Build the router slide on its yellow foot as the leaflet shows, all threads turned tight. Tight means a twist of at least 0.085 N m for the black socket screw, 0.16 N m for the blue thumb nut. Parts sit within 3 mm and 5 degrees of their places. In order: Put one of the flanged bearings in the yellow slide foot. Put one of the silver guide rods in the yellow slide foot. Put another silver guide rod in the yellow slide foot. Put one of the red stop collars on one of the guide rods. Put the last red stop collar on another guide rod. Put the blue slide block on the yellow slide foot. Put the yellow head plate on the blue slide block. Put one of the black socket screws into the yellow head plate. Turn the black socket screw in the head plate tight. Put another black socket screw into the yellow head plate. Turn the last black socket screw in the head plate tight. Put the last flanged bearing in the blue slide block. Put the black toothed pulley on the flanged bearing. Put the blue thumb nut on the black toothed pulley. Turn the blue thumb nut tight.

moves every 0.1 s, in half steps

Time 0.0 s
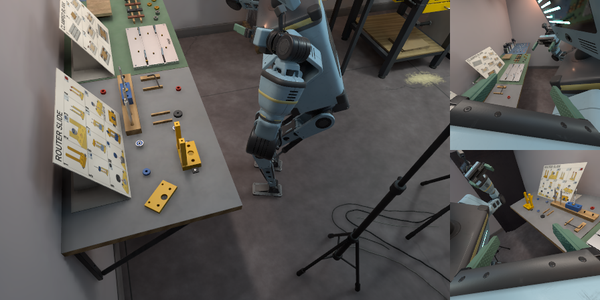C551 R503651580485538409402507519110e524694669 L526633482454525585587532538110e538691412

hold
R502494500e504490504 L502494500
R502478500e510470510 L502478500e502480500
R502460500500500502500e514450512 L504462500500500502500e502464500
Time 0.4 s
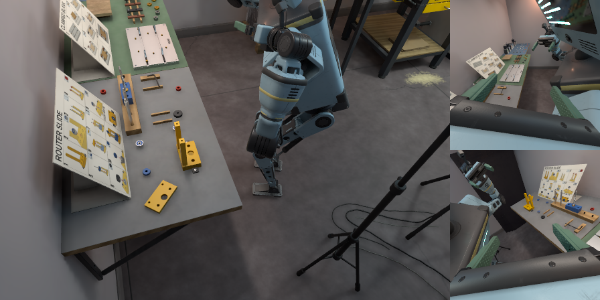C551 R503647580485538409402506519110e525691670 L527629482454525585587532538110e538689411

R502450500e514442510 L502452500e504454500
R502448500e514440508 L500450500e506452500
R500456500e518446508 L500456500e504458502
R496474500e522462508 L498472500e498474508
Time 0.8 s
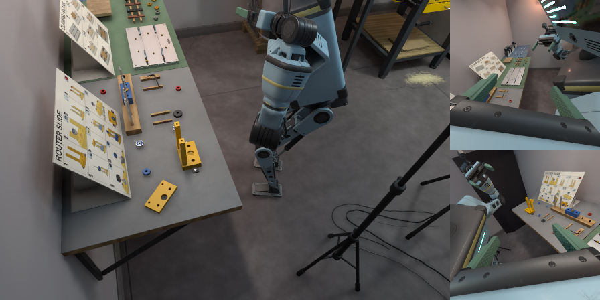C551 R504637580484538409402506519110e528678672 L527620481454524585587533538110e539679411

R494492500500500498500e516484508 L494490500500500498500
R496502500 L494500500
hold
hold
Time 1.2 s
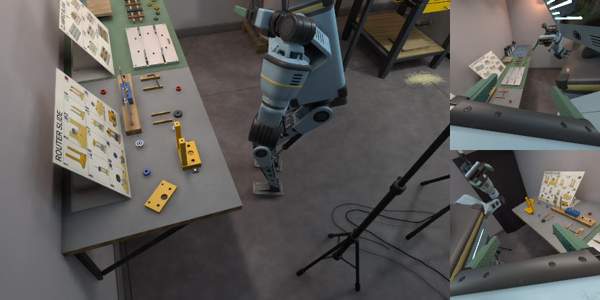C551 R503637580485538409402507519110e530676673 L526619482454525585587532538110e539678412

R502498500
hold
B501502506
B502506517
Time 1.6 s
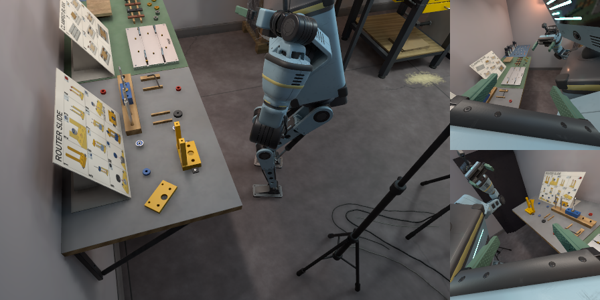C551 R502637578486538409402506518110e529676672 L527618481453525585586532539110e540678412

B504511530
B505515543
B506519553
B507522561
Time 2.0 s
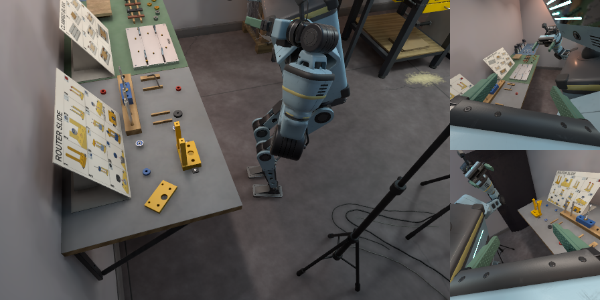C551 R496637559499538408400507504110e512676658 L534618465441525577580532551110e554678400

B508524568
B508526572
B508527574
B508526573
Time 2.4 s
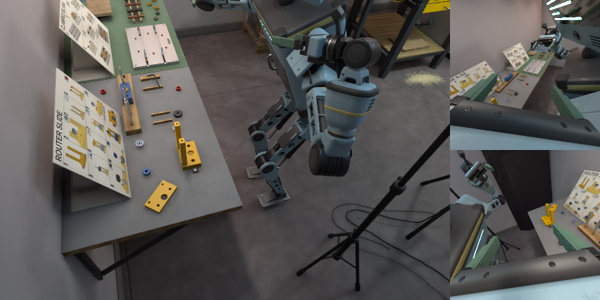C551 R491637526519538410402507482110e486676627 L549619443426525562567532567110e582678385

B508525570
B507523565
B506520557
B505517547
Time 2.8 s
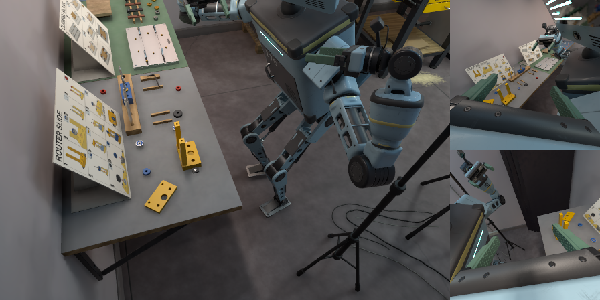C551 R493637500535538414406507465110e468676594 L564619429416525549554532578110e611678376

B504513536
B503508523
B502503511
hold
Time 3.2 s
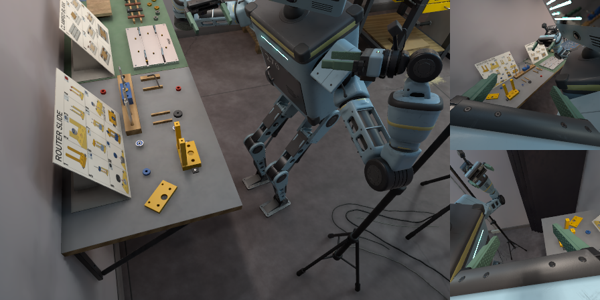C551 R496637489541538417410506458110e463676580 L572619423413525542548532582110e623678375

hold
hold
hold
hold
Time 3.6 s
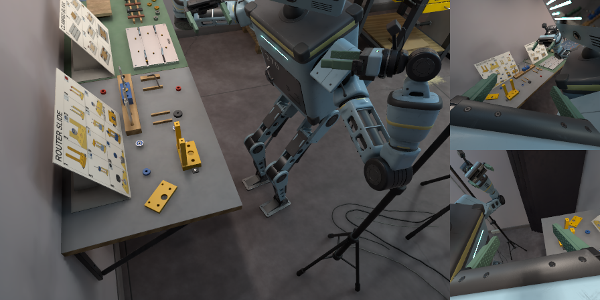C551 R495637489541538417409506458110e463676581 L572618423413525542548532582110e623678375

hold
hold
R490516492504508500460
R480536482510516500460
R468556472514524500460
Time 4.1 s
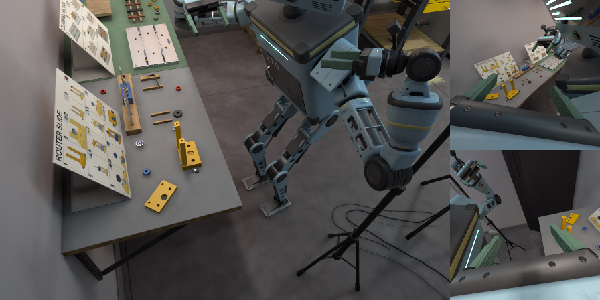C551 R493640488536541416407508464095e463676582 L572618424413525542548532582110e623678375

R458572465516528500461
R456576465516530500500
R458574467518532500500
R462568470518534500500
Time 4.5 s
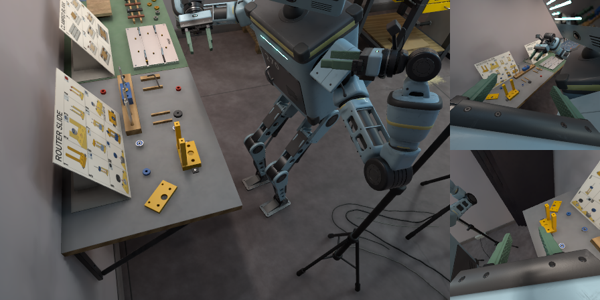C551 R484657480518552416402511486056e464678583 L572618424413525542548532582110e623678375

R464562474518532500500
R466560474518532500500
R464564474518532500500
R464564474518532500500
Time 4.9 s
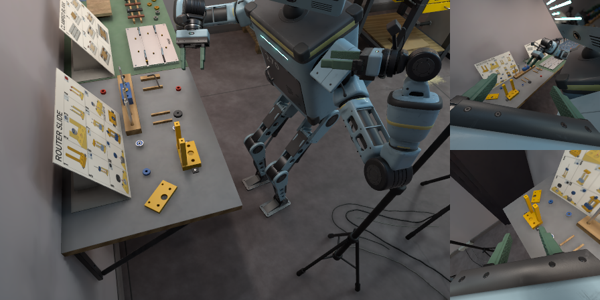C551 R477669475500562421401512509056e463679579 L572618424413525542548532582110e623678375

R464566474518532500500
R464568474518532502500
R464570474518532502500
R464568474518532500500
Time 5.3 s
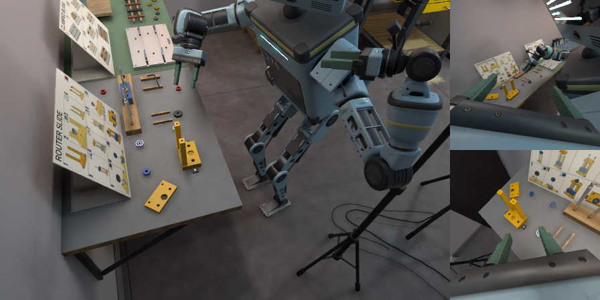C551 R469684469482572433406509534056e463682570 L572618424413525542548532582110e623678375

R464568474518532500500
R464566476518530500500
R468562478516528500500
R476548484512522500500
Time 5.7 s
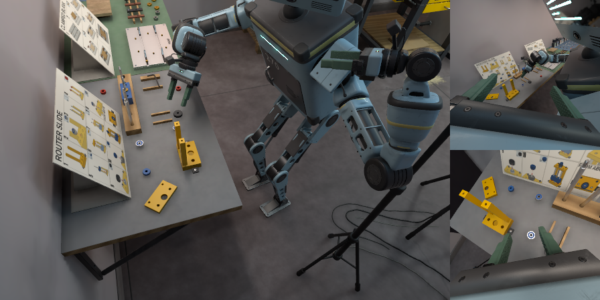C551 R461699464469580449417503556056e463685560 L572618423413525542548532582110e623678375

R484532490510516500500
R492516496
hold
hold
hold
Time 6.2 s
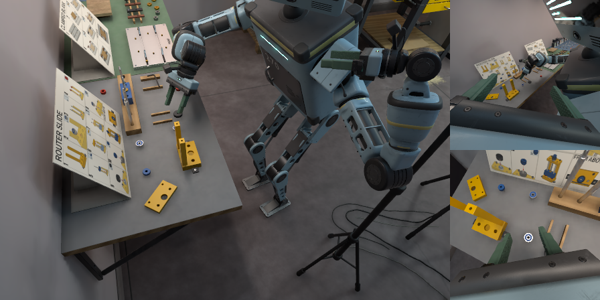C551 R458705462464583457423500564056e464685556 L572618424413525542548532582110e623678375

R500518498
R500540496
R500556496
R500562498
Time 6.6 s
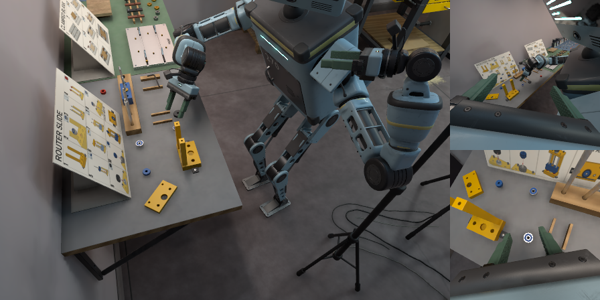C551 R458712461465583457423500563056e465689557 L572618423413525542548532582110e623678375

R500552498
R502536498
R500516498
hold
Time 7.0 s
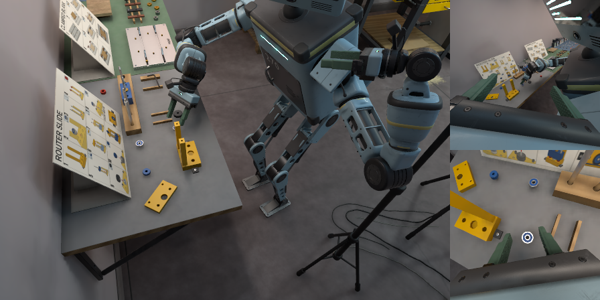C551 R458721461465583457423500563056e467693559 L572618424413525542548532582110e623678375

R500500500
hold
R500502500
R500516500
R502530500
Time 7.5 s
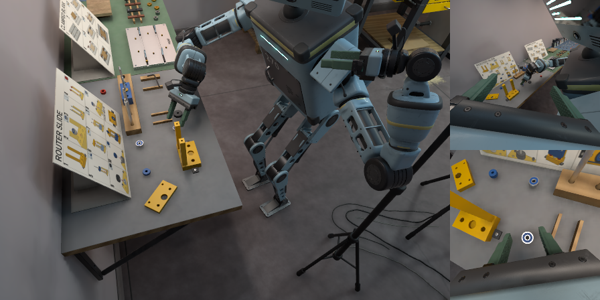C551 R458723461464583457423500563056e468694559 L572618423413525542548532582110e623678375

R502534500
R500530500
R500528500
R500522500
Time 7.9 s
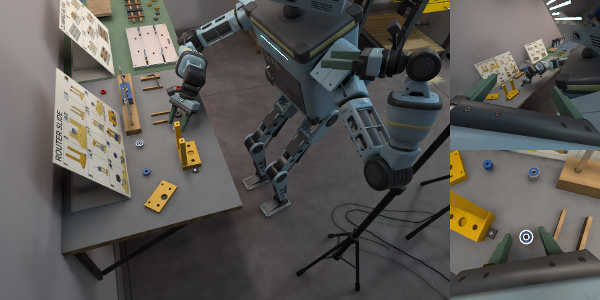C551 R459730461464583457423500563056e469697560 L572618423413525542548532582110e623678375

R500512500
hold
hold
R500500500500500500460
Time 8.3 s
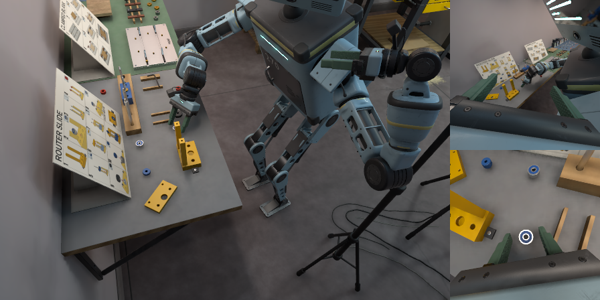C551 R459731461464583457423500563054e469698560 L572618423413525542548532582110e623678375

R500500500500500500460
R500500500500500500460
R500500500500500500467
hold
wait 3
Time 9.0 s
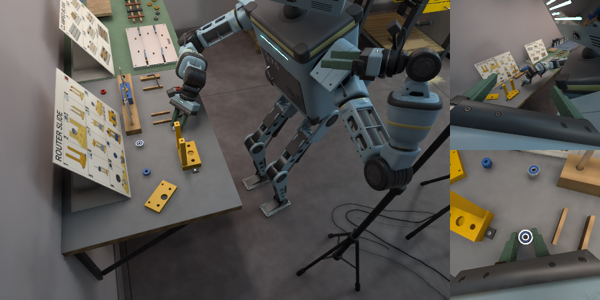C551 R459731461464583457423500563028e469698560 L572618423413525542548532582110e623678375

R502478498
R508458492
R526454468500502500500
R545464445500504500500e501486430
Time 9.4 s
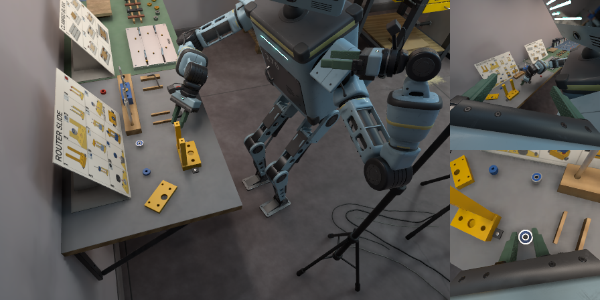C551 R460725460464583457423500564028e469696555 L572618424413525542548532582110e623678375

R557472431500504500500
R561474425500504500500
R559478425500504500500
R555478431500504500500
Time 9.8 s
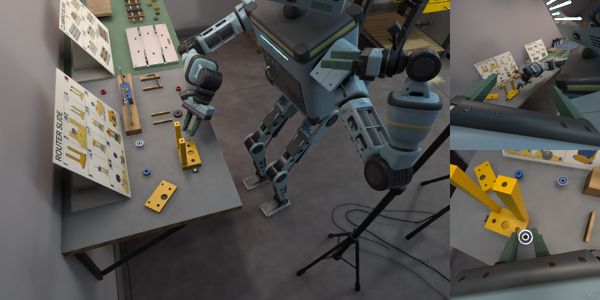C551 R474718442463583458425500566028e472693535 L572618423413525542548532582110e623678375

R545484447500504500500
R530490466e512480460
R514496482e502482482
R502496496498500500500
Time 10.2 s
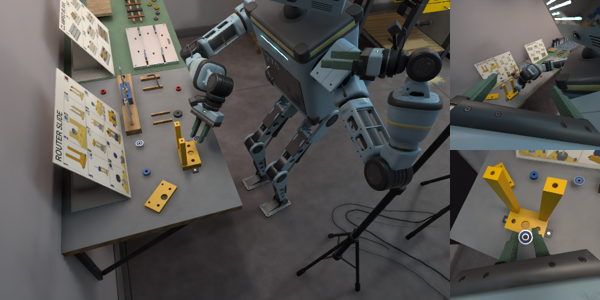C551 R481716434462583459426500568028e476689525 L572618423413525542548532582110e623678375

R500500500
hold
R498502498
R490512490
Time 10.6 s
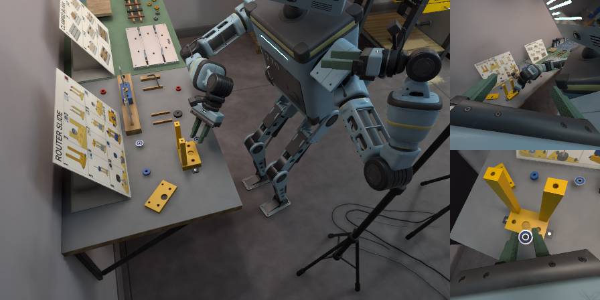C551 R481716433462583458426500568028e476690525 L572618423413525542548532582110e623678375

R480522480
R474526474
R476528474
R484524482
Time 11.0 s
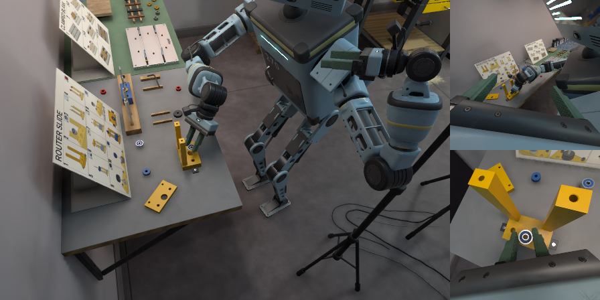C551 R475722428462583459426500568028e477690524 L572618423413525542548532582110e623678375

R492520492
R498516498
R500516500
hold
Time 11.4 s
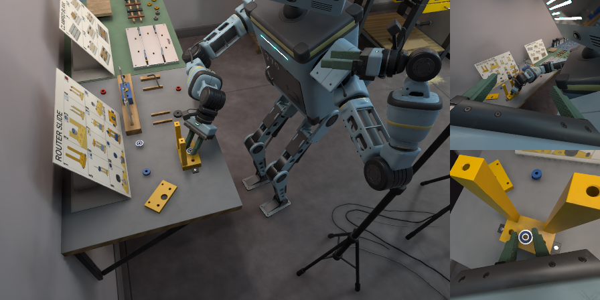C551 R475726427462583458426500567028e478692524 L572618424413525542548532582110e623678375

hold
hold
R500500500500500500510
R500500500500500500508
hold
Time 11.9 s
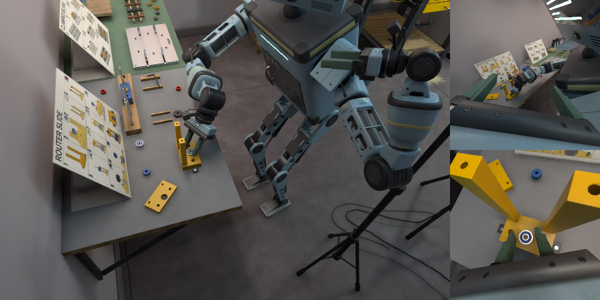C551 R475726427462583458426500568039e478692524 L572618424413525542548532582110e623678375

hold
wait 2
R500496500
R500488500
R502484500
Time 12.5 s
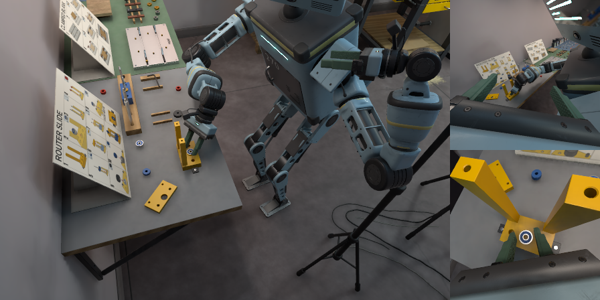C551 R475725427462583458426500568036e478692524 L572618423413525542548532582110e623678375

R502484500
R500488500
hold
hold
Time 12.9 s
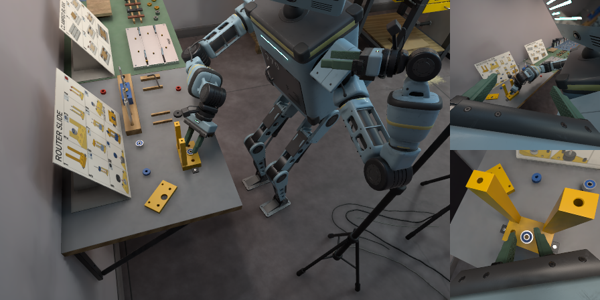C551 R475722427462583458426500568036e477690523 L572618423413525542548532582110e623678375

R500500500500500500477
hold
hold
hold
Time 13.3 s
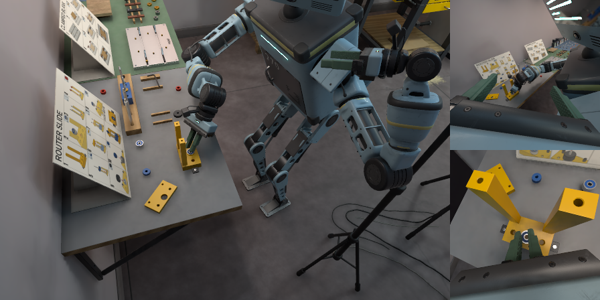C551 R475722427462583458426500567013e477690523 L572618423413525542548532582110e623678375

hold
R500508500
R500518500
R500522500
R500522500
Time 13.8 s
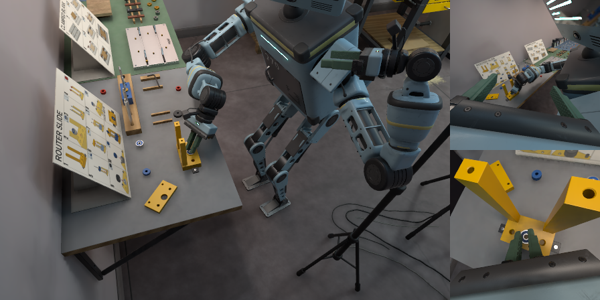C551 R475725427462583458426500568013e478692523 L572618423413525542548532582110e623678375

R500522500
R500528500
R498530500
hold
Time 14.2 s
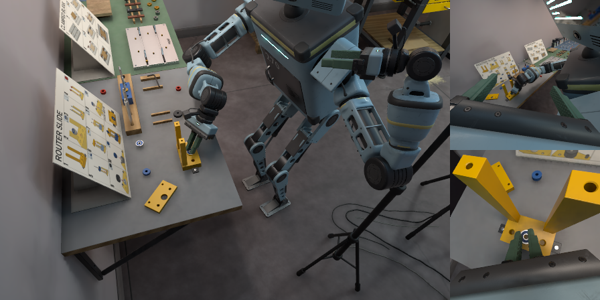C551 R475725427461581457426500567014e478692524 L572618424413525542548532582110e623678375

R498530500
hold
hold
R496506502
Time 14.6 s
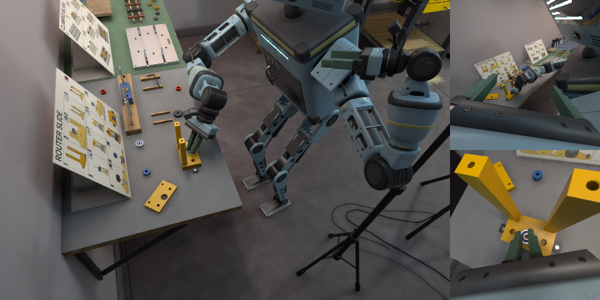C551 R475725427461582457426500567014e478692524 L572618424413525542548532582110e623678375

R498480504504502498523
R508450512
R520430524500504500500
R519428546500506500500e474462514
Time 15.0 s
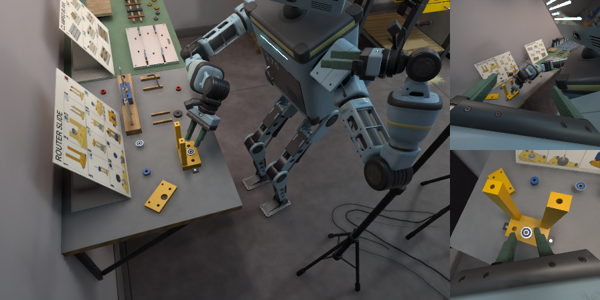C551 R477716430461582459427500569036e476689523 L572618423413525542548532582110e623678375

R507434564500506500500e462454532
R477452578500508500500e459468557
R449472585500510502500
R431488583500510502500
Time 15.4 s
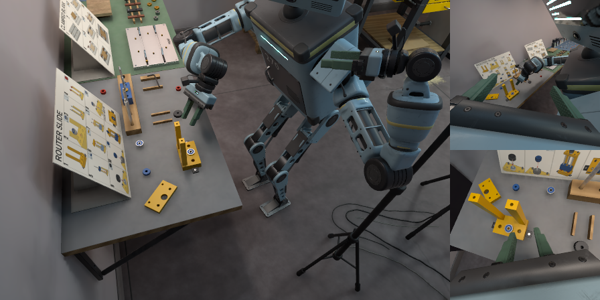C551 R471705448457582461432500574036e468682535 L572618424413525542548532582110e623678375

R425496579500508500500
R423502575500508500500
R419502571498508502500
R417506565498508502500
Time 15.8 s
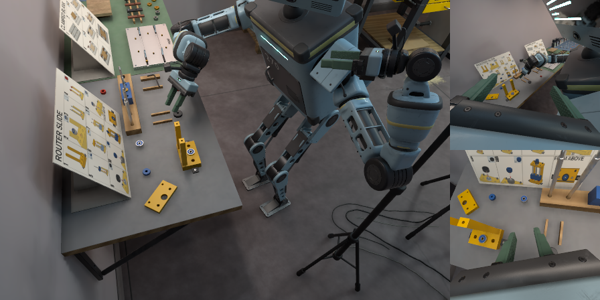C551 R454705464454581463437500577036e463682554 L572618423413525542548532582110e623678375

R413510563500508500500
R409514557500508500500
R405518551498508502500
R409522543498508502500
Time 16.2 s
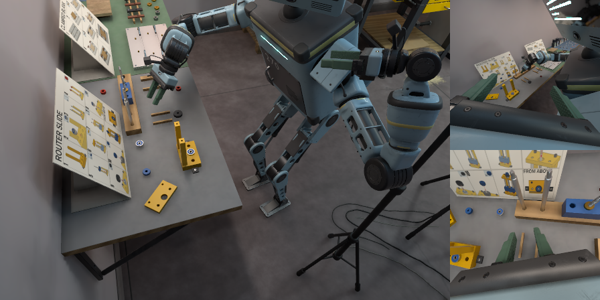C551 R436708475452580465441500581036e463682569 L572618424413525542548532582110e623678375

R412520537498506502500
R430518525500504502500
R452514515500504500500
R478506506
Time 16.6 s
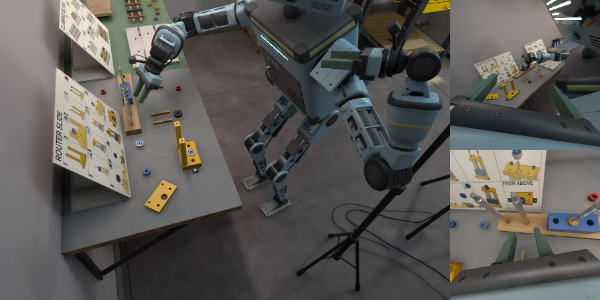C551 R420712482450580466444500583036e463683574 L572618423413525542548532582110e623678375

R494502502
hold
hold
R486508490
R472516482e498496480
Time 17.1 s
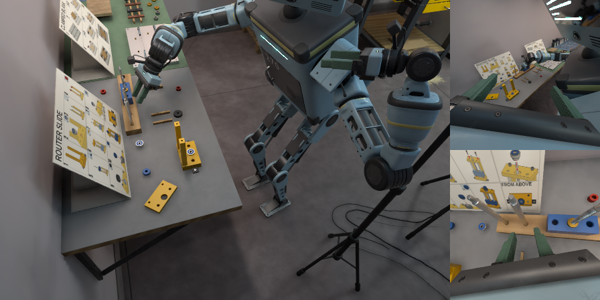C551 R418712481450580466444500583036e463683573 L572618424413525542548532582110e623678375

R468518478
R468514478
R472510482
R478504484
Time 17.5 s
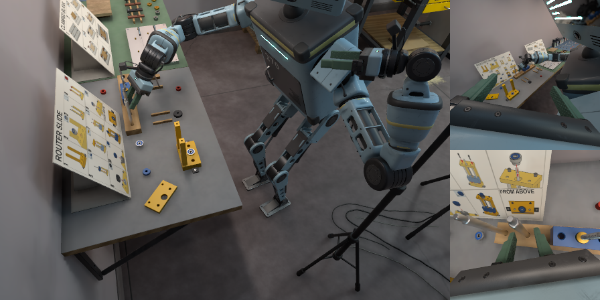C551 R411716477450580467444500583036e463682567 L572618423413525542548532582110e623678375

R488502492
hold
hold
R500500500500500502464
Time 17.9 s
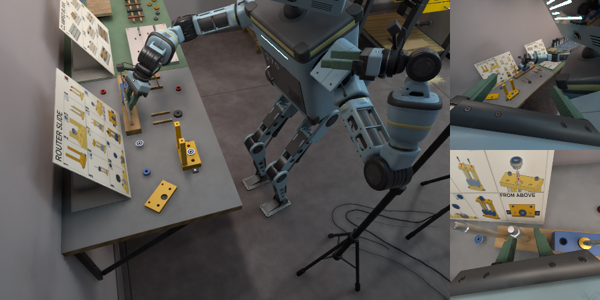C551 R410716476450580466444500583036e463682566 L572618424413525542548532582110e623678375

hold
R500500500500500500500
hold
hold
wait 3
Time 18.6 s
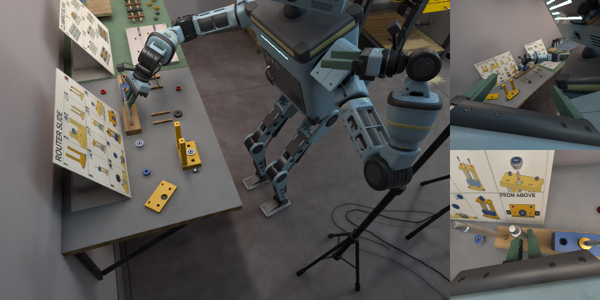C551 R410716476450580467444500583011e463682566 L572618423413525542548532582110e623678375

R500478500
R504456500
R516444496
R534452490
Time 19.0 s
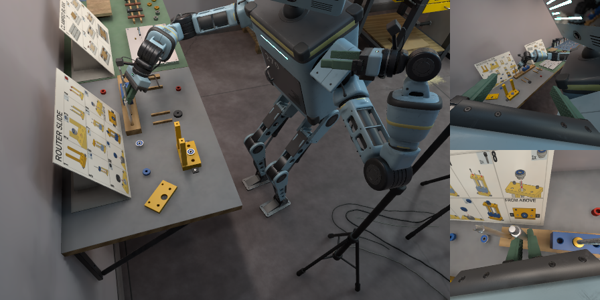C551 R411709475450580466444500583011e462679565 L572618424413525542548532582110e623678375

R560470479
R584490471500498500500
R594500467
R598500467500498500500
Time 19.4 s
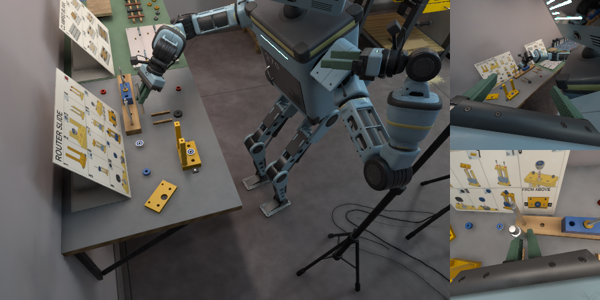C551 R428705470450580466444500583011e462680562 L572618424413525542548532582110e623678375

R598500467
R598500467502498498500
R596502465
R594500461500498500500
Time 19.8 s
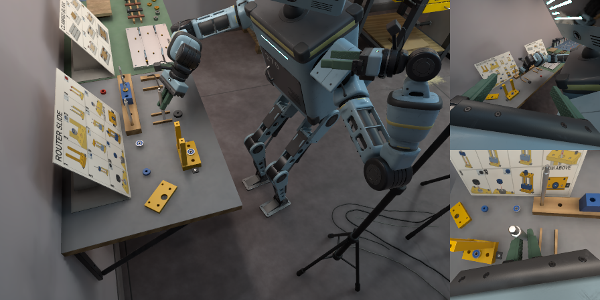C551 R449705462451580466443500582011e463682553 L572618424413525542548532582110e623678375

R587500455500496500500e509498440
R583500445e507476432
R575502435500498500500e511468424
R567502423500498500500e517464418
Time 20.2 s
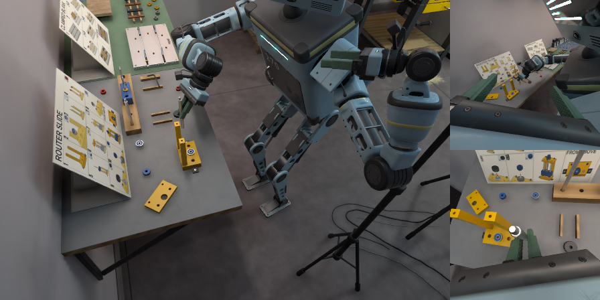C551 R465705452451580465441500581011e466679538 L572618424413525542548532582110e623678375

R553504415500498500500e527472416
R541502409500498500500e537482416
R529502408
R517502412498496500500
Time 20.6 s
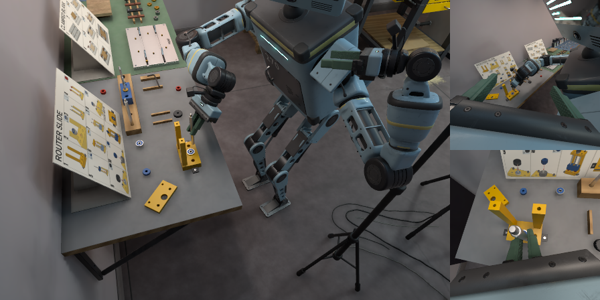C551 R477706430452580465440499580011e474674519 L572618423413525542548532582110e623678375

R507502432
R501500456
R500500478
hold
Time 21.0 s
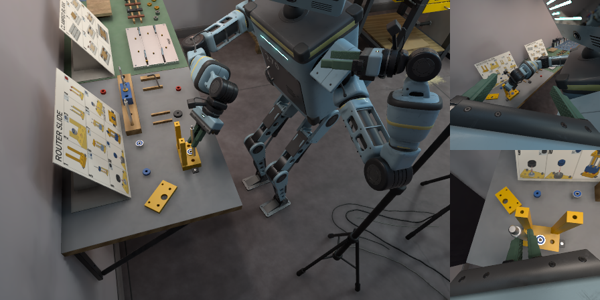C551 R478706419452580463439500579011e479673511 L572618423413525542548532582110e623678375

R500500500
hold
R498500500
R496510496
R496522494
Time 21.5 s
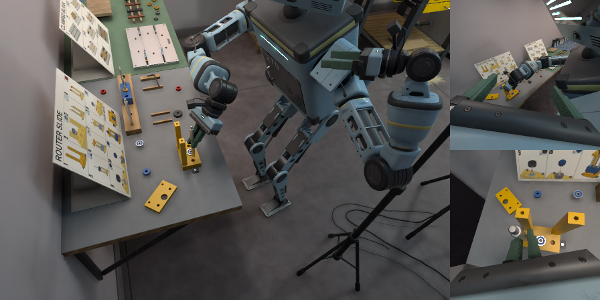C551 R477707419452580463439500579011e479673511 L572618423413525542548532582110e623678375

R498528496
R498524498
R500522500
R500522500
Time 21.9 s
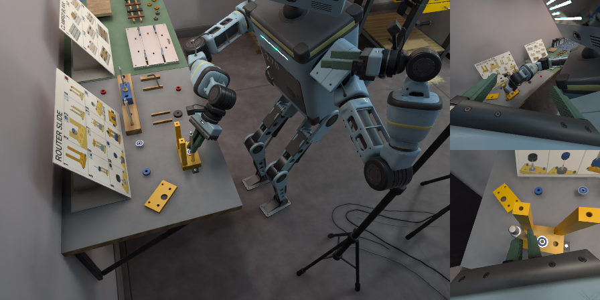C551 R477713418452580463439500579011e480676511 L572618423413525542548532582110e623678375

R502524500
R500520500
R500510500
hold
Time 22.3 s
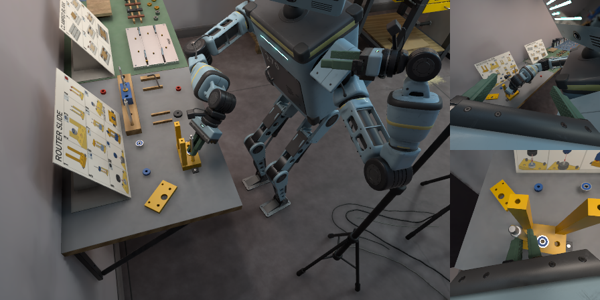C551 R477716418452580463439500579011e480678512 L572618424413525542548532582110e623678375

hold
R500504500500500500513
hold
hold
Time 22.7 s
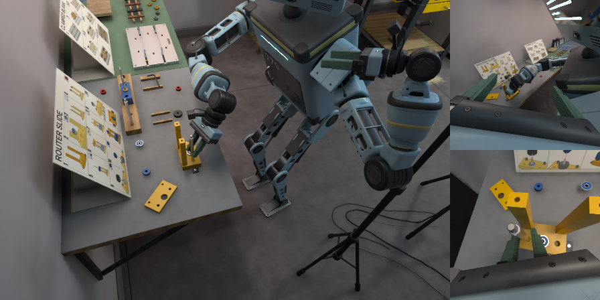C551 R477717418452580463439500579024e480678512 L572618424413525542548532582110e623678375

hold
R500498500
hold
hold
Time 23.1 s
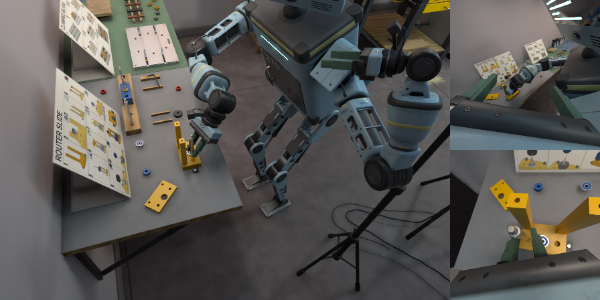C551 R477717418452580463439500579024e480678512 L572618424413525542548532582110e623678375

hold
hold
hold
hold
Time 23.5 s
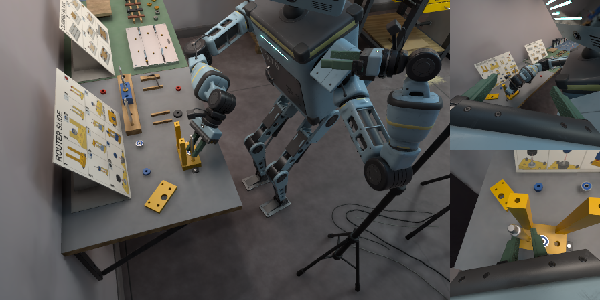C551 R477717418452580463439500579024e480678512 L572618423413525542548532582110e623678375

hold
hold
hold
R518492516
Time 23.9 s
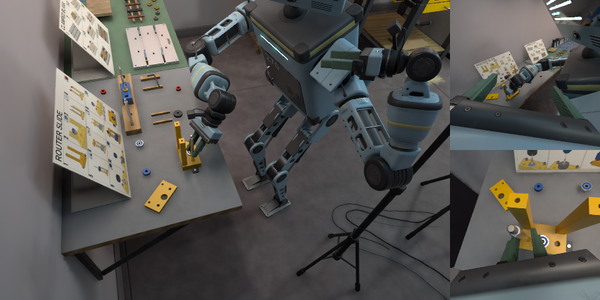C551 R478717419452580463439500579024e480678512 L572618423413525542548532582110e623678375

R532486534500500500512
R529484558500502500500
R517486580500504500500
R505490596500504500500e455484563
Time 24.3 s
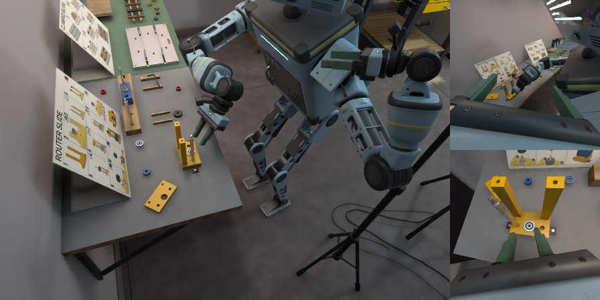C551 R483713433451579463440501580036e475679519 L572618423413525542548532582110e623678375

R491494602502506500500e451476573
R463494598502506498500e455488583
R439496585502506498500e461496588
R417498569502508500500e469492584
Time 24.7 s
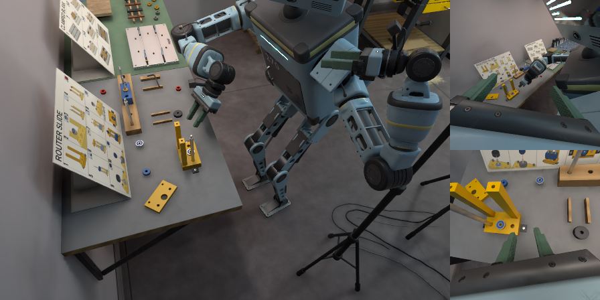C551 R476712451450580465443500582036e466676536 L572618423413525542548532582110e623678375

R405498551500508500500
R396500537500506500500
R396500529500506500500
R394498525500506500500
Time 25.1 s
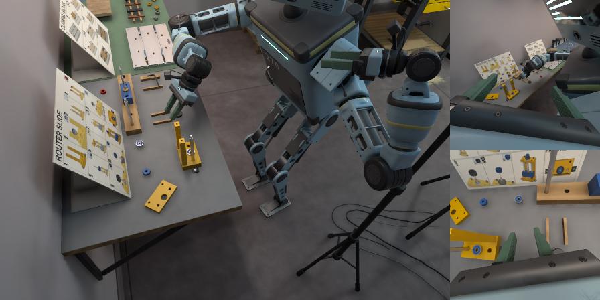C551 R451712461448580468448500585036e461674551 L572618423413525542548532582110e623678375

R394498523500506500500
R396498523500506500500
R404500521500504500500
R426500515500504500500
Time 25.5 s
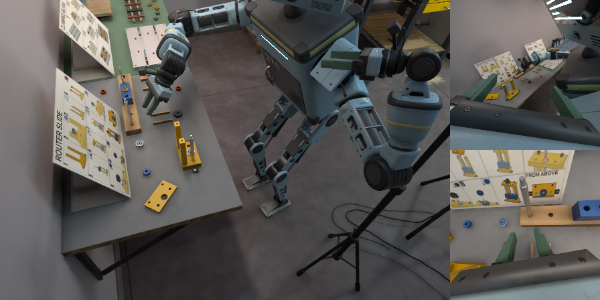C551 R429712466448580471451500587036e460673558 L572618424413525542548532582110e623678375

R450500511e496490506
R474498504
hold
hold
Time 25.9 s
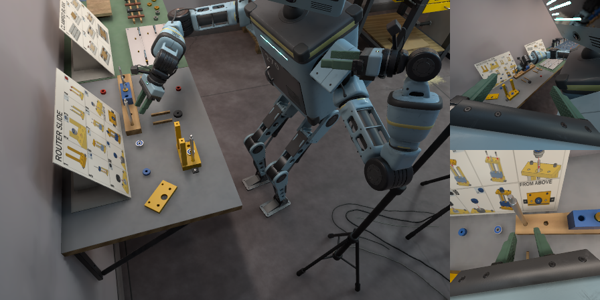C551 R424711467447580471452500588036e460672559 L572618424413525542548532582110e623678375

hold
hold
hold
R486510492
R470518482
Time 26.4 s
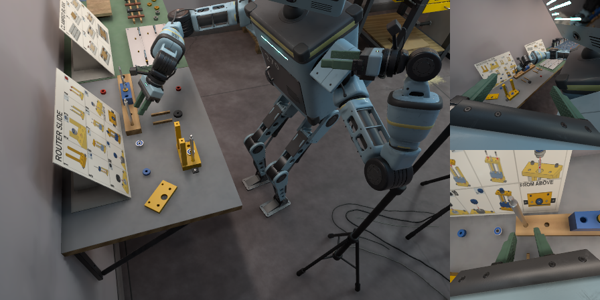C551 R423712466447580471452500588036e460672558 L572618424413525542548532582110e623678375

R464520480
R466514480
R472508482
R478504486
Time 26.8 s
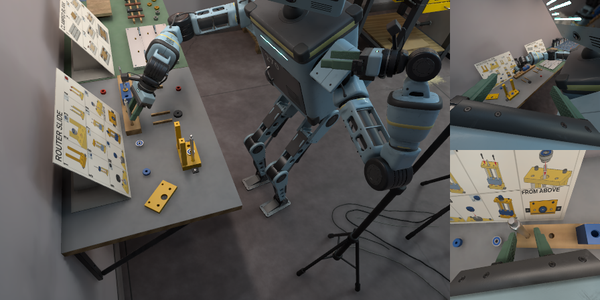C551 R416716462447580471452500588036e461673553 L572618423413525542548532582110e623678375

R486502492
hold
hold
R502500502500500500464
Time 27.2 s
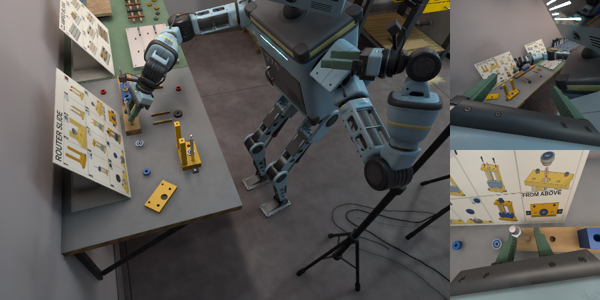C551 R414716461447580471452500588036e461673552 L572618424413525542548532582110e623678375

hold
R500500500
hold
hold
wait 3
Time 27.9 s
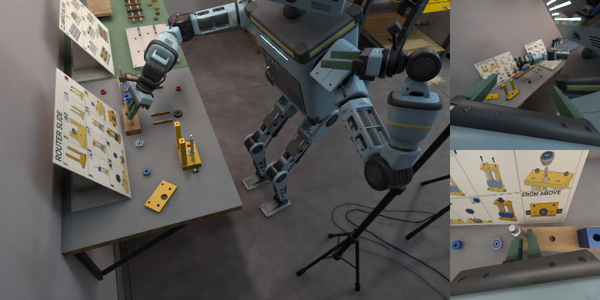C551 R414716461447580471452500588011e461673552 L572618424413525542548532582110e623678375

R500476500
R504454498
R518444496
R542452491500498500500
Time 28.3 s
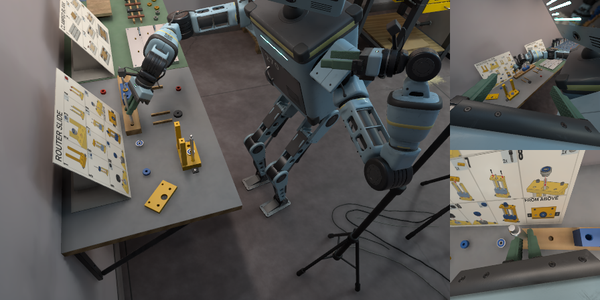C551 R415710461447580471452500588011e460670552 L572618424413525542548532582110e623678375

R570470487500496500500
R592490483500494500500
R604500481500492500500e502500488
R606502479500492500500
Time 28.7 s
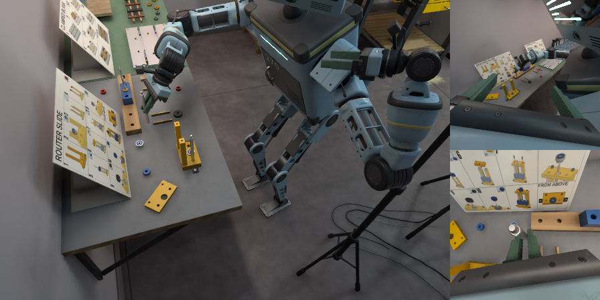C551 R435705457448580469448500586011e460669551 L572618424413525542548532582110e623678375

R604500477500494500500
R604502477502494500500
R604502471502492500500
R600504461500492500500
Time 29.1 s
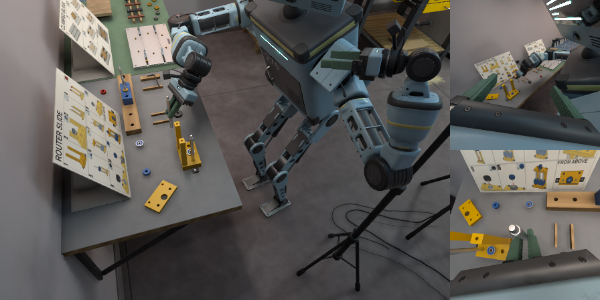C551 R458705452450580466444500583011e462670543 L572618424413525542548532582110e623678375

R585504447500492500500
R569506439500492500500
R539504444
R513504456500496500500
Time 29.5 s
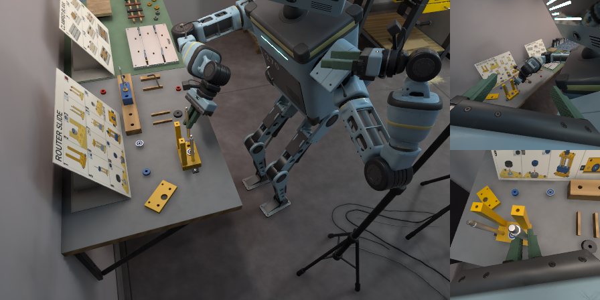C551 R472706441452580464440500580011e468671529 L572618423413525542548532582110e623678375

R502500476
R500500494
hold
hold
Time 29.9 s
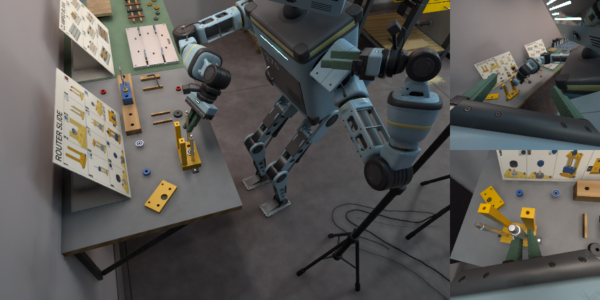C551 R473706436452580463439500579011e469671526 L572618424413525542548532582110e623678375

R498512498
R494524494498500500500e500506502
R496526496
R498524500
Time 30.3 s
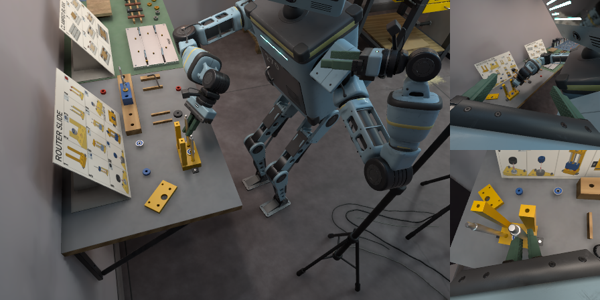C551 R472711436452580463439500579011e469672527 L572618423413525542548532582110e623678375

R500524500
R500522500
R500522500
R500520500
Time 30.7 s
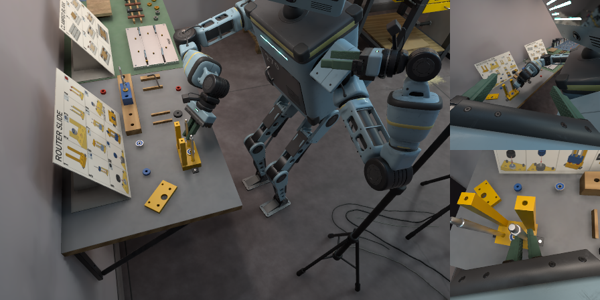C551 R472716436452580463439500579011e469675527 L572618423413525542548532582110e623678375

hold
hold
hold
R500504500500500498513
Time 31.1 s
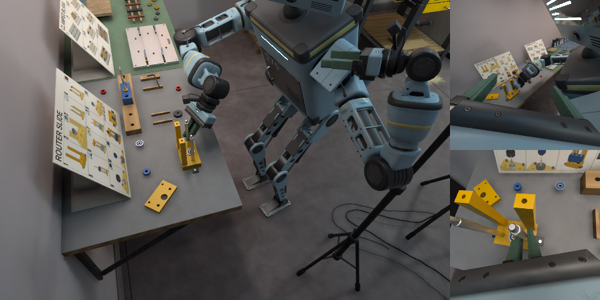C551 R472717436452579463439500579012e469676527 L572618424413525542548532582110e623678375

hold
hold
hold
hold
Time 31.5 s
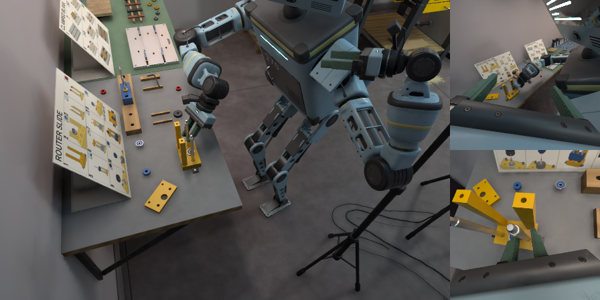C551 R472717436452580463439501579024e469676527 L572618423413525542548532582110e623678375

hold
hold
hold
R518492516
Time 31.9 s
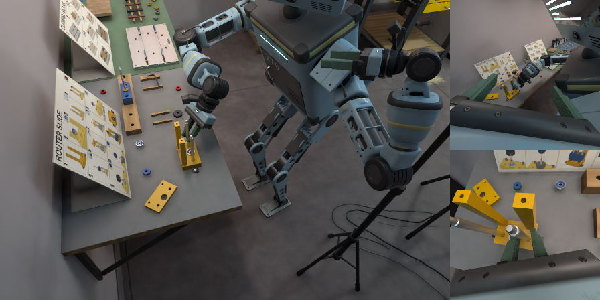C551 R472717436452580463439501579024e469676527 L572618423413525542548532582110e623678375

R530484536500502500524
R519486560502510500500
R497492582502518498500
R481498598502524496500
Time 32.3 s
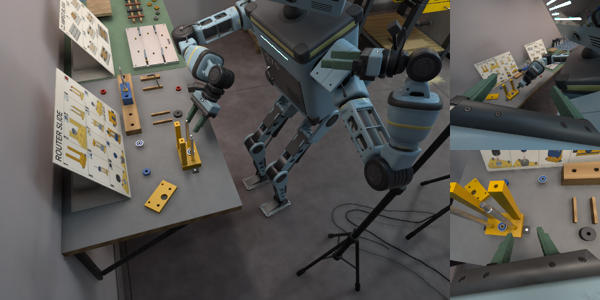C551 R475714451450580467446501584048e466676534 L572618423413525542548532582110e623678375

R471500606502528496500e473486572
R467502608502528496500e473470576
R465502608502528496500e479476582
R465502608502530496500e483472584
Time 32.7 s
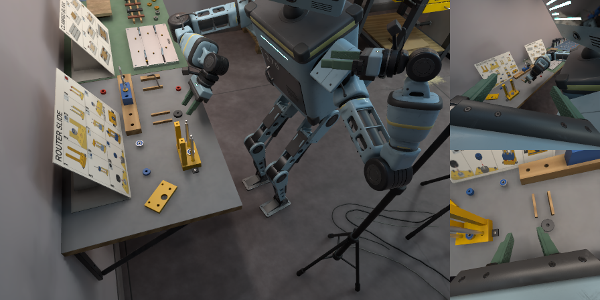C551 R468714474447582479465502594048e461673551 L572618423413525542548532582110e623678375

R467504610502530496500e489474584
R467506610502530496500e495490588
R467510608502530496500e503500590
R469512608502530496500e509502592
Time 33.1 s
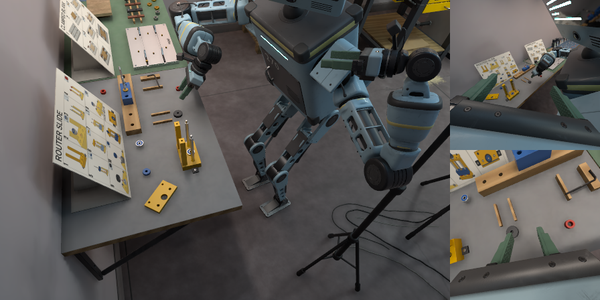C551 R462716496446584490485502599048e460670571 L572618423413525542548532582110e623678375

R469514606502528496500e517500590
R471520602502526496500e521500592
R473522596502524496500e525496588
R479520574502518496500
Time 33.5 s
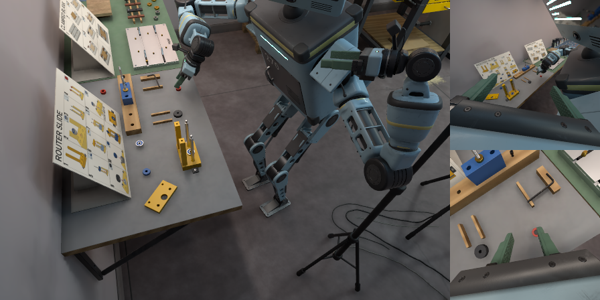C551 R455720521448585503506501600048e464670591 L572618424413525542548532582110e623678375

R485514548502514498500
R494508524
R498502506500502500500
hold
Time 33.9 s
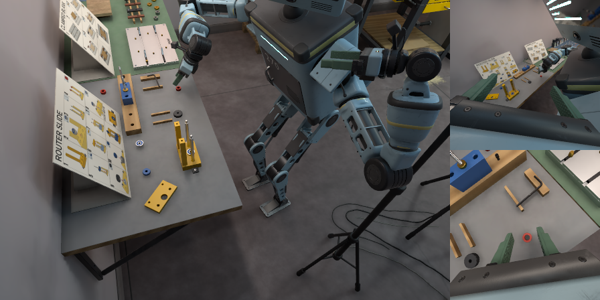C551 R454721525449586506511500599048e467670597 L572618423413525542548532582110e623678375

hold
R502514498
R502530498
R502536498
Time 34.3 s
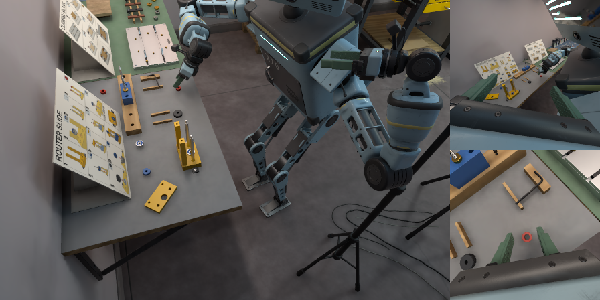C551 R454726525449586506511500599048e467671597 L572618423413525542548532582110e623678375

R502532500
R500528500
R500522500
R500514500
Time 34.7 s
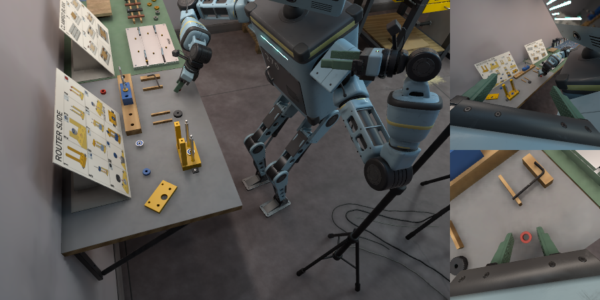C551 R454731525449586506511500599048e467674597 L572618423413525542548532582110e623678375

hold
hold
R502498500500500500460
R500498500500500500460
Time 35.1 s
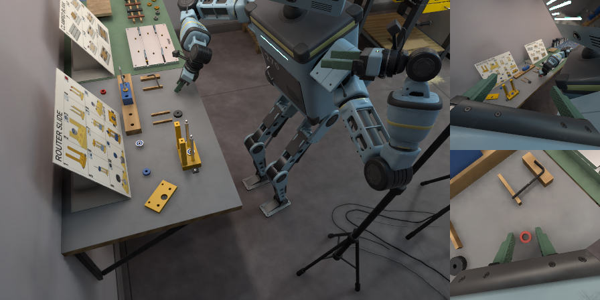C551 R454731525449586506511500599043e467675597 L572618423413525542548532582110e623678375

R500500500500500500460
R500500500500500500471
hold
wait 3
R502478496
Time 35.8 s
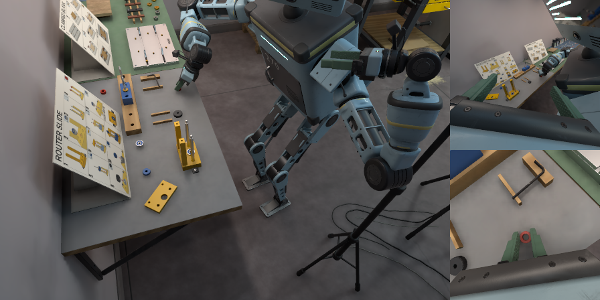C551 R454731525449586506511500599022e467675597 L572618423413525542548532582110e623678375

R506458490
R518450468500496500500e484484466
R529454444500492500500e475486436
R537458426502490500500e471488414
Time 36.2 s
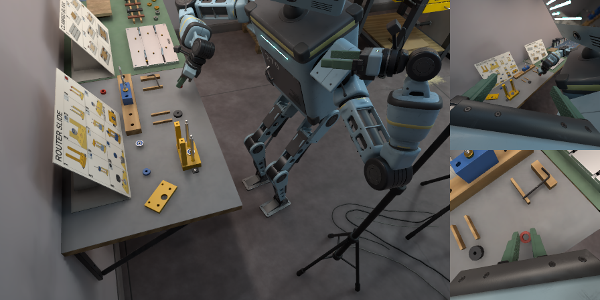C551 R458722518449586504508500600022e464671589 L572618424413525542548532582110e623678375

R543462417502490500500e469470402
R545462415500490500500e475444394
R545462417500490500500e483426396
R543462415500490500500e495416394
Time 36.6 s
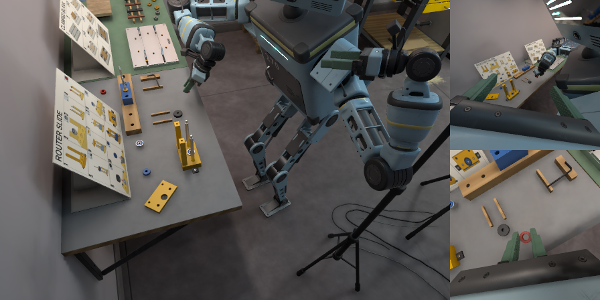C551 R468713499448586500500500600022e459661566 L572618424413525542548532582110e623678375

R541464413500490500500e505418400
R537464412500488500500e513440408
R533466410500488498500e517464416
R529466406498490498500
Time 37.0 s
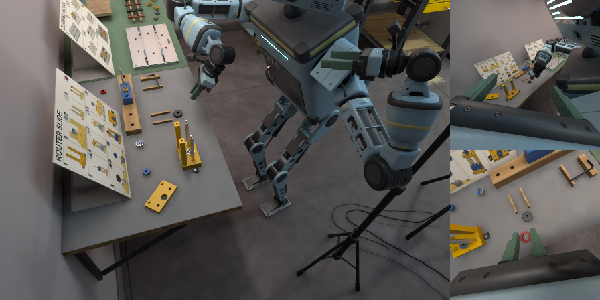C551 R476705480449586496492499600022e461647545 L572619423413525542548532582110e623678375

R523466406498490500500
R519468404500488500500
R517468404500488500500
R513470404498488500500
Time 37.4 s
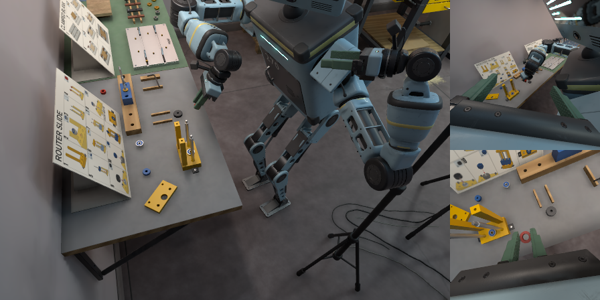C551 R480699461449586493485499599022e468644528 L572618424413525542548532582110e623678375

R509472402498488502500
R507472400498490502500
R505472402498490500500
R503474404500488500500
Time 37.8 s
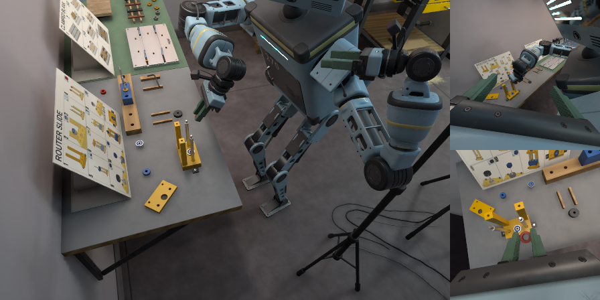C551 R482692437450586488476500597022e477642513 L572618423413525542548532582110e623678375

R503476412500490500500
R503482432498492500500
R501488454
R498494478
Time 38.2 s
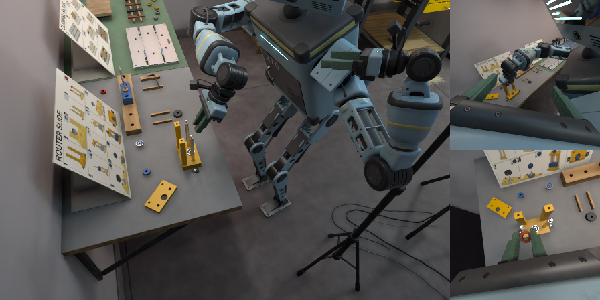C551 R482688421451586485471500596022e487642503 L572618423413525542548532582110e623678375

R498498492498498500500
R498500500
hold
R496500500
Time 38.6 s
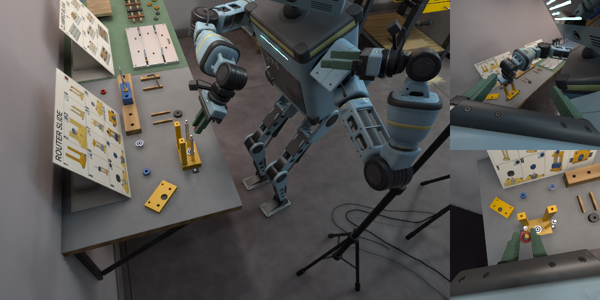C551 R482688421451586484470500595022e487642503 L572618424413525542548532582110e623678375

R482504494
R468510488
R472518490
R488524496
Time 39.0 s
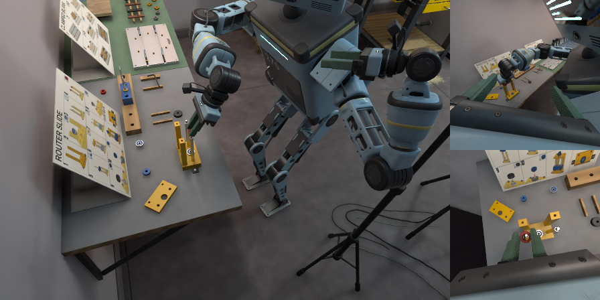C551 R478689419451586484470500595022e487643502 L572618423413525542548532582110e623678375

R498526498
R500528500
R500538500
R500552500
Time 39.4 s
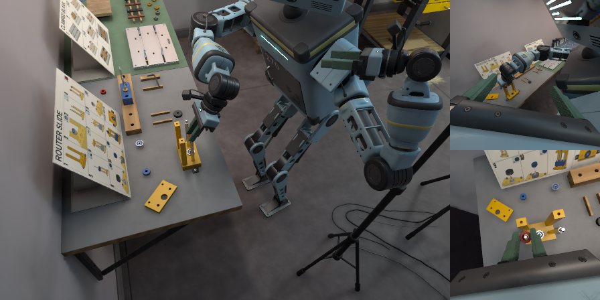C551 R477697419451586484470500595022e486647502 L572618424413525542548532582110e623678375

R500576500
R500594500
R500596500
R500584500
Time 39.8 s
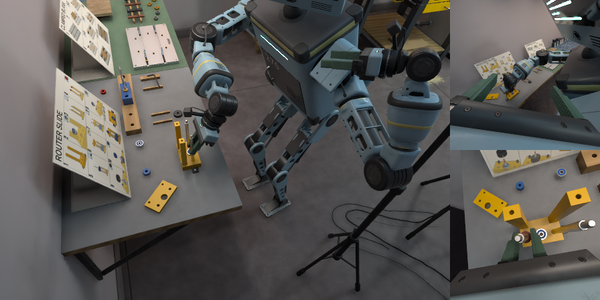C551 R477715419451586484470500595022e486657501 L572618423413525542548532582110e623678375

R500562500
R500540500
R500518500
R500506500
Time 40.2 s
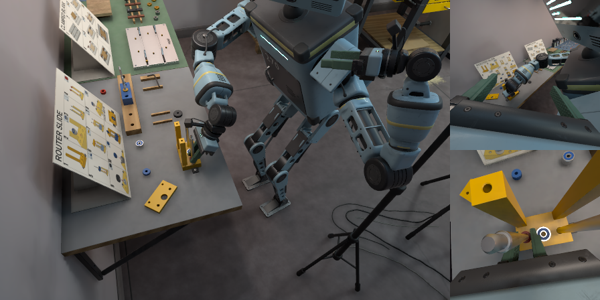C551 R477725419451586484470500595022e487663501 L572618423413525542548532582110e623678375

hold
hold
R500498500500500500510
hold
R500500502
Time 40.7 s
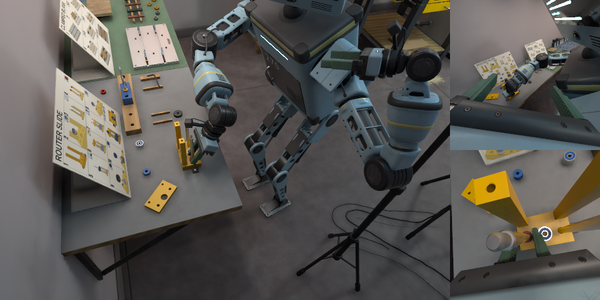C551 R477725418451586484469501595030e487663501 L572618423413525542548532582110e623678375

hold
hold
hold
hold
R516490514e498486500
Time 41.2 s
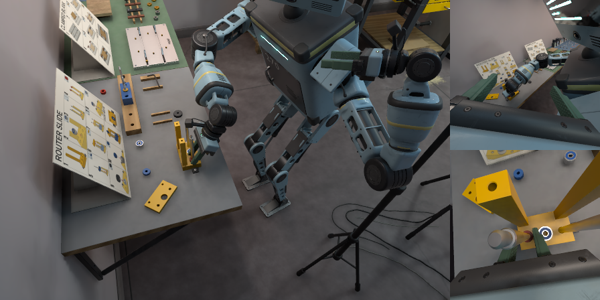C551 R477725418451586483469501595031e487663501 L572619423413525542548532582110e623678375

R536478524502502500517
R548464533502498502500
R553458543502496502500
R553452557500496500500
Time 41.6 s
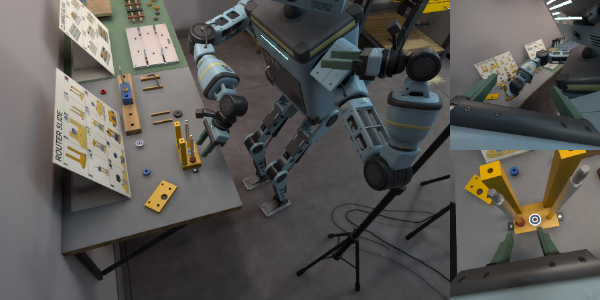C551 R486719424450585484468500595048e484657504 L572618424413525542548532582110e622678375

R547450571500494500500
R517454584500492502500
R485464590500492502500
R457476589500492502500e443472587
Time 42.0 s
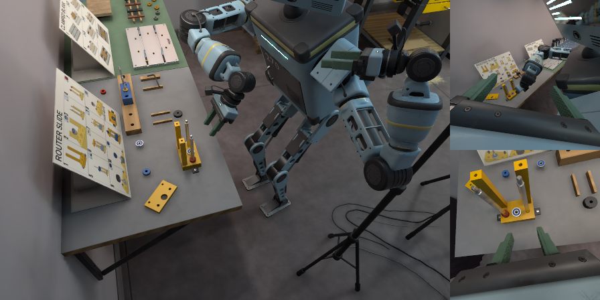C551 R491708443451584480463501593048e474650516 L572618423413525542548532582110e623678375

R437486583500492502500
R425492577500492500500
R421496573500492500500
R419498571500492502500
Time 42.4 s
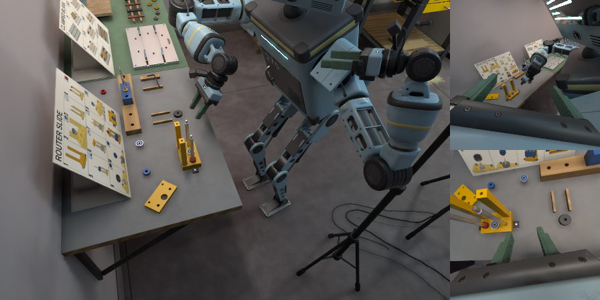C551 R478706458451584476457501590048e463647538 L572618423413525542548532582110e622678375

R419500569500492502500e475494606
R419500567500494502500e483494604
R421500567498494502500e491498604
R421500567498492502500
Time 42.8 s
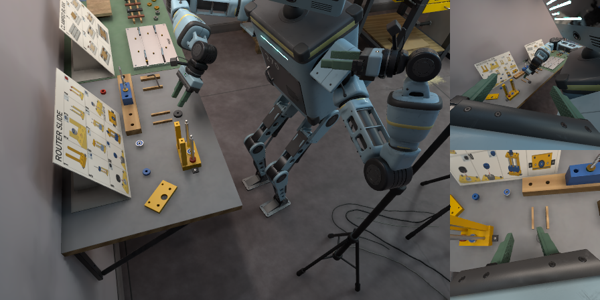C551 R461706473451583473452501588048e459647561 L572619423413525542548532582110e623678375

R419498567500492502500
R419500569500494500500
R419500569500494500500
R419500567498494502500e519506582
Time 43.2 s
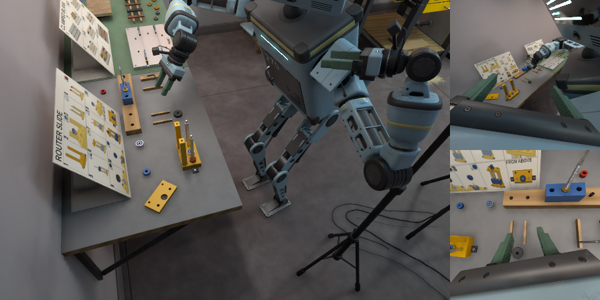C551 R440706490452582469447501585048e461649583 L572618423413525542548532582110e623678375

R419498567498492502500e523502576
R419498569500492502500e525502570
R419496567498492502500
R421504567500494500500
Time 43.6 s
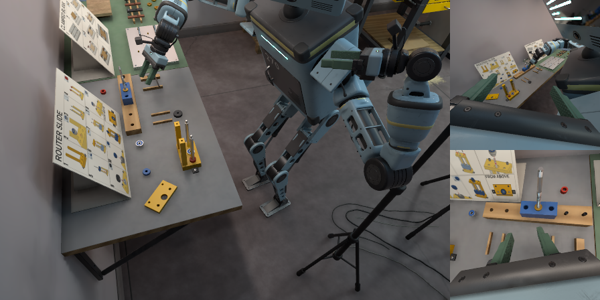C551 R422706506453581466442501581048e466650598 L572618424413525542548532582110e623678375

R419500567500494502500
R419500565498492502500
R417504561498492502500e510506520
R411510551498492502500e498504498
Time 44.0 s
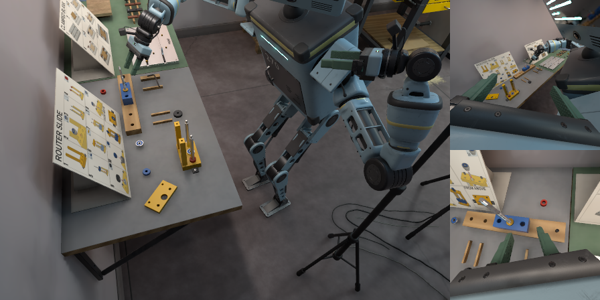C551 R407706519454581463438501579048e470652605 L572618423413525542548532582110e623678375

R406518535498490504500e490508482
R404530515500490504500
R408542493500490502500
R418550469498490502500
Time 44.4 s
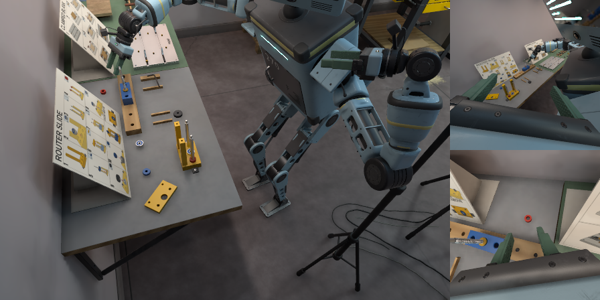C551 R383713525456580459432501573048e465656596 L572618424413525542548532582110e623678375

R431550457498492504500
R451542457500494502500
R472528466500496502500
R490514480
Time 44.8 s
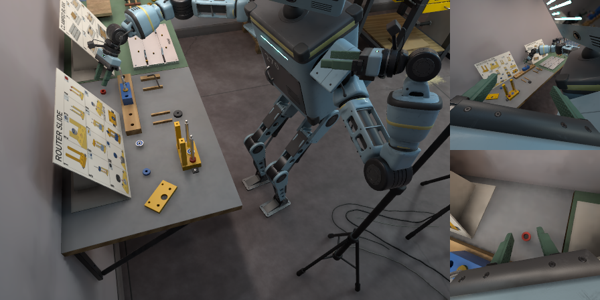C551 R372721517457579456429500570048e460663580 L572618423413525542548532582110e623678375

hold
R500502498
hold
hold
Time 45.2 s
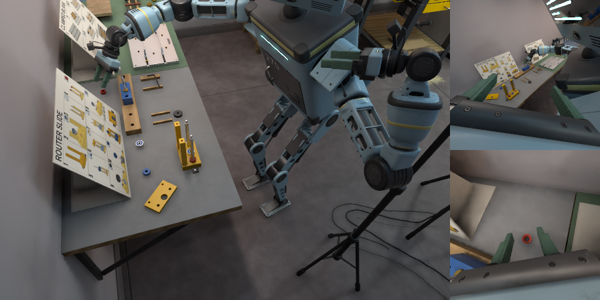C551 R371722516457579456428500570048e460664579 L572618424413525542548532582110e623678375

R502516498
R502532498
R502540498
R500536500
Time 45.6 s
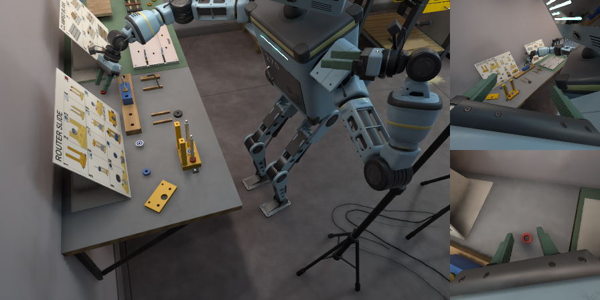C551 R372728516457579456429500570048e460666578 L572618423413525542548532582110e623678375

R500530500
R500524498
R500512500
hold
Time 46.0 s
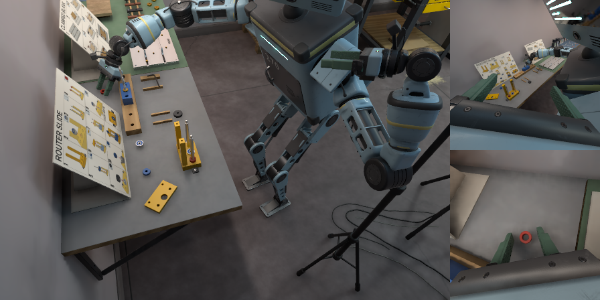C551 R372733515457579456428500570048e460669576 L572618423413525542548532582110e623678375

R500502502
R500502500500500500460
R500500500500500500460
R500500500500500500461
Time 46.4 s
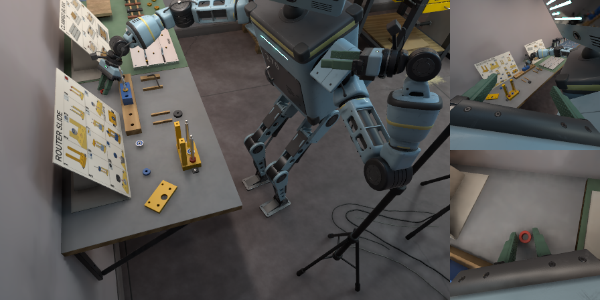C551 R372733516457578456428500570024e461669576 L572618424413525542548532582110e623678375

R500500500
hold
hold
R504476500
R510450500
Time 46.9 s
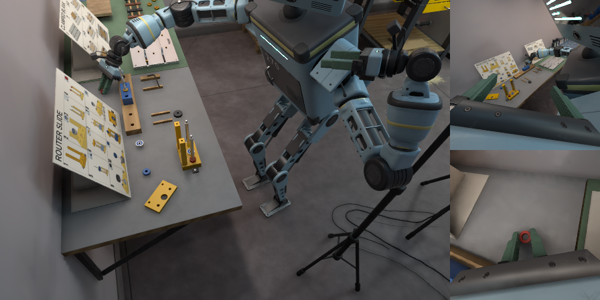C551 R372733516457579456428500570022e461668577 L572618423413525542548532582110e623678375

R534436504
R560436503502502498500
R578434505e519444574
R586436503500502500500e525448572
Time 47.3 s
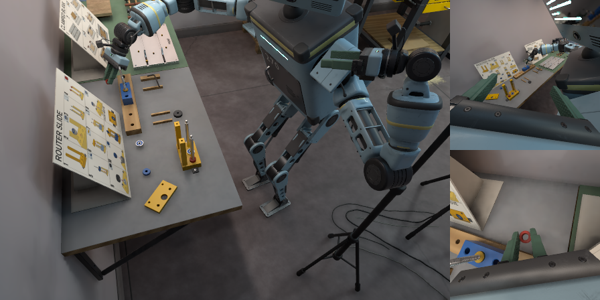C551 R384717516456579457429499571022e463657591 L572618424413525542548532582110e623678375

R588438501500504500500
R590436495
R590442485500502498500
R590448473500502498500
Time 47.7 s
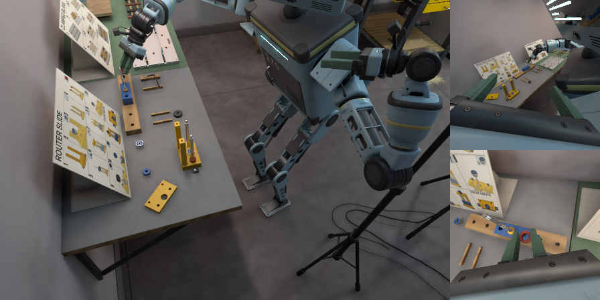C551 R403703515455578457431500572022e469650603 L572618424413525542548532582110e623678375

R589456459500502498500
R587462447500504500500
R583472435502504500500e486474466
R579478427e479474448
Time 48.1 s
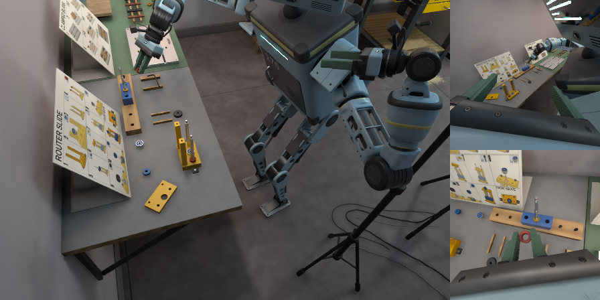C551 R420695505454578458433500574022e468646600 L572618424413525542548532582110e623678375

R573484423500502500500e477476438
R571490421500504500500e477478428
R571490417e477478416
R571492415500502498500e481480410
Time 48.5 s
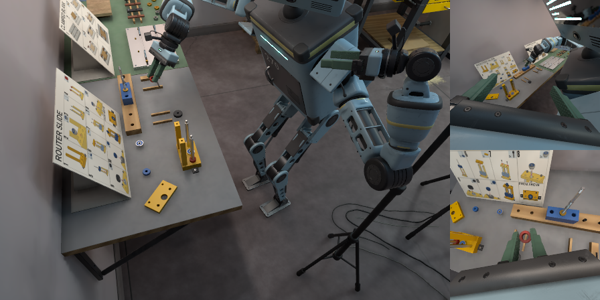C551 R436692488453579460434499575022e463641584 L572618424413525542548532582110e623678375

R569494417500502498500e487482406
R569494417500502500500e491486400
R569492417500502500500e499484398
R569492415500502500500e507482396
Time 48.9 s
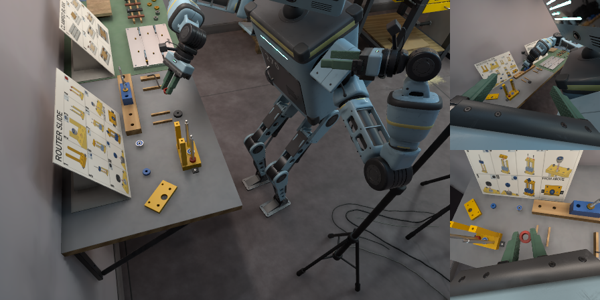C551 R454690467453579461436500577022e461637563 L572618424413525542548532582110e623678375

R567492417500504500500e513488396
R569492417e521488396
R567492419498502500500
R561492425
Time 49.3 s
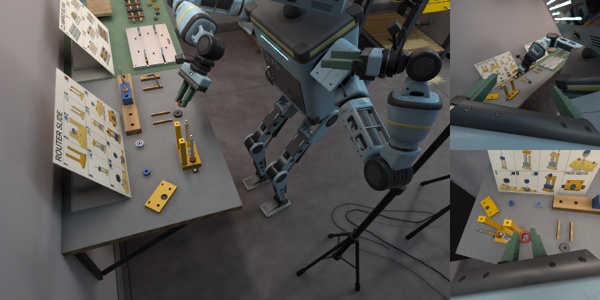C551 R467688451452579462437500578022e465634540 L572618423413525542548532582110e623678375

R549496441500502500500
R534496460
R516498480
hold
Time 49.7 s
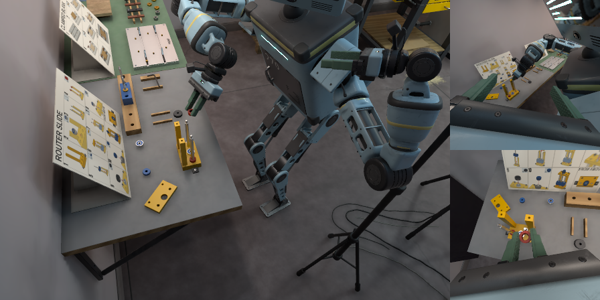C551 R477687439452579462438500579022e470634528 L572618423413525542548532582110e623678375

R500500502
hold
R498500498
R484506488
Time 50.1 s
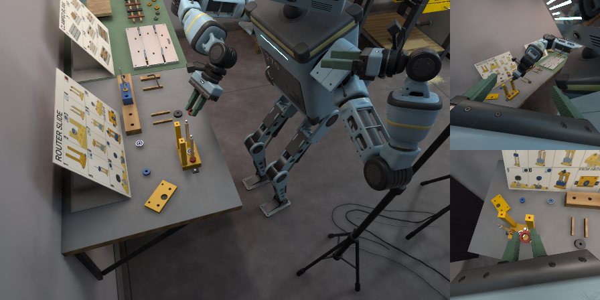C551 R477687439452579462438500579022e470634528 L572618424413525542548532582110e623678375

R472512480
R476520484
R488524492e500510494
R498526498e500508496
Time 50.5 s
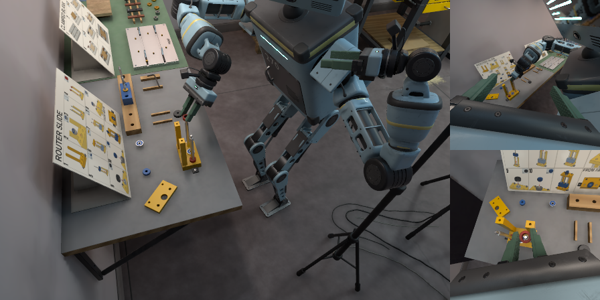C551 R472692436452579462438500579022e470637527 L572619423413525542548532582110e623678375

R500526500e500508496
R500538500e498518496
R500554500
R500576500
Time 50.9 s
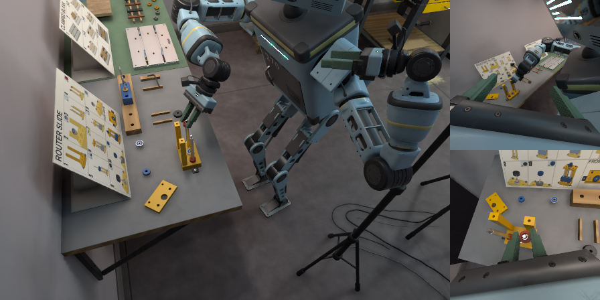C551 R472700436452579462438500579022e469641526 L572618424413525542548532582110e622678375

R500592500
R500596502
R500584500e502544488
R502562500
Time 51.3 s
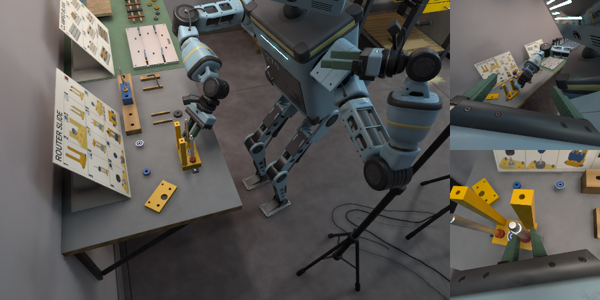C551 R472720436452579462438500579022e469653524 L572619423413525542548532582110e623678375

R502538500
R500518500
hold
hold
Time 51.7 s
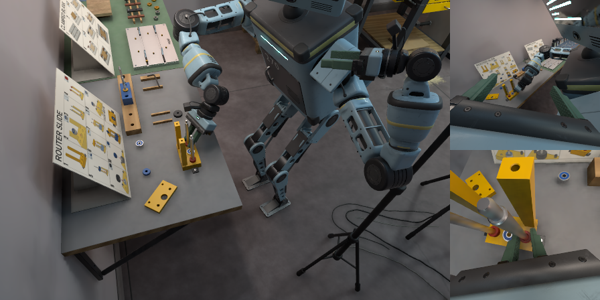C551 R472725436452579462438500579022e469656523 L572618424413525542548532582110e623678375

hold
R500500502500502500510
hold
hold
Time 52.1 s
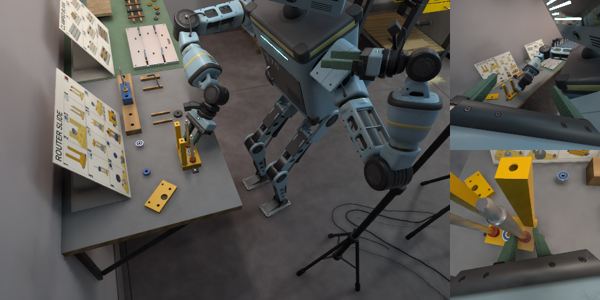C551 R472725436451579462439500579032e469656523 L572618424413525542548532582110e623678375

hold
hold
hold
hold
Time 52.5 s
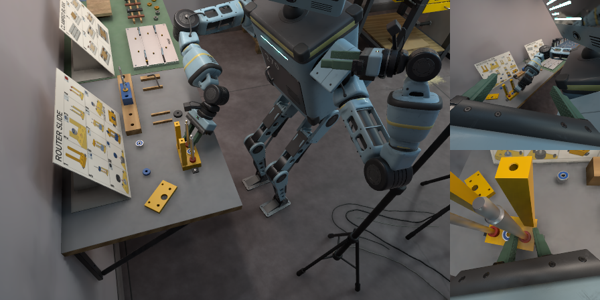C551 R472725436451579462439500579032e469656523 L572618423413525542548532582110e623678375

R514488512
R530474528
R537464546
R533458558e486464532
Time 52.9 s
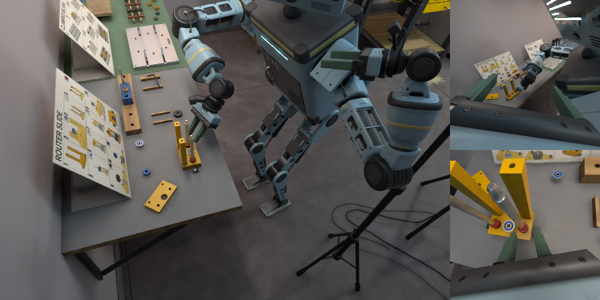C551 R478720442451579462439500579032e468653526 L572618423413525542548532582110e623678375

R507458570e479460554
R477460580502500500500e473462578
R449466581e473472592
R431472575502500498500e475478604
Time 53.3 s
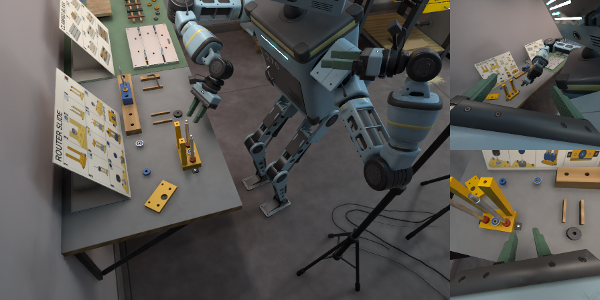C551 R476712456451579462438500579032e462645542 L572618423413525542548532582110e622678375

R423480569e481486606
R421480565e489488602
R419482565e497490596
R419484563502500498500e501492596
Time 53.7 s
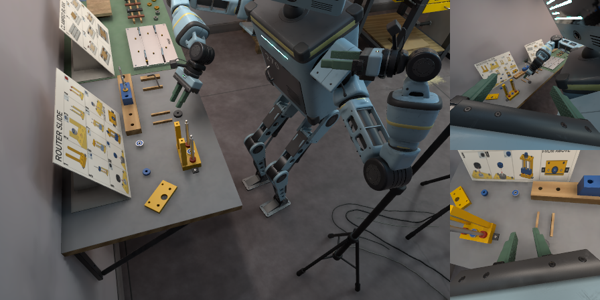C551 R457707473452580463438500579032e460642564 L572618423413525542548532582110e622678375

R415482563e507494590
R417484563e511496582
R417480563500500500500
R419484563
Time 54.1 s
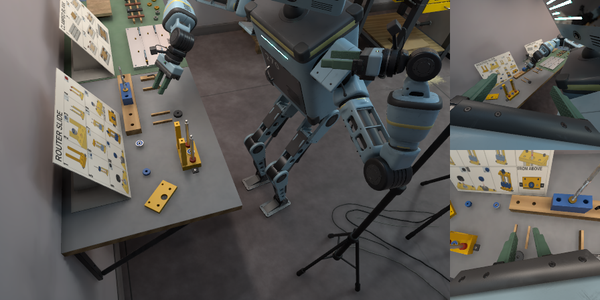C551 R438703487453580463438500579032e462641583 L572618424413525542548532582110e622678375

R417482563
R417482561e515502552
R421484559e515500542
R427484555502498498500e512502534
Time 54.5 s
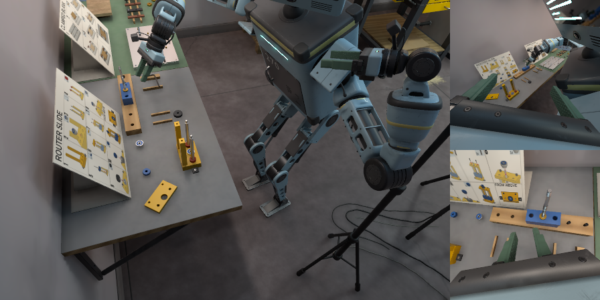C551 R420700501453580463438500579032e466642595 L572618424413525542548532582110e623678375

R443488545e508502522
R460492530500500500500e504502514
R480496514e502502506
R494498504e500500502
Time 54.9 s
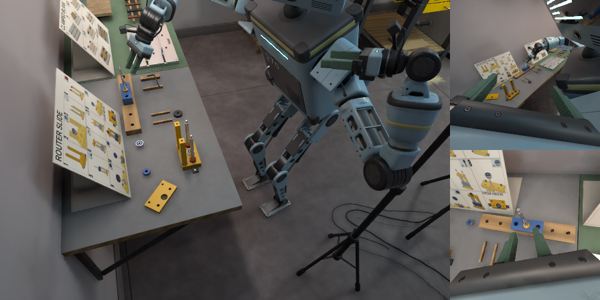C551 R411698508454581463438500578032e467643598 L572618424413525542548532582110e622678375

Re500500500
hold
R498502498
R488510490
R476518480
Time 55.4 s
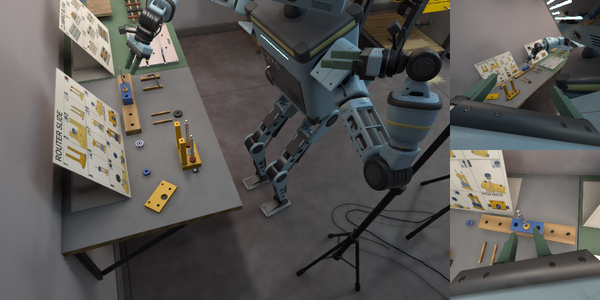C551 R410698508454581463438500578032e467643597 L572618424413525542548532582110e622678375

R470516476
R470512476
R476508480
R482506484
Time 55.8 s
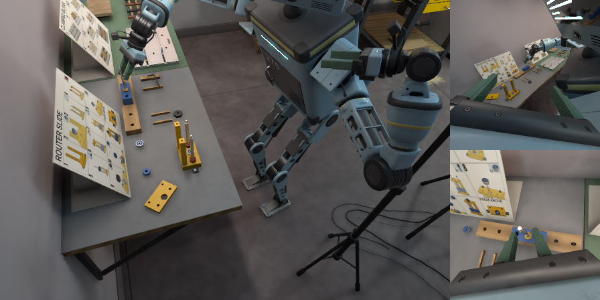C551 R403702503454581464438500578032e464644590 L572618423413525542548532582110e622678375

R488504490
hold
hold
R502500500500500500468
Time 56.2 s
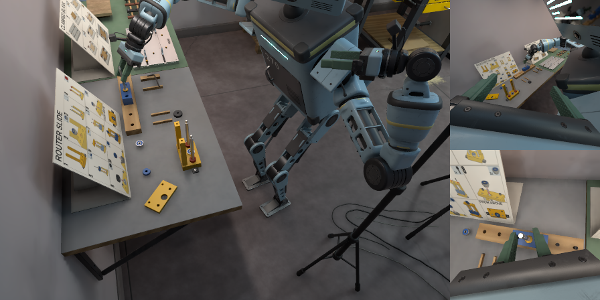C551 R402702501454581463438500578032e463645588 L572618423413525542548532582110e622678375

hold
hold
hold
R500498500
hold
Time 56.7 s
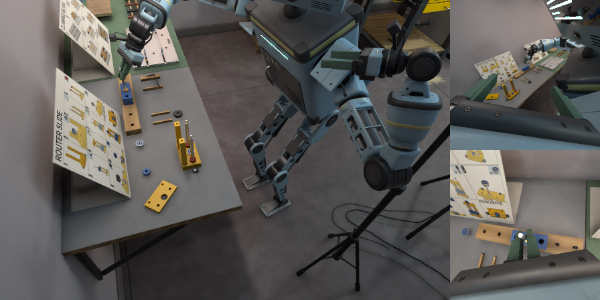C551 R402702502454581464438500578009e463645588 L572618423413525542548532582110e622678375

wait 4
R500498502
hold
hold
R500498500
hold
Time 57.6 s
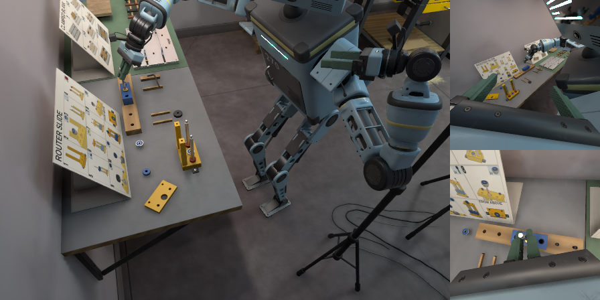C551 R402702502454581464438500578009e463645588 L572618423413525542548532582110e622678375

R500494500e502492502
R500474500e502484500
R504450498e504478502
R518438490e506476502
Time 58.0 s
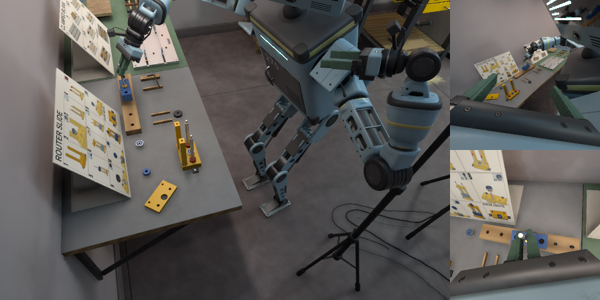C551 R402695501454581464438500578009e464642589 L572618424413525542548532582110e623678375

R536436480e506472500
R558444465e504472492
R573450453e504468486
R583458451e502468476
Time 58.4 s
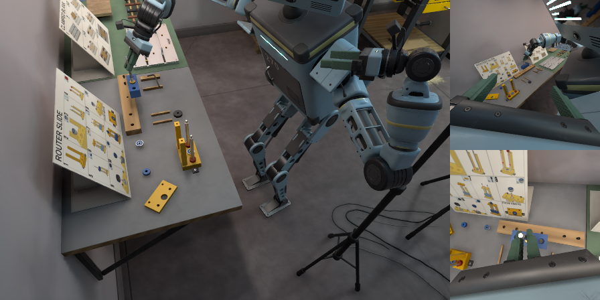C551 R416684493454581464438500578009e465636587 L572618423413525542548532582110e623678375

R583456449e502468472
R583456449e502468466
R583458449e506460462
R583456449
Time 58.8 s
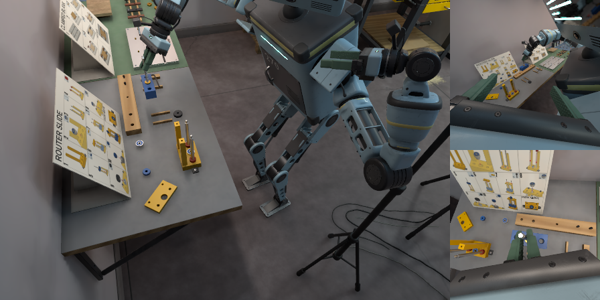C551 R434675482454581463438500578009e465628580 L572618423413525542548532582110e623678375

R581456451
R581456449
R583458447
R581462443500500502500e517458436
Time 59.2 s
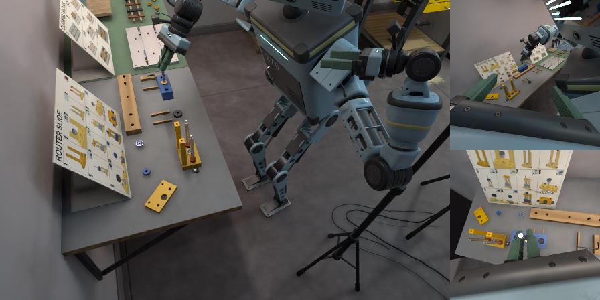C551 R450667471454581463438500578009e467620568 L572618424413525542548532582110e623678375

R579468439e521460428
R575474433e523468422
R573482427e527474416
R569488421e531480410
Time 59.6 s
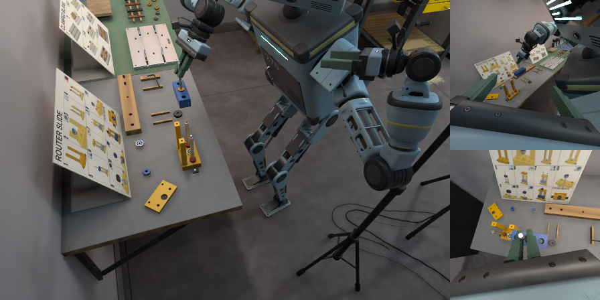C551 R469661454454581464438500578009e472612551 L572619423413525542548532582110e623678375

R563496417e533488410
R555506415e533498410
R547510419e535504414
R533510438e529506436
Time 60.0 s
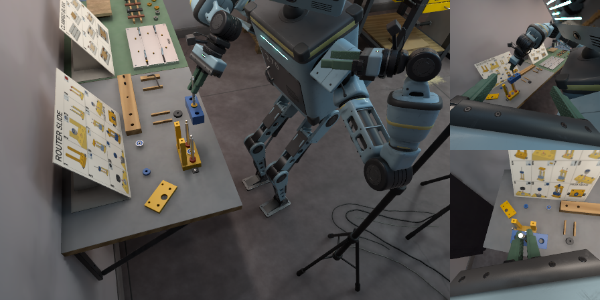C551 R480663436454581464438500578009e480612531 L572619423413525542548532582110e623678375

R521508458
R510502482
hold
R500498502
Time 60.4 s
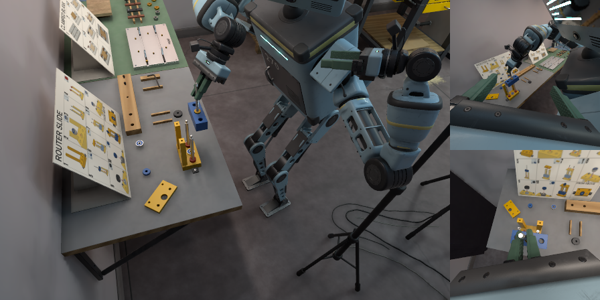C551 R482664432454581463438500578009e483613525 L572618423413525542548532582110e623678375

hold
hold
hold
R484500488
R466506476500502500500
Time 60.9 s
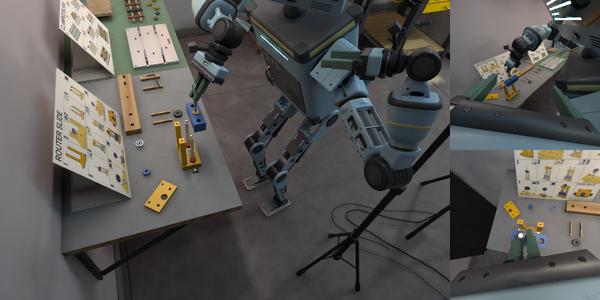C551 R480664431454581463438500578009e482613524 L572618424413525542548532582110e623678375

R464510474500504500500
R470512478
R484518488500502500500
R496524496
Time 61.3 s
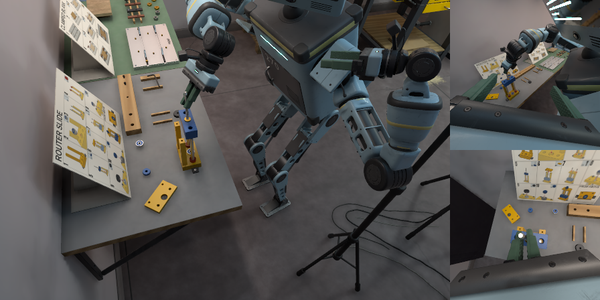C551 R474669427453581465440500580009e482617521 L572618423413525542548532582110e623678375

R502526500
R502528502
R500538502
R500554502
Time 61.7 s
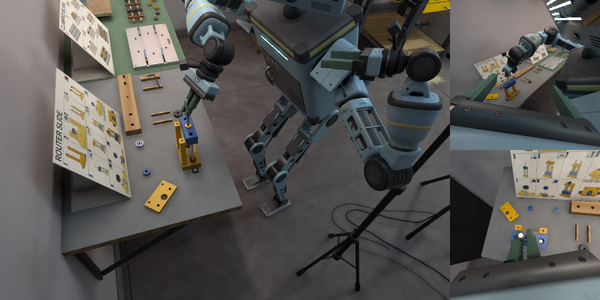C551 R474677427453581465440500580009e481621520 L572618423413525542548532582110e623678375

R502570500e492526492
R502580500e494530486
R502568502e494528488
R502546502e496520492
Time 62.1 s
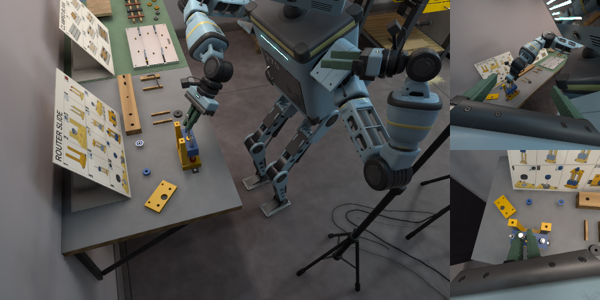C551 R474693427453581465440500580009e479627518 L572618423413525542548532582110e623678375

R502530502
R502522502
R502518500
R500520500
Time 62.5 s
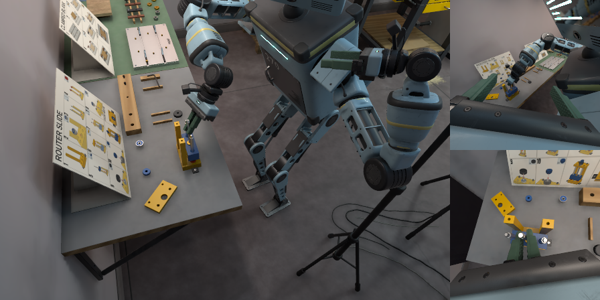C551 R474699427453581465440500580009e478630516 L572618423413525542548532582110e622678375

R500520500
R500516502
R502514502
hold
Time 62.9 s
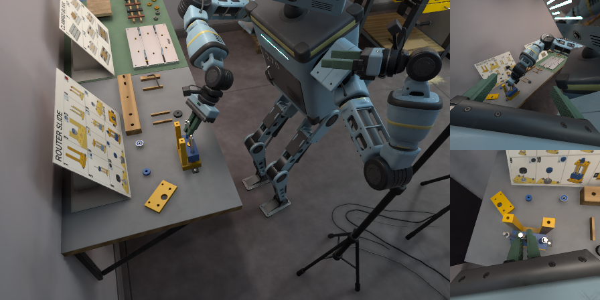C551 R474700427453580464440500580009e478631516 L572618424413525542548532582110e622678375

hold
hold
hold
R500510500502500498513
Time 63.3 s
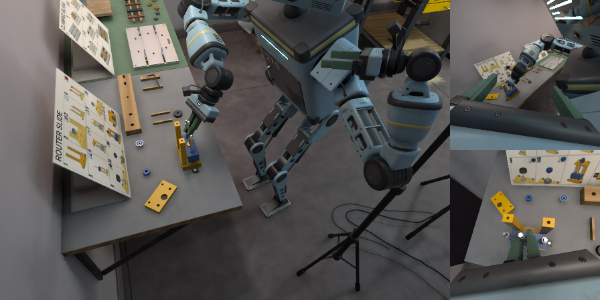C551 R474700427453580464440500580009e478631516 L572619424413525542548532582110e622678375

R500504500
hold
hold
hold
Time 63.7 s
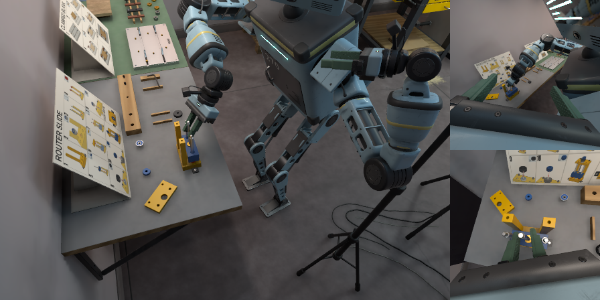C551 R475700427453581465440500580022e478632516 L572618424413525542548532582110e622678375

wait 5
R498502500
hold
R500500500
hold
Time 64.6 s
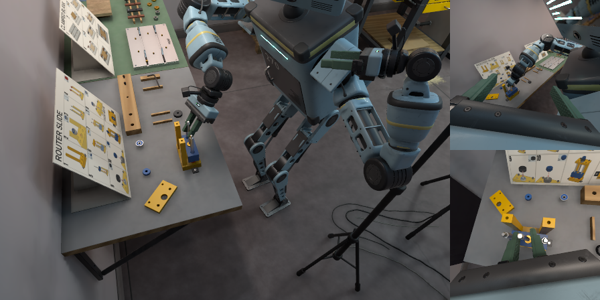C551 R474700427453581465440500580022e478632516 L572618423413525542548532582110e622678375

R504498502
R514494512
R524486522
R528474534
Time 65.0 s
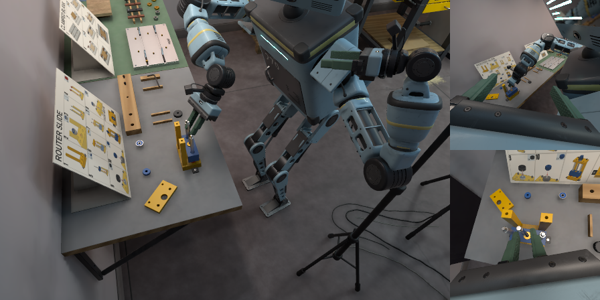C551 R477699429453581465440500580022e478630517 L572618423413525542548532582110e622678375

R525466542e496462530
R507458544
R484460538
R462486510
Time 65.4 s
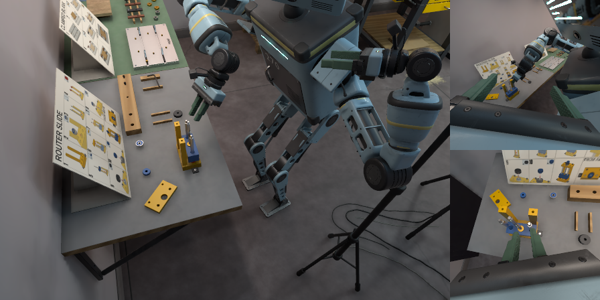C551 R480691437453581464440500580022e476623526 L572618423413525542548532582110e622678375

R448512481
R454520473
R472514478
R488506490
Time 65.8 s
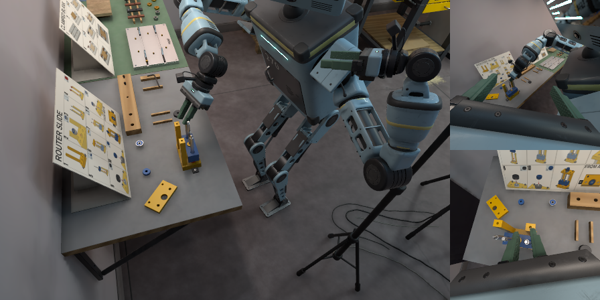C551 R469693434453581465440500580022e474627525 L572619423413525542548532582110e622678375

hold
hold
hold
hold
R500486498e496506504 L502488502e504490500
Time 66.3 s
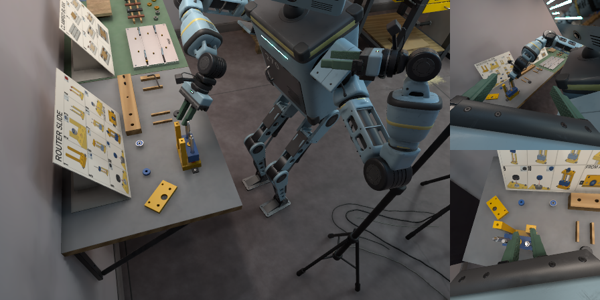C551 R469693434453581465440500580022e474627524 L572618423413525542548532582110e622678375

R500464500498500502500e492508508 L506472504498500502500e504474502
R500446500e494502510 L506456504e506460504
R500440500e500494510 L504446502500500502500e508450506
R500446500500500502500e506488508 L502448502e508452506
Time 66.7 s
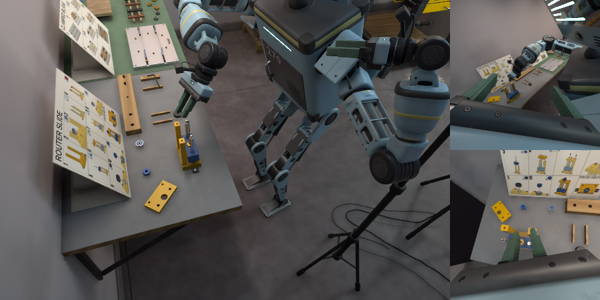C551 R469682434452580464440500580022e473627526 L573609424412524542548533581110e624669376

R502458500e510486506 L502460500e504462508
R502464500e512486506 L500464500e504466510
R500468500e516488508 L498466500e504468510
R500478500500500498500e520494506 L496472498e502474514
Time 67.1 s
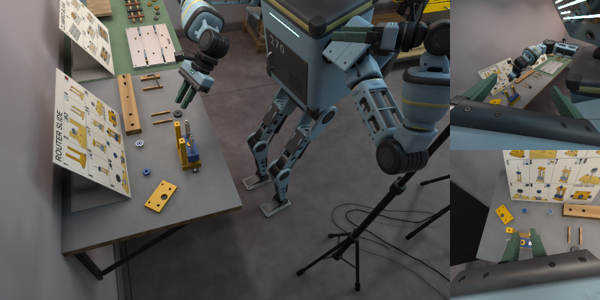C551 R469673434452580464440499580022e476624528 L573600424412523542548533581110e626660377

R500496500502500496500e522506506 L492486494500500498500e500488516
R498512498502500496500e512518502 L490500494502500496500
Re500518500 L492506496
hold
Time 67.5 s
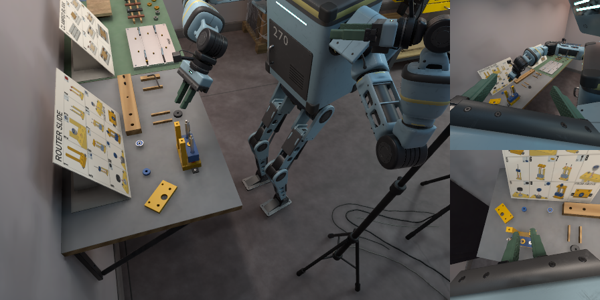C551 R469674434454582465440500580022e479627528 L572599424413525542549531582110e625660380

R500490500
hold
B501501501
B505505504
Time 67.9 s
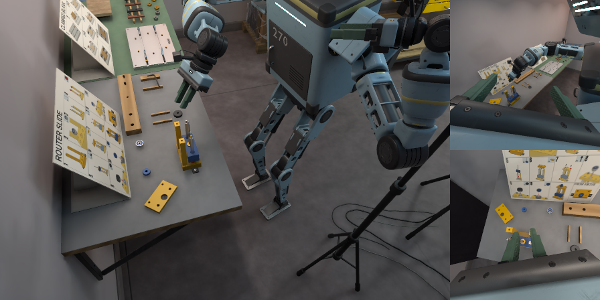C551 R469674434453581465440500580022e479626528 L572599424413525542548532582110e626659379

B511512509
B518519515
B524525520
B528529523
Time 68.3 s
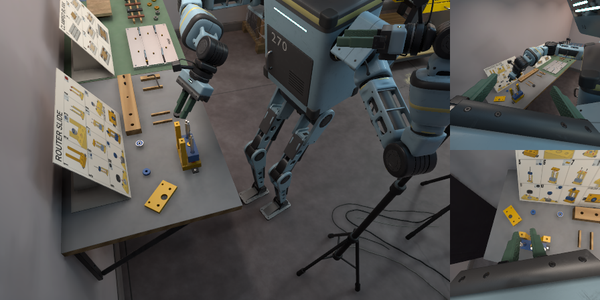C551 R470673419455581463436500577022e476626513 L573599413411525538545532584110e629659371

B530532525
B531533527
B531534527
B529532525
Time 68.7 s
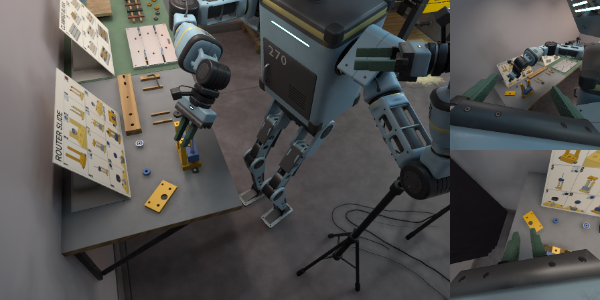C551 R474674390458581460430500572022e472626485 L577599393408525531538532587110e636659356

B527528523
B522523519
B517518514
B510511509
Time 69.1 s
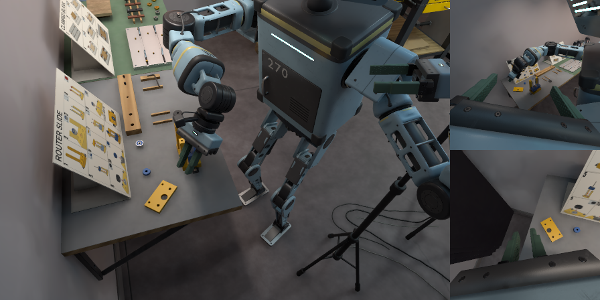C551 R477674370460581457427500568022e470626464 L580599378407525526533531589110e642659345

hold
hold
hold
hold
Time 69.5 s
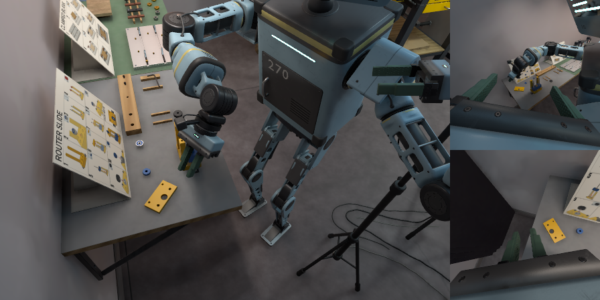C551 R478673368461581457426500567022e470626462 L581598377406525525532532589110e642659344

hold
hold
hold
hold
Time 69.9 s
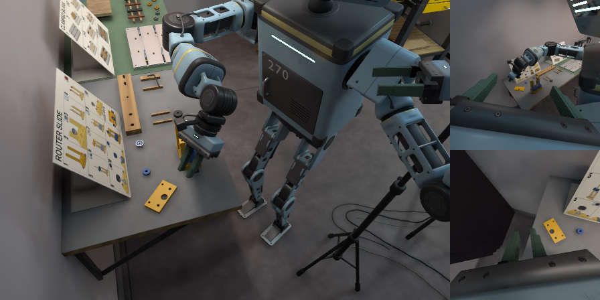C551 R478674367461581457426500567022e470626462 L581599376406525525532532589110e642659344

hold
hold
R488522506504496498540
R476546514508492494540
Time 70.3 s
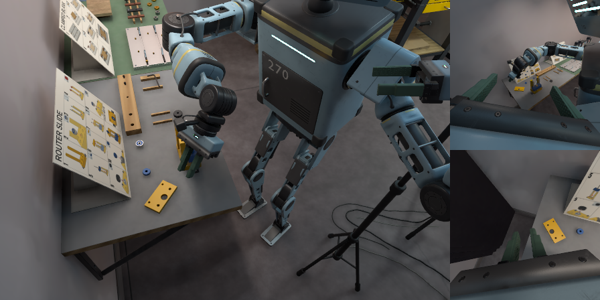C551 R478674367461581457425500567022e469627462 L581599377406525525532532589110e642659344

R462568522512490492540
R454580525514488490540
R452590527516486488527
R452590529516484490500
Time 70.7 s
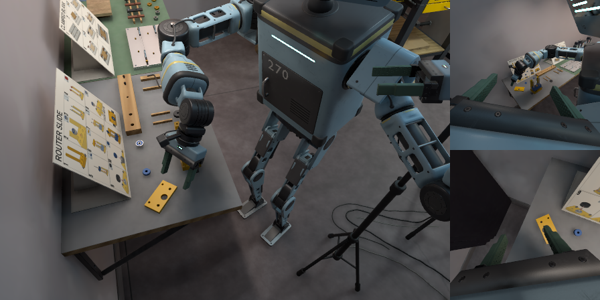C551 R468692373472589463419499559080e465636467 L581599377406525525532532589110e642659344

R452588529516484490500
R454588529516486490500
R454588529516486490500
R458580525514486490500
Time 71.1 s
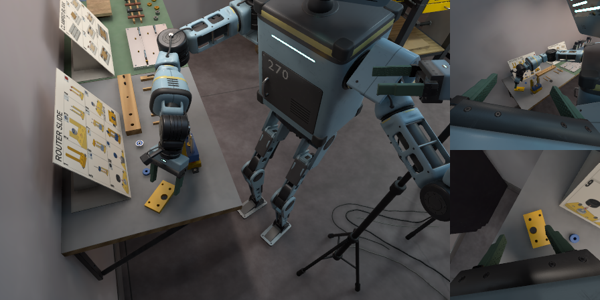C551 R458712380483594472413499549080e464646471 L581599377406525525532532589110e642659344

R466560520510490492500
R478540512508494496500
R488520506504496498500
R498506502
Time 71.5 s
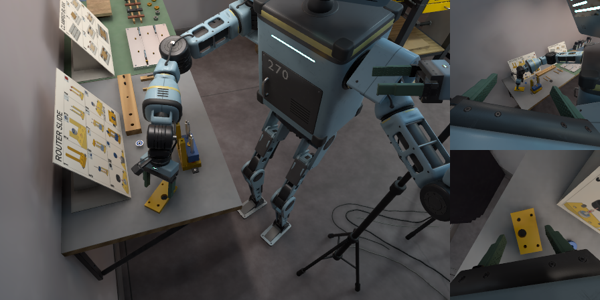C551 R453722383489597477410500544080e465651470 L581599377406525525532532589110e642659344

hold
hold
R500516500
R502534500
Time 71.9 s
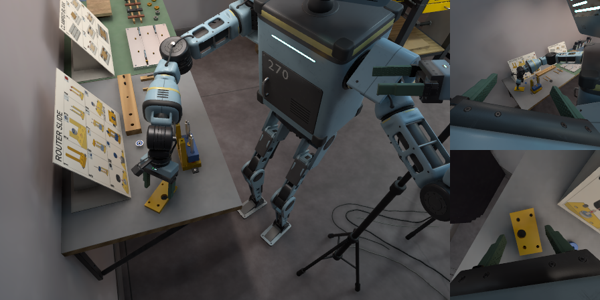C551 R453725383489597477410500544080e466652470 L581599377406525525532532589110e642659344

R502540500
R500534500
R502530500
R500524500
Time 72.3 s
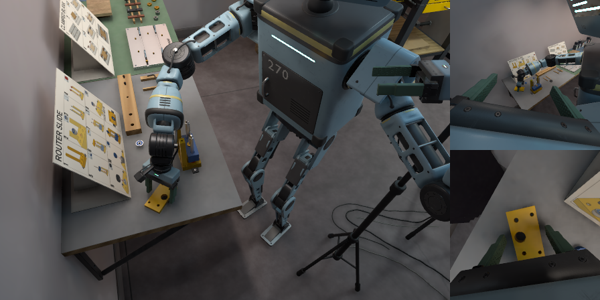C551 R453732383489597477410500544080e467656469 L581599377406525525532532589110e642659344

R500514500
hold
hold
R500500500500500500460
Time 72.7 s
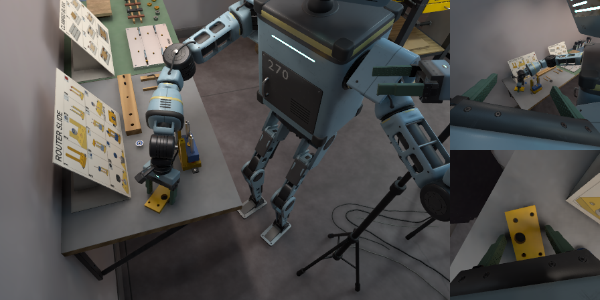C551 R453733383489597477410500544079e468657469 L581599377406525525532532589110e642659344

R500500500500500500460
R500500500500500500460
R500500500500500500460
R500500500500500500490
R500500500500500500490
R500500500500500500490
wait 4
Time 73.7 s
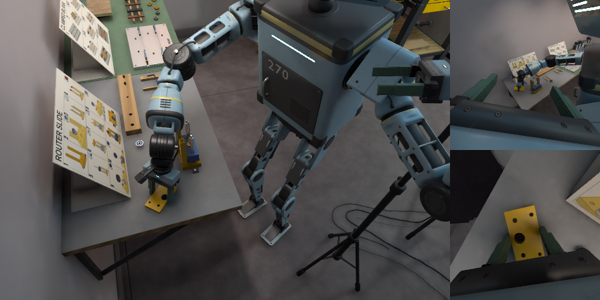C551 R453733383489597477410500544059e468657469 L581599377406525525532532589110e642659344

R500476502
R500454508
R498436526500490500500
R501432548500478500500
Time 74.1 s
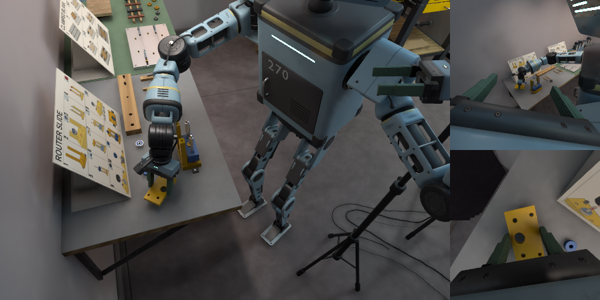C551 R453723387489597476408500539059e464652473 L581599377406525525532532589110e642659344

R499428562500470500500e453452573
R499428570500466500500
R499428574500466498500
R499428576502466498500
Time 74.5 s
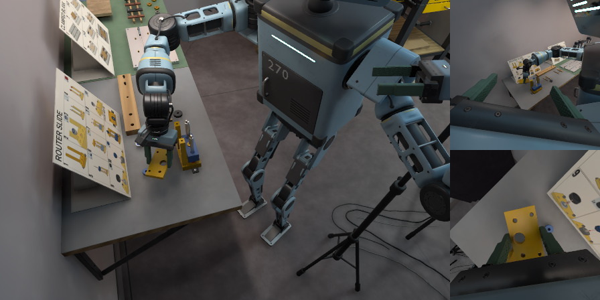C551 R453707402496596474401500515059e454643490 L581599377406525525532532589110e642659344

R499428576502464500500
R499430574500464500500
R499436574500466500500
R499438572500468500500
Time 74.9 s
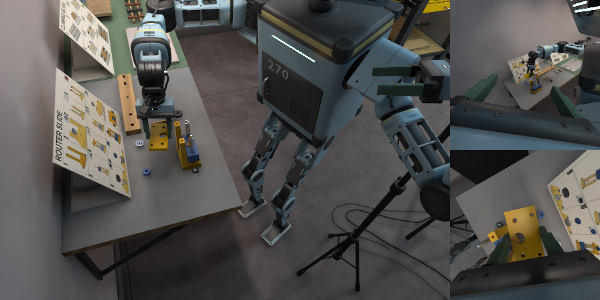C551 R453692418502596474401499490059e450636507 L581599377406525525532532589110e642659344

R499440574502470498500
R499444572502472498500
R499460558500480500500
R498472540500486500500
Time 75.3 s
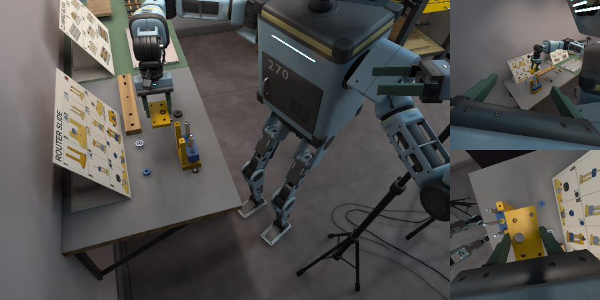C551 R452682432507597475404499472059e450632522 L581598377406525525532532589110e642659344

R500488522
hold
R500498500
hold
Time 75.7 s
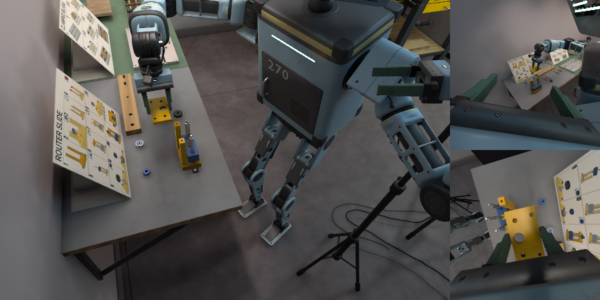C551 R452681434508597475404500470059e451632524 L581599377406525525532532589110e642659344

hold
hold
R526500490500498500500
R554502479e498492478
R578502471e498490466
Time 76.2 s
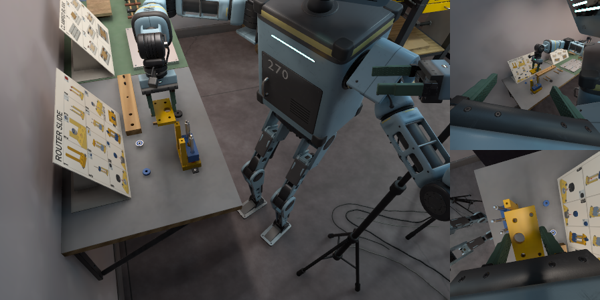C551 R458681432508597475405500470059e450631522 L581599377406525525532532589110e642659344

R588504467500500498500e497494458
R570522475
R542542485
R518544494
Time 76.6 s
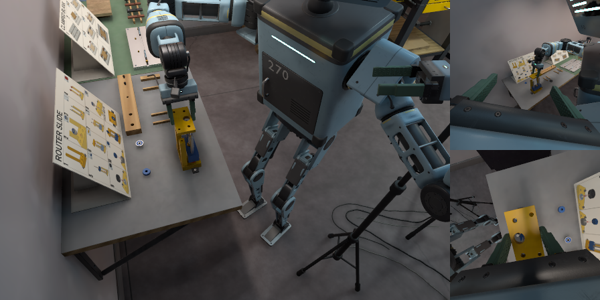C551 R473686426508597476405501470059e450632514 L581599377406525525532532589110e642659344

R504538498
R500530500
R500524502
R500518502
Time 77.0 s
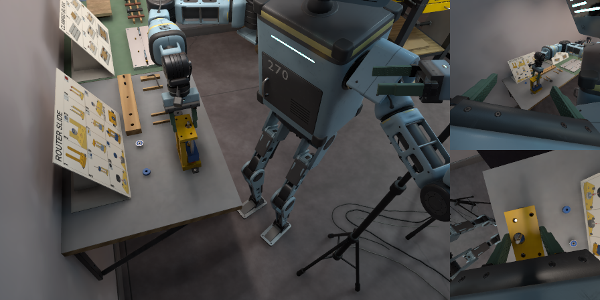C551 R473693426509597475405501469059e450636514 L581599377406525525532532589110e642659344

R500516500
R500508500
hold
hold
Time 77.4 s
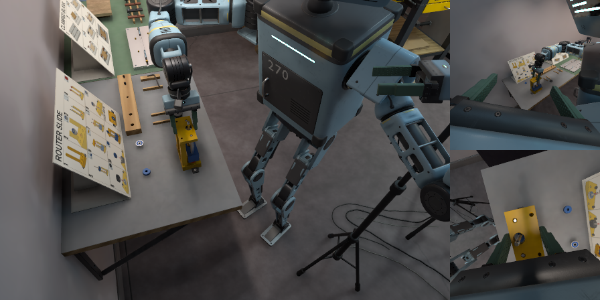C551 R473695426508597475405500469059e450637514 L581599377406525525532532589110e642659344

R500502500502500500510
R500502500502500500508
hold
R500500500
hold
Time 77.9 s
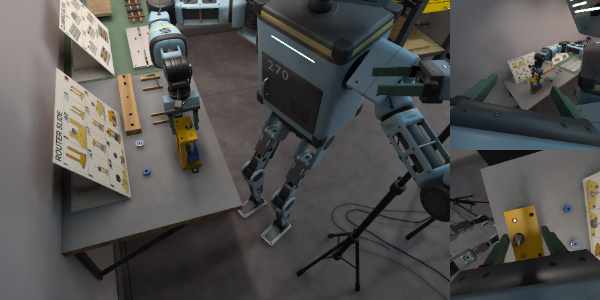C551 R473696426508597476405501469067e450637514 L581599377406525525532532589110e642659344

hold
R498476504
R490458512500502500461
R470470538502502500500
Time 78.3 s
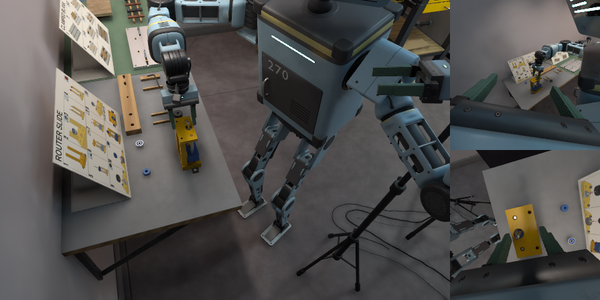C551 R472691427508597476405501470058e450635515 L581599377406525525532532589110e642659344

R449496565506504500500
R437510581506506502500e509496580
R433516585506504502500
R433516585506504502500
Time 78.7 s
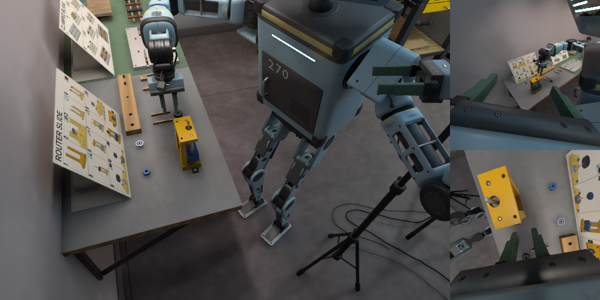C551 R460692444506598479404501473028e452634531 L581598377406525525532532589110e642659344

R433520585506504500500
R431518585506504502500
R433518585508506502500
R433518585508506502500
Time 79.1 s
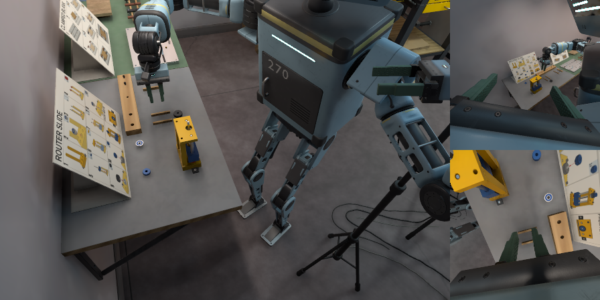C551 R443696465505599485403501477028e456636547 L581599377406525525532532589110e642659344

R433518585506504502500
R433518585506504502500
R433520585506504502500e518496536
R433522585506506502500
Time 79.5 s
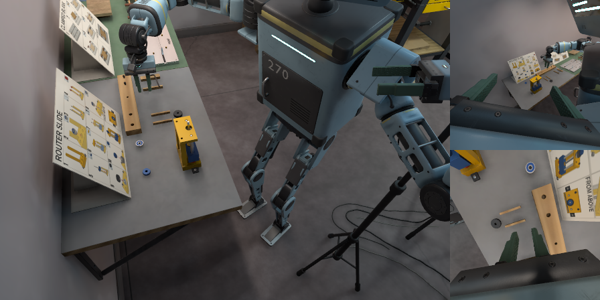C551 R428701484503599489402501480028e461636557 L581599377406525525532532589110e642659344

R433522583506506502500
R433524583508504502500
R433528585508504502500
R433530583506504504500
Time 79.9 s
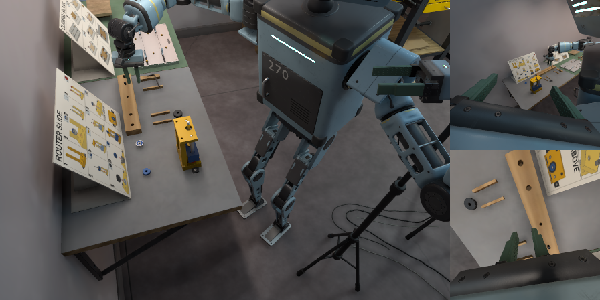C551 R415706501502600494401501483028e464637561 L581598377406525525532532589110e642659344

R435530581506506504500
R437532579506506502500
R441532575506504502500
R455526557506502502500
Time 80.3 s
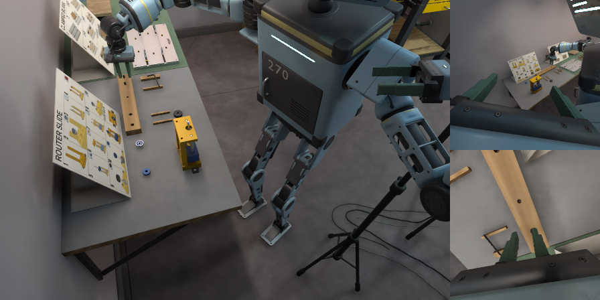C551 R400713520501600499401500487028e463639560 L581599377406525525532532589110e642659344

R468518536504502502500
R484508518
hold
hold
hold
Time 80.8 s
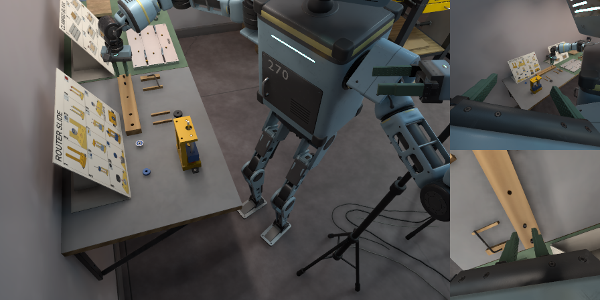C551 R397715524500600500401500488028e463640559 L581599377406525525532532589110e642659344

R500516500e498496496
R500530500
R500534498
R502532498
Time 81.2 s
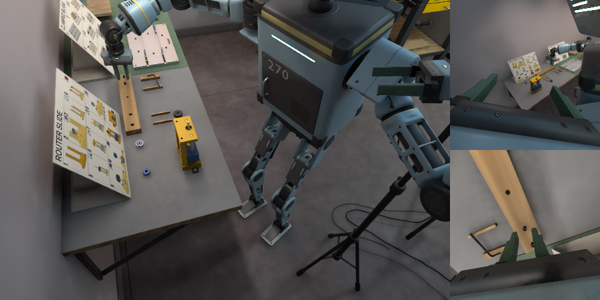C551 R397719524500600500401500488028e462640557 L581599377406525525532532589110e642659344

R502528500
R500522500
R500512500
hold
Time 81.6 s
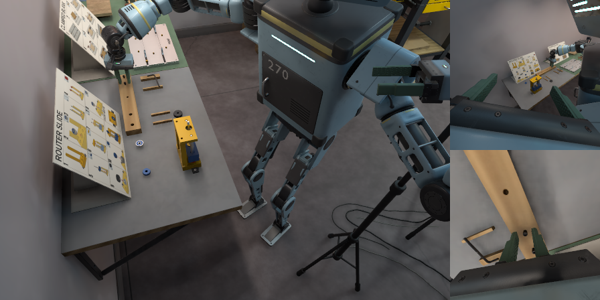C551 R397725524500600500401500488028e461642556 L581599377406525525532532589110e642659344

hold
R500500500500500500472
hold
hold
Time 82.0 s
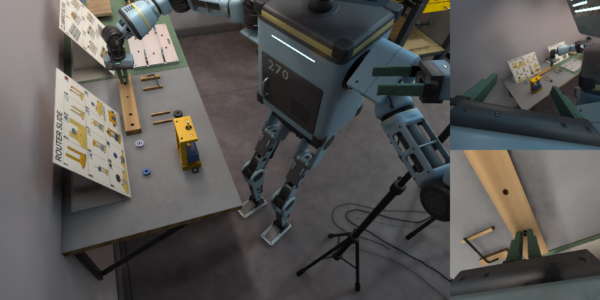C551 R397725524500600500401500488011e461642556 L581599377406525525532532589110e642659344

hold
hold
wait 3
R500476500
R502454496
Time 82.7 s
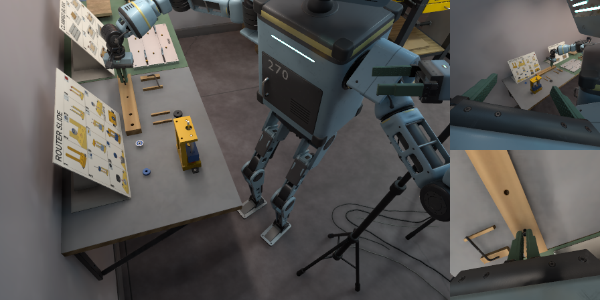C551 R397723524500600500401500488008e462641557 L581599377406525525532532589110e642659344

R512444484500496500500
R526446468500490500500
R539452446500484500500
R549458429500480500500
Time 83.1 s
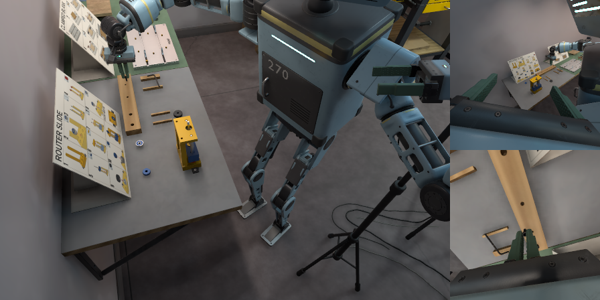C551 R404710514499600500402499479008e463638560 L581599377406525525532532589110e642659344

R553462421500476500500
R555464421500476500500
R555464421500476498500
R555462421500476498500e486486476
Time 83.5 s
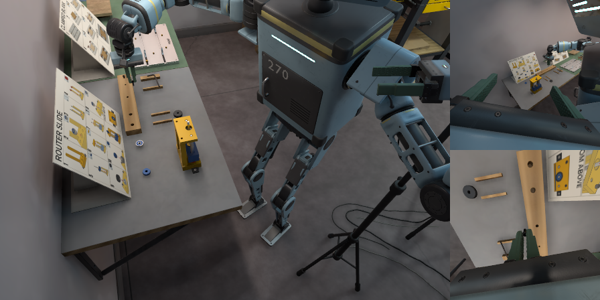C551 R416702497500600500408499461008e462637558 L581599377406525525532532589110e642659344

R555464421500478500500
R555464419500478500500
R555468419500476498500
R555470419500476500500
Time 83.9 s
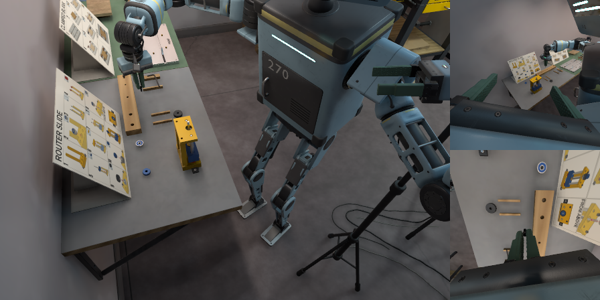C551 R428694479500600500416500446008e458634551 L581599377406525525532532589110e642659344

R557472419500478500500
R557474417500476500500e477486440
R557476417500476500500e479484434
R557478417500478500500e481488430
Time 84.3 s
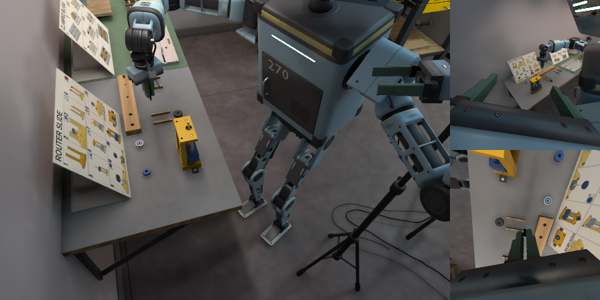C551 R439689463499600500426500433008e453632538 L581599377406525525532532589110e642659344

R557482417500476500500e483490426
R559486417500476498500e487492422
R557486415500478498500e491492418
R557486415500478500500e495490414
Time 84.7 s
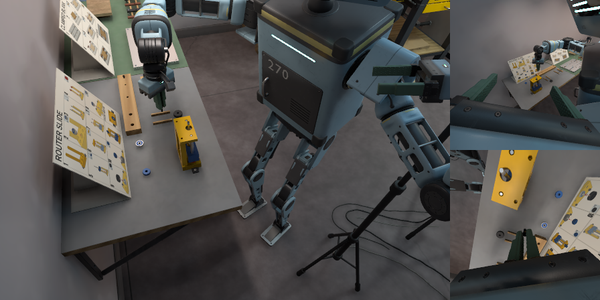C551 R453685441500600500440500420008e450630520 L581598377406525525532532589110e642659344

R557490417500476500500e501494414
R557486415498476500500e507492412
R557488419498478500500
R553494425500480500500
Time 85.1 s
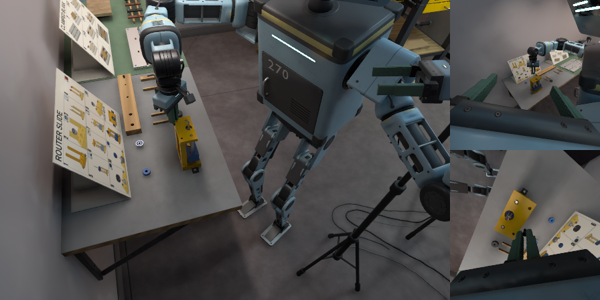C551 R466683423500600500455500411008e452628501 L581599377406525525532532589110e642659344

R539492442500484500500
R526494462500490500500
R514496482498494500500
hold
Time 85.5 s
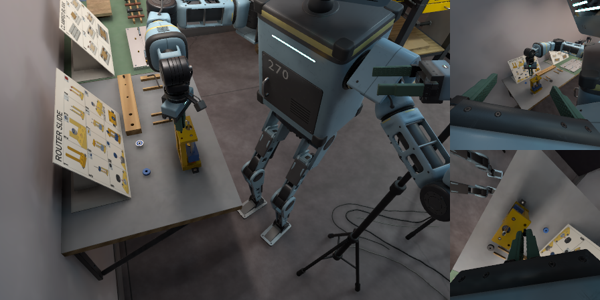C551 R471682416500600500462500408008e454628491 L581599377406525525532532589110e642659344

hold
hold
R500518500
R500532500
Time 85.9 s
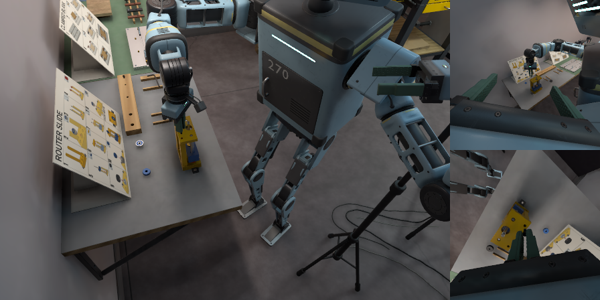C551 R471684416500600500462500408008e454628491 L581599377406525525532532589110e642659344

R500532502
R500524502
R500522500
R500518500
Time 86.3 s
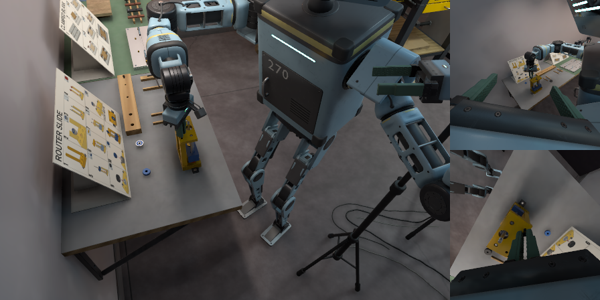C551 R471690416500600499462499408008e454631491 L581599377406525525532532589110e642659344

R500518500
R500516500
R500510500
hold
hold
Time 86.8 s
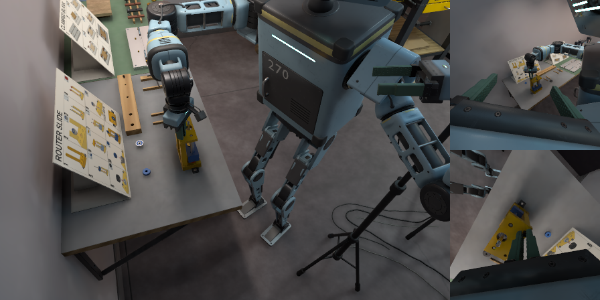C551 R471692416500600499462499408008e454633491 L581599377406525525532532589110e642659344

R500504502502542500500
R500504502502584500500
R500504502500600500500e500496500
R500504502500600500500
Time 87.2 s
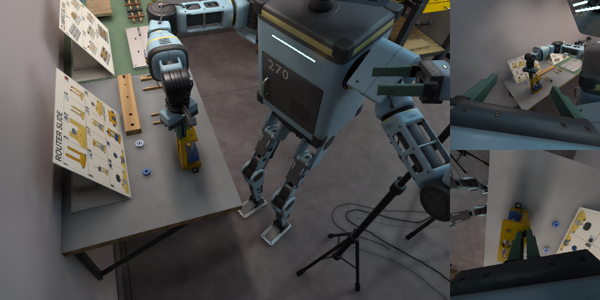C551 R471692416500600500429500430008e454632491 L581599377406525525532532589110e642659344

R500504502500600500500
R500504502500602500500
R500504502500600498500
R500504502500600498500
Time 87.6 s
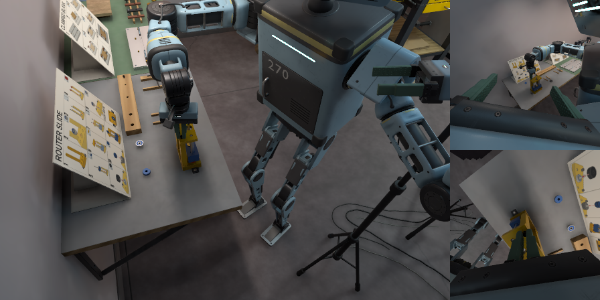C551 R471692416500600499400500507008e454633491 L581599377406525525532532589110e642659344

R500504502500602500500e500496498
R500504502502602500500
R502504502502600500500
R502504502500600500500
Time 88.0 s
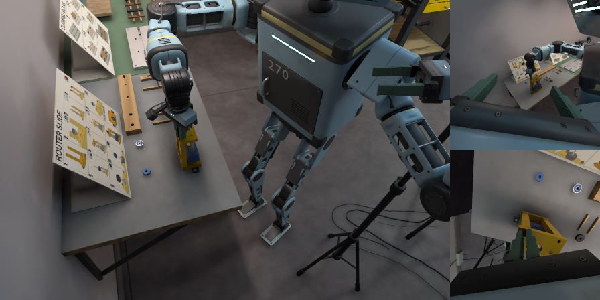C551 R471692416500600500433500574008e454632491 L581599377406525525532532589110e642659344

R502504502500600500500
R502504502500600498500
R502504502500600498500e500496500
R502504502500600500500
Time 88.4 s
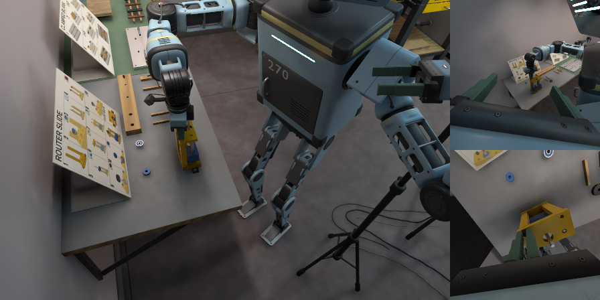C551 R471692416500600500501500600008e454632491 L581599377406525525532532589110e642659344

R502504502500602500500
R502504500500602498500
R502504500500600498500
R502504500500594500500
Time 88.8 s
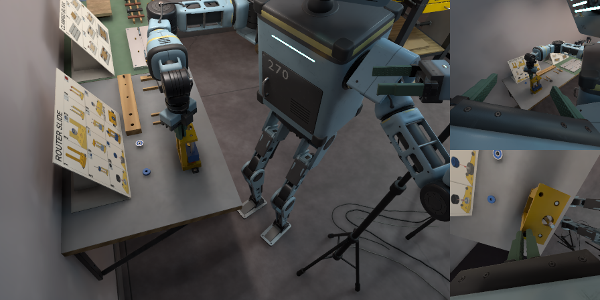C551 R471692416500600500570500572008e454632491 L581599377406525525532532589110e642659344

R502504500500558500500
R502504500500520498500
hold
hold
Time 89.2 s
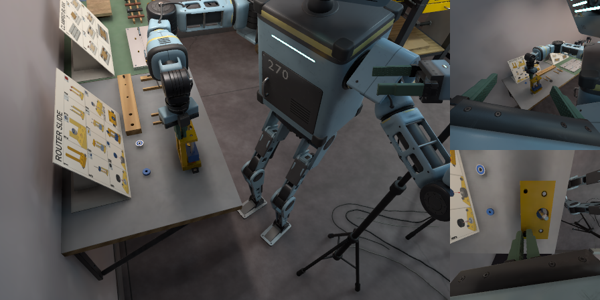C551 R471692416500600500586500551008e454632491 L581599377406525525532532589110e642659344

R500500500500500500500
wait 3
R500502500500454500510
R502502500502408500500
R502502500502392500500
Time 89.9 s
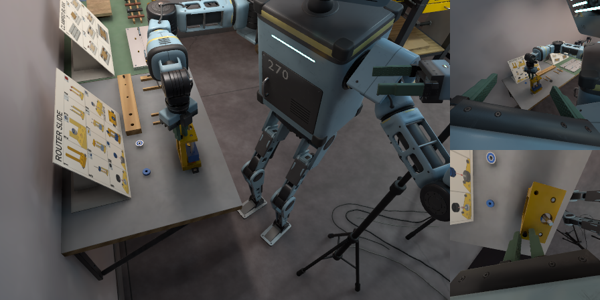C551 R471692416500600500564500577018e454632491 L581598377406525525532532589110e642659344

R500500500500390500500
R498500500500390500500
R500500500500390500500
R500500500500390500500e500494500
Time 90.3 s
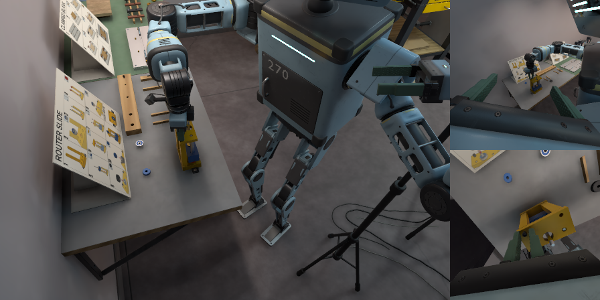C551 R471692416500600500496500600018e454633491 L581598377406525525532532589110e642659344

R500498500500390500500
R500498500500392500500
R500500500500390500500
R500500500500390500500
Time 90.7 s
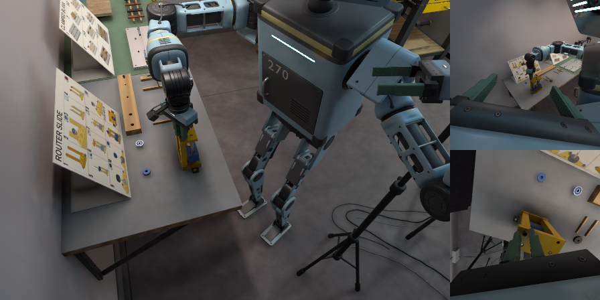C551 R471692416500600500417500555018e454633491 L581599377406525525532532589110e642659344

R500500500500390500500
R500500500500392500500
R500500500500392500500e500496500
R500500500502390500500
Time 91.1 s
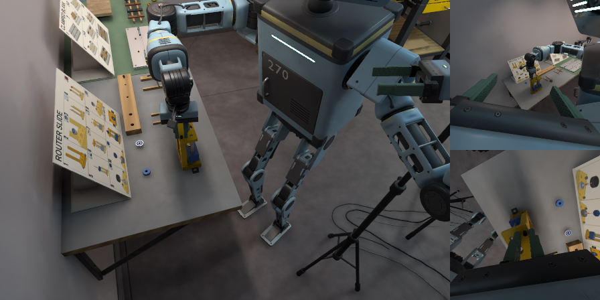C551 R471692416500600500403500475018e454633491 L581599377406525525532532589110e642659344

R500500500502390500500
R500502500500390500500
R500500500500390500500
R500500500500392500500
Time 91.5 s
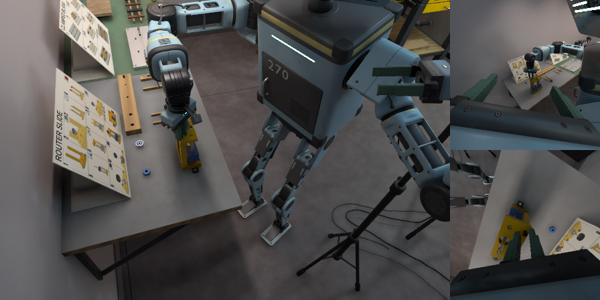C551 R471692416500600500444500417018e454633491 L581599377406525525532532589110e642659344

R500500500500390500500e500496500
R500500500500390500500
R500500500500390500500
R500502500502390500500
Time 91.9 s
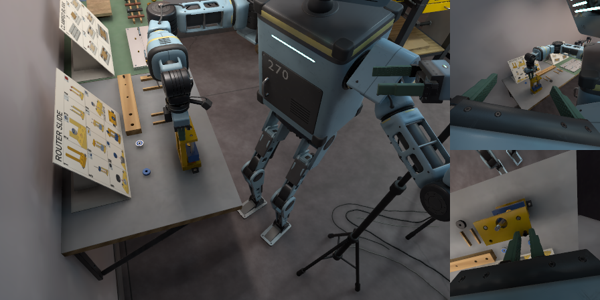C551 R471692416500600499535500406018e454633491 L581599377406525525532532589110e642659344

R500500500502392500500
R500500500500390500500
R500500500500390500500e500494500
R500500500500390500500
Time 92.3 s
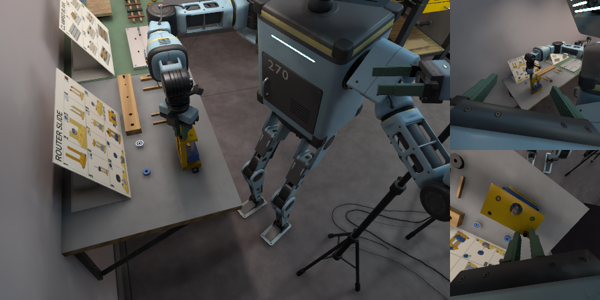C551 R471692416500600500593500463018e454633491 L581599377406525525532532589110e642659344

R500500500500398500482
R500500500500440500500
R500500500500488500500
R502500500500544500500
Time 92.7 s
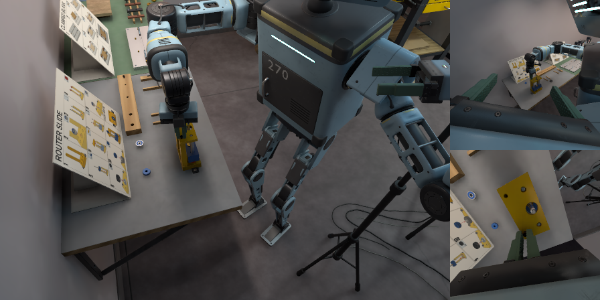C551 R471692416500600500600500508008e454633491 L581599377406525525532532589110e642659344

R500500500500586500500
R500500500500604500500
R500500500500608500500
R500500500500610500500e500494500
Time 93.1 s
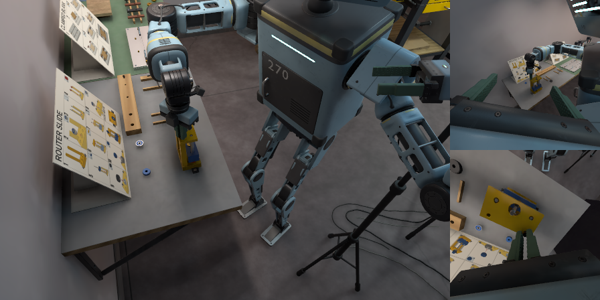C551 R471692416500600500580500439008e454634491 L581599377406525525532532589110e642659344

R500500500500610500500
R500500500500610500500
R500500500500610500500
R500500500500610500500
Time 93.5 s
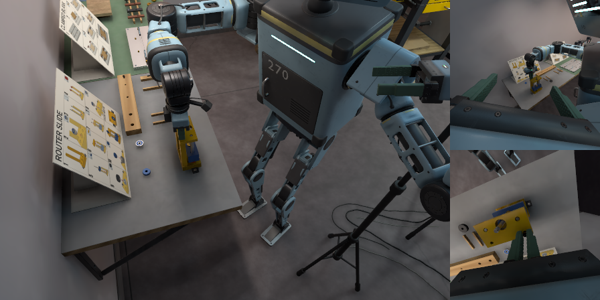C551 R471692416500600500508500400008e454633491 L581599377406525525532532589110e642659344

R500500500500610500500
R500500502500610500500e500494502
R500500502500610500500
R500500502500610500500
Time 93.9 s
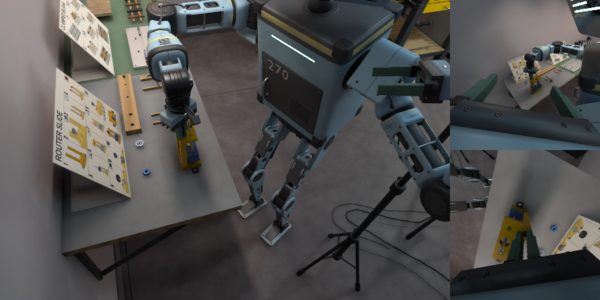C551 R471692416500600500432500427008e454633491 L581598377406525525532532589110e642659344

R500500502500610500500
R500500502500610500500
R500500502500610500500
R500500502500610500500
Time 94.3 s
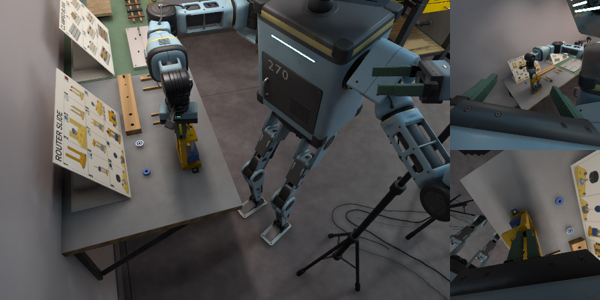C551 R471692416500600500400500502008e454633491 L581599377406525525532532589110e642659344

R500500502500610500500e500492500
R500500502500610500500
R502500502500608500500
R502500502500610500500
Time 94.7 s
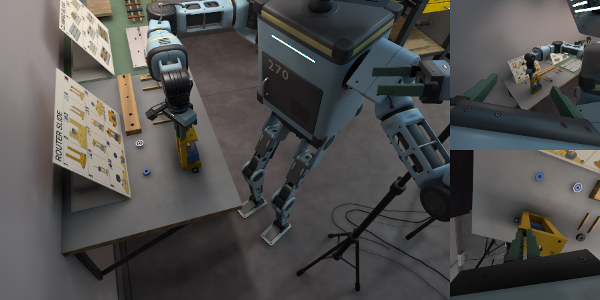C551 R471692416500600500435500576008e454633491 L581599377406525525532532589110e642659344

R502500502500610500500
R502500502500610500500
R502500502500610498500
R502500502500610498500e500494500
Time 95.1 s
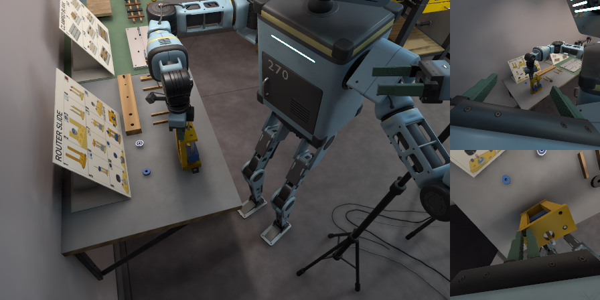C551 R471692416500600500513500599008e454633491 L581599377406525525532532589110e642659344

R502500502500610498500
R502500500500610500500
R502500500500602500500
R502500500500562500500
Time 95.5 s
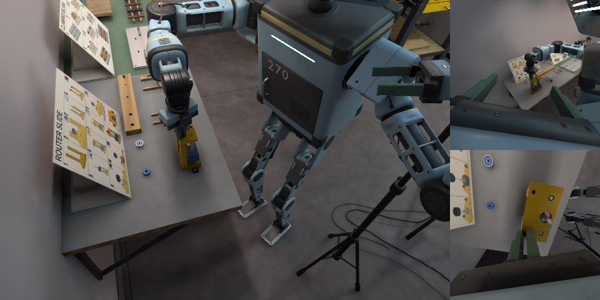C551 R471692416500600500581500559008e454632491 L581599377406525525532532589110e642659344

R502500500500522500500
hold
hold
R502500500500456500510
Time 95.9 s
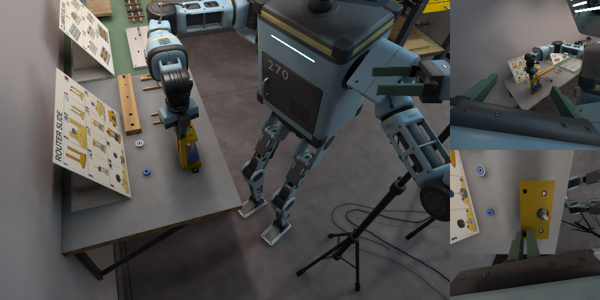C551 R471692416500600500586500551008e454632491 L581599377406525525532532589110e642659344

R502500500500414500500
R502500500500398498500
R500500500500396500500
R498500500500398500500e500494500
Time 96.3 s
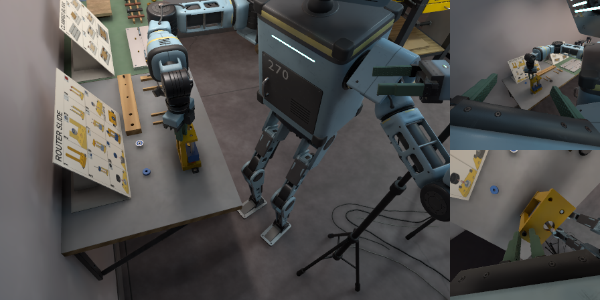C551 R471692416500600500532500595018e454633491 L581599377406525525532532589110e642659344

R498498500500398500500
R500498500500398500500
R500500500500398500500
R500500500500396500500
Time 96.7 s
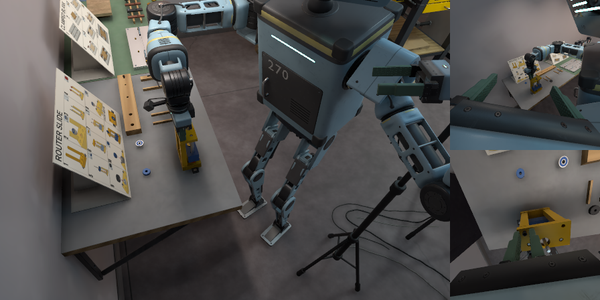C551 R471692416500600500456500590018e454633491 L581599377406525525532532589110e642659344

R500500500500398500500
R500500500500398500500
R500500500500398500500e500496500
R500500500500398500500
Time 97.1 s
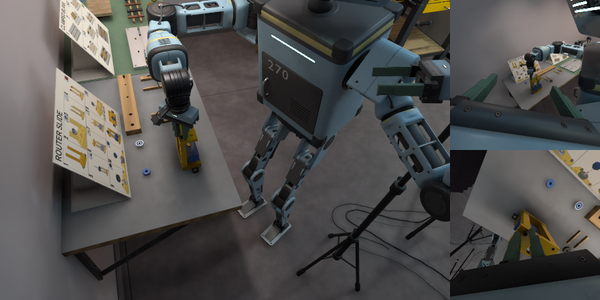C551 R471692416500600500406500533018e454633491 L581599377406525525532532589110e642659344

R500500500500396500500
R500502500500396500500
R500500500500398500500
R500500500500398500500
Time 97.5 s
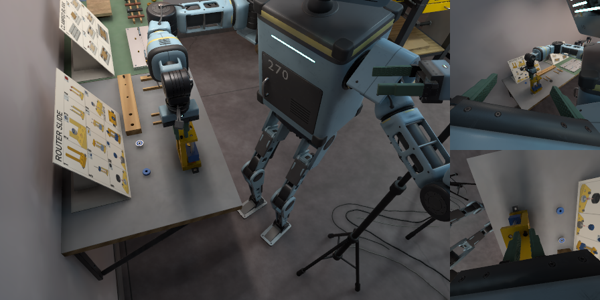C551 R471692416500600500410500456018e454633491 L581599377406525525532532589110e642659344

R500500500500398500500e500494500
R500500500500398500500
R500498500500398500500
R500500500500398500500
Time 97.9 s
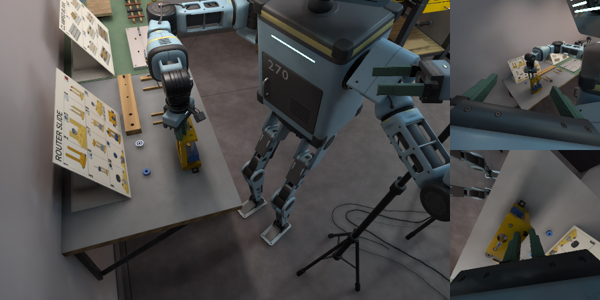C551 R471692416500600500467500406018e454633491 L581599377406525525532532589110e642659344

R500500500500398500500
R500500500502398500500
R500500500502396500500
R500500500500396500500e500496500
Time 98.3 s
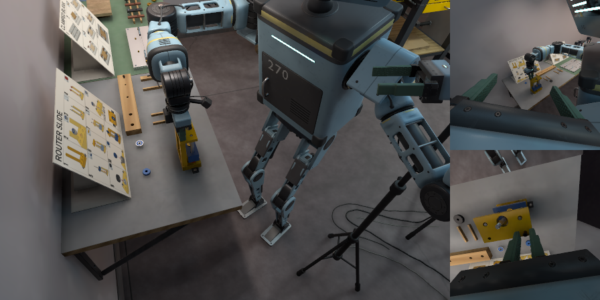C551 R471692416500600500543500410018e454634491 L581599377406525525532532589110e642659344

R500500500500398500500
R500500500500398500500
R500502500500398500500
R498500500500398500500
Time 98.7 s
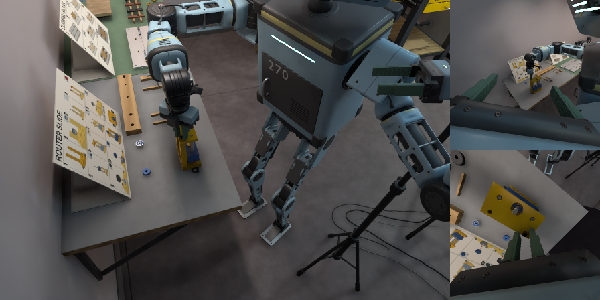C551 R471692416500600500594500466018e454634491 L581599377406525525532532589110e642659344

R500500500500404500482
R500500500500442500500
R500500500500490500500
R500500500500544500500e502492500
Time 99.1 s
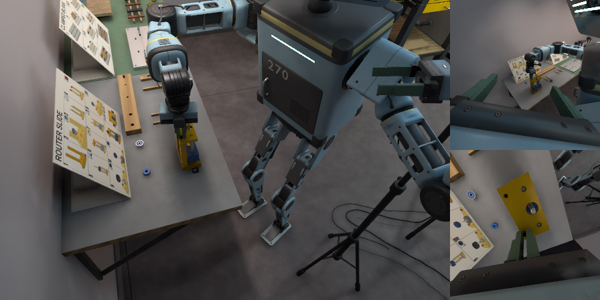C551 R471692416500600500600500508008e454634491 L581599377406525525532532589110e642659344

R500500500500586500500
R500500500500604500500
R500500500500610500500
R500500500500610500500
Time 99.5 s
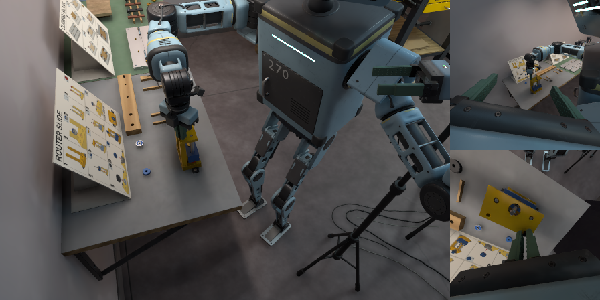C551 R471692416500600500580500440008e454633491 L581599377406525525532532589110e642659344

R500500500500610500500
R500500500500610500500
R500500500500610500500e498494500
R500500500500608500500
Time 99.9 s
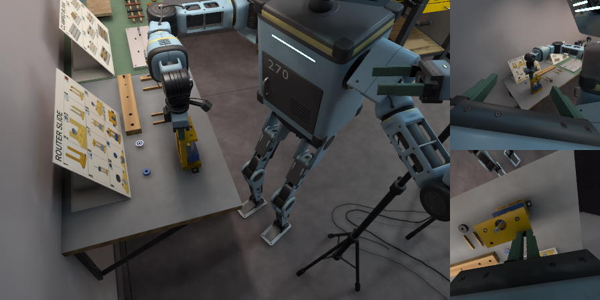C551 R471692416500600500508500400008e454633491 L581599377406525525532532589110e642659344

R500500502500608500500
R500500502500610500500
R500500502500610500500
R500500502500610500500
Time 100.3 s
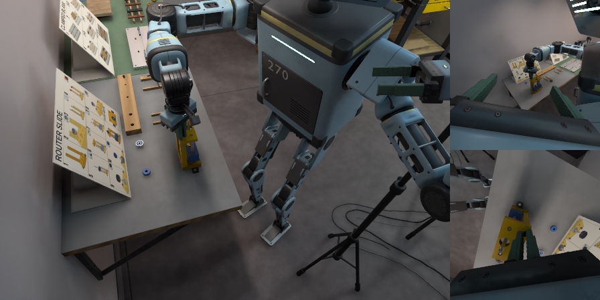C551 R471692416500600500440500420008e454633491 L581599377406525525532532589110e642659344

R500500502500610500500e502494500
R500500502500610500500
R500500502500610500500
R500500502500610500500
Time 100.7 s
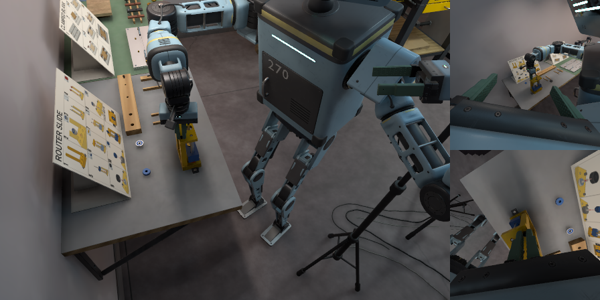C551 R471692416500600500400500502008e454633491 L581599377406525525532532589110e642659344

R500500502500610500500
R500500502500610500500
R502500502502610500500
R502500502502610500500e500494498
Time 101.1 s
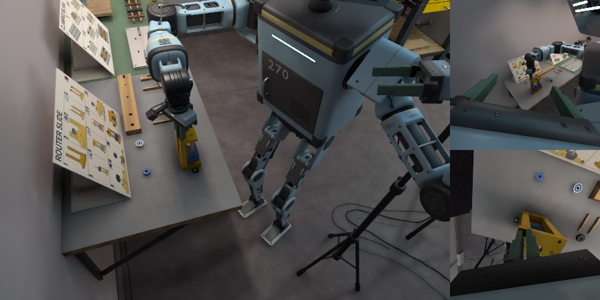C551 R471692416500600500434500575008e454633491 L581599377406525525532532589110e642659344

R502500502500610500500
R502500502500610500500
R502500502500610500500
R502500502500610500500
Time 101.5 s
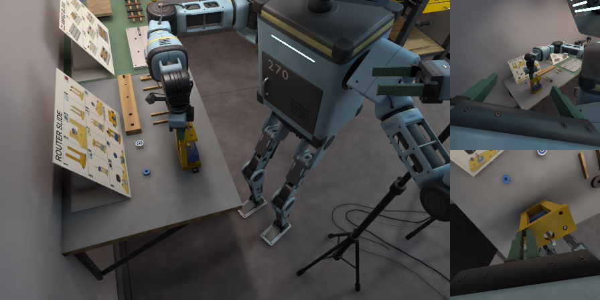C551 R471692416500600500512500599008e454633491 L581599377406525525532532589110e642659344

R502500502500610500500
R502500500500610498500e500494500
R502500500500602498500
R502500500500562500500
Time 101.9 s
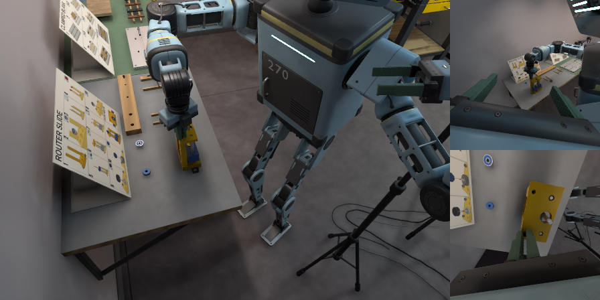C551 R471692416500600500581500559008e454632491 L581599377406525525532532589110e642659344

hold
hold
R502500500500500500500
hold
R502500500500492500510
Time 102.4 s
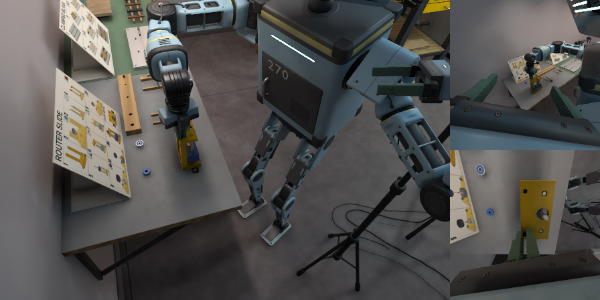C551 R471692416500600500586500551008e454632491 L581599377406525525532532589110e642659344

R502500500500454500500
R502500500500412500500
R502500500500392500500
R502500500500388500500
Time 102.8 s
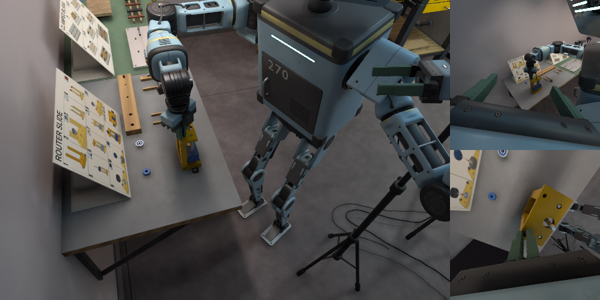C551 R471692416500600500547500588008e454633491 L581599377406525525532532589110e642659344

R502500500500388500500
R500500502500388500500e500496500
R498500500500388500500
R500498500500390500500
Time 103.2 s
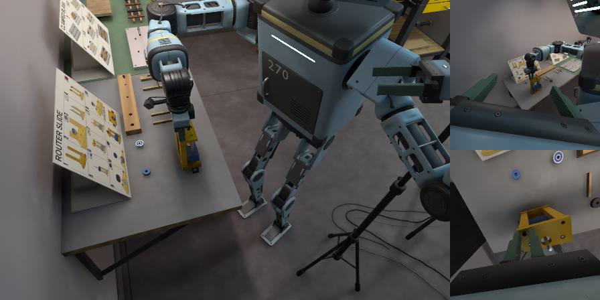C551 R471692416500600500465500594018e454633491 L581598377406525525532532589110e642659344

R500500500500390500500
R500500500500392500500
R500500500500390500500
R500500500500390500500
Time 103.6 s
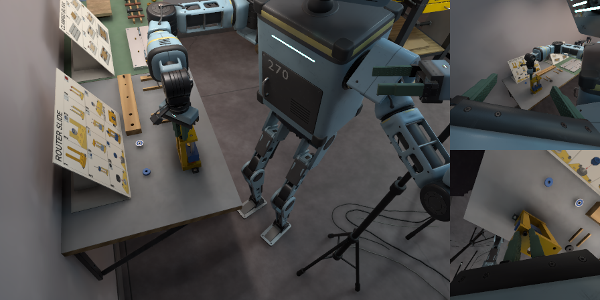C551 R471692416500600500407500537018e454633491 L581599377406525525532532589110e642659344

R500500500500390500500e500494498
R500500500500390500500
R500500500500390500500
R500500500500390500500
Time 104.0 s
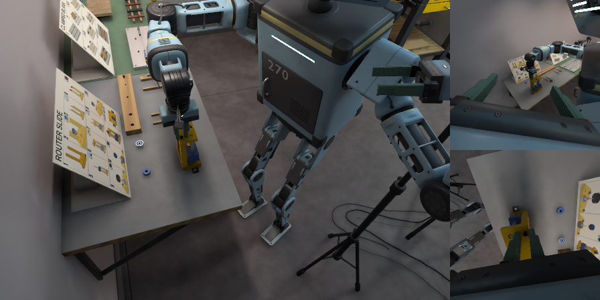C551 R471692416500600500410500456018e454633491 L581599377406525525532532589110e642659344

R498500500500390500500
R498500500500390500500
R500500500500390500500e502494498
R500500500500390500500
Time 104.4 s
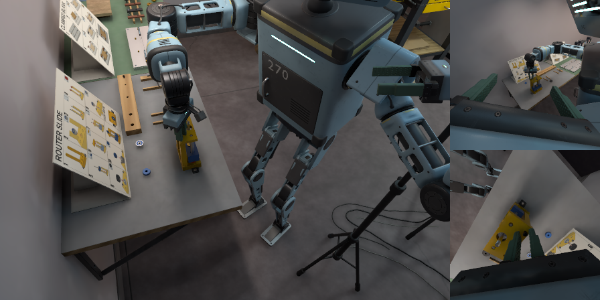C551 R471692416500600500473500404018e454633491 L581598377406525525532532589110e642659344

R500498500500390500500
R500502500500390500500
R500500500500390500500
R500500500500390500500
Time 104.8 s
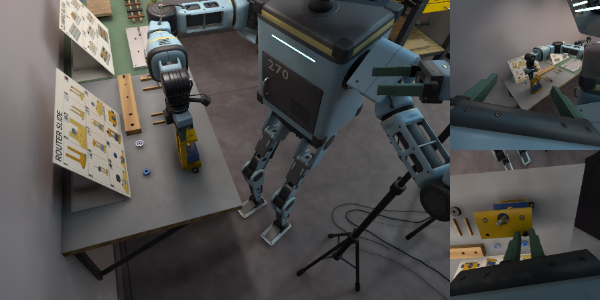C551 R471692416500600500553500415018e454634491 L581599377406525525532532589110e642659344

R500500500500390500500
R500500500500390502500e500494498
R500500500500392502500
R500500500500398500482
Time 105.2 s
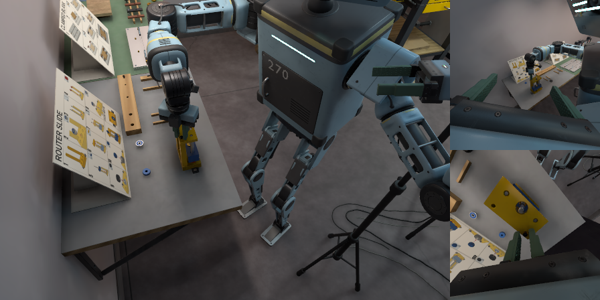C551 R471692416500600500596500473018e454633491 L581599377406525525532532589110e642659344

R500500500500438500500
R500500500502488500500
R500500500500544500500
R500500500500586500500
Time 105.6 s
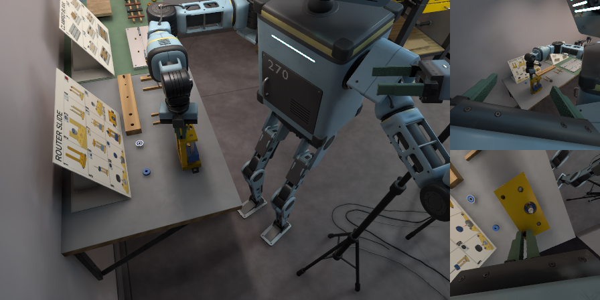C551 R471692416500600500600500495008e454634491 L581599377406525525532532589110e642659344

R500500500500604500500
R500500500500608500500e500494500
R500500500500610500500
R500500500500610500500
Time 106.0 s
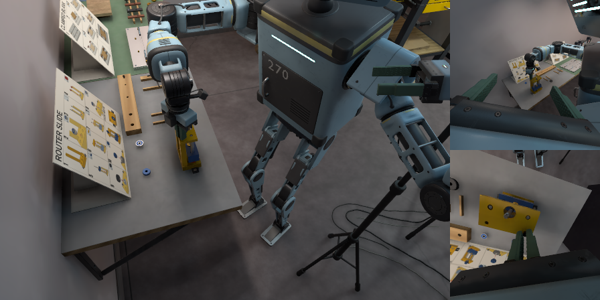C551 R471692416500600500565500424008e454633491 L581599377406525525532532589110e642659344

R500500500500610500500
R500500500500610500500
R500500500500610500500
R500500502500610500500
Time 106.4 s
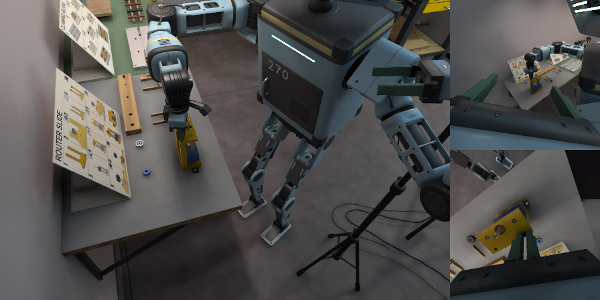C551 R471692416500600500487500401008e454634491 L581599377406525525532532589110e642659344

R500500502500610500500e500494502
R500500502500610500500
R500500502500608500500
R500500502500610500500
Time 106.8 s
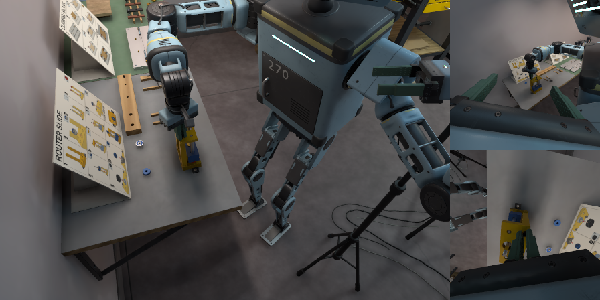C551 R471692416500600500418500442008e454633491 L581599377406525525532532589110e642659344

R500500502500612500500
R500500502500610500500
R500500502500610500500
R500500502502610500500e500494498
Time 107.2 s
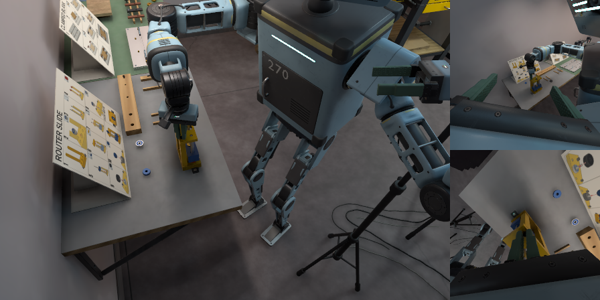C551 R471692416500600499403500523008e454634491 L581599377406525525532532589110e642659344

R500500502502610500500
R502500502500608500500
R502500502500608500500
R502500502500610500500
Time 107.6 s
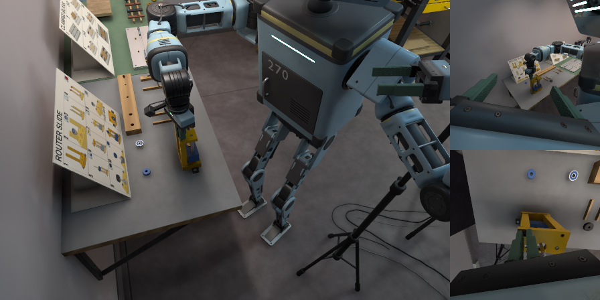C551 R471693416500600500452500587008e454633491 L581599377406525525532532589110e642659344

R502500502500610500500
R502500502500610500500e500494500
R502500502500610500500
R502500502500610498500
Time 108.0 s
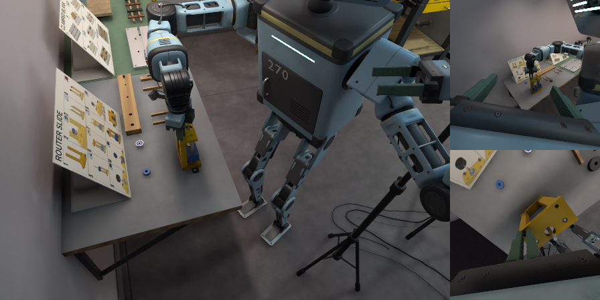C551 R471693416500600500522500597008e454633491 L581599377406525525532532589110e642659344

R502500500500610498500
R502500500500602500500
R502500500500564500500
hold
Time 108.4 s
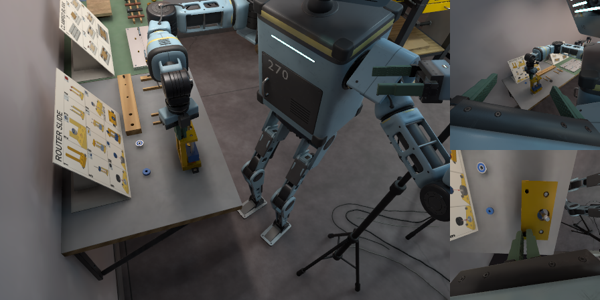C551 R471693416500600500585500552008e454633491 L581599377406525525532532589110e642659344

hold
hold
R502500500500456500510
R502500500500414500500
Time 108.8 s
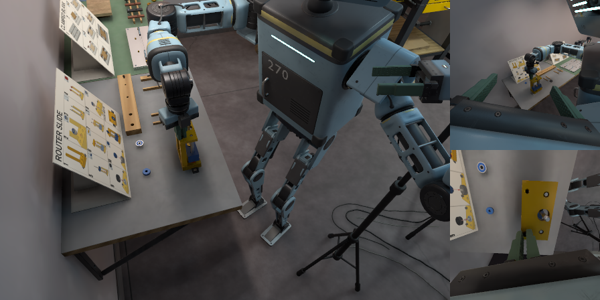C551 R471693416500600500584500555008e454633491 L581599377406525525532532589110e642659344

R502500500500398500500e500494500
R498500500500398500500
R498500500500398500500
R500500502502398500500
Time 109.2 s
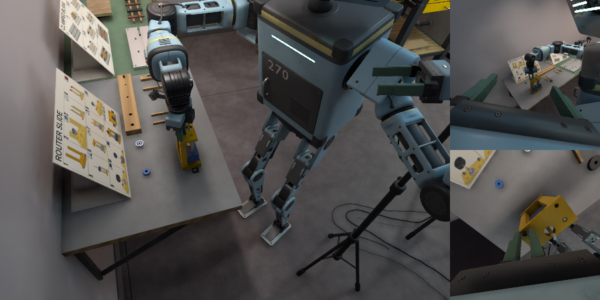C551 R471693416500600500523500597018e454633491 L581599377406525525532532589110e642659344

R500500500500396500500
R500500500500396500500
R500500500500398500500
R500500500500398500500e500494500
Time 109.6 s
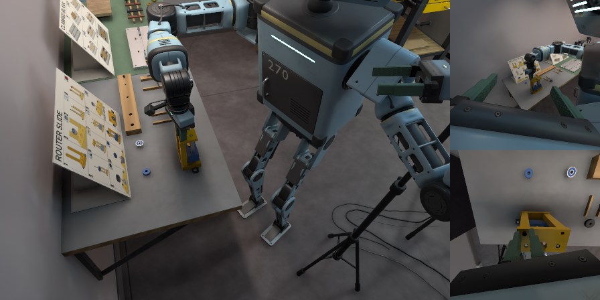C551 R471693416500600500447500585018e454634491 L581599377406525525532532589110e642659344

R500500500500398500500
R500498500500398500500
R500500500500396500500
R500500500500396500500
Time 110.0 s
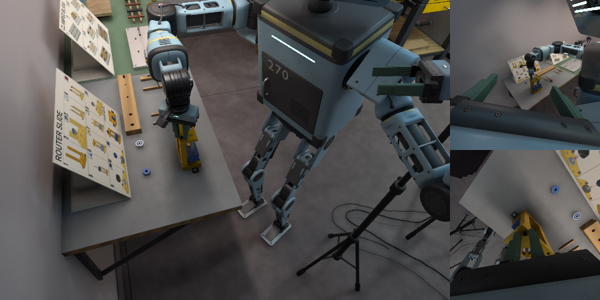C551 R471692416500600500401500513018e454633491 L581599377406525525532532589110e642659344

R500500500500398500500
R500500500500398500500
R500500500500398500500e500496500
R500500500500398500500
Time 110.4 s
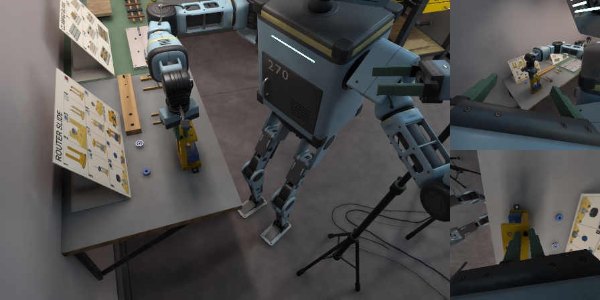C551 R471693416500600500415500447018e454633491 L581599377406525525532532589110e642659344

R500500500500398500500
R500500500500396500500
R500500500500398500500
R500500500500398500500
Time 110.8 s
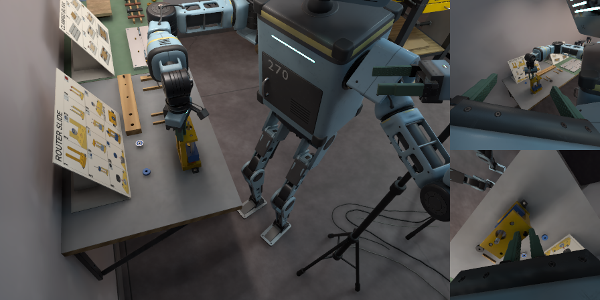C551 R471692416500600500485500401018e454634491 L581599377406525525532532589110e642659344

R500500500502396500500e502494498
R498500500502396500500
R500500500500396500500
R500502500500398500500
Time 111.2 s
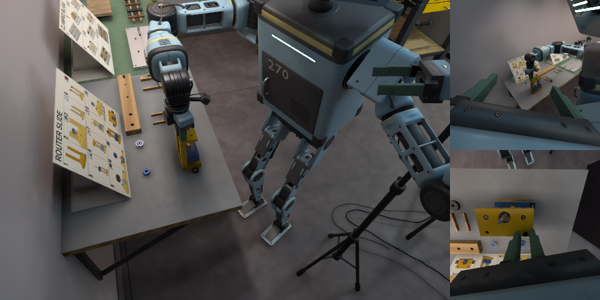C551 R471692416500600500552500414018e454633491 L581598377406525525532532589110e642659344

R500500500500398500500
R500500500500398500500
R500500500500398500500
R500500500500406500482e500494500
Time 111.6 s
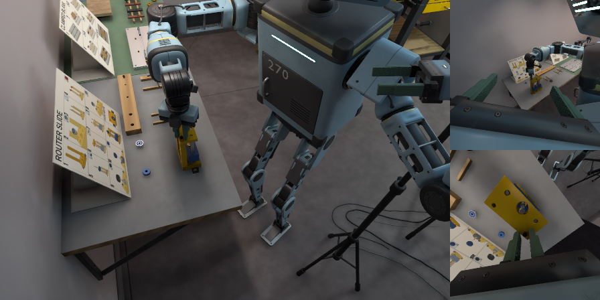C551 R471693416500600500599500485018e454634491 L581599377406525525532532589110e642659344

R500500500500442500500
R500500500500490500500
R502500500500544500500
R500500500500586500500
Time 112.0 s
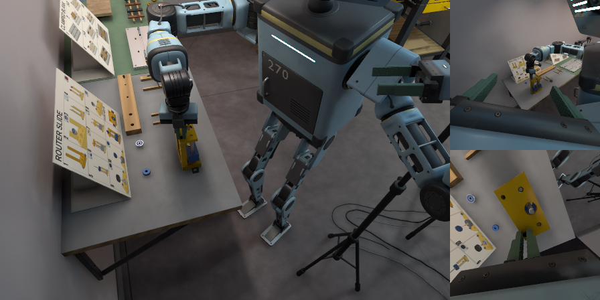C551 R471693416500600500600500496008e454633491 L581599377406525525532532589110e642659344

R500500500500604500500
R500500500500610500500
R500500500500610500500
R500500500500610500500e500494500
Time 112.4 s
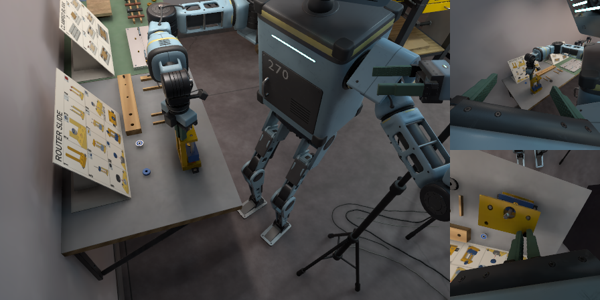C551 R471693416500600500573500432008e454634491 L581599377406525525532532589110e642659344

R500500500500610500500
R500500500500610500500
R500500500500610500500
R500500500500610500500
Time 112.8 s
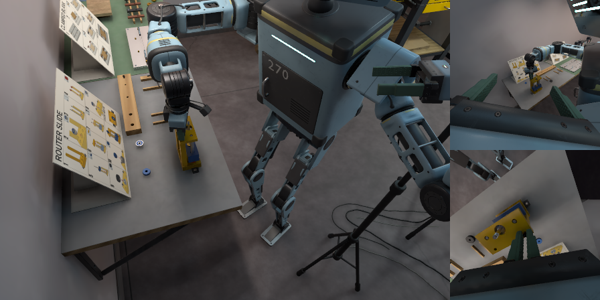C551 R471693416500600500488500401008e454633491 L581599377406525525532532589110e642659344

R500500502500610500500
R500500502500610500500
R500500502500610500500e500494500
R500500502500610500500
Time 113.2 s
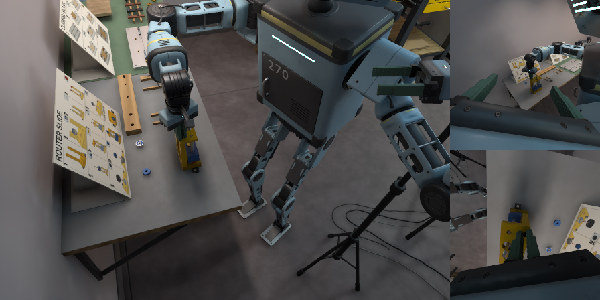C551 R471693416500600500418500443008e454633491 L581599377406525525532532589110e642659344

R500500502500608500500
R500500502500610500500
R500500502500610500500
R500500502500610500500
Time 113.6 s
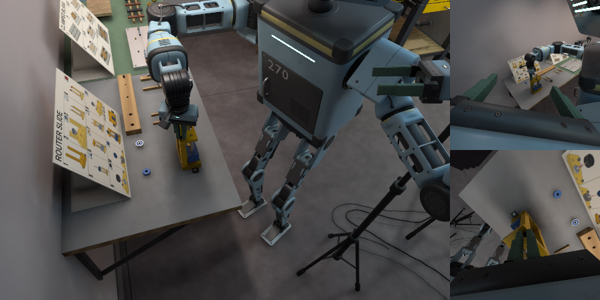C551 R471693416500600499402500522008e454634491 L581599377406525525532532589110e642659344

R500500502502610500500
R502500502502610500500e500492498
R502500502500610500500
R502500502500610500500
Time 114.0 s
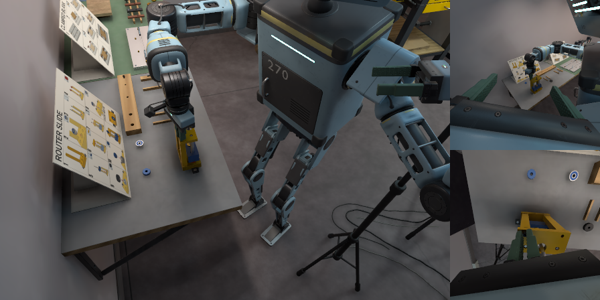C551 R471693416500600500451500587008e454633491 L581599377406525525532532589110e642659344

R502500502500610500500
R502500502500610500500
R502500502500610500500
R502500502500610498500
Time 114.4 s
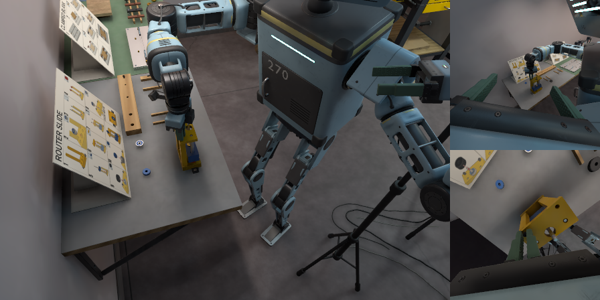C551 R471693416499600500532500595008e454633491 L581599377406525525532532589110e642659344

R502500500500610498500e500494500
R502500500500602500500
R502500500500564500500
R502500500500522500500
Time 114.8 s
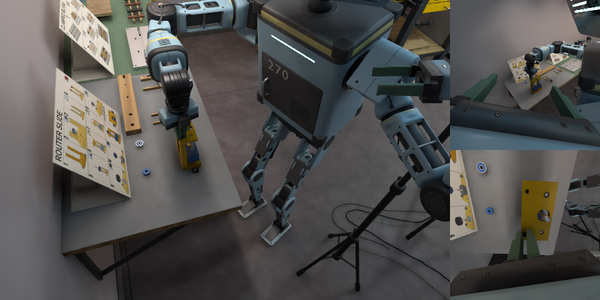C551 R471693416500600500584500555008e454632491 L581599377406525525532532589110e642659344

hold
hold
R502498500500454500510
R502498500500406500500
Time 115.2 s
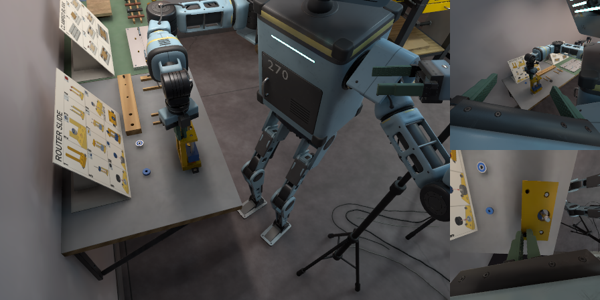C551 R471693416500600500584500555009e454633491 L581599377406525525532532589110e642659344

R500500500500390500500
R498502500500390500500
R498500500500392500500
R500500500500390500500
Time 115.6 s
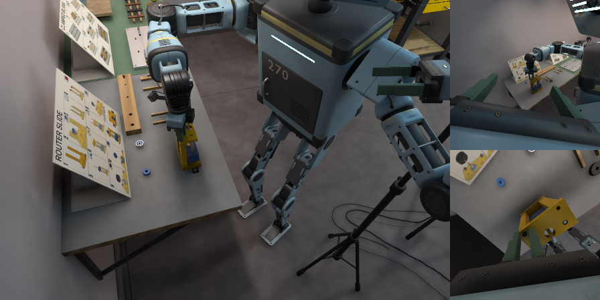C551 R471693416500600500506500600018e454633491 L581599377406525525532532589110e642659344

R500500500500390500500e500494500
R500500500500390500500
R500498500500390500500
R500500500500390500500
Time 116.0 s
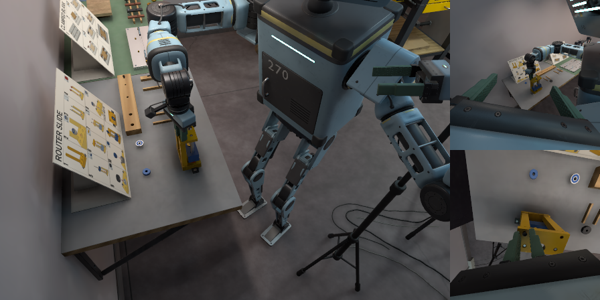C551 R471693416500600500430500571018e454633491 L581599377406525525532532589110e642659344

R500500500500390500500
R500500500500390500500
R500500500500390500500
R500500500500390500500e502494500
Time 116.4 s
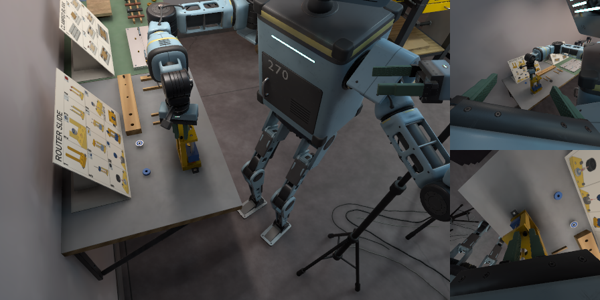C551 R471693416500600500400500506018e454634491 L581599377406525525532532589110e642659344

R500500500500390500500
R500498500500390500500
R500502500500390500500
R500500500500390500500
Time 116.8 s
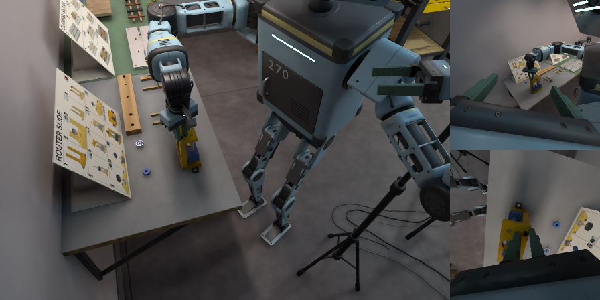C551 R471693416500600500436500423018e454634491 L581599377406525525532532589110e642659344

R500500500500390500500
R500500500500392500500
R500500500502390500500e500494498
R500500500502390500500
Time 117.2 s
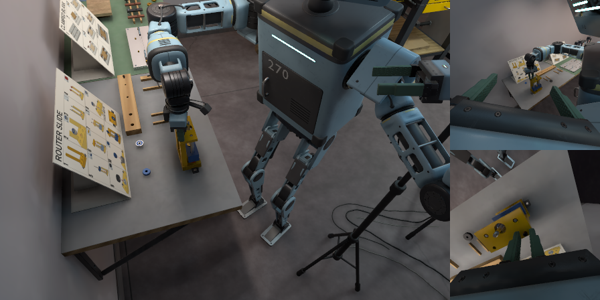C551 R471693416500600500514500401018e454633491 L581599377406525525532532589110e642659344

R500500500500390500500
R500500500500390500500
R500500500500390500500
R500500500500390500500
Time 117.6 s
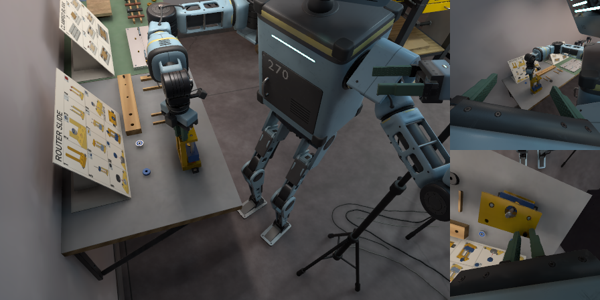C551 R471693416500600500583500445018e454634491 L581599377406525525532532589110e642659344

R500500500500390500500e500494500
R500500500500400500482
R500500500500440500500
R500500500500488500500
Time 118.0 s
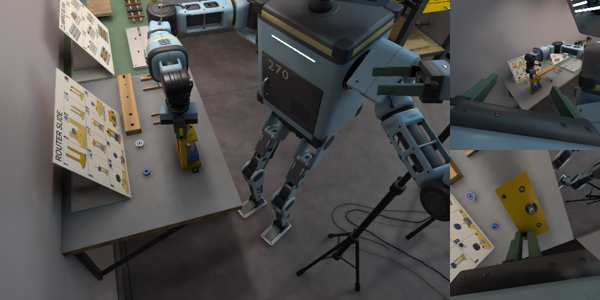C551 R471693416500600500600500507012e454633491 L581599377406525525532532589110e642659344

R500500500500544500500
R500500500500586500500
R500500500500604500500
R500500500500610500500
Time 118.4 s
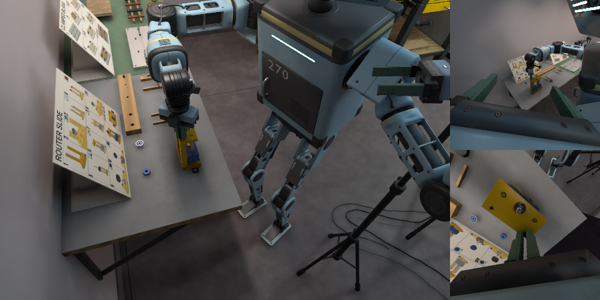C551 R471693416500600500590500457008e454634491 L581599377406525525532532589110e642659344

R500500500500608500500
R500500500500610500500e500494500
R500500500500610500500
R500500500500610500500
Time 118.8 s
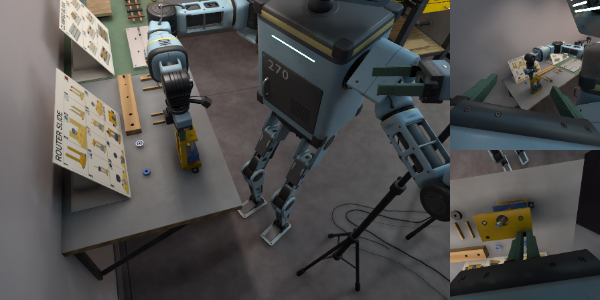C551 R471693416500600500530500404008e454633491 L581599377406525525532532589110e642659344

R500500500500610500500
R500500500500608500500
R500500502500610500500
R500500502500610500500
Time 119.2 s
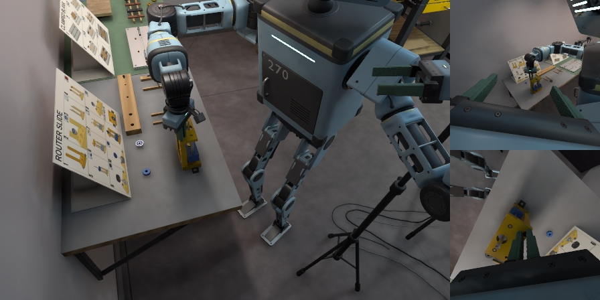C551 R471693416500600500449500414008e454634491 L581599377406525525532532589110e642659344

R500500502500610500500e500494500
R500500502500610500500
R500500502500610500500
R500500502500610500500
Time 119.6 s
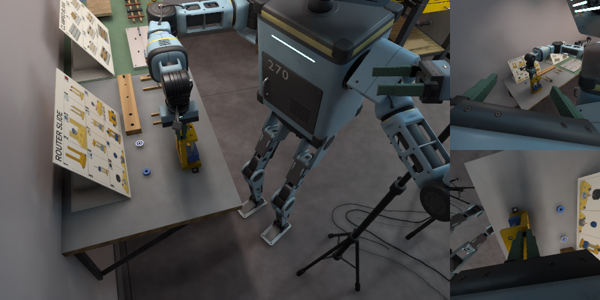C551 R471693416500600500402500480008e454633491 L581599377406525525532532589110e642659344

R500500502500610500500
R500500502500610500500
R500500502500610500500
R502500502502610500500e500494498
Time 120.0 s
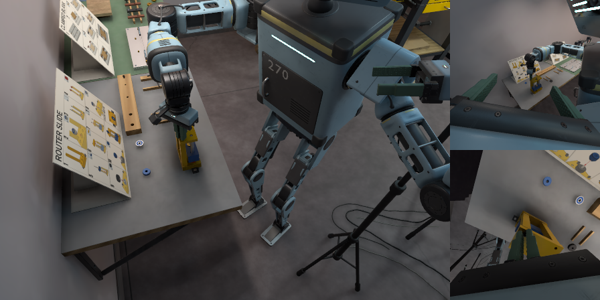C551 R471693416500600499420500560008e454634491 L581599377406525525532532589110e642659344

R502500502502610500500
R502500502500610500500
R502500502500610500500
R502500502500610500500
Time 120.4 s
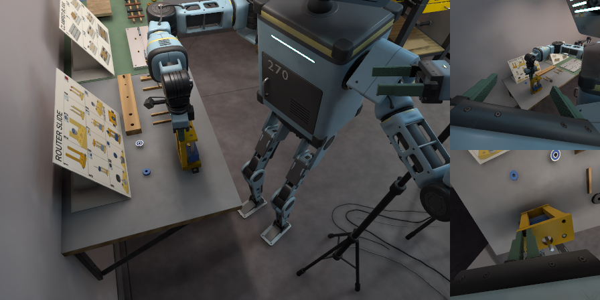C551 R471693416500600500481500598008e454633491 L581599377406525525532532589110e642659344

R502500502500610500500
R502500502500610498500e500494500
R502500500500610498500
R502500500500602500500
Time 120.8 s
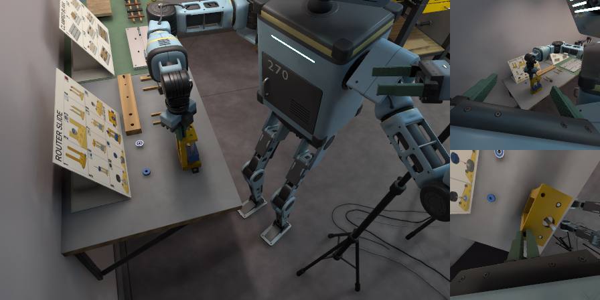C551 R471693416500600500568500573008e454633491 L581599377406525525532532589110e642659344

R500500500500466500500
hold
hold
hold
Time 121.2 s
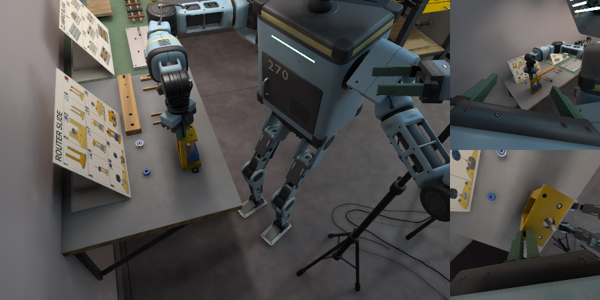C551 R471693416500600500556500583008e454633491 L581599377406525525532532589110e642659344

hold
R500500500500512500500
R500500500500522500500
R500500500500526500500
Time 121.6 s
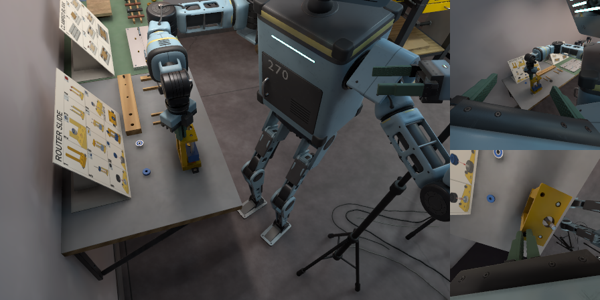C551 R471693416500600500563500578008e454633491 L581599377406525525532532589110e642659344

R500500500500526500500
R500500500500516500500
R500500500500506500500
hold
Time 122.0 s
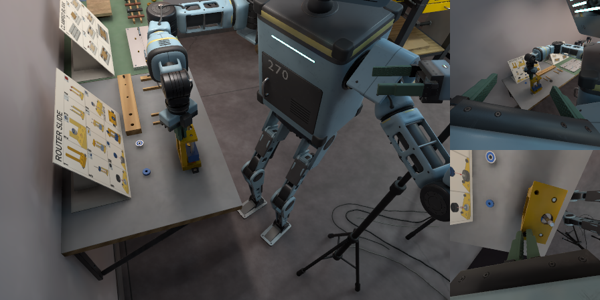C551 R471693416500600500571500570008e454633491 L581599377406525525532532589110e642659344

hold
R500500500500502500510
hold
hold
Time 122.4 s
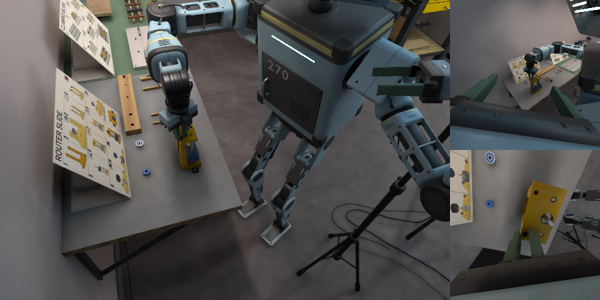C551 R471693416500600500572500570018e454633491 L581599377406525525532532589110e642659344

hold
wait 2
R500500500500460500500
R500500500500422500500
R500500500500410500500
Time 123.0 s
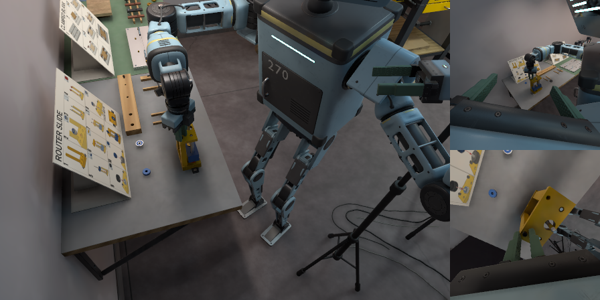C551 R471693416500600500541500591018e454634491 L581599377406525525532532589110e642659344

R500500500500416500500
R500500500500448500500e500494502
R500500500500482500500
hold
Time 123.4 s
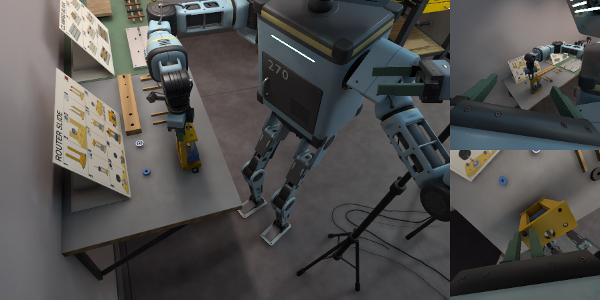C551 R471693416500600500510500599018e454633491 L581599377406525525532532589110e642659344

R500500500500500500500
R500496502
R498476504
R494460510500500500510
R476468536500496500500
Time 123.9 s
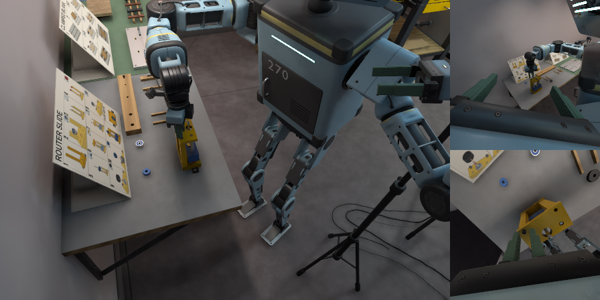C551 R470688417500600500510500599027e453631492 L581599377406525525532532589110e642659344

R459490565500490500500
R447508581500486500500
R443516587500482500500
R443522589500480500500
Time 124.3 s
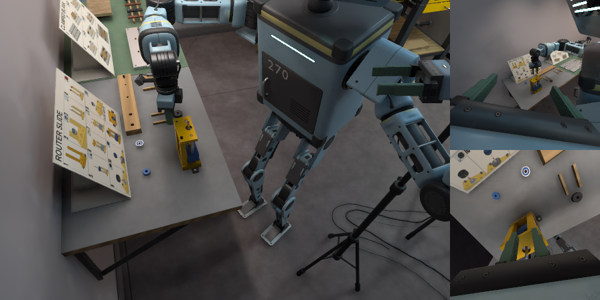C551 R460688434500600500500500600028e450632510 L581599377406525525532532589110e642659344

R443522587500480500500
R443522587500480500500e505504586
R443522587502482500500
R443524589502482500500
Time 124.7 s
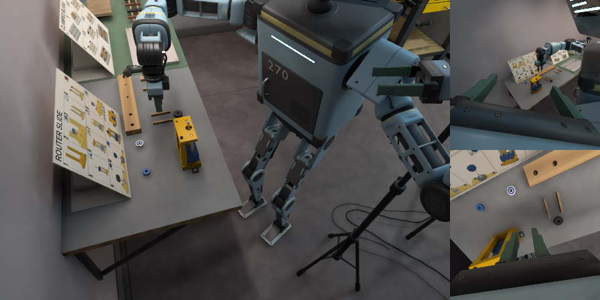C551 R449693451500600499487500599028e451634530 L581599377406525525532532589110e642659344

R443522587500482500500
R443524589500482500500
R443522587500482500500
R443522585500484500500
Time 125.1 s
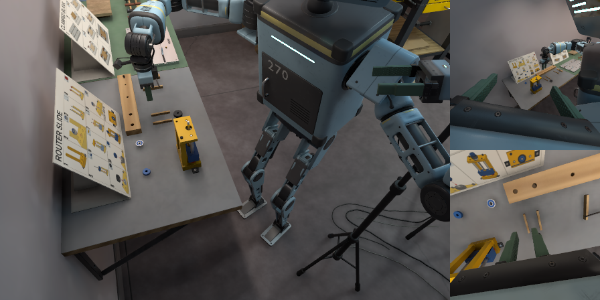C551 R436698470500600500473500596028e456636546 L581598377406525525532532589110e642659344

R443522587500484500500
R443524587500482500500
R443524587500482500500e525498544
R441522587500482502500e522496538
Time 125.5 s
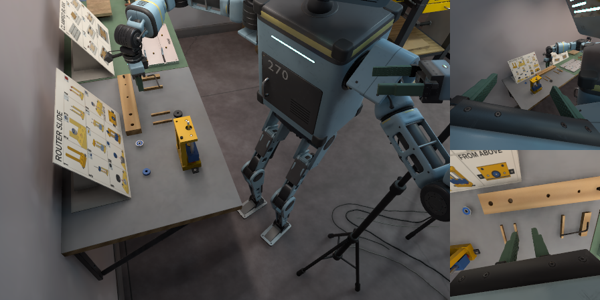C551 R424703490501600500461501592028e461637557 L581599377406525525532532589110e642659344

R443520587500482502500
R445524587500482500500
R441522585500482500500
R441522587500482500500
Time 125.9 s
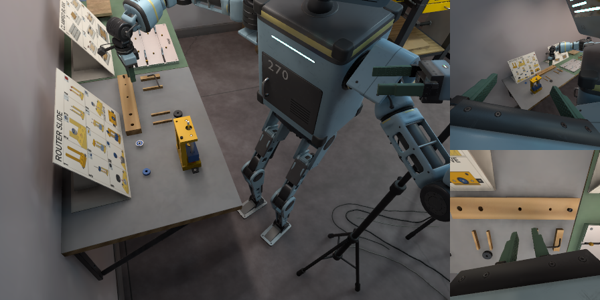C551 R411708509501600500449501586028e465638562 L581599377406525525532532589110e642659344

R443522585500482502500
R447522583500484502500
R451520575500486500500
R459516559500488502500
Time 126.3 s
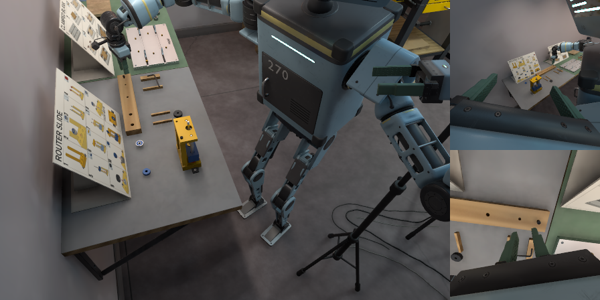C551 R398713530501600499437501578028e465639562 L581599377406525525532532589110e642659344

R470512540500490502500
R486506522
R496500506
hold
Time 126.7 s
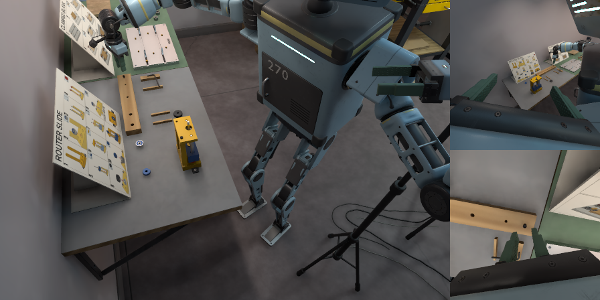C551 R394715536500600499434501575028e464640561 L581599377406525525532532589110e642659344

R500500500
hold
hold
R500516498
R502532498
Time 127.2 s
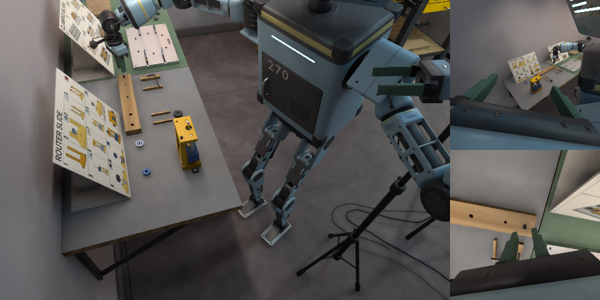C551 R394716536500600500434500575028e464640560 L581599377406525525532532589110e642659344

R502536498
R500532500
R500528500
R500522500e494500490
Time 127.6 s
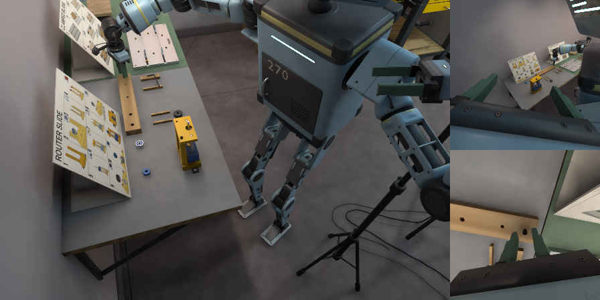C551 R394723536500600500434500575028e463643559 L581599377406525525532532589110e642659344

R500514500
hold
hold
R500498500500500500472
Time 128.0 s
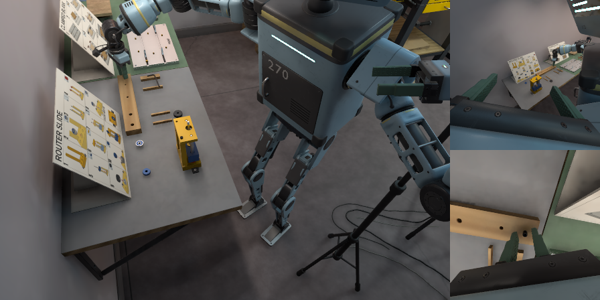C551 R394725536500600500434500575028e462642558 L581599377406525525532532589110e642659344

hold
R500500500
hold
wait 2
R500476500
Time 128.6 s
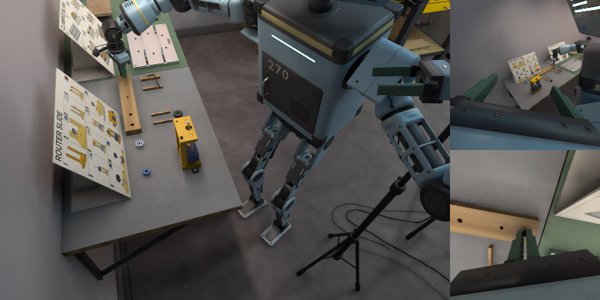C551 R394725536500600500434500575008e462642558 L581599377406525525532532589110e642659344

R502454498502498500500
R512446484500492500500
R526452468500484500500
R539462448500474500500
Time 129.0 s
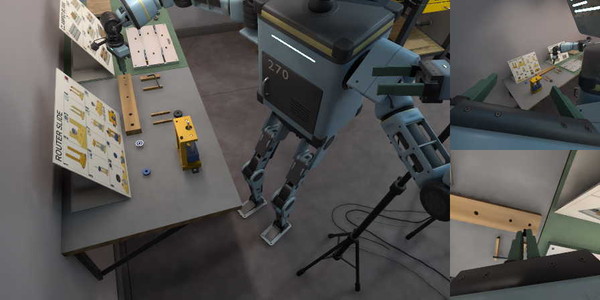C551 R396716533500600500431500572008e464639562 L581599377406525525532532589110e642659344

R549470429500466500500
R555474423500462498500
R555474423500462498500
R555474425500464500500
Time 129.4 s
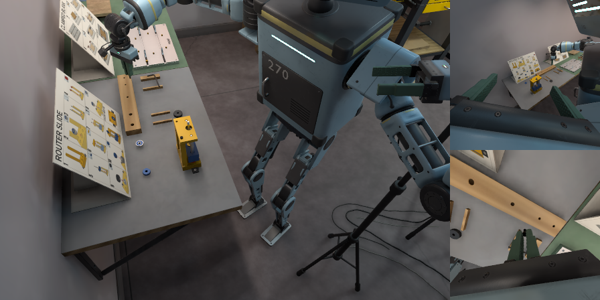C551 R406709518500600500414500552008e466637564 L581599377406525525532532589110e642659344

R555476423500464500500
R555476423500464500500
R555476423500464498500
R555474423500462498500e484490476
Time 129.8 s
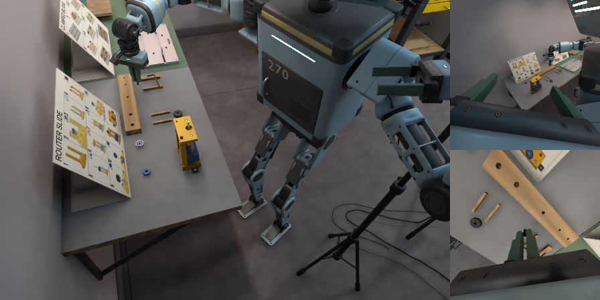C551 R420703499500600500403500523008e464637561 L581599377406525525532532589110e642659344

R555474425500462500500
R555474423500464500500
R555474423500464500500
R553476425500464498500
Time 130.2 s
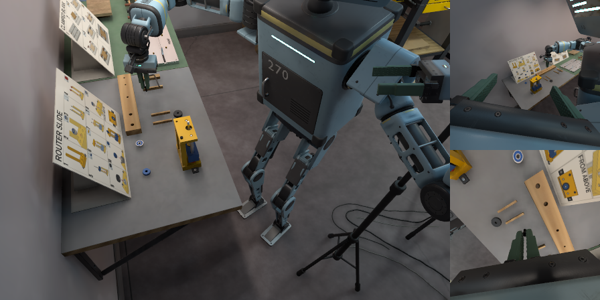C551 R432697482500600500400500495008e459635553 L581599377406525525532532589110e642659344

R553476423500464498500
R555476423500464500500
R555474423500462500500e477486438
R555474425500462500500e479482434
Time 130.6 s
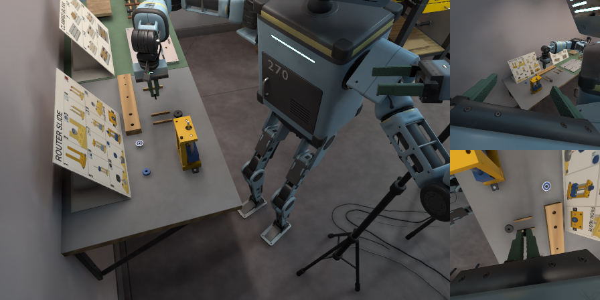C551 R444692465500600500406500466008e454634541 L581599377406525525532532589110e642659344

R553474425500464500500
R555474423500464500500
R555476423500464500500
R553476425500464500500
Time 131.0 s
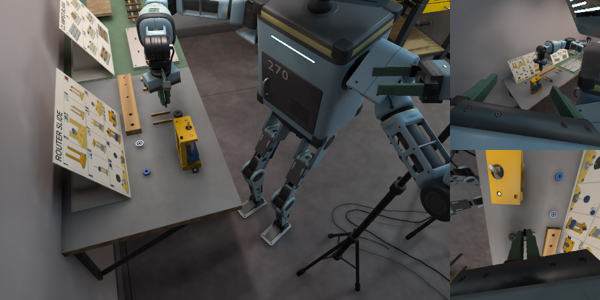C551 R456686448500600501419500442008e450631524 L581599377406525525532532589110e643659344

R547478431500466500500
R537482448498474500500
R526488466498484498500e502488462
R512494484500492498500
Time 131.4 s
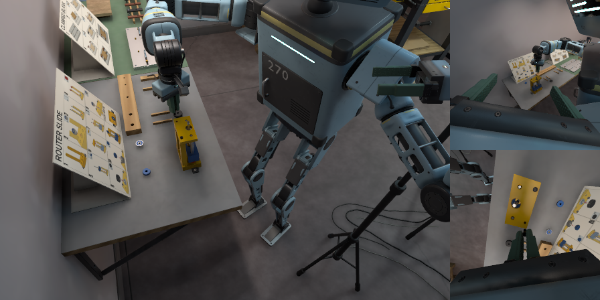C551 R465682436500600500432500427008e450629511 L581599377406525525532532589110e642659344

hold
R500500500
hold
R500502500
R500516500
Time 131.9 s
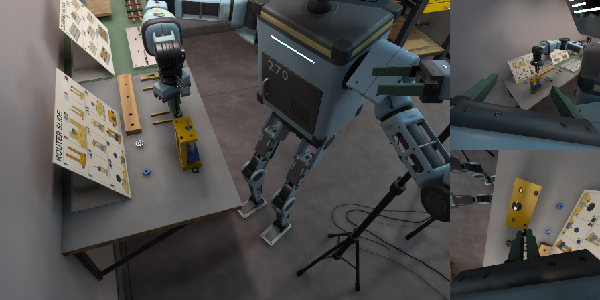C551 R465682435500600500433500426008e450628510 L581599377406525525532532589110e643659343

R500532500
R500534500
R500526500
R500520500
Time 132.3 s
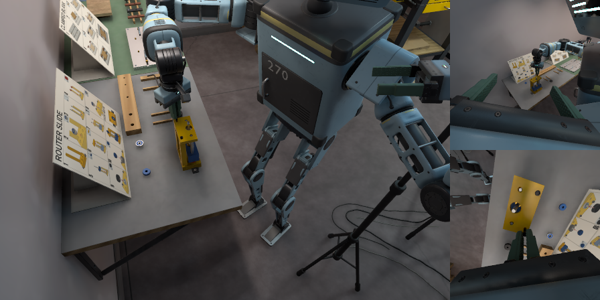C551 R465688435500600500433500426008e450631510 L581599377406525525532532589110e643659343

R500520500
R500518500
R500516500
R500510500
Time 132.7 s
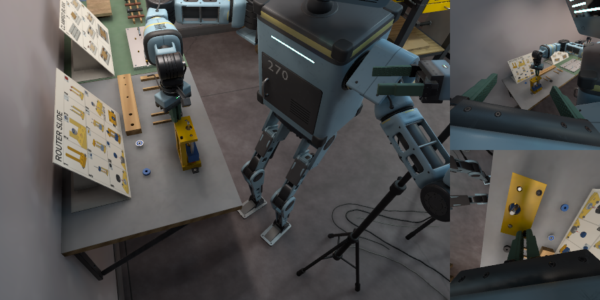C551 R465692435500600500433500426008e450633510 L581599377406525525532532589110e643659343

hold
hold
R500506500500500500500
R500506500500508500500
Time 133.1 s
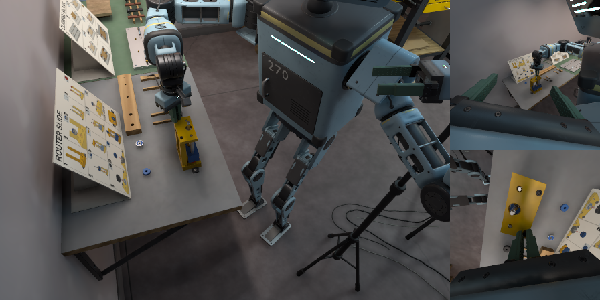C551 R465692435500600500433500426008e450633510 L581599377406525525532532589110e642659344

R500506500500542500500
R500506500500580500500
R500506500500598500500e502498500
R500506500500604500500
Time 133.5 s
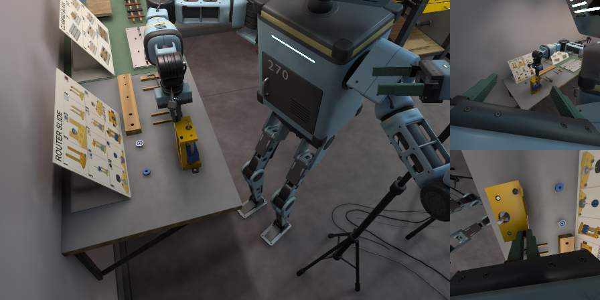C551 R465692435500600500403500477008e450633510 L581598377406525525532532589110e642659344

R500506500500604500500
R500506500500602500500
R500506500500602500500
R500506500500602500500e500498498
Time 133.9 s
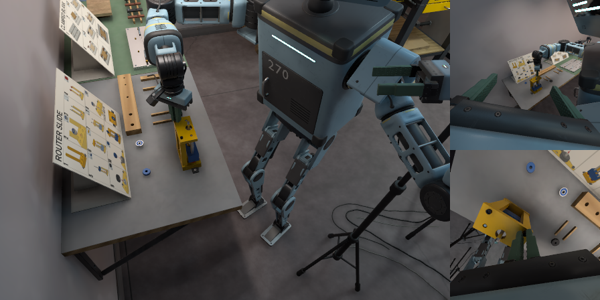C551 R465692435500600500410500543008e450634511 L581599377406525525532532589110e642659344

R500506500500602500500
R500506500500602500500
R500506500500602500500
R500506500500602500500
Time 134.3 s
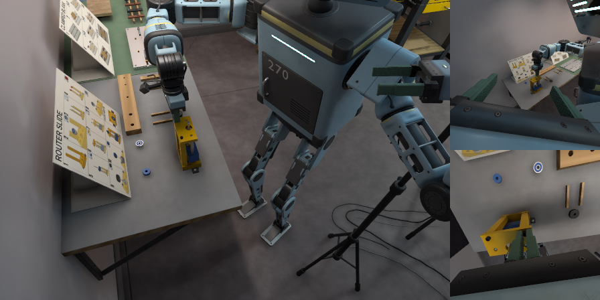C551 R465692435500600500465500594008e450633511 L581599377406525525532532589110e642659344

R500506500500604500500e500498500
R500506500500602500500
R500506500500602500500
R500506500500602500500
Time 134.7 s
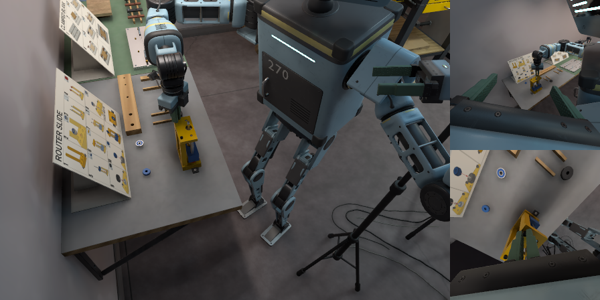C551 R465692435500600500541500591008e450633510 L581599377406525525532532589110e642659344

R500506500500602500500
R500506500500596500500
R500506500500560500500e500498500
hold
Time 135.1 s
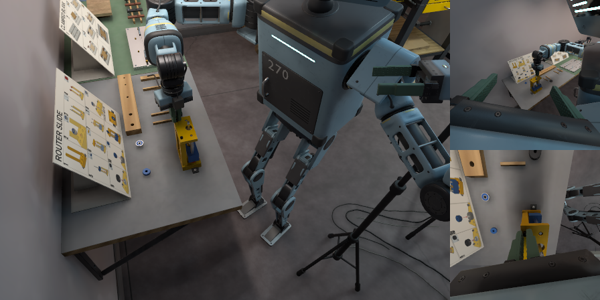C551 R465692435500600500587500550008e450633510 L581599377406525525532532589110e642659344

R500506500500504500500
hold
hold
R500500500
hold
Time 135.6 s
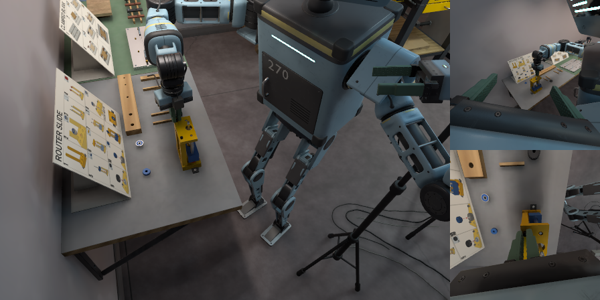C551 R465692435500600500588500548008e450633510 L581599377406525525532532589110e642659344

hold
hold
R500502500500456500510
R500504500500414498500
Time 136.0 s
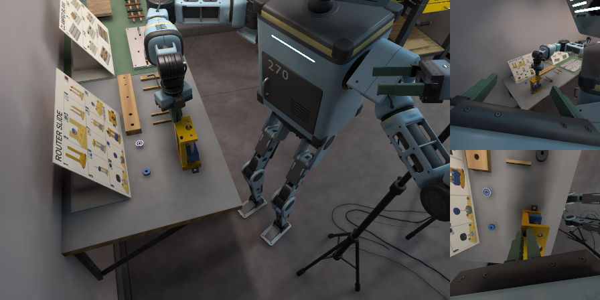C551 R465692435500600500581500559008e450633510 L581598377406525525532532589110e642659344

R500504500500398498500
R500502500500396500500
R500500500500398502500e500494500
R500500500500398500500
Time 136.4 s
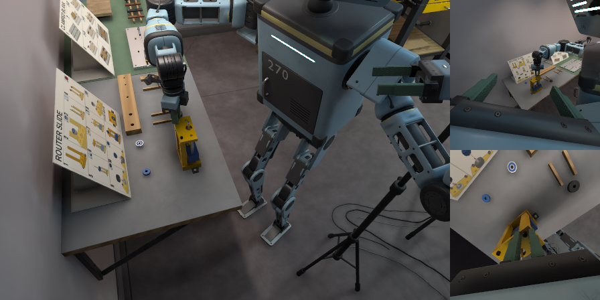C551 R465693435500600500516500599018e450634510 L581598377406525525532532589110e642659344

R500498500500396500500
R500498500500398500500
R500498500500398500500
R500500500500398500500e500494500
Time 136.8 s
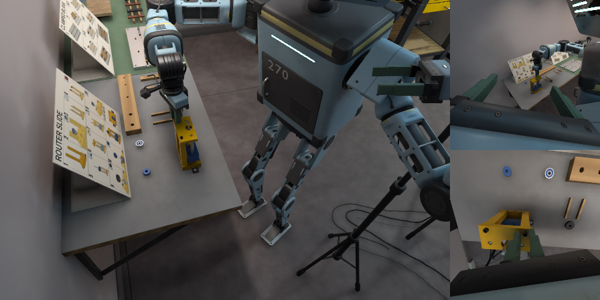C551 R465692435500600500434500575018e450634510 L581599377406525525532532589110e642659344

R500500500500396500500
R500500500500396500500
R500502500500398500500
R500500500500398500500
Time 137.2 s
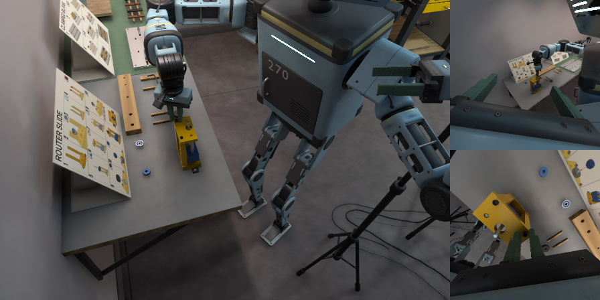C551 R465692435500600500400500507018e450634510 L581599377406525525532532589110e642659344

R500500500500398500500e500494500
R500500500500398500500
R500500500500398500500
R500500500500396500500
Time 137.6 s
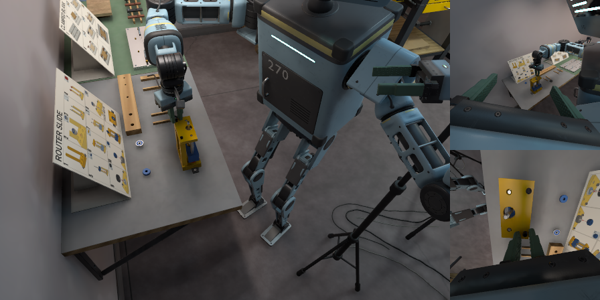C551 R465692435500600500424500435018e450633510 L581599377406525525532532589110e642659344

R500500500500396500500
R500500500500398500500e500496500
R500502500500398500500
R500500500500398500500
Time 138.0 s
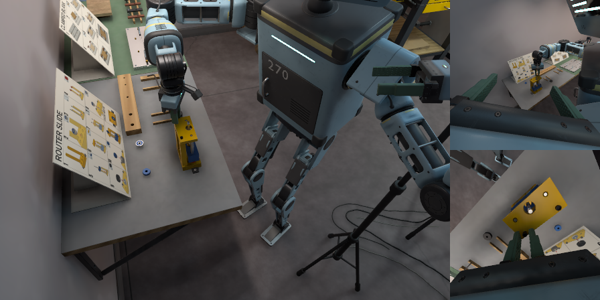C551 R465692435500600500493500400018e450633510 L581599377406525525532532589110e642659344

R500500500500398500500
R500500500500398500500
R500500500502398500500e500494498
R500500500500398500500
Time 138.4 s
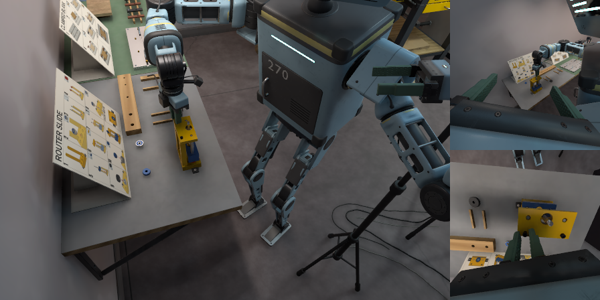C551 R465692435500600500557500418018e450633510 L581599377406525525532532589110e642659344

R500500500500398500500
R500502502500398500500
R500500500500398500500
R500500500500404500482e500494498
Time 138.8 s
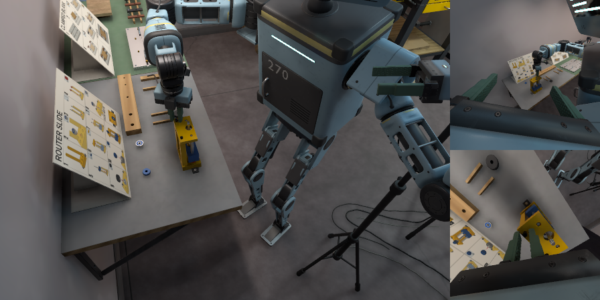C551 R465692435500600500600500491018e450634511 L581599377406525525532532589110e642659344

R500500500500442500500
R500500500500490502500
R500500500500544500500
R500500500500586500500
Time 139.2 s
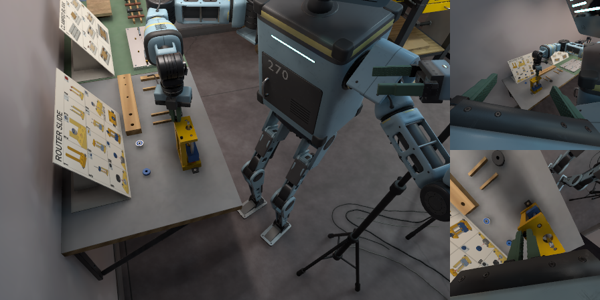C551 R465692435500600500600500493009e450633511 L581599377406525525532532589110e642659344

R500500500500606500500
R500500500500608500500
R500500500500610500500e500496500
R500500500500610500500
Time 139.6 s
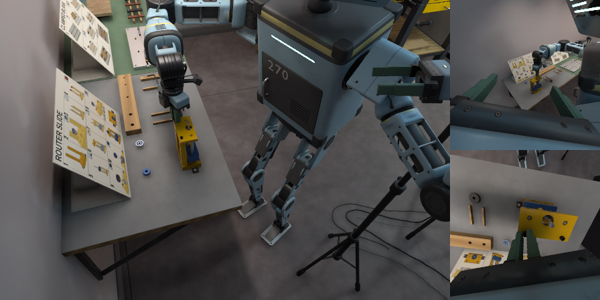C551 R465692435500600500555500416009e450633510 L581599377406525525532532589110e642659344

R500500500500610500500
R500500500500610500500
R500500500500610500500
R500500500500610500500e500494500
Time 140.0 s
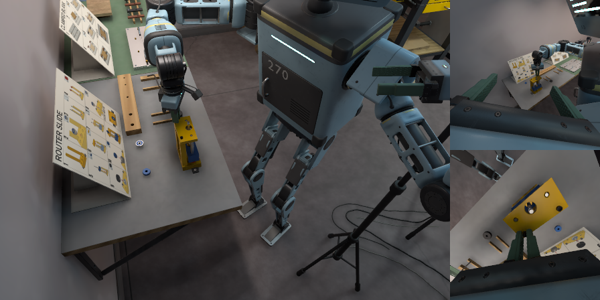C551 R465692435500600500475500403009e450634510 L581599377406525525532532589110e642659344

R500500500500610500500
R500500500500610502500
R500500500500610502500
R500500500498610500500
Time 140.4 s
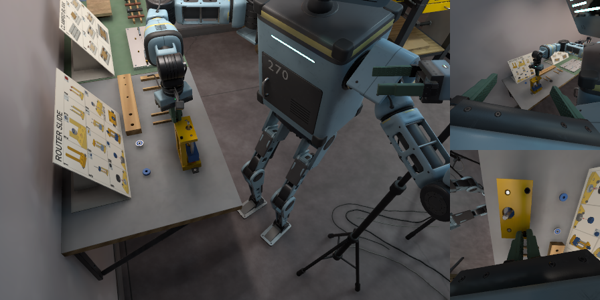C551 R465692435500600500411500454009e450634510 L581599377406525525532532589110e642659344

R500500500498610500500e500498502
R500500500500610500500
R500500500500610500500
R500500500500610500500
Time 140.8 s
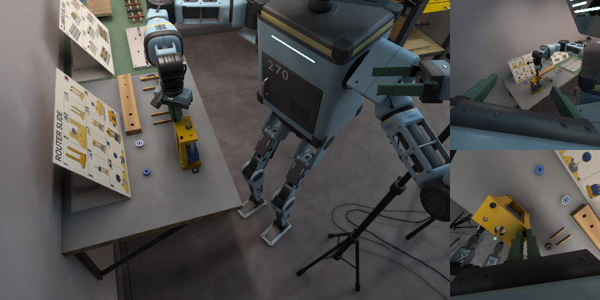C551 R465692435500600500406500535009e450634510 L581599377406525525532532589110e642659344

R500500500500610500500e500496500
R502500500500610500500
R502500500500610500500
R502500500500610500500
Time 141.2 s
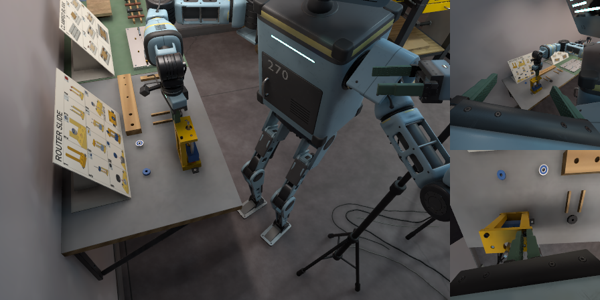C551 R465692435500600500464500593009e450634510 L581599377406525525532532589110e642659344

R502500500500610500500
R502500500500610500500e500496500
R502500500500610500500
R502500500500610500500
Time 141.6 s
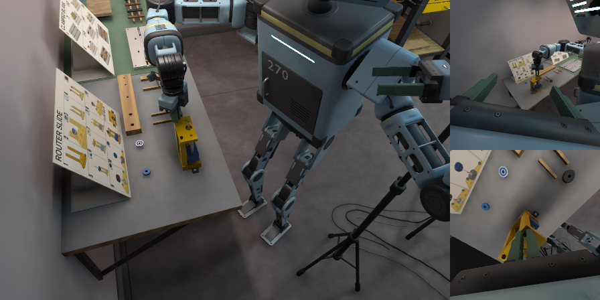C551 R465692435500600500535500594009e450633510 L581599377406525525532532589110e642659344

R502500500500610500500
R502500500498602500500
R502500500498564500500e500496502
R502500500500524498500
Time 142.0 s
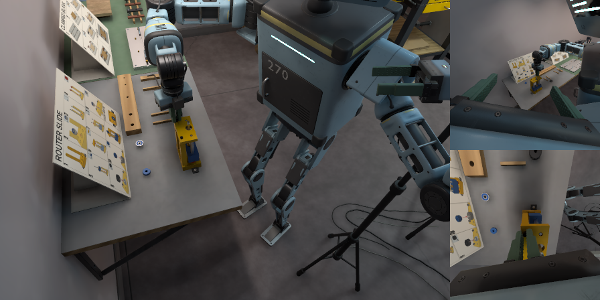C551 R465692435500600500587501550009e450634511 L581599377406525525532532589110e642659344

hold
hold
R502500500500456500510
R502500500500412500500
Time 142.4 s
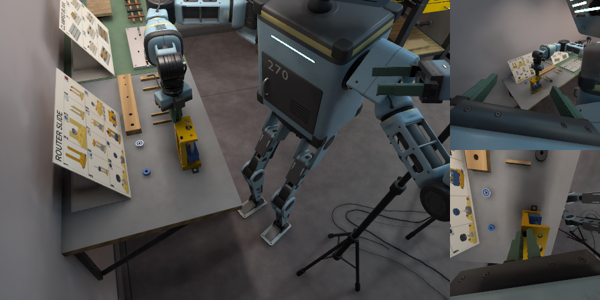C551 R465692435500600500575500566017e450633510 L581599377406525525532532589110e642659344

R500500500500396500500
R498500500500396500500e500496500
R498500500500396500500
R500500500500398500500
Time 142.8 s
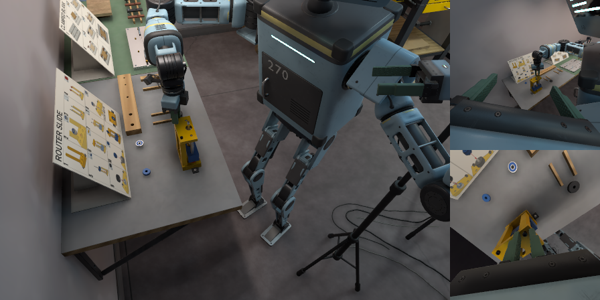C551 R465692435500600500506500600019e450633510 L581599377406525525532532589110e642659344

R500500500500398500500
R500500500500396500500
R500500500500398500500e500494498
R500500500500398500500
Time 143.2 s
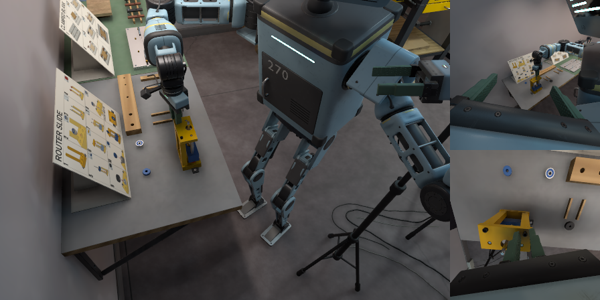C551 R465692435500600500441500581019e450634510 L581599377406525525532532589110e642659344

R500500500500398500500
R500500500500398500500
R500500500500398500500
R500500500500398500500e502496500
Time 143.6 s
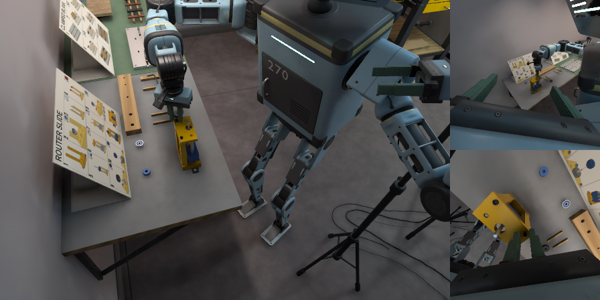C551 R465692435500600500400500507019e450634510 L581599377406525525532532589110e642659344

R500500500500398500500
R500500500500396500500
R500504500500396500500
R500498500500398500500
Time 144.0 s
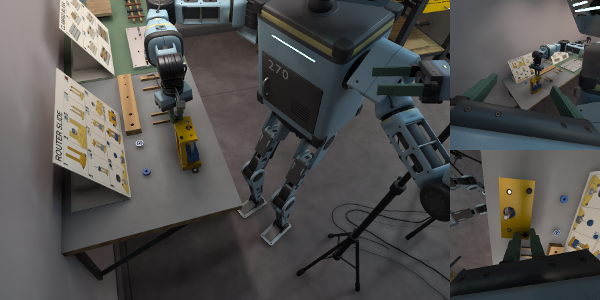C551 R465693435500600500425500434019e450634510 L581599377406525525532532589110e642659344

R500498500500398500500e500494500
R500500500500398500500
R500500500500398500500
R500500500500398500500
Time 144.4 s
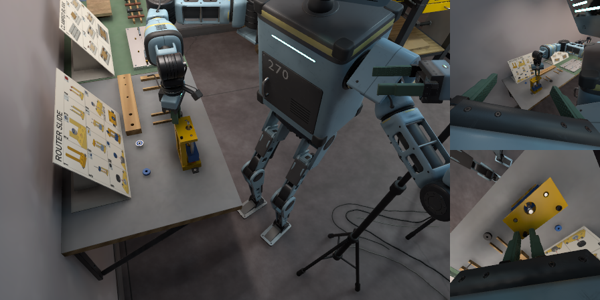C551 R465692435500600500483500402019e450634511 L581599377406525525532532589110e642659344

R500500500500396500500e500496500
R500500500500396500500
R500500500500398500500
R500500500500400500500
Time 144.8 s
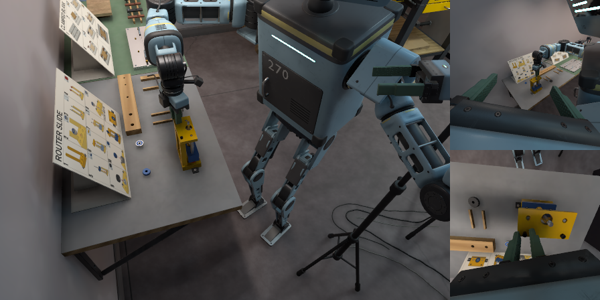C551 R465692435500600500565500424019e450634511 L581599377406525525532532589110e642659344

R500500500500398500500
R500500500500396500500e500494498
R500500500500396502500
R500500500500404502481
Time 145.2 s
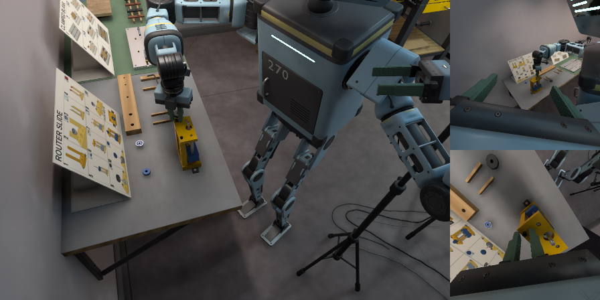C551 R465692435500600499598500482019e450633511 L581599377406525525532532589110e642659344

R500500500502444500500
R500500500500492500500
R500500500500544500500
R500500500500584500500
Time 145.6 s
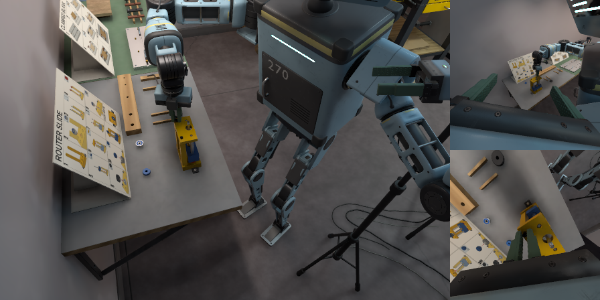C551 R465692435500600500599500484009e450634511 L581599377406525525532532589110e642659344

R500500500500604500500e500496500
R500500500500608500500
R500500500500608500500
R500500500498610500500
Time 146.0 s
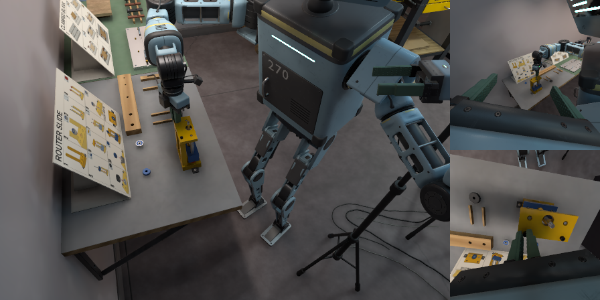C551 R465692435500600500563500423008e450633510 L581599377406525525532532589110e642659344

R500500500498610500500
R500500500500610500500e500496500
R500500500500610500500
R500500500500610500500
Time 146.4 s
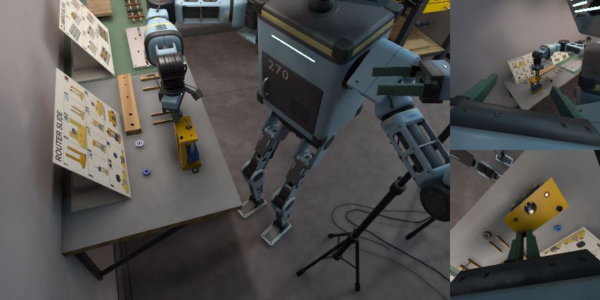C551 R465692435500600500474500403008e450633510 L581599377406525525532532589110e642659344

R500500500500610500500
R500500500500610500500e500496500
R500500500498610500500
R500500500498610500500
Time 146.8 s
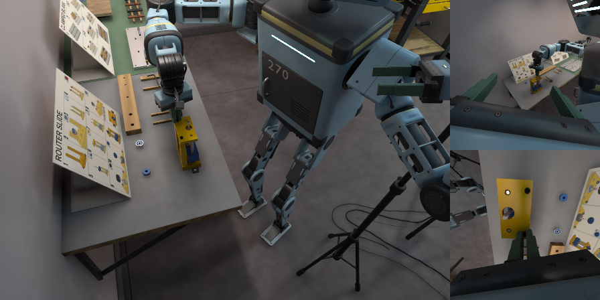C551 R465692435500600500411500454008e450633510 L581599377406525525532532589110e642659344

R500500500500610500500
R500500500500610500500
R500500500500610500500e500496500
R500500500500610500500
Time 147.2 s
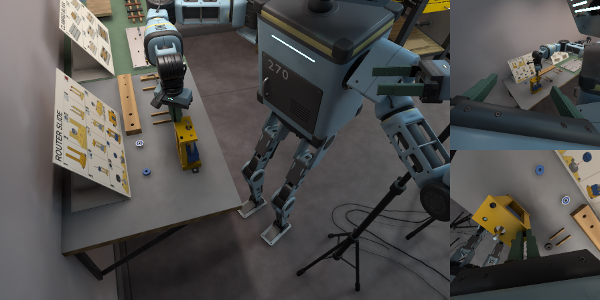C551 R465692435500600500406500535008e450634510 L581599377406525525532532589110e642659344

R500500500500610500500
R502500500500610500500
R502500500500610500500e500496500
R502500500500610500500
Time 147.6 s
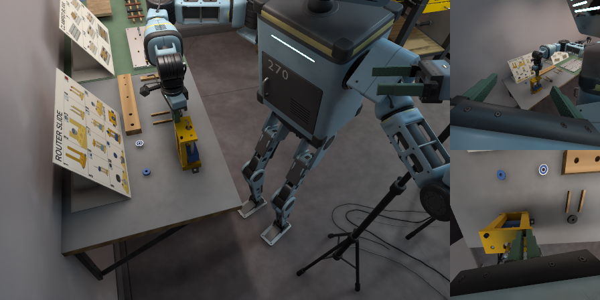C551 R465693435500600500464500593008e450634510 L581599377406525525532532589110e642659344

R502500500500608500500
R502500500500610500500
R502500500500610500500
R502500500500610500500e500496500
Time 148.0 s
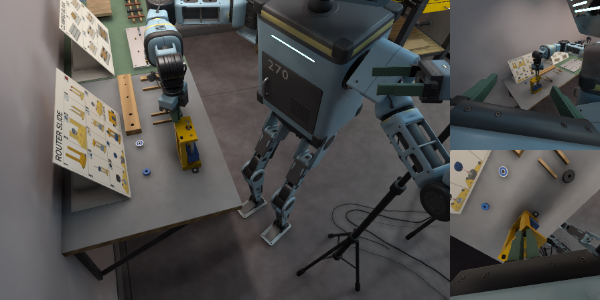C551 R465693435500600500545500590008e450634510 L581599377406525525532532589110e642659344

R502500500500610500500
R502500500500602500500
R502500500500562500500
R502500500500522500500
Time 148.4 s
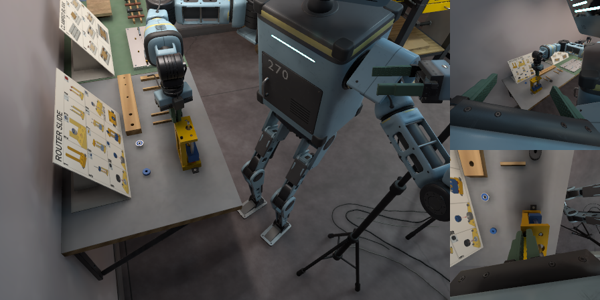C551 R465693435500600500586500550008e450634510 L581599377406525525532532589110e642659344

hold
hold
R502500500500452500510
R502500500500406500500
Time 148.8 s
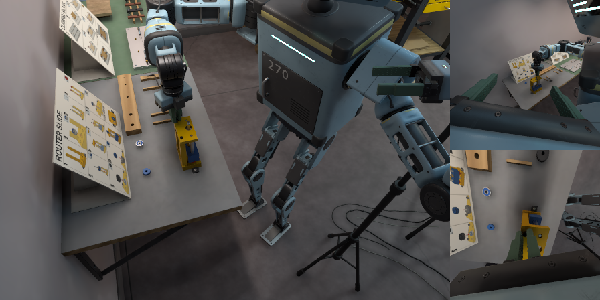C551 R465693435500600500573500568017e450634510 L581599377406525525532532589110e642659344

R500500500500390500500e500496500
R498500500500388500500
R498500500500390500500
R500500500500392500500
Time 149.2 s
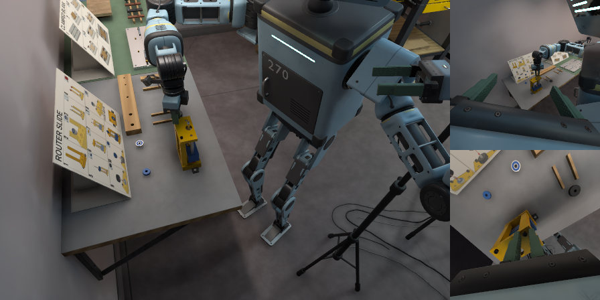C551 R465693435500600500508500600018e450634510 L581599377406525525532532589110e642659344

R500500500500390500500e500496500
R500500500500390500500
R500500500500390500500
R500500500500390500500
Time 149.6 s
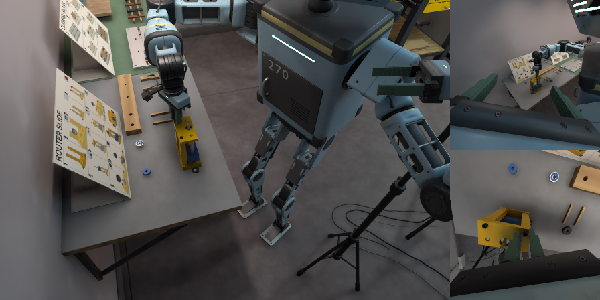C551 R465693435500600500424500566018e450634510 L581599377406525525532532589110e642659344

R500500500500390500500
R500500500500392500500e500494498
R500500500500390500500
R500500500500388500500
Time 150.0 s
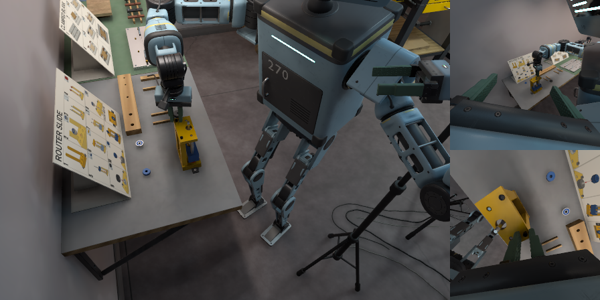C551 R465693435500600500401500487018e450633510 L581599377406525525532532589110e642659344

R500500500500390500500
R500500500500392500500
R500500500500390500500e500494498
R500500500500390500500
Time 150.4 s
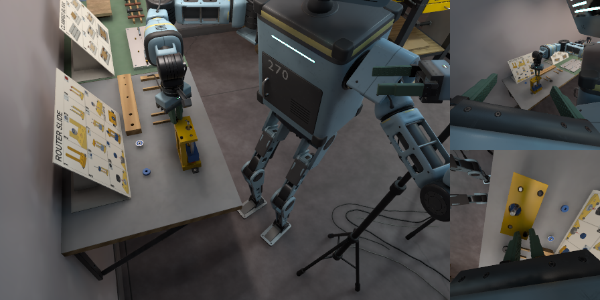C551 R465693435500600500434500425018e450634510 L581599377406525525532532589110e642659344

R500500500500390500500
R500500500500390500500
R500500500500390500500
R500500500500390500500e500494500
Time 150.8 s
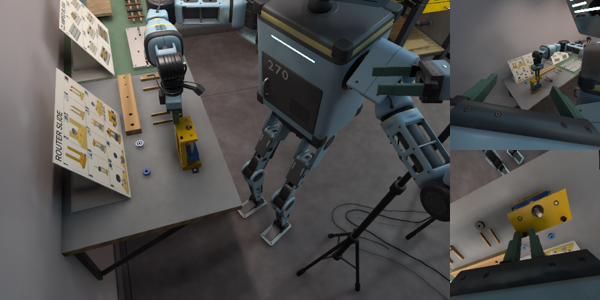C551 R465693435500600500522500403018e450634511 L581599377406525525532532589110e642659344

R500500500500392500500
R500500500500390502500
R500502500500390500500
R500500500502390500500
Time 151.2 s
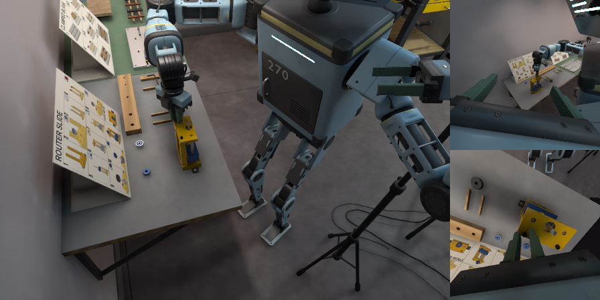C551 R465693435500600500587500451018e450634511 L581599377406525525532532589110e642659344

R498500500500390500500e502494498
R500500500500398500482
R500498500500440500500
R500502500500488500500
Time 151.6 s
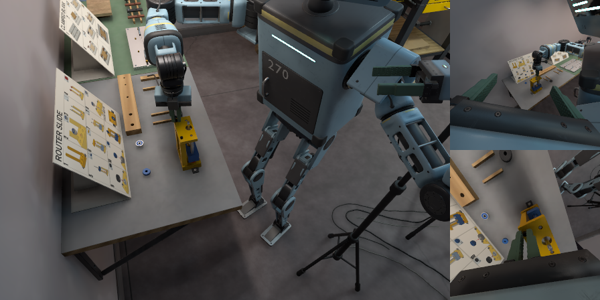C551 R465692435500600500600500506008e450633511 L581599377406525525532532589110e642659344

R500502500500544500500
R500502500500586500500
R500502500500604500500
R500502500500610500500e500496498
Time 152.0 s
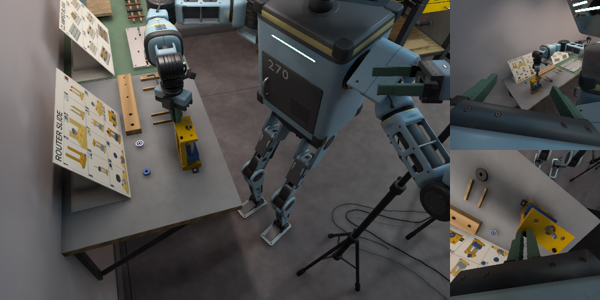C551 R465692435500600500585500447008e450634511 L581599377406525525532532589110e642659344

R500502500500612500500
R502502500500612500500
R502502500500612500500
R502502500500612500500
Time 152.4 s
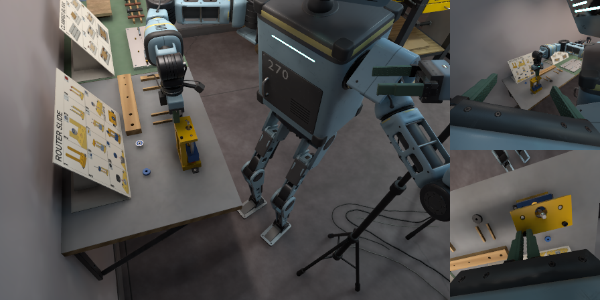C551 R465692435500600500526500404008e450634510 L581599377406525525532532589110e642659344

R500502500500610500500e500498500
R500502500500610500500
R500502500500610500500
R500502500500610500500
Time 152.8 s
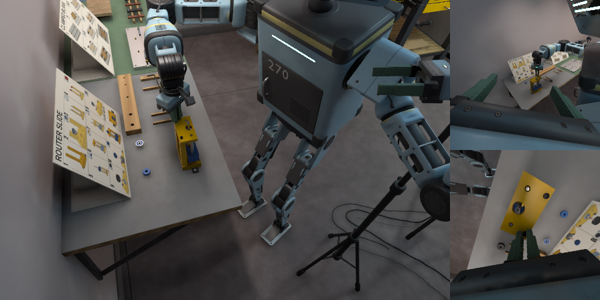C551 R465693435500600500438500422008e450634510 L581599377406525525532532589110e642659344

R500502500500610500500
R500502500500610500500e500496500
R500502500500610500500
R500502500500610500500
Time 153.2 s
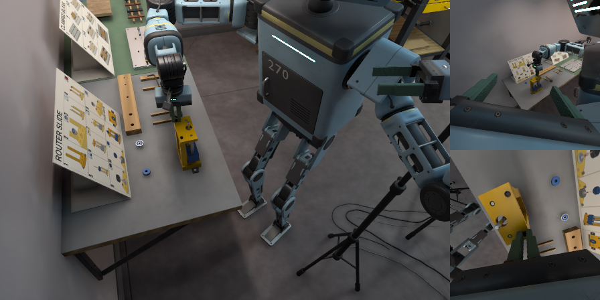C551 R465693435500600500401500484008e450633510 L581599377406525525532532589110e642659344

R500502500500610500500
R500502500500610500500
R500502500500610500500e500496500
R500502500500610500500
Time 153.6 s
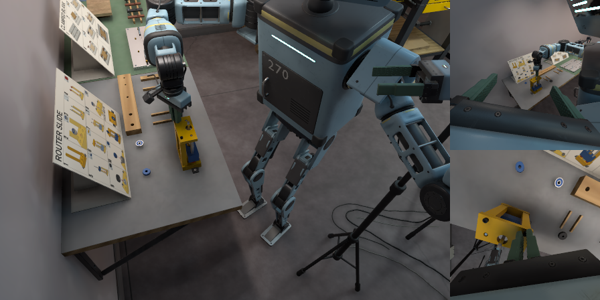C551 R465693435500600500429500570008e450634510 L581599377406525525532532589110e642659344

R500502500500610502500
R500502500500610500500
R500502500500610500500
R500502500500608500500e500498500
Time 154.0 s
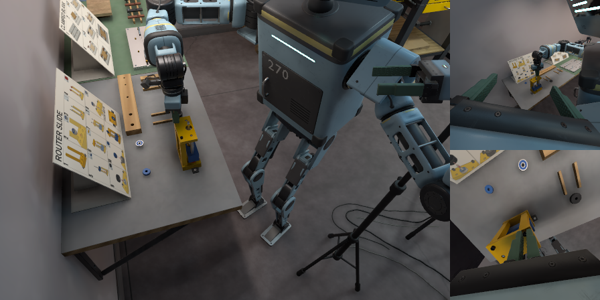C551 R465693435500600500494500600008e450634510 L581599377406525525532532589110e642659344

R500502500500610500500
R500502500500610500500
R500502500500610500500
R500502500500602500500
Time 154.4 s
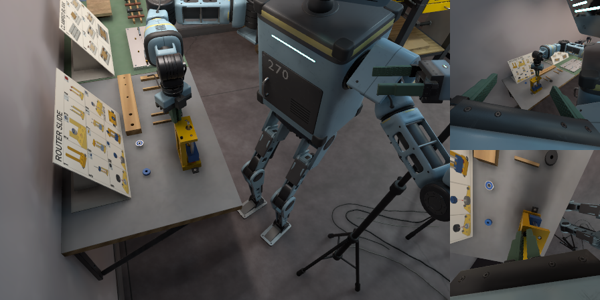C551 R465693435500600500577500564008e450634510 L581599377406525525532532589110e642659344

R500502500500564500500
hold
hold
R500502500500500500500
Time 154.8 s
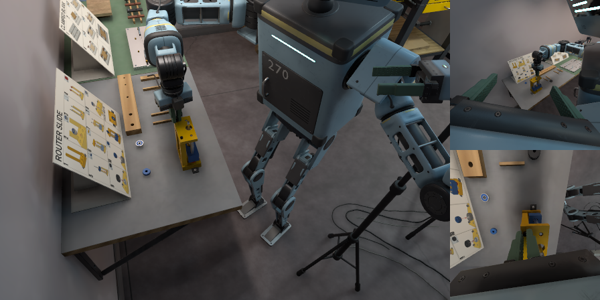C551 R465693435500600500587500549008e450635510 L581599377406525525532532589110e642659344

Re500494500
hold
hold
R500502500500452500510
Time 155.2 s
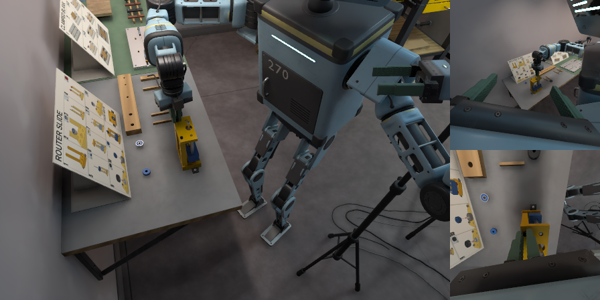C551 R465693435500600500585500553008e450634510 L581599377406525525532532589110e642659344

R500502500500406500500
R500502500500392500500
R500498500500390500500e500494500
R500500500500390500500
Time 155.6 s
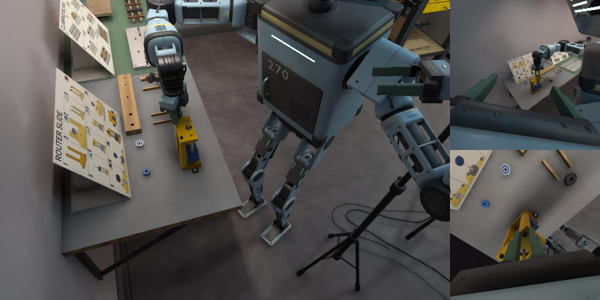C551 R465693435500600500519500598018e450634510 L581599377406525525532532589110e642659344

R500500500500390500500
R500500500500390500500
R500500500500390500500
R500500500500390500500e500494500
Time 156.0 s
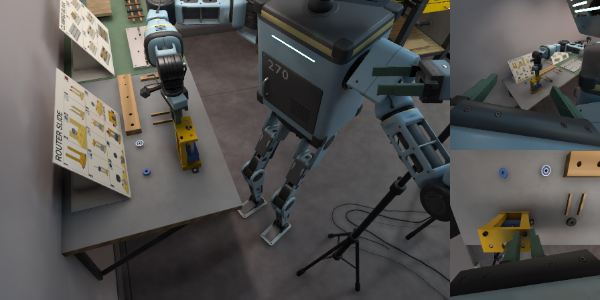C551 R465693435500600500440500580018e450634510 L581599377406525525532532589110e642659344

R500500500500390500500
R500500500500390500500
R500500500500390500500
R500500500500390500500
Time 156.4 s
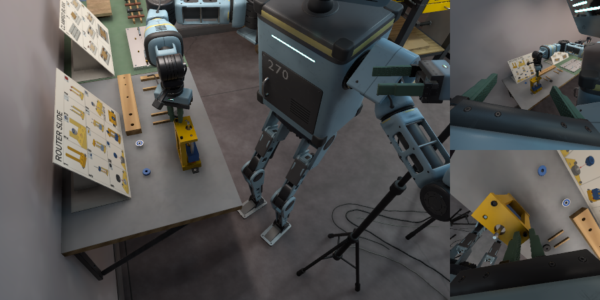C551 R465693435500600500402500520018e450634510 L581599377406525525532532589110e642659344

R500500500500390500500e500494500
R500500500500390500500
R500500500500390500500
R500500500500390500500
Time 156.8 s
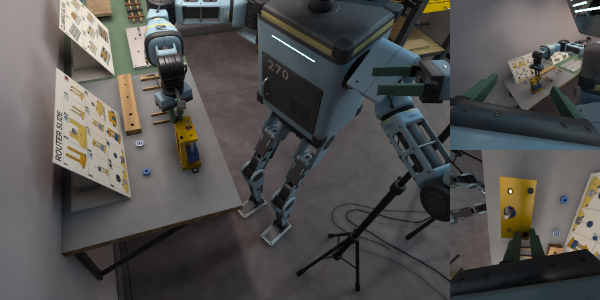C551 R465693435500600500427500432018e450634510 L581599377406525525532532589110e642659344

R500500500500390500500
R500500500500390500500e500496498
R500500500502390500500
R500500500500390500500
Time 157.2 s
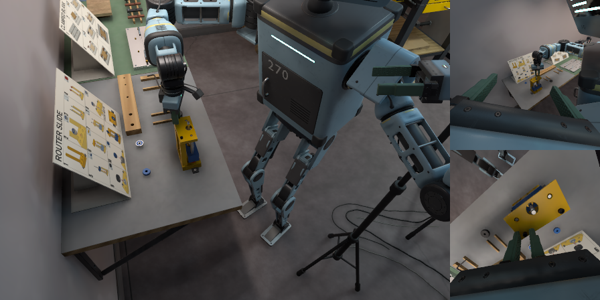C551 R465693435500600500502500400018e450633510 L581599377406525525532532589110e642659344

R500500500500390500500
R500500500500392500500e500496500
R500500500500392500500
R500500500500390500500
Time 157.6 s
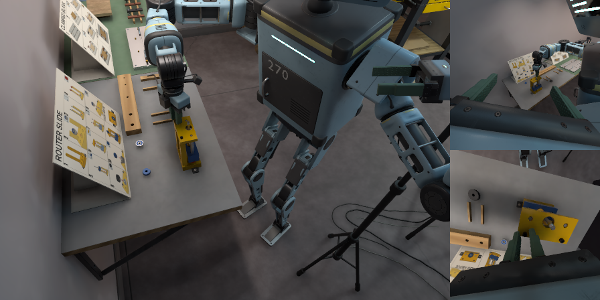C551 R465693435500600499567500426018e450633511 L581599377406525525532532589110e642659344

R500500500502390500500
R500500500502390500500e500496498
R500500500500398500482
R500500500500438500500
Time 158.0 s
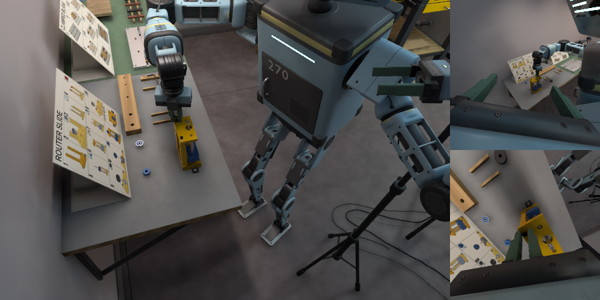C551 R465693435500600500600500504009e450633510 L581599377406525525532532589110e642659344

R500502500500488500500
R500502500500544500500
R500502500500586500500
R500502500500604500500
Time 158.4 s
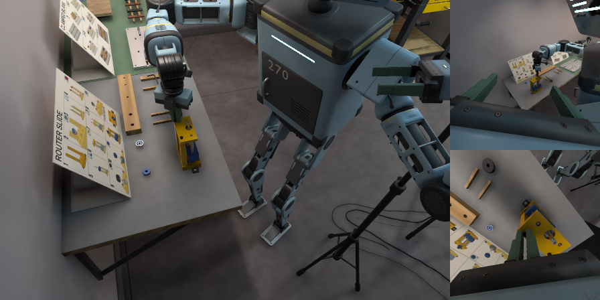C551 R465693435500600500593500464008e450634510 L581599377406525525532532589110e642659344

R500502500500610500500e500496500
R500502500500612500500
R500502500500610500500
R500502500500610500500
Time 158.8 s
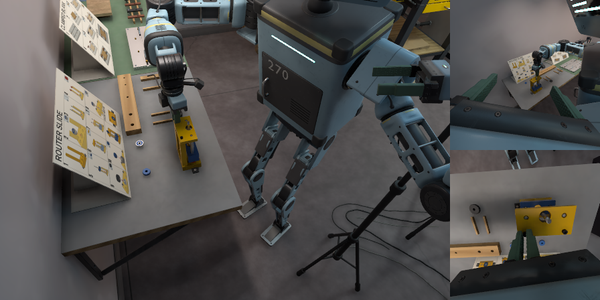C551 R465693435500600500536500407008e450634510 L581599377406525525532532589110e642659344

R500502500500610500500
R500502500500610500500e500496500
R500502500500610500500
R500502500500610500500
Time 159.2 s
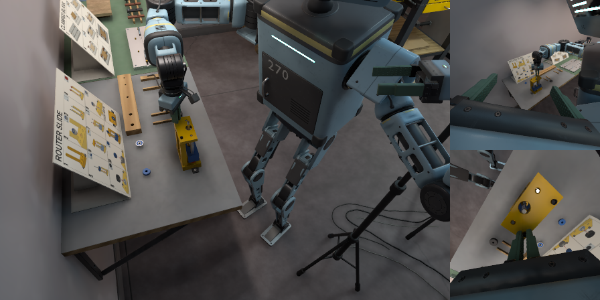C551 R465693435500600500455500411008e450633510 L581599377406525525532532589110e642659344

R500502500500610500500
R500502500500610500500
R500502500500610500500e500496500
R500502500500608500500
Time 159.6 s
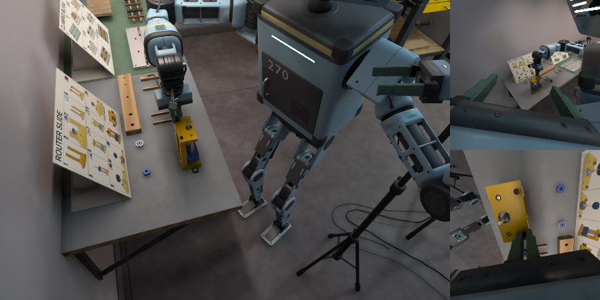C551 R465693435500600500403500474008e450634510 L581599377406525525532532589110e642659344

R500502500500608500500
R500502500500612500500
R500502500500610500500
R500502500500610500500
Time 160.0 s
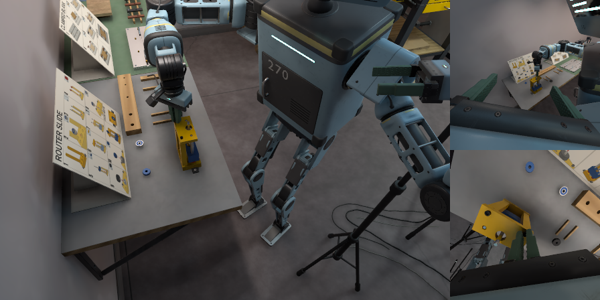C551 R465693435500600500416500554008e450634510 L581599377406525525532532589110e642659344

R502502500500610500500e500496500
R502502500500610500500
R502502500500610500500
R502502500500610500500
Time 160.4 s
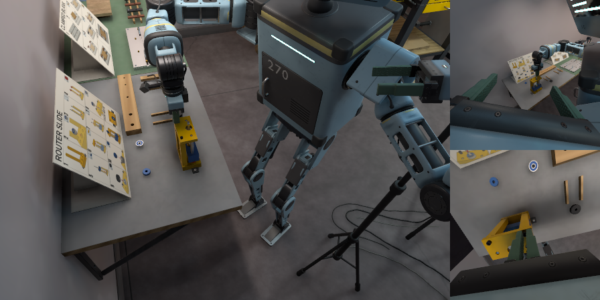C551 R465693435500600500484500599008e450634510 L581599377406525525532532589110e642659344

R502502500500610500500
R502502500500610500500e500498500
R502502500500608500500
R502502500500610500500
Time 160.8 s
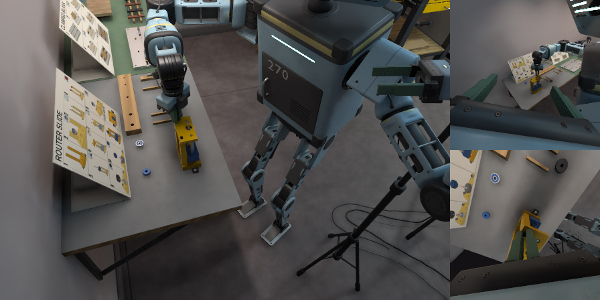C551 R465693435500600500563500578008e450634510 L581599377406525525532532589110e642659344

R502502500500602500500
R502502500500562500500
R502502500500520500500
hold
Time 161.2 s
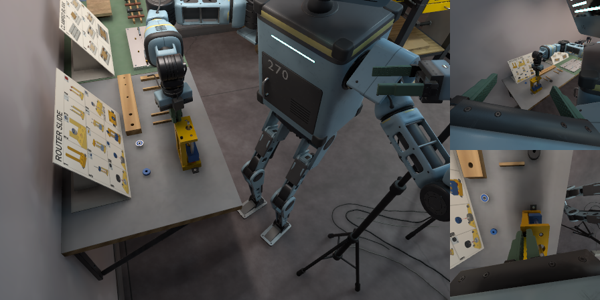C551 R465693435500600500588500548008e450634510 L581599377406525525532532589110e642659344

hold
R502502500500456498510e500494502
R502502500500414498500
R500500498500398500500
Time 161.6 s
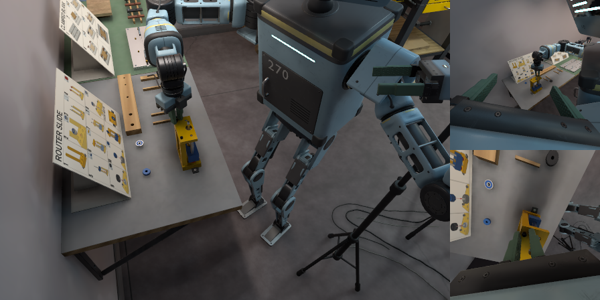C551 R465693435501600500561499580018e450634510 L581599377406525525532532589110e642659344

R498498498500396500500
R498500500500398500500
R500500502500398500500e500496502
R500500500500396500500
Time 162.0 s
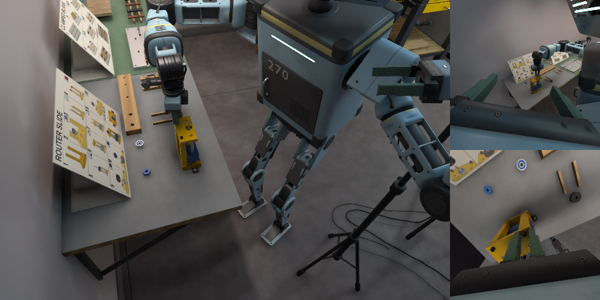C551 R465693435500600500487500599018e450634510 L581598377406525525532532589110e642659344

R500500500500398500500
R500500500500398500500
R500500500500398500500
R500500500500396500500e500494500
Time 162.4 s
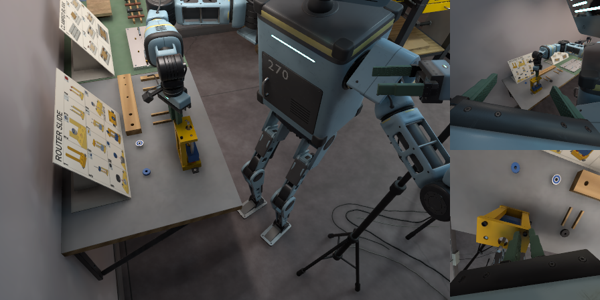C551 R465693435500600500421500561018e450634510 L581599377406525525532532589110e642659344

R500500500500396500500
R500500500500398500500
R500502500500398500500
R500500500500398500500
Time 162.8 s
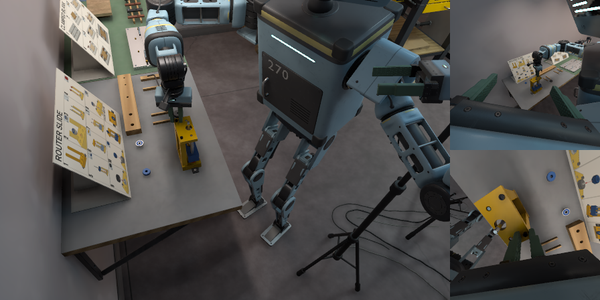C551 R465693435500600500401500487018e450634510 L581599377406525525532532589110e642659344

R500500500500396500500e500494500
R500500500500396500500
R500500500500398500500
R500500500502398500500
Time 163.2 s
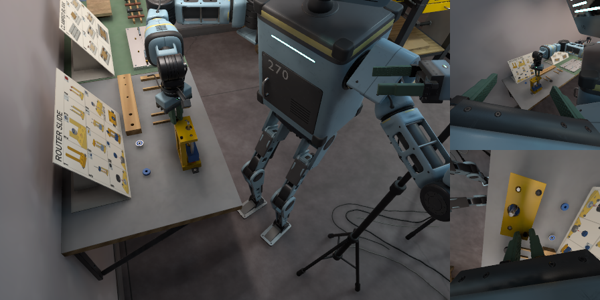C551 R465693435500600500438500421018e450634511 L581599377406525525532532589110e642659344

R500500500502396500500
R500500500500396500500e500496500
R500500500500398500500
R500500500500398500500
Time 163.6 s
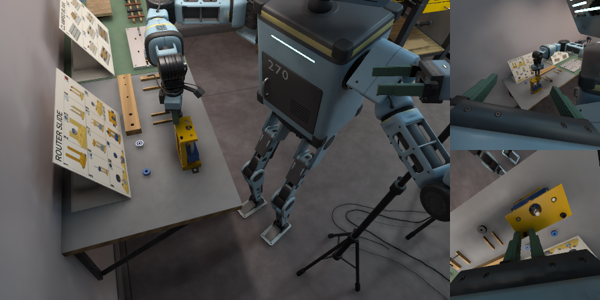C551 R465693435499600500502500400018e450633510 L581599377406525525532532589110e642659344

R500500500500396498500
R500500500500396500500
R500500500500398500500e500494498
R500500500502398500500
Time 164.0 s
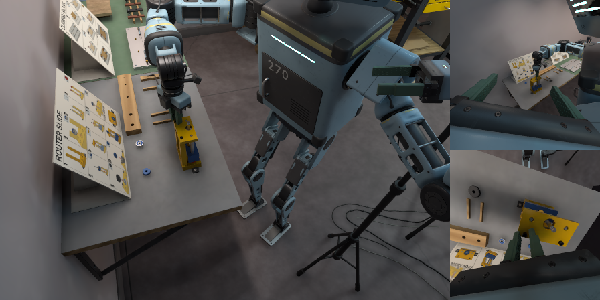C551 R465693435500600500578500438018e450634511 L581599377406525525532532589110e642659344

R500500498500398500500
R500500500500398500500
R500500500500404500482
R500500500500442500500
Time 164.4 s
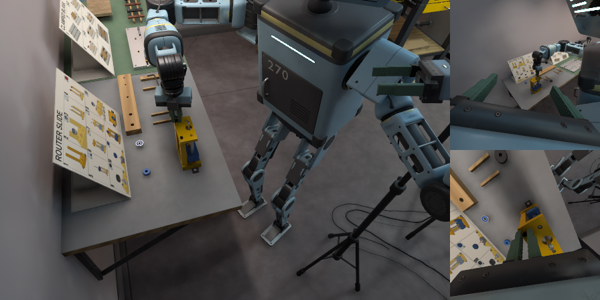C551 R465693435500600500600500504009e450634511 L581598377406525525532532589110e642659344

R500500500500490500500
R500500500500544500500e500494500
R500500500500586500500
R500500500500606500500
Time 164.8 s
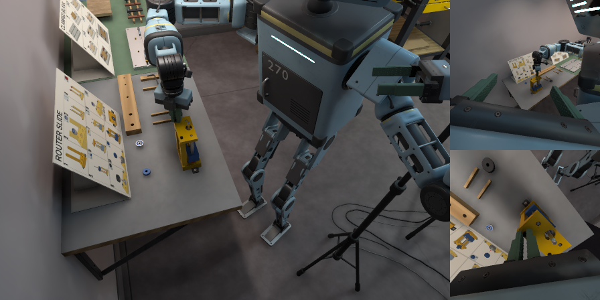C551 R465693435500600500593500464008e450634511 L581599377406525525532532589110e642659344

R500500500500610500500
R502500500500610500500e502496500
R502500500500610500500
R502500500500608500500
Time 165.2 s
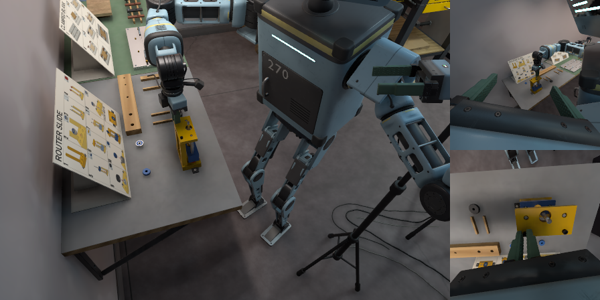C551 R465693435500600500546500411008e450633511 L581598377406525525532532589110e642659344

R502500500500610500500
R500500500500610500500
R502500500500610500500e498496500
R502500500500610500500
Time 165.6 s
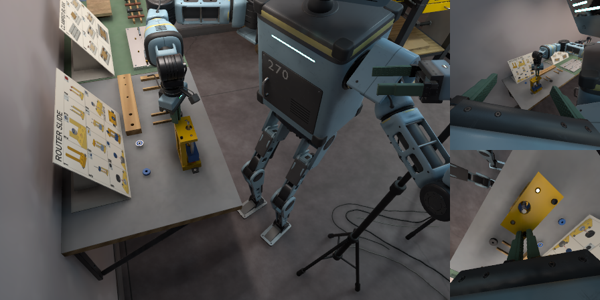C551 R465693435500600500464500407008e450634510 L581599377406525525532532589110e642659344

R502500500500610500500
R500500500498612500500
R502500500498610500500
R500500500500610500500e500496500
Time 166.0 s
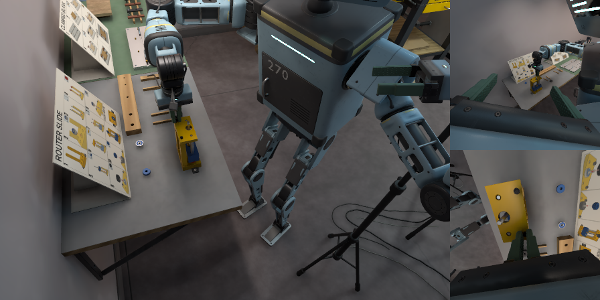C551 R465693435500600500403500474008e450634510 L581598377406525525532532589110e642659344

R502500500500610500500
R500500500500608500500
R500500500500610500500
R500500500500612500500
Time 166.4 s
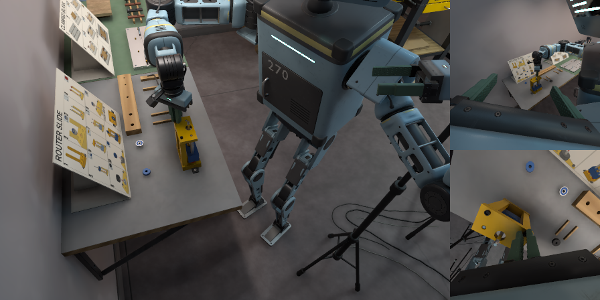C551 R465693435500600500416500554008e450634510 L581599377406525525532532589110e642659344

R500500500500612500500e500496500
R500500500500608500500
R500500500500608500500
R500500500500610500500
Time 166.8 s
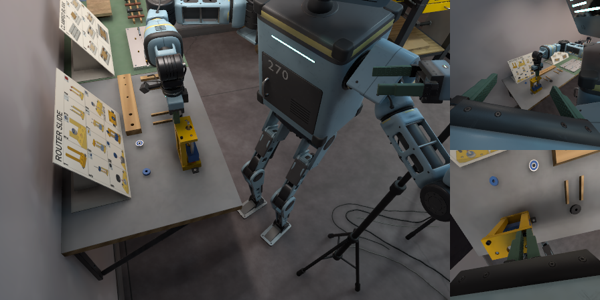C551 R465693435501600500484500599008e450634510 L581599377406525525532532589110e642659344

R500500500500610500500
R500500500500610500500e500496500
R500500500500610500500
R500500500500610500500
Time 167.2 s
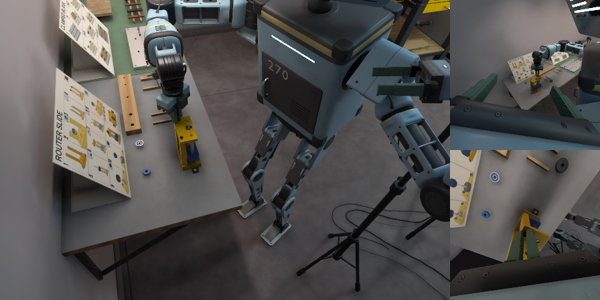C551 R465693435500600500562500578008e450634511 L581599377406525525532532589110e642659344

R500500500500604500500
R500500500500564500500
R500500500500496500500
hold
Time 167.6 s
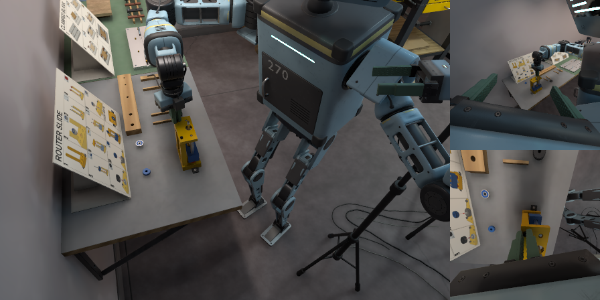C551 R465693435500600500582500558008e450635511 L581599377406525525532532589110e642659344

hold
hold
hold
R500500500500464500510
R500500500500428500500
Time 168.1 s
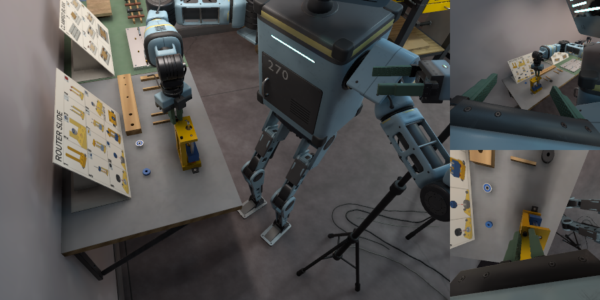C551 R465693435500600500575500567017e450635511 L581599377406525525532532589110e642659344

R500500500500414500500
R500500500500414500500
R500500500498416500500e500494502
R500500500498416500500
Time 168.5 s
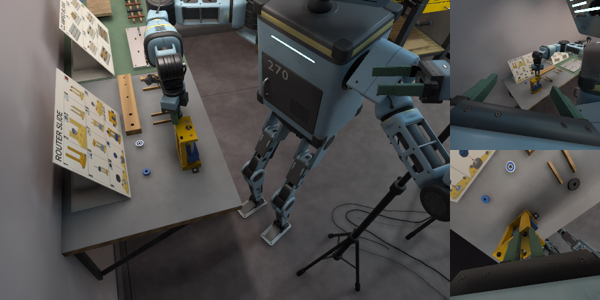C551 R465693435501600499511501599018e450635511 L581599377406525525532532589110e642659344

R500500500500414500500
R500500500500420500482
R500500500500454500500
hold
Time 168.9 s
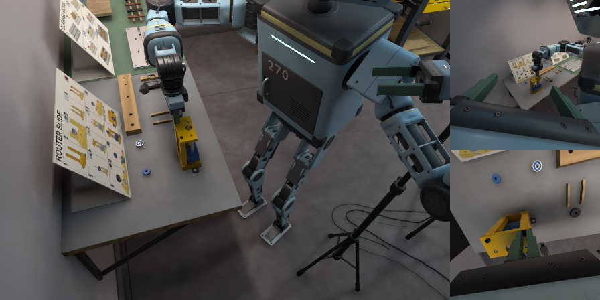C551 R465693435501600500467501594009e450635511 L581599377406525525532532589110e642659344

R500500500500508500500
R500500500500518500500
hold
R500500500500504500500
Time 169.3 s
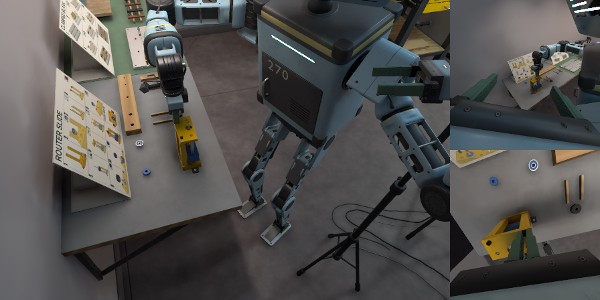C551 R465693435501600500475500597008e450635511 L581599377406525525532532589110e642659344

hold
hold
R500500500500512500500
R500500500500522500500
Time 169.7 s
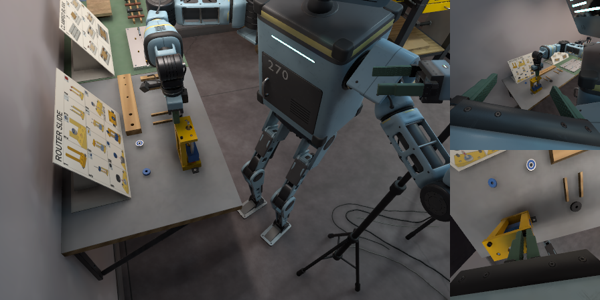C551 R465693435501600500481500598008e450635511 L581599377406525525532532589110e642659344

R500500500500524500500
R500500500500524500500
R500500500500516500500
hold
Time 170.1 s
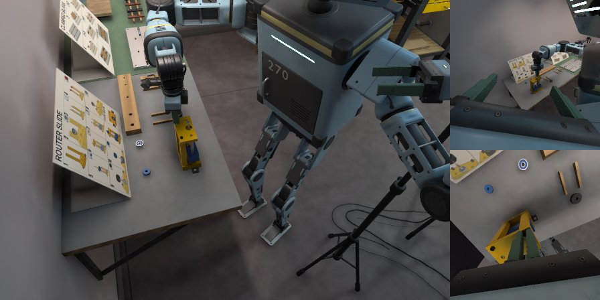C551 R465693435501600500494500600008e450635511 L581599377406525525532532589110e642659344

hold
R500500500500500500510
hold
hold
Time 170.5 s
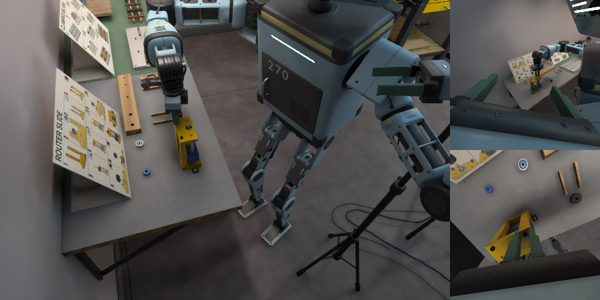C551 R465693435501600500494500600018e450635511 L581599377406525525532532589110e642659344

hold
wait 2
R496478502498500500538
R488460502498498502500e500474508
R468474504496490508500
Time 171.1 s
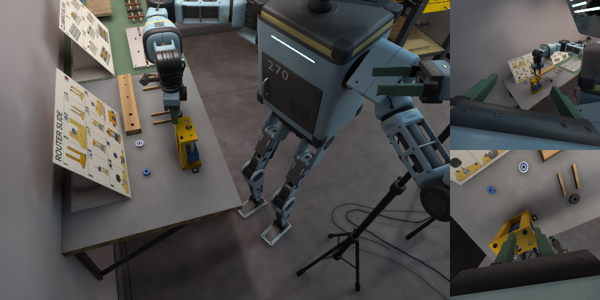C551 R464689435500600499494501600046e450633511 L581598377406525525532532589110e642659344

R448502509494478514500
R432528511494472516500
R422544511492472518500
R428554511492472518500
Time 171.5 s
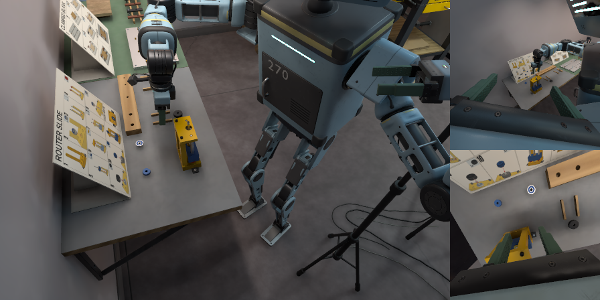C551 R450693438489599493475504597056e450634518 L581599377406525525532532589110e642659344

R438554509492472518500
R450552507492472518500
R456548503490470520500
R458548503490470520500
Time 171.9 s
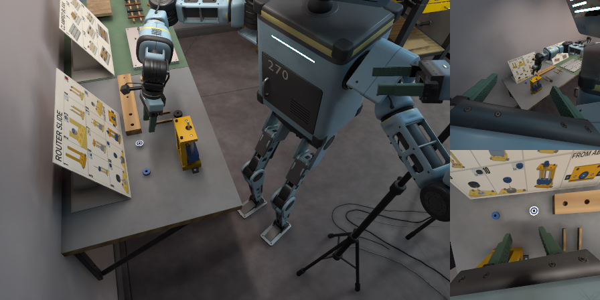C551 R439704439479597485456504590056e451640524 L581599377406525525532532589110e642659344

R458552505492470518500
R458556505492472518500e504518522
R460554502490474518500
R468542502492480514500
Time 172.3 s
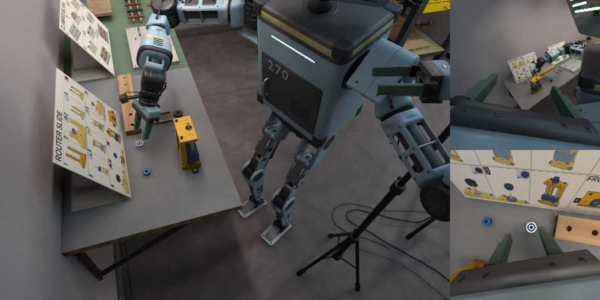C551 R430716440471592474436502577056e452644529 L581599377406525525532532589110e642659344

R478528502496486510500
R490514500498492504500
hold
hold
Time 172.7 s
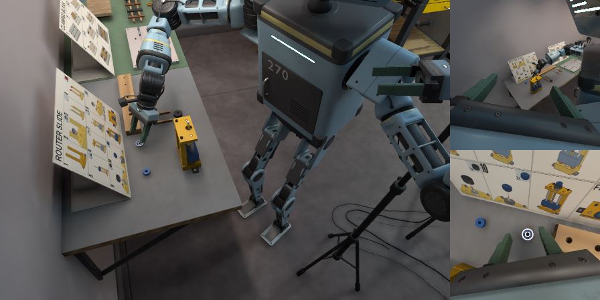C551 R426721440468589468429500571056e452646530 L581599377406525525532532589110e642659344

hold
R498516500
R494532498
R496538498
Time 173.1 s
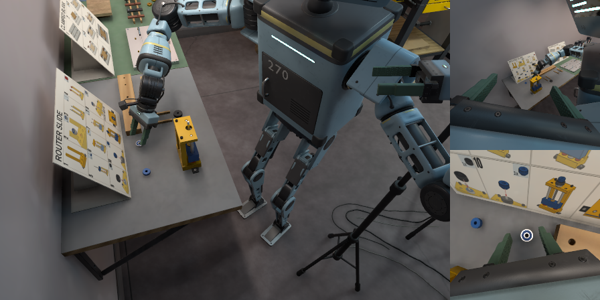C551 R425725440468589468429500571056e452648529 L581599377406525525532532589110e642659344

R498532498
R500528500500502502500
R498522500
R500514500500500500500
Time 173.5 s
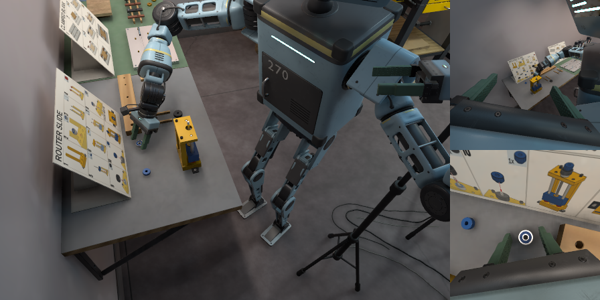C551 R425731440467589468430500571056e452651527 L581599377406525525532532589110e642659344

hold
hold
R500500500500500500460
R500500500500500500460
R500500500500500500460
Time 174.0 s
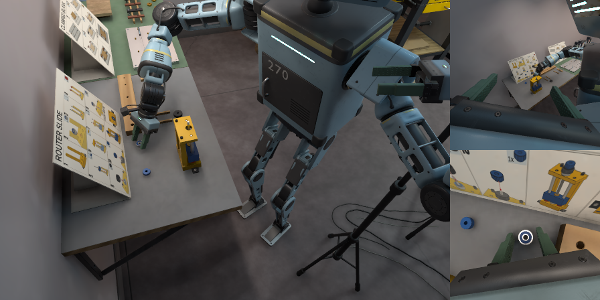C551 R425731440467589468430500571046e453651527 L581599377406525525532532589110e642659344

R500500500500500500461
hold
hold
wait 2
R502478500
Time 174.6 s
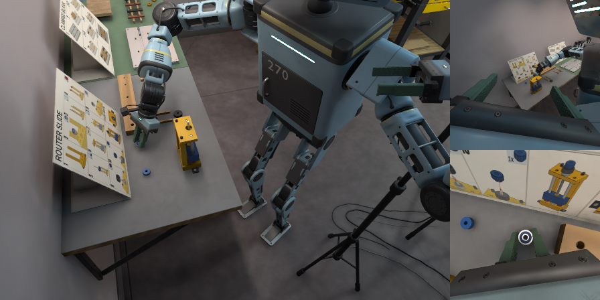C551 R425731440467589468430500571028e453651527 L581599377406525525532532589110e642659344

R506454502500498500500e496474512
R518438506500488500500e498464524
R532434512500480500500e502466536
R544426513500472500500e507464544
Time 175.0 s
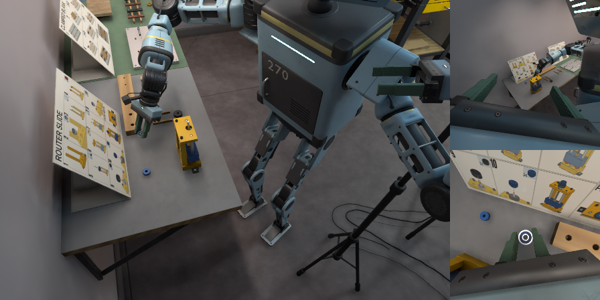C551 R429719441470589465424500565028e452645533 L581598377406525525532532589110e642659344

R552426517502466500500e509466546
R554424515500466500500e511468544
R558428513500466498500e510470540
R562428509500464498500
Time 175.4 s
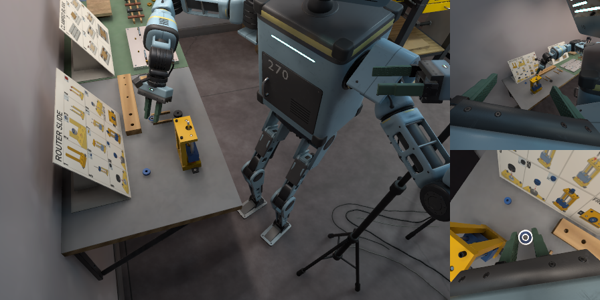C551 R443700445481589458409500541028e455638542 L581599377406525525532532589110e642659344

R564434501500464500500
R566438491500466500500
R570446485502466498500
R570454477502464500500
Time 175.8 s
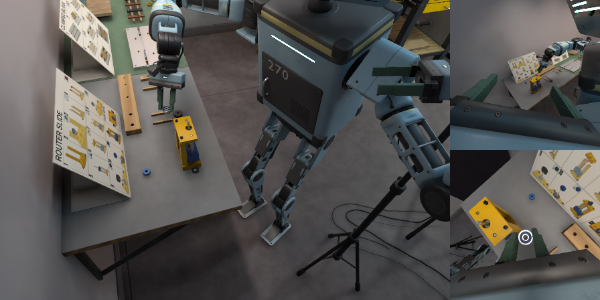C551 R458687443493589455401500516028e455633544 L581599377406525525532532589110e642659344

R570460471500466500500
R570466465500468500500e488480462
R564470465500470500500
R552480469500476500500
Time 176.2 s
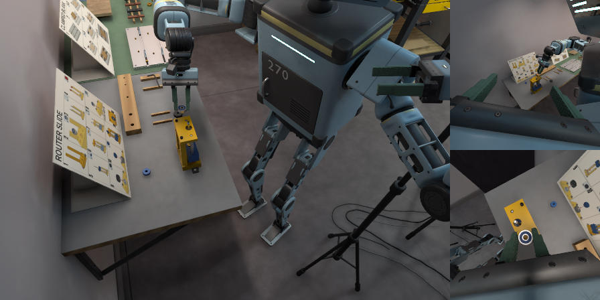C551 R472680435503589455400499492028e453629536 L581599377406525525532532589110e642659344

R536488478500484498500
R518494490500492498500
hold
hold
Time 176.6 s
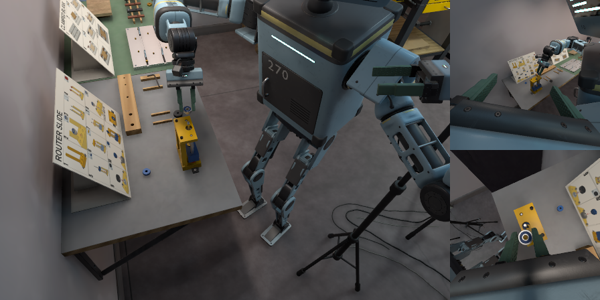C551 R475679433506589455401500486028e452629532 L581599377406525525532532589110e642659344

R506506480
R510510460
R508514462
R506518478
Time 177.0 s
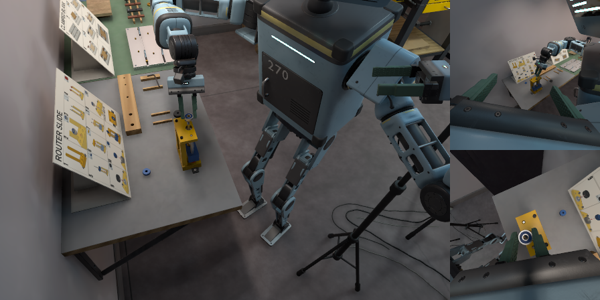C551 R477681426506589455401500486028e451629525 L581599376406525525532532589110e642659344

R502520492
R500522500
R500522500
R500528500
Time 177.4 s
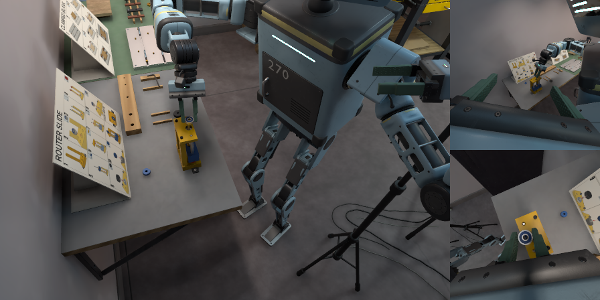C551 R477684426506588454401499487029e451631524 L582599377406525525532532589110e642659344

R500526502e498504498
hold
hold
hold
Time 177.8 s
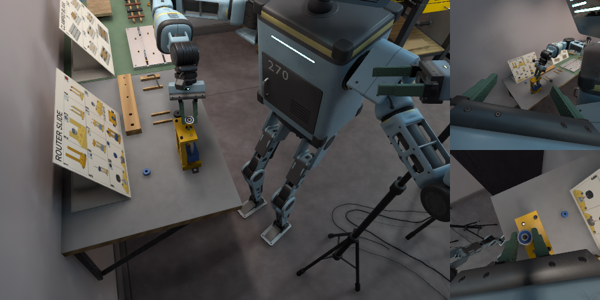C551 R477685425506588454401499486028e450631524 L581599377406525525532532589110e642659344

R500508502502500500510
R500502502504500500509
R500494498
R500492498500500500500
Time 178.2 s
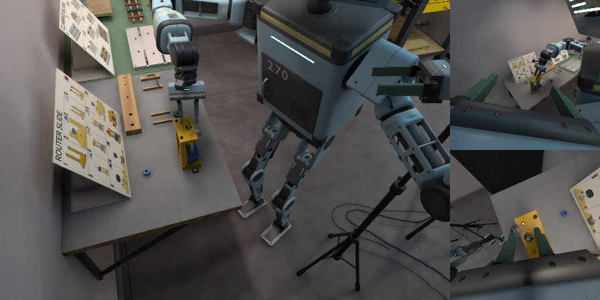C551 R477686426506589455401500486037e450631523 L581599377406525525532532589110e643659343

R502490502
R500486504
R500490502
hold
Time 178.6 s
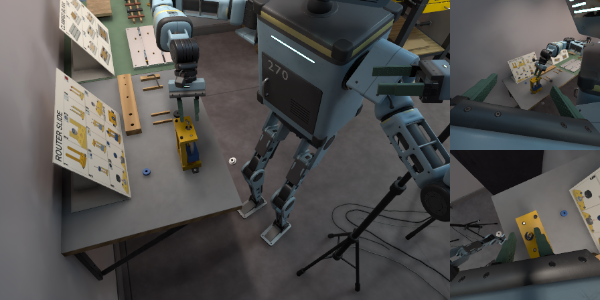C551 R477683426506589455401500486037e450630524 L581598377406525525532532589110e643659343

R500500500
R500500500500500500477
hold
hold
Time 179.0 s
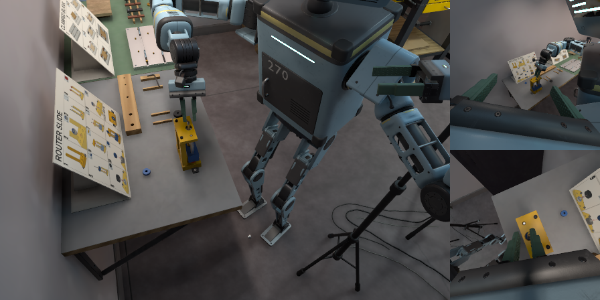C551 R478683426506589455401500486020e450630524 L581599377406525525532532589110e643659343

hold
R500502500
R500510500
R500520500
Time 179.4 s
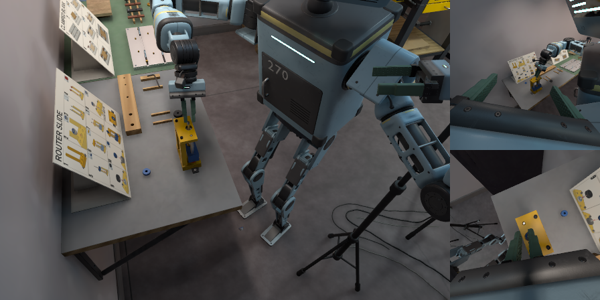C551 R478684426506589455401500486014e450631524 L581599377406525525532532589110e642659343

R500524500
R500524500
R500534502
R498544502
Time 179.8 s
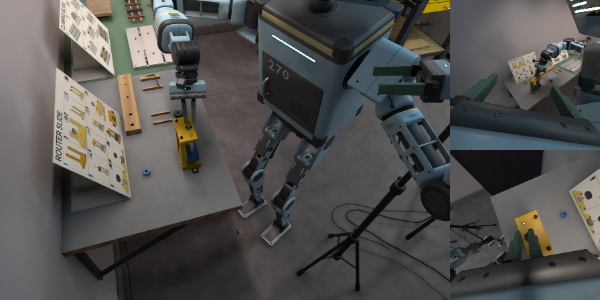C551 R478685426505588453401498486014e451632524 L582599377406525525532532589110e642659344

R498554500
R500564502
R500574502
R494504496500500500500 L492502494
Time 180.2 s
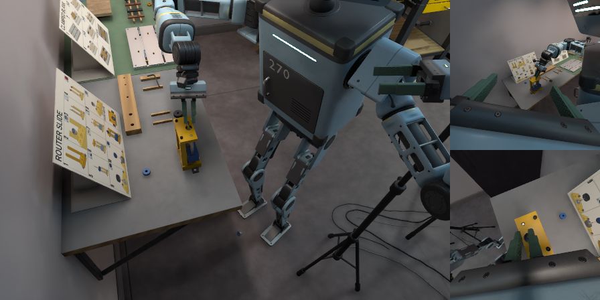C551 R477685426503587450401496486014e451632525 L582599377406525525532532589110e642660344

R494504496502500498500
hold
R502496500
hold
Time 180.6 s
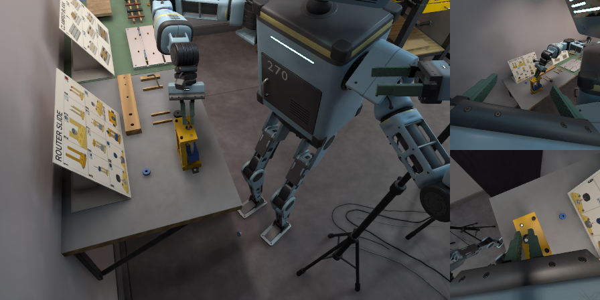C551 R477686425504587451401497486014e450633525 L581599377406525525532532589110e642659343

R502492500 L500504498500500498500
R498474500 L494516494502500490500
R498454500500500500540e504472500 L492528494504502480500
R502444502500500500540 L492542494504502472500
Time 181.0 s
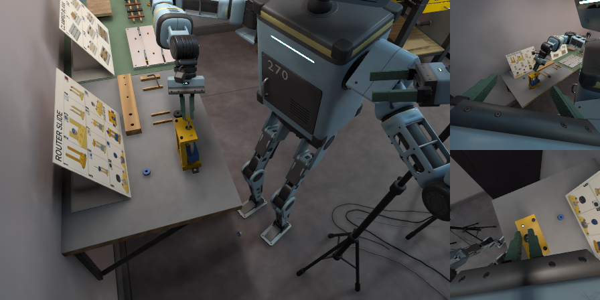C551 R476680425504587451401497486014e451630525 L580602376409531526535528589110e644659344

R502442500502500500540 L492550492502502468500
R500452500502500500528 L490554490504502466500
R498462500 L488552490504502466500
R498480500 L490552492504502464500
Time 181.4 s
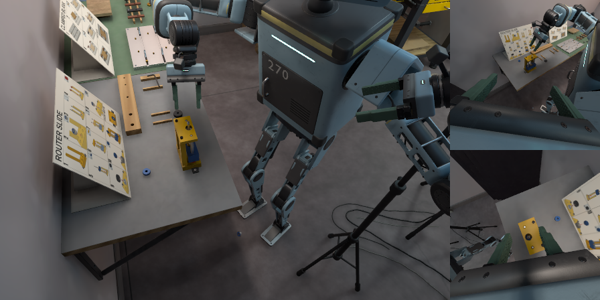C551 R477668425504587452401497486056e451625525 L578614374422555529543515589110e648656345

R500496500 L492550492504500464500
L492550492502500466500
L494544492502502470500
L496532494502502478500
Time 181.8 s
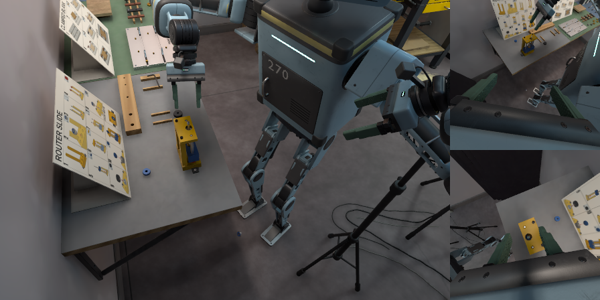C551 R477668425504587452401497486056e451625525 L577624372437572531546502589110e653649346

L496520496502500486500
L498510498
hold
hold
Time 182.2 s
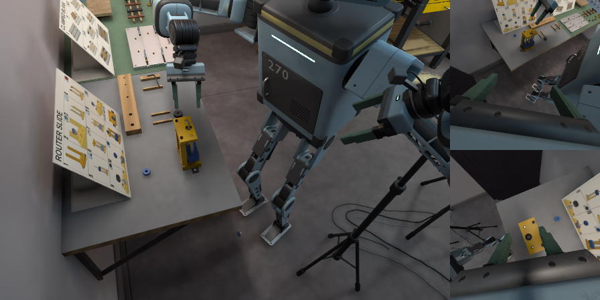C551 R477668425504587452401497486056e451625525 L576626372440574531546500589110e654647346

hold
B498499496
B493496487
B487493476
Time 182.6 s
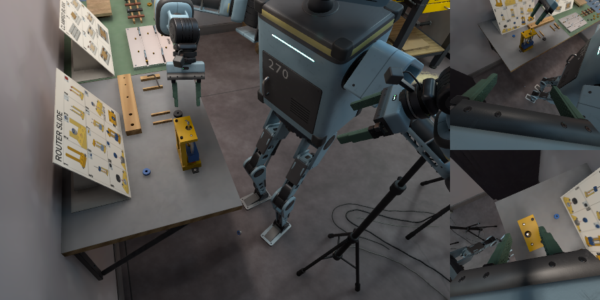C551 R476668429503588452401497489056e453625528 L574626373441574533548499588110e652647346

B481490465
B476487454
B471485445
B467483438
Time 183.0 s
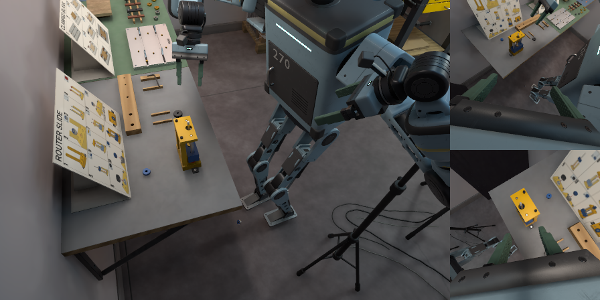C551 R477668457495587452400497504056e466625555 L565626387447574541560499580110e640647348

B464482432
B462481428
B459480424
B459480423
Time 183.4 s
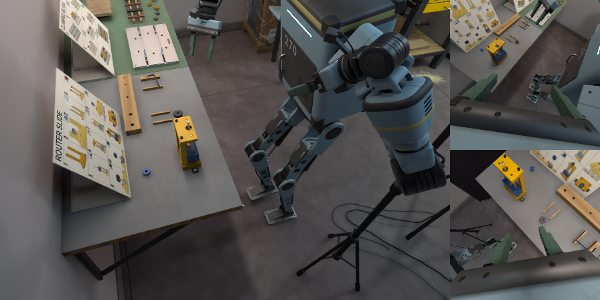C551 R483668492486587454403497524056e496625594 L557626406456574551575499566110e620647354

B460480425
B461480426
B463482431
B466484437
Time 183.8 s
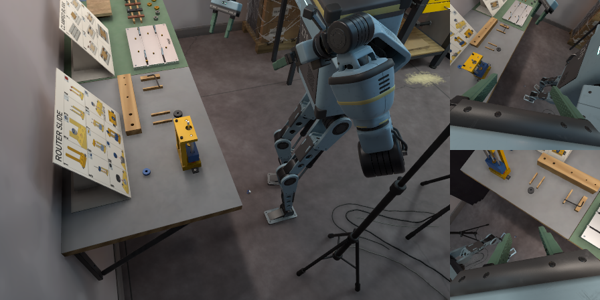C551 R500668531476587458411497545056e535625627 L552626430468574559588500548110e601647365

B471485445
B476487453
B481490463
B486492473
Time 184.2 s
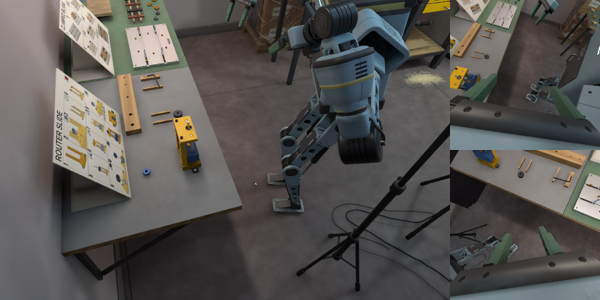C551 R516668554469587462419497558056e564625643 L552626447478574563594500533110e591647373

B492495485
hold
hold
hold
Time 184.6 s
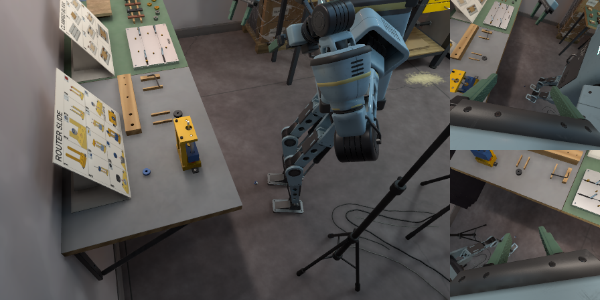C551 R518668556469587463420497560056e570625645 L552626448479574564595500532110e589647375

hold
hold
hold
hold
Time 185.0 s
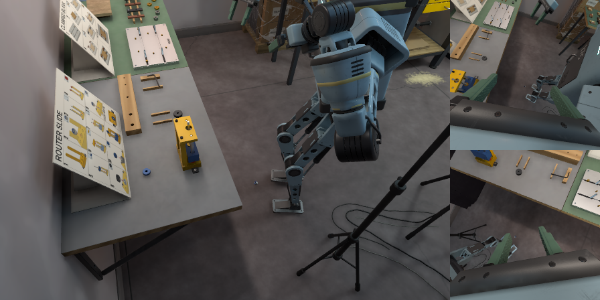C551 R518668556469587463420497560056e569625645 L552626449479574564595500532110e589647375

hold
R502524498500492500500
R508550496498482500500
R510574496496472498500
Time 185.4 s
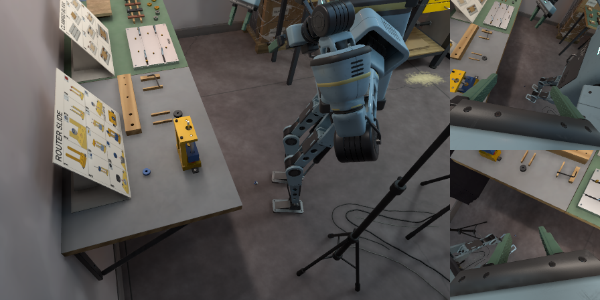C551 R519676555473587459414497552056e570628646 L552626448479574564595500532110e589647375

R510586494496466498500
R512594492496464500500
R514596492496464500500e498542498
R514596494498464498500
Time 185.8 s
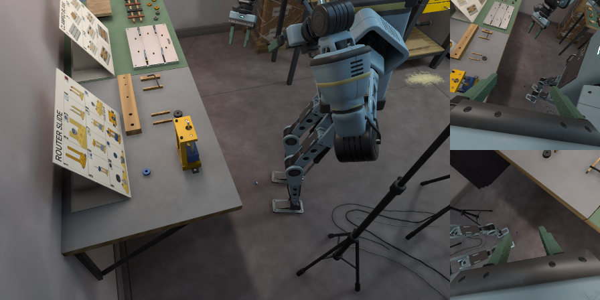C551 R522697554486586451404499527056e570638646 L552626448479574564595500532110e589647375

R512594494498464500500
R514596494496464500500
R514598496496464500500
R514594496496464500500
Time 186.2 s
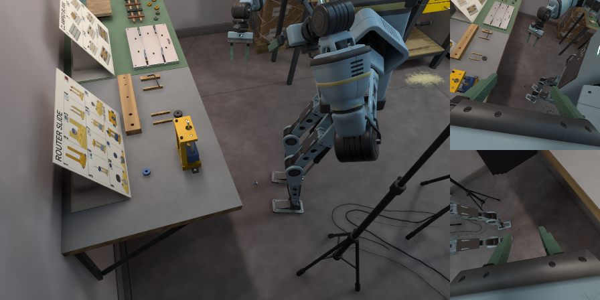C551 R525718553500585447400500499056e568649643 L552626448479574564595500532110e589647375

R514596496496462498500
R514596496498462498500e482546466
R512594496498464500500e482546462
R512594496496464500500e485552458
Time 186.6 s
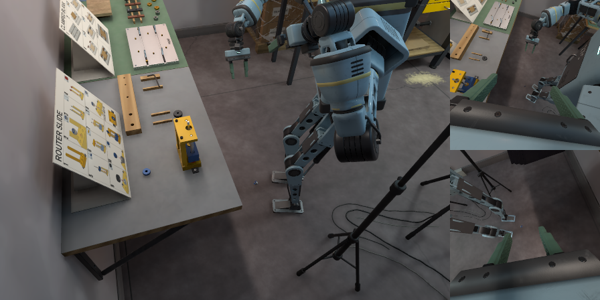C551 R528739552517584448404501471056e564660636 L552626448479574564595500532110e589647375

R514596496496464500500
R512592496496464500500
R512586498498466500500
R508566498498474502500
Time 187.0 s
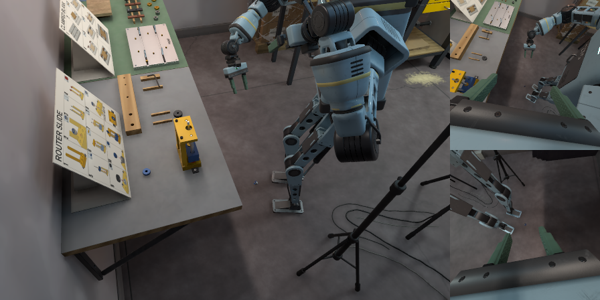C551 R531759551531582452415501447056e562673625 L552626448479574564595500532110e589647375

R506544498498484502500
R502522500500492500500
hold
R500500500
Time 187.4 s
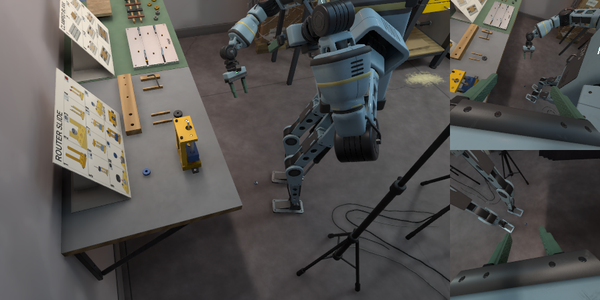C551 R532763551533582453418500443056e561676620 L552626448479574564595500532110e589647375

hold
hold
R502506502 L498504500
R502514500e498514504 L498512500500500498500e494512500
R504522500500500498500e496528508 L498520500e488522500
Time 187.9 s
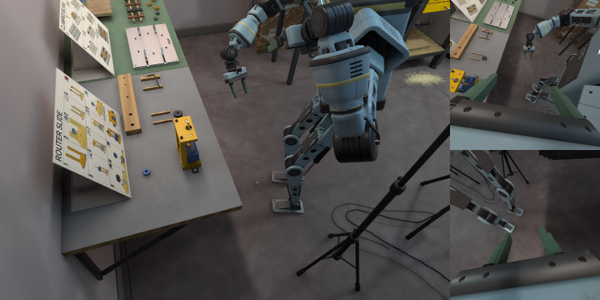C551 R532765551533582453418500443056e561678620 L551627448479574564595499532110e589649376

R504528500e496536514 L496526500e484530500
R500528500e494538516 L498528500500500500500e484532500
R502534500500500500500e494546516 L500534500e484540500
R500538500e494550516 L502540500e482546500
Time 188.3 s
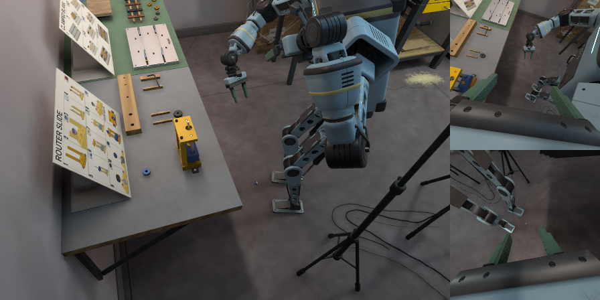C551 R533771551534581453418501443056e560687623 L551633449480575564595498532110e585657376

R500544500e494554512 L502544500e482552502
R498550500e496556508 L500548500e482556504
R498546500e496554508 L500546500e486550502
R498538500e496550512 L502540500e490540498
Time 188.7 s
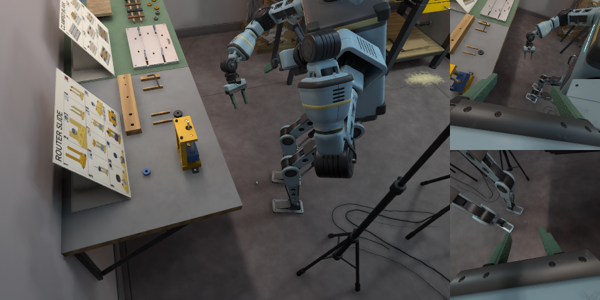C551 R533782551534582453418501443056e560699626 L551644448480574564595498532110e581669377

R498536502e496548512 L502538500e492538498
R500542500e498550508 L502542500e492544500
R498542500e498550506 L500542500e492544500
R498538500e498548506 L500540500e494540500
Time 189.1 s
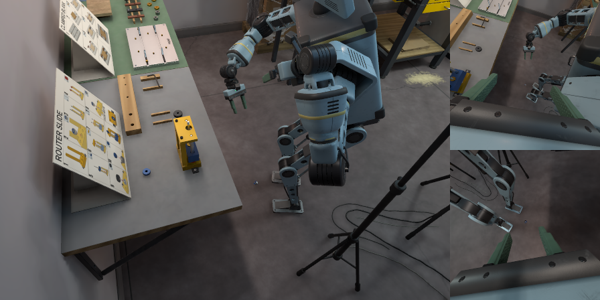C551 R533791551534581453418501443056e559710628 L551653448480574564595498532110e579679376

R500540500e500546506 L502540500e494540500
R498538500e500544504 L502538500e494538500
R498534500e500542504 L500536500e496536500
R498534500e500542504 L500536500e496536500
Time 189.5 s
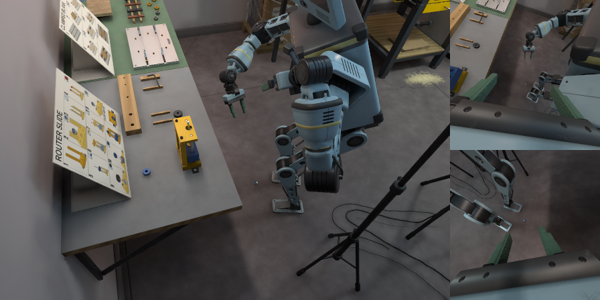C551 R533799551534582453418501443056e559720629 L551662448480574564595499532110e578688376

R500540500e500544502 L500540500e494542500
R500542500e500544502 L500540500e494542500
R500542500e500544502 L500542500e494544502
R498540500e500544502 L500540500e494542502
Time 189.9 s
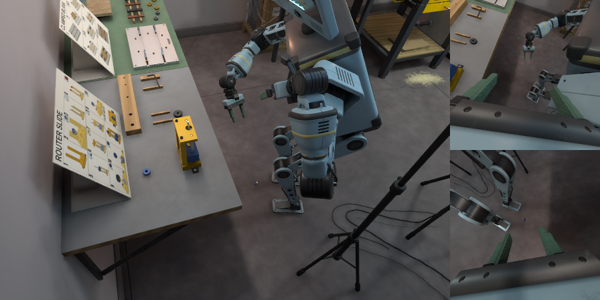C551 R533809551534582453418501443056e559730629 L551672449480574564595499532110e577697377

R498538500e500544502 L500538500e494540500
R500542500e500544502 L500542500e494544502
R500542500500500502500e500544502 L500542500e494544502
R498540500e500542502 L500538500e494540500
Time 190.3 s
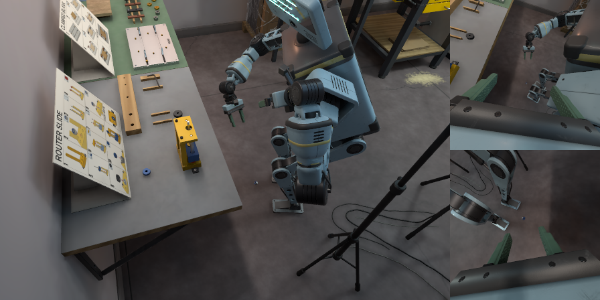C551 R533818551534582453418501443056e559740630 L551681449480574564595499532110e576706377

R498538500e500542502 L500538500e494540500
R500542500e500544502 L500542500e492546502
R500542500e498544502 L500542500e492544502
R500542500e498544502 L500542500e494544502
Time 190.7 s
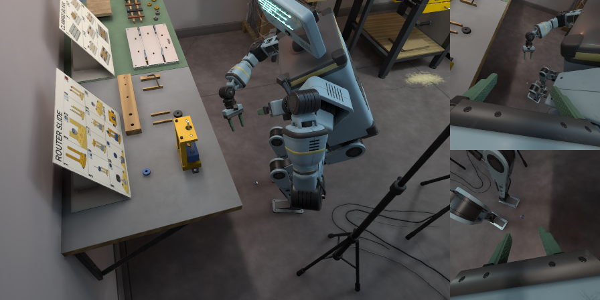C551 R532827551533582453418501443056e559749630 L551690448480574564595498532110e574716377

R498540500e500544502 L500540500e494542500
R500538500e500544504 L500538500e492540500
R500540500e498544504 L498540500e492540500
R500542500e498546504 L496544500e492544500
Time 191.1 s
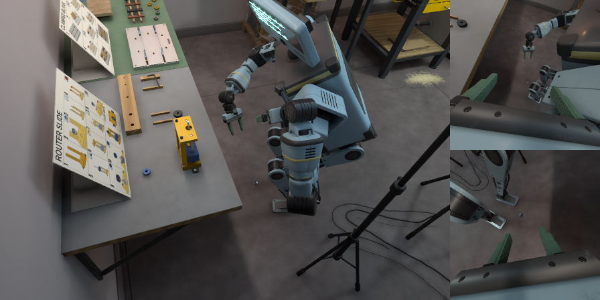C551 R532836551533582453418501443056e558759631 L551698449480574564595499532110e572725377

R500540500e498546504 L494546500500500498500e492544500
R500540500e498546506 L490546500500500496500e492542500
R500542500e498548504 L488550502500500496500e490544500
R500542500e498548504 L486552502500500496500e490546500
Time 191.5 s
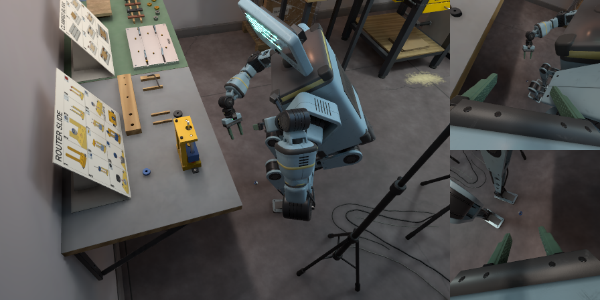C551 R532845551533582453418501443056e558770632 L549709449481575564595496532110e571735378

R500540500e498548506 L486552500500500494500e490546500
R498542500e498550506 L484554500500500494500e490548500
R498542500e498550506 L484556502498500496500e490548500
R500540500e498548506 L486552502498500496500e490546500
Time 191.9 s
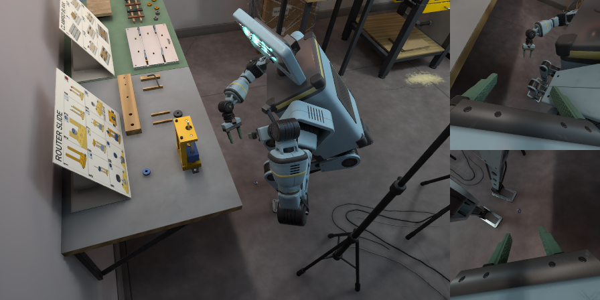C551 R532853551533582453418501443056e557781633 L546720449484576563594493532110e568746378

R500536500e498546506 L488548500500500496500e492542500
R500532500e498546508 L488544500500500496500e492540498
R498528500e498544510 L490536500500500496500e492530496
R498520500e500534508 L492526500e494522498
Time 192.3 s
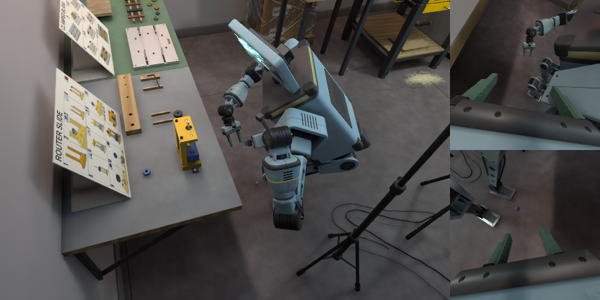C551 R532862551533582453418501443056e557791635 L543730449486577563594490532110e567754377

R500514500e502522504 L496518500500500498500e496516500
R500508500500500502500e504512500 L498510502
hold
hold
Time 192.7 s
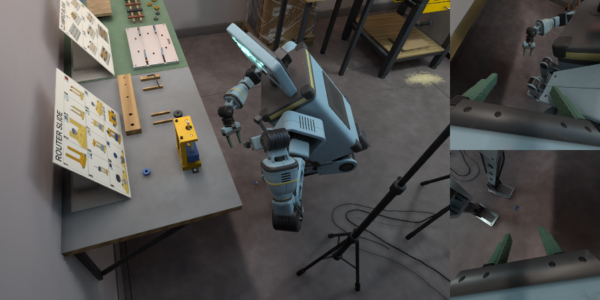C551 R532863551532582453418500443056e557794635 L543733449487577563594489532110e566756377

hold
R504508496504508496496
R508514492508518492500
R512520488512524490500
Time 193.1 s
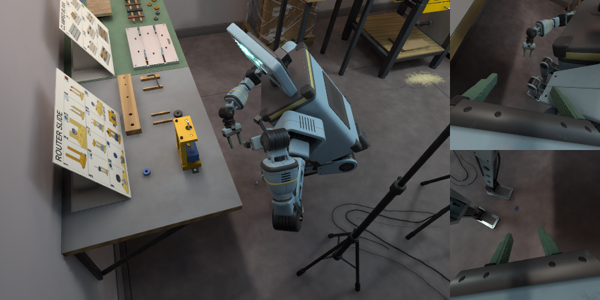C551 R533865550532583454413505450052e558795635 L543733449487577563594490532110e566756377

R512524486514528490500
R514524486514532490500
R514526486516532488500
R514526484516532488500
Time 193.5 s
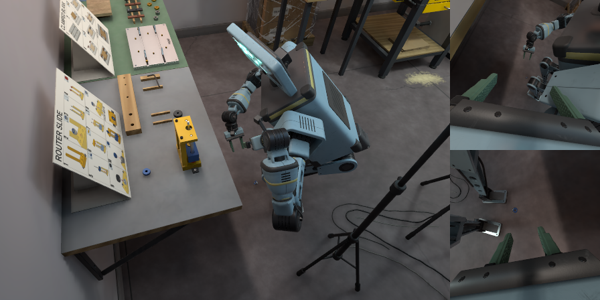C551 R536871547528585456405518473052e560798632 L543733449487577563594490532110e566756377

R514526484516532488500
R514524486516532490500
R514526486516534490500
R514526486516534488500
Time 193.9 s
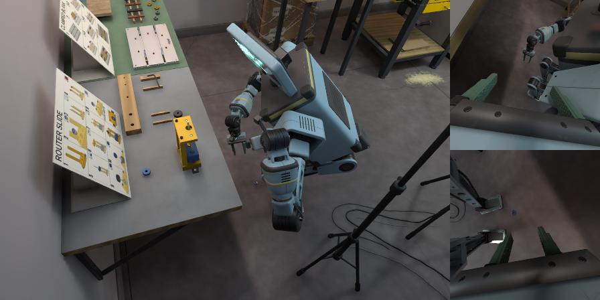C551 R538875544525588460404526497052e562802628 L543733449487577563594489532110e566756377

R514526486514532488500
R514524486516532488500
R516524486516532488500
R516526486516532488500
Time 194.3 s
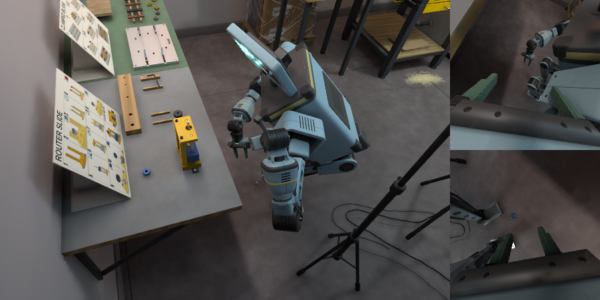C551 R542881541524590464409534524052e564806623 L543733449487577563594489532110e566756377

R514526486516532490500
R514524486516532490500
R516524486516532488500
R514524486514532488500
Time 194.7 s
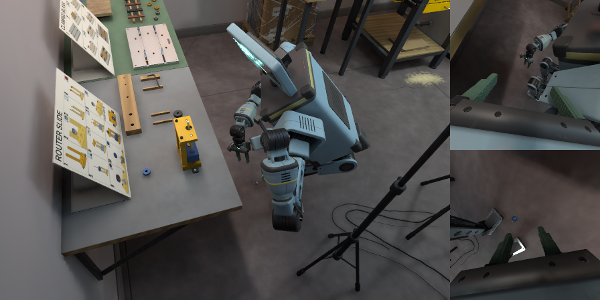C551 R545887537524592469424538553052e567811618 L543733449487577563594489532110e566756377

R516524486514532488500
R516524486516532488500
R516524486516532488500
R514524484516532490500
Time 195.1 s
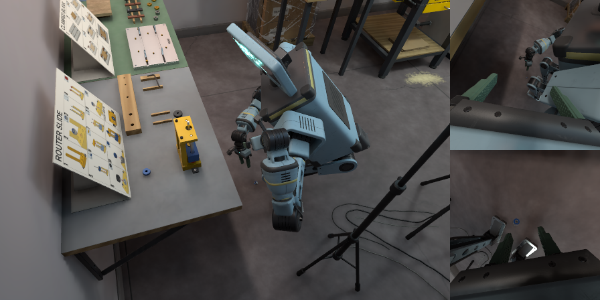C551 R549892534526593474443536574052e570814611 L543733449487577563594489532110e566756377

R516524486516532490500
R516524486516532488500
R516524486516532488500
R516524486516532488500
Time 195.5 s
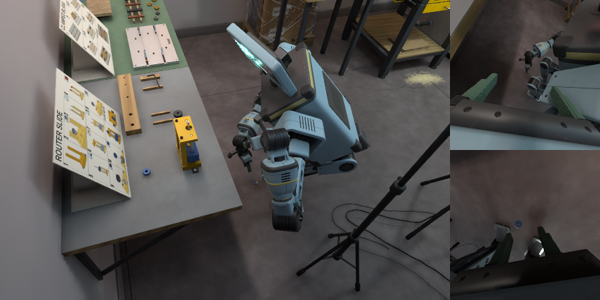C551 R552897531528593478464531588052e573817604 L543733449487577563594489532110e566756377

R516524484516532488500
R516524484516532490500
R516524486516534490500
R516524486514532488500
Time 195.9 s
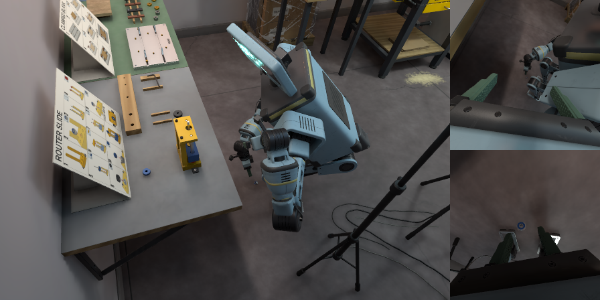C551 R556903528532593482493521598052e576820597 L543733449487577563594489532110e566756377

R516522484514532488500
R516522484516532488500
R518524486516532488500
R516522486514530490500
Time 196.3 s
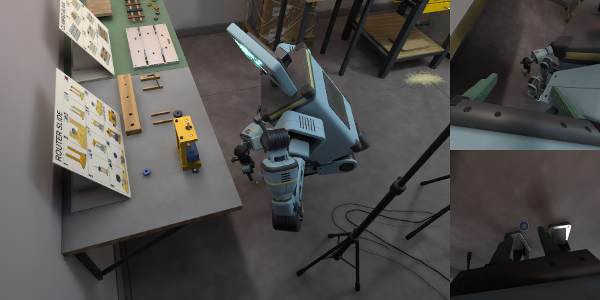C551 R560908524537592484519509598052e578821589 L543733449487577563594489532110e566756377

R512518488512526492500e496500476
R510514490512522492500e484498484
R508512492510518494500e482498490
R506508494e490498494
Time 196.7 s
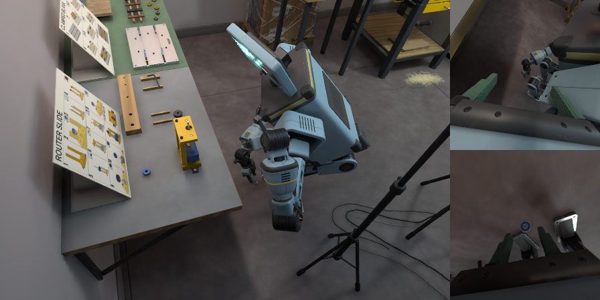C551 R562911522539591486534500594052e576821585 L542733449487577563594489532110e566756377

R502502498
hold
hold
hold
Re486498506
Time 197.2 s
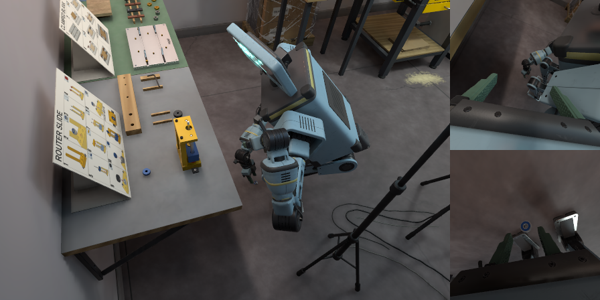C551 R562911522539591486534500594052e575821584 L543733449487577563594489532110e566756377

Re474494512
Re470492512
Re470492510
Re470490508
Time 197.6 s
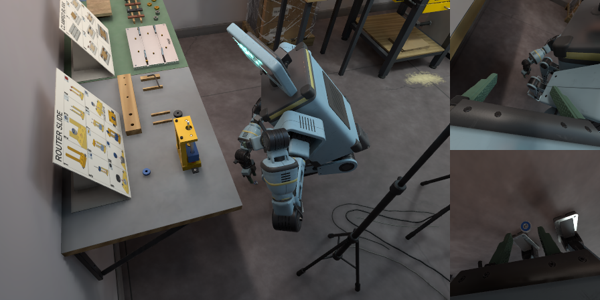C551 R562911522539591486534500594052e569819587 L543733449487577563594489532110e566756377

R504506500500496498500
R506514500500490498500e482496486
R508520498500486500500e484496478
R508522498500484500500
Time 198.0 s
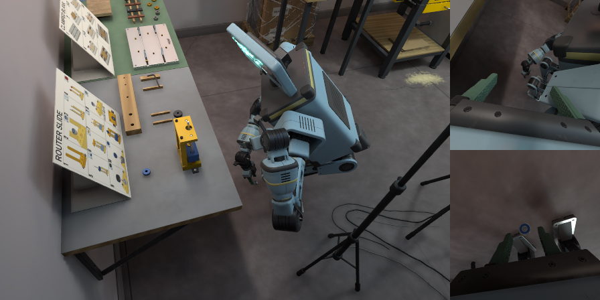C551 R564915522541591489526500597052e565818584 L542733449487577563594489532110e566756377

R510522496500486500500
R510522498500492500500
R510520498
R510520498
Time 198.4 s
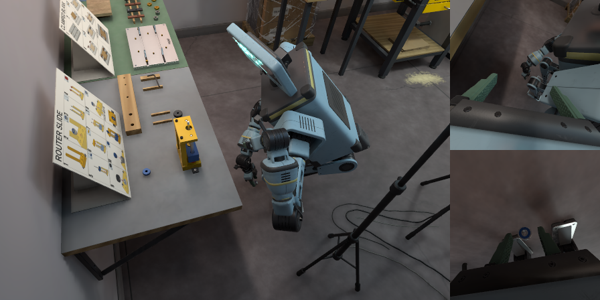C551 R566920521541591491521500598052e566818578 L543733449487577563594489532110e566756377

R506514500
hold
hold
R500500500500500500460
R500500500500500500460
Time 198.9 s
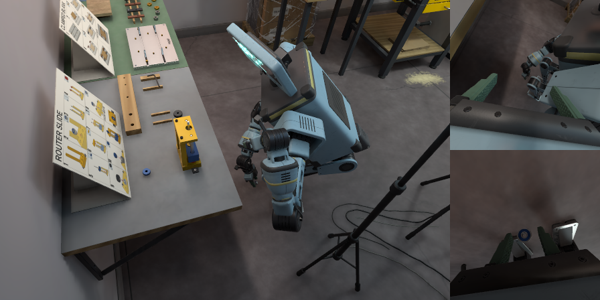C551 R566921521541591491521500598051e566818577 L543733449487577563594489532110e566756377

R500500500500500500460
R500500500500500500463
R500500500
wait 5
R500500498
hold
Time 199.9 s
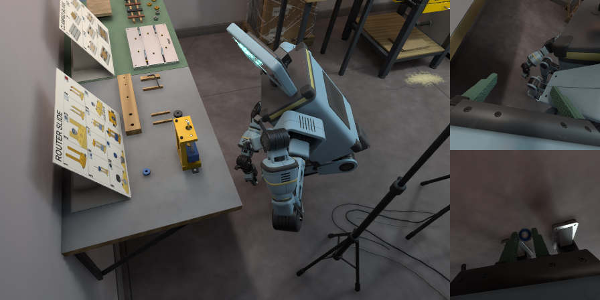C551 R566921521541591491521500598028e566818577 L543733449487577563594489532110e566756377

hold
hold
R490478502
R480456506
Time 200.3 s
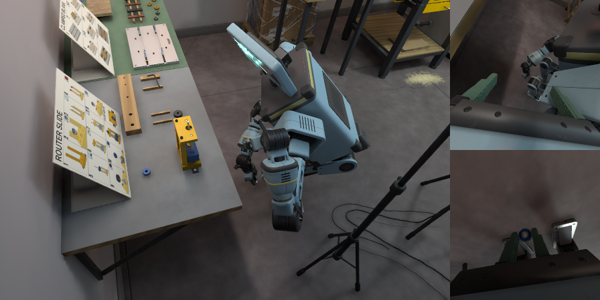C551 R565919521541591491521500598028e566818578 L543733449487577563594489532110e566756377

R472444510
R468440514500498500500
R460436526498494506500
R452432537496488512500
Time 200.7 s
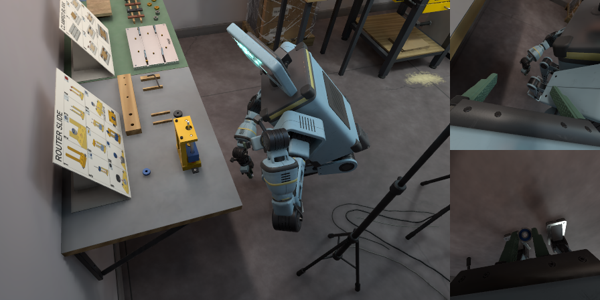C551 R556904526538592491518502598028e561816591 L542733449487577563594489532110e566756377

R447430547494484514500
R443430555494482516500
R441430559494482518500
R441430557494484518500
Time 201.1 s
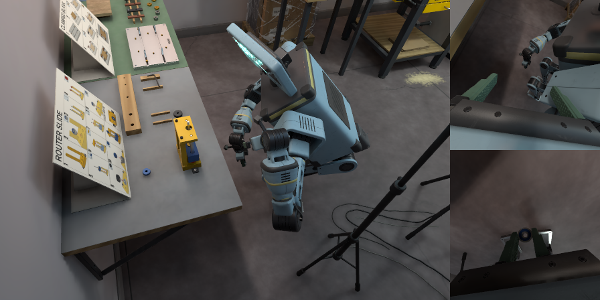C551 R545890536528596491506507600028e555809608 L542733449487577563594489532110e566756377

R441428557494484516500
R441426557494482516500
R445424553494482518500
R447422551494482518500
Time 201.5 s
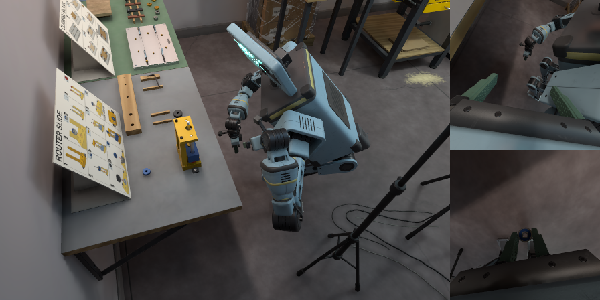C551 R531871550514598489490512599028e552800623 L542733449487577563594489532110e566756377

R449420549494484516500
R451418549494484518500
R453414547492482520500e497442558
R455412545492478520500e499438556
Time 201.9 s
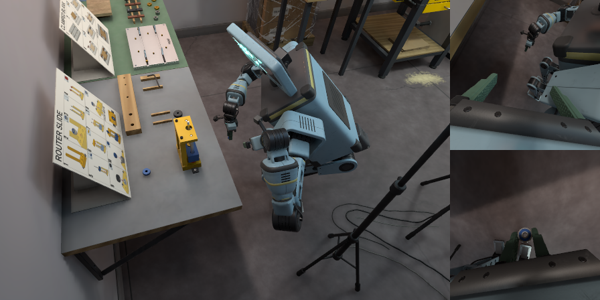C551 R520852560501599485474515596028e551788636 L543733449487577563594489532110e566756377

R456410541492478522500e505440552
R458408537492480522500
R462404536492478522500
R464402534492478522500
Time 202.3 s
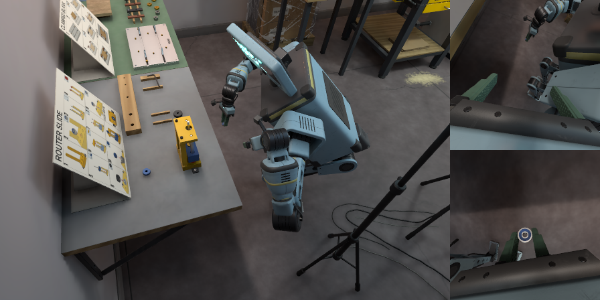C551 R512834568489597480458514590028e553775647 L542733449487577563594489532110e566756377

R466402530492480522500
R466400530492480522500
R468402530492478522500e524440536
R468400530492478522500
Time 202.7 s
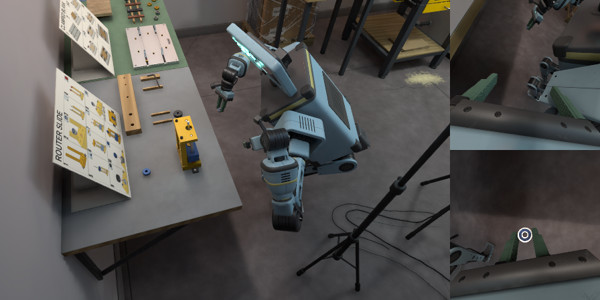C551 R504809575475592470440510580028e558763655 L542733449487577563594489532110e566756377

R470400530492480520500
R470402530492480520500
R468402528492480522500
R472410526492482520500
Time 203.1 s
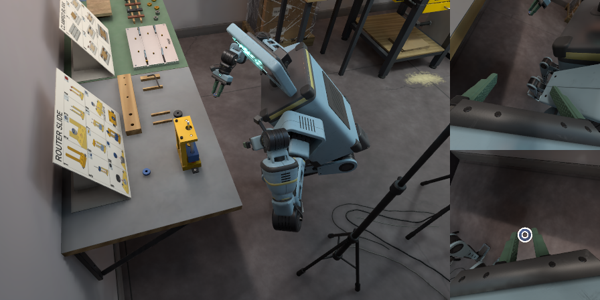C551 R498790581467586462429504570028e565753660 L543733449487577563594489532110e566756377

R478430520494486516500
R486452514496490510500
R492476506498494504500
hold
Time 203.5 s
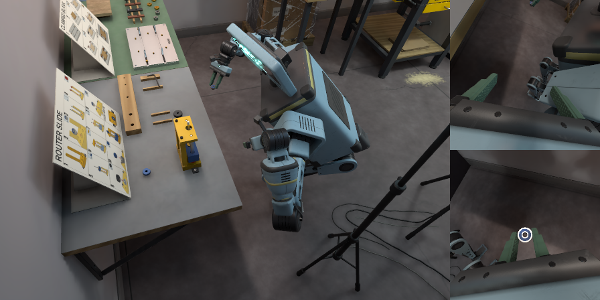C551 R494778584463582456423500564028e567750662 L543733449487577563594489532110e566756377

hold
hold
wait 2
R500496500 L500496500
R502490500e504488500 L500490500e502492502
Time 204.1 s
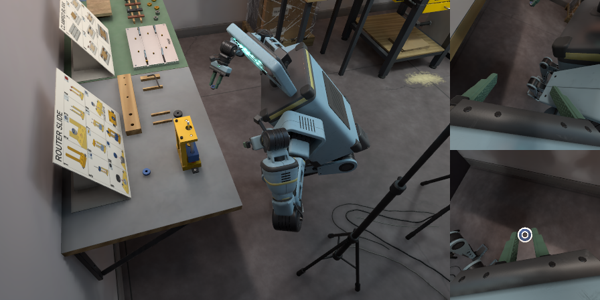C551 R494778584464582456423500564028e567750662 L542732449487577563594489532110e566756377

R502482500500500502500e506484498 L502484498e502486502
R500474500e504484496 L502478498e504480502
R500472500e502482496 L500472500e506472500
R500464500e504472496 L500464500e508464500
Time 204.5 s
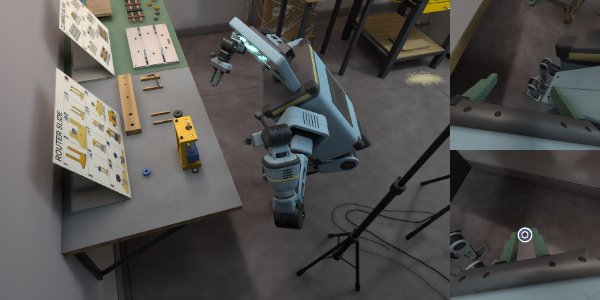C551 R494772584463582456423500564028e568746661 L543727449487577563594489532110e567751377

R500458500e504466494 L502460500e510458500
R500452500e504462494 L502454500500500502500e512452500
R500448500e502462494 L500450500e512446498
R500450500e502462494 L500450500e512444498
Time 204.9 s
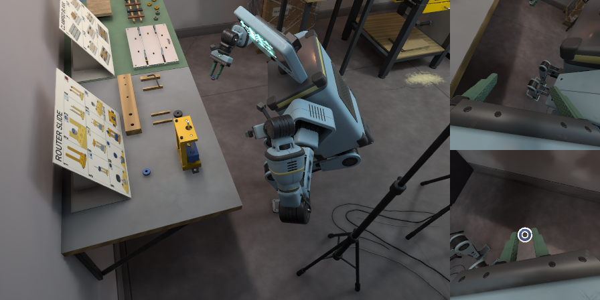C551 R494762584463582456423500564028e568738660 L543717449487576563594490532110e570740377

R500454500e504464494 L500454500e510450498
R500458500e506464494 L500458500e508456500
R500458500e506460494 L500458500e508456500
R500458500e506460496 L500460500e508456500
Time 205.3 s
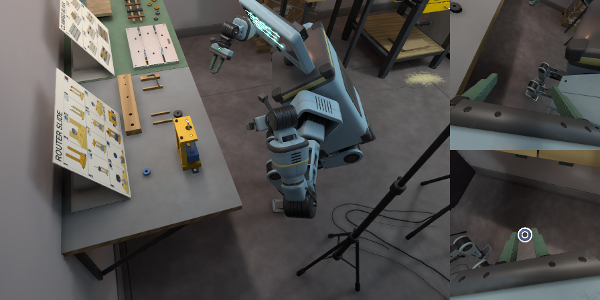C551 R494751584463582456423500564028e569729658 L543706449487577563594490532110e572729377

R500460500e504462496 L500460500e508456500
R500458500e504464496 L500458500e508454498
R498460500e504464496 L500460500e508456498
R500464500e504466496 L500464500e508462500
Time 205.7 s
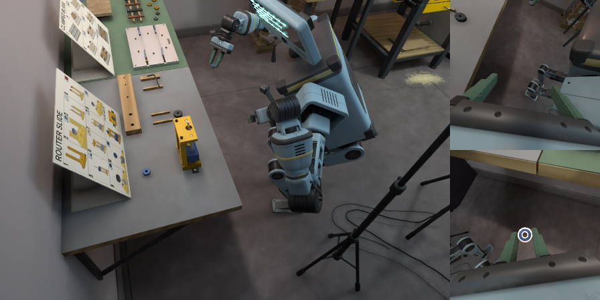C551 R494743584463582456423500564028e570721657 L543698449487577563594490532110e574719377

R500460500e504464496 L498460500e506458500
R500458500e504464496 L498460500e506456500
R500458500e502464496 L500458500e508456498
R498458500e502462496 L500458500e506456498
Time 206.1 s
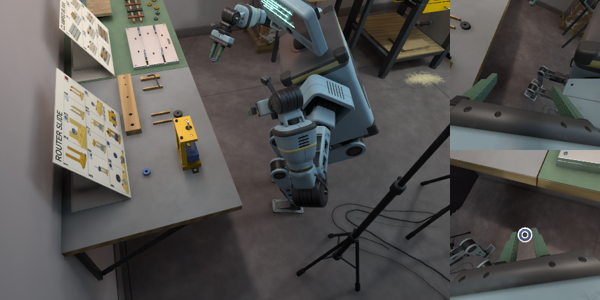C551 R494733585463582456423500564028e570713656 L543688449487576563594490532110e575710376

R500456500e502462496 L500458500e506454498
R500458500e502464496 L500460500e506456498
R500462500e502466496 L500462500e506458498
R500462498e502464498 L500460500e504458500
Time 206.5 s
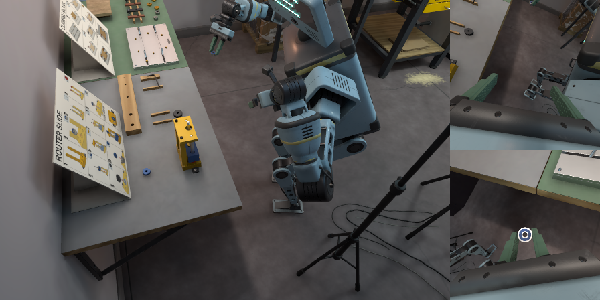C551 R494725585463582456423500564028e570705655 L543680449487577563594490532110e577700376

R500460500e502464498 L500460500e504458500
R500458500e502464496 L500458500e506454498
R500458500e502462498 L498458500e506456498
R500460500500500502500e502462498 L500462500e504460500
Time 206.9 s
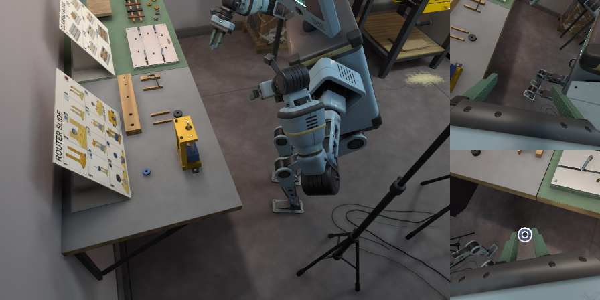C551 R494716584463582456423500564028e571696654 L543671449487576563594490532110e578690376

R500462500e502466498 L500462500e504460500
R500462500e502466496 L500462500e506460500
R500458500e502462496 L500460500e506458500
R498456500e502458496 L500458500e506456500
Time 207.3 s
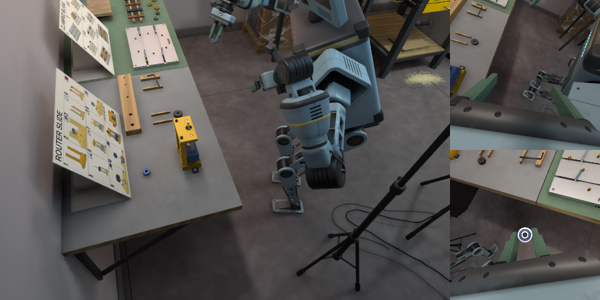C551 R494706584462582456423499564028e571688654 L543661449487576563594490532110e579681376

R498454500e502456496 L500454500e506452500
R500452500e502454496 L502452500e508450498
R502454500e504456496 L502456500500500502500e508454500
R502456500e506458496 L500458500e508456500
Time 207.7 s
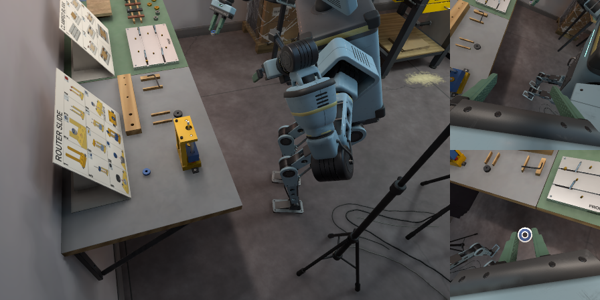C551 R494696584462582456423499564028e572678653 L543651449486576563594491532110e580670375

R500458500e506456494 L500458500e508454500
R500458500e506454494 L500458500e510454500
R500458500e508454494 L500458500e510454500
R500458500e508456492 L502460500e512454500
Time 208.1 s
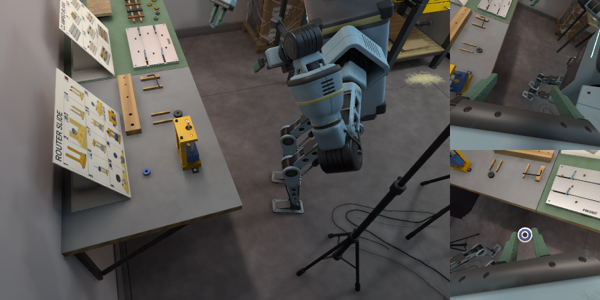C551 R494686584462582456423499564028e573668651 L543642449486576563594491532110e582660375

R500458500e510456492 L500460500e514452500
R500464500e512456490 L500464500e514456500
R500474500e514458488 L500470500e514462502
R500480500e514466488 L498478500e516468502
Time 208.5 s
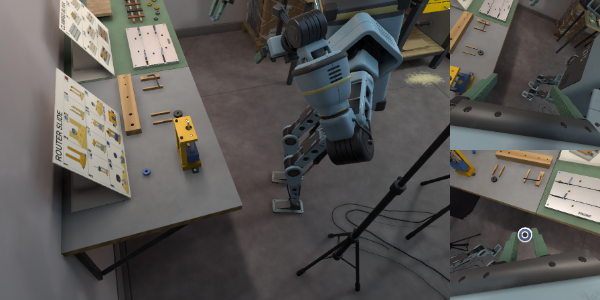C551 R494679584462582456423499564028e575659649 L543635449486576563594491532110e586650376

R500488500e508478490 L496486500500500498500e512474500
R500496498500500498500e502492494 Le508482498
R500502500 L498498500
L500498500500500500500
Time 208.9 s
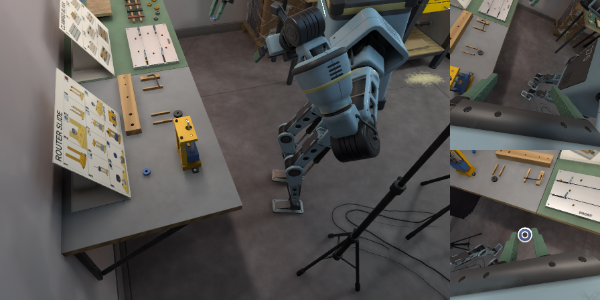C551 R494679584463582456423500564028e576656647 L542634449488577563594489532110e588646376

R500494500500500500500
R500492500
hold
hold
B504502506
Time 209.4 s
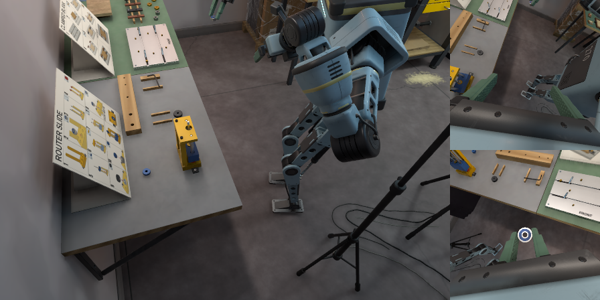C551 R494679584464582456423500564028e576656647 L542633449488577563594489532110e588646376

B512505517
B521509531
B530513544
B538517555
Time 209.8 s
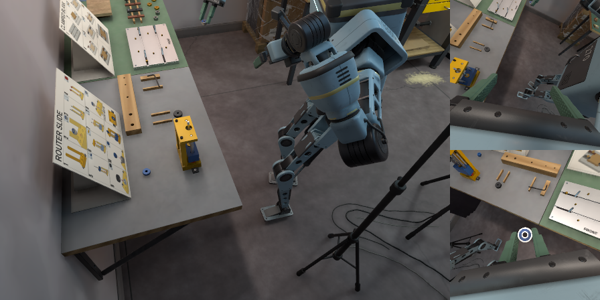C551 R481679570467582453418500557028e556656640 L541633440482577562591489540110e592646370

B543519563
B547522569
B548523572
B548523573
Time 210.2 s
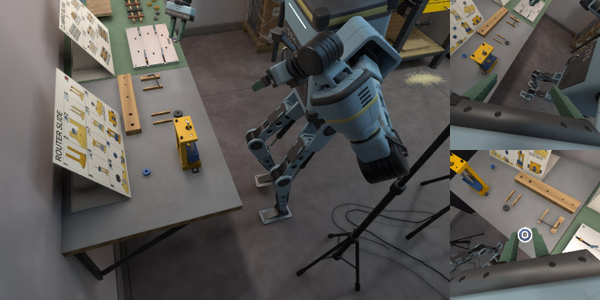C551 R455679537476582448409500542028e512656616 L537633420471577558583489555110e602646359

B547522571
B543520564
B538517556
L504498502 B532514547
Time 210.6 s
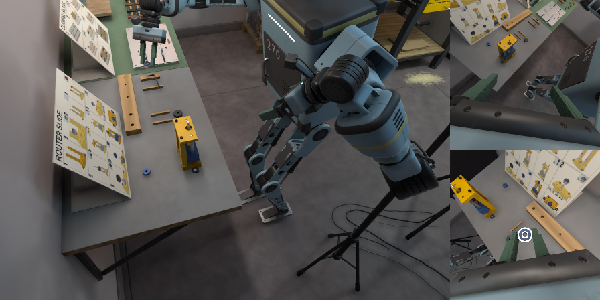C551 R434679493488582444402500522028e475656584 L539633395460576551569489571110e614646350

B523510535
B514506521
hold
hold
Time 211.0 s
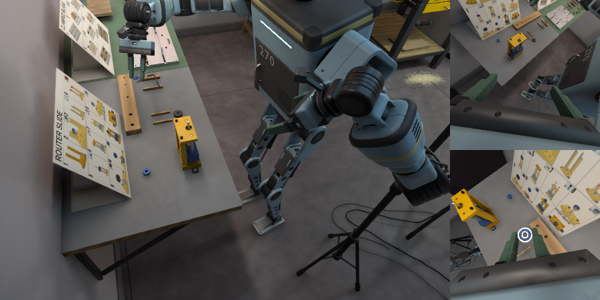C551 R427679472493582444401500513028e463656570 L541633385456576547562489577110e619646348

hold
hold
hold
hold
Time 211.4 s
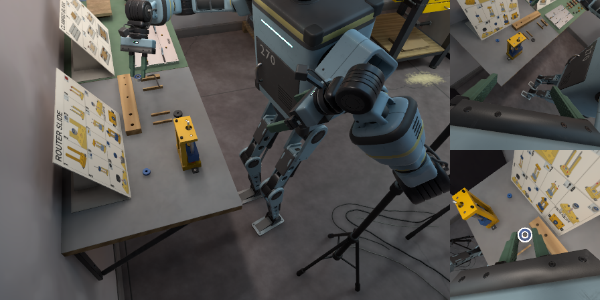C551 R428679474493582443401500513028e463656571 L542633386456576547563489577110e619646348

hold
hold
hold
hold
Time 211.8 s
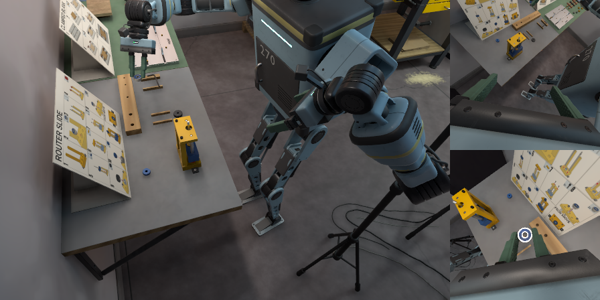C551 R428678474493582443401500513028e463656571 L541633386456576547563489577110e619646348

R518500486
R538502470500502500500
R557502453500504500500
R571500443500504500500
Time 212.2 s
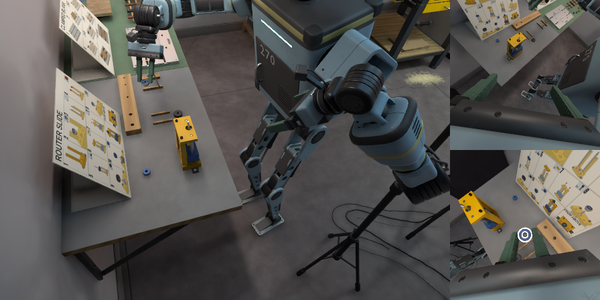C551 R437679466492582443401500515028e462657568 L541633386456577547563489577110e619646348

R575500439500504500500
R577502439500504500500
R577502441
R577502439500504500500
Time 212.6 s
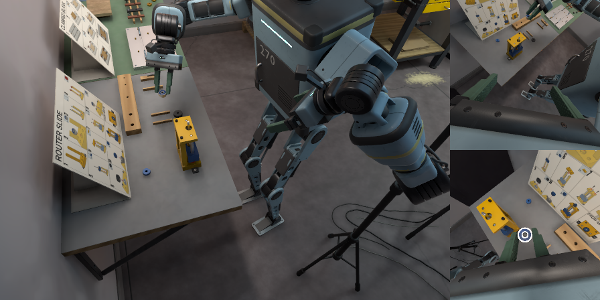C551 R454679452490582444402500518028e460660557 L541633386456577547563489577110e619646348

R577502439500504500500
R577502439500504500500
R573502441500504500500
R567502445
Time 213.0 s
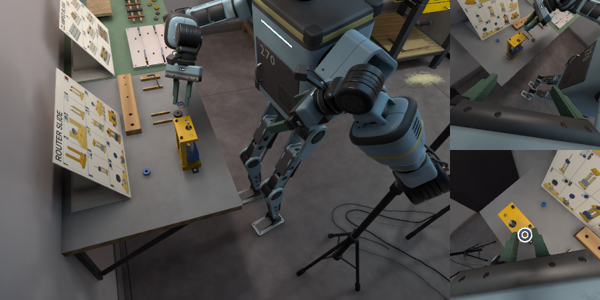C551 R471680439488582444402500521028e459663540 L541633386456577547563489577110e619646348

R551502457500502500500
R536500472
R516500488
R504500498
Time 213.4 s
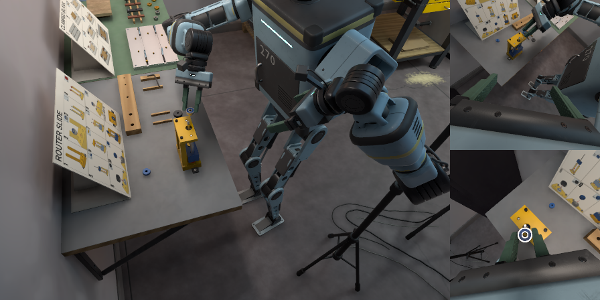C551 R477680434488582444402500521028e459664531 L541633386456577547563489577110e619646348

hold
hold
R496504482500502500500
R490510466
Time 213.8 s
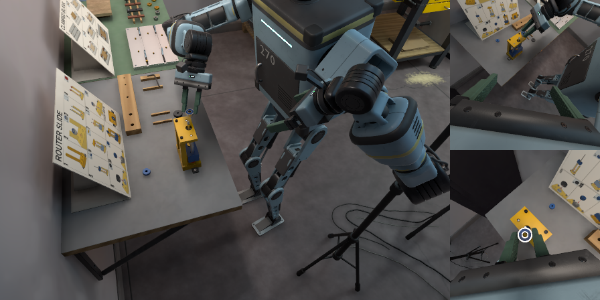C551 R477681431488582444402500522028e460664530 L541633386456577547563489577110e619646348

R492514468
R496516482498500500500
R498520494
R498522500
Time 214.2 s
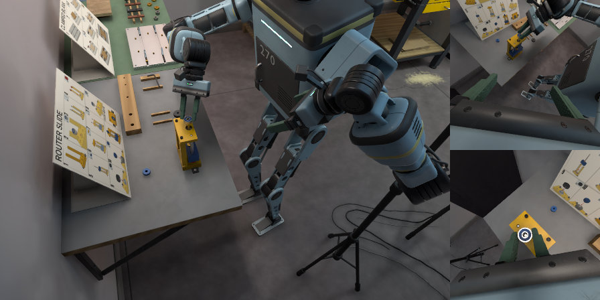C551 R476684428487582444403500522028e461666527 L541633386456576547563489577110e619646348

R500522502
R500520500
R500510500
hold
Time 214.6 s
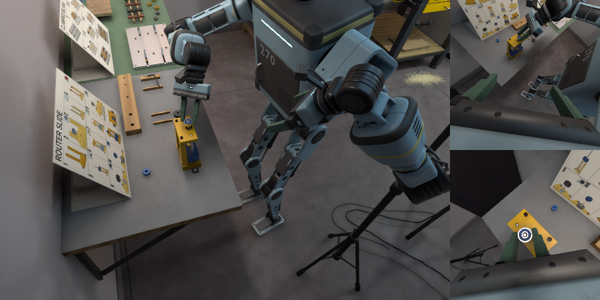C551 R476687428487581443403500522028e461667528 L541633386456576547563489577110e619646348

R500506500
hold
R500506500502500500510
R500504500502500500509
R500498498
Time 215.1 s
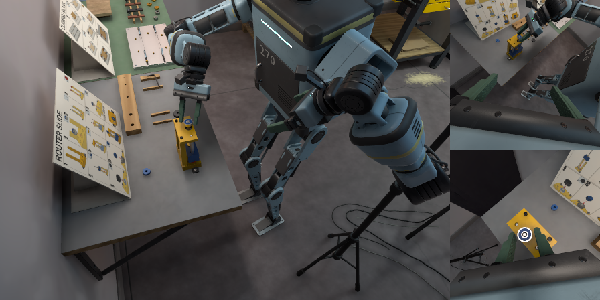C551 R476688428487582444403500522037e461668528 L541633386456576547563489577110e619646348

R500494500
R500496500
R500490498
R500484496
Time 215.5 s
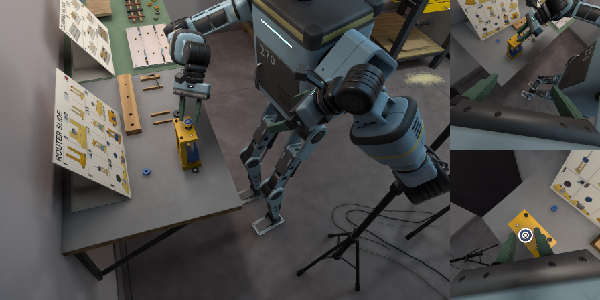C551 R476686427487582444402500522037e461667527 L541633386456576547563489577110e619646348

R500482496
R500486496
R500492498
hold
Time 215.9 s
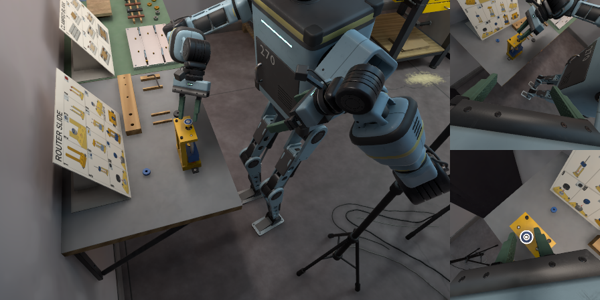C551 R476684427487582444403500522037e461665526 L541633386456576547563489577110e619646348

hold
R500500500500500500477
hold
hold
hold
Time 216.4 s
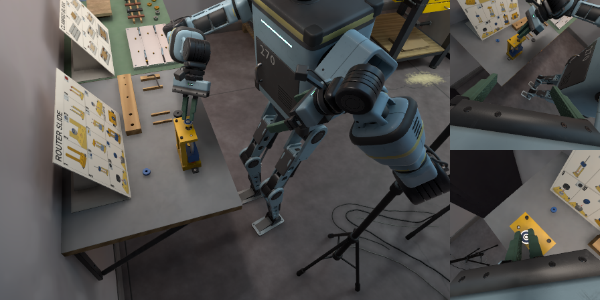C551 R476684427487582444403500522014e461665526 L541633386456576547563489577110e619646348

R500506500
R500516500
R500522500
R500524500
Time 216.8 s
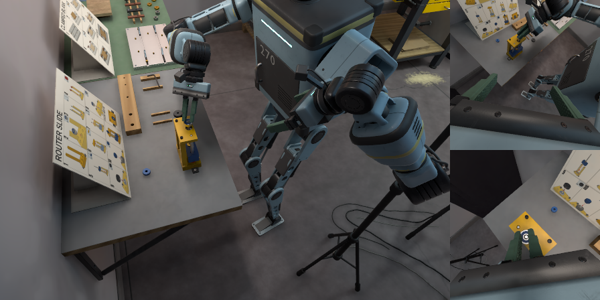C551 R476685427487581443403500522014e461666527 L542633386455576547563489577110e619646348

R500532500
R498536498
R498542498
R498546498
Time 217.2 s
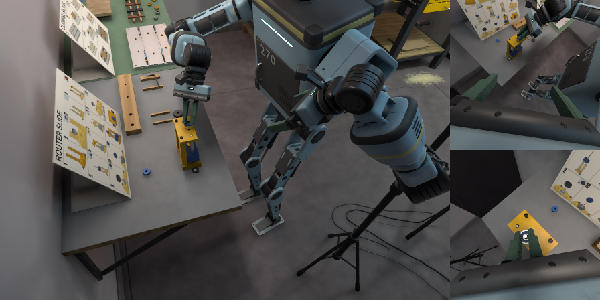C551 R476689427487581443402500522014e462668528 L542633386456577547563489577110e619646348

R498546500
R498544500
R498544500
hold
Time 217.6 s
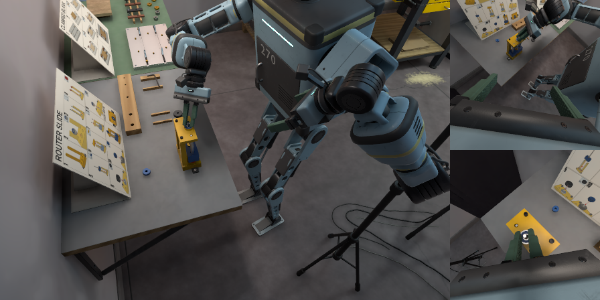C551 R476690427486580441402500522014e463670529 L542633386455576547563489577110e619646348

hold
hold
hold
R500520500
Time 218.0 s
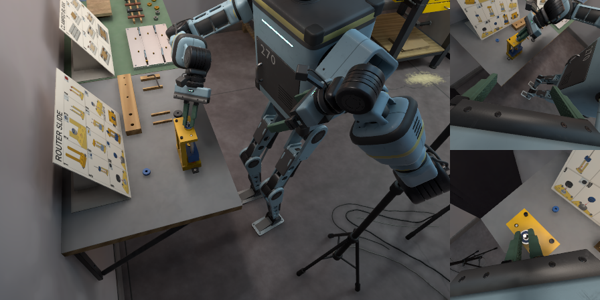C551 R476690427486579441402500522014e462670529 L542633386456577547563489577110e619646348

R500496500
R500466504
R500442512502502500540
R505460544504512498540
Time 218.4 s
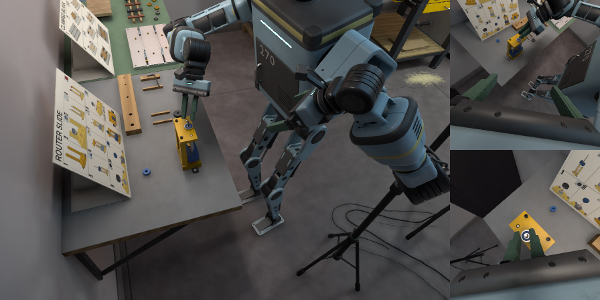C551 R476684428487582444403500523018e461666527 L541633386455576547563489577110e619646348

R507496576506522496540
R503520596506528496530e499506570
R499534604506530496500e503510580
R491548600506528496500
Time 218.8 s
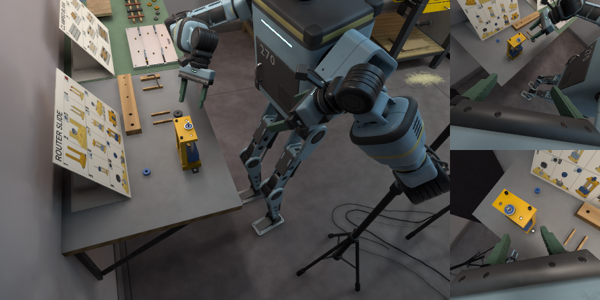C551 R476687450478585451410502544062e460667541 L541633386455576547563489577110e619646348

R481560590508528494500
R469566580508530494500
R463570572508534494500
R459574567508534494500
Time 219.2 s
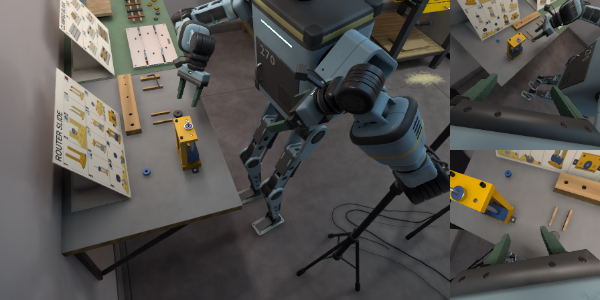C551 R470702468471588462423502564062e465671558 L541633386455576547563489577110e619646348

R455578565508534496500
R453580561508532496500
R455576555508528496500
R465558542506522496500
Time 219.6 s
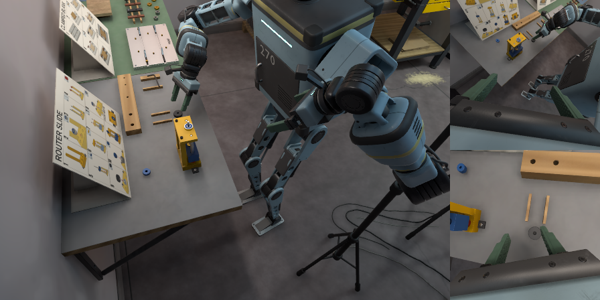C551 R460718480467591475440500580062e471674570 L541633386455576547563489577110e619646348

R476540528502514498500
R488520514502506500500
R498506504502502500500
hold
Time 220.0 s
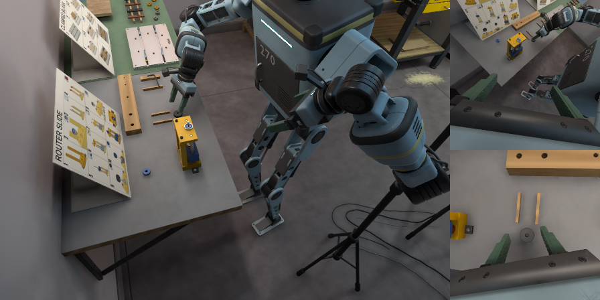C551 R458722483466591477444500583062e472675572 L541633386455576547563489577110e619646348

hold
R500516500
R500530500
R500534500e504506504
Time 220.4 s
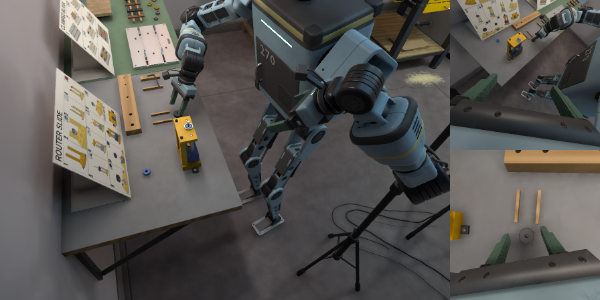C551 R458725483466591477444500583062e473676572 L541633386456576547563489577110e619646348

R500532500
R500528502
R502522500
R500514500
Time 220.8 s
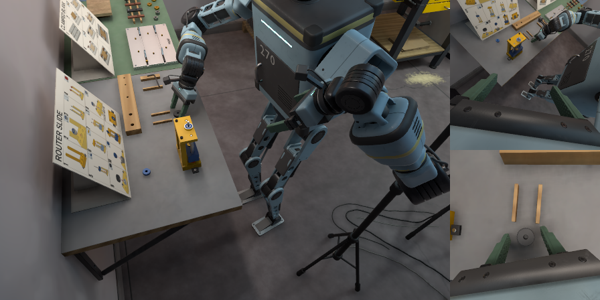C551 R458731483466591477443500582062e474678572 L541633386456576547563489577110e619646348

hold
R500500500
R500500500500500500460
R500500500500500500460
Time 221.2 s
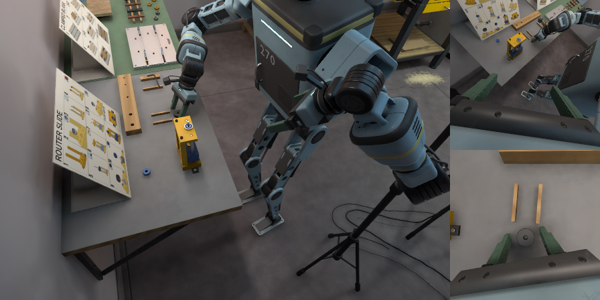C551 R458732483466591477443500582051e474678572 L541633386456576547563489577110e619646348

R500500500500500500460
R500500500500500500460
R500500500500500500490
R500500500500500500490
R500500500500500500490
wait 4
R502476498
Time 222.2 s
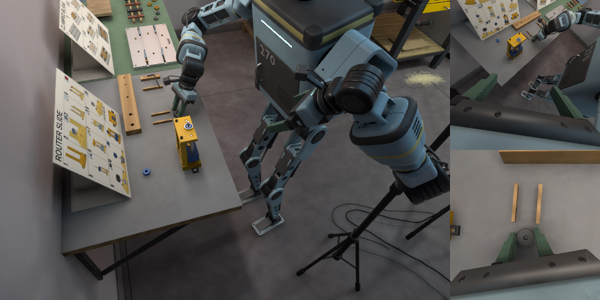C551 R458732483466591477443500582036e474678572 L541633386456576547563489577110e619646348

R504452494500498500500
R510436476500488500500
R517428456500478500500
R523424442500472500500
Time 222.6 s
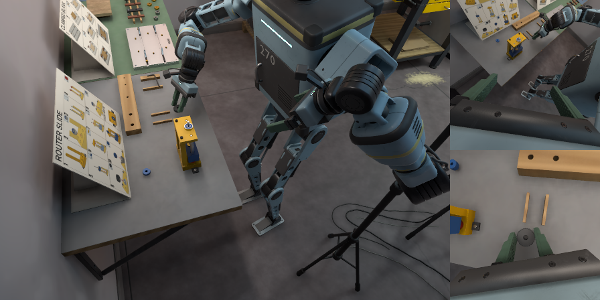C551 R460718478468591474437500577036e470675568 L541633386456576547563489577110e619646348

R525422434500470498500
R525420434500468498500e465472432
R527420432500468500500
R529424432500466500500
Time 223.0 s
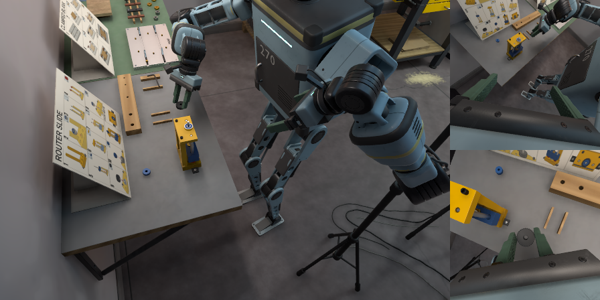C551 R465701463476591467420500560036e463670554 L541633386456577547563489577110e619646348

R529426430500464500500
R527434432500464500500
R527442432500466500500
R529450426500470500500
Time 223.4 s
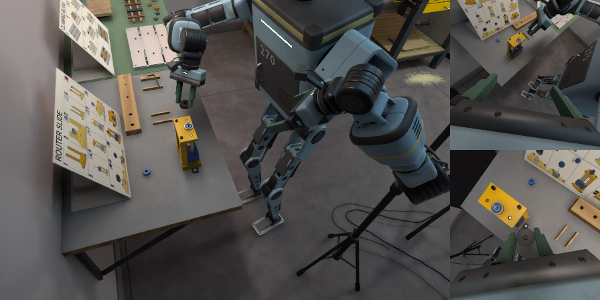C551 R471686448485591462407500536036e459663537 L541633386456577547563489577110e619646348

R531458424500476500500
R525474436498482500500
R517488456498488500500
R510496480500494500500
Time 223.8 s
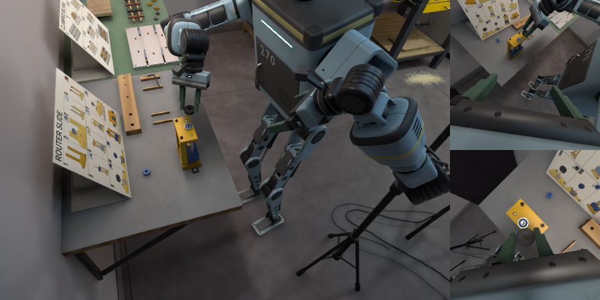C551 R477680434491591460403500523036e459659523 L541633385456577547563489577110e619646348

hold
R500500500
hold
R498502496
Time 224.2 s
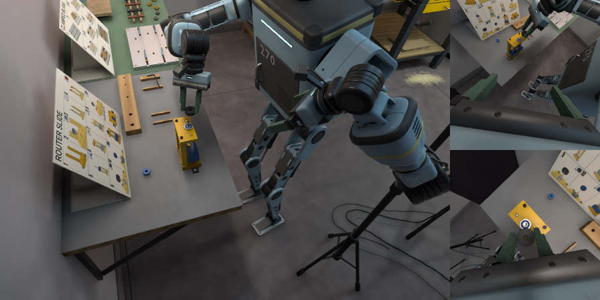C551 R477680433491591460402500522036e459659522 L541633386456576547563489577110e619646348

R494506480
R492512464
R492518466
R496520480
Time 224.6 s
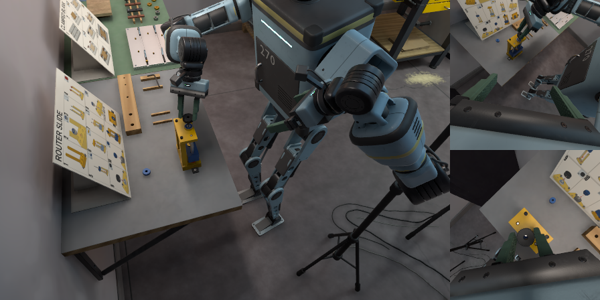C551 R475683427491592461402500522036e460659518 L541633385456576547563489577110e619646348

R498522494
R500524500
R500528500
R500526500
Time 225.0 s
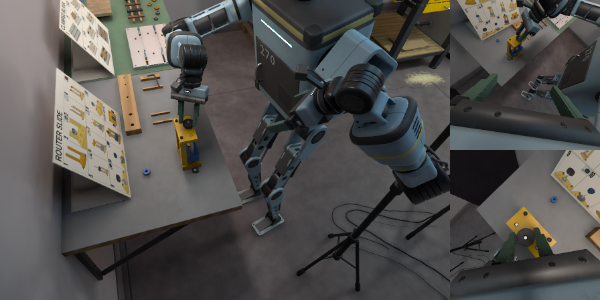C551 R476688426491591460402500522036e461662518 L541633386456576547563489577110e619646348

R500516500
hold
hold
R500500500500500500500
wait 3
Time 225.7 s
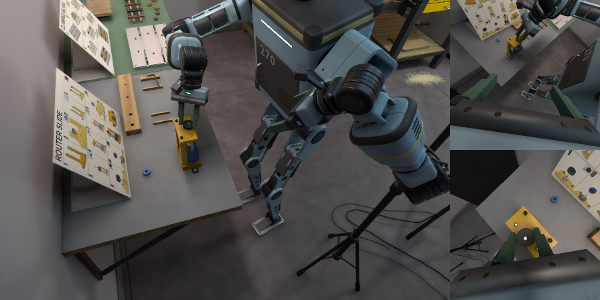C551 R476689426491591460402500522036e461663519 L541633386456576547563489577110e619646348

R500500500500500500510
R500502500
hold
R500502502
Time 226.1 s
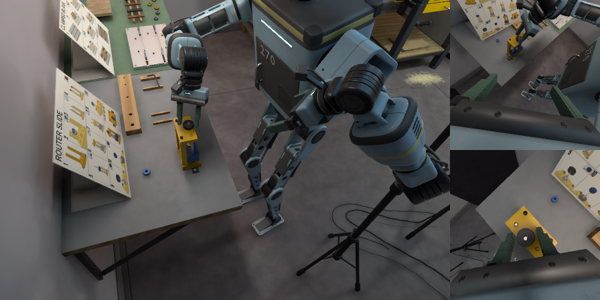C551 R476690426491591460402500522046e461663519 L541633386456576547563489577110e619646348

hold
hold
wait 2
R496476498
R486456494500500500506
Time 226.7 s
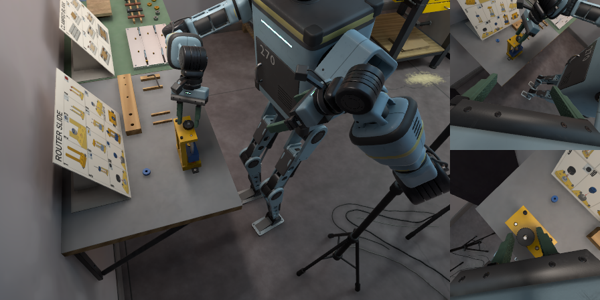C551 R475688426491591460402500522046e461662518 L541633386456576547563489577110e619646348

R462454480496498500500
R436464469490496500500
R415474459486496502500
R407486457486498502500
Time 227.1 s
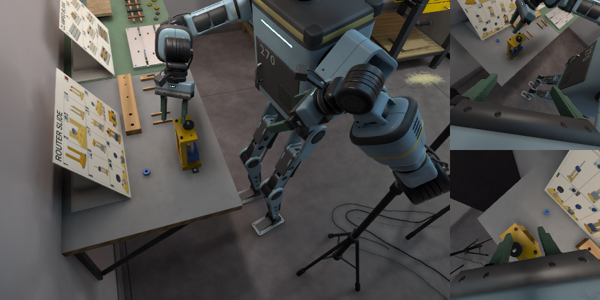C551 R462680420491589454402501520052e460657517 L541633386456577547563489577110e619646348

R415518459484498502500
R428550463484496504500
R440576469482496504500
R454588477482496504500
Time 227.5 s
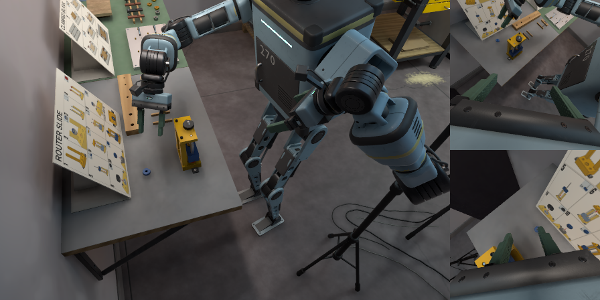C551 R446688412491583444401501517052e462662516 L541633386456576547563489577110e619646348

R466600482484496504500
R474602484484496502500
R480602486484496502500
R484592490486498502500
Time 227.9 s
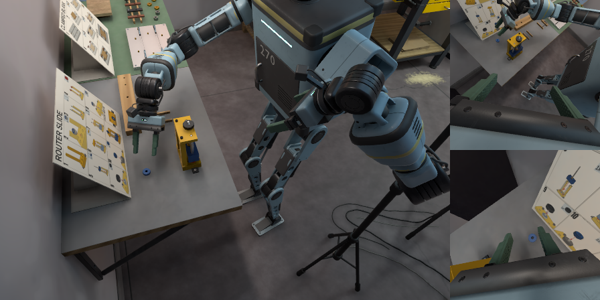C551 R440708409491576436401501514052e466673518 L541633386456576547563489577110e619646348

R488572492490498502500
R492548494
R496524498498500500500
hold
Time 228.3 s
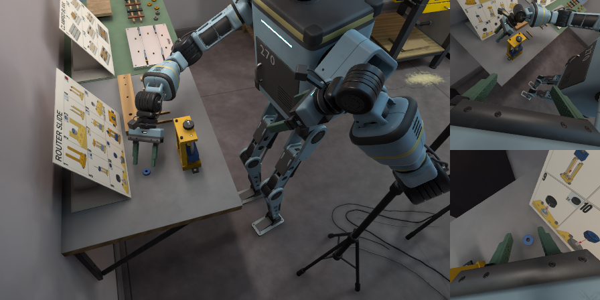C551 R437722408492572431401500513052e469678517 L541633386456576547563489577110e619646348

hold
hold
R500516500
R500532500
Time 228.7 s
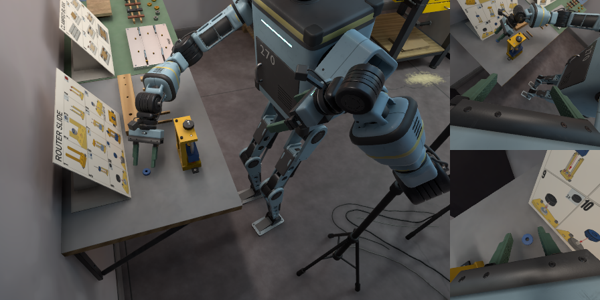C551 R437724408491572431401500513052e470678517 L541633386456576547563489577110e619646348

R502536500
R500532500
R500528498
R500522500
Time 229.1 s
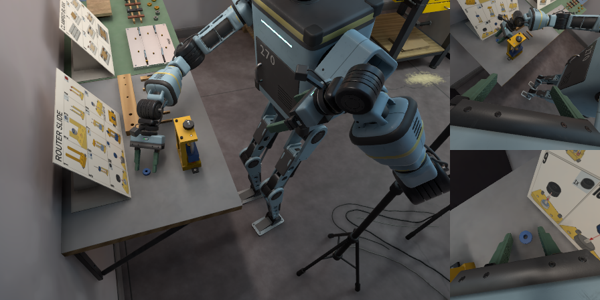C551 R437731408492572431401500513052e472681516 L541633386456576547563489577110e619646348

R500512500
R500504500
hold
R500500500500500500460
R500500500500500500460
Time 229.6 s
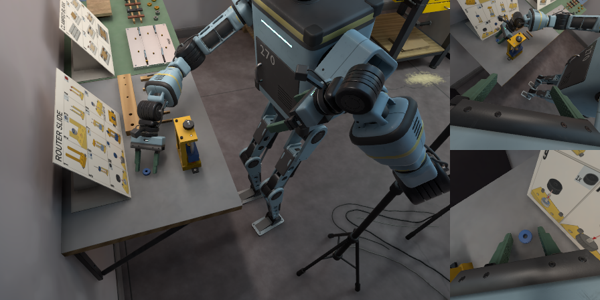C551 R437732408491572431401500513050e472681515 L541633386456576547563489577110e619646348

R500500500500500500460
R500500500500500500465
hold
hold
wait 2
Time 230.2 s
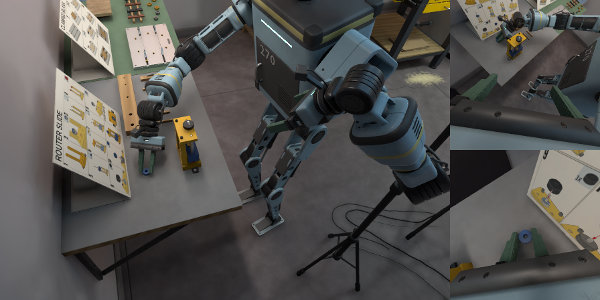C551 R437732408491572431401500513027e472681515 L541633386456576547563489577110e619646348

R502478502
R502454506500498500500
R506436518500490502500
R516428528500480500500
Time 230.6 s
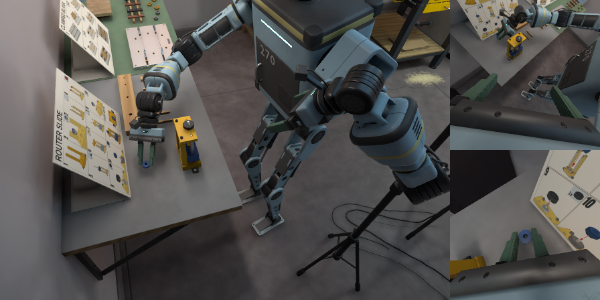C551 R439721410494572431400500508027e469679519 L541633386456576547563489577110e619646348

R520422540500472500500
R525418548500466500500
R529416550500464500500
R535418548500466498500
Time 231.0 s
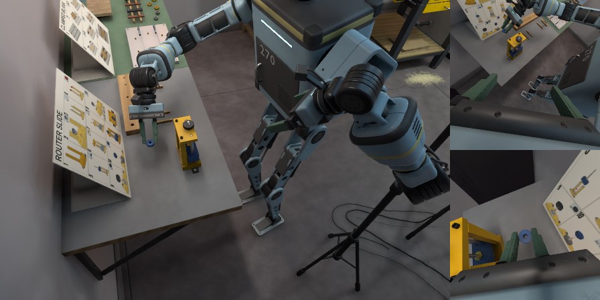C551 R444703420511572431401499484027e464672529 L541633386456576547563489577110e619646348

R543422543500464498500
R552426539500464500500
R562436533500464500500
R570444529500464500500
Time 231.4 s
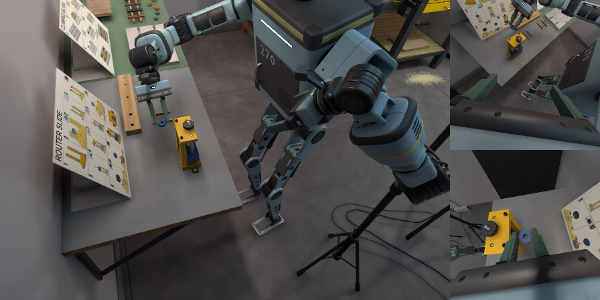C551 R454689428526572436408499462027e460667535 L541633386456576547563489577110e619646348

R578452523500466498500
R578462517500468498500
R562474509500476500500
R544484505500484500500
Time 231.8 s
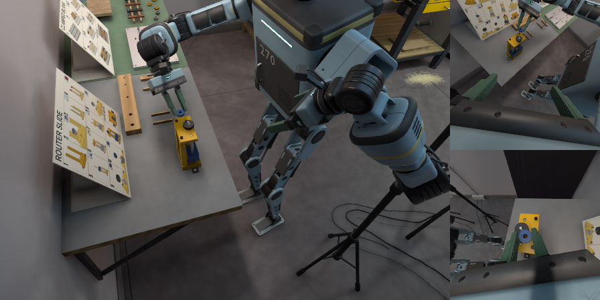C551 R471680432541572444419499441027e460665535 L541633386456576547563489577110e619646348

R524492504
R508498500500496500500
hold
hold
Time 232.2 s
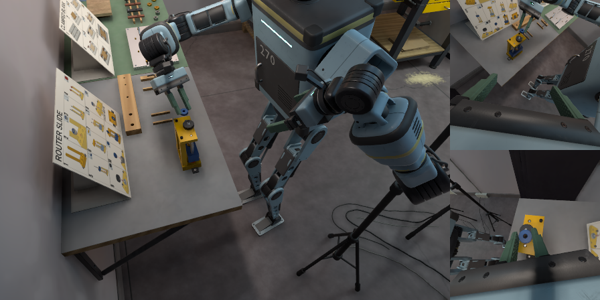C551 R473680432542572445421500439027e459664534 L541633386456576547563489577110e619646348

R510506486
R520512472
R520516474
R510516486
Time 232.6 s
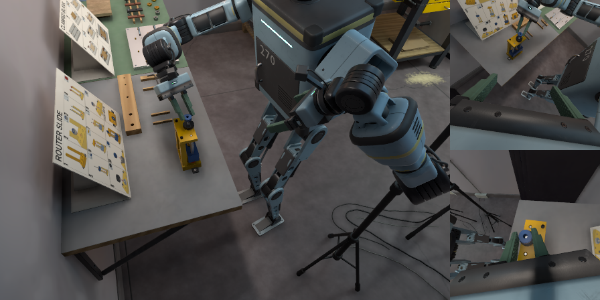C551 R476682428543572445421500439027e460665531 L541633386456576547563489577110e619646348

R504518496
R500518500
hold
R498510500
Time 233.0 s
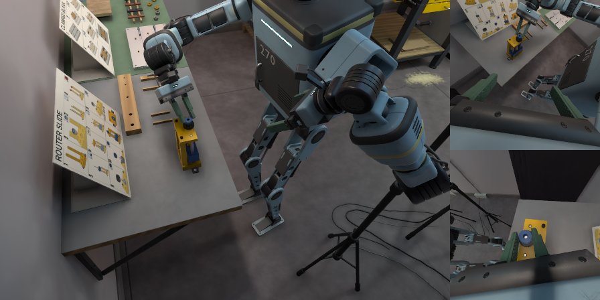C551 R477685427543572445421500439027e461667530 L541633386456577547563489577110e619646348

hold
hold
R500504500502500500510
R500502500502500500509
hold
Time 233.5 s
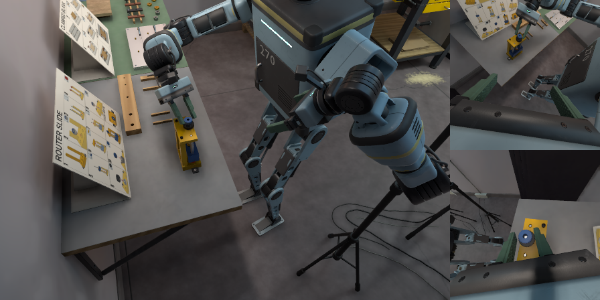C551 R477685427543572445421500439036e461667530 L541633386456576547563489577110e619646348

R500496500502500502500
R500498500510500510500
R500500498520500516500
R502500496526502520500
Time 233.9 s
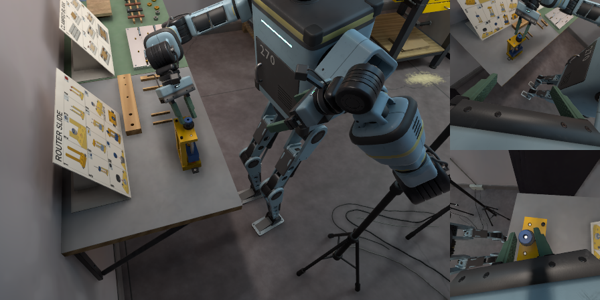C551 R477685427537580453421500439036e460663527 L541633386456577547563489577110e619646348

R502502498528502522500
R500500500526500522500
R500500500526500522500
R500502500526500522500
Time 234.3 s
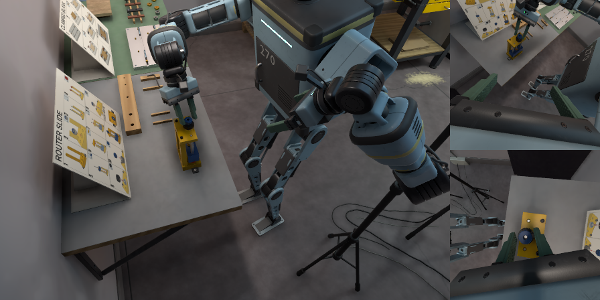C551 R477685427522593471421500439036e459654518 L541633386456577547563489577110e619646348

R500504502526500520500
R498504502526500520500
R496502504526500522500
R496500504526500522500
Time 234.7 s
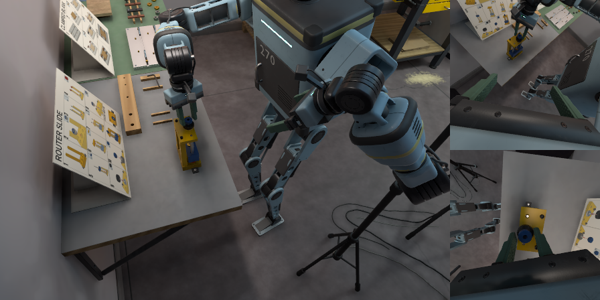C551 R476686427507599490421500439036e461646508 L541633386456577547563489577110e619646348

R496500504524500520500
R498500502516500512500
hold
hold
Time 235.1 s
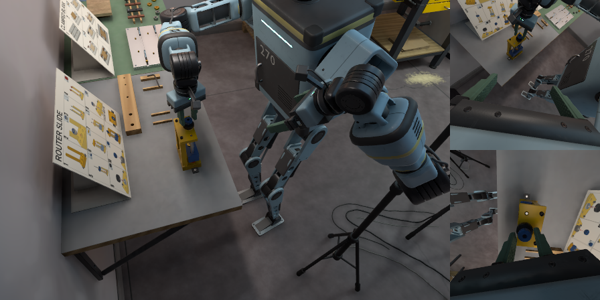C551 R476686428500600500421500439036e463642502 L541633385456576547563489577110e619646348

R500500502500500500486
hold
hold
hold
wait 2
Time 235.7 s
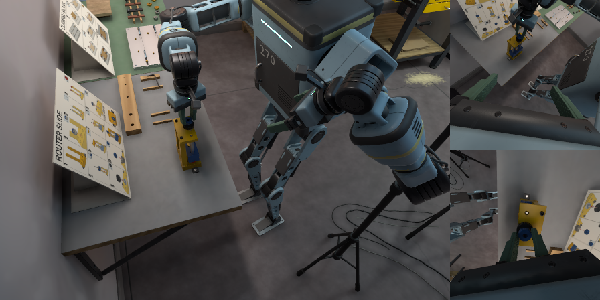C551 R476686428500600500421500439027e463642502 L541633386456576547563489577110e619646348

R500500498498546500500e498484504
R500500498498592500500
R500502500500606500500
R500502500500608500500
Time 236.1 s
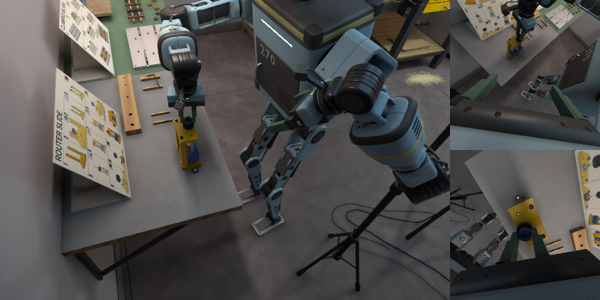C551 R476686428500600500400500499027e463641503 L541633386456576547563489577110e619646348

R500500500498608500500
R500500500498610500500
R502500500500610500500
R502500498500608500500
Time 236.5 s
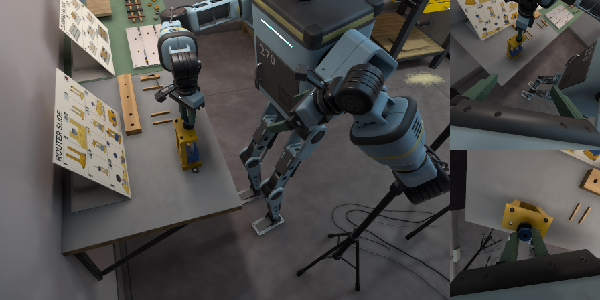C551 R476686428500600500425500566027e463642502 L541633386456576547563489577110e619646348

R502500498500608500500e498492500
R500502500500608500500e496482502
R500502500498610500500
R500502498498608500500
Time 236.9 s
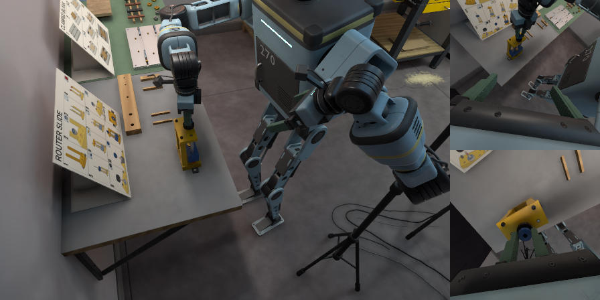C551 R476686428499600500498500600027e462640503 L541633386456576547563489577110e619646348

R502500498500608500500
R502500498500608500500
R500502498498608500500
R500502498498602500500
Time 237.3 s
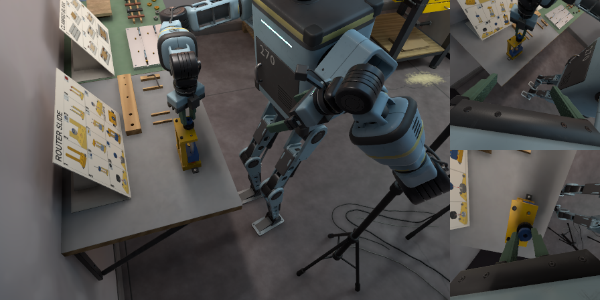C551 R476686428500600501578500563027e463642502 L541633386456576547563489577110e619646348

R500502498498564500500
hold
R500500498500504500500
hold
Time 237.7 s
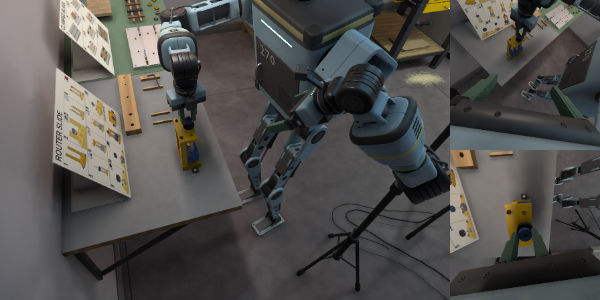C551 R476686428500600501589500546027e463642502 L541633386456577547563489577110e619646348

hold
R500502498500456500510
R500502498500412500509
R500500498500398500500
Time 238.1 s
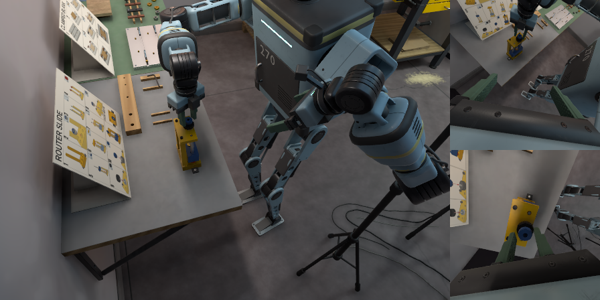C551 R476686428500600501562500579036e463642502 L541633386456576547563489577110e619646348

R500500500500396500500
R500500502500396500500
R500500502500398500500
R500500500500398500500
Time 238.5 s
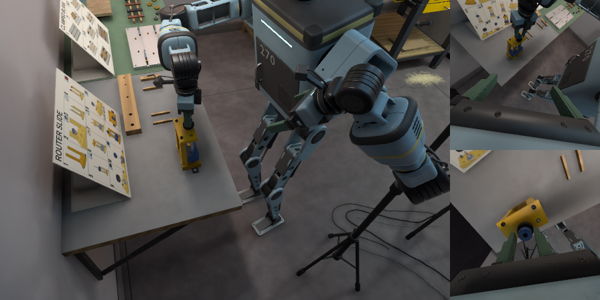C551 R476686428500600500498500600036e462640503 L541633386456576547563489577110e619646348

R500500500500396500500
R500500500500398500500
R500500500500398500500
R500500500500398500500
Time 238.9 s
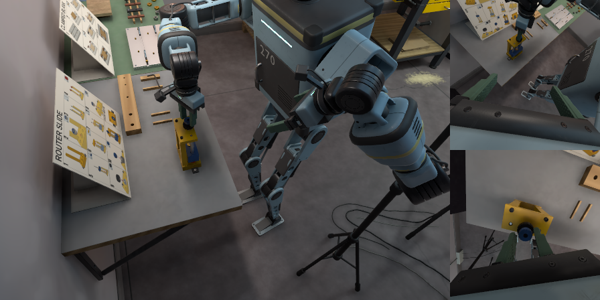C551 R476686428500600500422500562036e462639503 L541633386456576547563489577110e619646348

R500500500500398500500
R500500500500396500500
R500500500502398500500
R500500500502398500500
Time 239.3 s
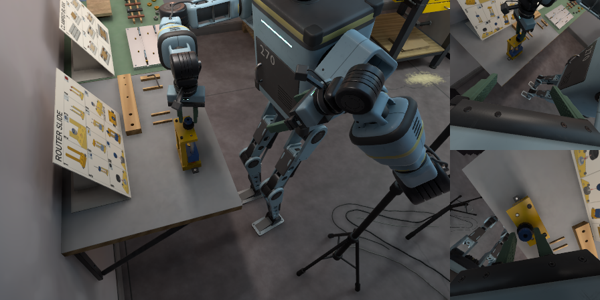C551 R476686428500600500401500489036e462638503 L541633386456576547563489577110e619646348

R500500500500398500500
R500500500500398498500
R500500500500398498500
R500500500500398500500
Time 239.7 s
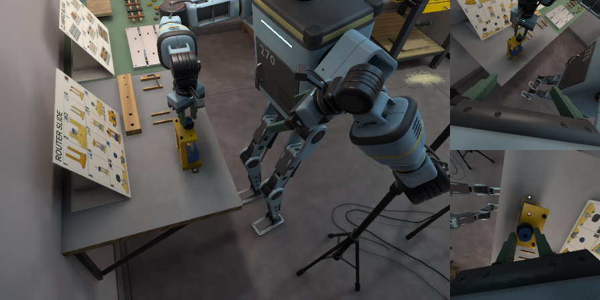C551 R476686428500600500437500422036e462637503 L541633386456576547563489577110e619646348

R500500500500398500500
R500500500500398500500
R500500500500396500500
R500500500500398500500
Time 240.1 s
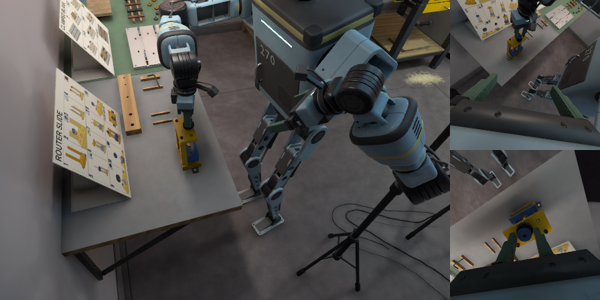C551 R476686428500600500511500401036e462637503 L541633386456576547563489577110e619646348

R500500500500398500500
R500500500500398500500
R500500500500398500500
R498500500502396500500
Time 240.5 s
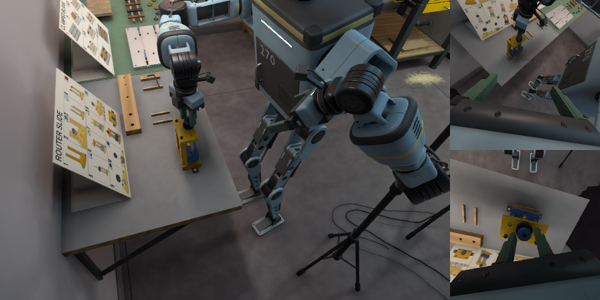C551 R476686428500600500571499429036e462636503 L541633386456576547563489577110e619646348

R498500500502396500500
R500500500500396500500
R502500500500406500486
R500500500500444500500
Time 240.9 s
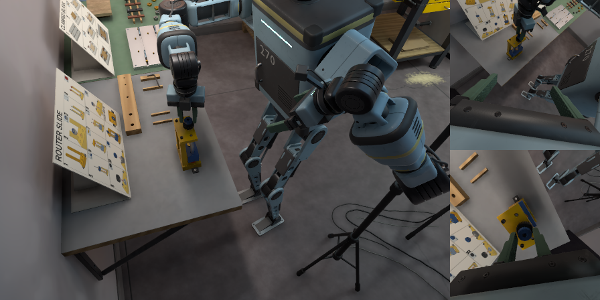C551 R476686428500600500600500503027e462636503 L541633386456576547563489577110e619646348

R500500500500490500500
R500500500500544500500
R500500500500586500500
R500500500500604500495
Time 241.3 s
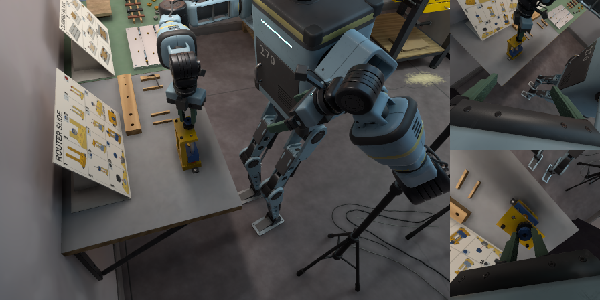C551 R476686428500600500596500473027e462636503 L541633386456576547563489577110e619646348

R500500500500608500500
R500500500500610502500
R502500500500612502500
R502500498500610500500
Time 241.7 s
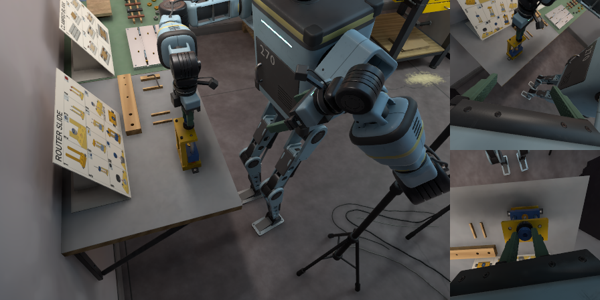C551 R476686428500600500534500406027e462636503 L541633386456576547563489577110e619646348

R500500498500610500500
R502500500498610500500
R502500500498610500500
R500500498500608500500
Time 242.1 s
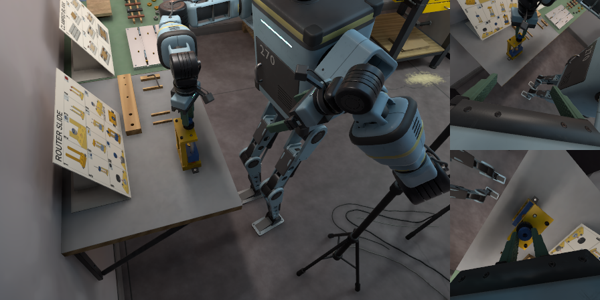C551 R476686428500600500463500407027e462637503 L541633386456576547563489577110e619646348

R500500498500610500500
R502500498498610500500
R502500498498610500500
R500500498498610500500
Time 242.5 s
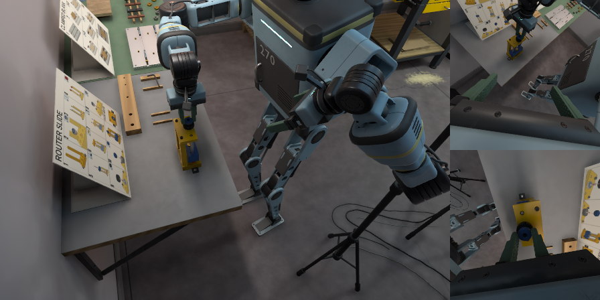C551 R476686428500600500403500475027e462638503 L541633386456577547563489577110e619646348

R500500498500610500500
R500500498500610500500
R500500498500610502500
R500500498500610502500
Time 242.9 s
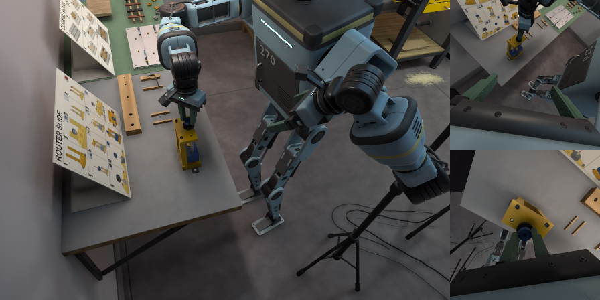C551 R476686428500600500411500546027e462638503 L541633386456576547563489577110e619646348

R500500498498610500500
R500500498498610500500
R500500498500612500500
R500500498500610500500
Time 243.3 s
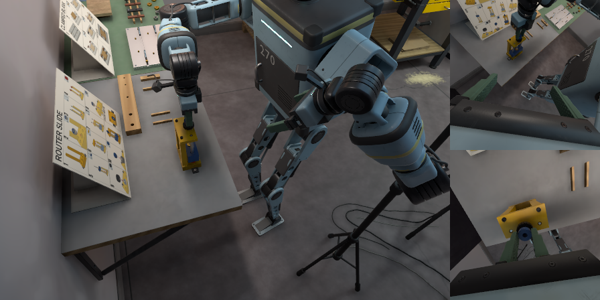C551 R476686428500600500485500599027e462639503 L541633386456576547563489577110e619646348

R500500500500610500500e502514500
R500500500500610500500
R500500500500610500500
R500500500500610502500
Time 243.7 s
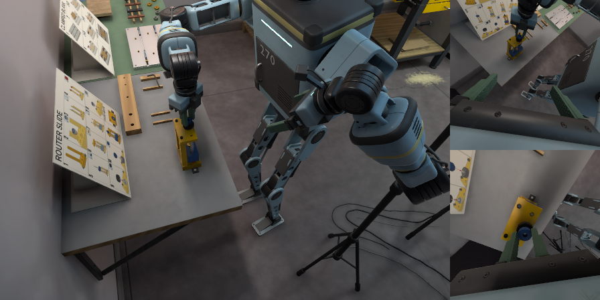C551 R476686428500600500555500583027e463642503 L541633386456576547563489577110e619646348

R500500500500602502500
R500500500500564500500
hold
hold
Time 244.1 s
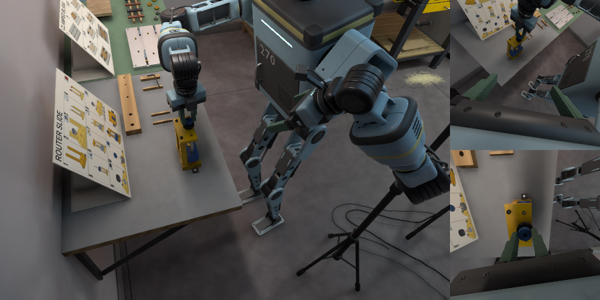C551 R476686428500600500588500547027e463642502 L541633386456576547563489577110e619646348

hold
R500500500500454500510
R500500500500408500509
R500500500500392500500
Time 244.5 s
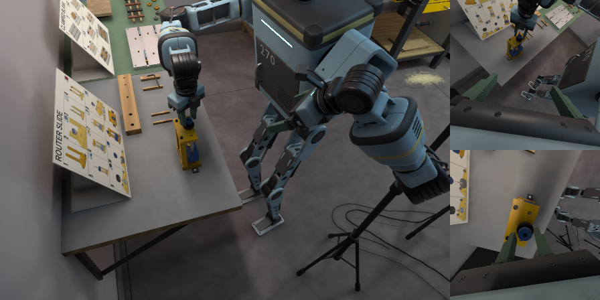C551 R476686428500600500559500581036e463642502 L541633386456576547563489577110e619646348

R500500500500390500500
R500500500500390500500
R500500500500390500500
R500500500500390500500
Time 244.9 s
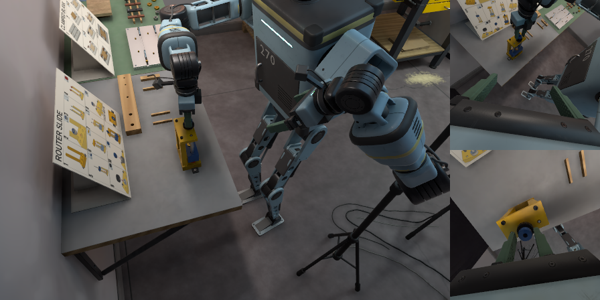C551 R476686428500600500490500600036e462640503 L541633386456576547563489577110e619646348

R500500500500390500500
R500500500500390500500
R500500500502390500500
R500500500502390500500
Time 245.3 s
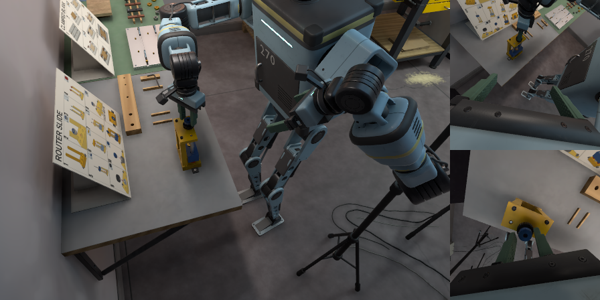C551 R476686428500600500414500551036e462639503 L541633386456576547563489577110e619646348

R500500498500390500500
R500500500500390500500
R500500500500392500500
R500500500500390498500
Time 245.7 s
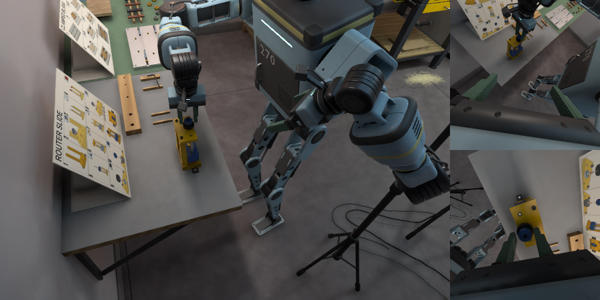C551 R476686428500600500405500470036e462638503 L541633386456576547563489577110e619646348

R500500500500390500500
R500500500500390500500
R500500500500390500500
R500500500500390500500
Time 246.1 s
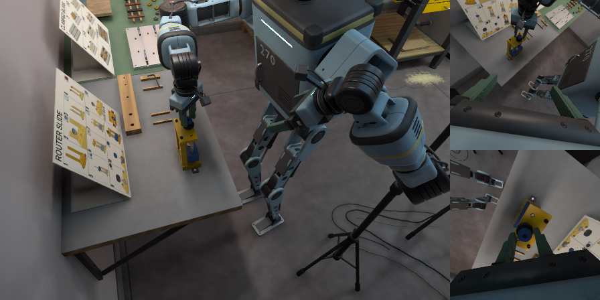C551 R476686428500600500458500409036e462637503 L541633386456576547563489577110e619646348

R500500500500390500500
R498500500502390500500
R498500500502390500500
R500500500500390500500
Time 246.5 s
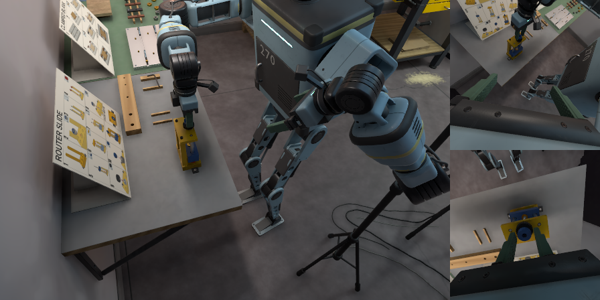C551 R476686428500600500540500408036e462636503 L541633386456576547563489577110e619646348

R502500500500392500500
R500500500500390500500
R500500500500390500500
R500500500502390500500
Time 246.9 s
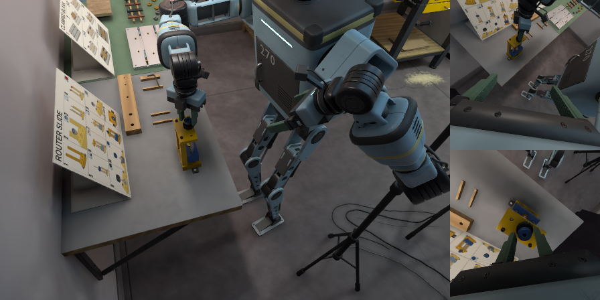C551 R476686428500600500595500468036e462636503 L541633386456576547563489577110e619646348

R500500500502398500486
R500500500500438500500
R500500500500488500500
R500500500500544500500
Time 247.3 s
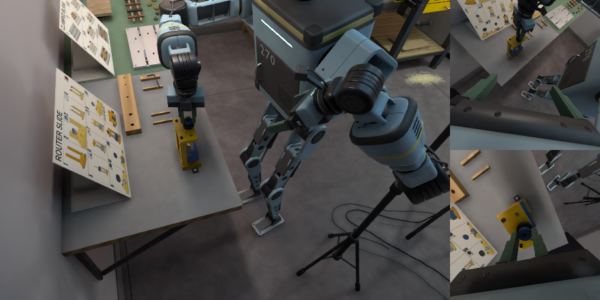C551 R476686428500600500600500503027e462636503 L541633386456576547563489577110e619646348

R500500500500586500500
R500500500500604500495
R500500500500608500500
R502500500498610500500
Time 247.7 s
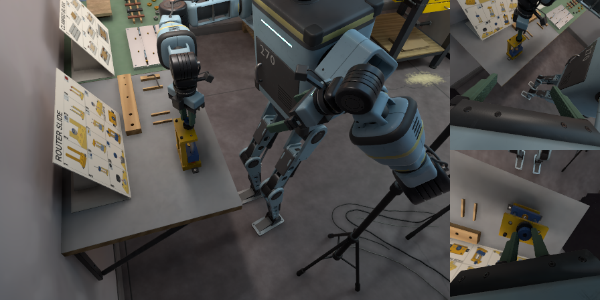C551 R476686428500600500577500436027e462636503 L541633386456576547563489577110e619646348

R502500500498612500500
R502500500500610500500
R502500500500610500500
R502500498500608500500
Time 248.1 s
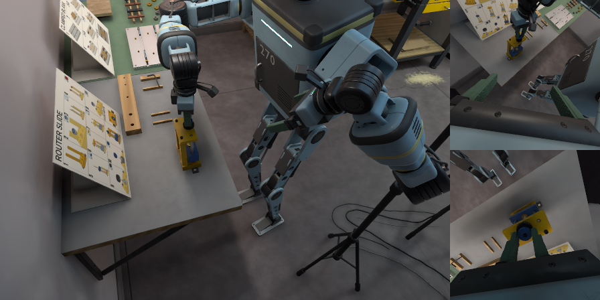C551 R476686428500600500493500400027e462637503 L541633386456576547563489577110e619646348

R502500498500610500500
R502500498498610500500
R502500498498610500500
R502500498498612500500
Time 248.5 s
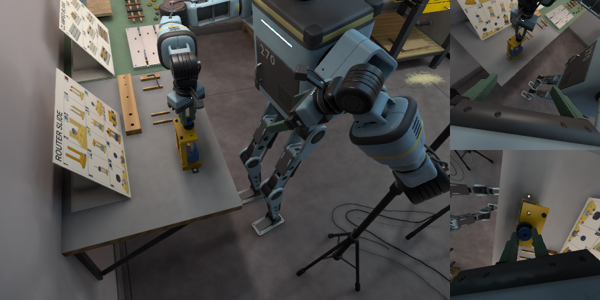C551 R476686428500600500421500439027e462637503 L541633386456577547563489577110e619646348

R500500498498610500500
R500500498498608500500
R500500498500610500500
R500500498500612500500
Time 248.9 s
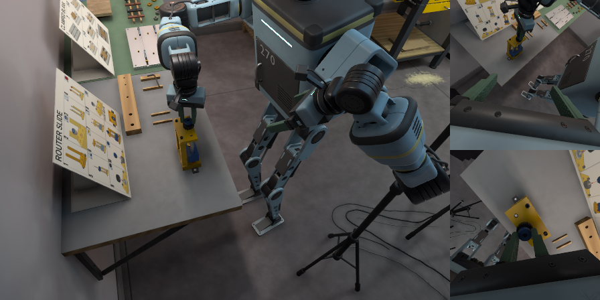C551 R476686428500600500400500506027e462638503 L541633386456576547563489577110e619646348

R500500498500610500500
R500500500500608500500
R500500500500610502500
R500500500500612502500
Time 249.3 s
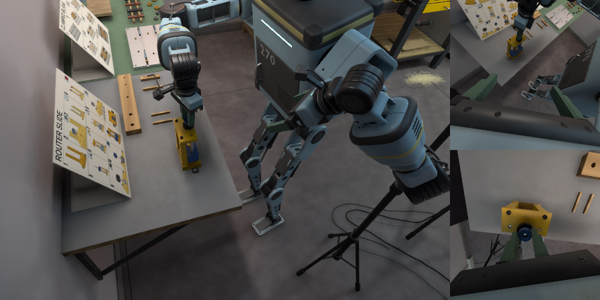C551 R476686428500600500438500579026e462639503 L541633386456576547563489577110e619646348

R500500500500610500500
R500500500500610500500e502512498
R500500498500610500500
R502500498500610500500
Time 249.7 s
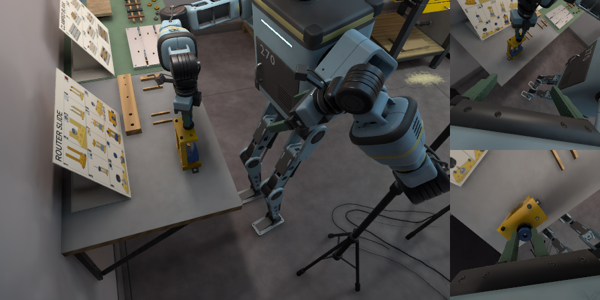C551 R476686428500600500517500599026e462641503 L541633386456576547563489577110e619646348

R502500500500610500500
R500500500498610500500
R500500498498602500500
R500500498500564500500
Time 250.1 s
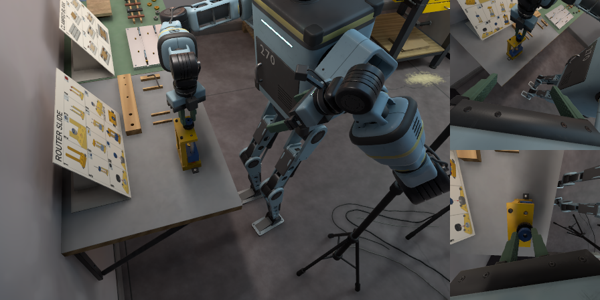C551 R476686428500600500586500550026e463642503 L541633386456576547563489577110e619646348

hold
hold
hold
R500500500500454500510
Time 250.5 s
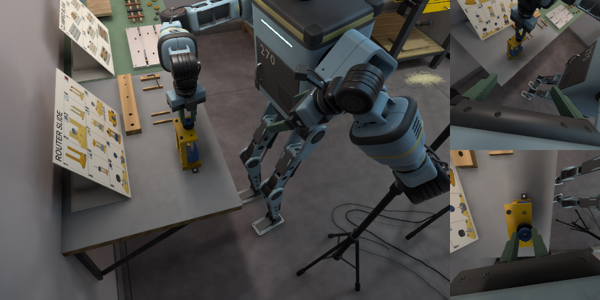C551 R476686428500600500588500547026e463642502 L541633386456576547563489577110e619646348

R500500500500408500500
R500500500500390500500
R500500500500390500500
R500500500500392500500
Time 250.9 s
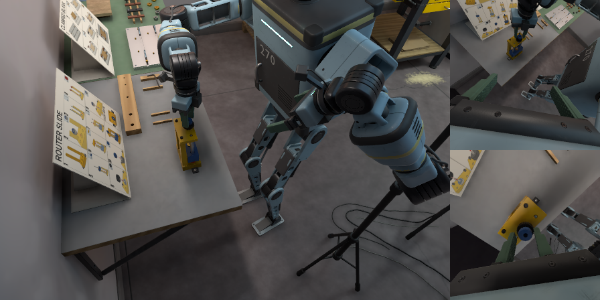C551 R476686428500600500522500598036e462641503 L541633386456576547563489577110e619646348

R500500500500392500500
R500500500500390500500
R500500500500388500500
R500500500500388500500
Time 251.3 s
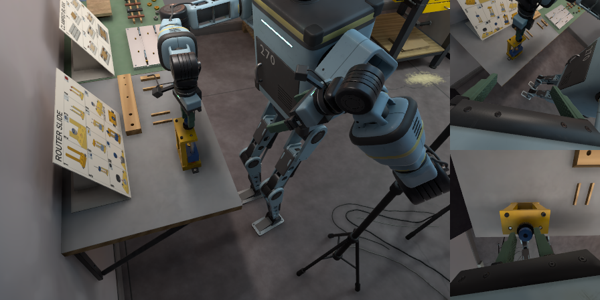C551 R476686428500600500442500581036e462640503 L541633386456576547563489577110e619646348

R500500500500392500500
R500500500500392500500
R500500500500390500500
R500500500500390500500
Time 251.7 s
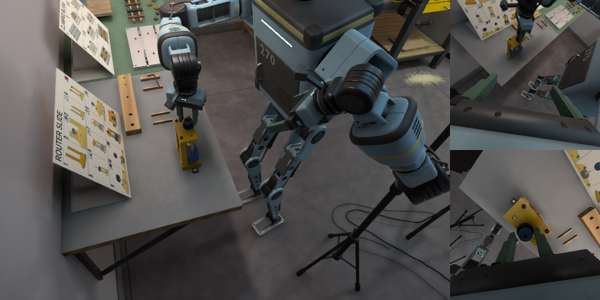C551 R476686428500600500401500511036e462638503 L541633386456576547563489577110e619646348

R500500500500390500500
R500500500500390500500
R500500500500390500500
R500500500500392500500
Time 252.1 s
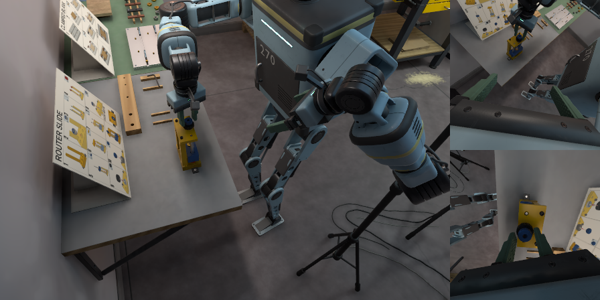C551 R476686428500600500425500434036e462638503 L541633386456576547563489577110e619646348

R500500500500392500500
R500498500502390500500
R500498500502390500500
R500500500500390500500
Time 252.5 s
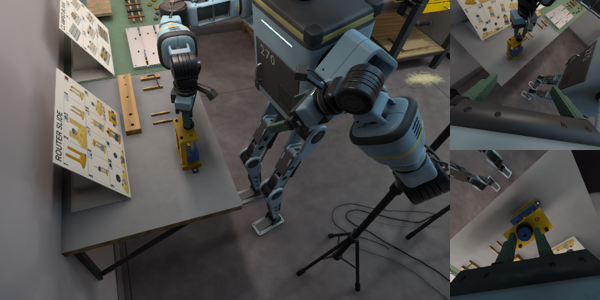C551 R476686428500600500499500400036e462637503 L541633386456576547563489577110e619646348

R500502500500390500500
R500500500500390500500
R500500500500390500500
R500500500500392500500
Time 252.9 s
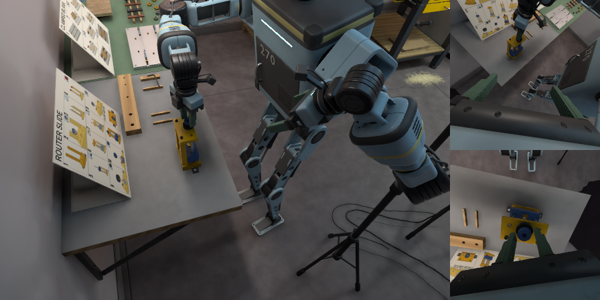C551 R476686428500600500574500432036e462636503 L541633386456576547563489577110e619646348

R500500500502390500500
R500500500502390500500
R500500500500398500485
R500500500500440500500
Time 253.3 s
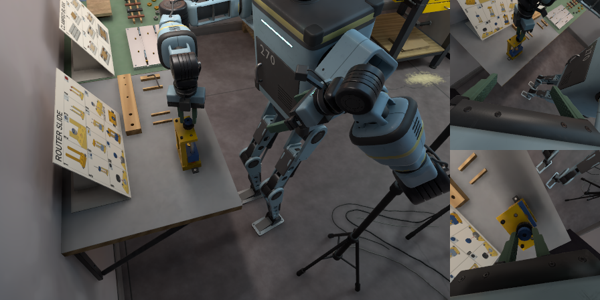C551 R476686428500600500600500496030e462636503 L541633386456576547563489577110e619646348

R500500500500488500500
R500500500500544500500
R500500500500586500500
R500500500500604500500
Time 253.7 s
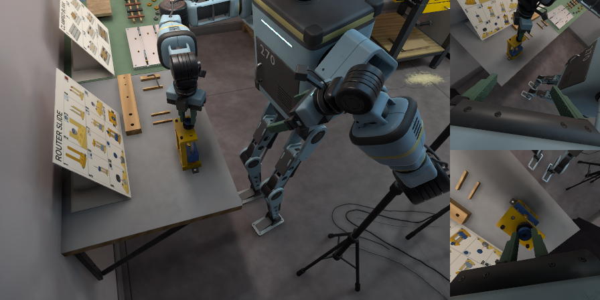C551 R476686428500600500592500462026e462636503 L541633386456576547563489577110e619646348

R500500500500608500500
R500500500500610500500
R502500500500610500500
R502500500500610500500
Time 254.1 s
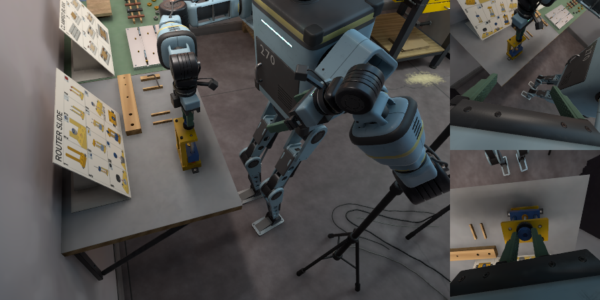C551 R476686428500600500543500410026e462636503 L541633386456576547563489577110e619646348

R500500500500608500500
R502500498500610500500
R502500498500610500500
R502500498498610500500
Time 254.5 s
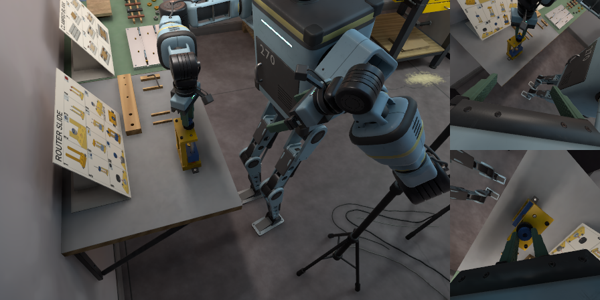C551 R476686428500600500462500408026e462637503 L541633386456577547563489577110e619646348

R502500498498610500500
R502500498500610500500
R500500498500610500500
R500500498498610500500
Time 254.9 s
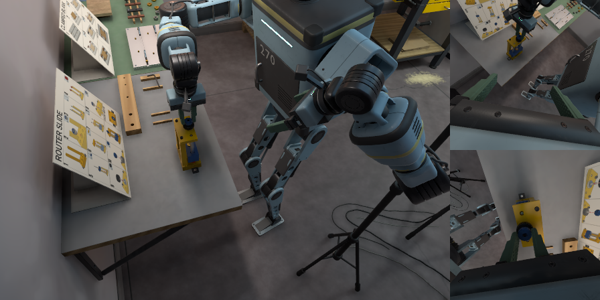C551 R476686428500600500406500466026e462637503 L541633386456576547563489577110e619646348

R500500498498610500500
R500500498500610500500
R500500498500610500500
R500500498500610502500
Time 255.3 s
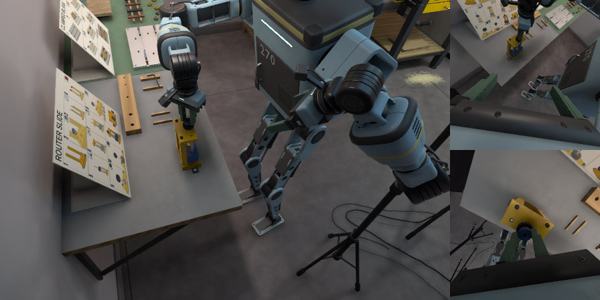C551 R476687428500600500417500556026e462638503 L541633386456576547563489577110e619646348

R500500498500610502500
R500500498498612500500
R500500498498610500500e500512500
R500500498500610500500
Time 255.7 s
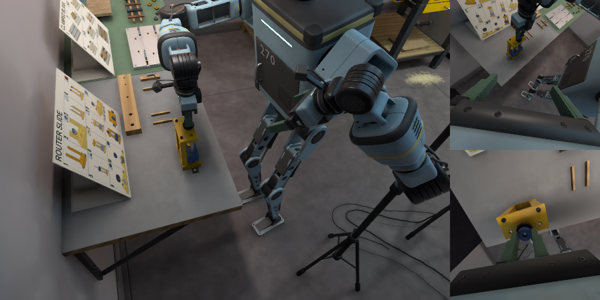C551 R476687428500600500486500599026e462640503 L541633386456577547563489577110e619646348

R500500498500610500500
R500500498500610500500
R500500500500610500500
R500500500500610500500
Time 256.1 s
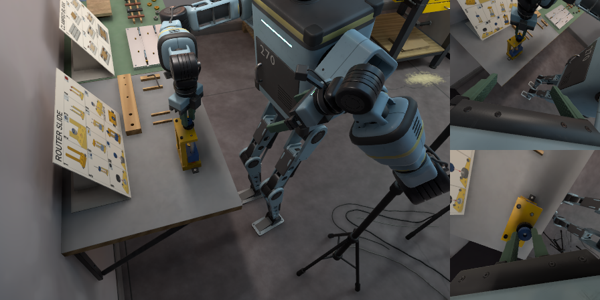C551 R476687428500600500564500576026e462641502 L541633386456576547563489577110e619646348

R500500500500602500500
R500500500500564500500
hold
R500500500500504500500
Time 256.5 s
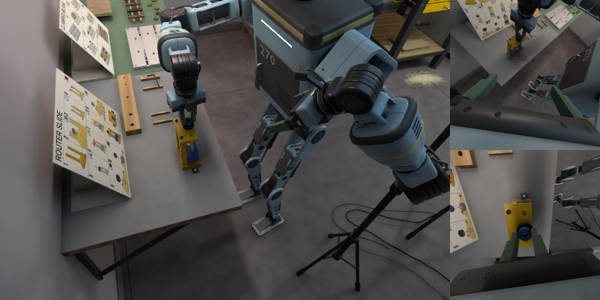C551 R476687428500600500588500547026e463642502 L541633386456576547563489577110e619646348

hold
hold
R500500500500456500510
R500500500500412500500
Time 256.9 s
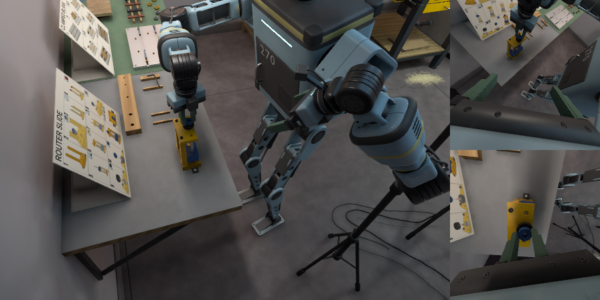C551 R476687428500600500582500557026e463642502 L541633386456576547563489577110e619646348

R500500500500398500500
R500500500500398500500
R500500500500398500500
R500500500500398500500
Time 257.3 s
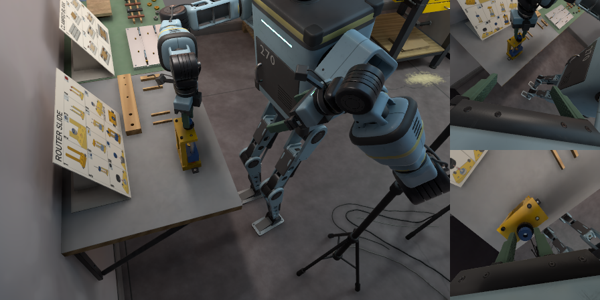C551 R476687428500600500508500600036e462641503 L541633386456576547563489577110e619646348

R500500500500396500500
R500500500500398500500
R500500500500398500500
R500500500500396500500
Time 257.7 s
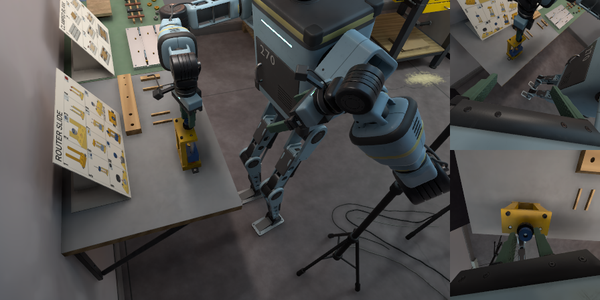C551 R476687428500600500443500582036e462639503 L541633386456576547563489577110e619646348

R500500500500398500500
R500500500500398500500
R500500500500398500500
R500500500500398500500
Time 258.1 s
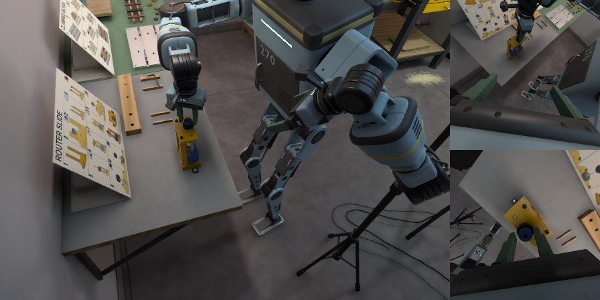C551 R476687428500600500400500509036e462638503 L541633386456576547563489577110e619646348

R500500500500396500500
R500500500500398500500
R500498500500398500500
R500498500500398500500
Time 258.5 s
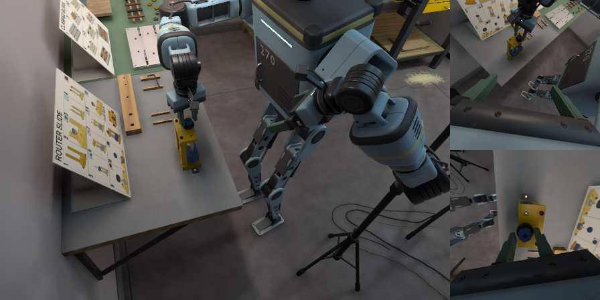C551 R476686428500600500423500436036e462638503 L541633386456576547563489577110e619646348

R500500500500398500500
R500502500500398500500
R500500500502396500500
R500500500502398500500
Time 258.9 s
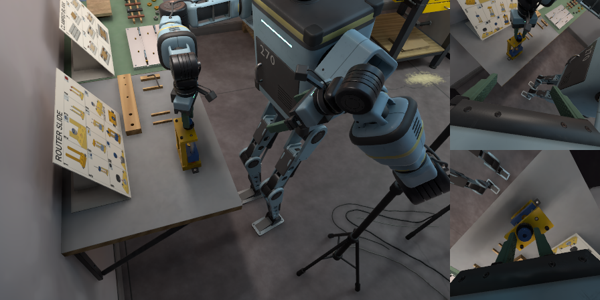C551 R476687428500600500481500402036e462637503 L541633386456576547563489577110e619646348

R500500500500398500500
R500500500500396500500
R500500500500398500500
R500500500500398500500
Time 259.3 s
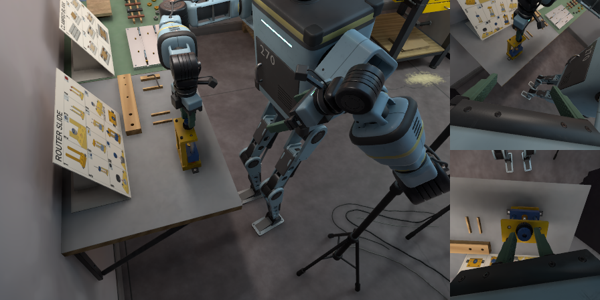C551 R476687428500600500563500422036e462636503 L541633386456576547563489577110e619646348

R500500500500396500500
R500500500500396500500
R500500500500398500500
R500500500502406500479
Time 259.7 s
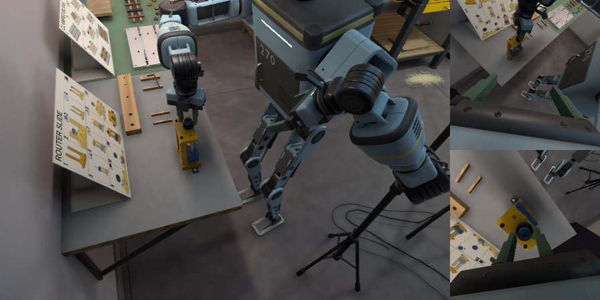C551 R476687428500600500599500489036e462636503 L541633386456576547563489577110e619646348

R500500500502444500500
R500500500500490500500
R500500500500540500500
R500500500500578500500
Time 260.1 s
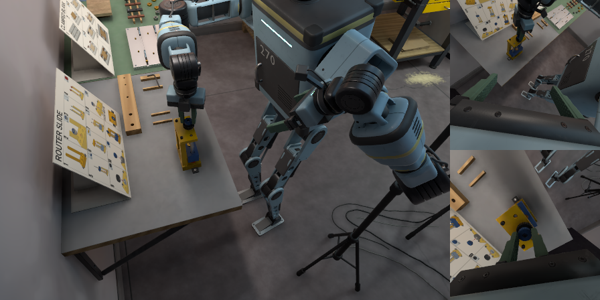C551 R476687428500600500599500484026e462636503 L541633386456576547563489577110e619646348

R500500500498598500500
R500500500498602500500
R500500500500602500500
R500500498500602500500
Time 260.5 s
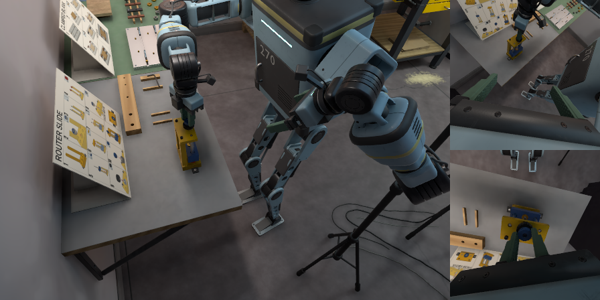C551 R476687428500600500559500420026e462636503 L541633386456576547563489577110e619646348

R500500498500604500500
R502500500500602500500
R502500500498602500500
R500500500498602500500
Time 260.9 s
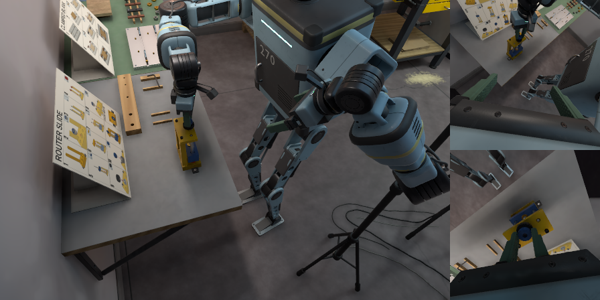C551 R476687428500600500495500400026e462637503 L541633386456576547563489577110e619646348

R500500498500602500500
R500500498500602500500
R502500498498602500500
R500500498498602500500
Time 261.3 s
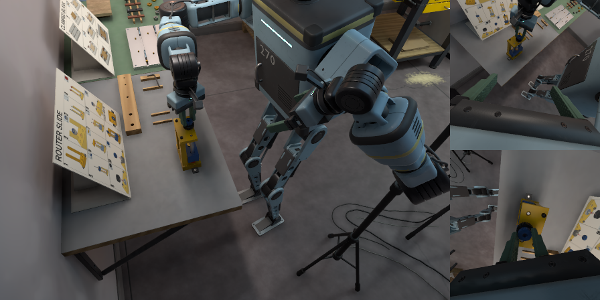C551 R476687428500600500420500440026e462637503 L541633386456577547563489577110e619646348

R500500498500604500500
R500500498500602502500
R500500498498602502500
R500500498498602500500
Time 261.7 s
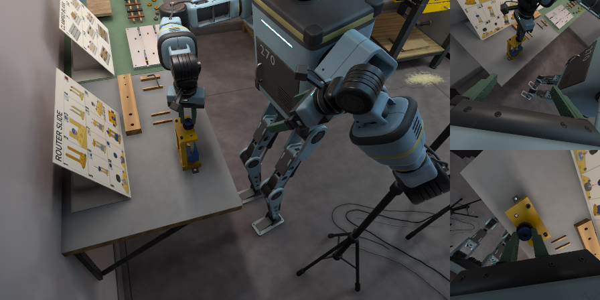C551 R476687428500600500401500513026e462638503 L541633386456576547563489577110e619646348

R500500498500602500500
R500500498500602500500
R500500498498604502500
R500500498500600502500
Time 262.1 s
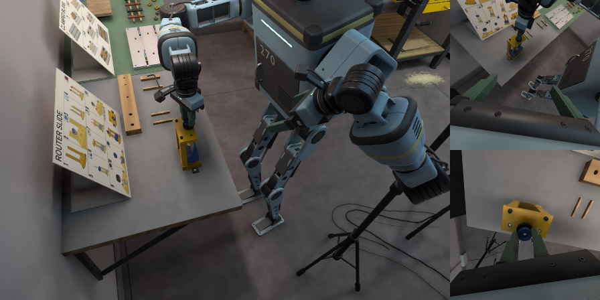C551 R476687428500600500432500573026e462639503 L541633386456576547563489577110e619646348

R500500498500584500500
R500500498498568500500
R500500498500560500500
R500500498500558500500
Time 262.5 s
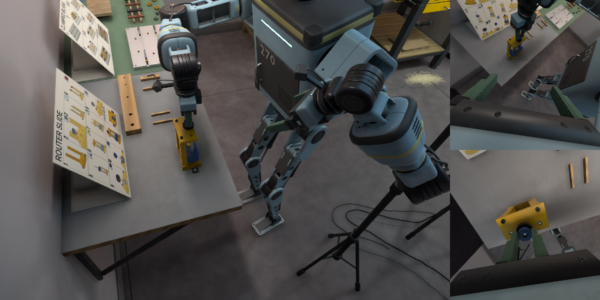C551 R476687428500600501486499599026e462639503 L541633386456576547563489577110e619646348

R500500498498558500500
R500500500498560500500
R500500500500560500500
R500500498500556500500
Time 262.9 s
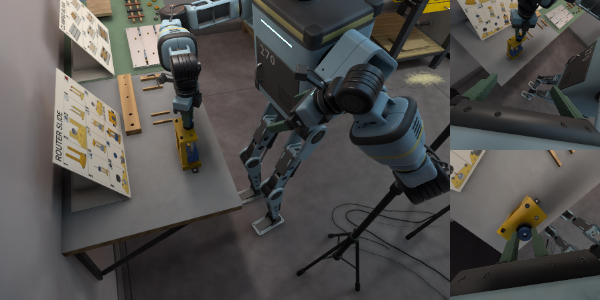C551 R476687428500600500530500595026e462640503 L541633386456576547563489577110e619646348

R500500500500480500500
hold
hold
hold
hold
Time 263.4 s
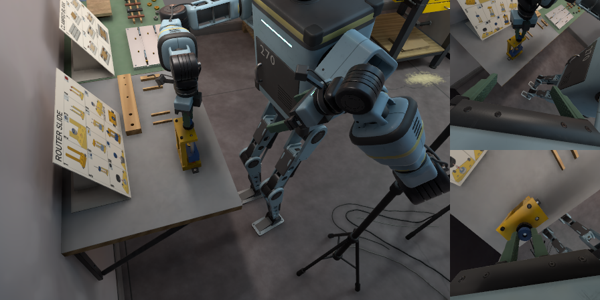C551 R476687428500600500517500599026e462640503 L541633386456576547563489577110e619646348

R500500500500506500500
R500500500500514500500
R500500500500516500500
R500500500500516500500
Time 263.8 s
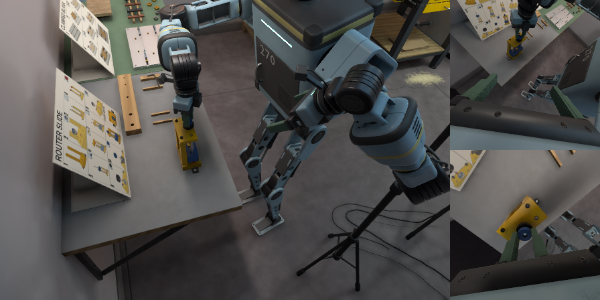C551 R476687428500600500524500597026e462640503 L541633386456576547563489577110e619646348

R500500500500512500500
hold
R500500500500504500500
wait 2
R500500500500504500510
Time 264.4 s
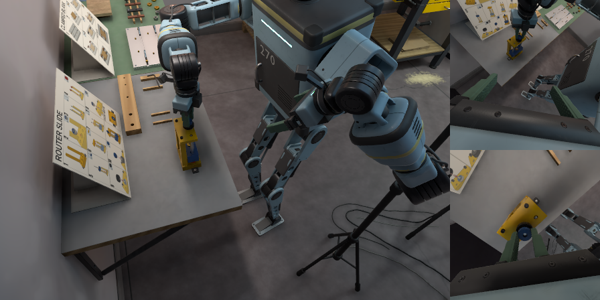C551 R476687428500600500528500596026e462640503 L541633386456576547563489577110e619646348

hold
hold
hold
hold
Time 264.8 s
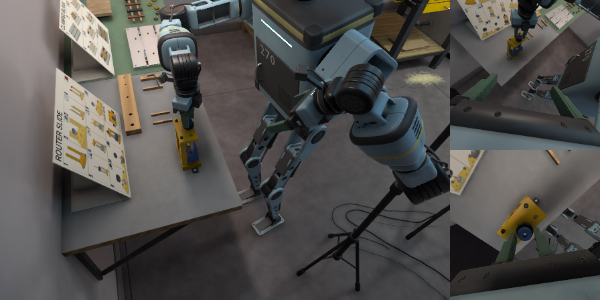C551 R476687428500600500529500596036e462640503 L541633386456576547563489577110e619646348

hold
R500478500
R502452504500500500540
R510432520500500500540e494452512
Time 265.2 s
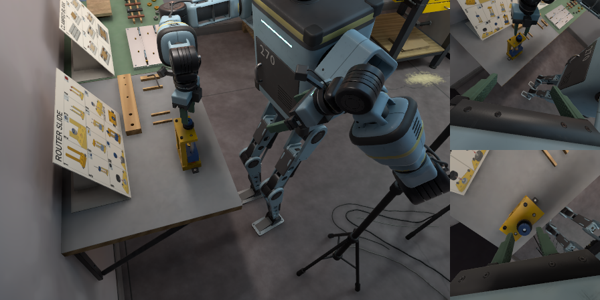C551 R477680429500600500529500596053e462638503 L541633386456576547563489577110e619646348

R520428538500500500540e488440528
R529434554500500500540e487436542
R533450562500500500535e487446546
R527464552e490464536
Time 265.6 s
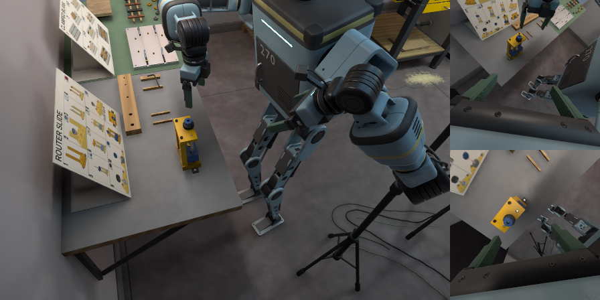C551 R483667440499600499529501596109e459624511 L541633386456576547563489577110e619646348

R518478534
R510488516
hold
hold
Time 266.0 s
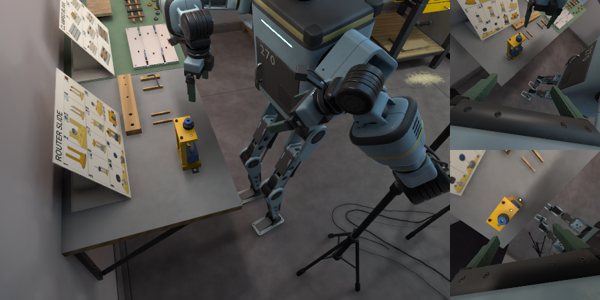C551 R485664443500600500529500596110e458622514 L541633386456576547563489577110e619646348

hold
hold
hold
hold
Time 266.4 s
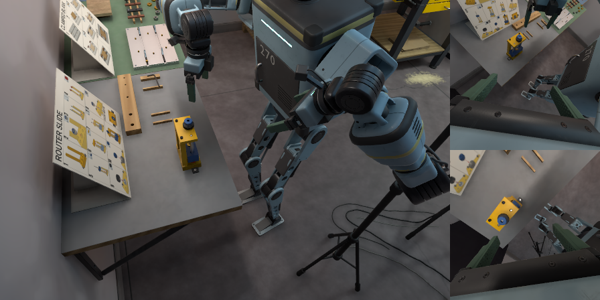C551 R485664443500600500529500596110e459622514 L541633386456576547563489577110e619646348

hold
hold
hold
hold
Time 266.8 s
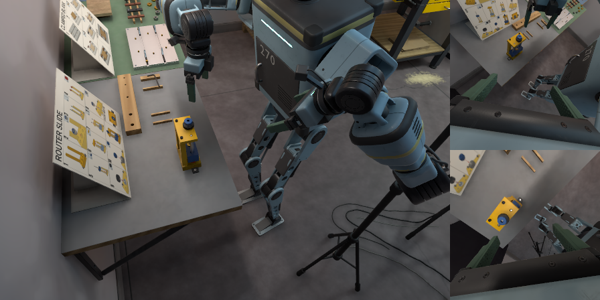C551 R485664443500600500529500596110e459622514 L541633386456576547563489577110e619646348

done
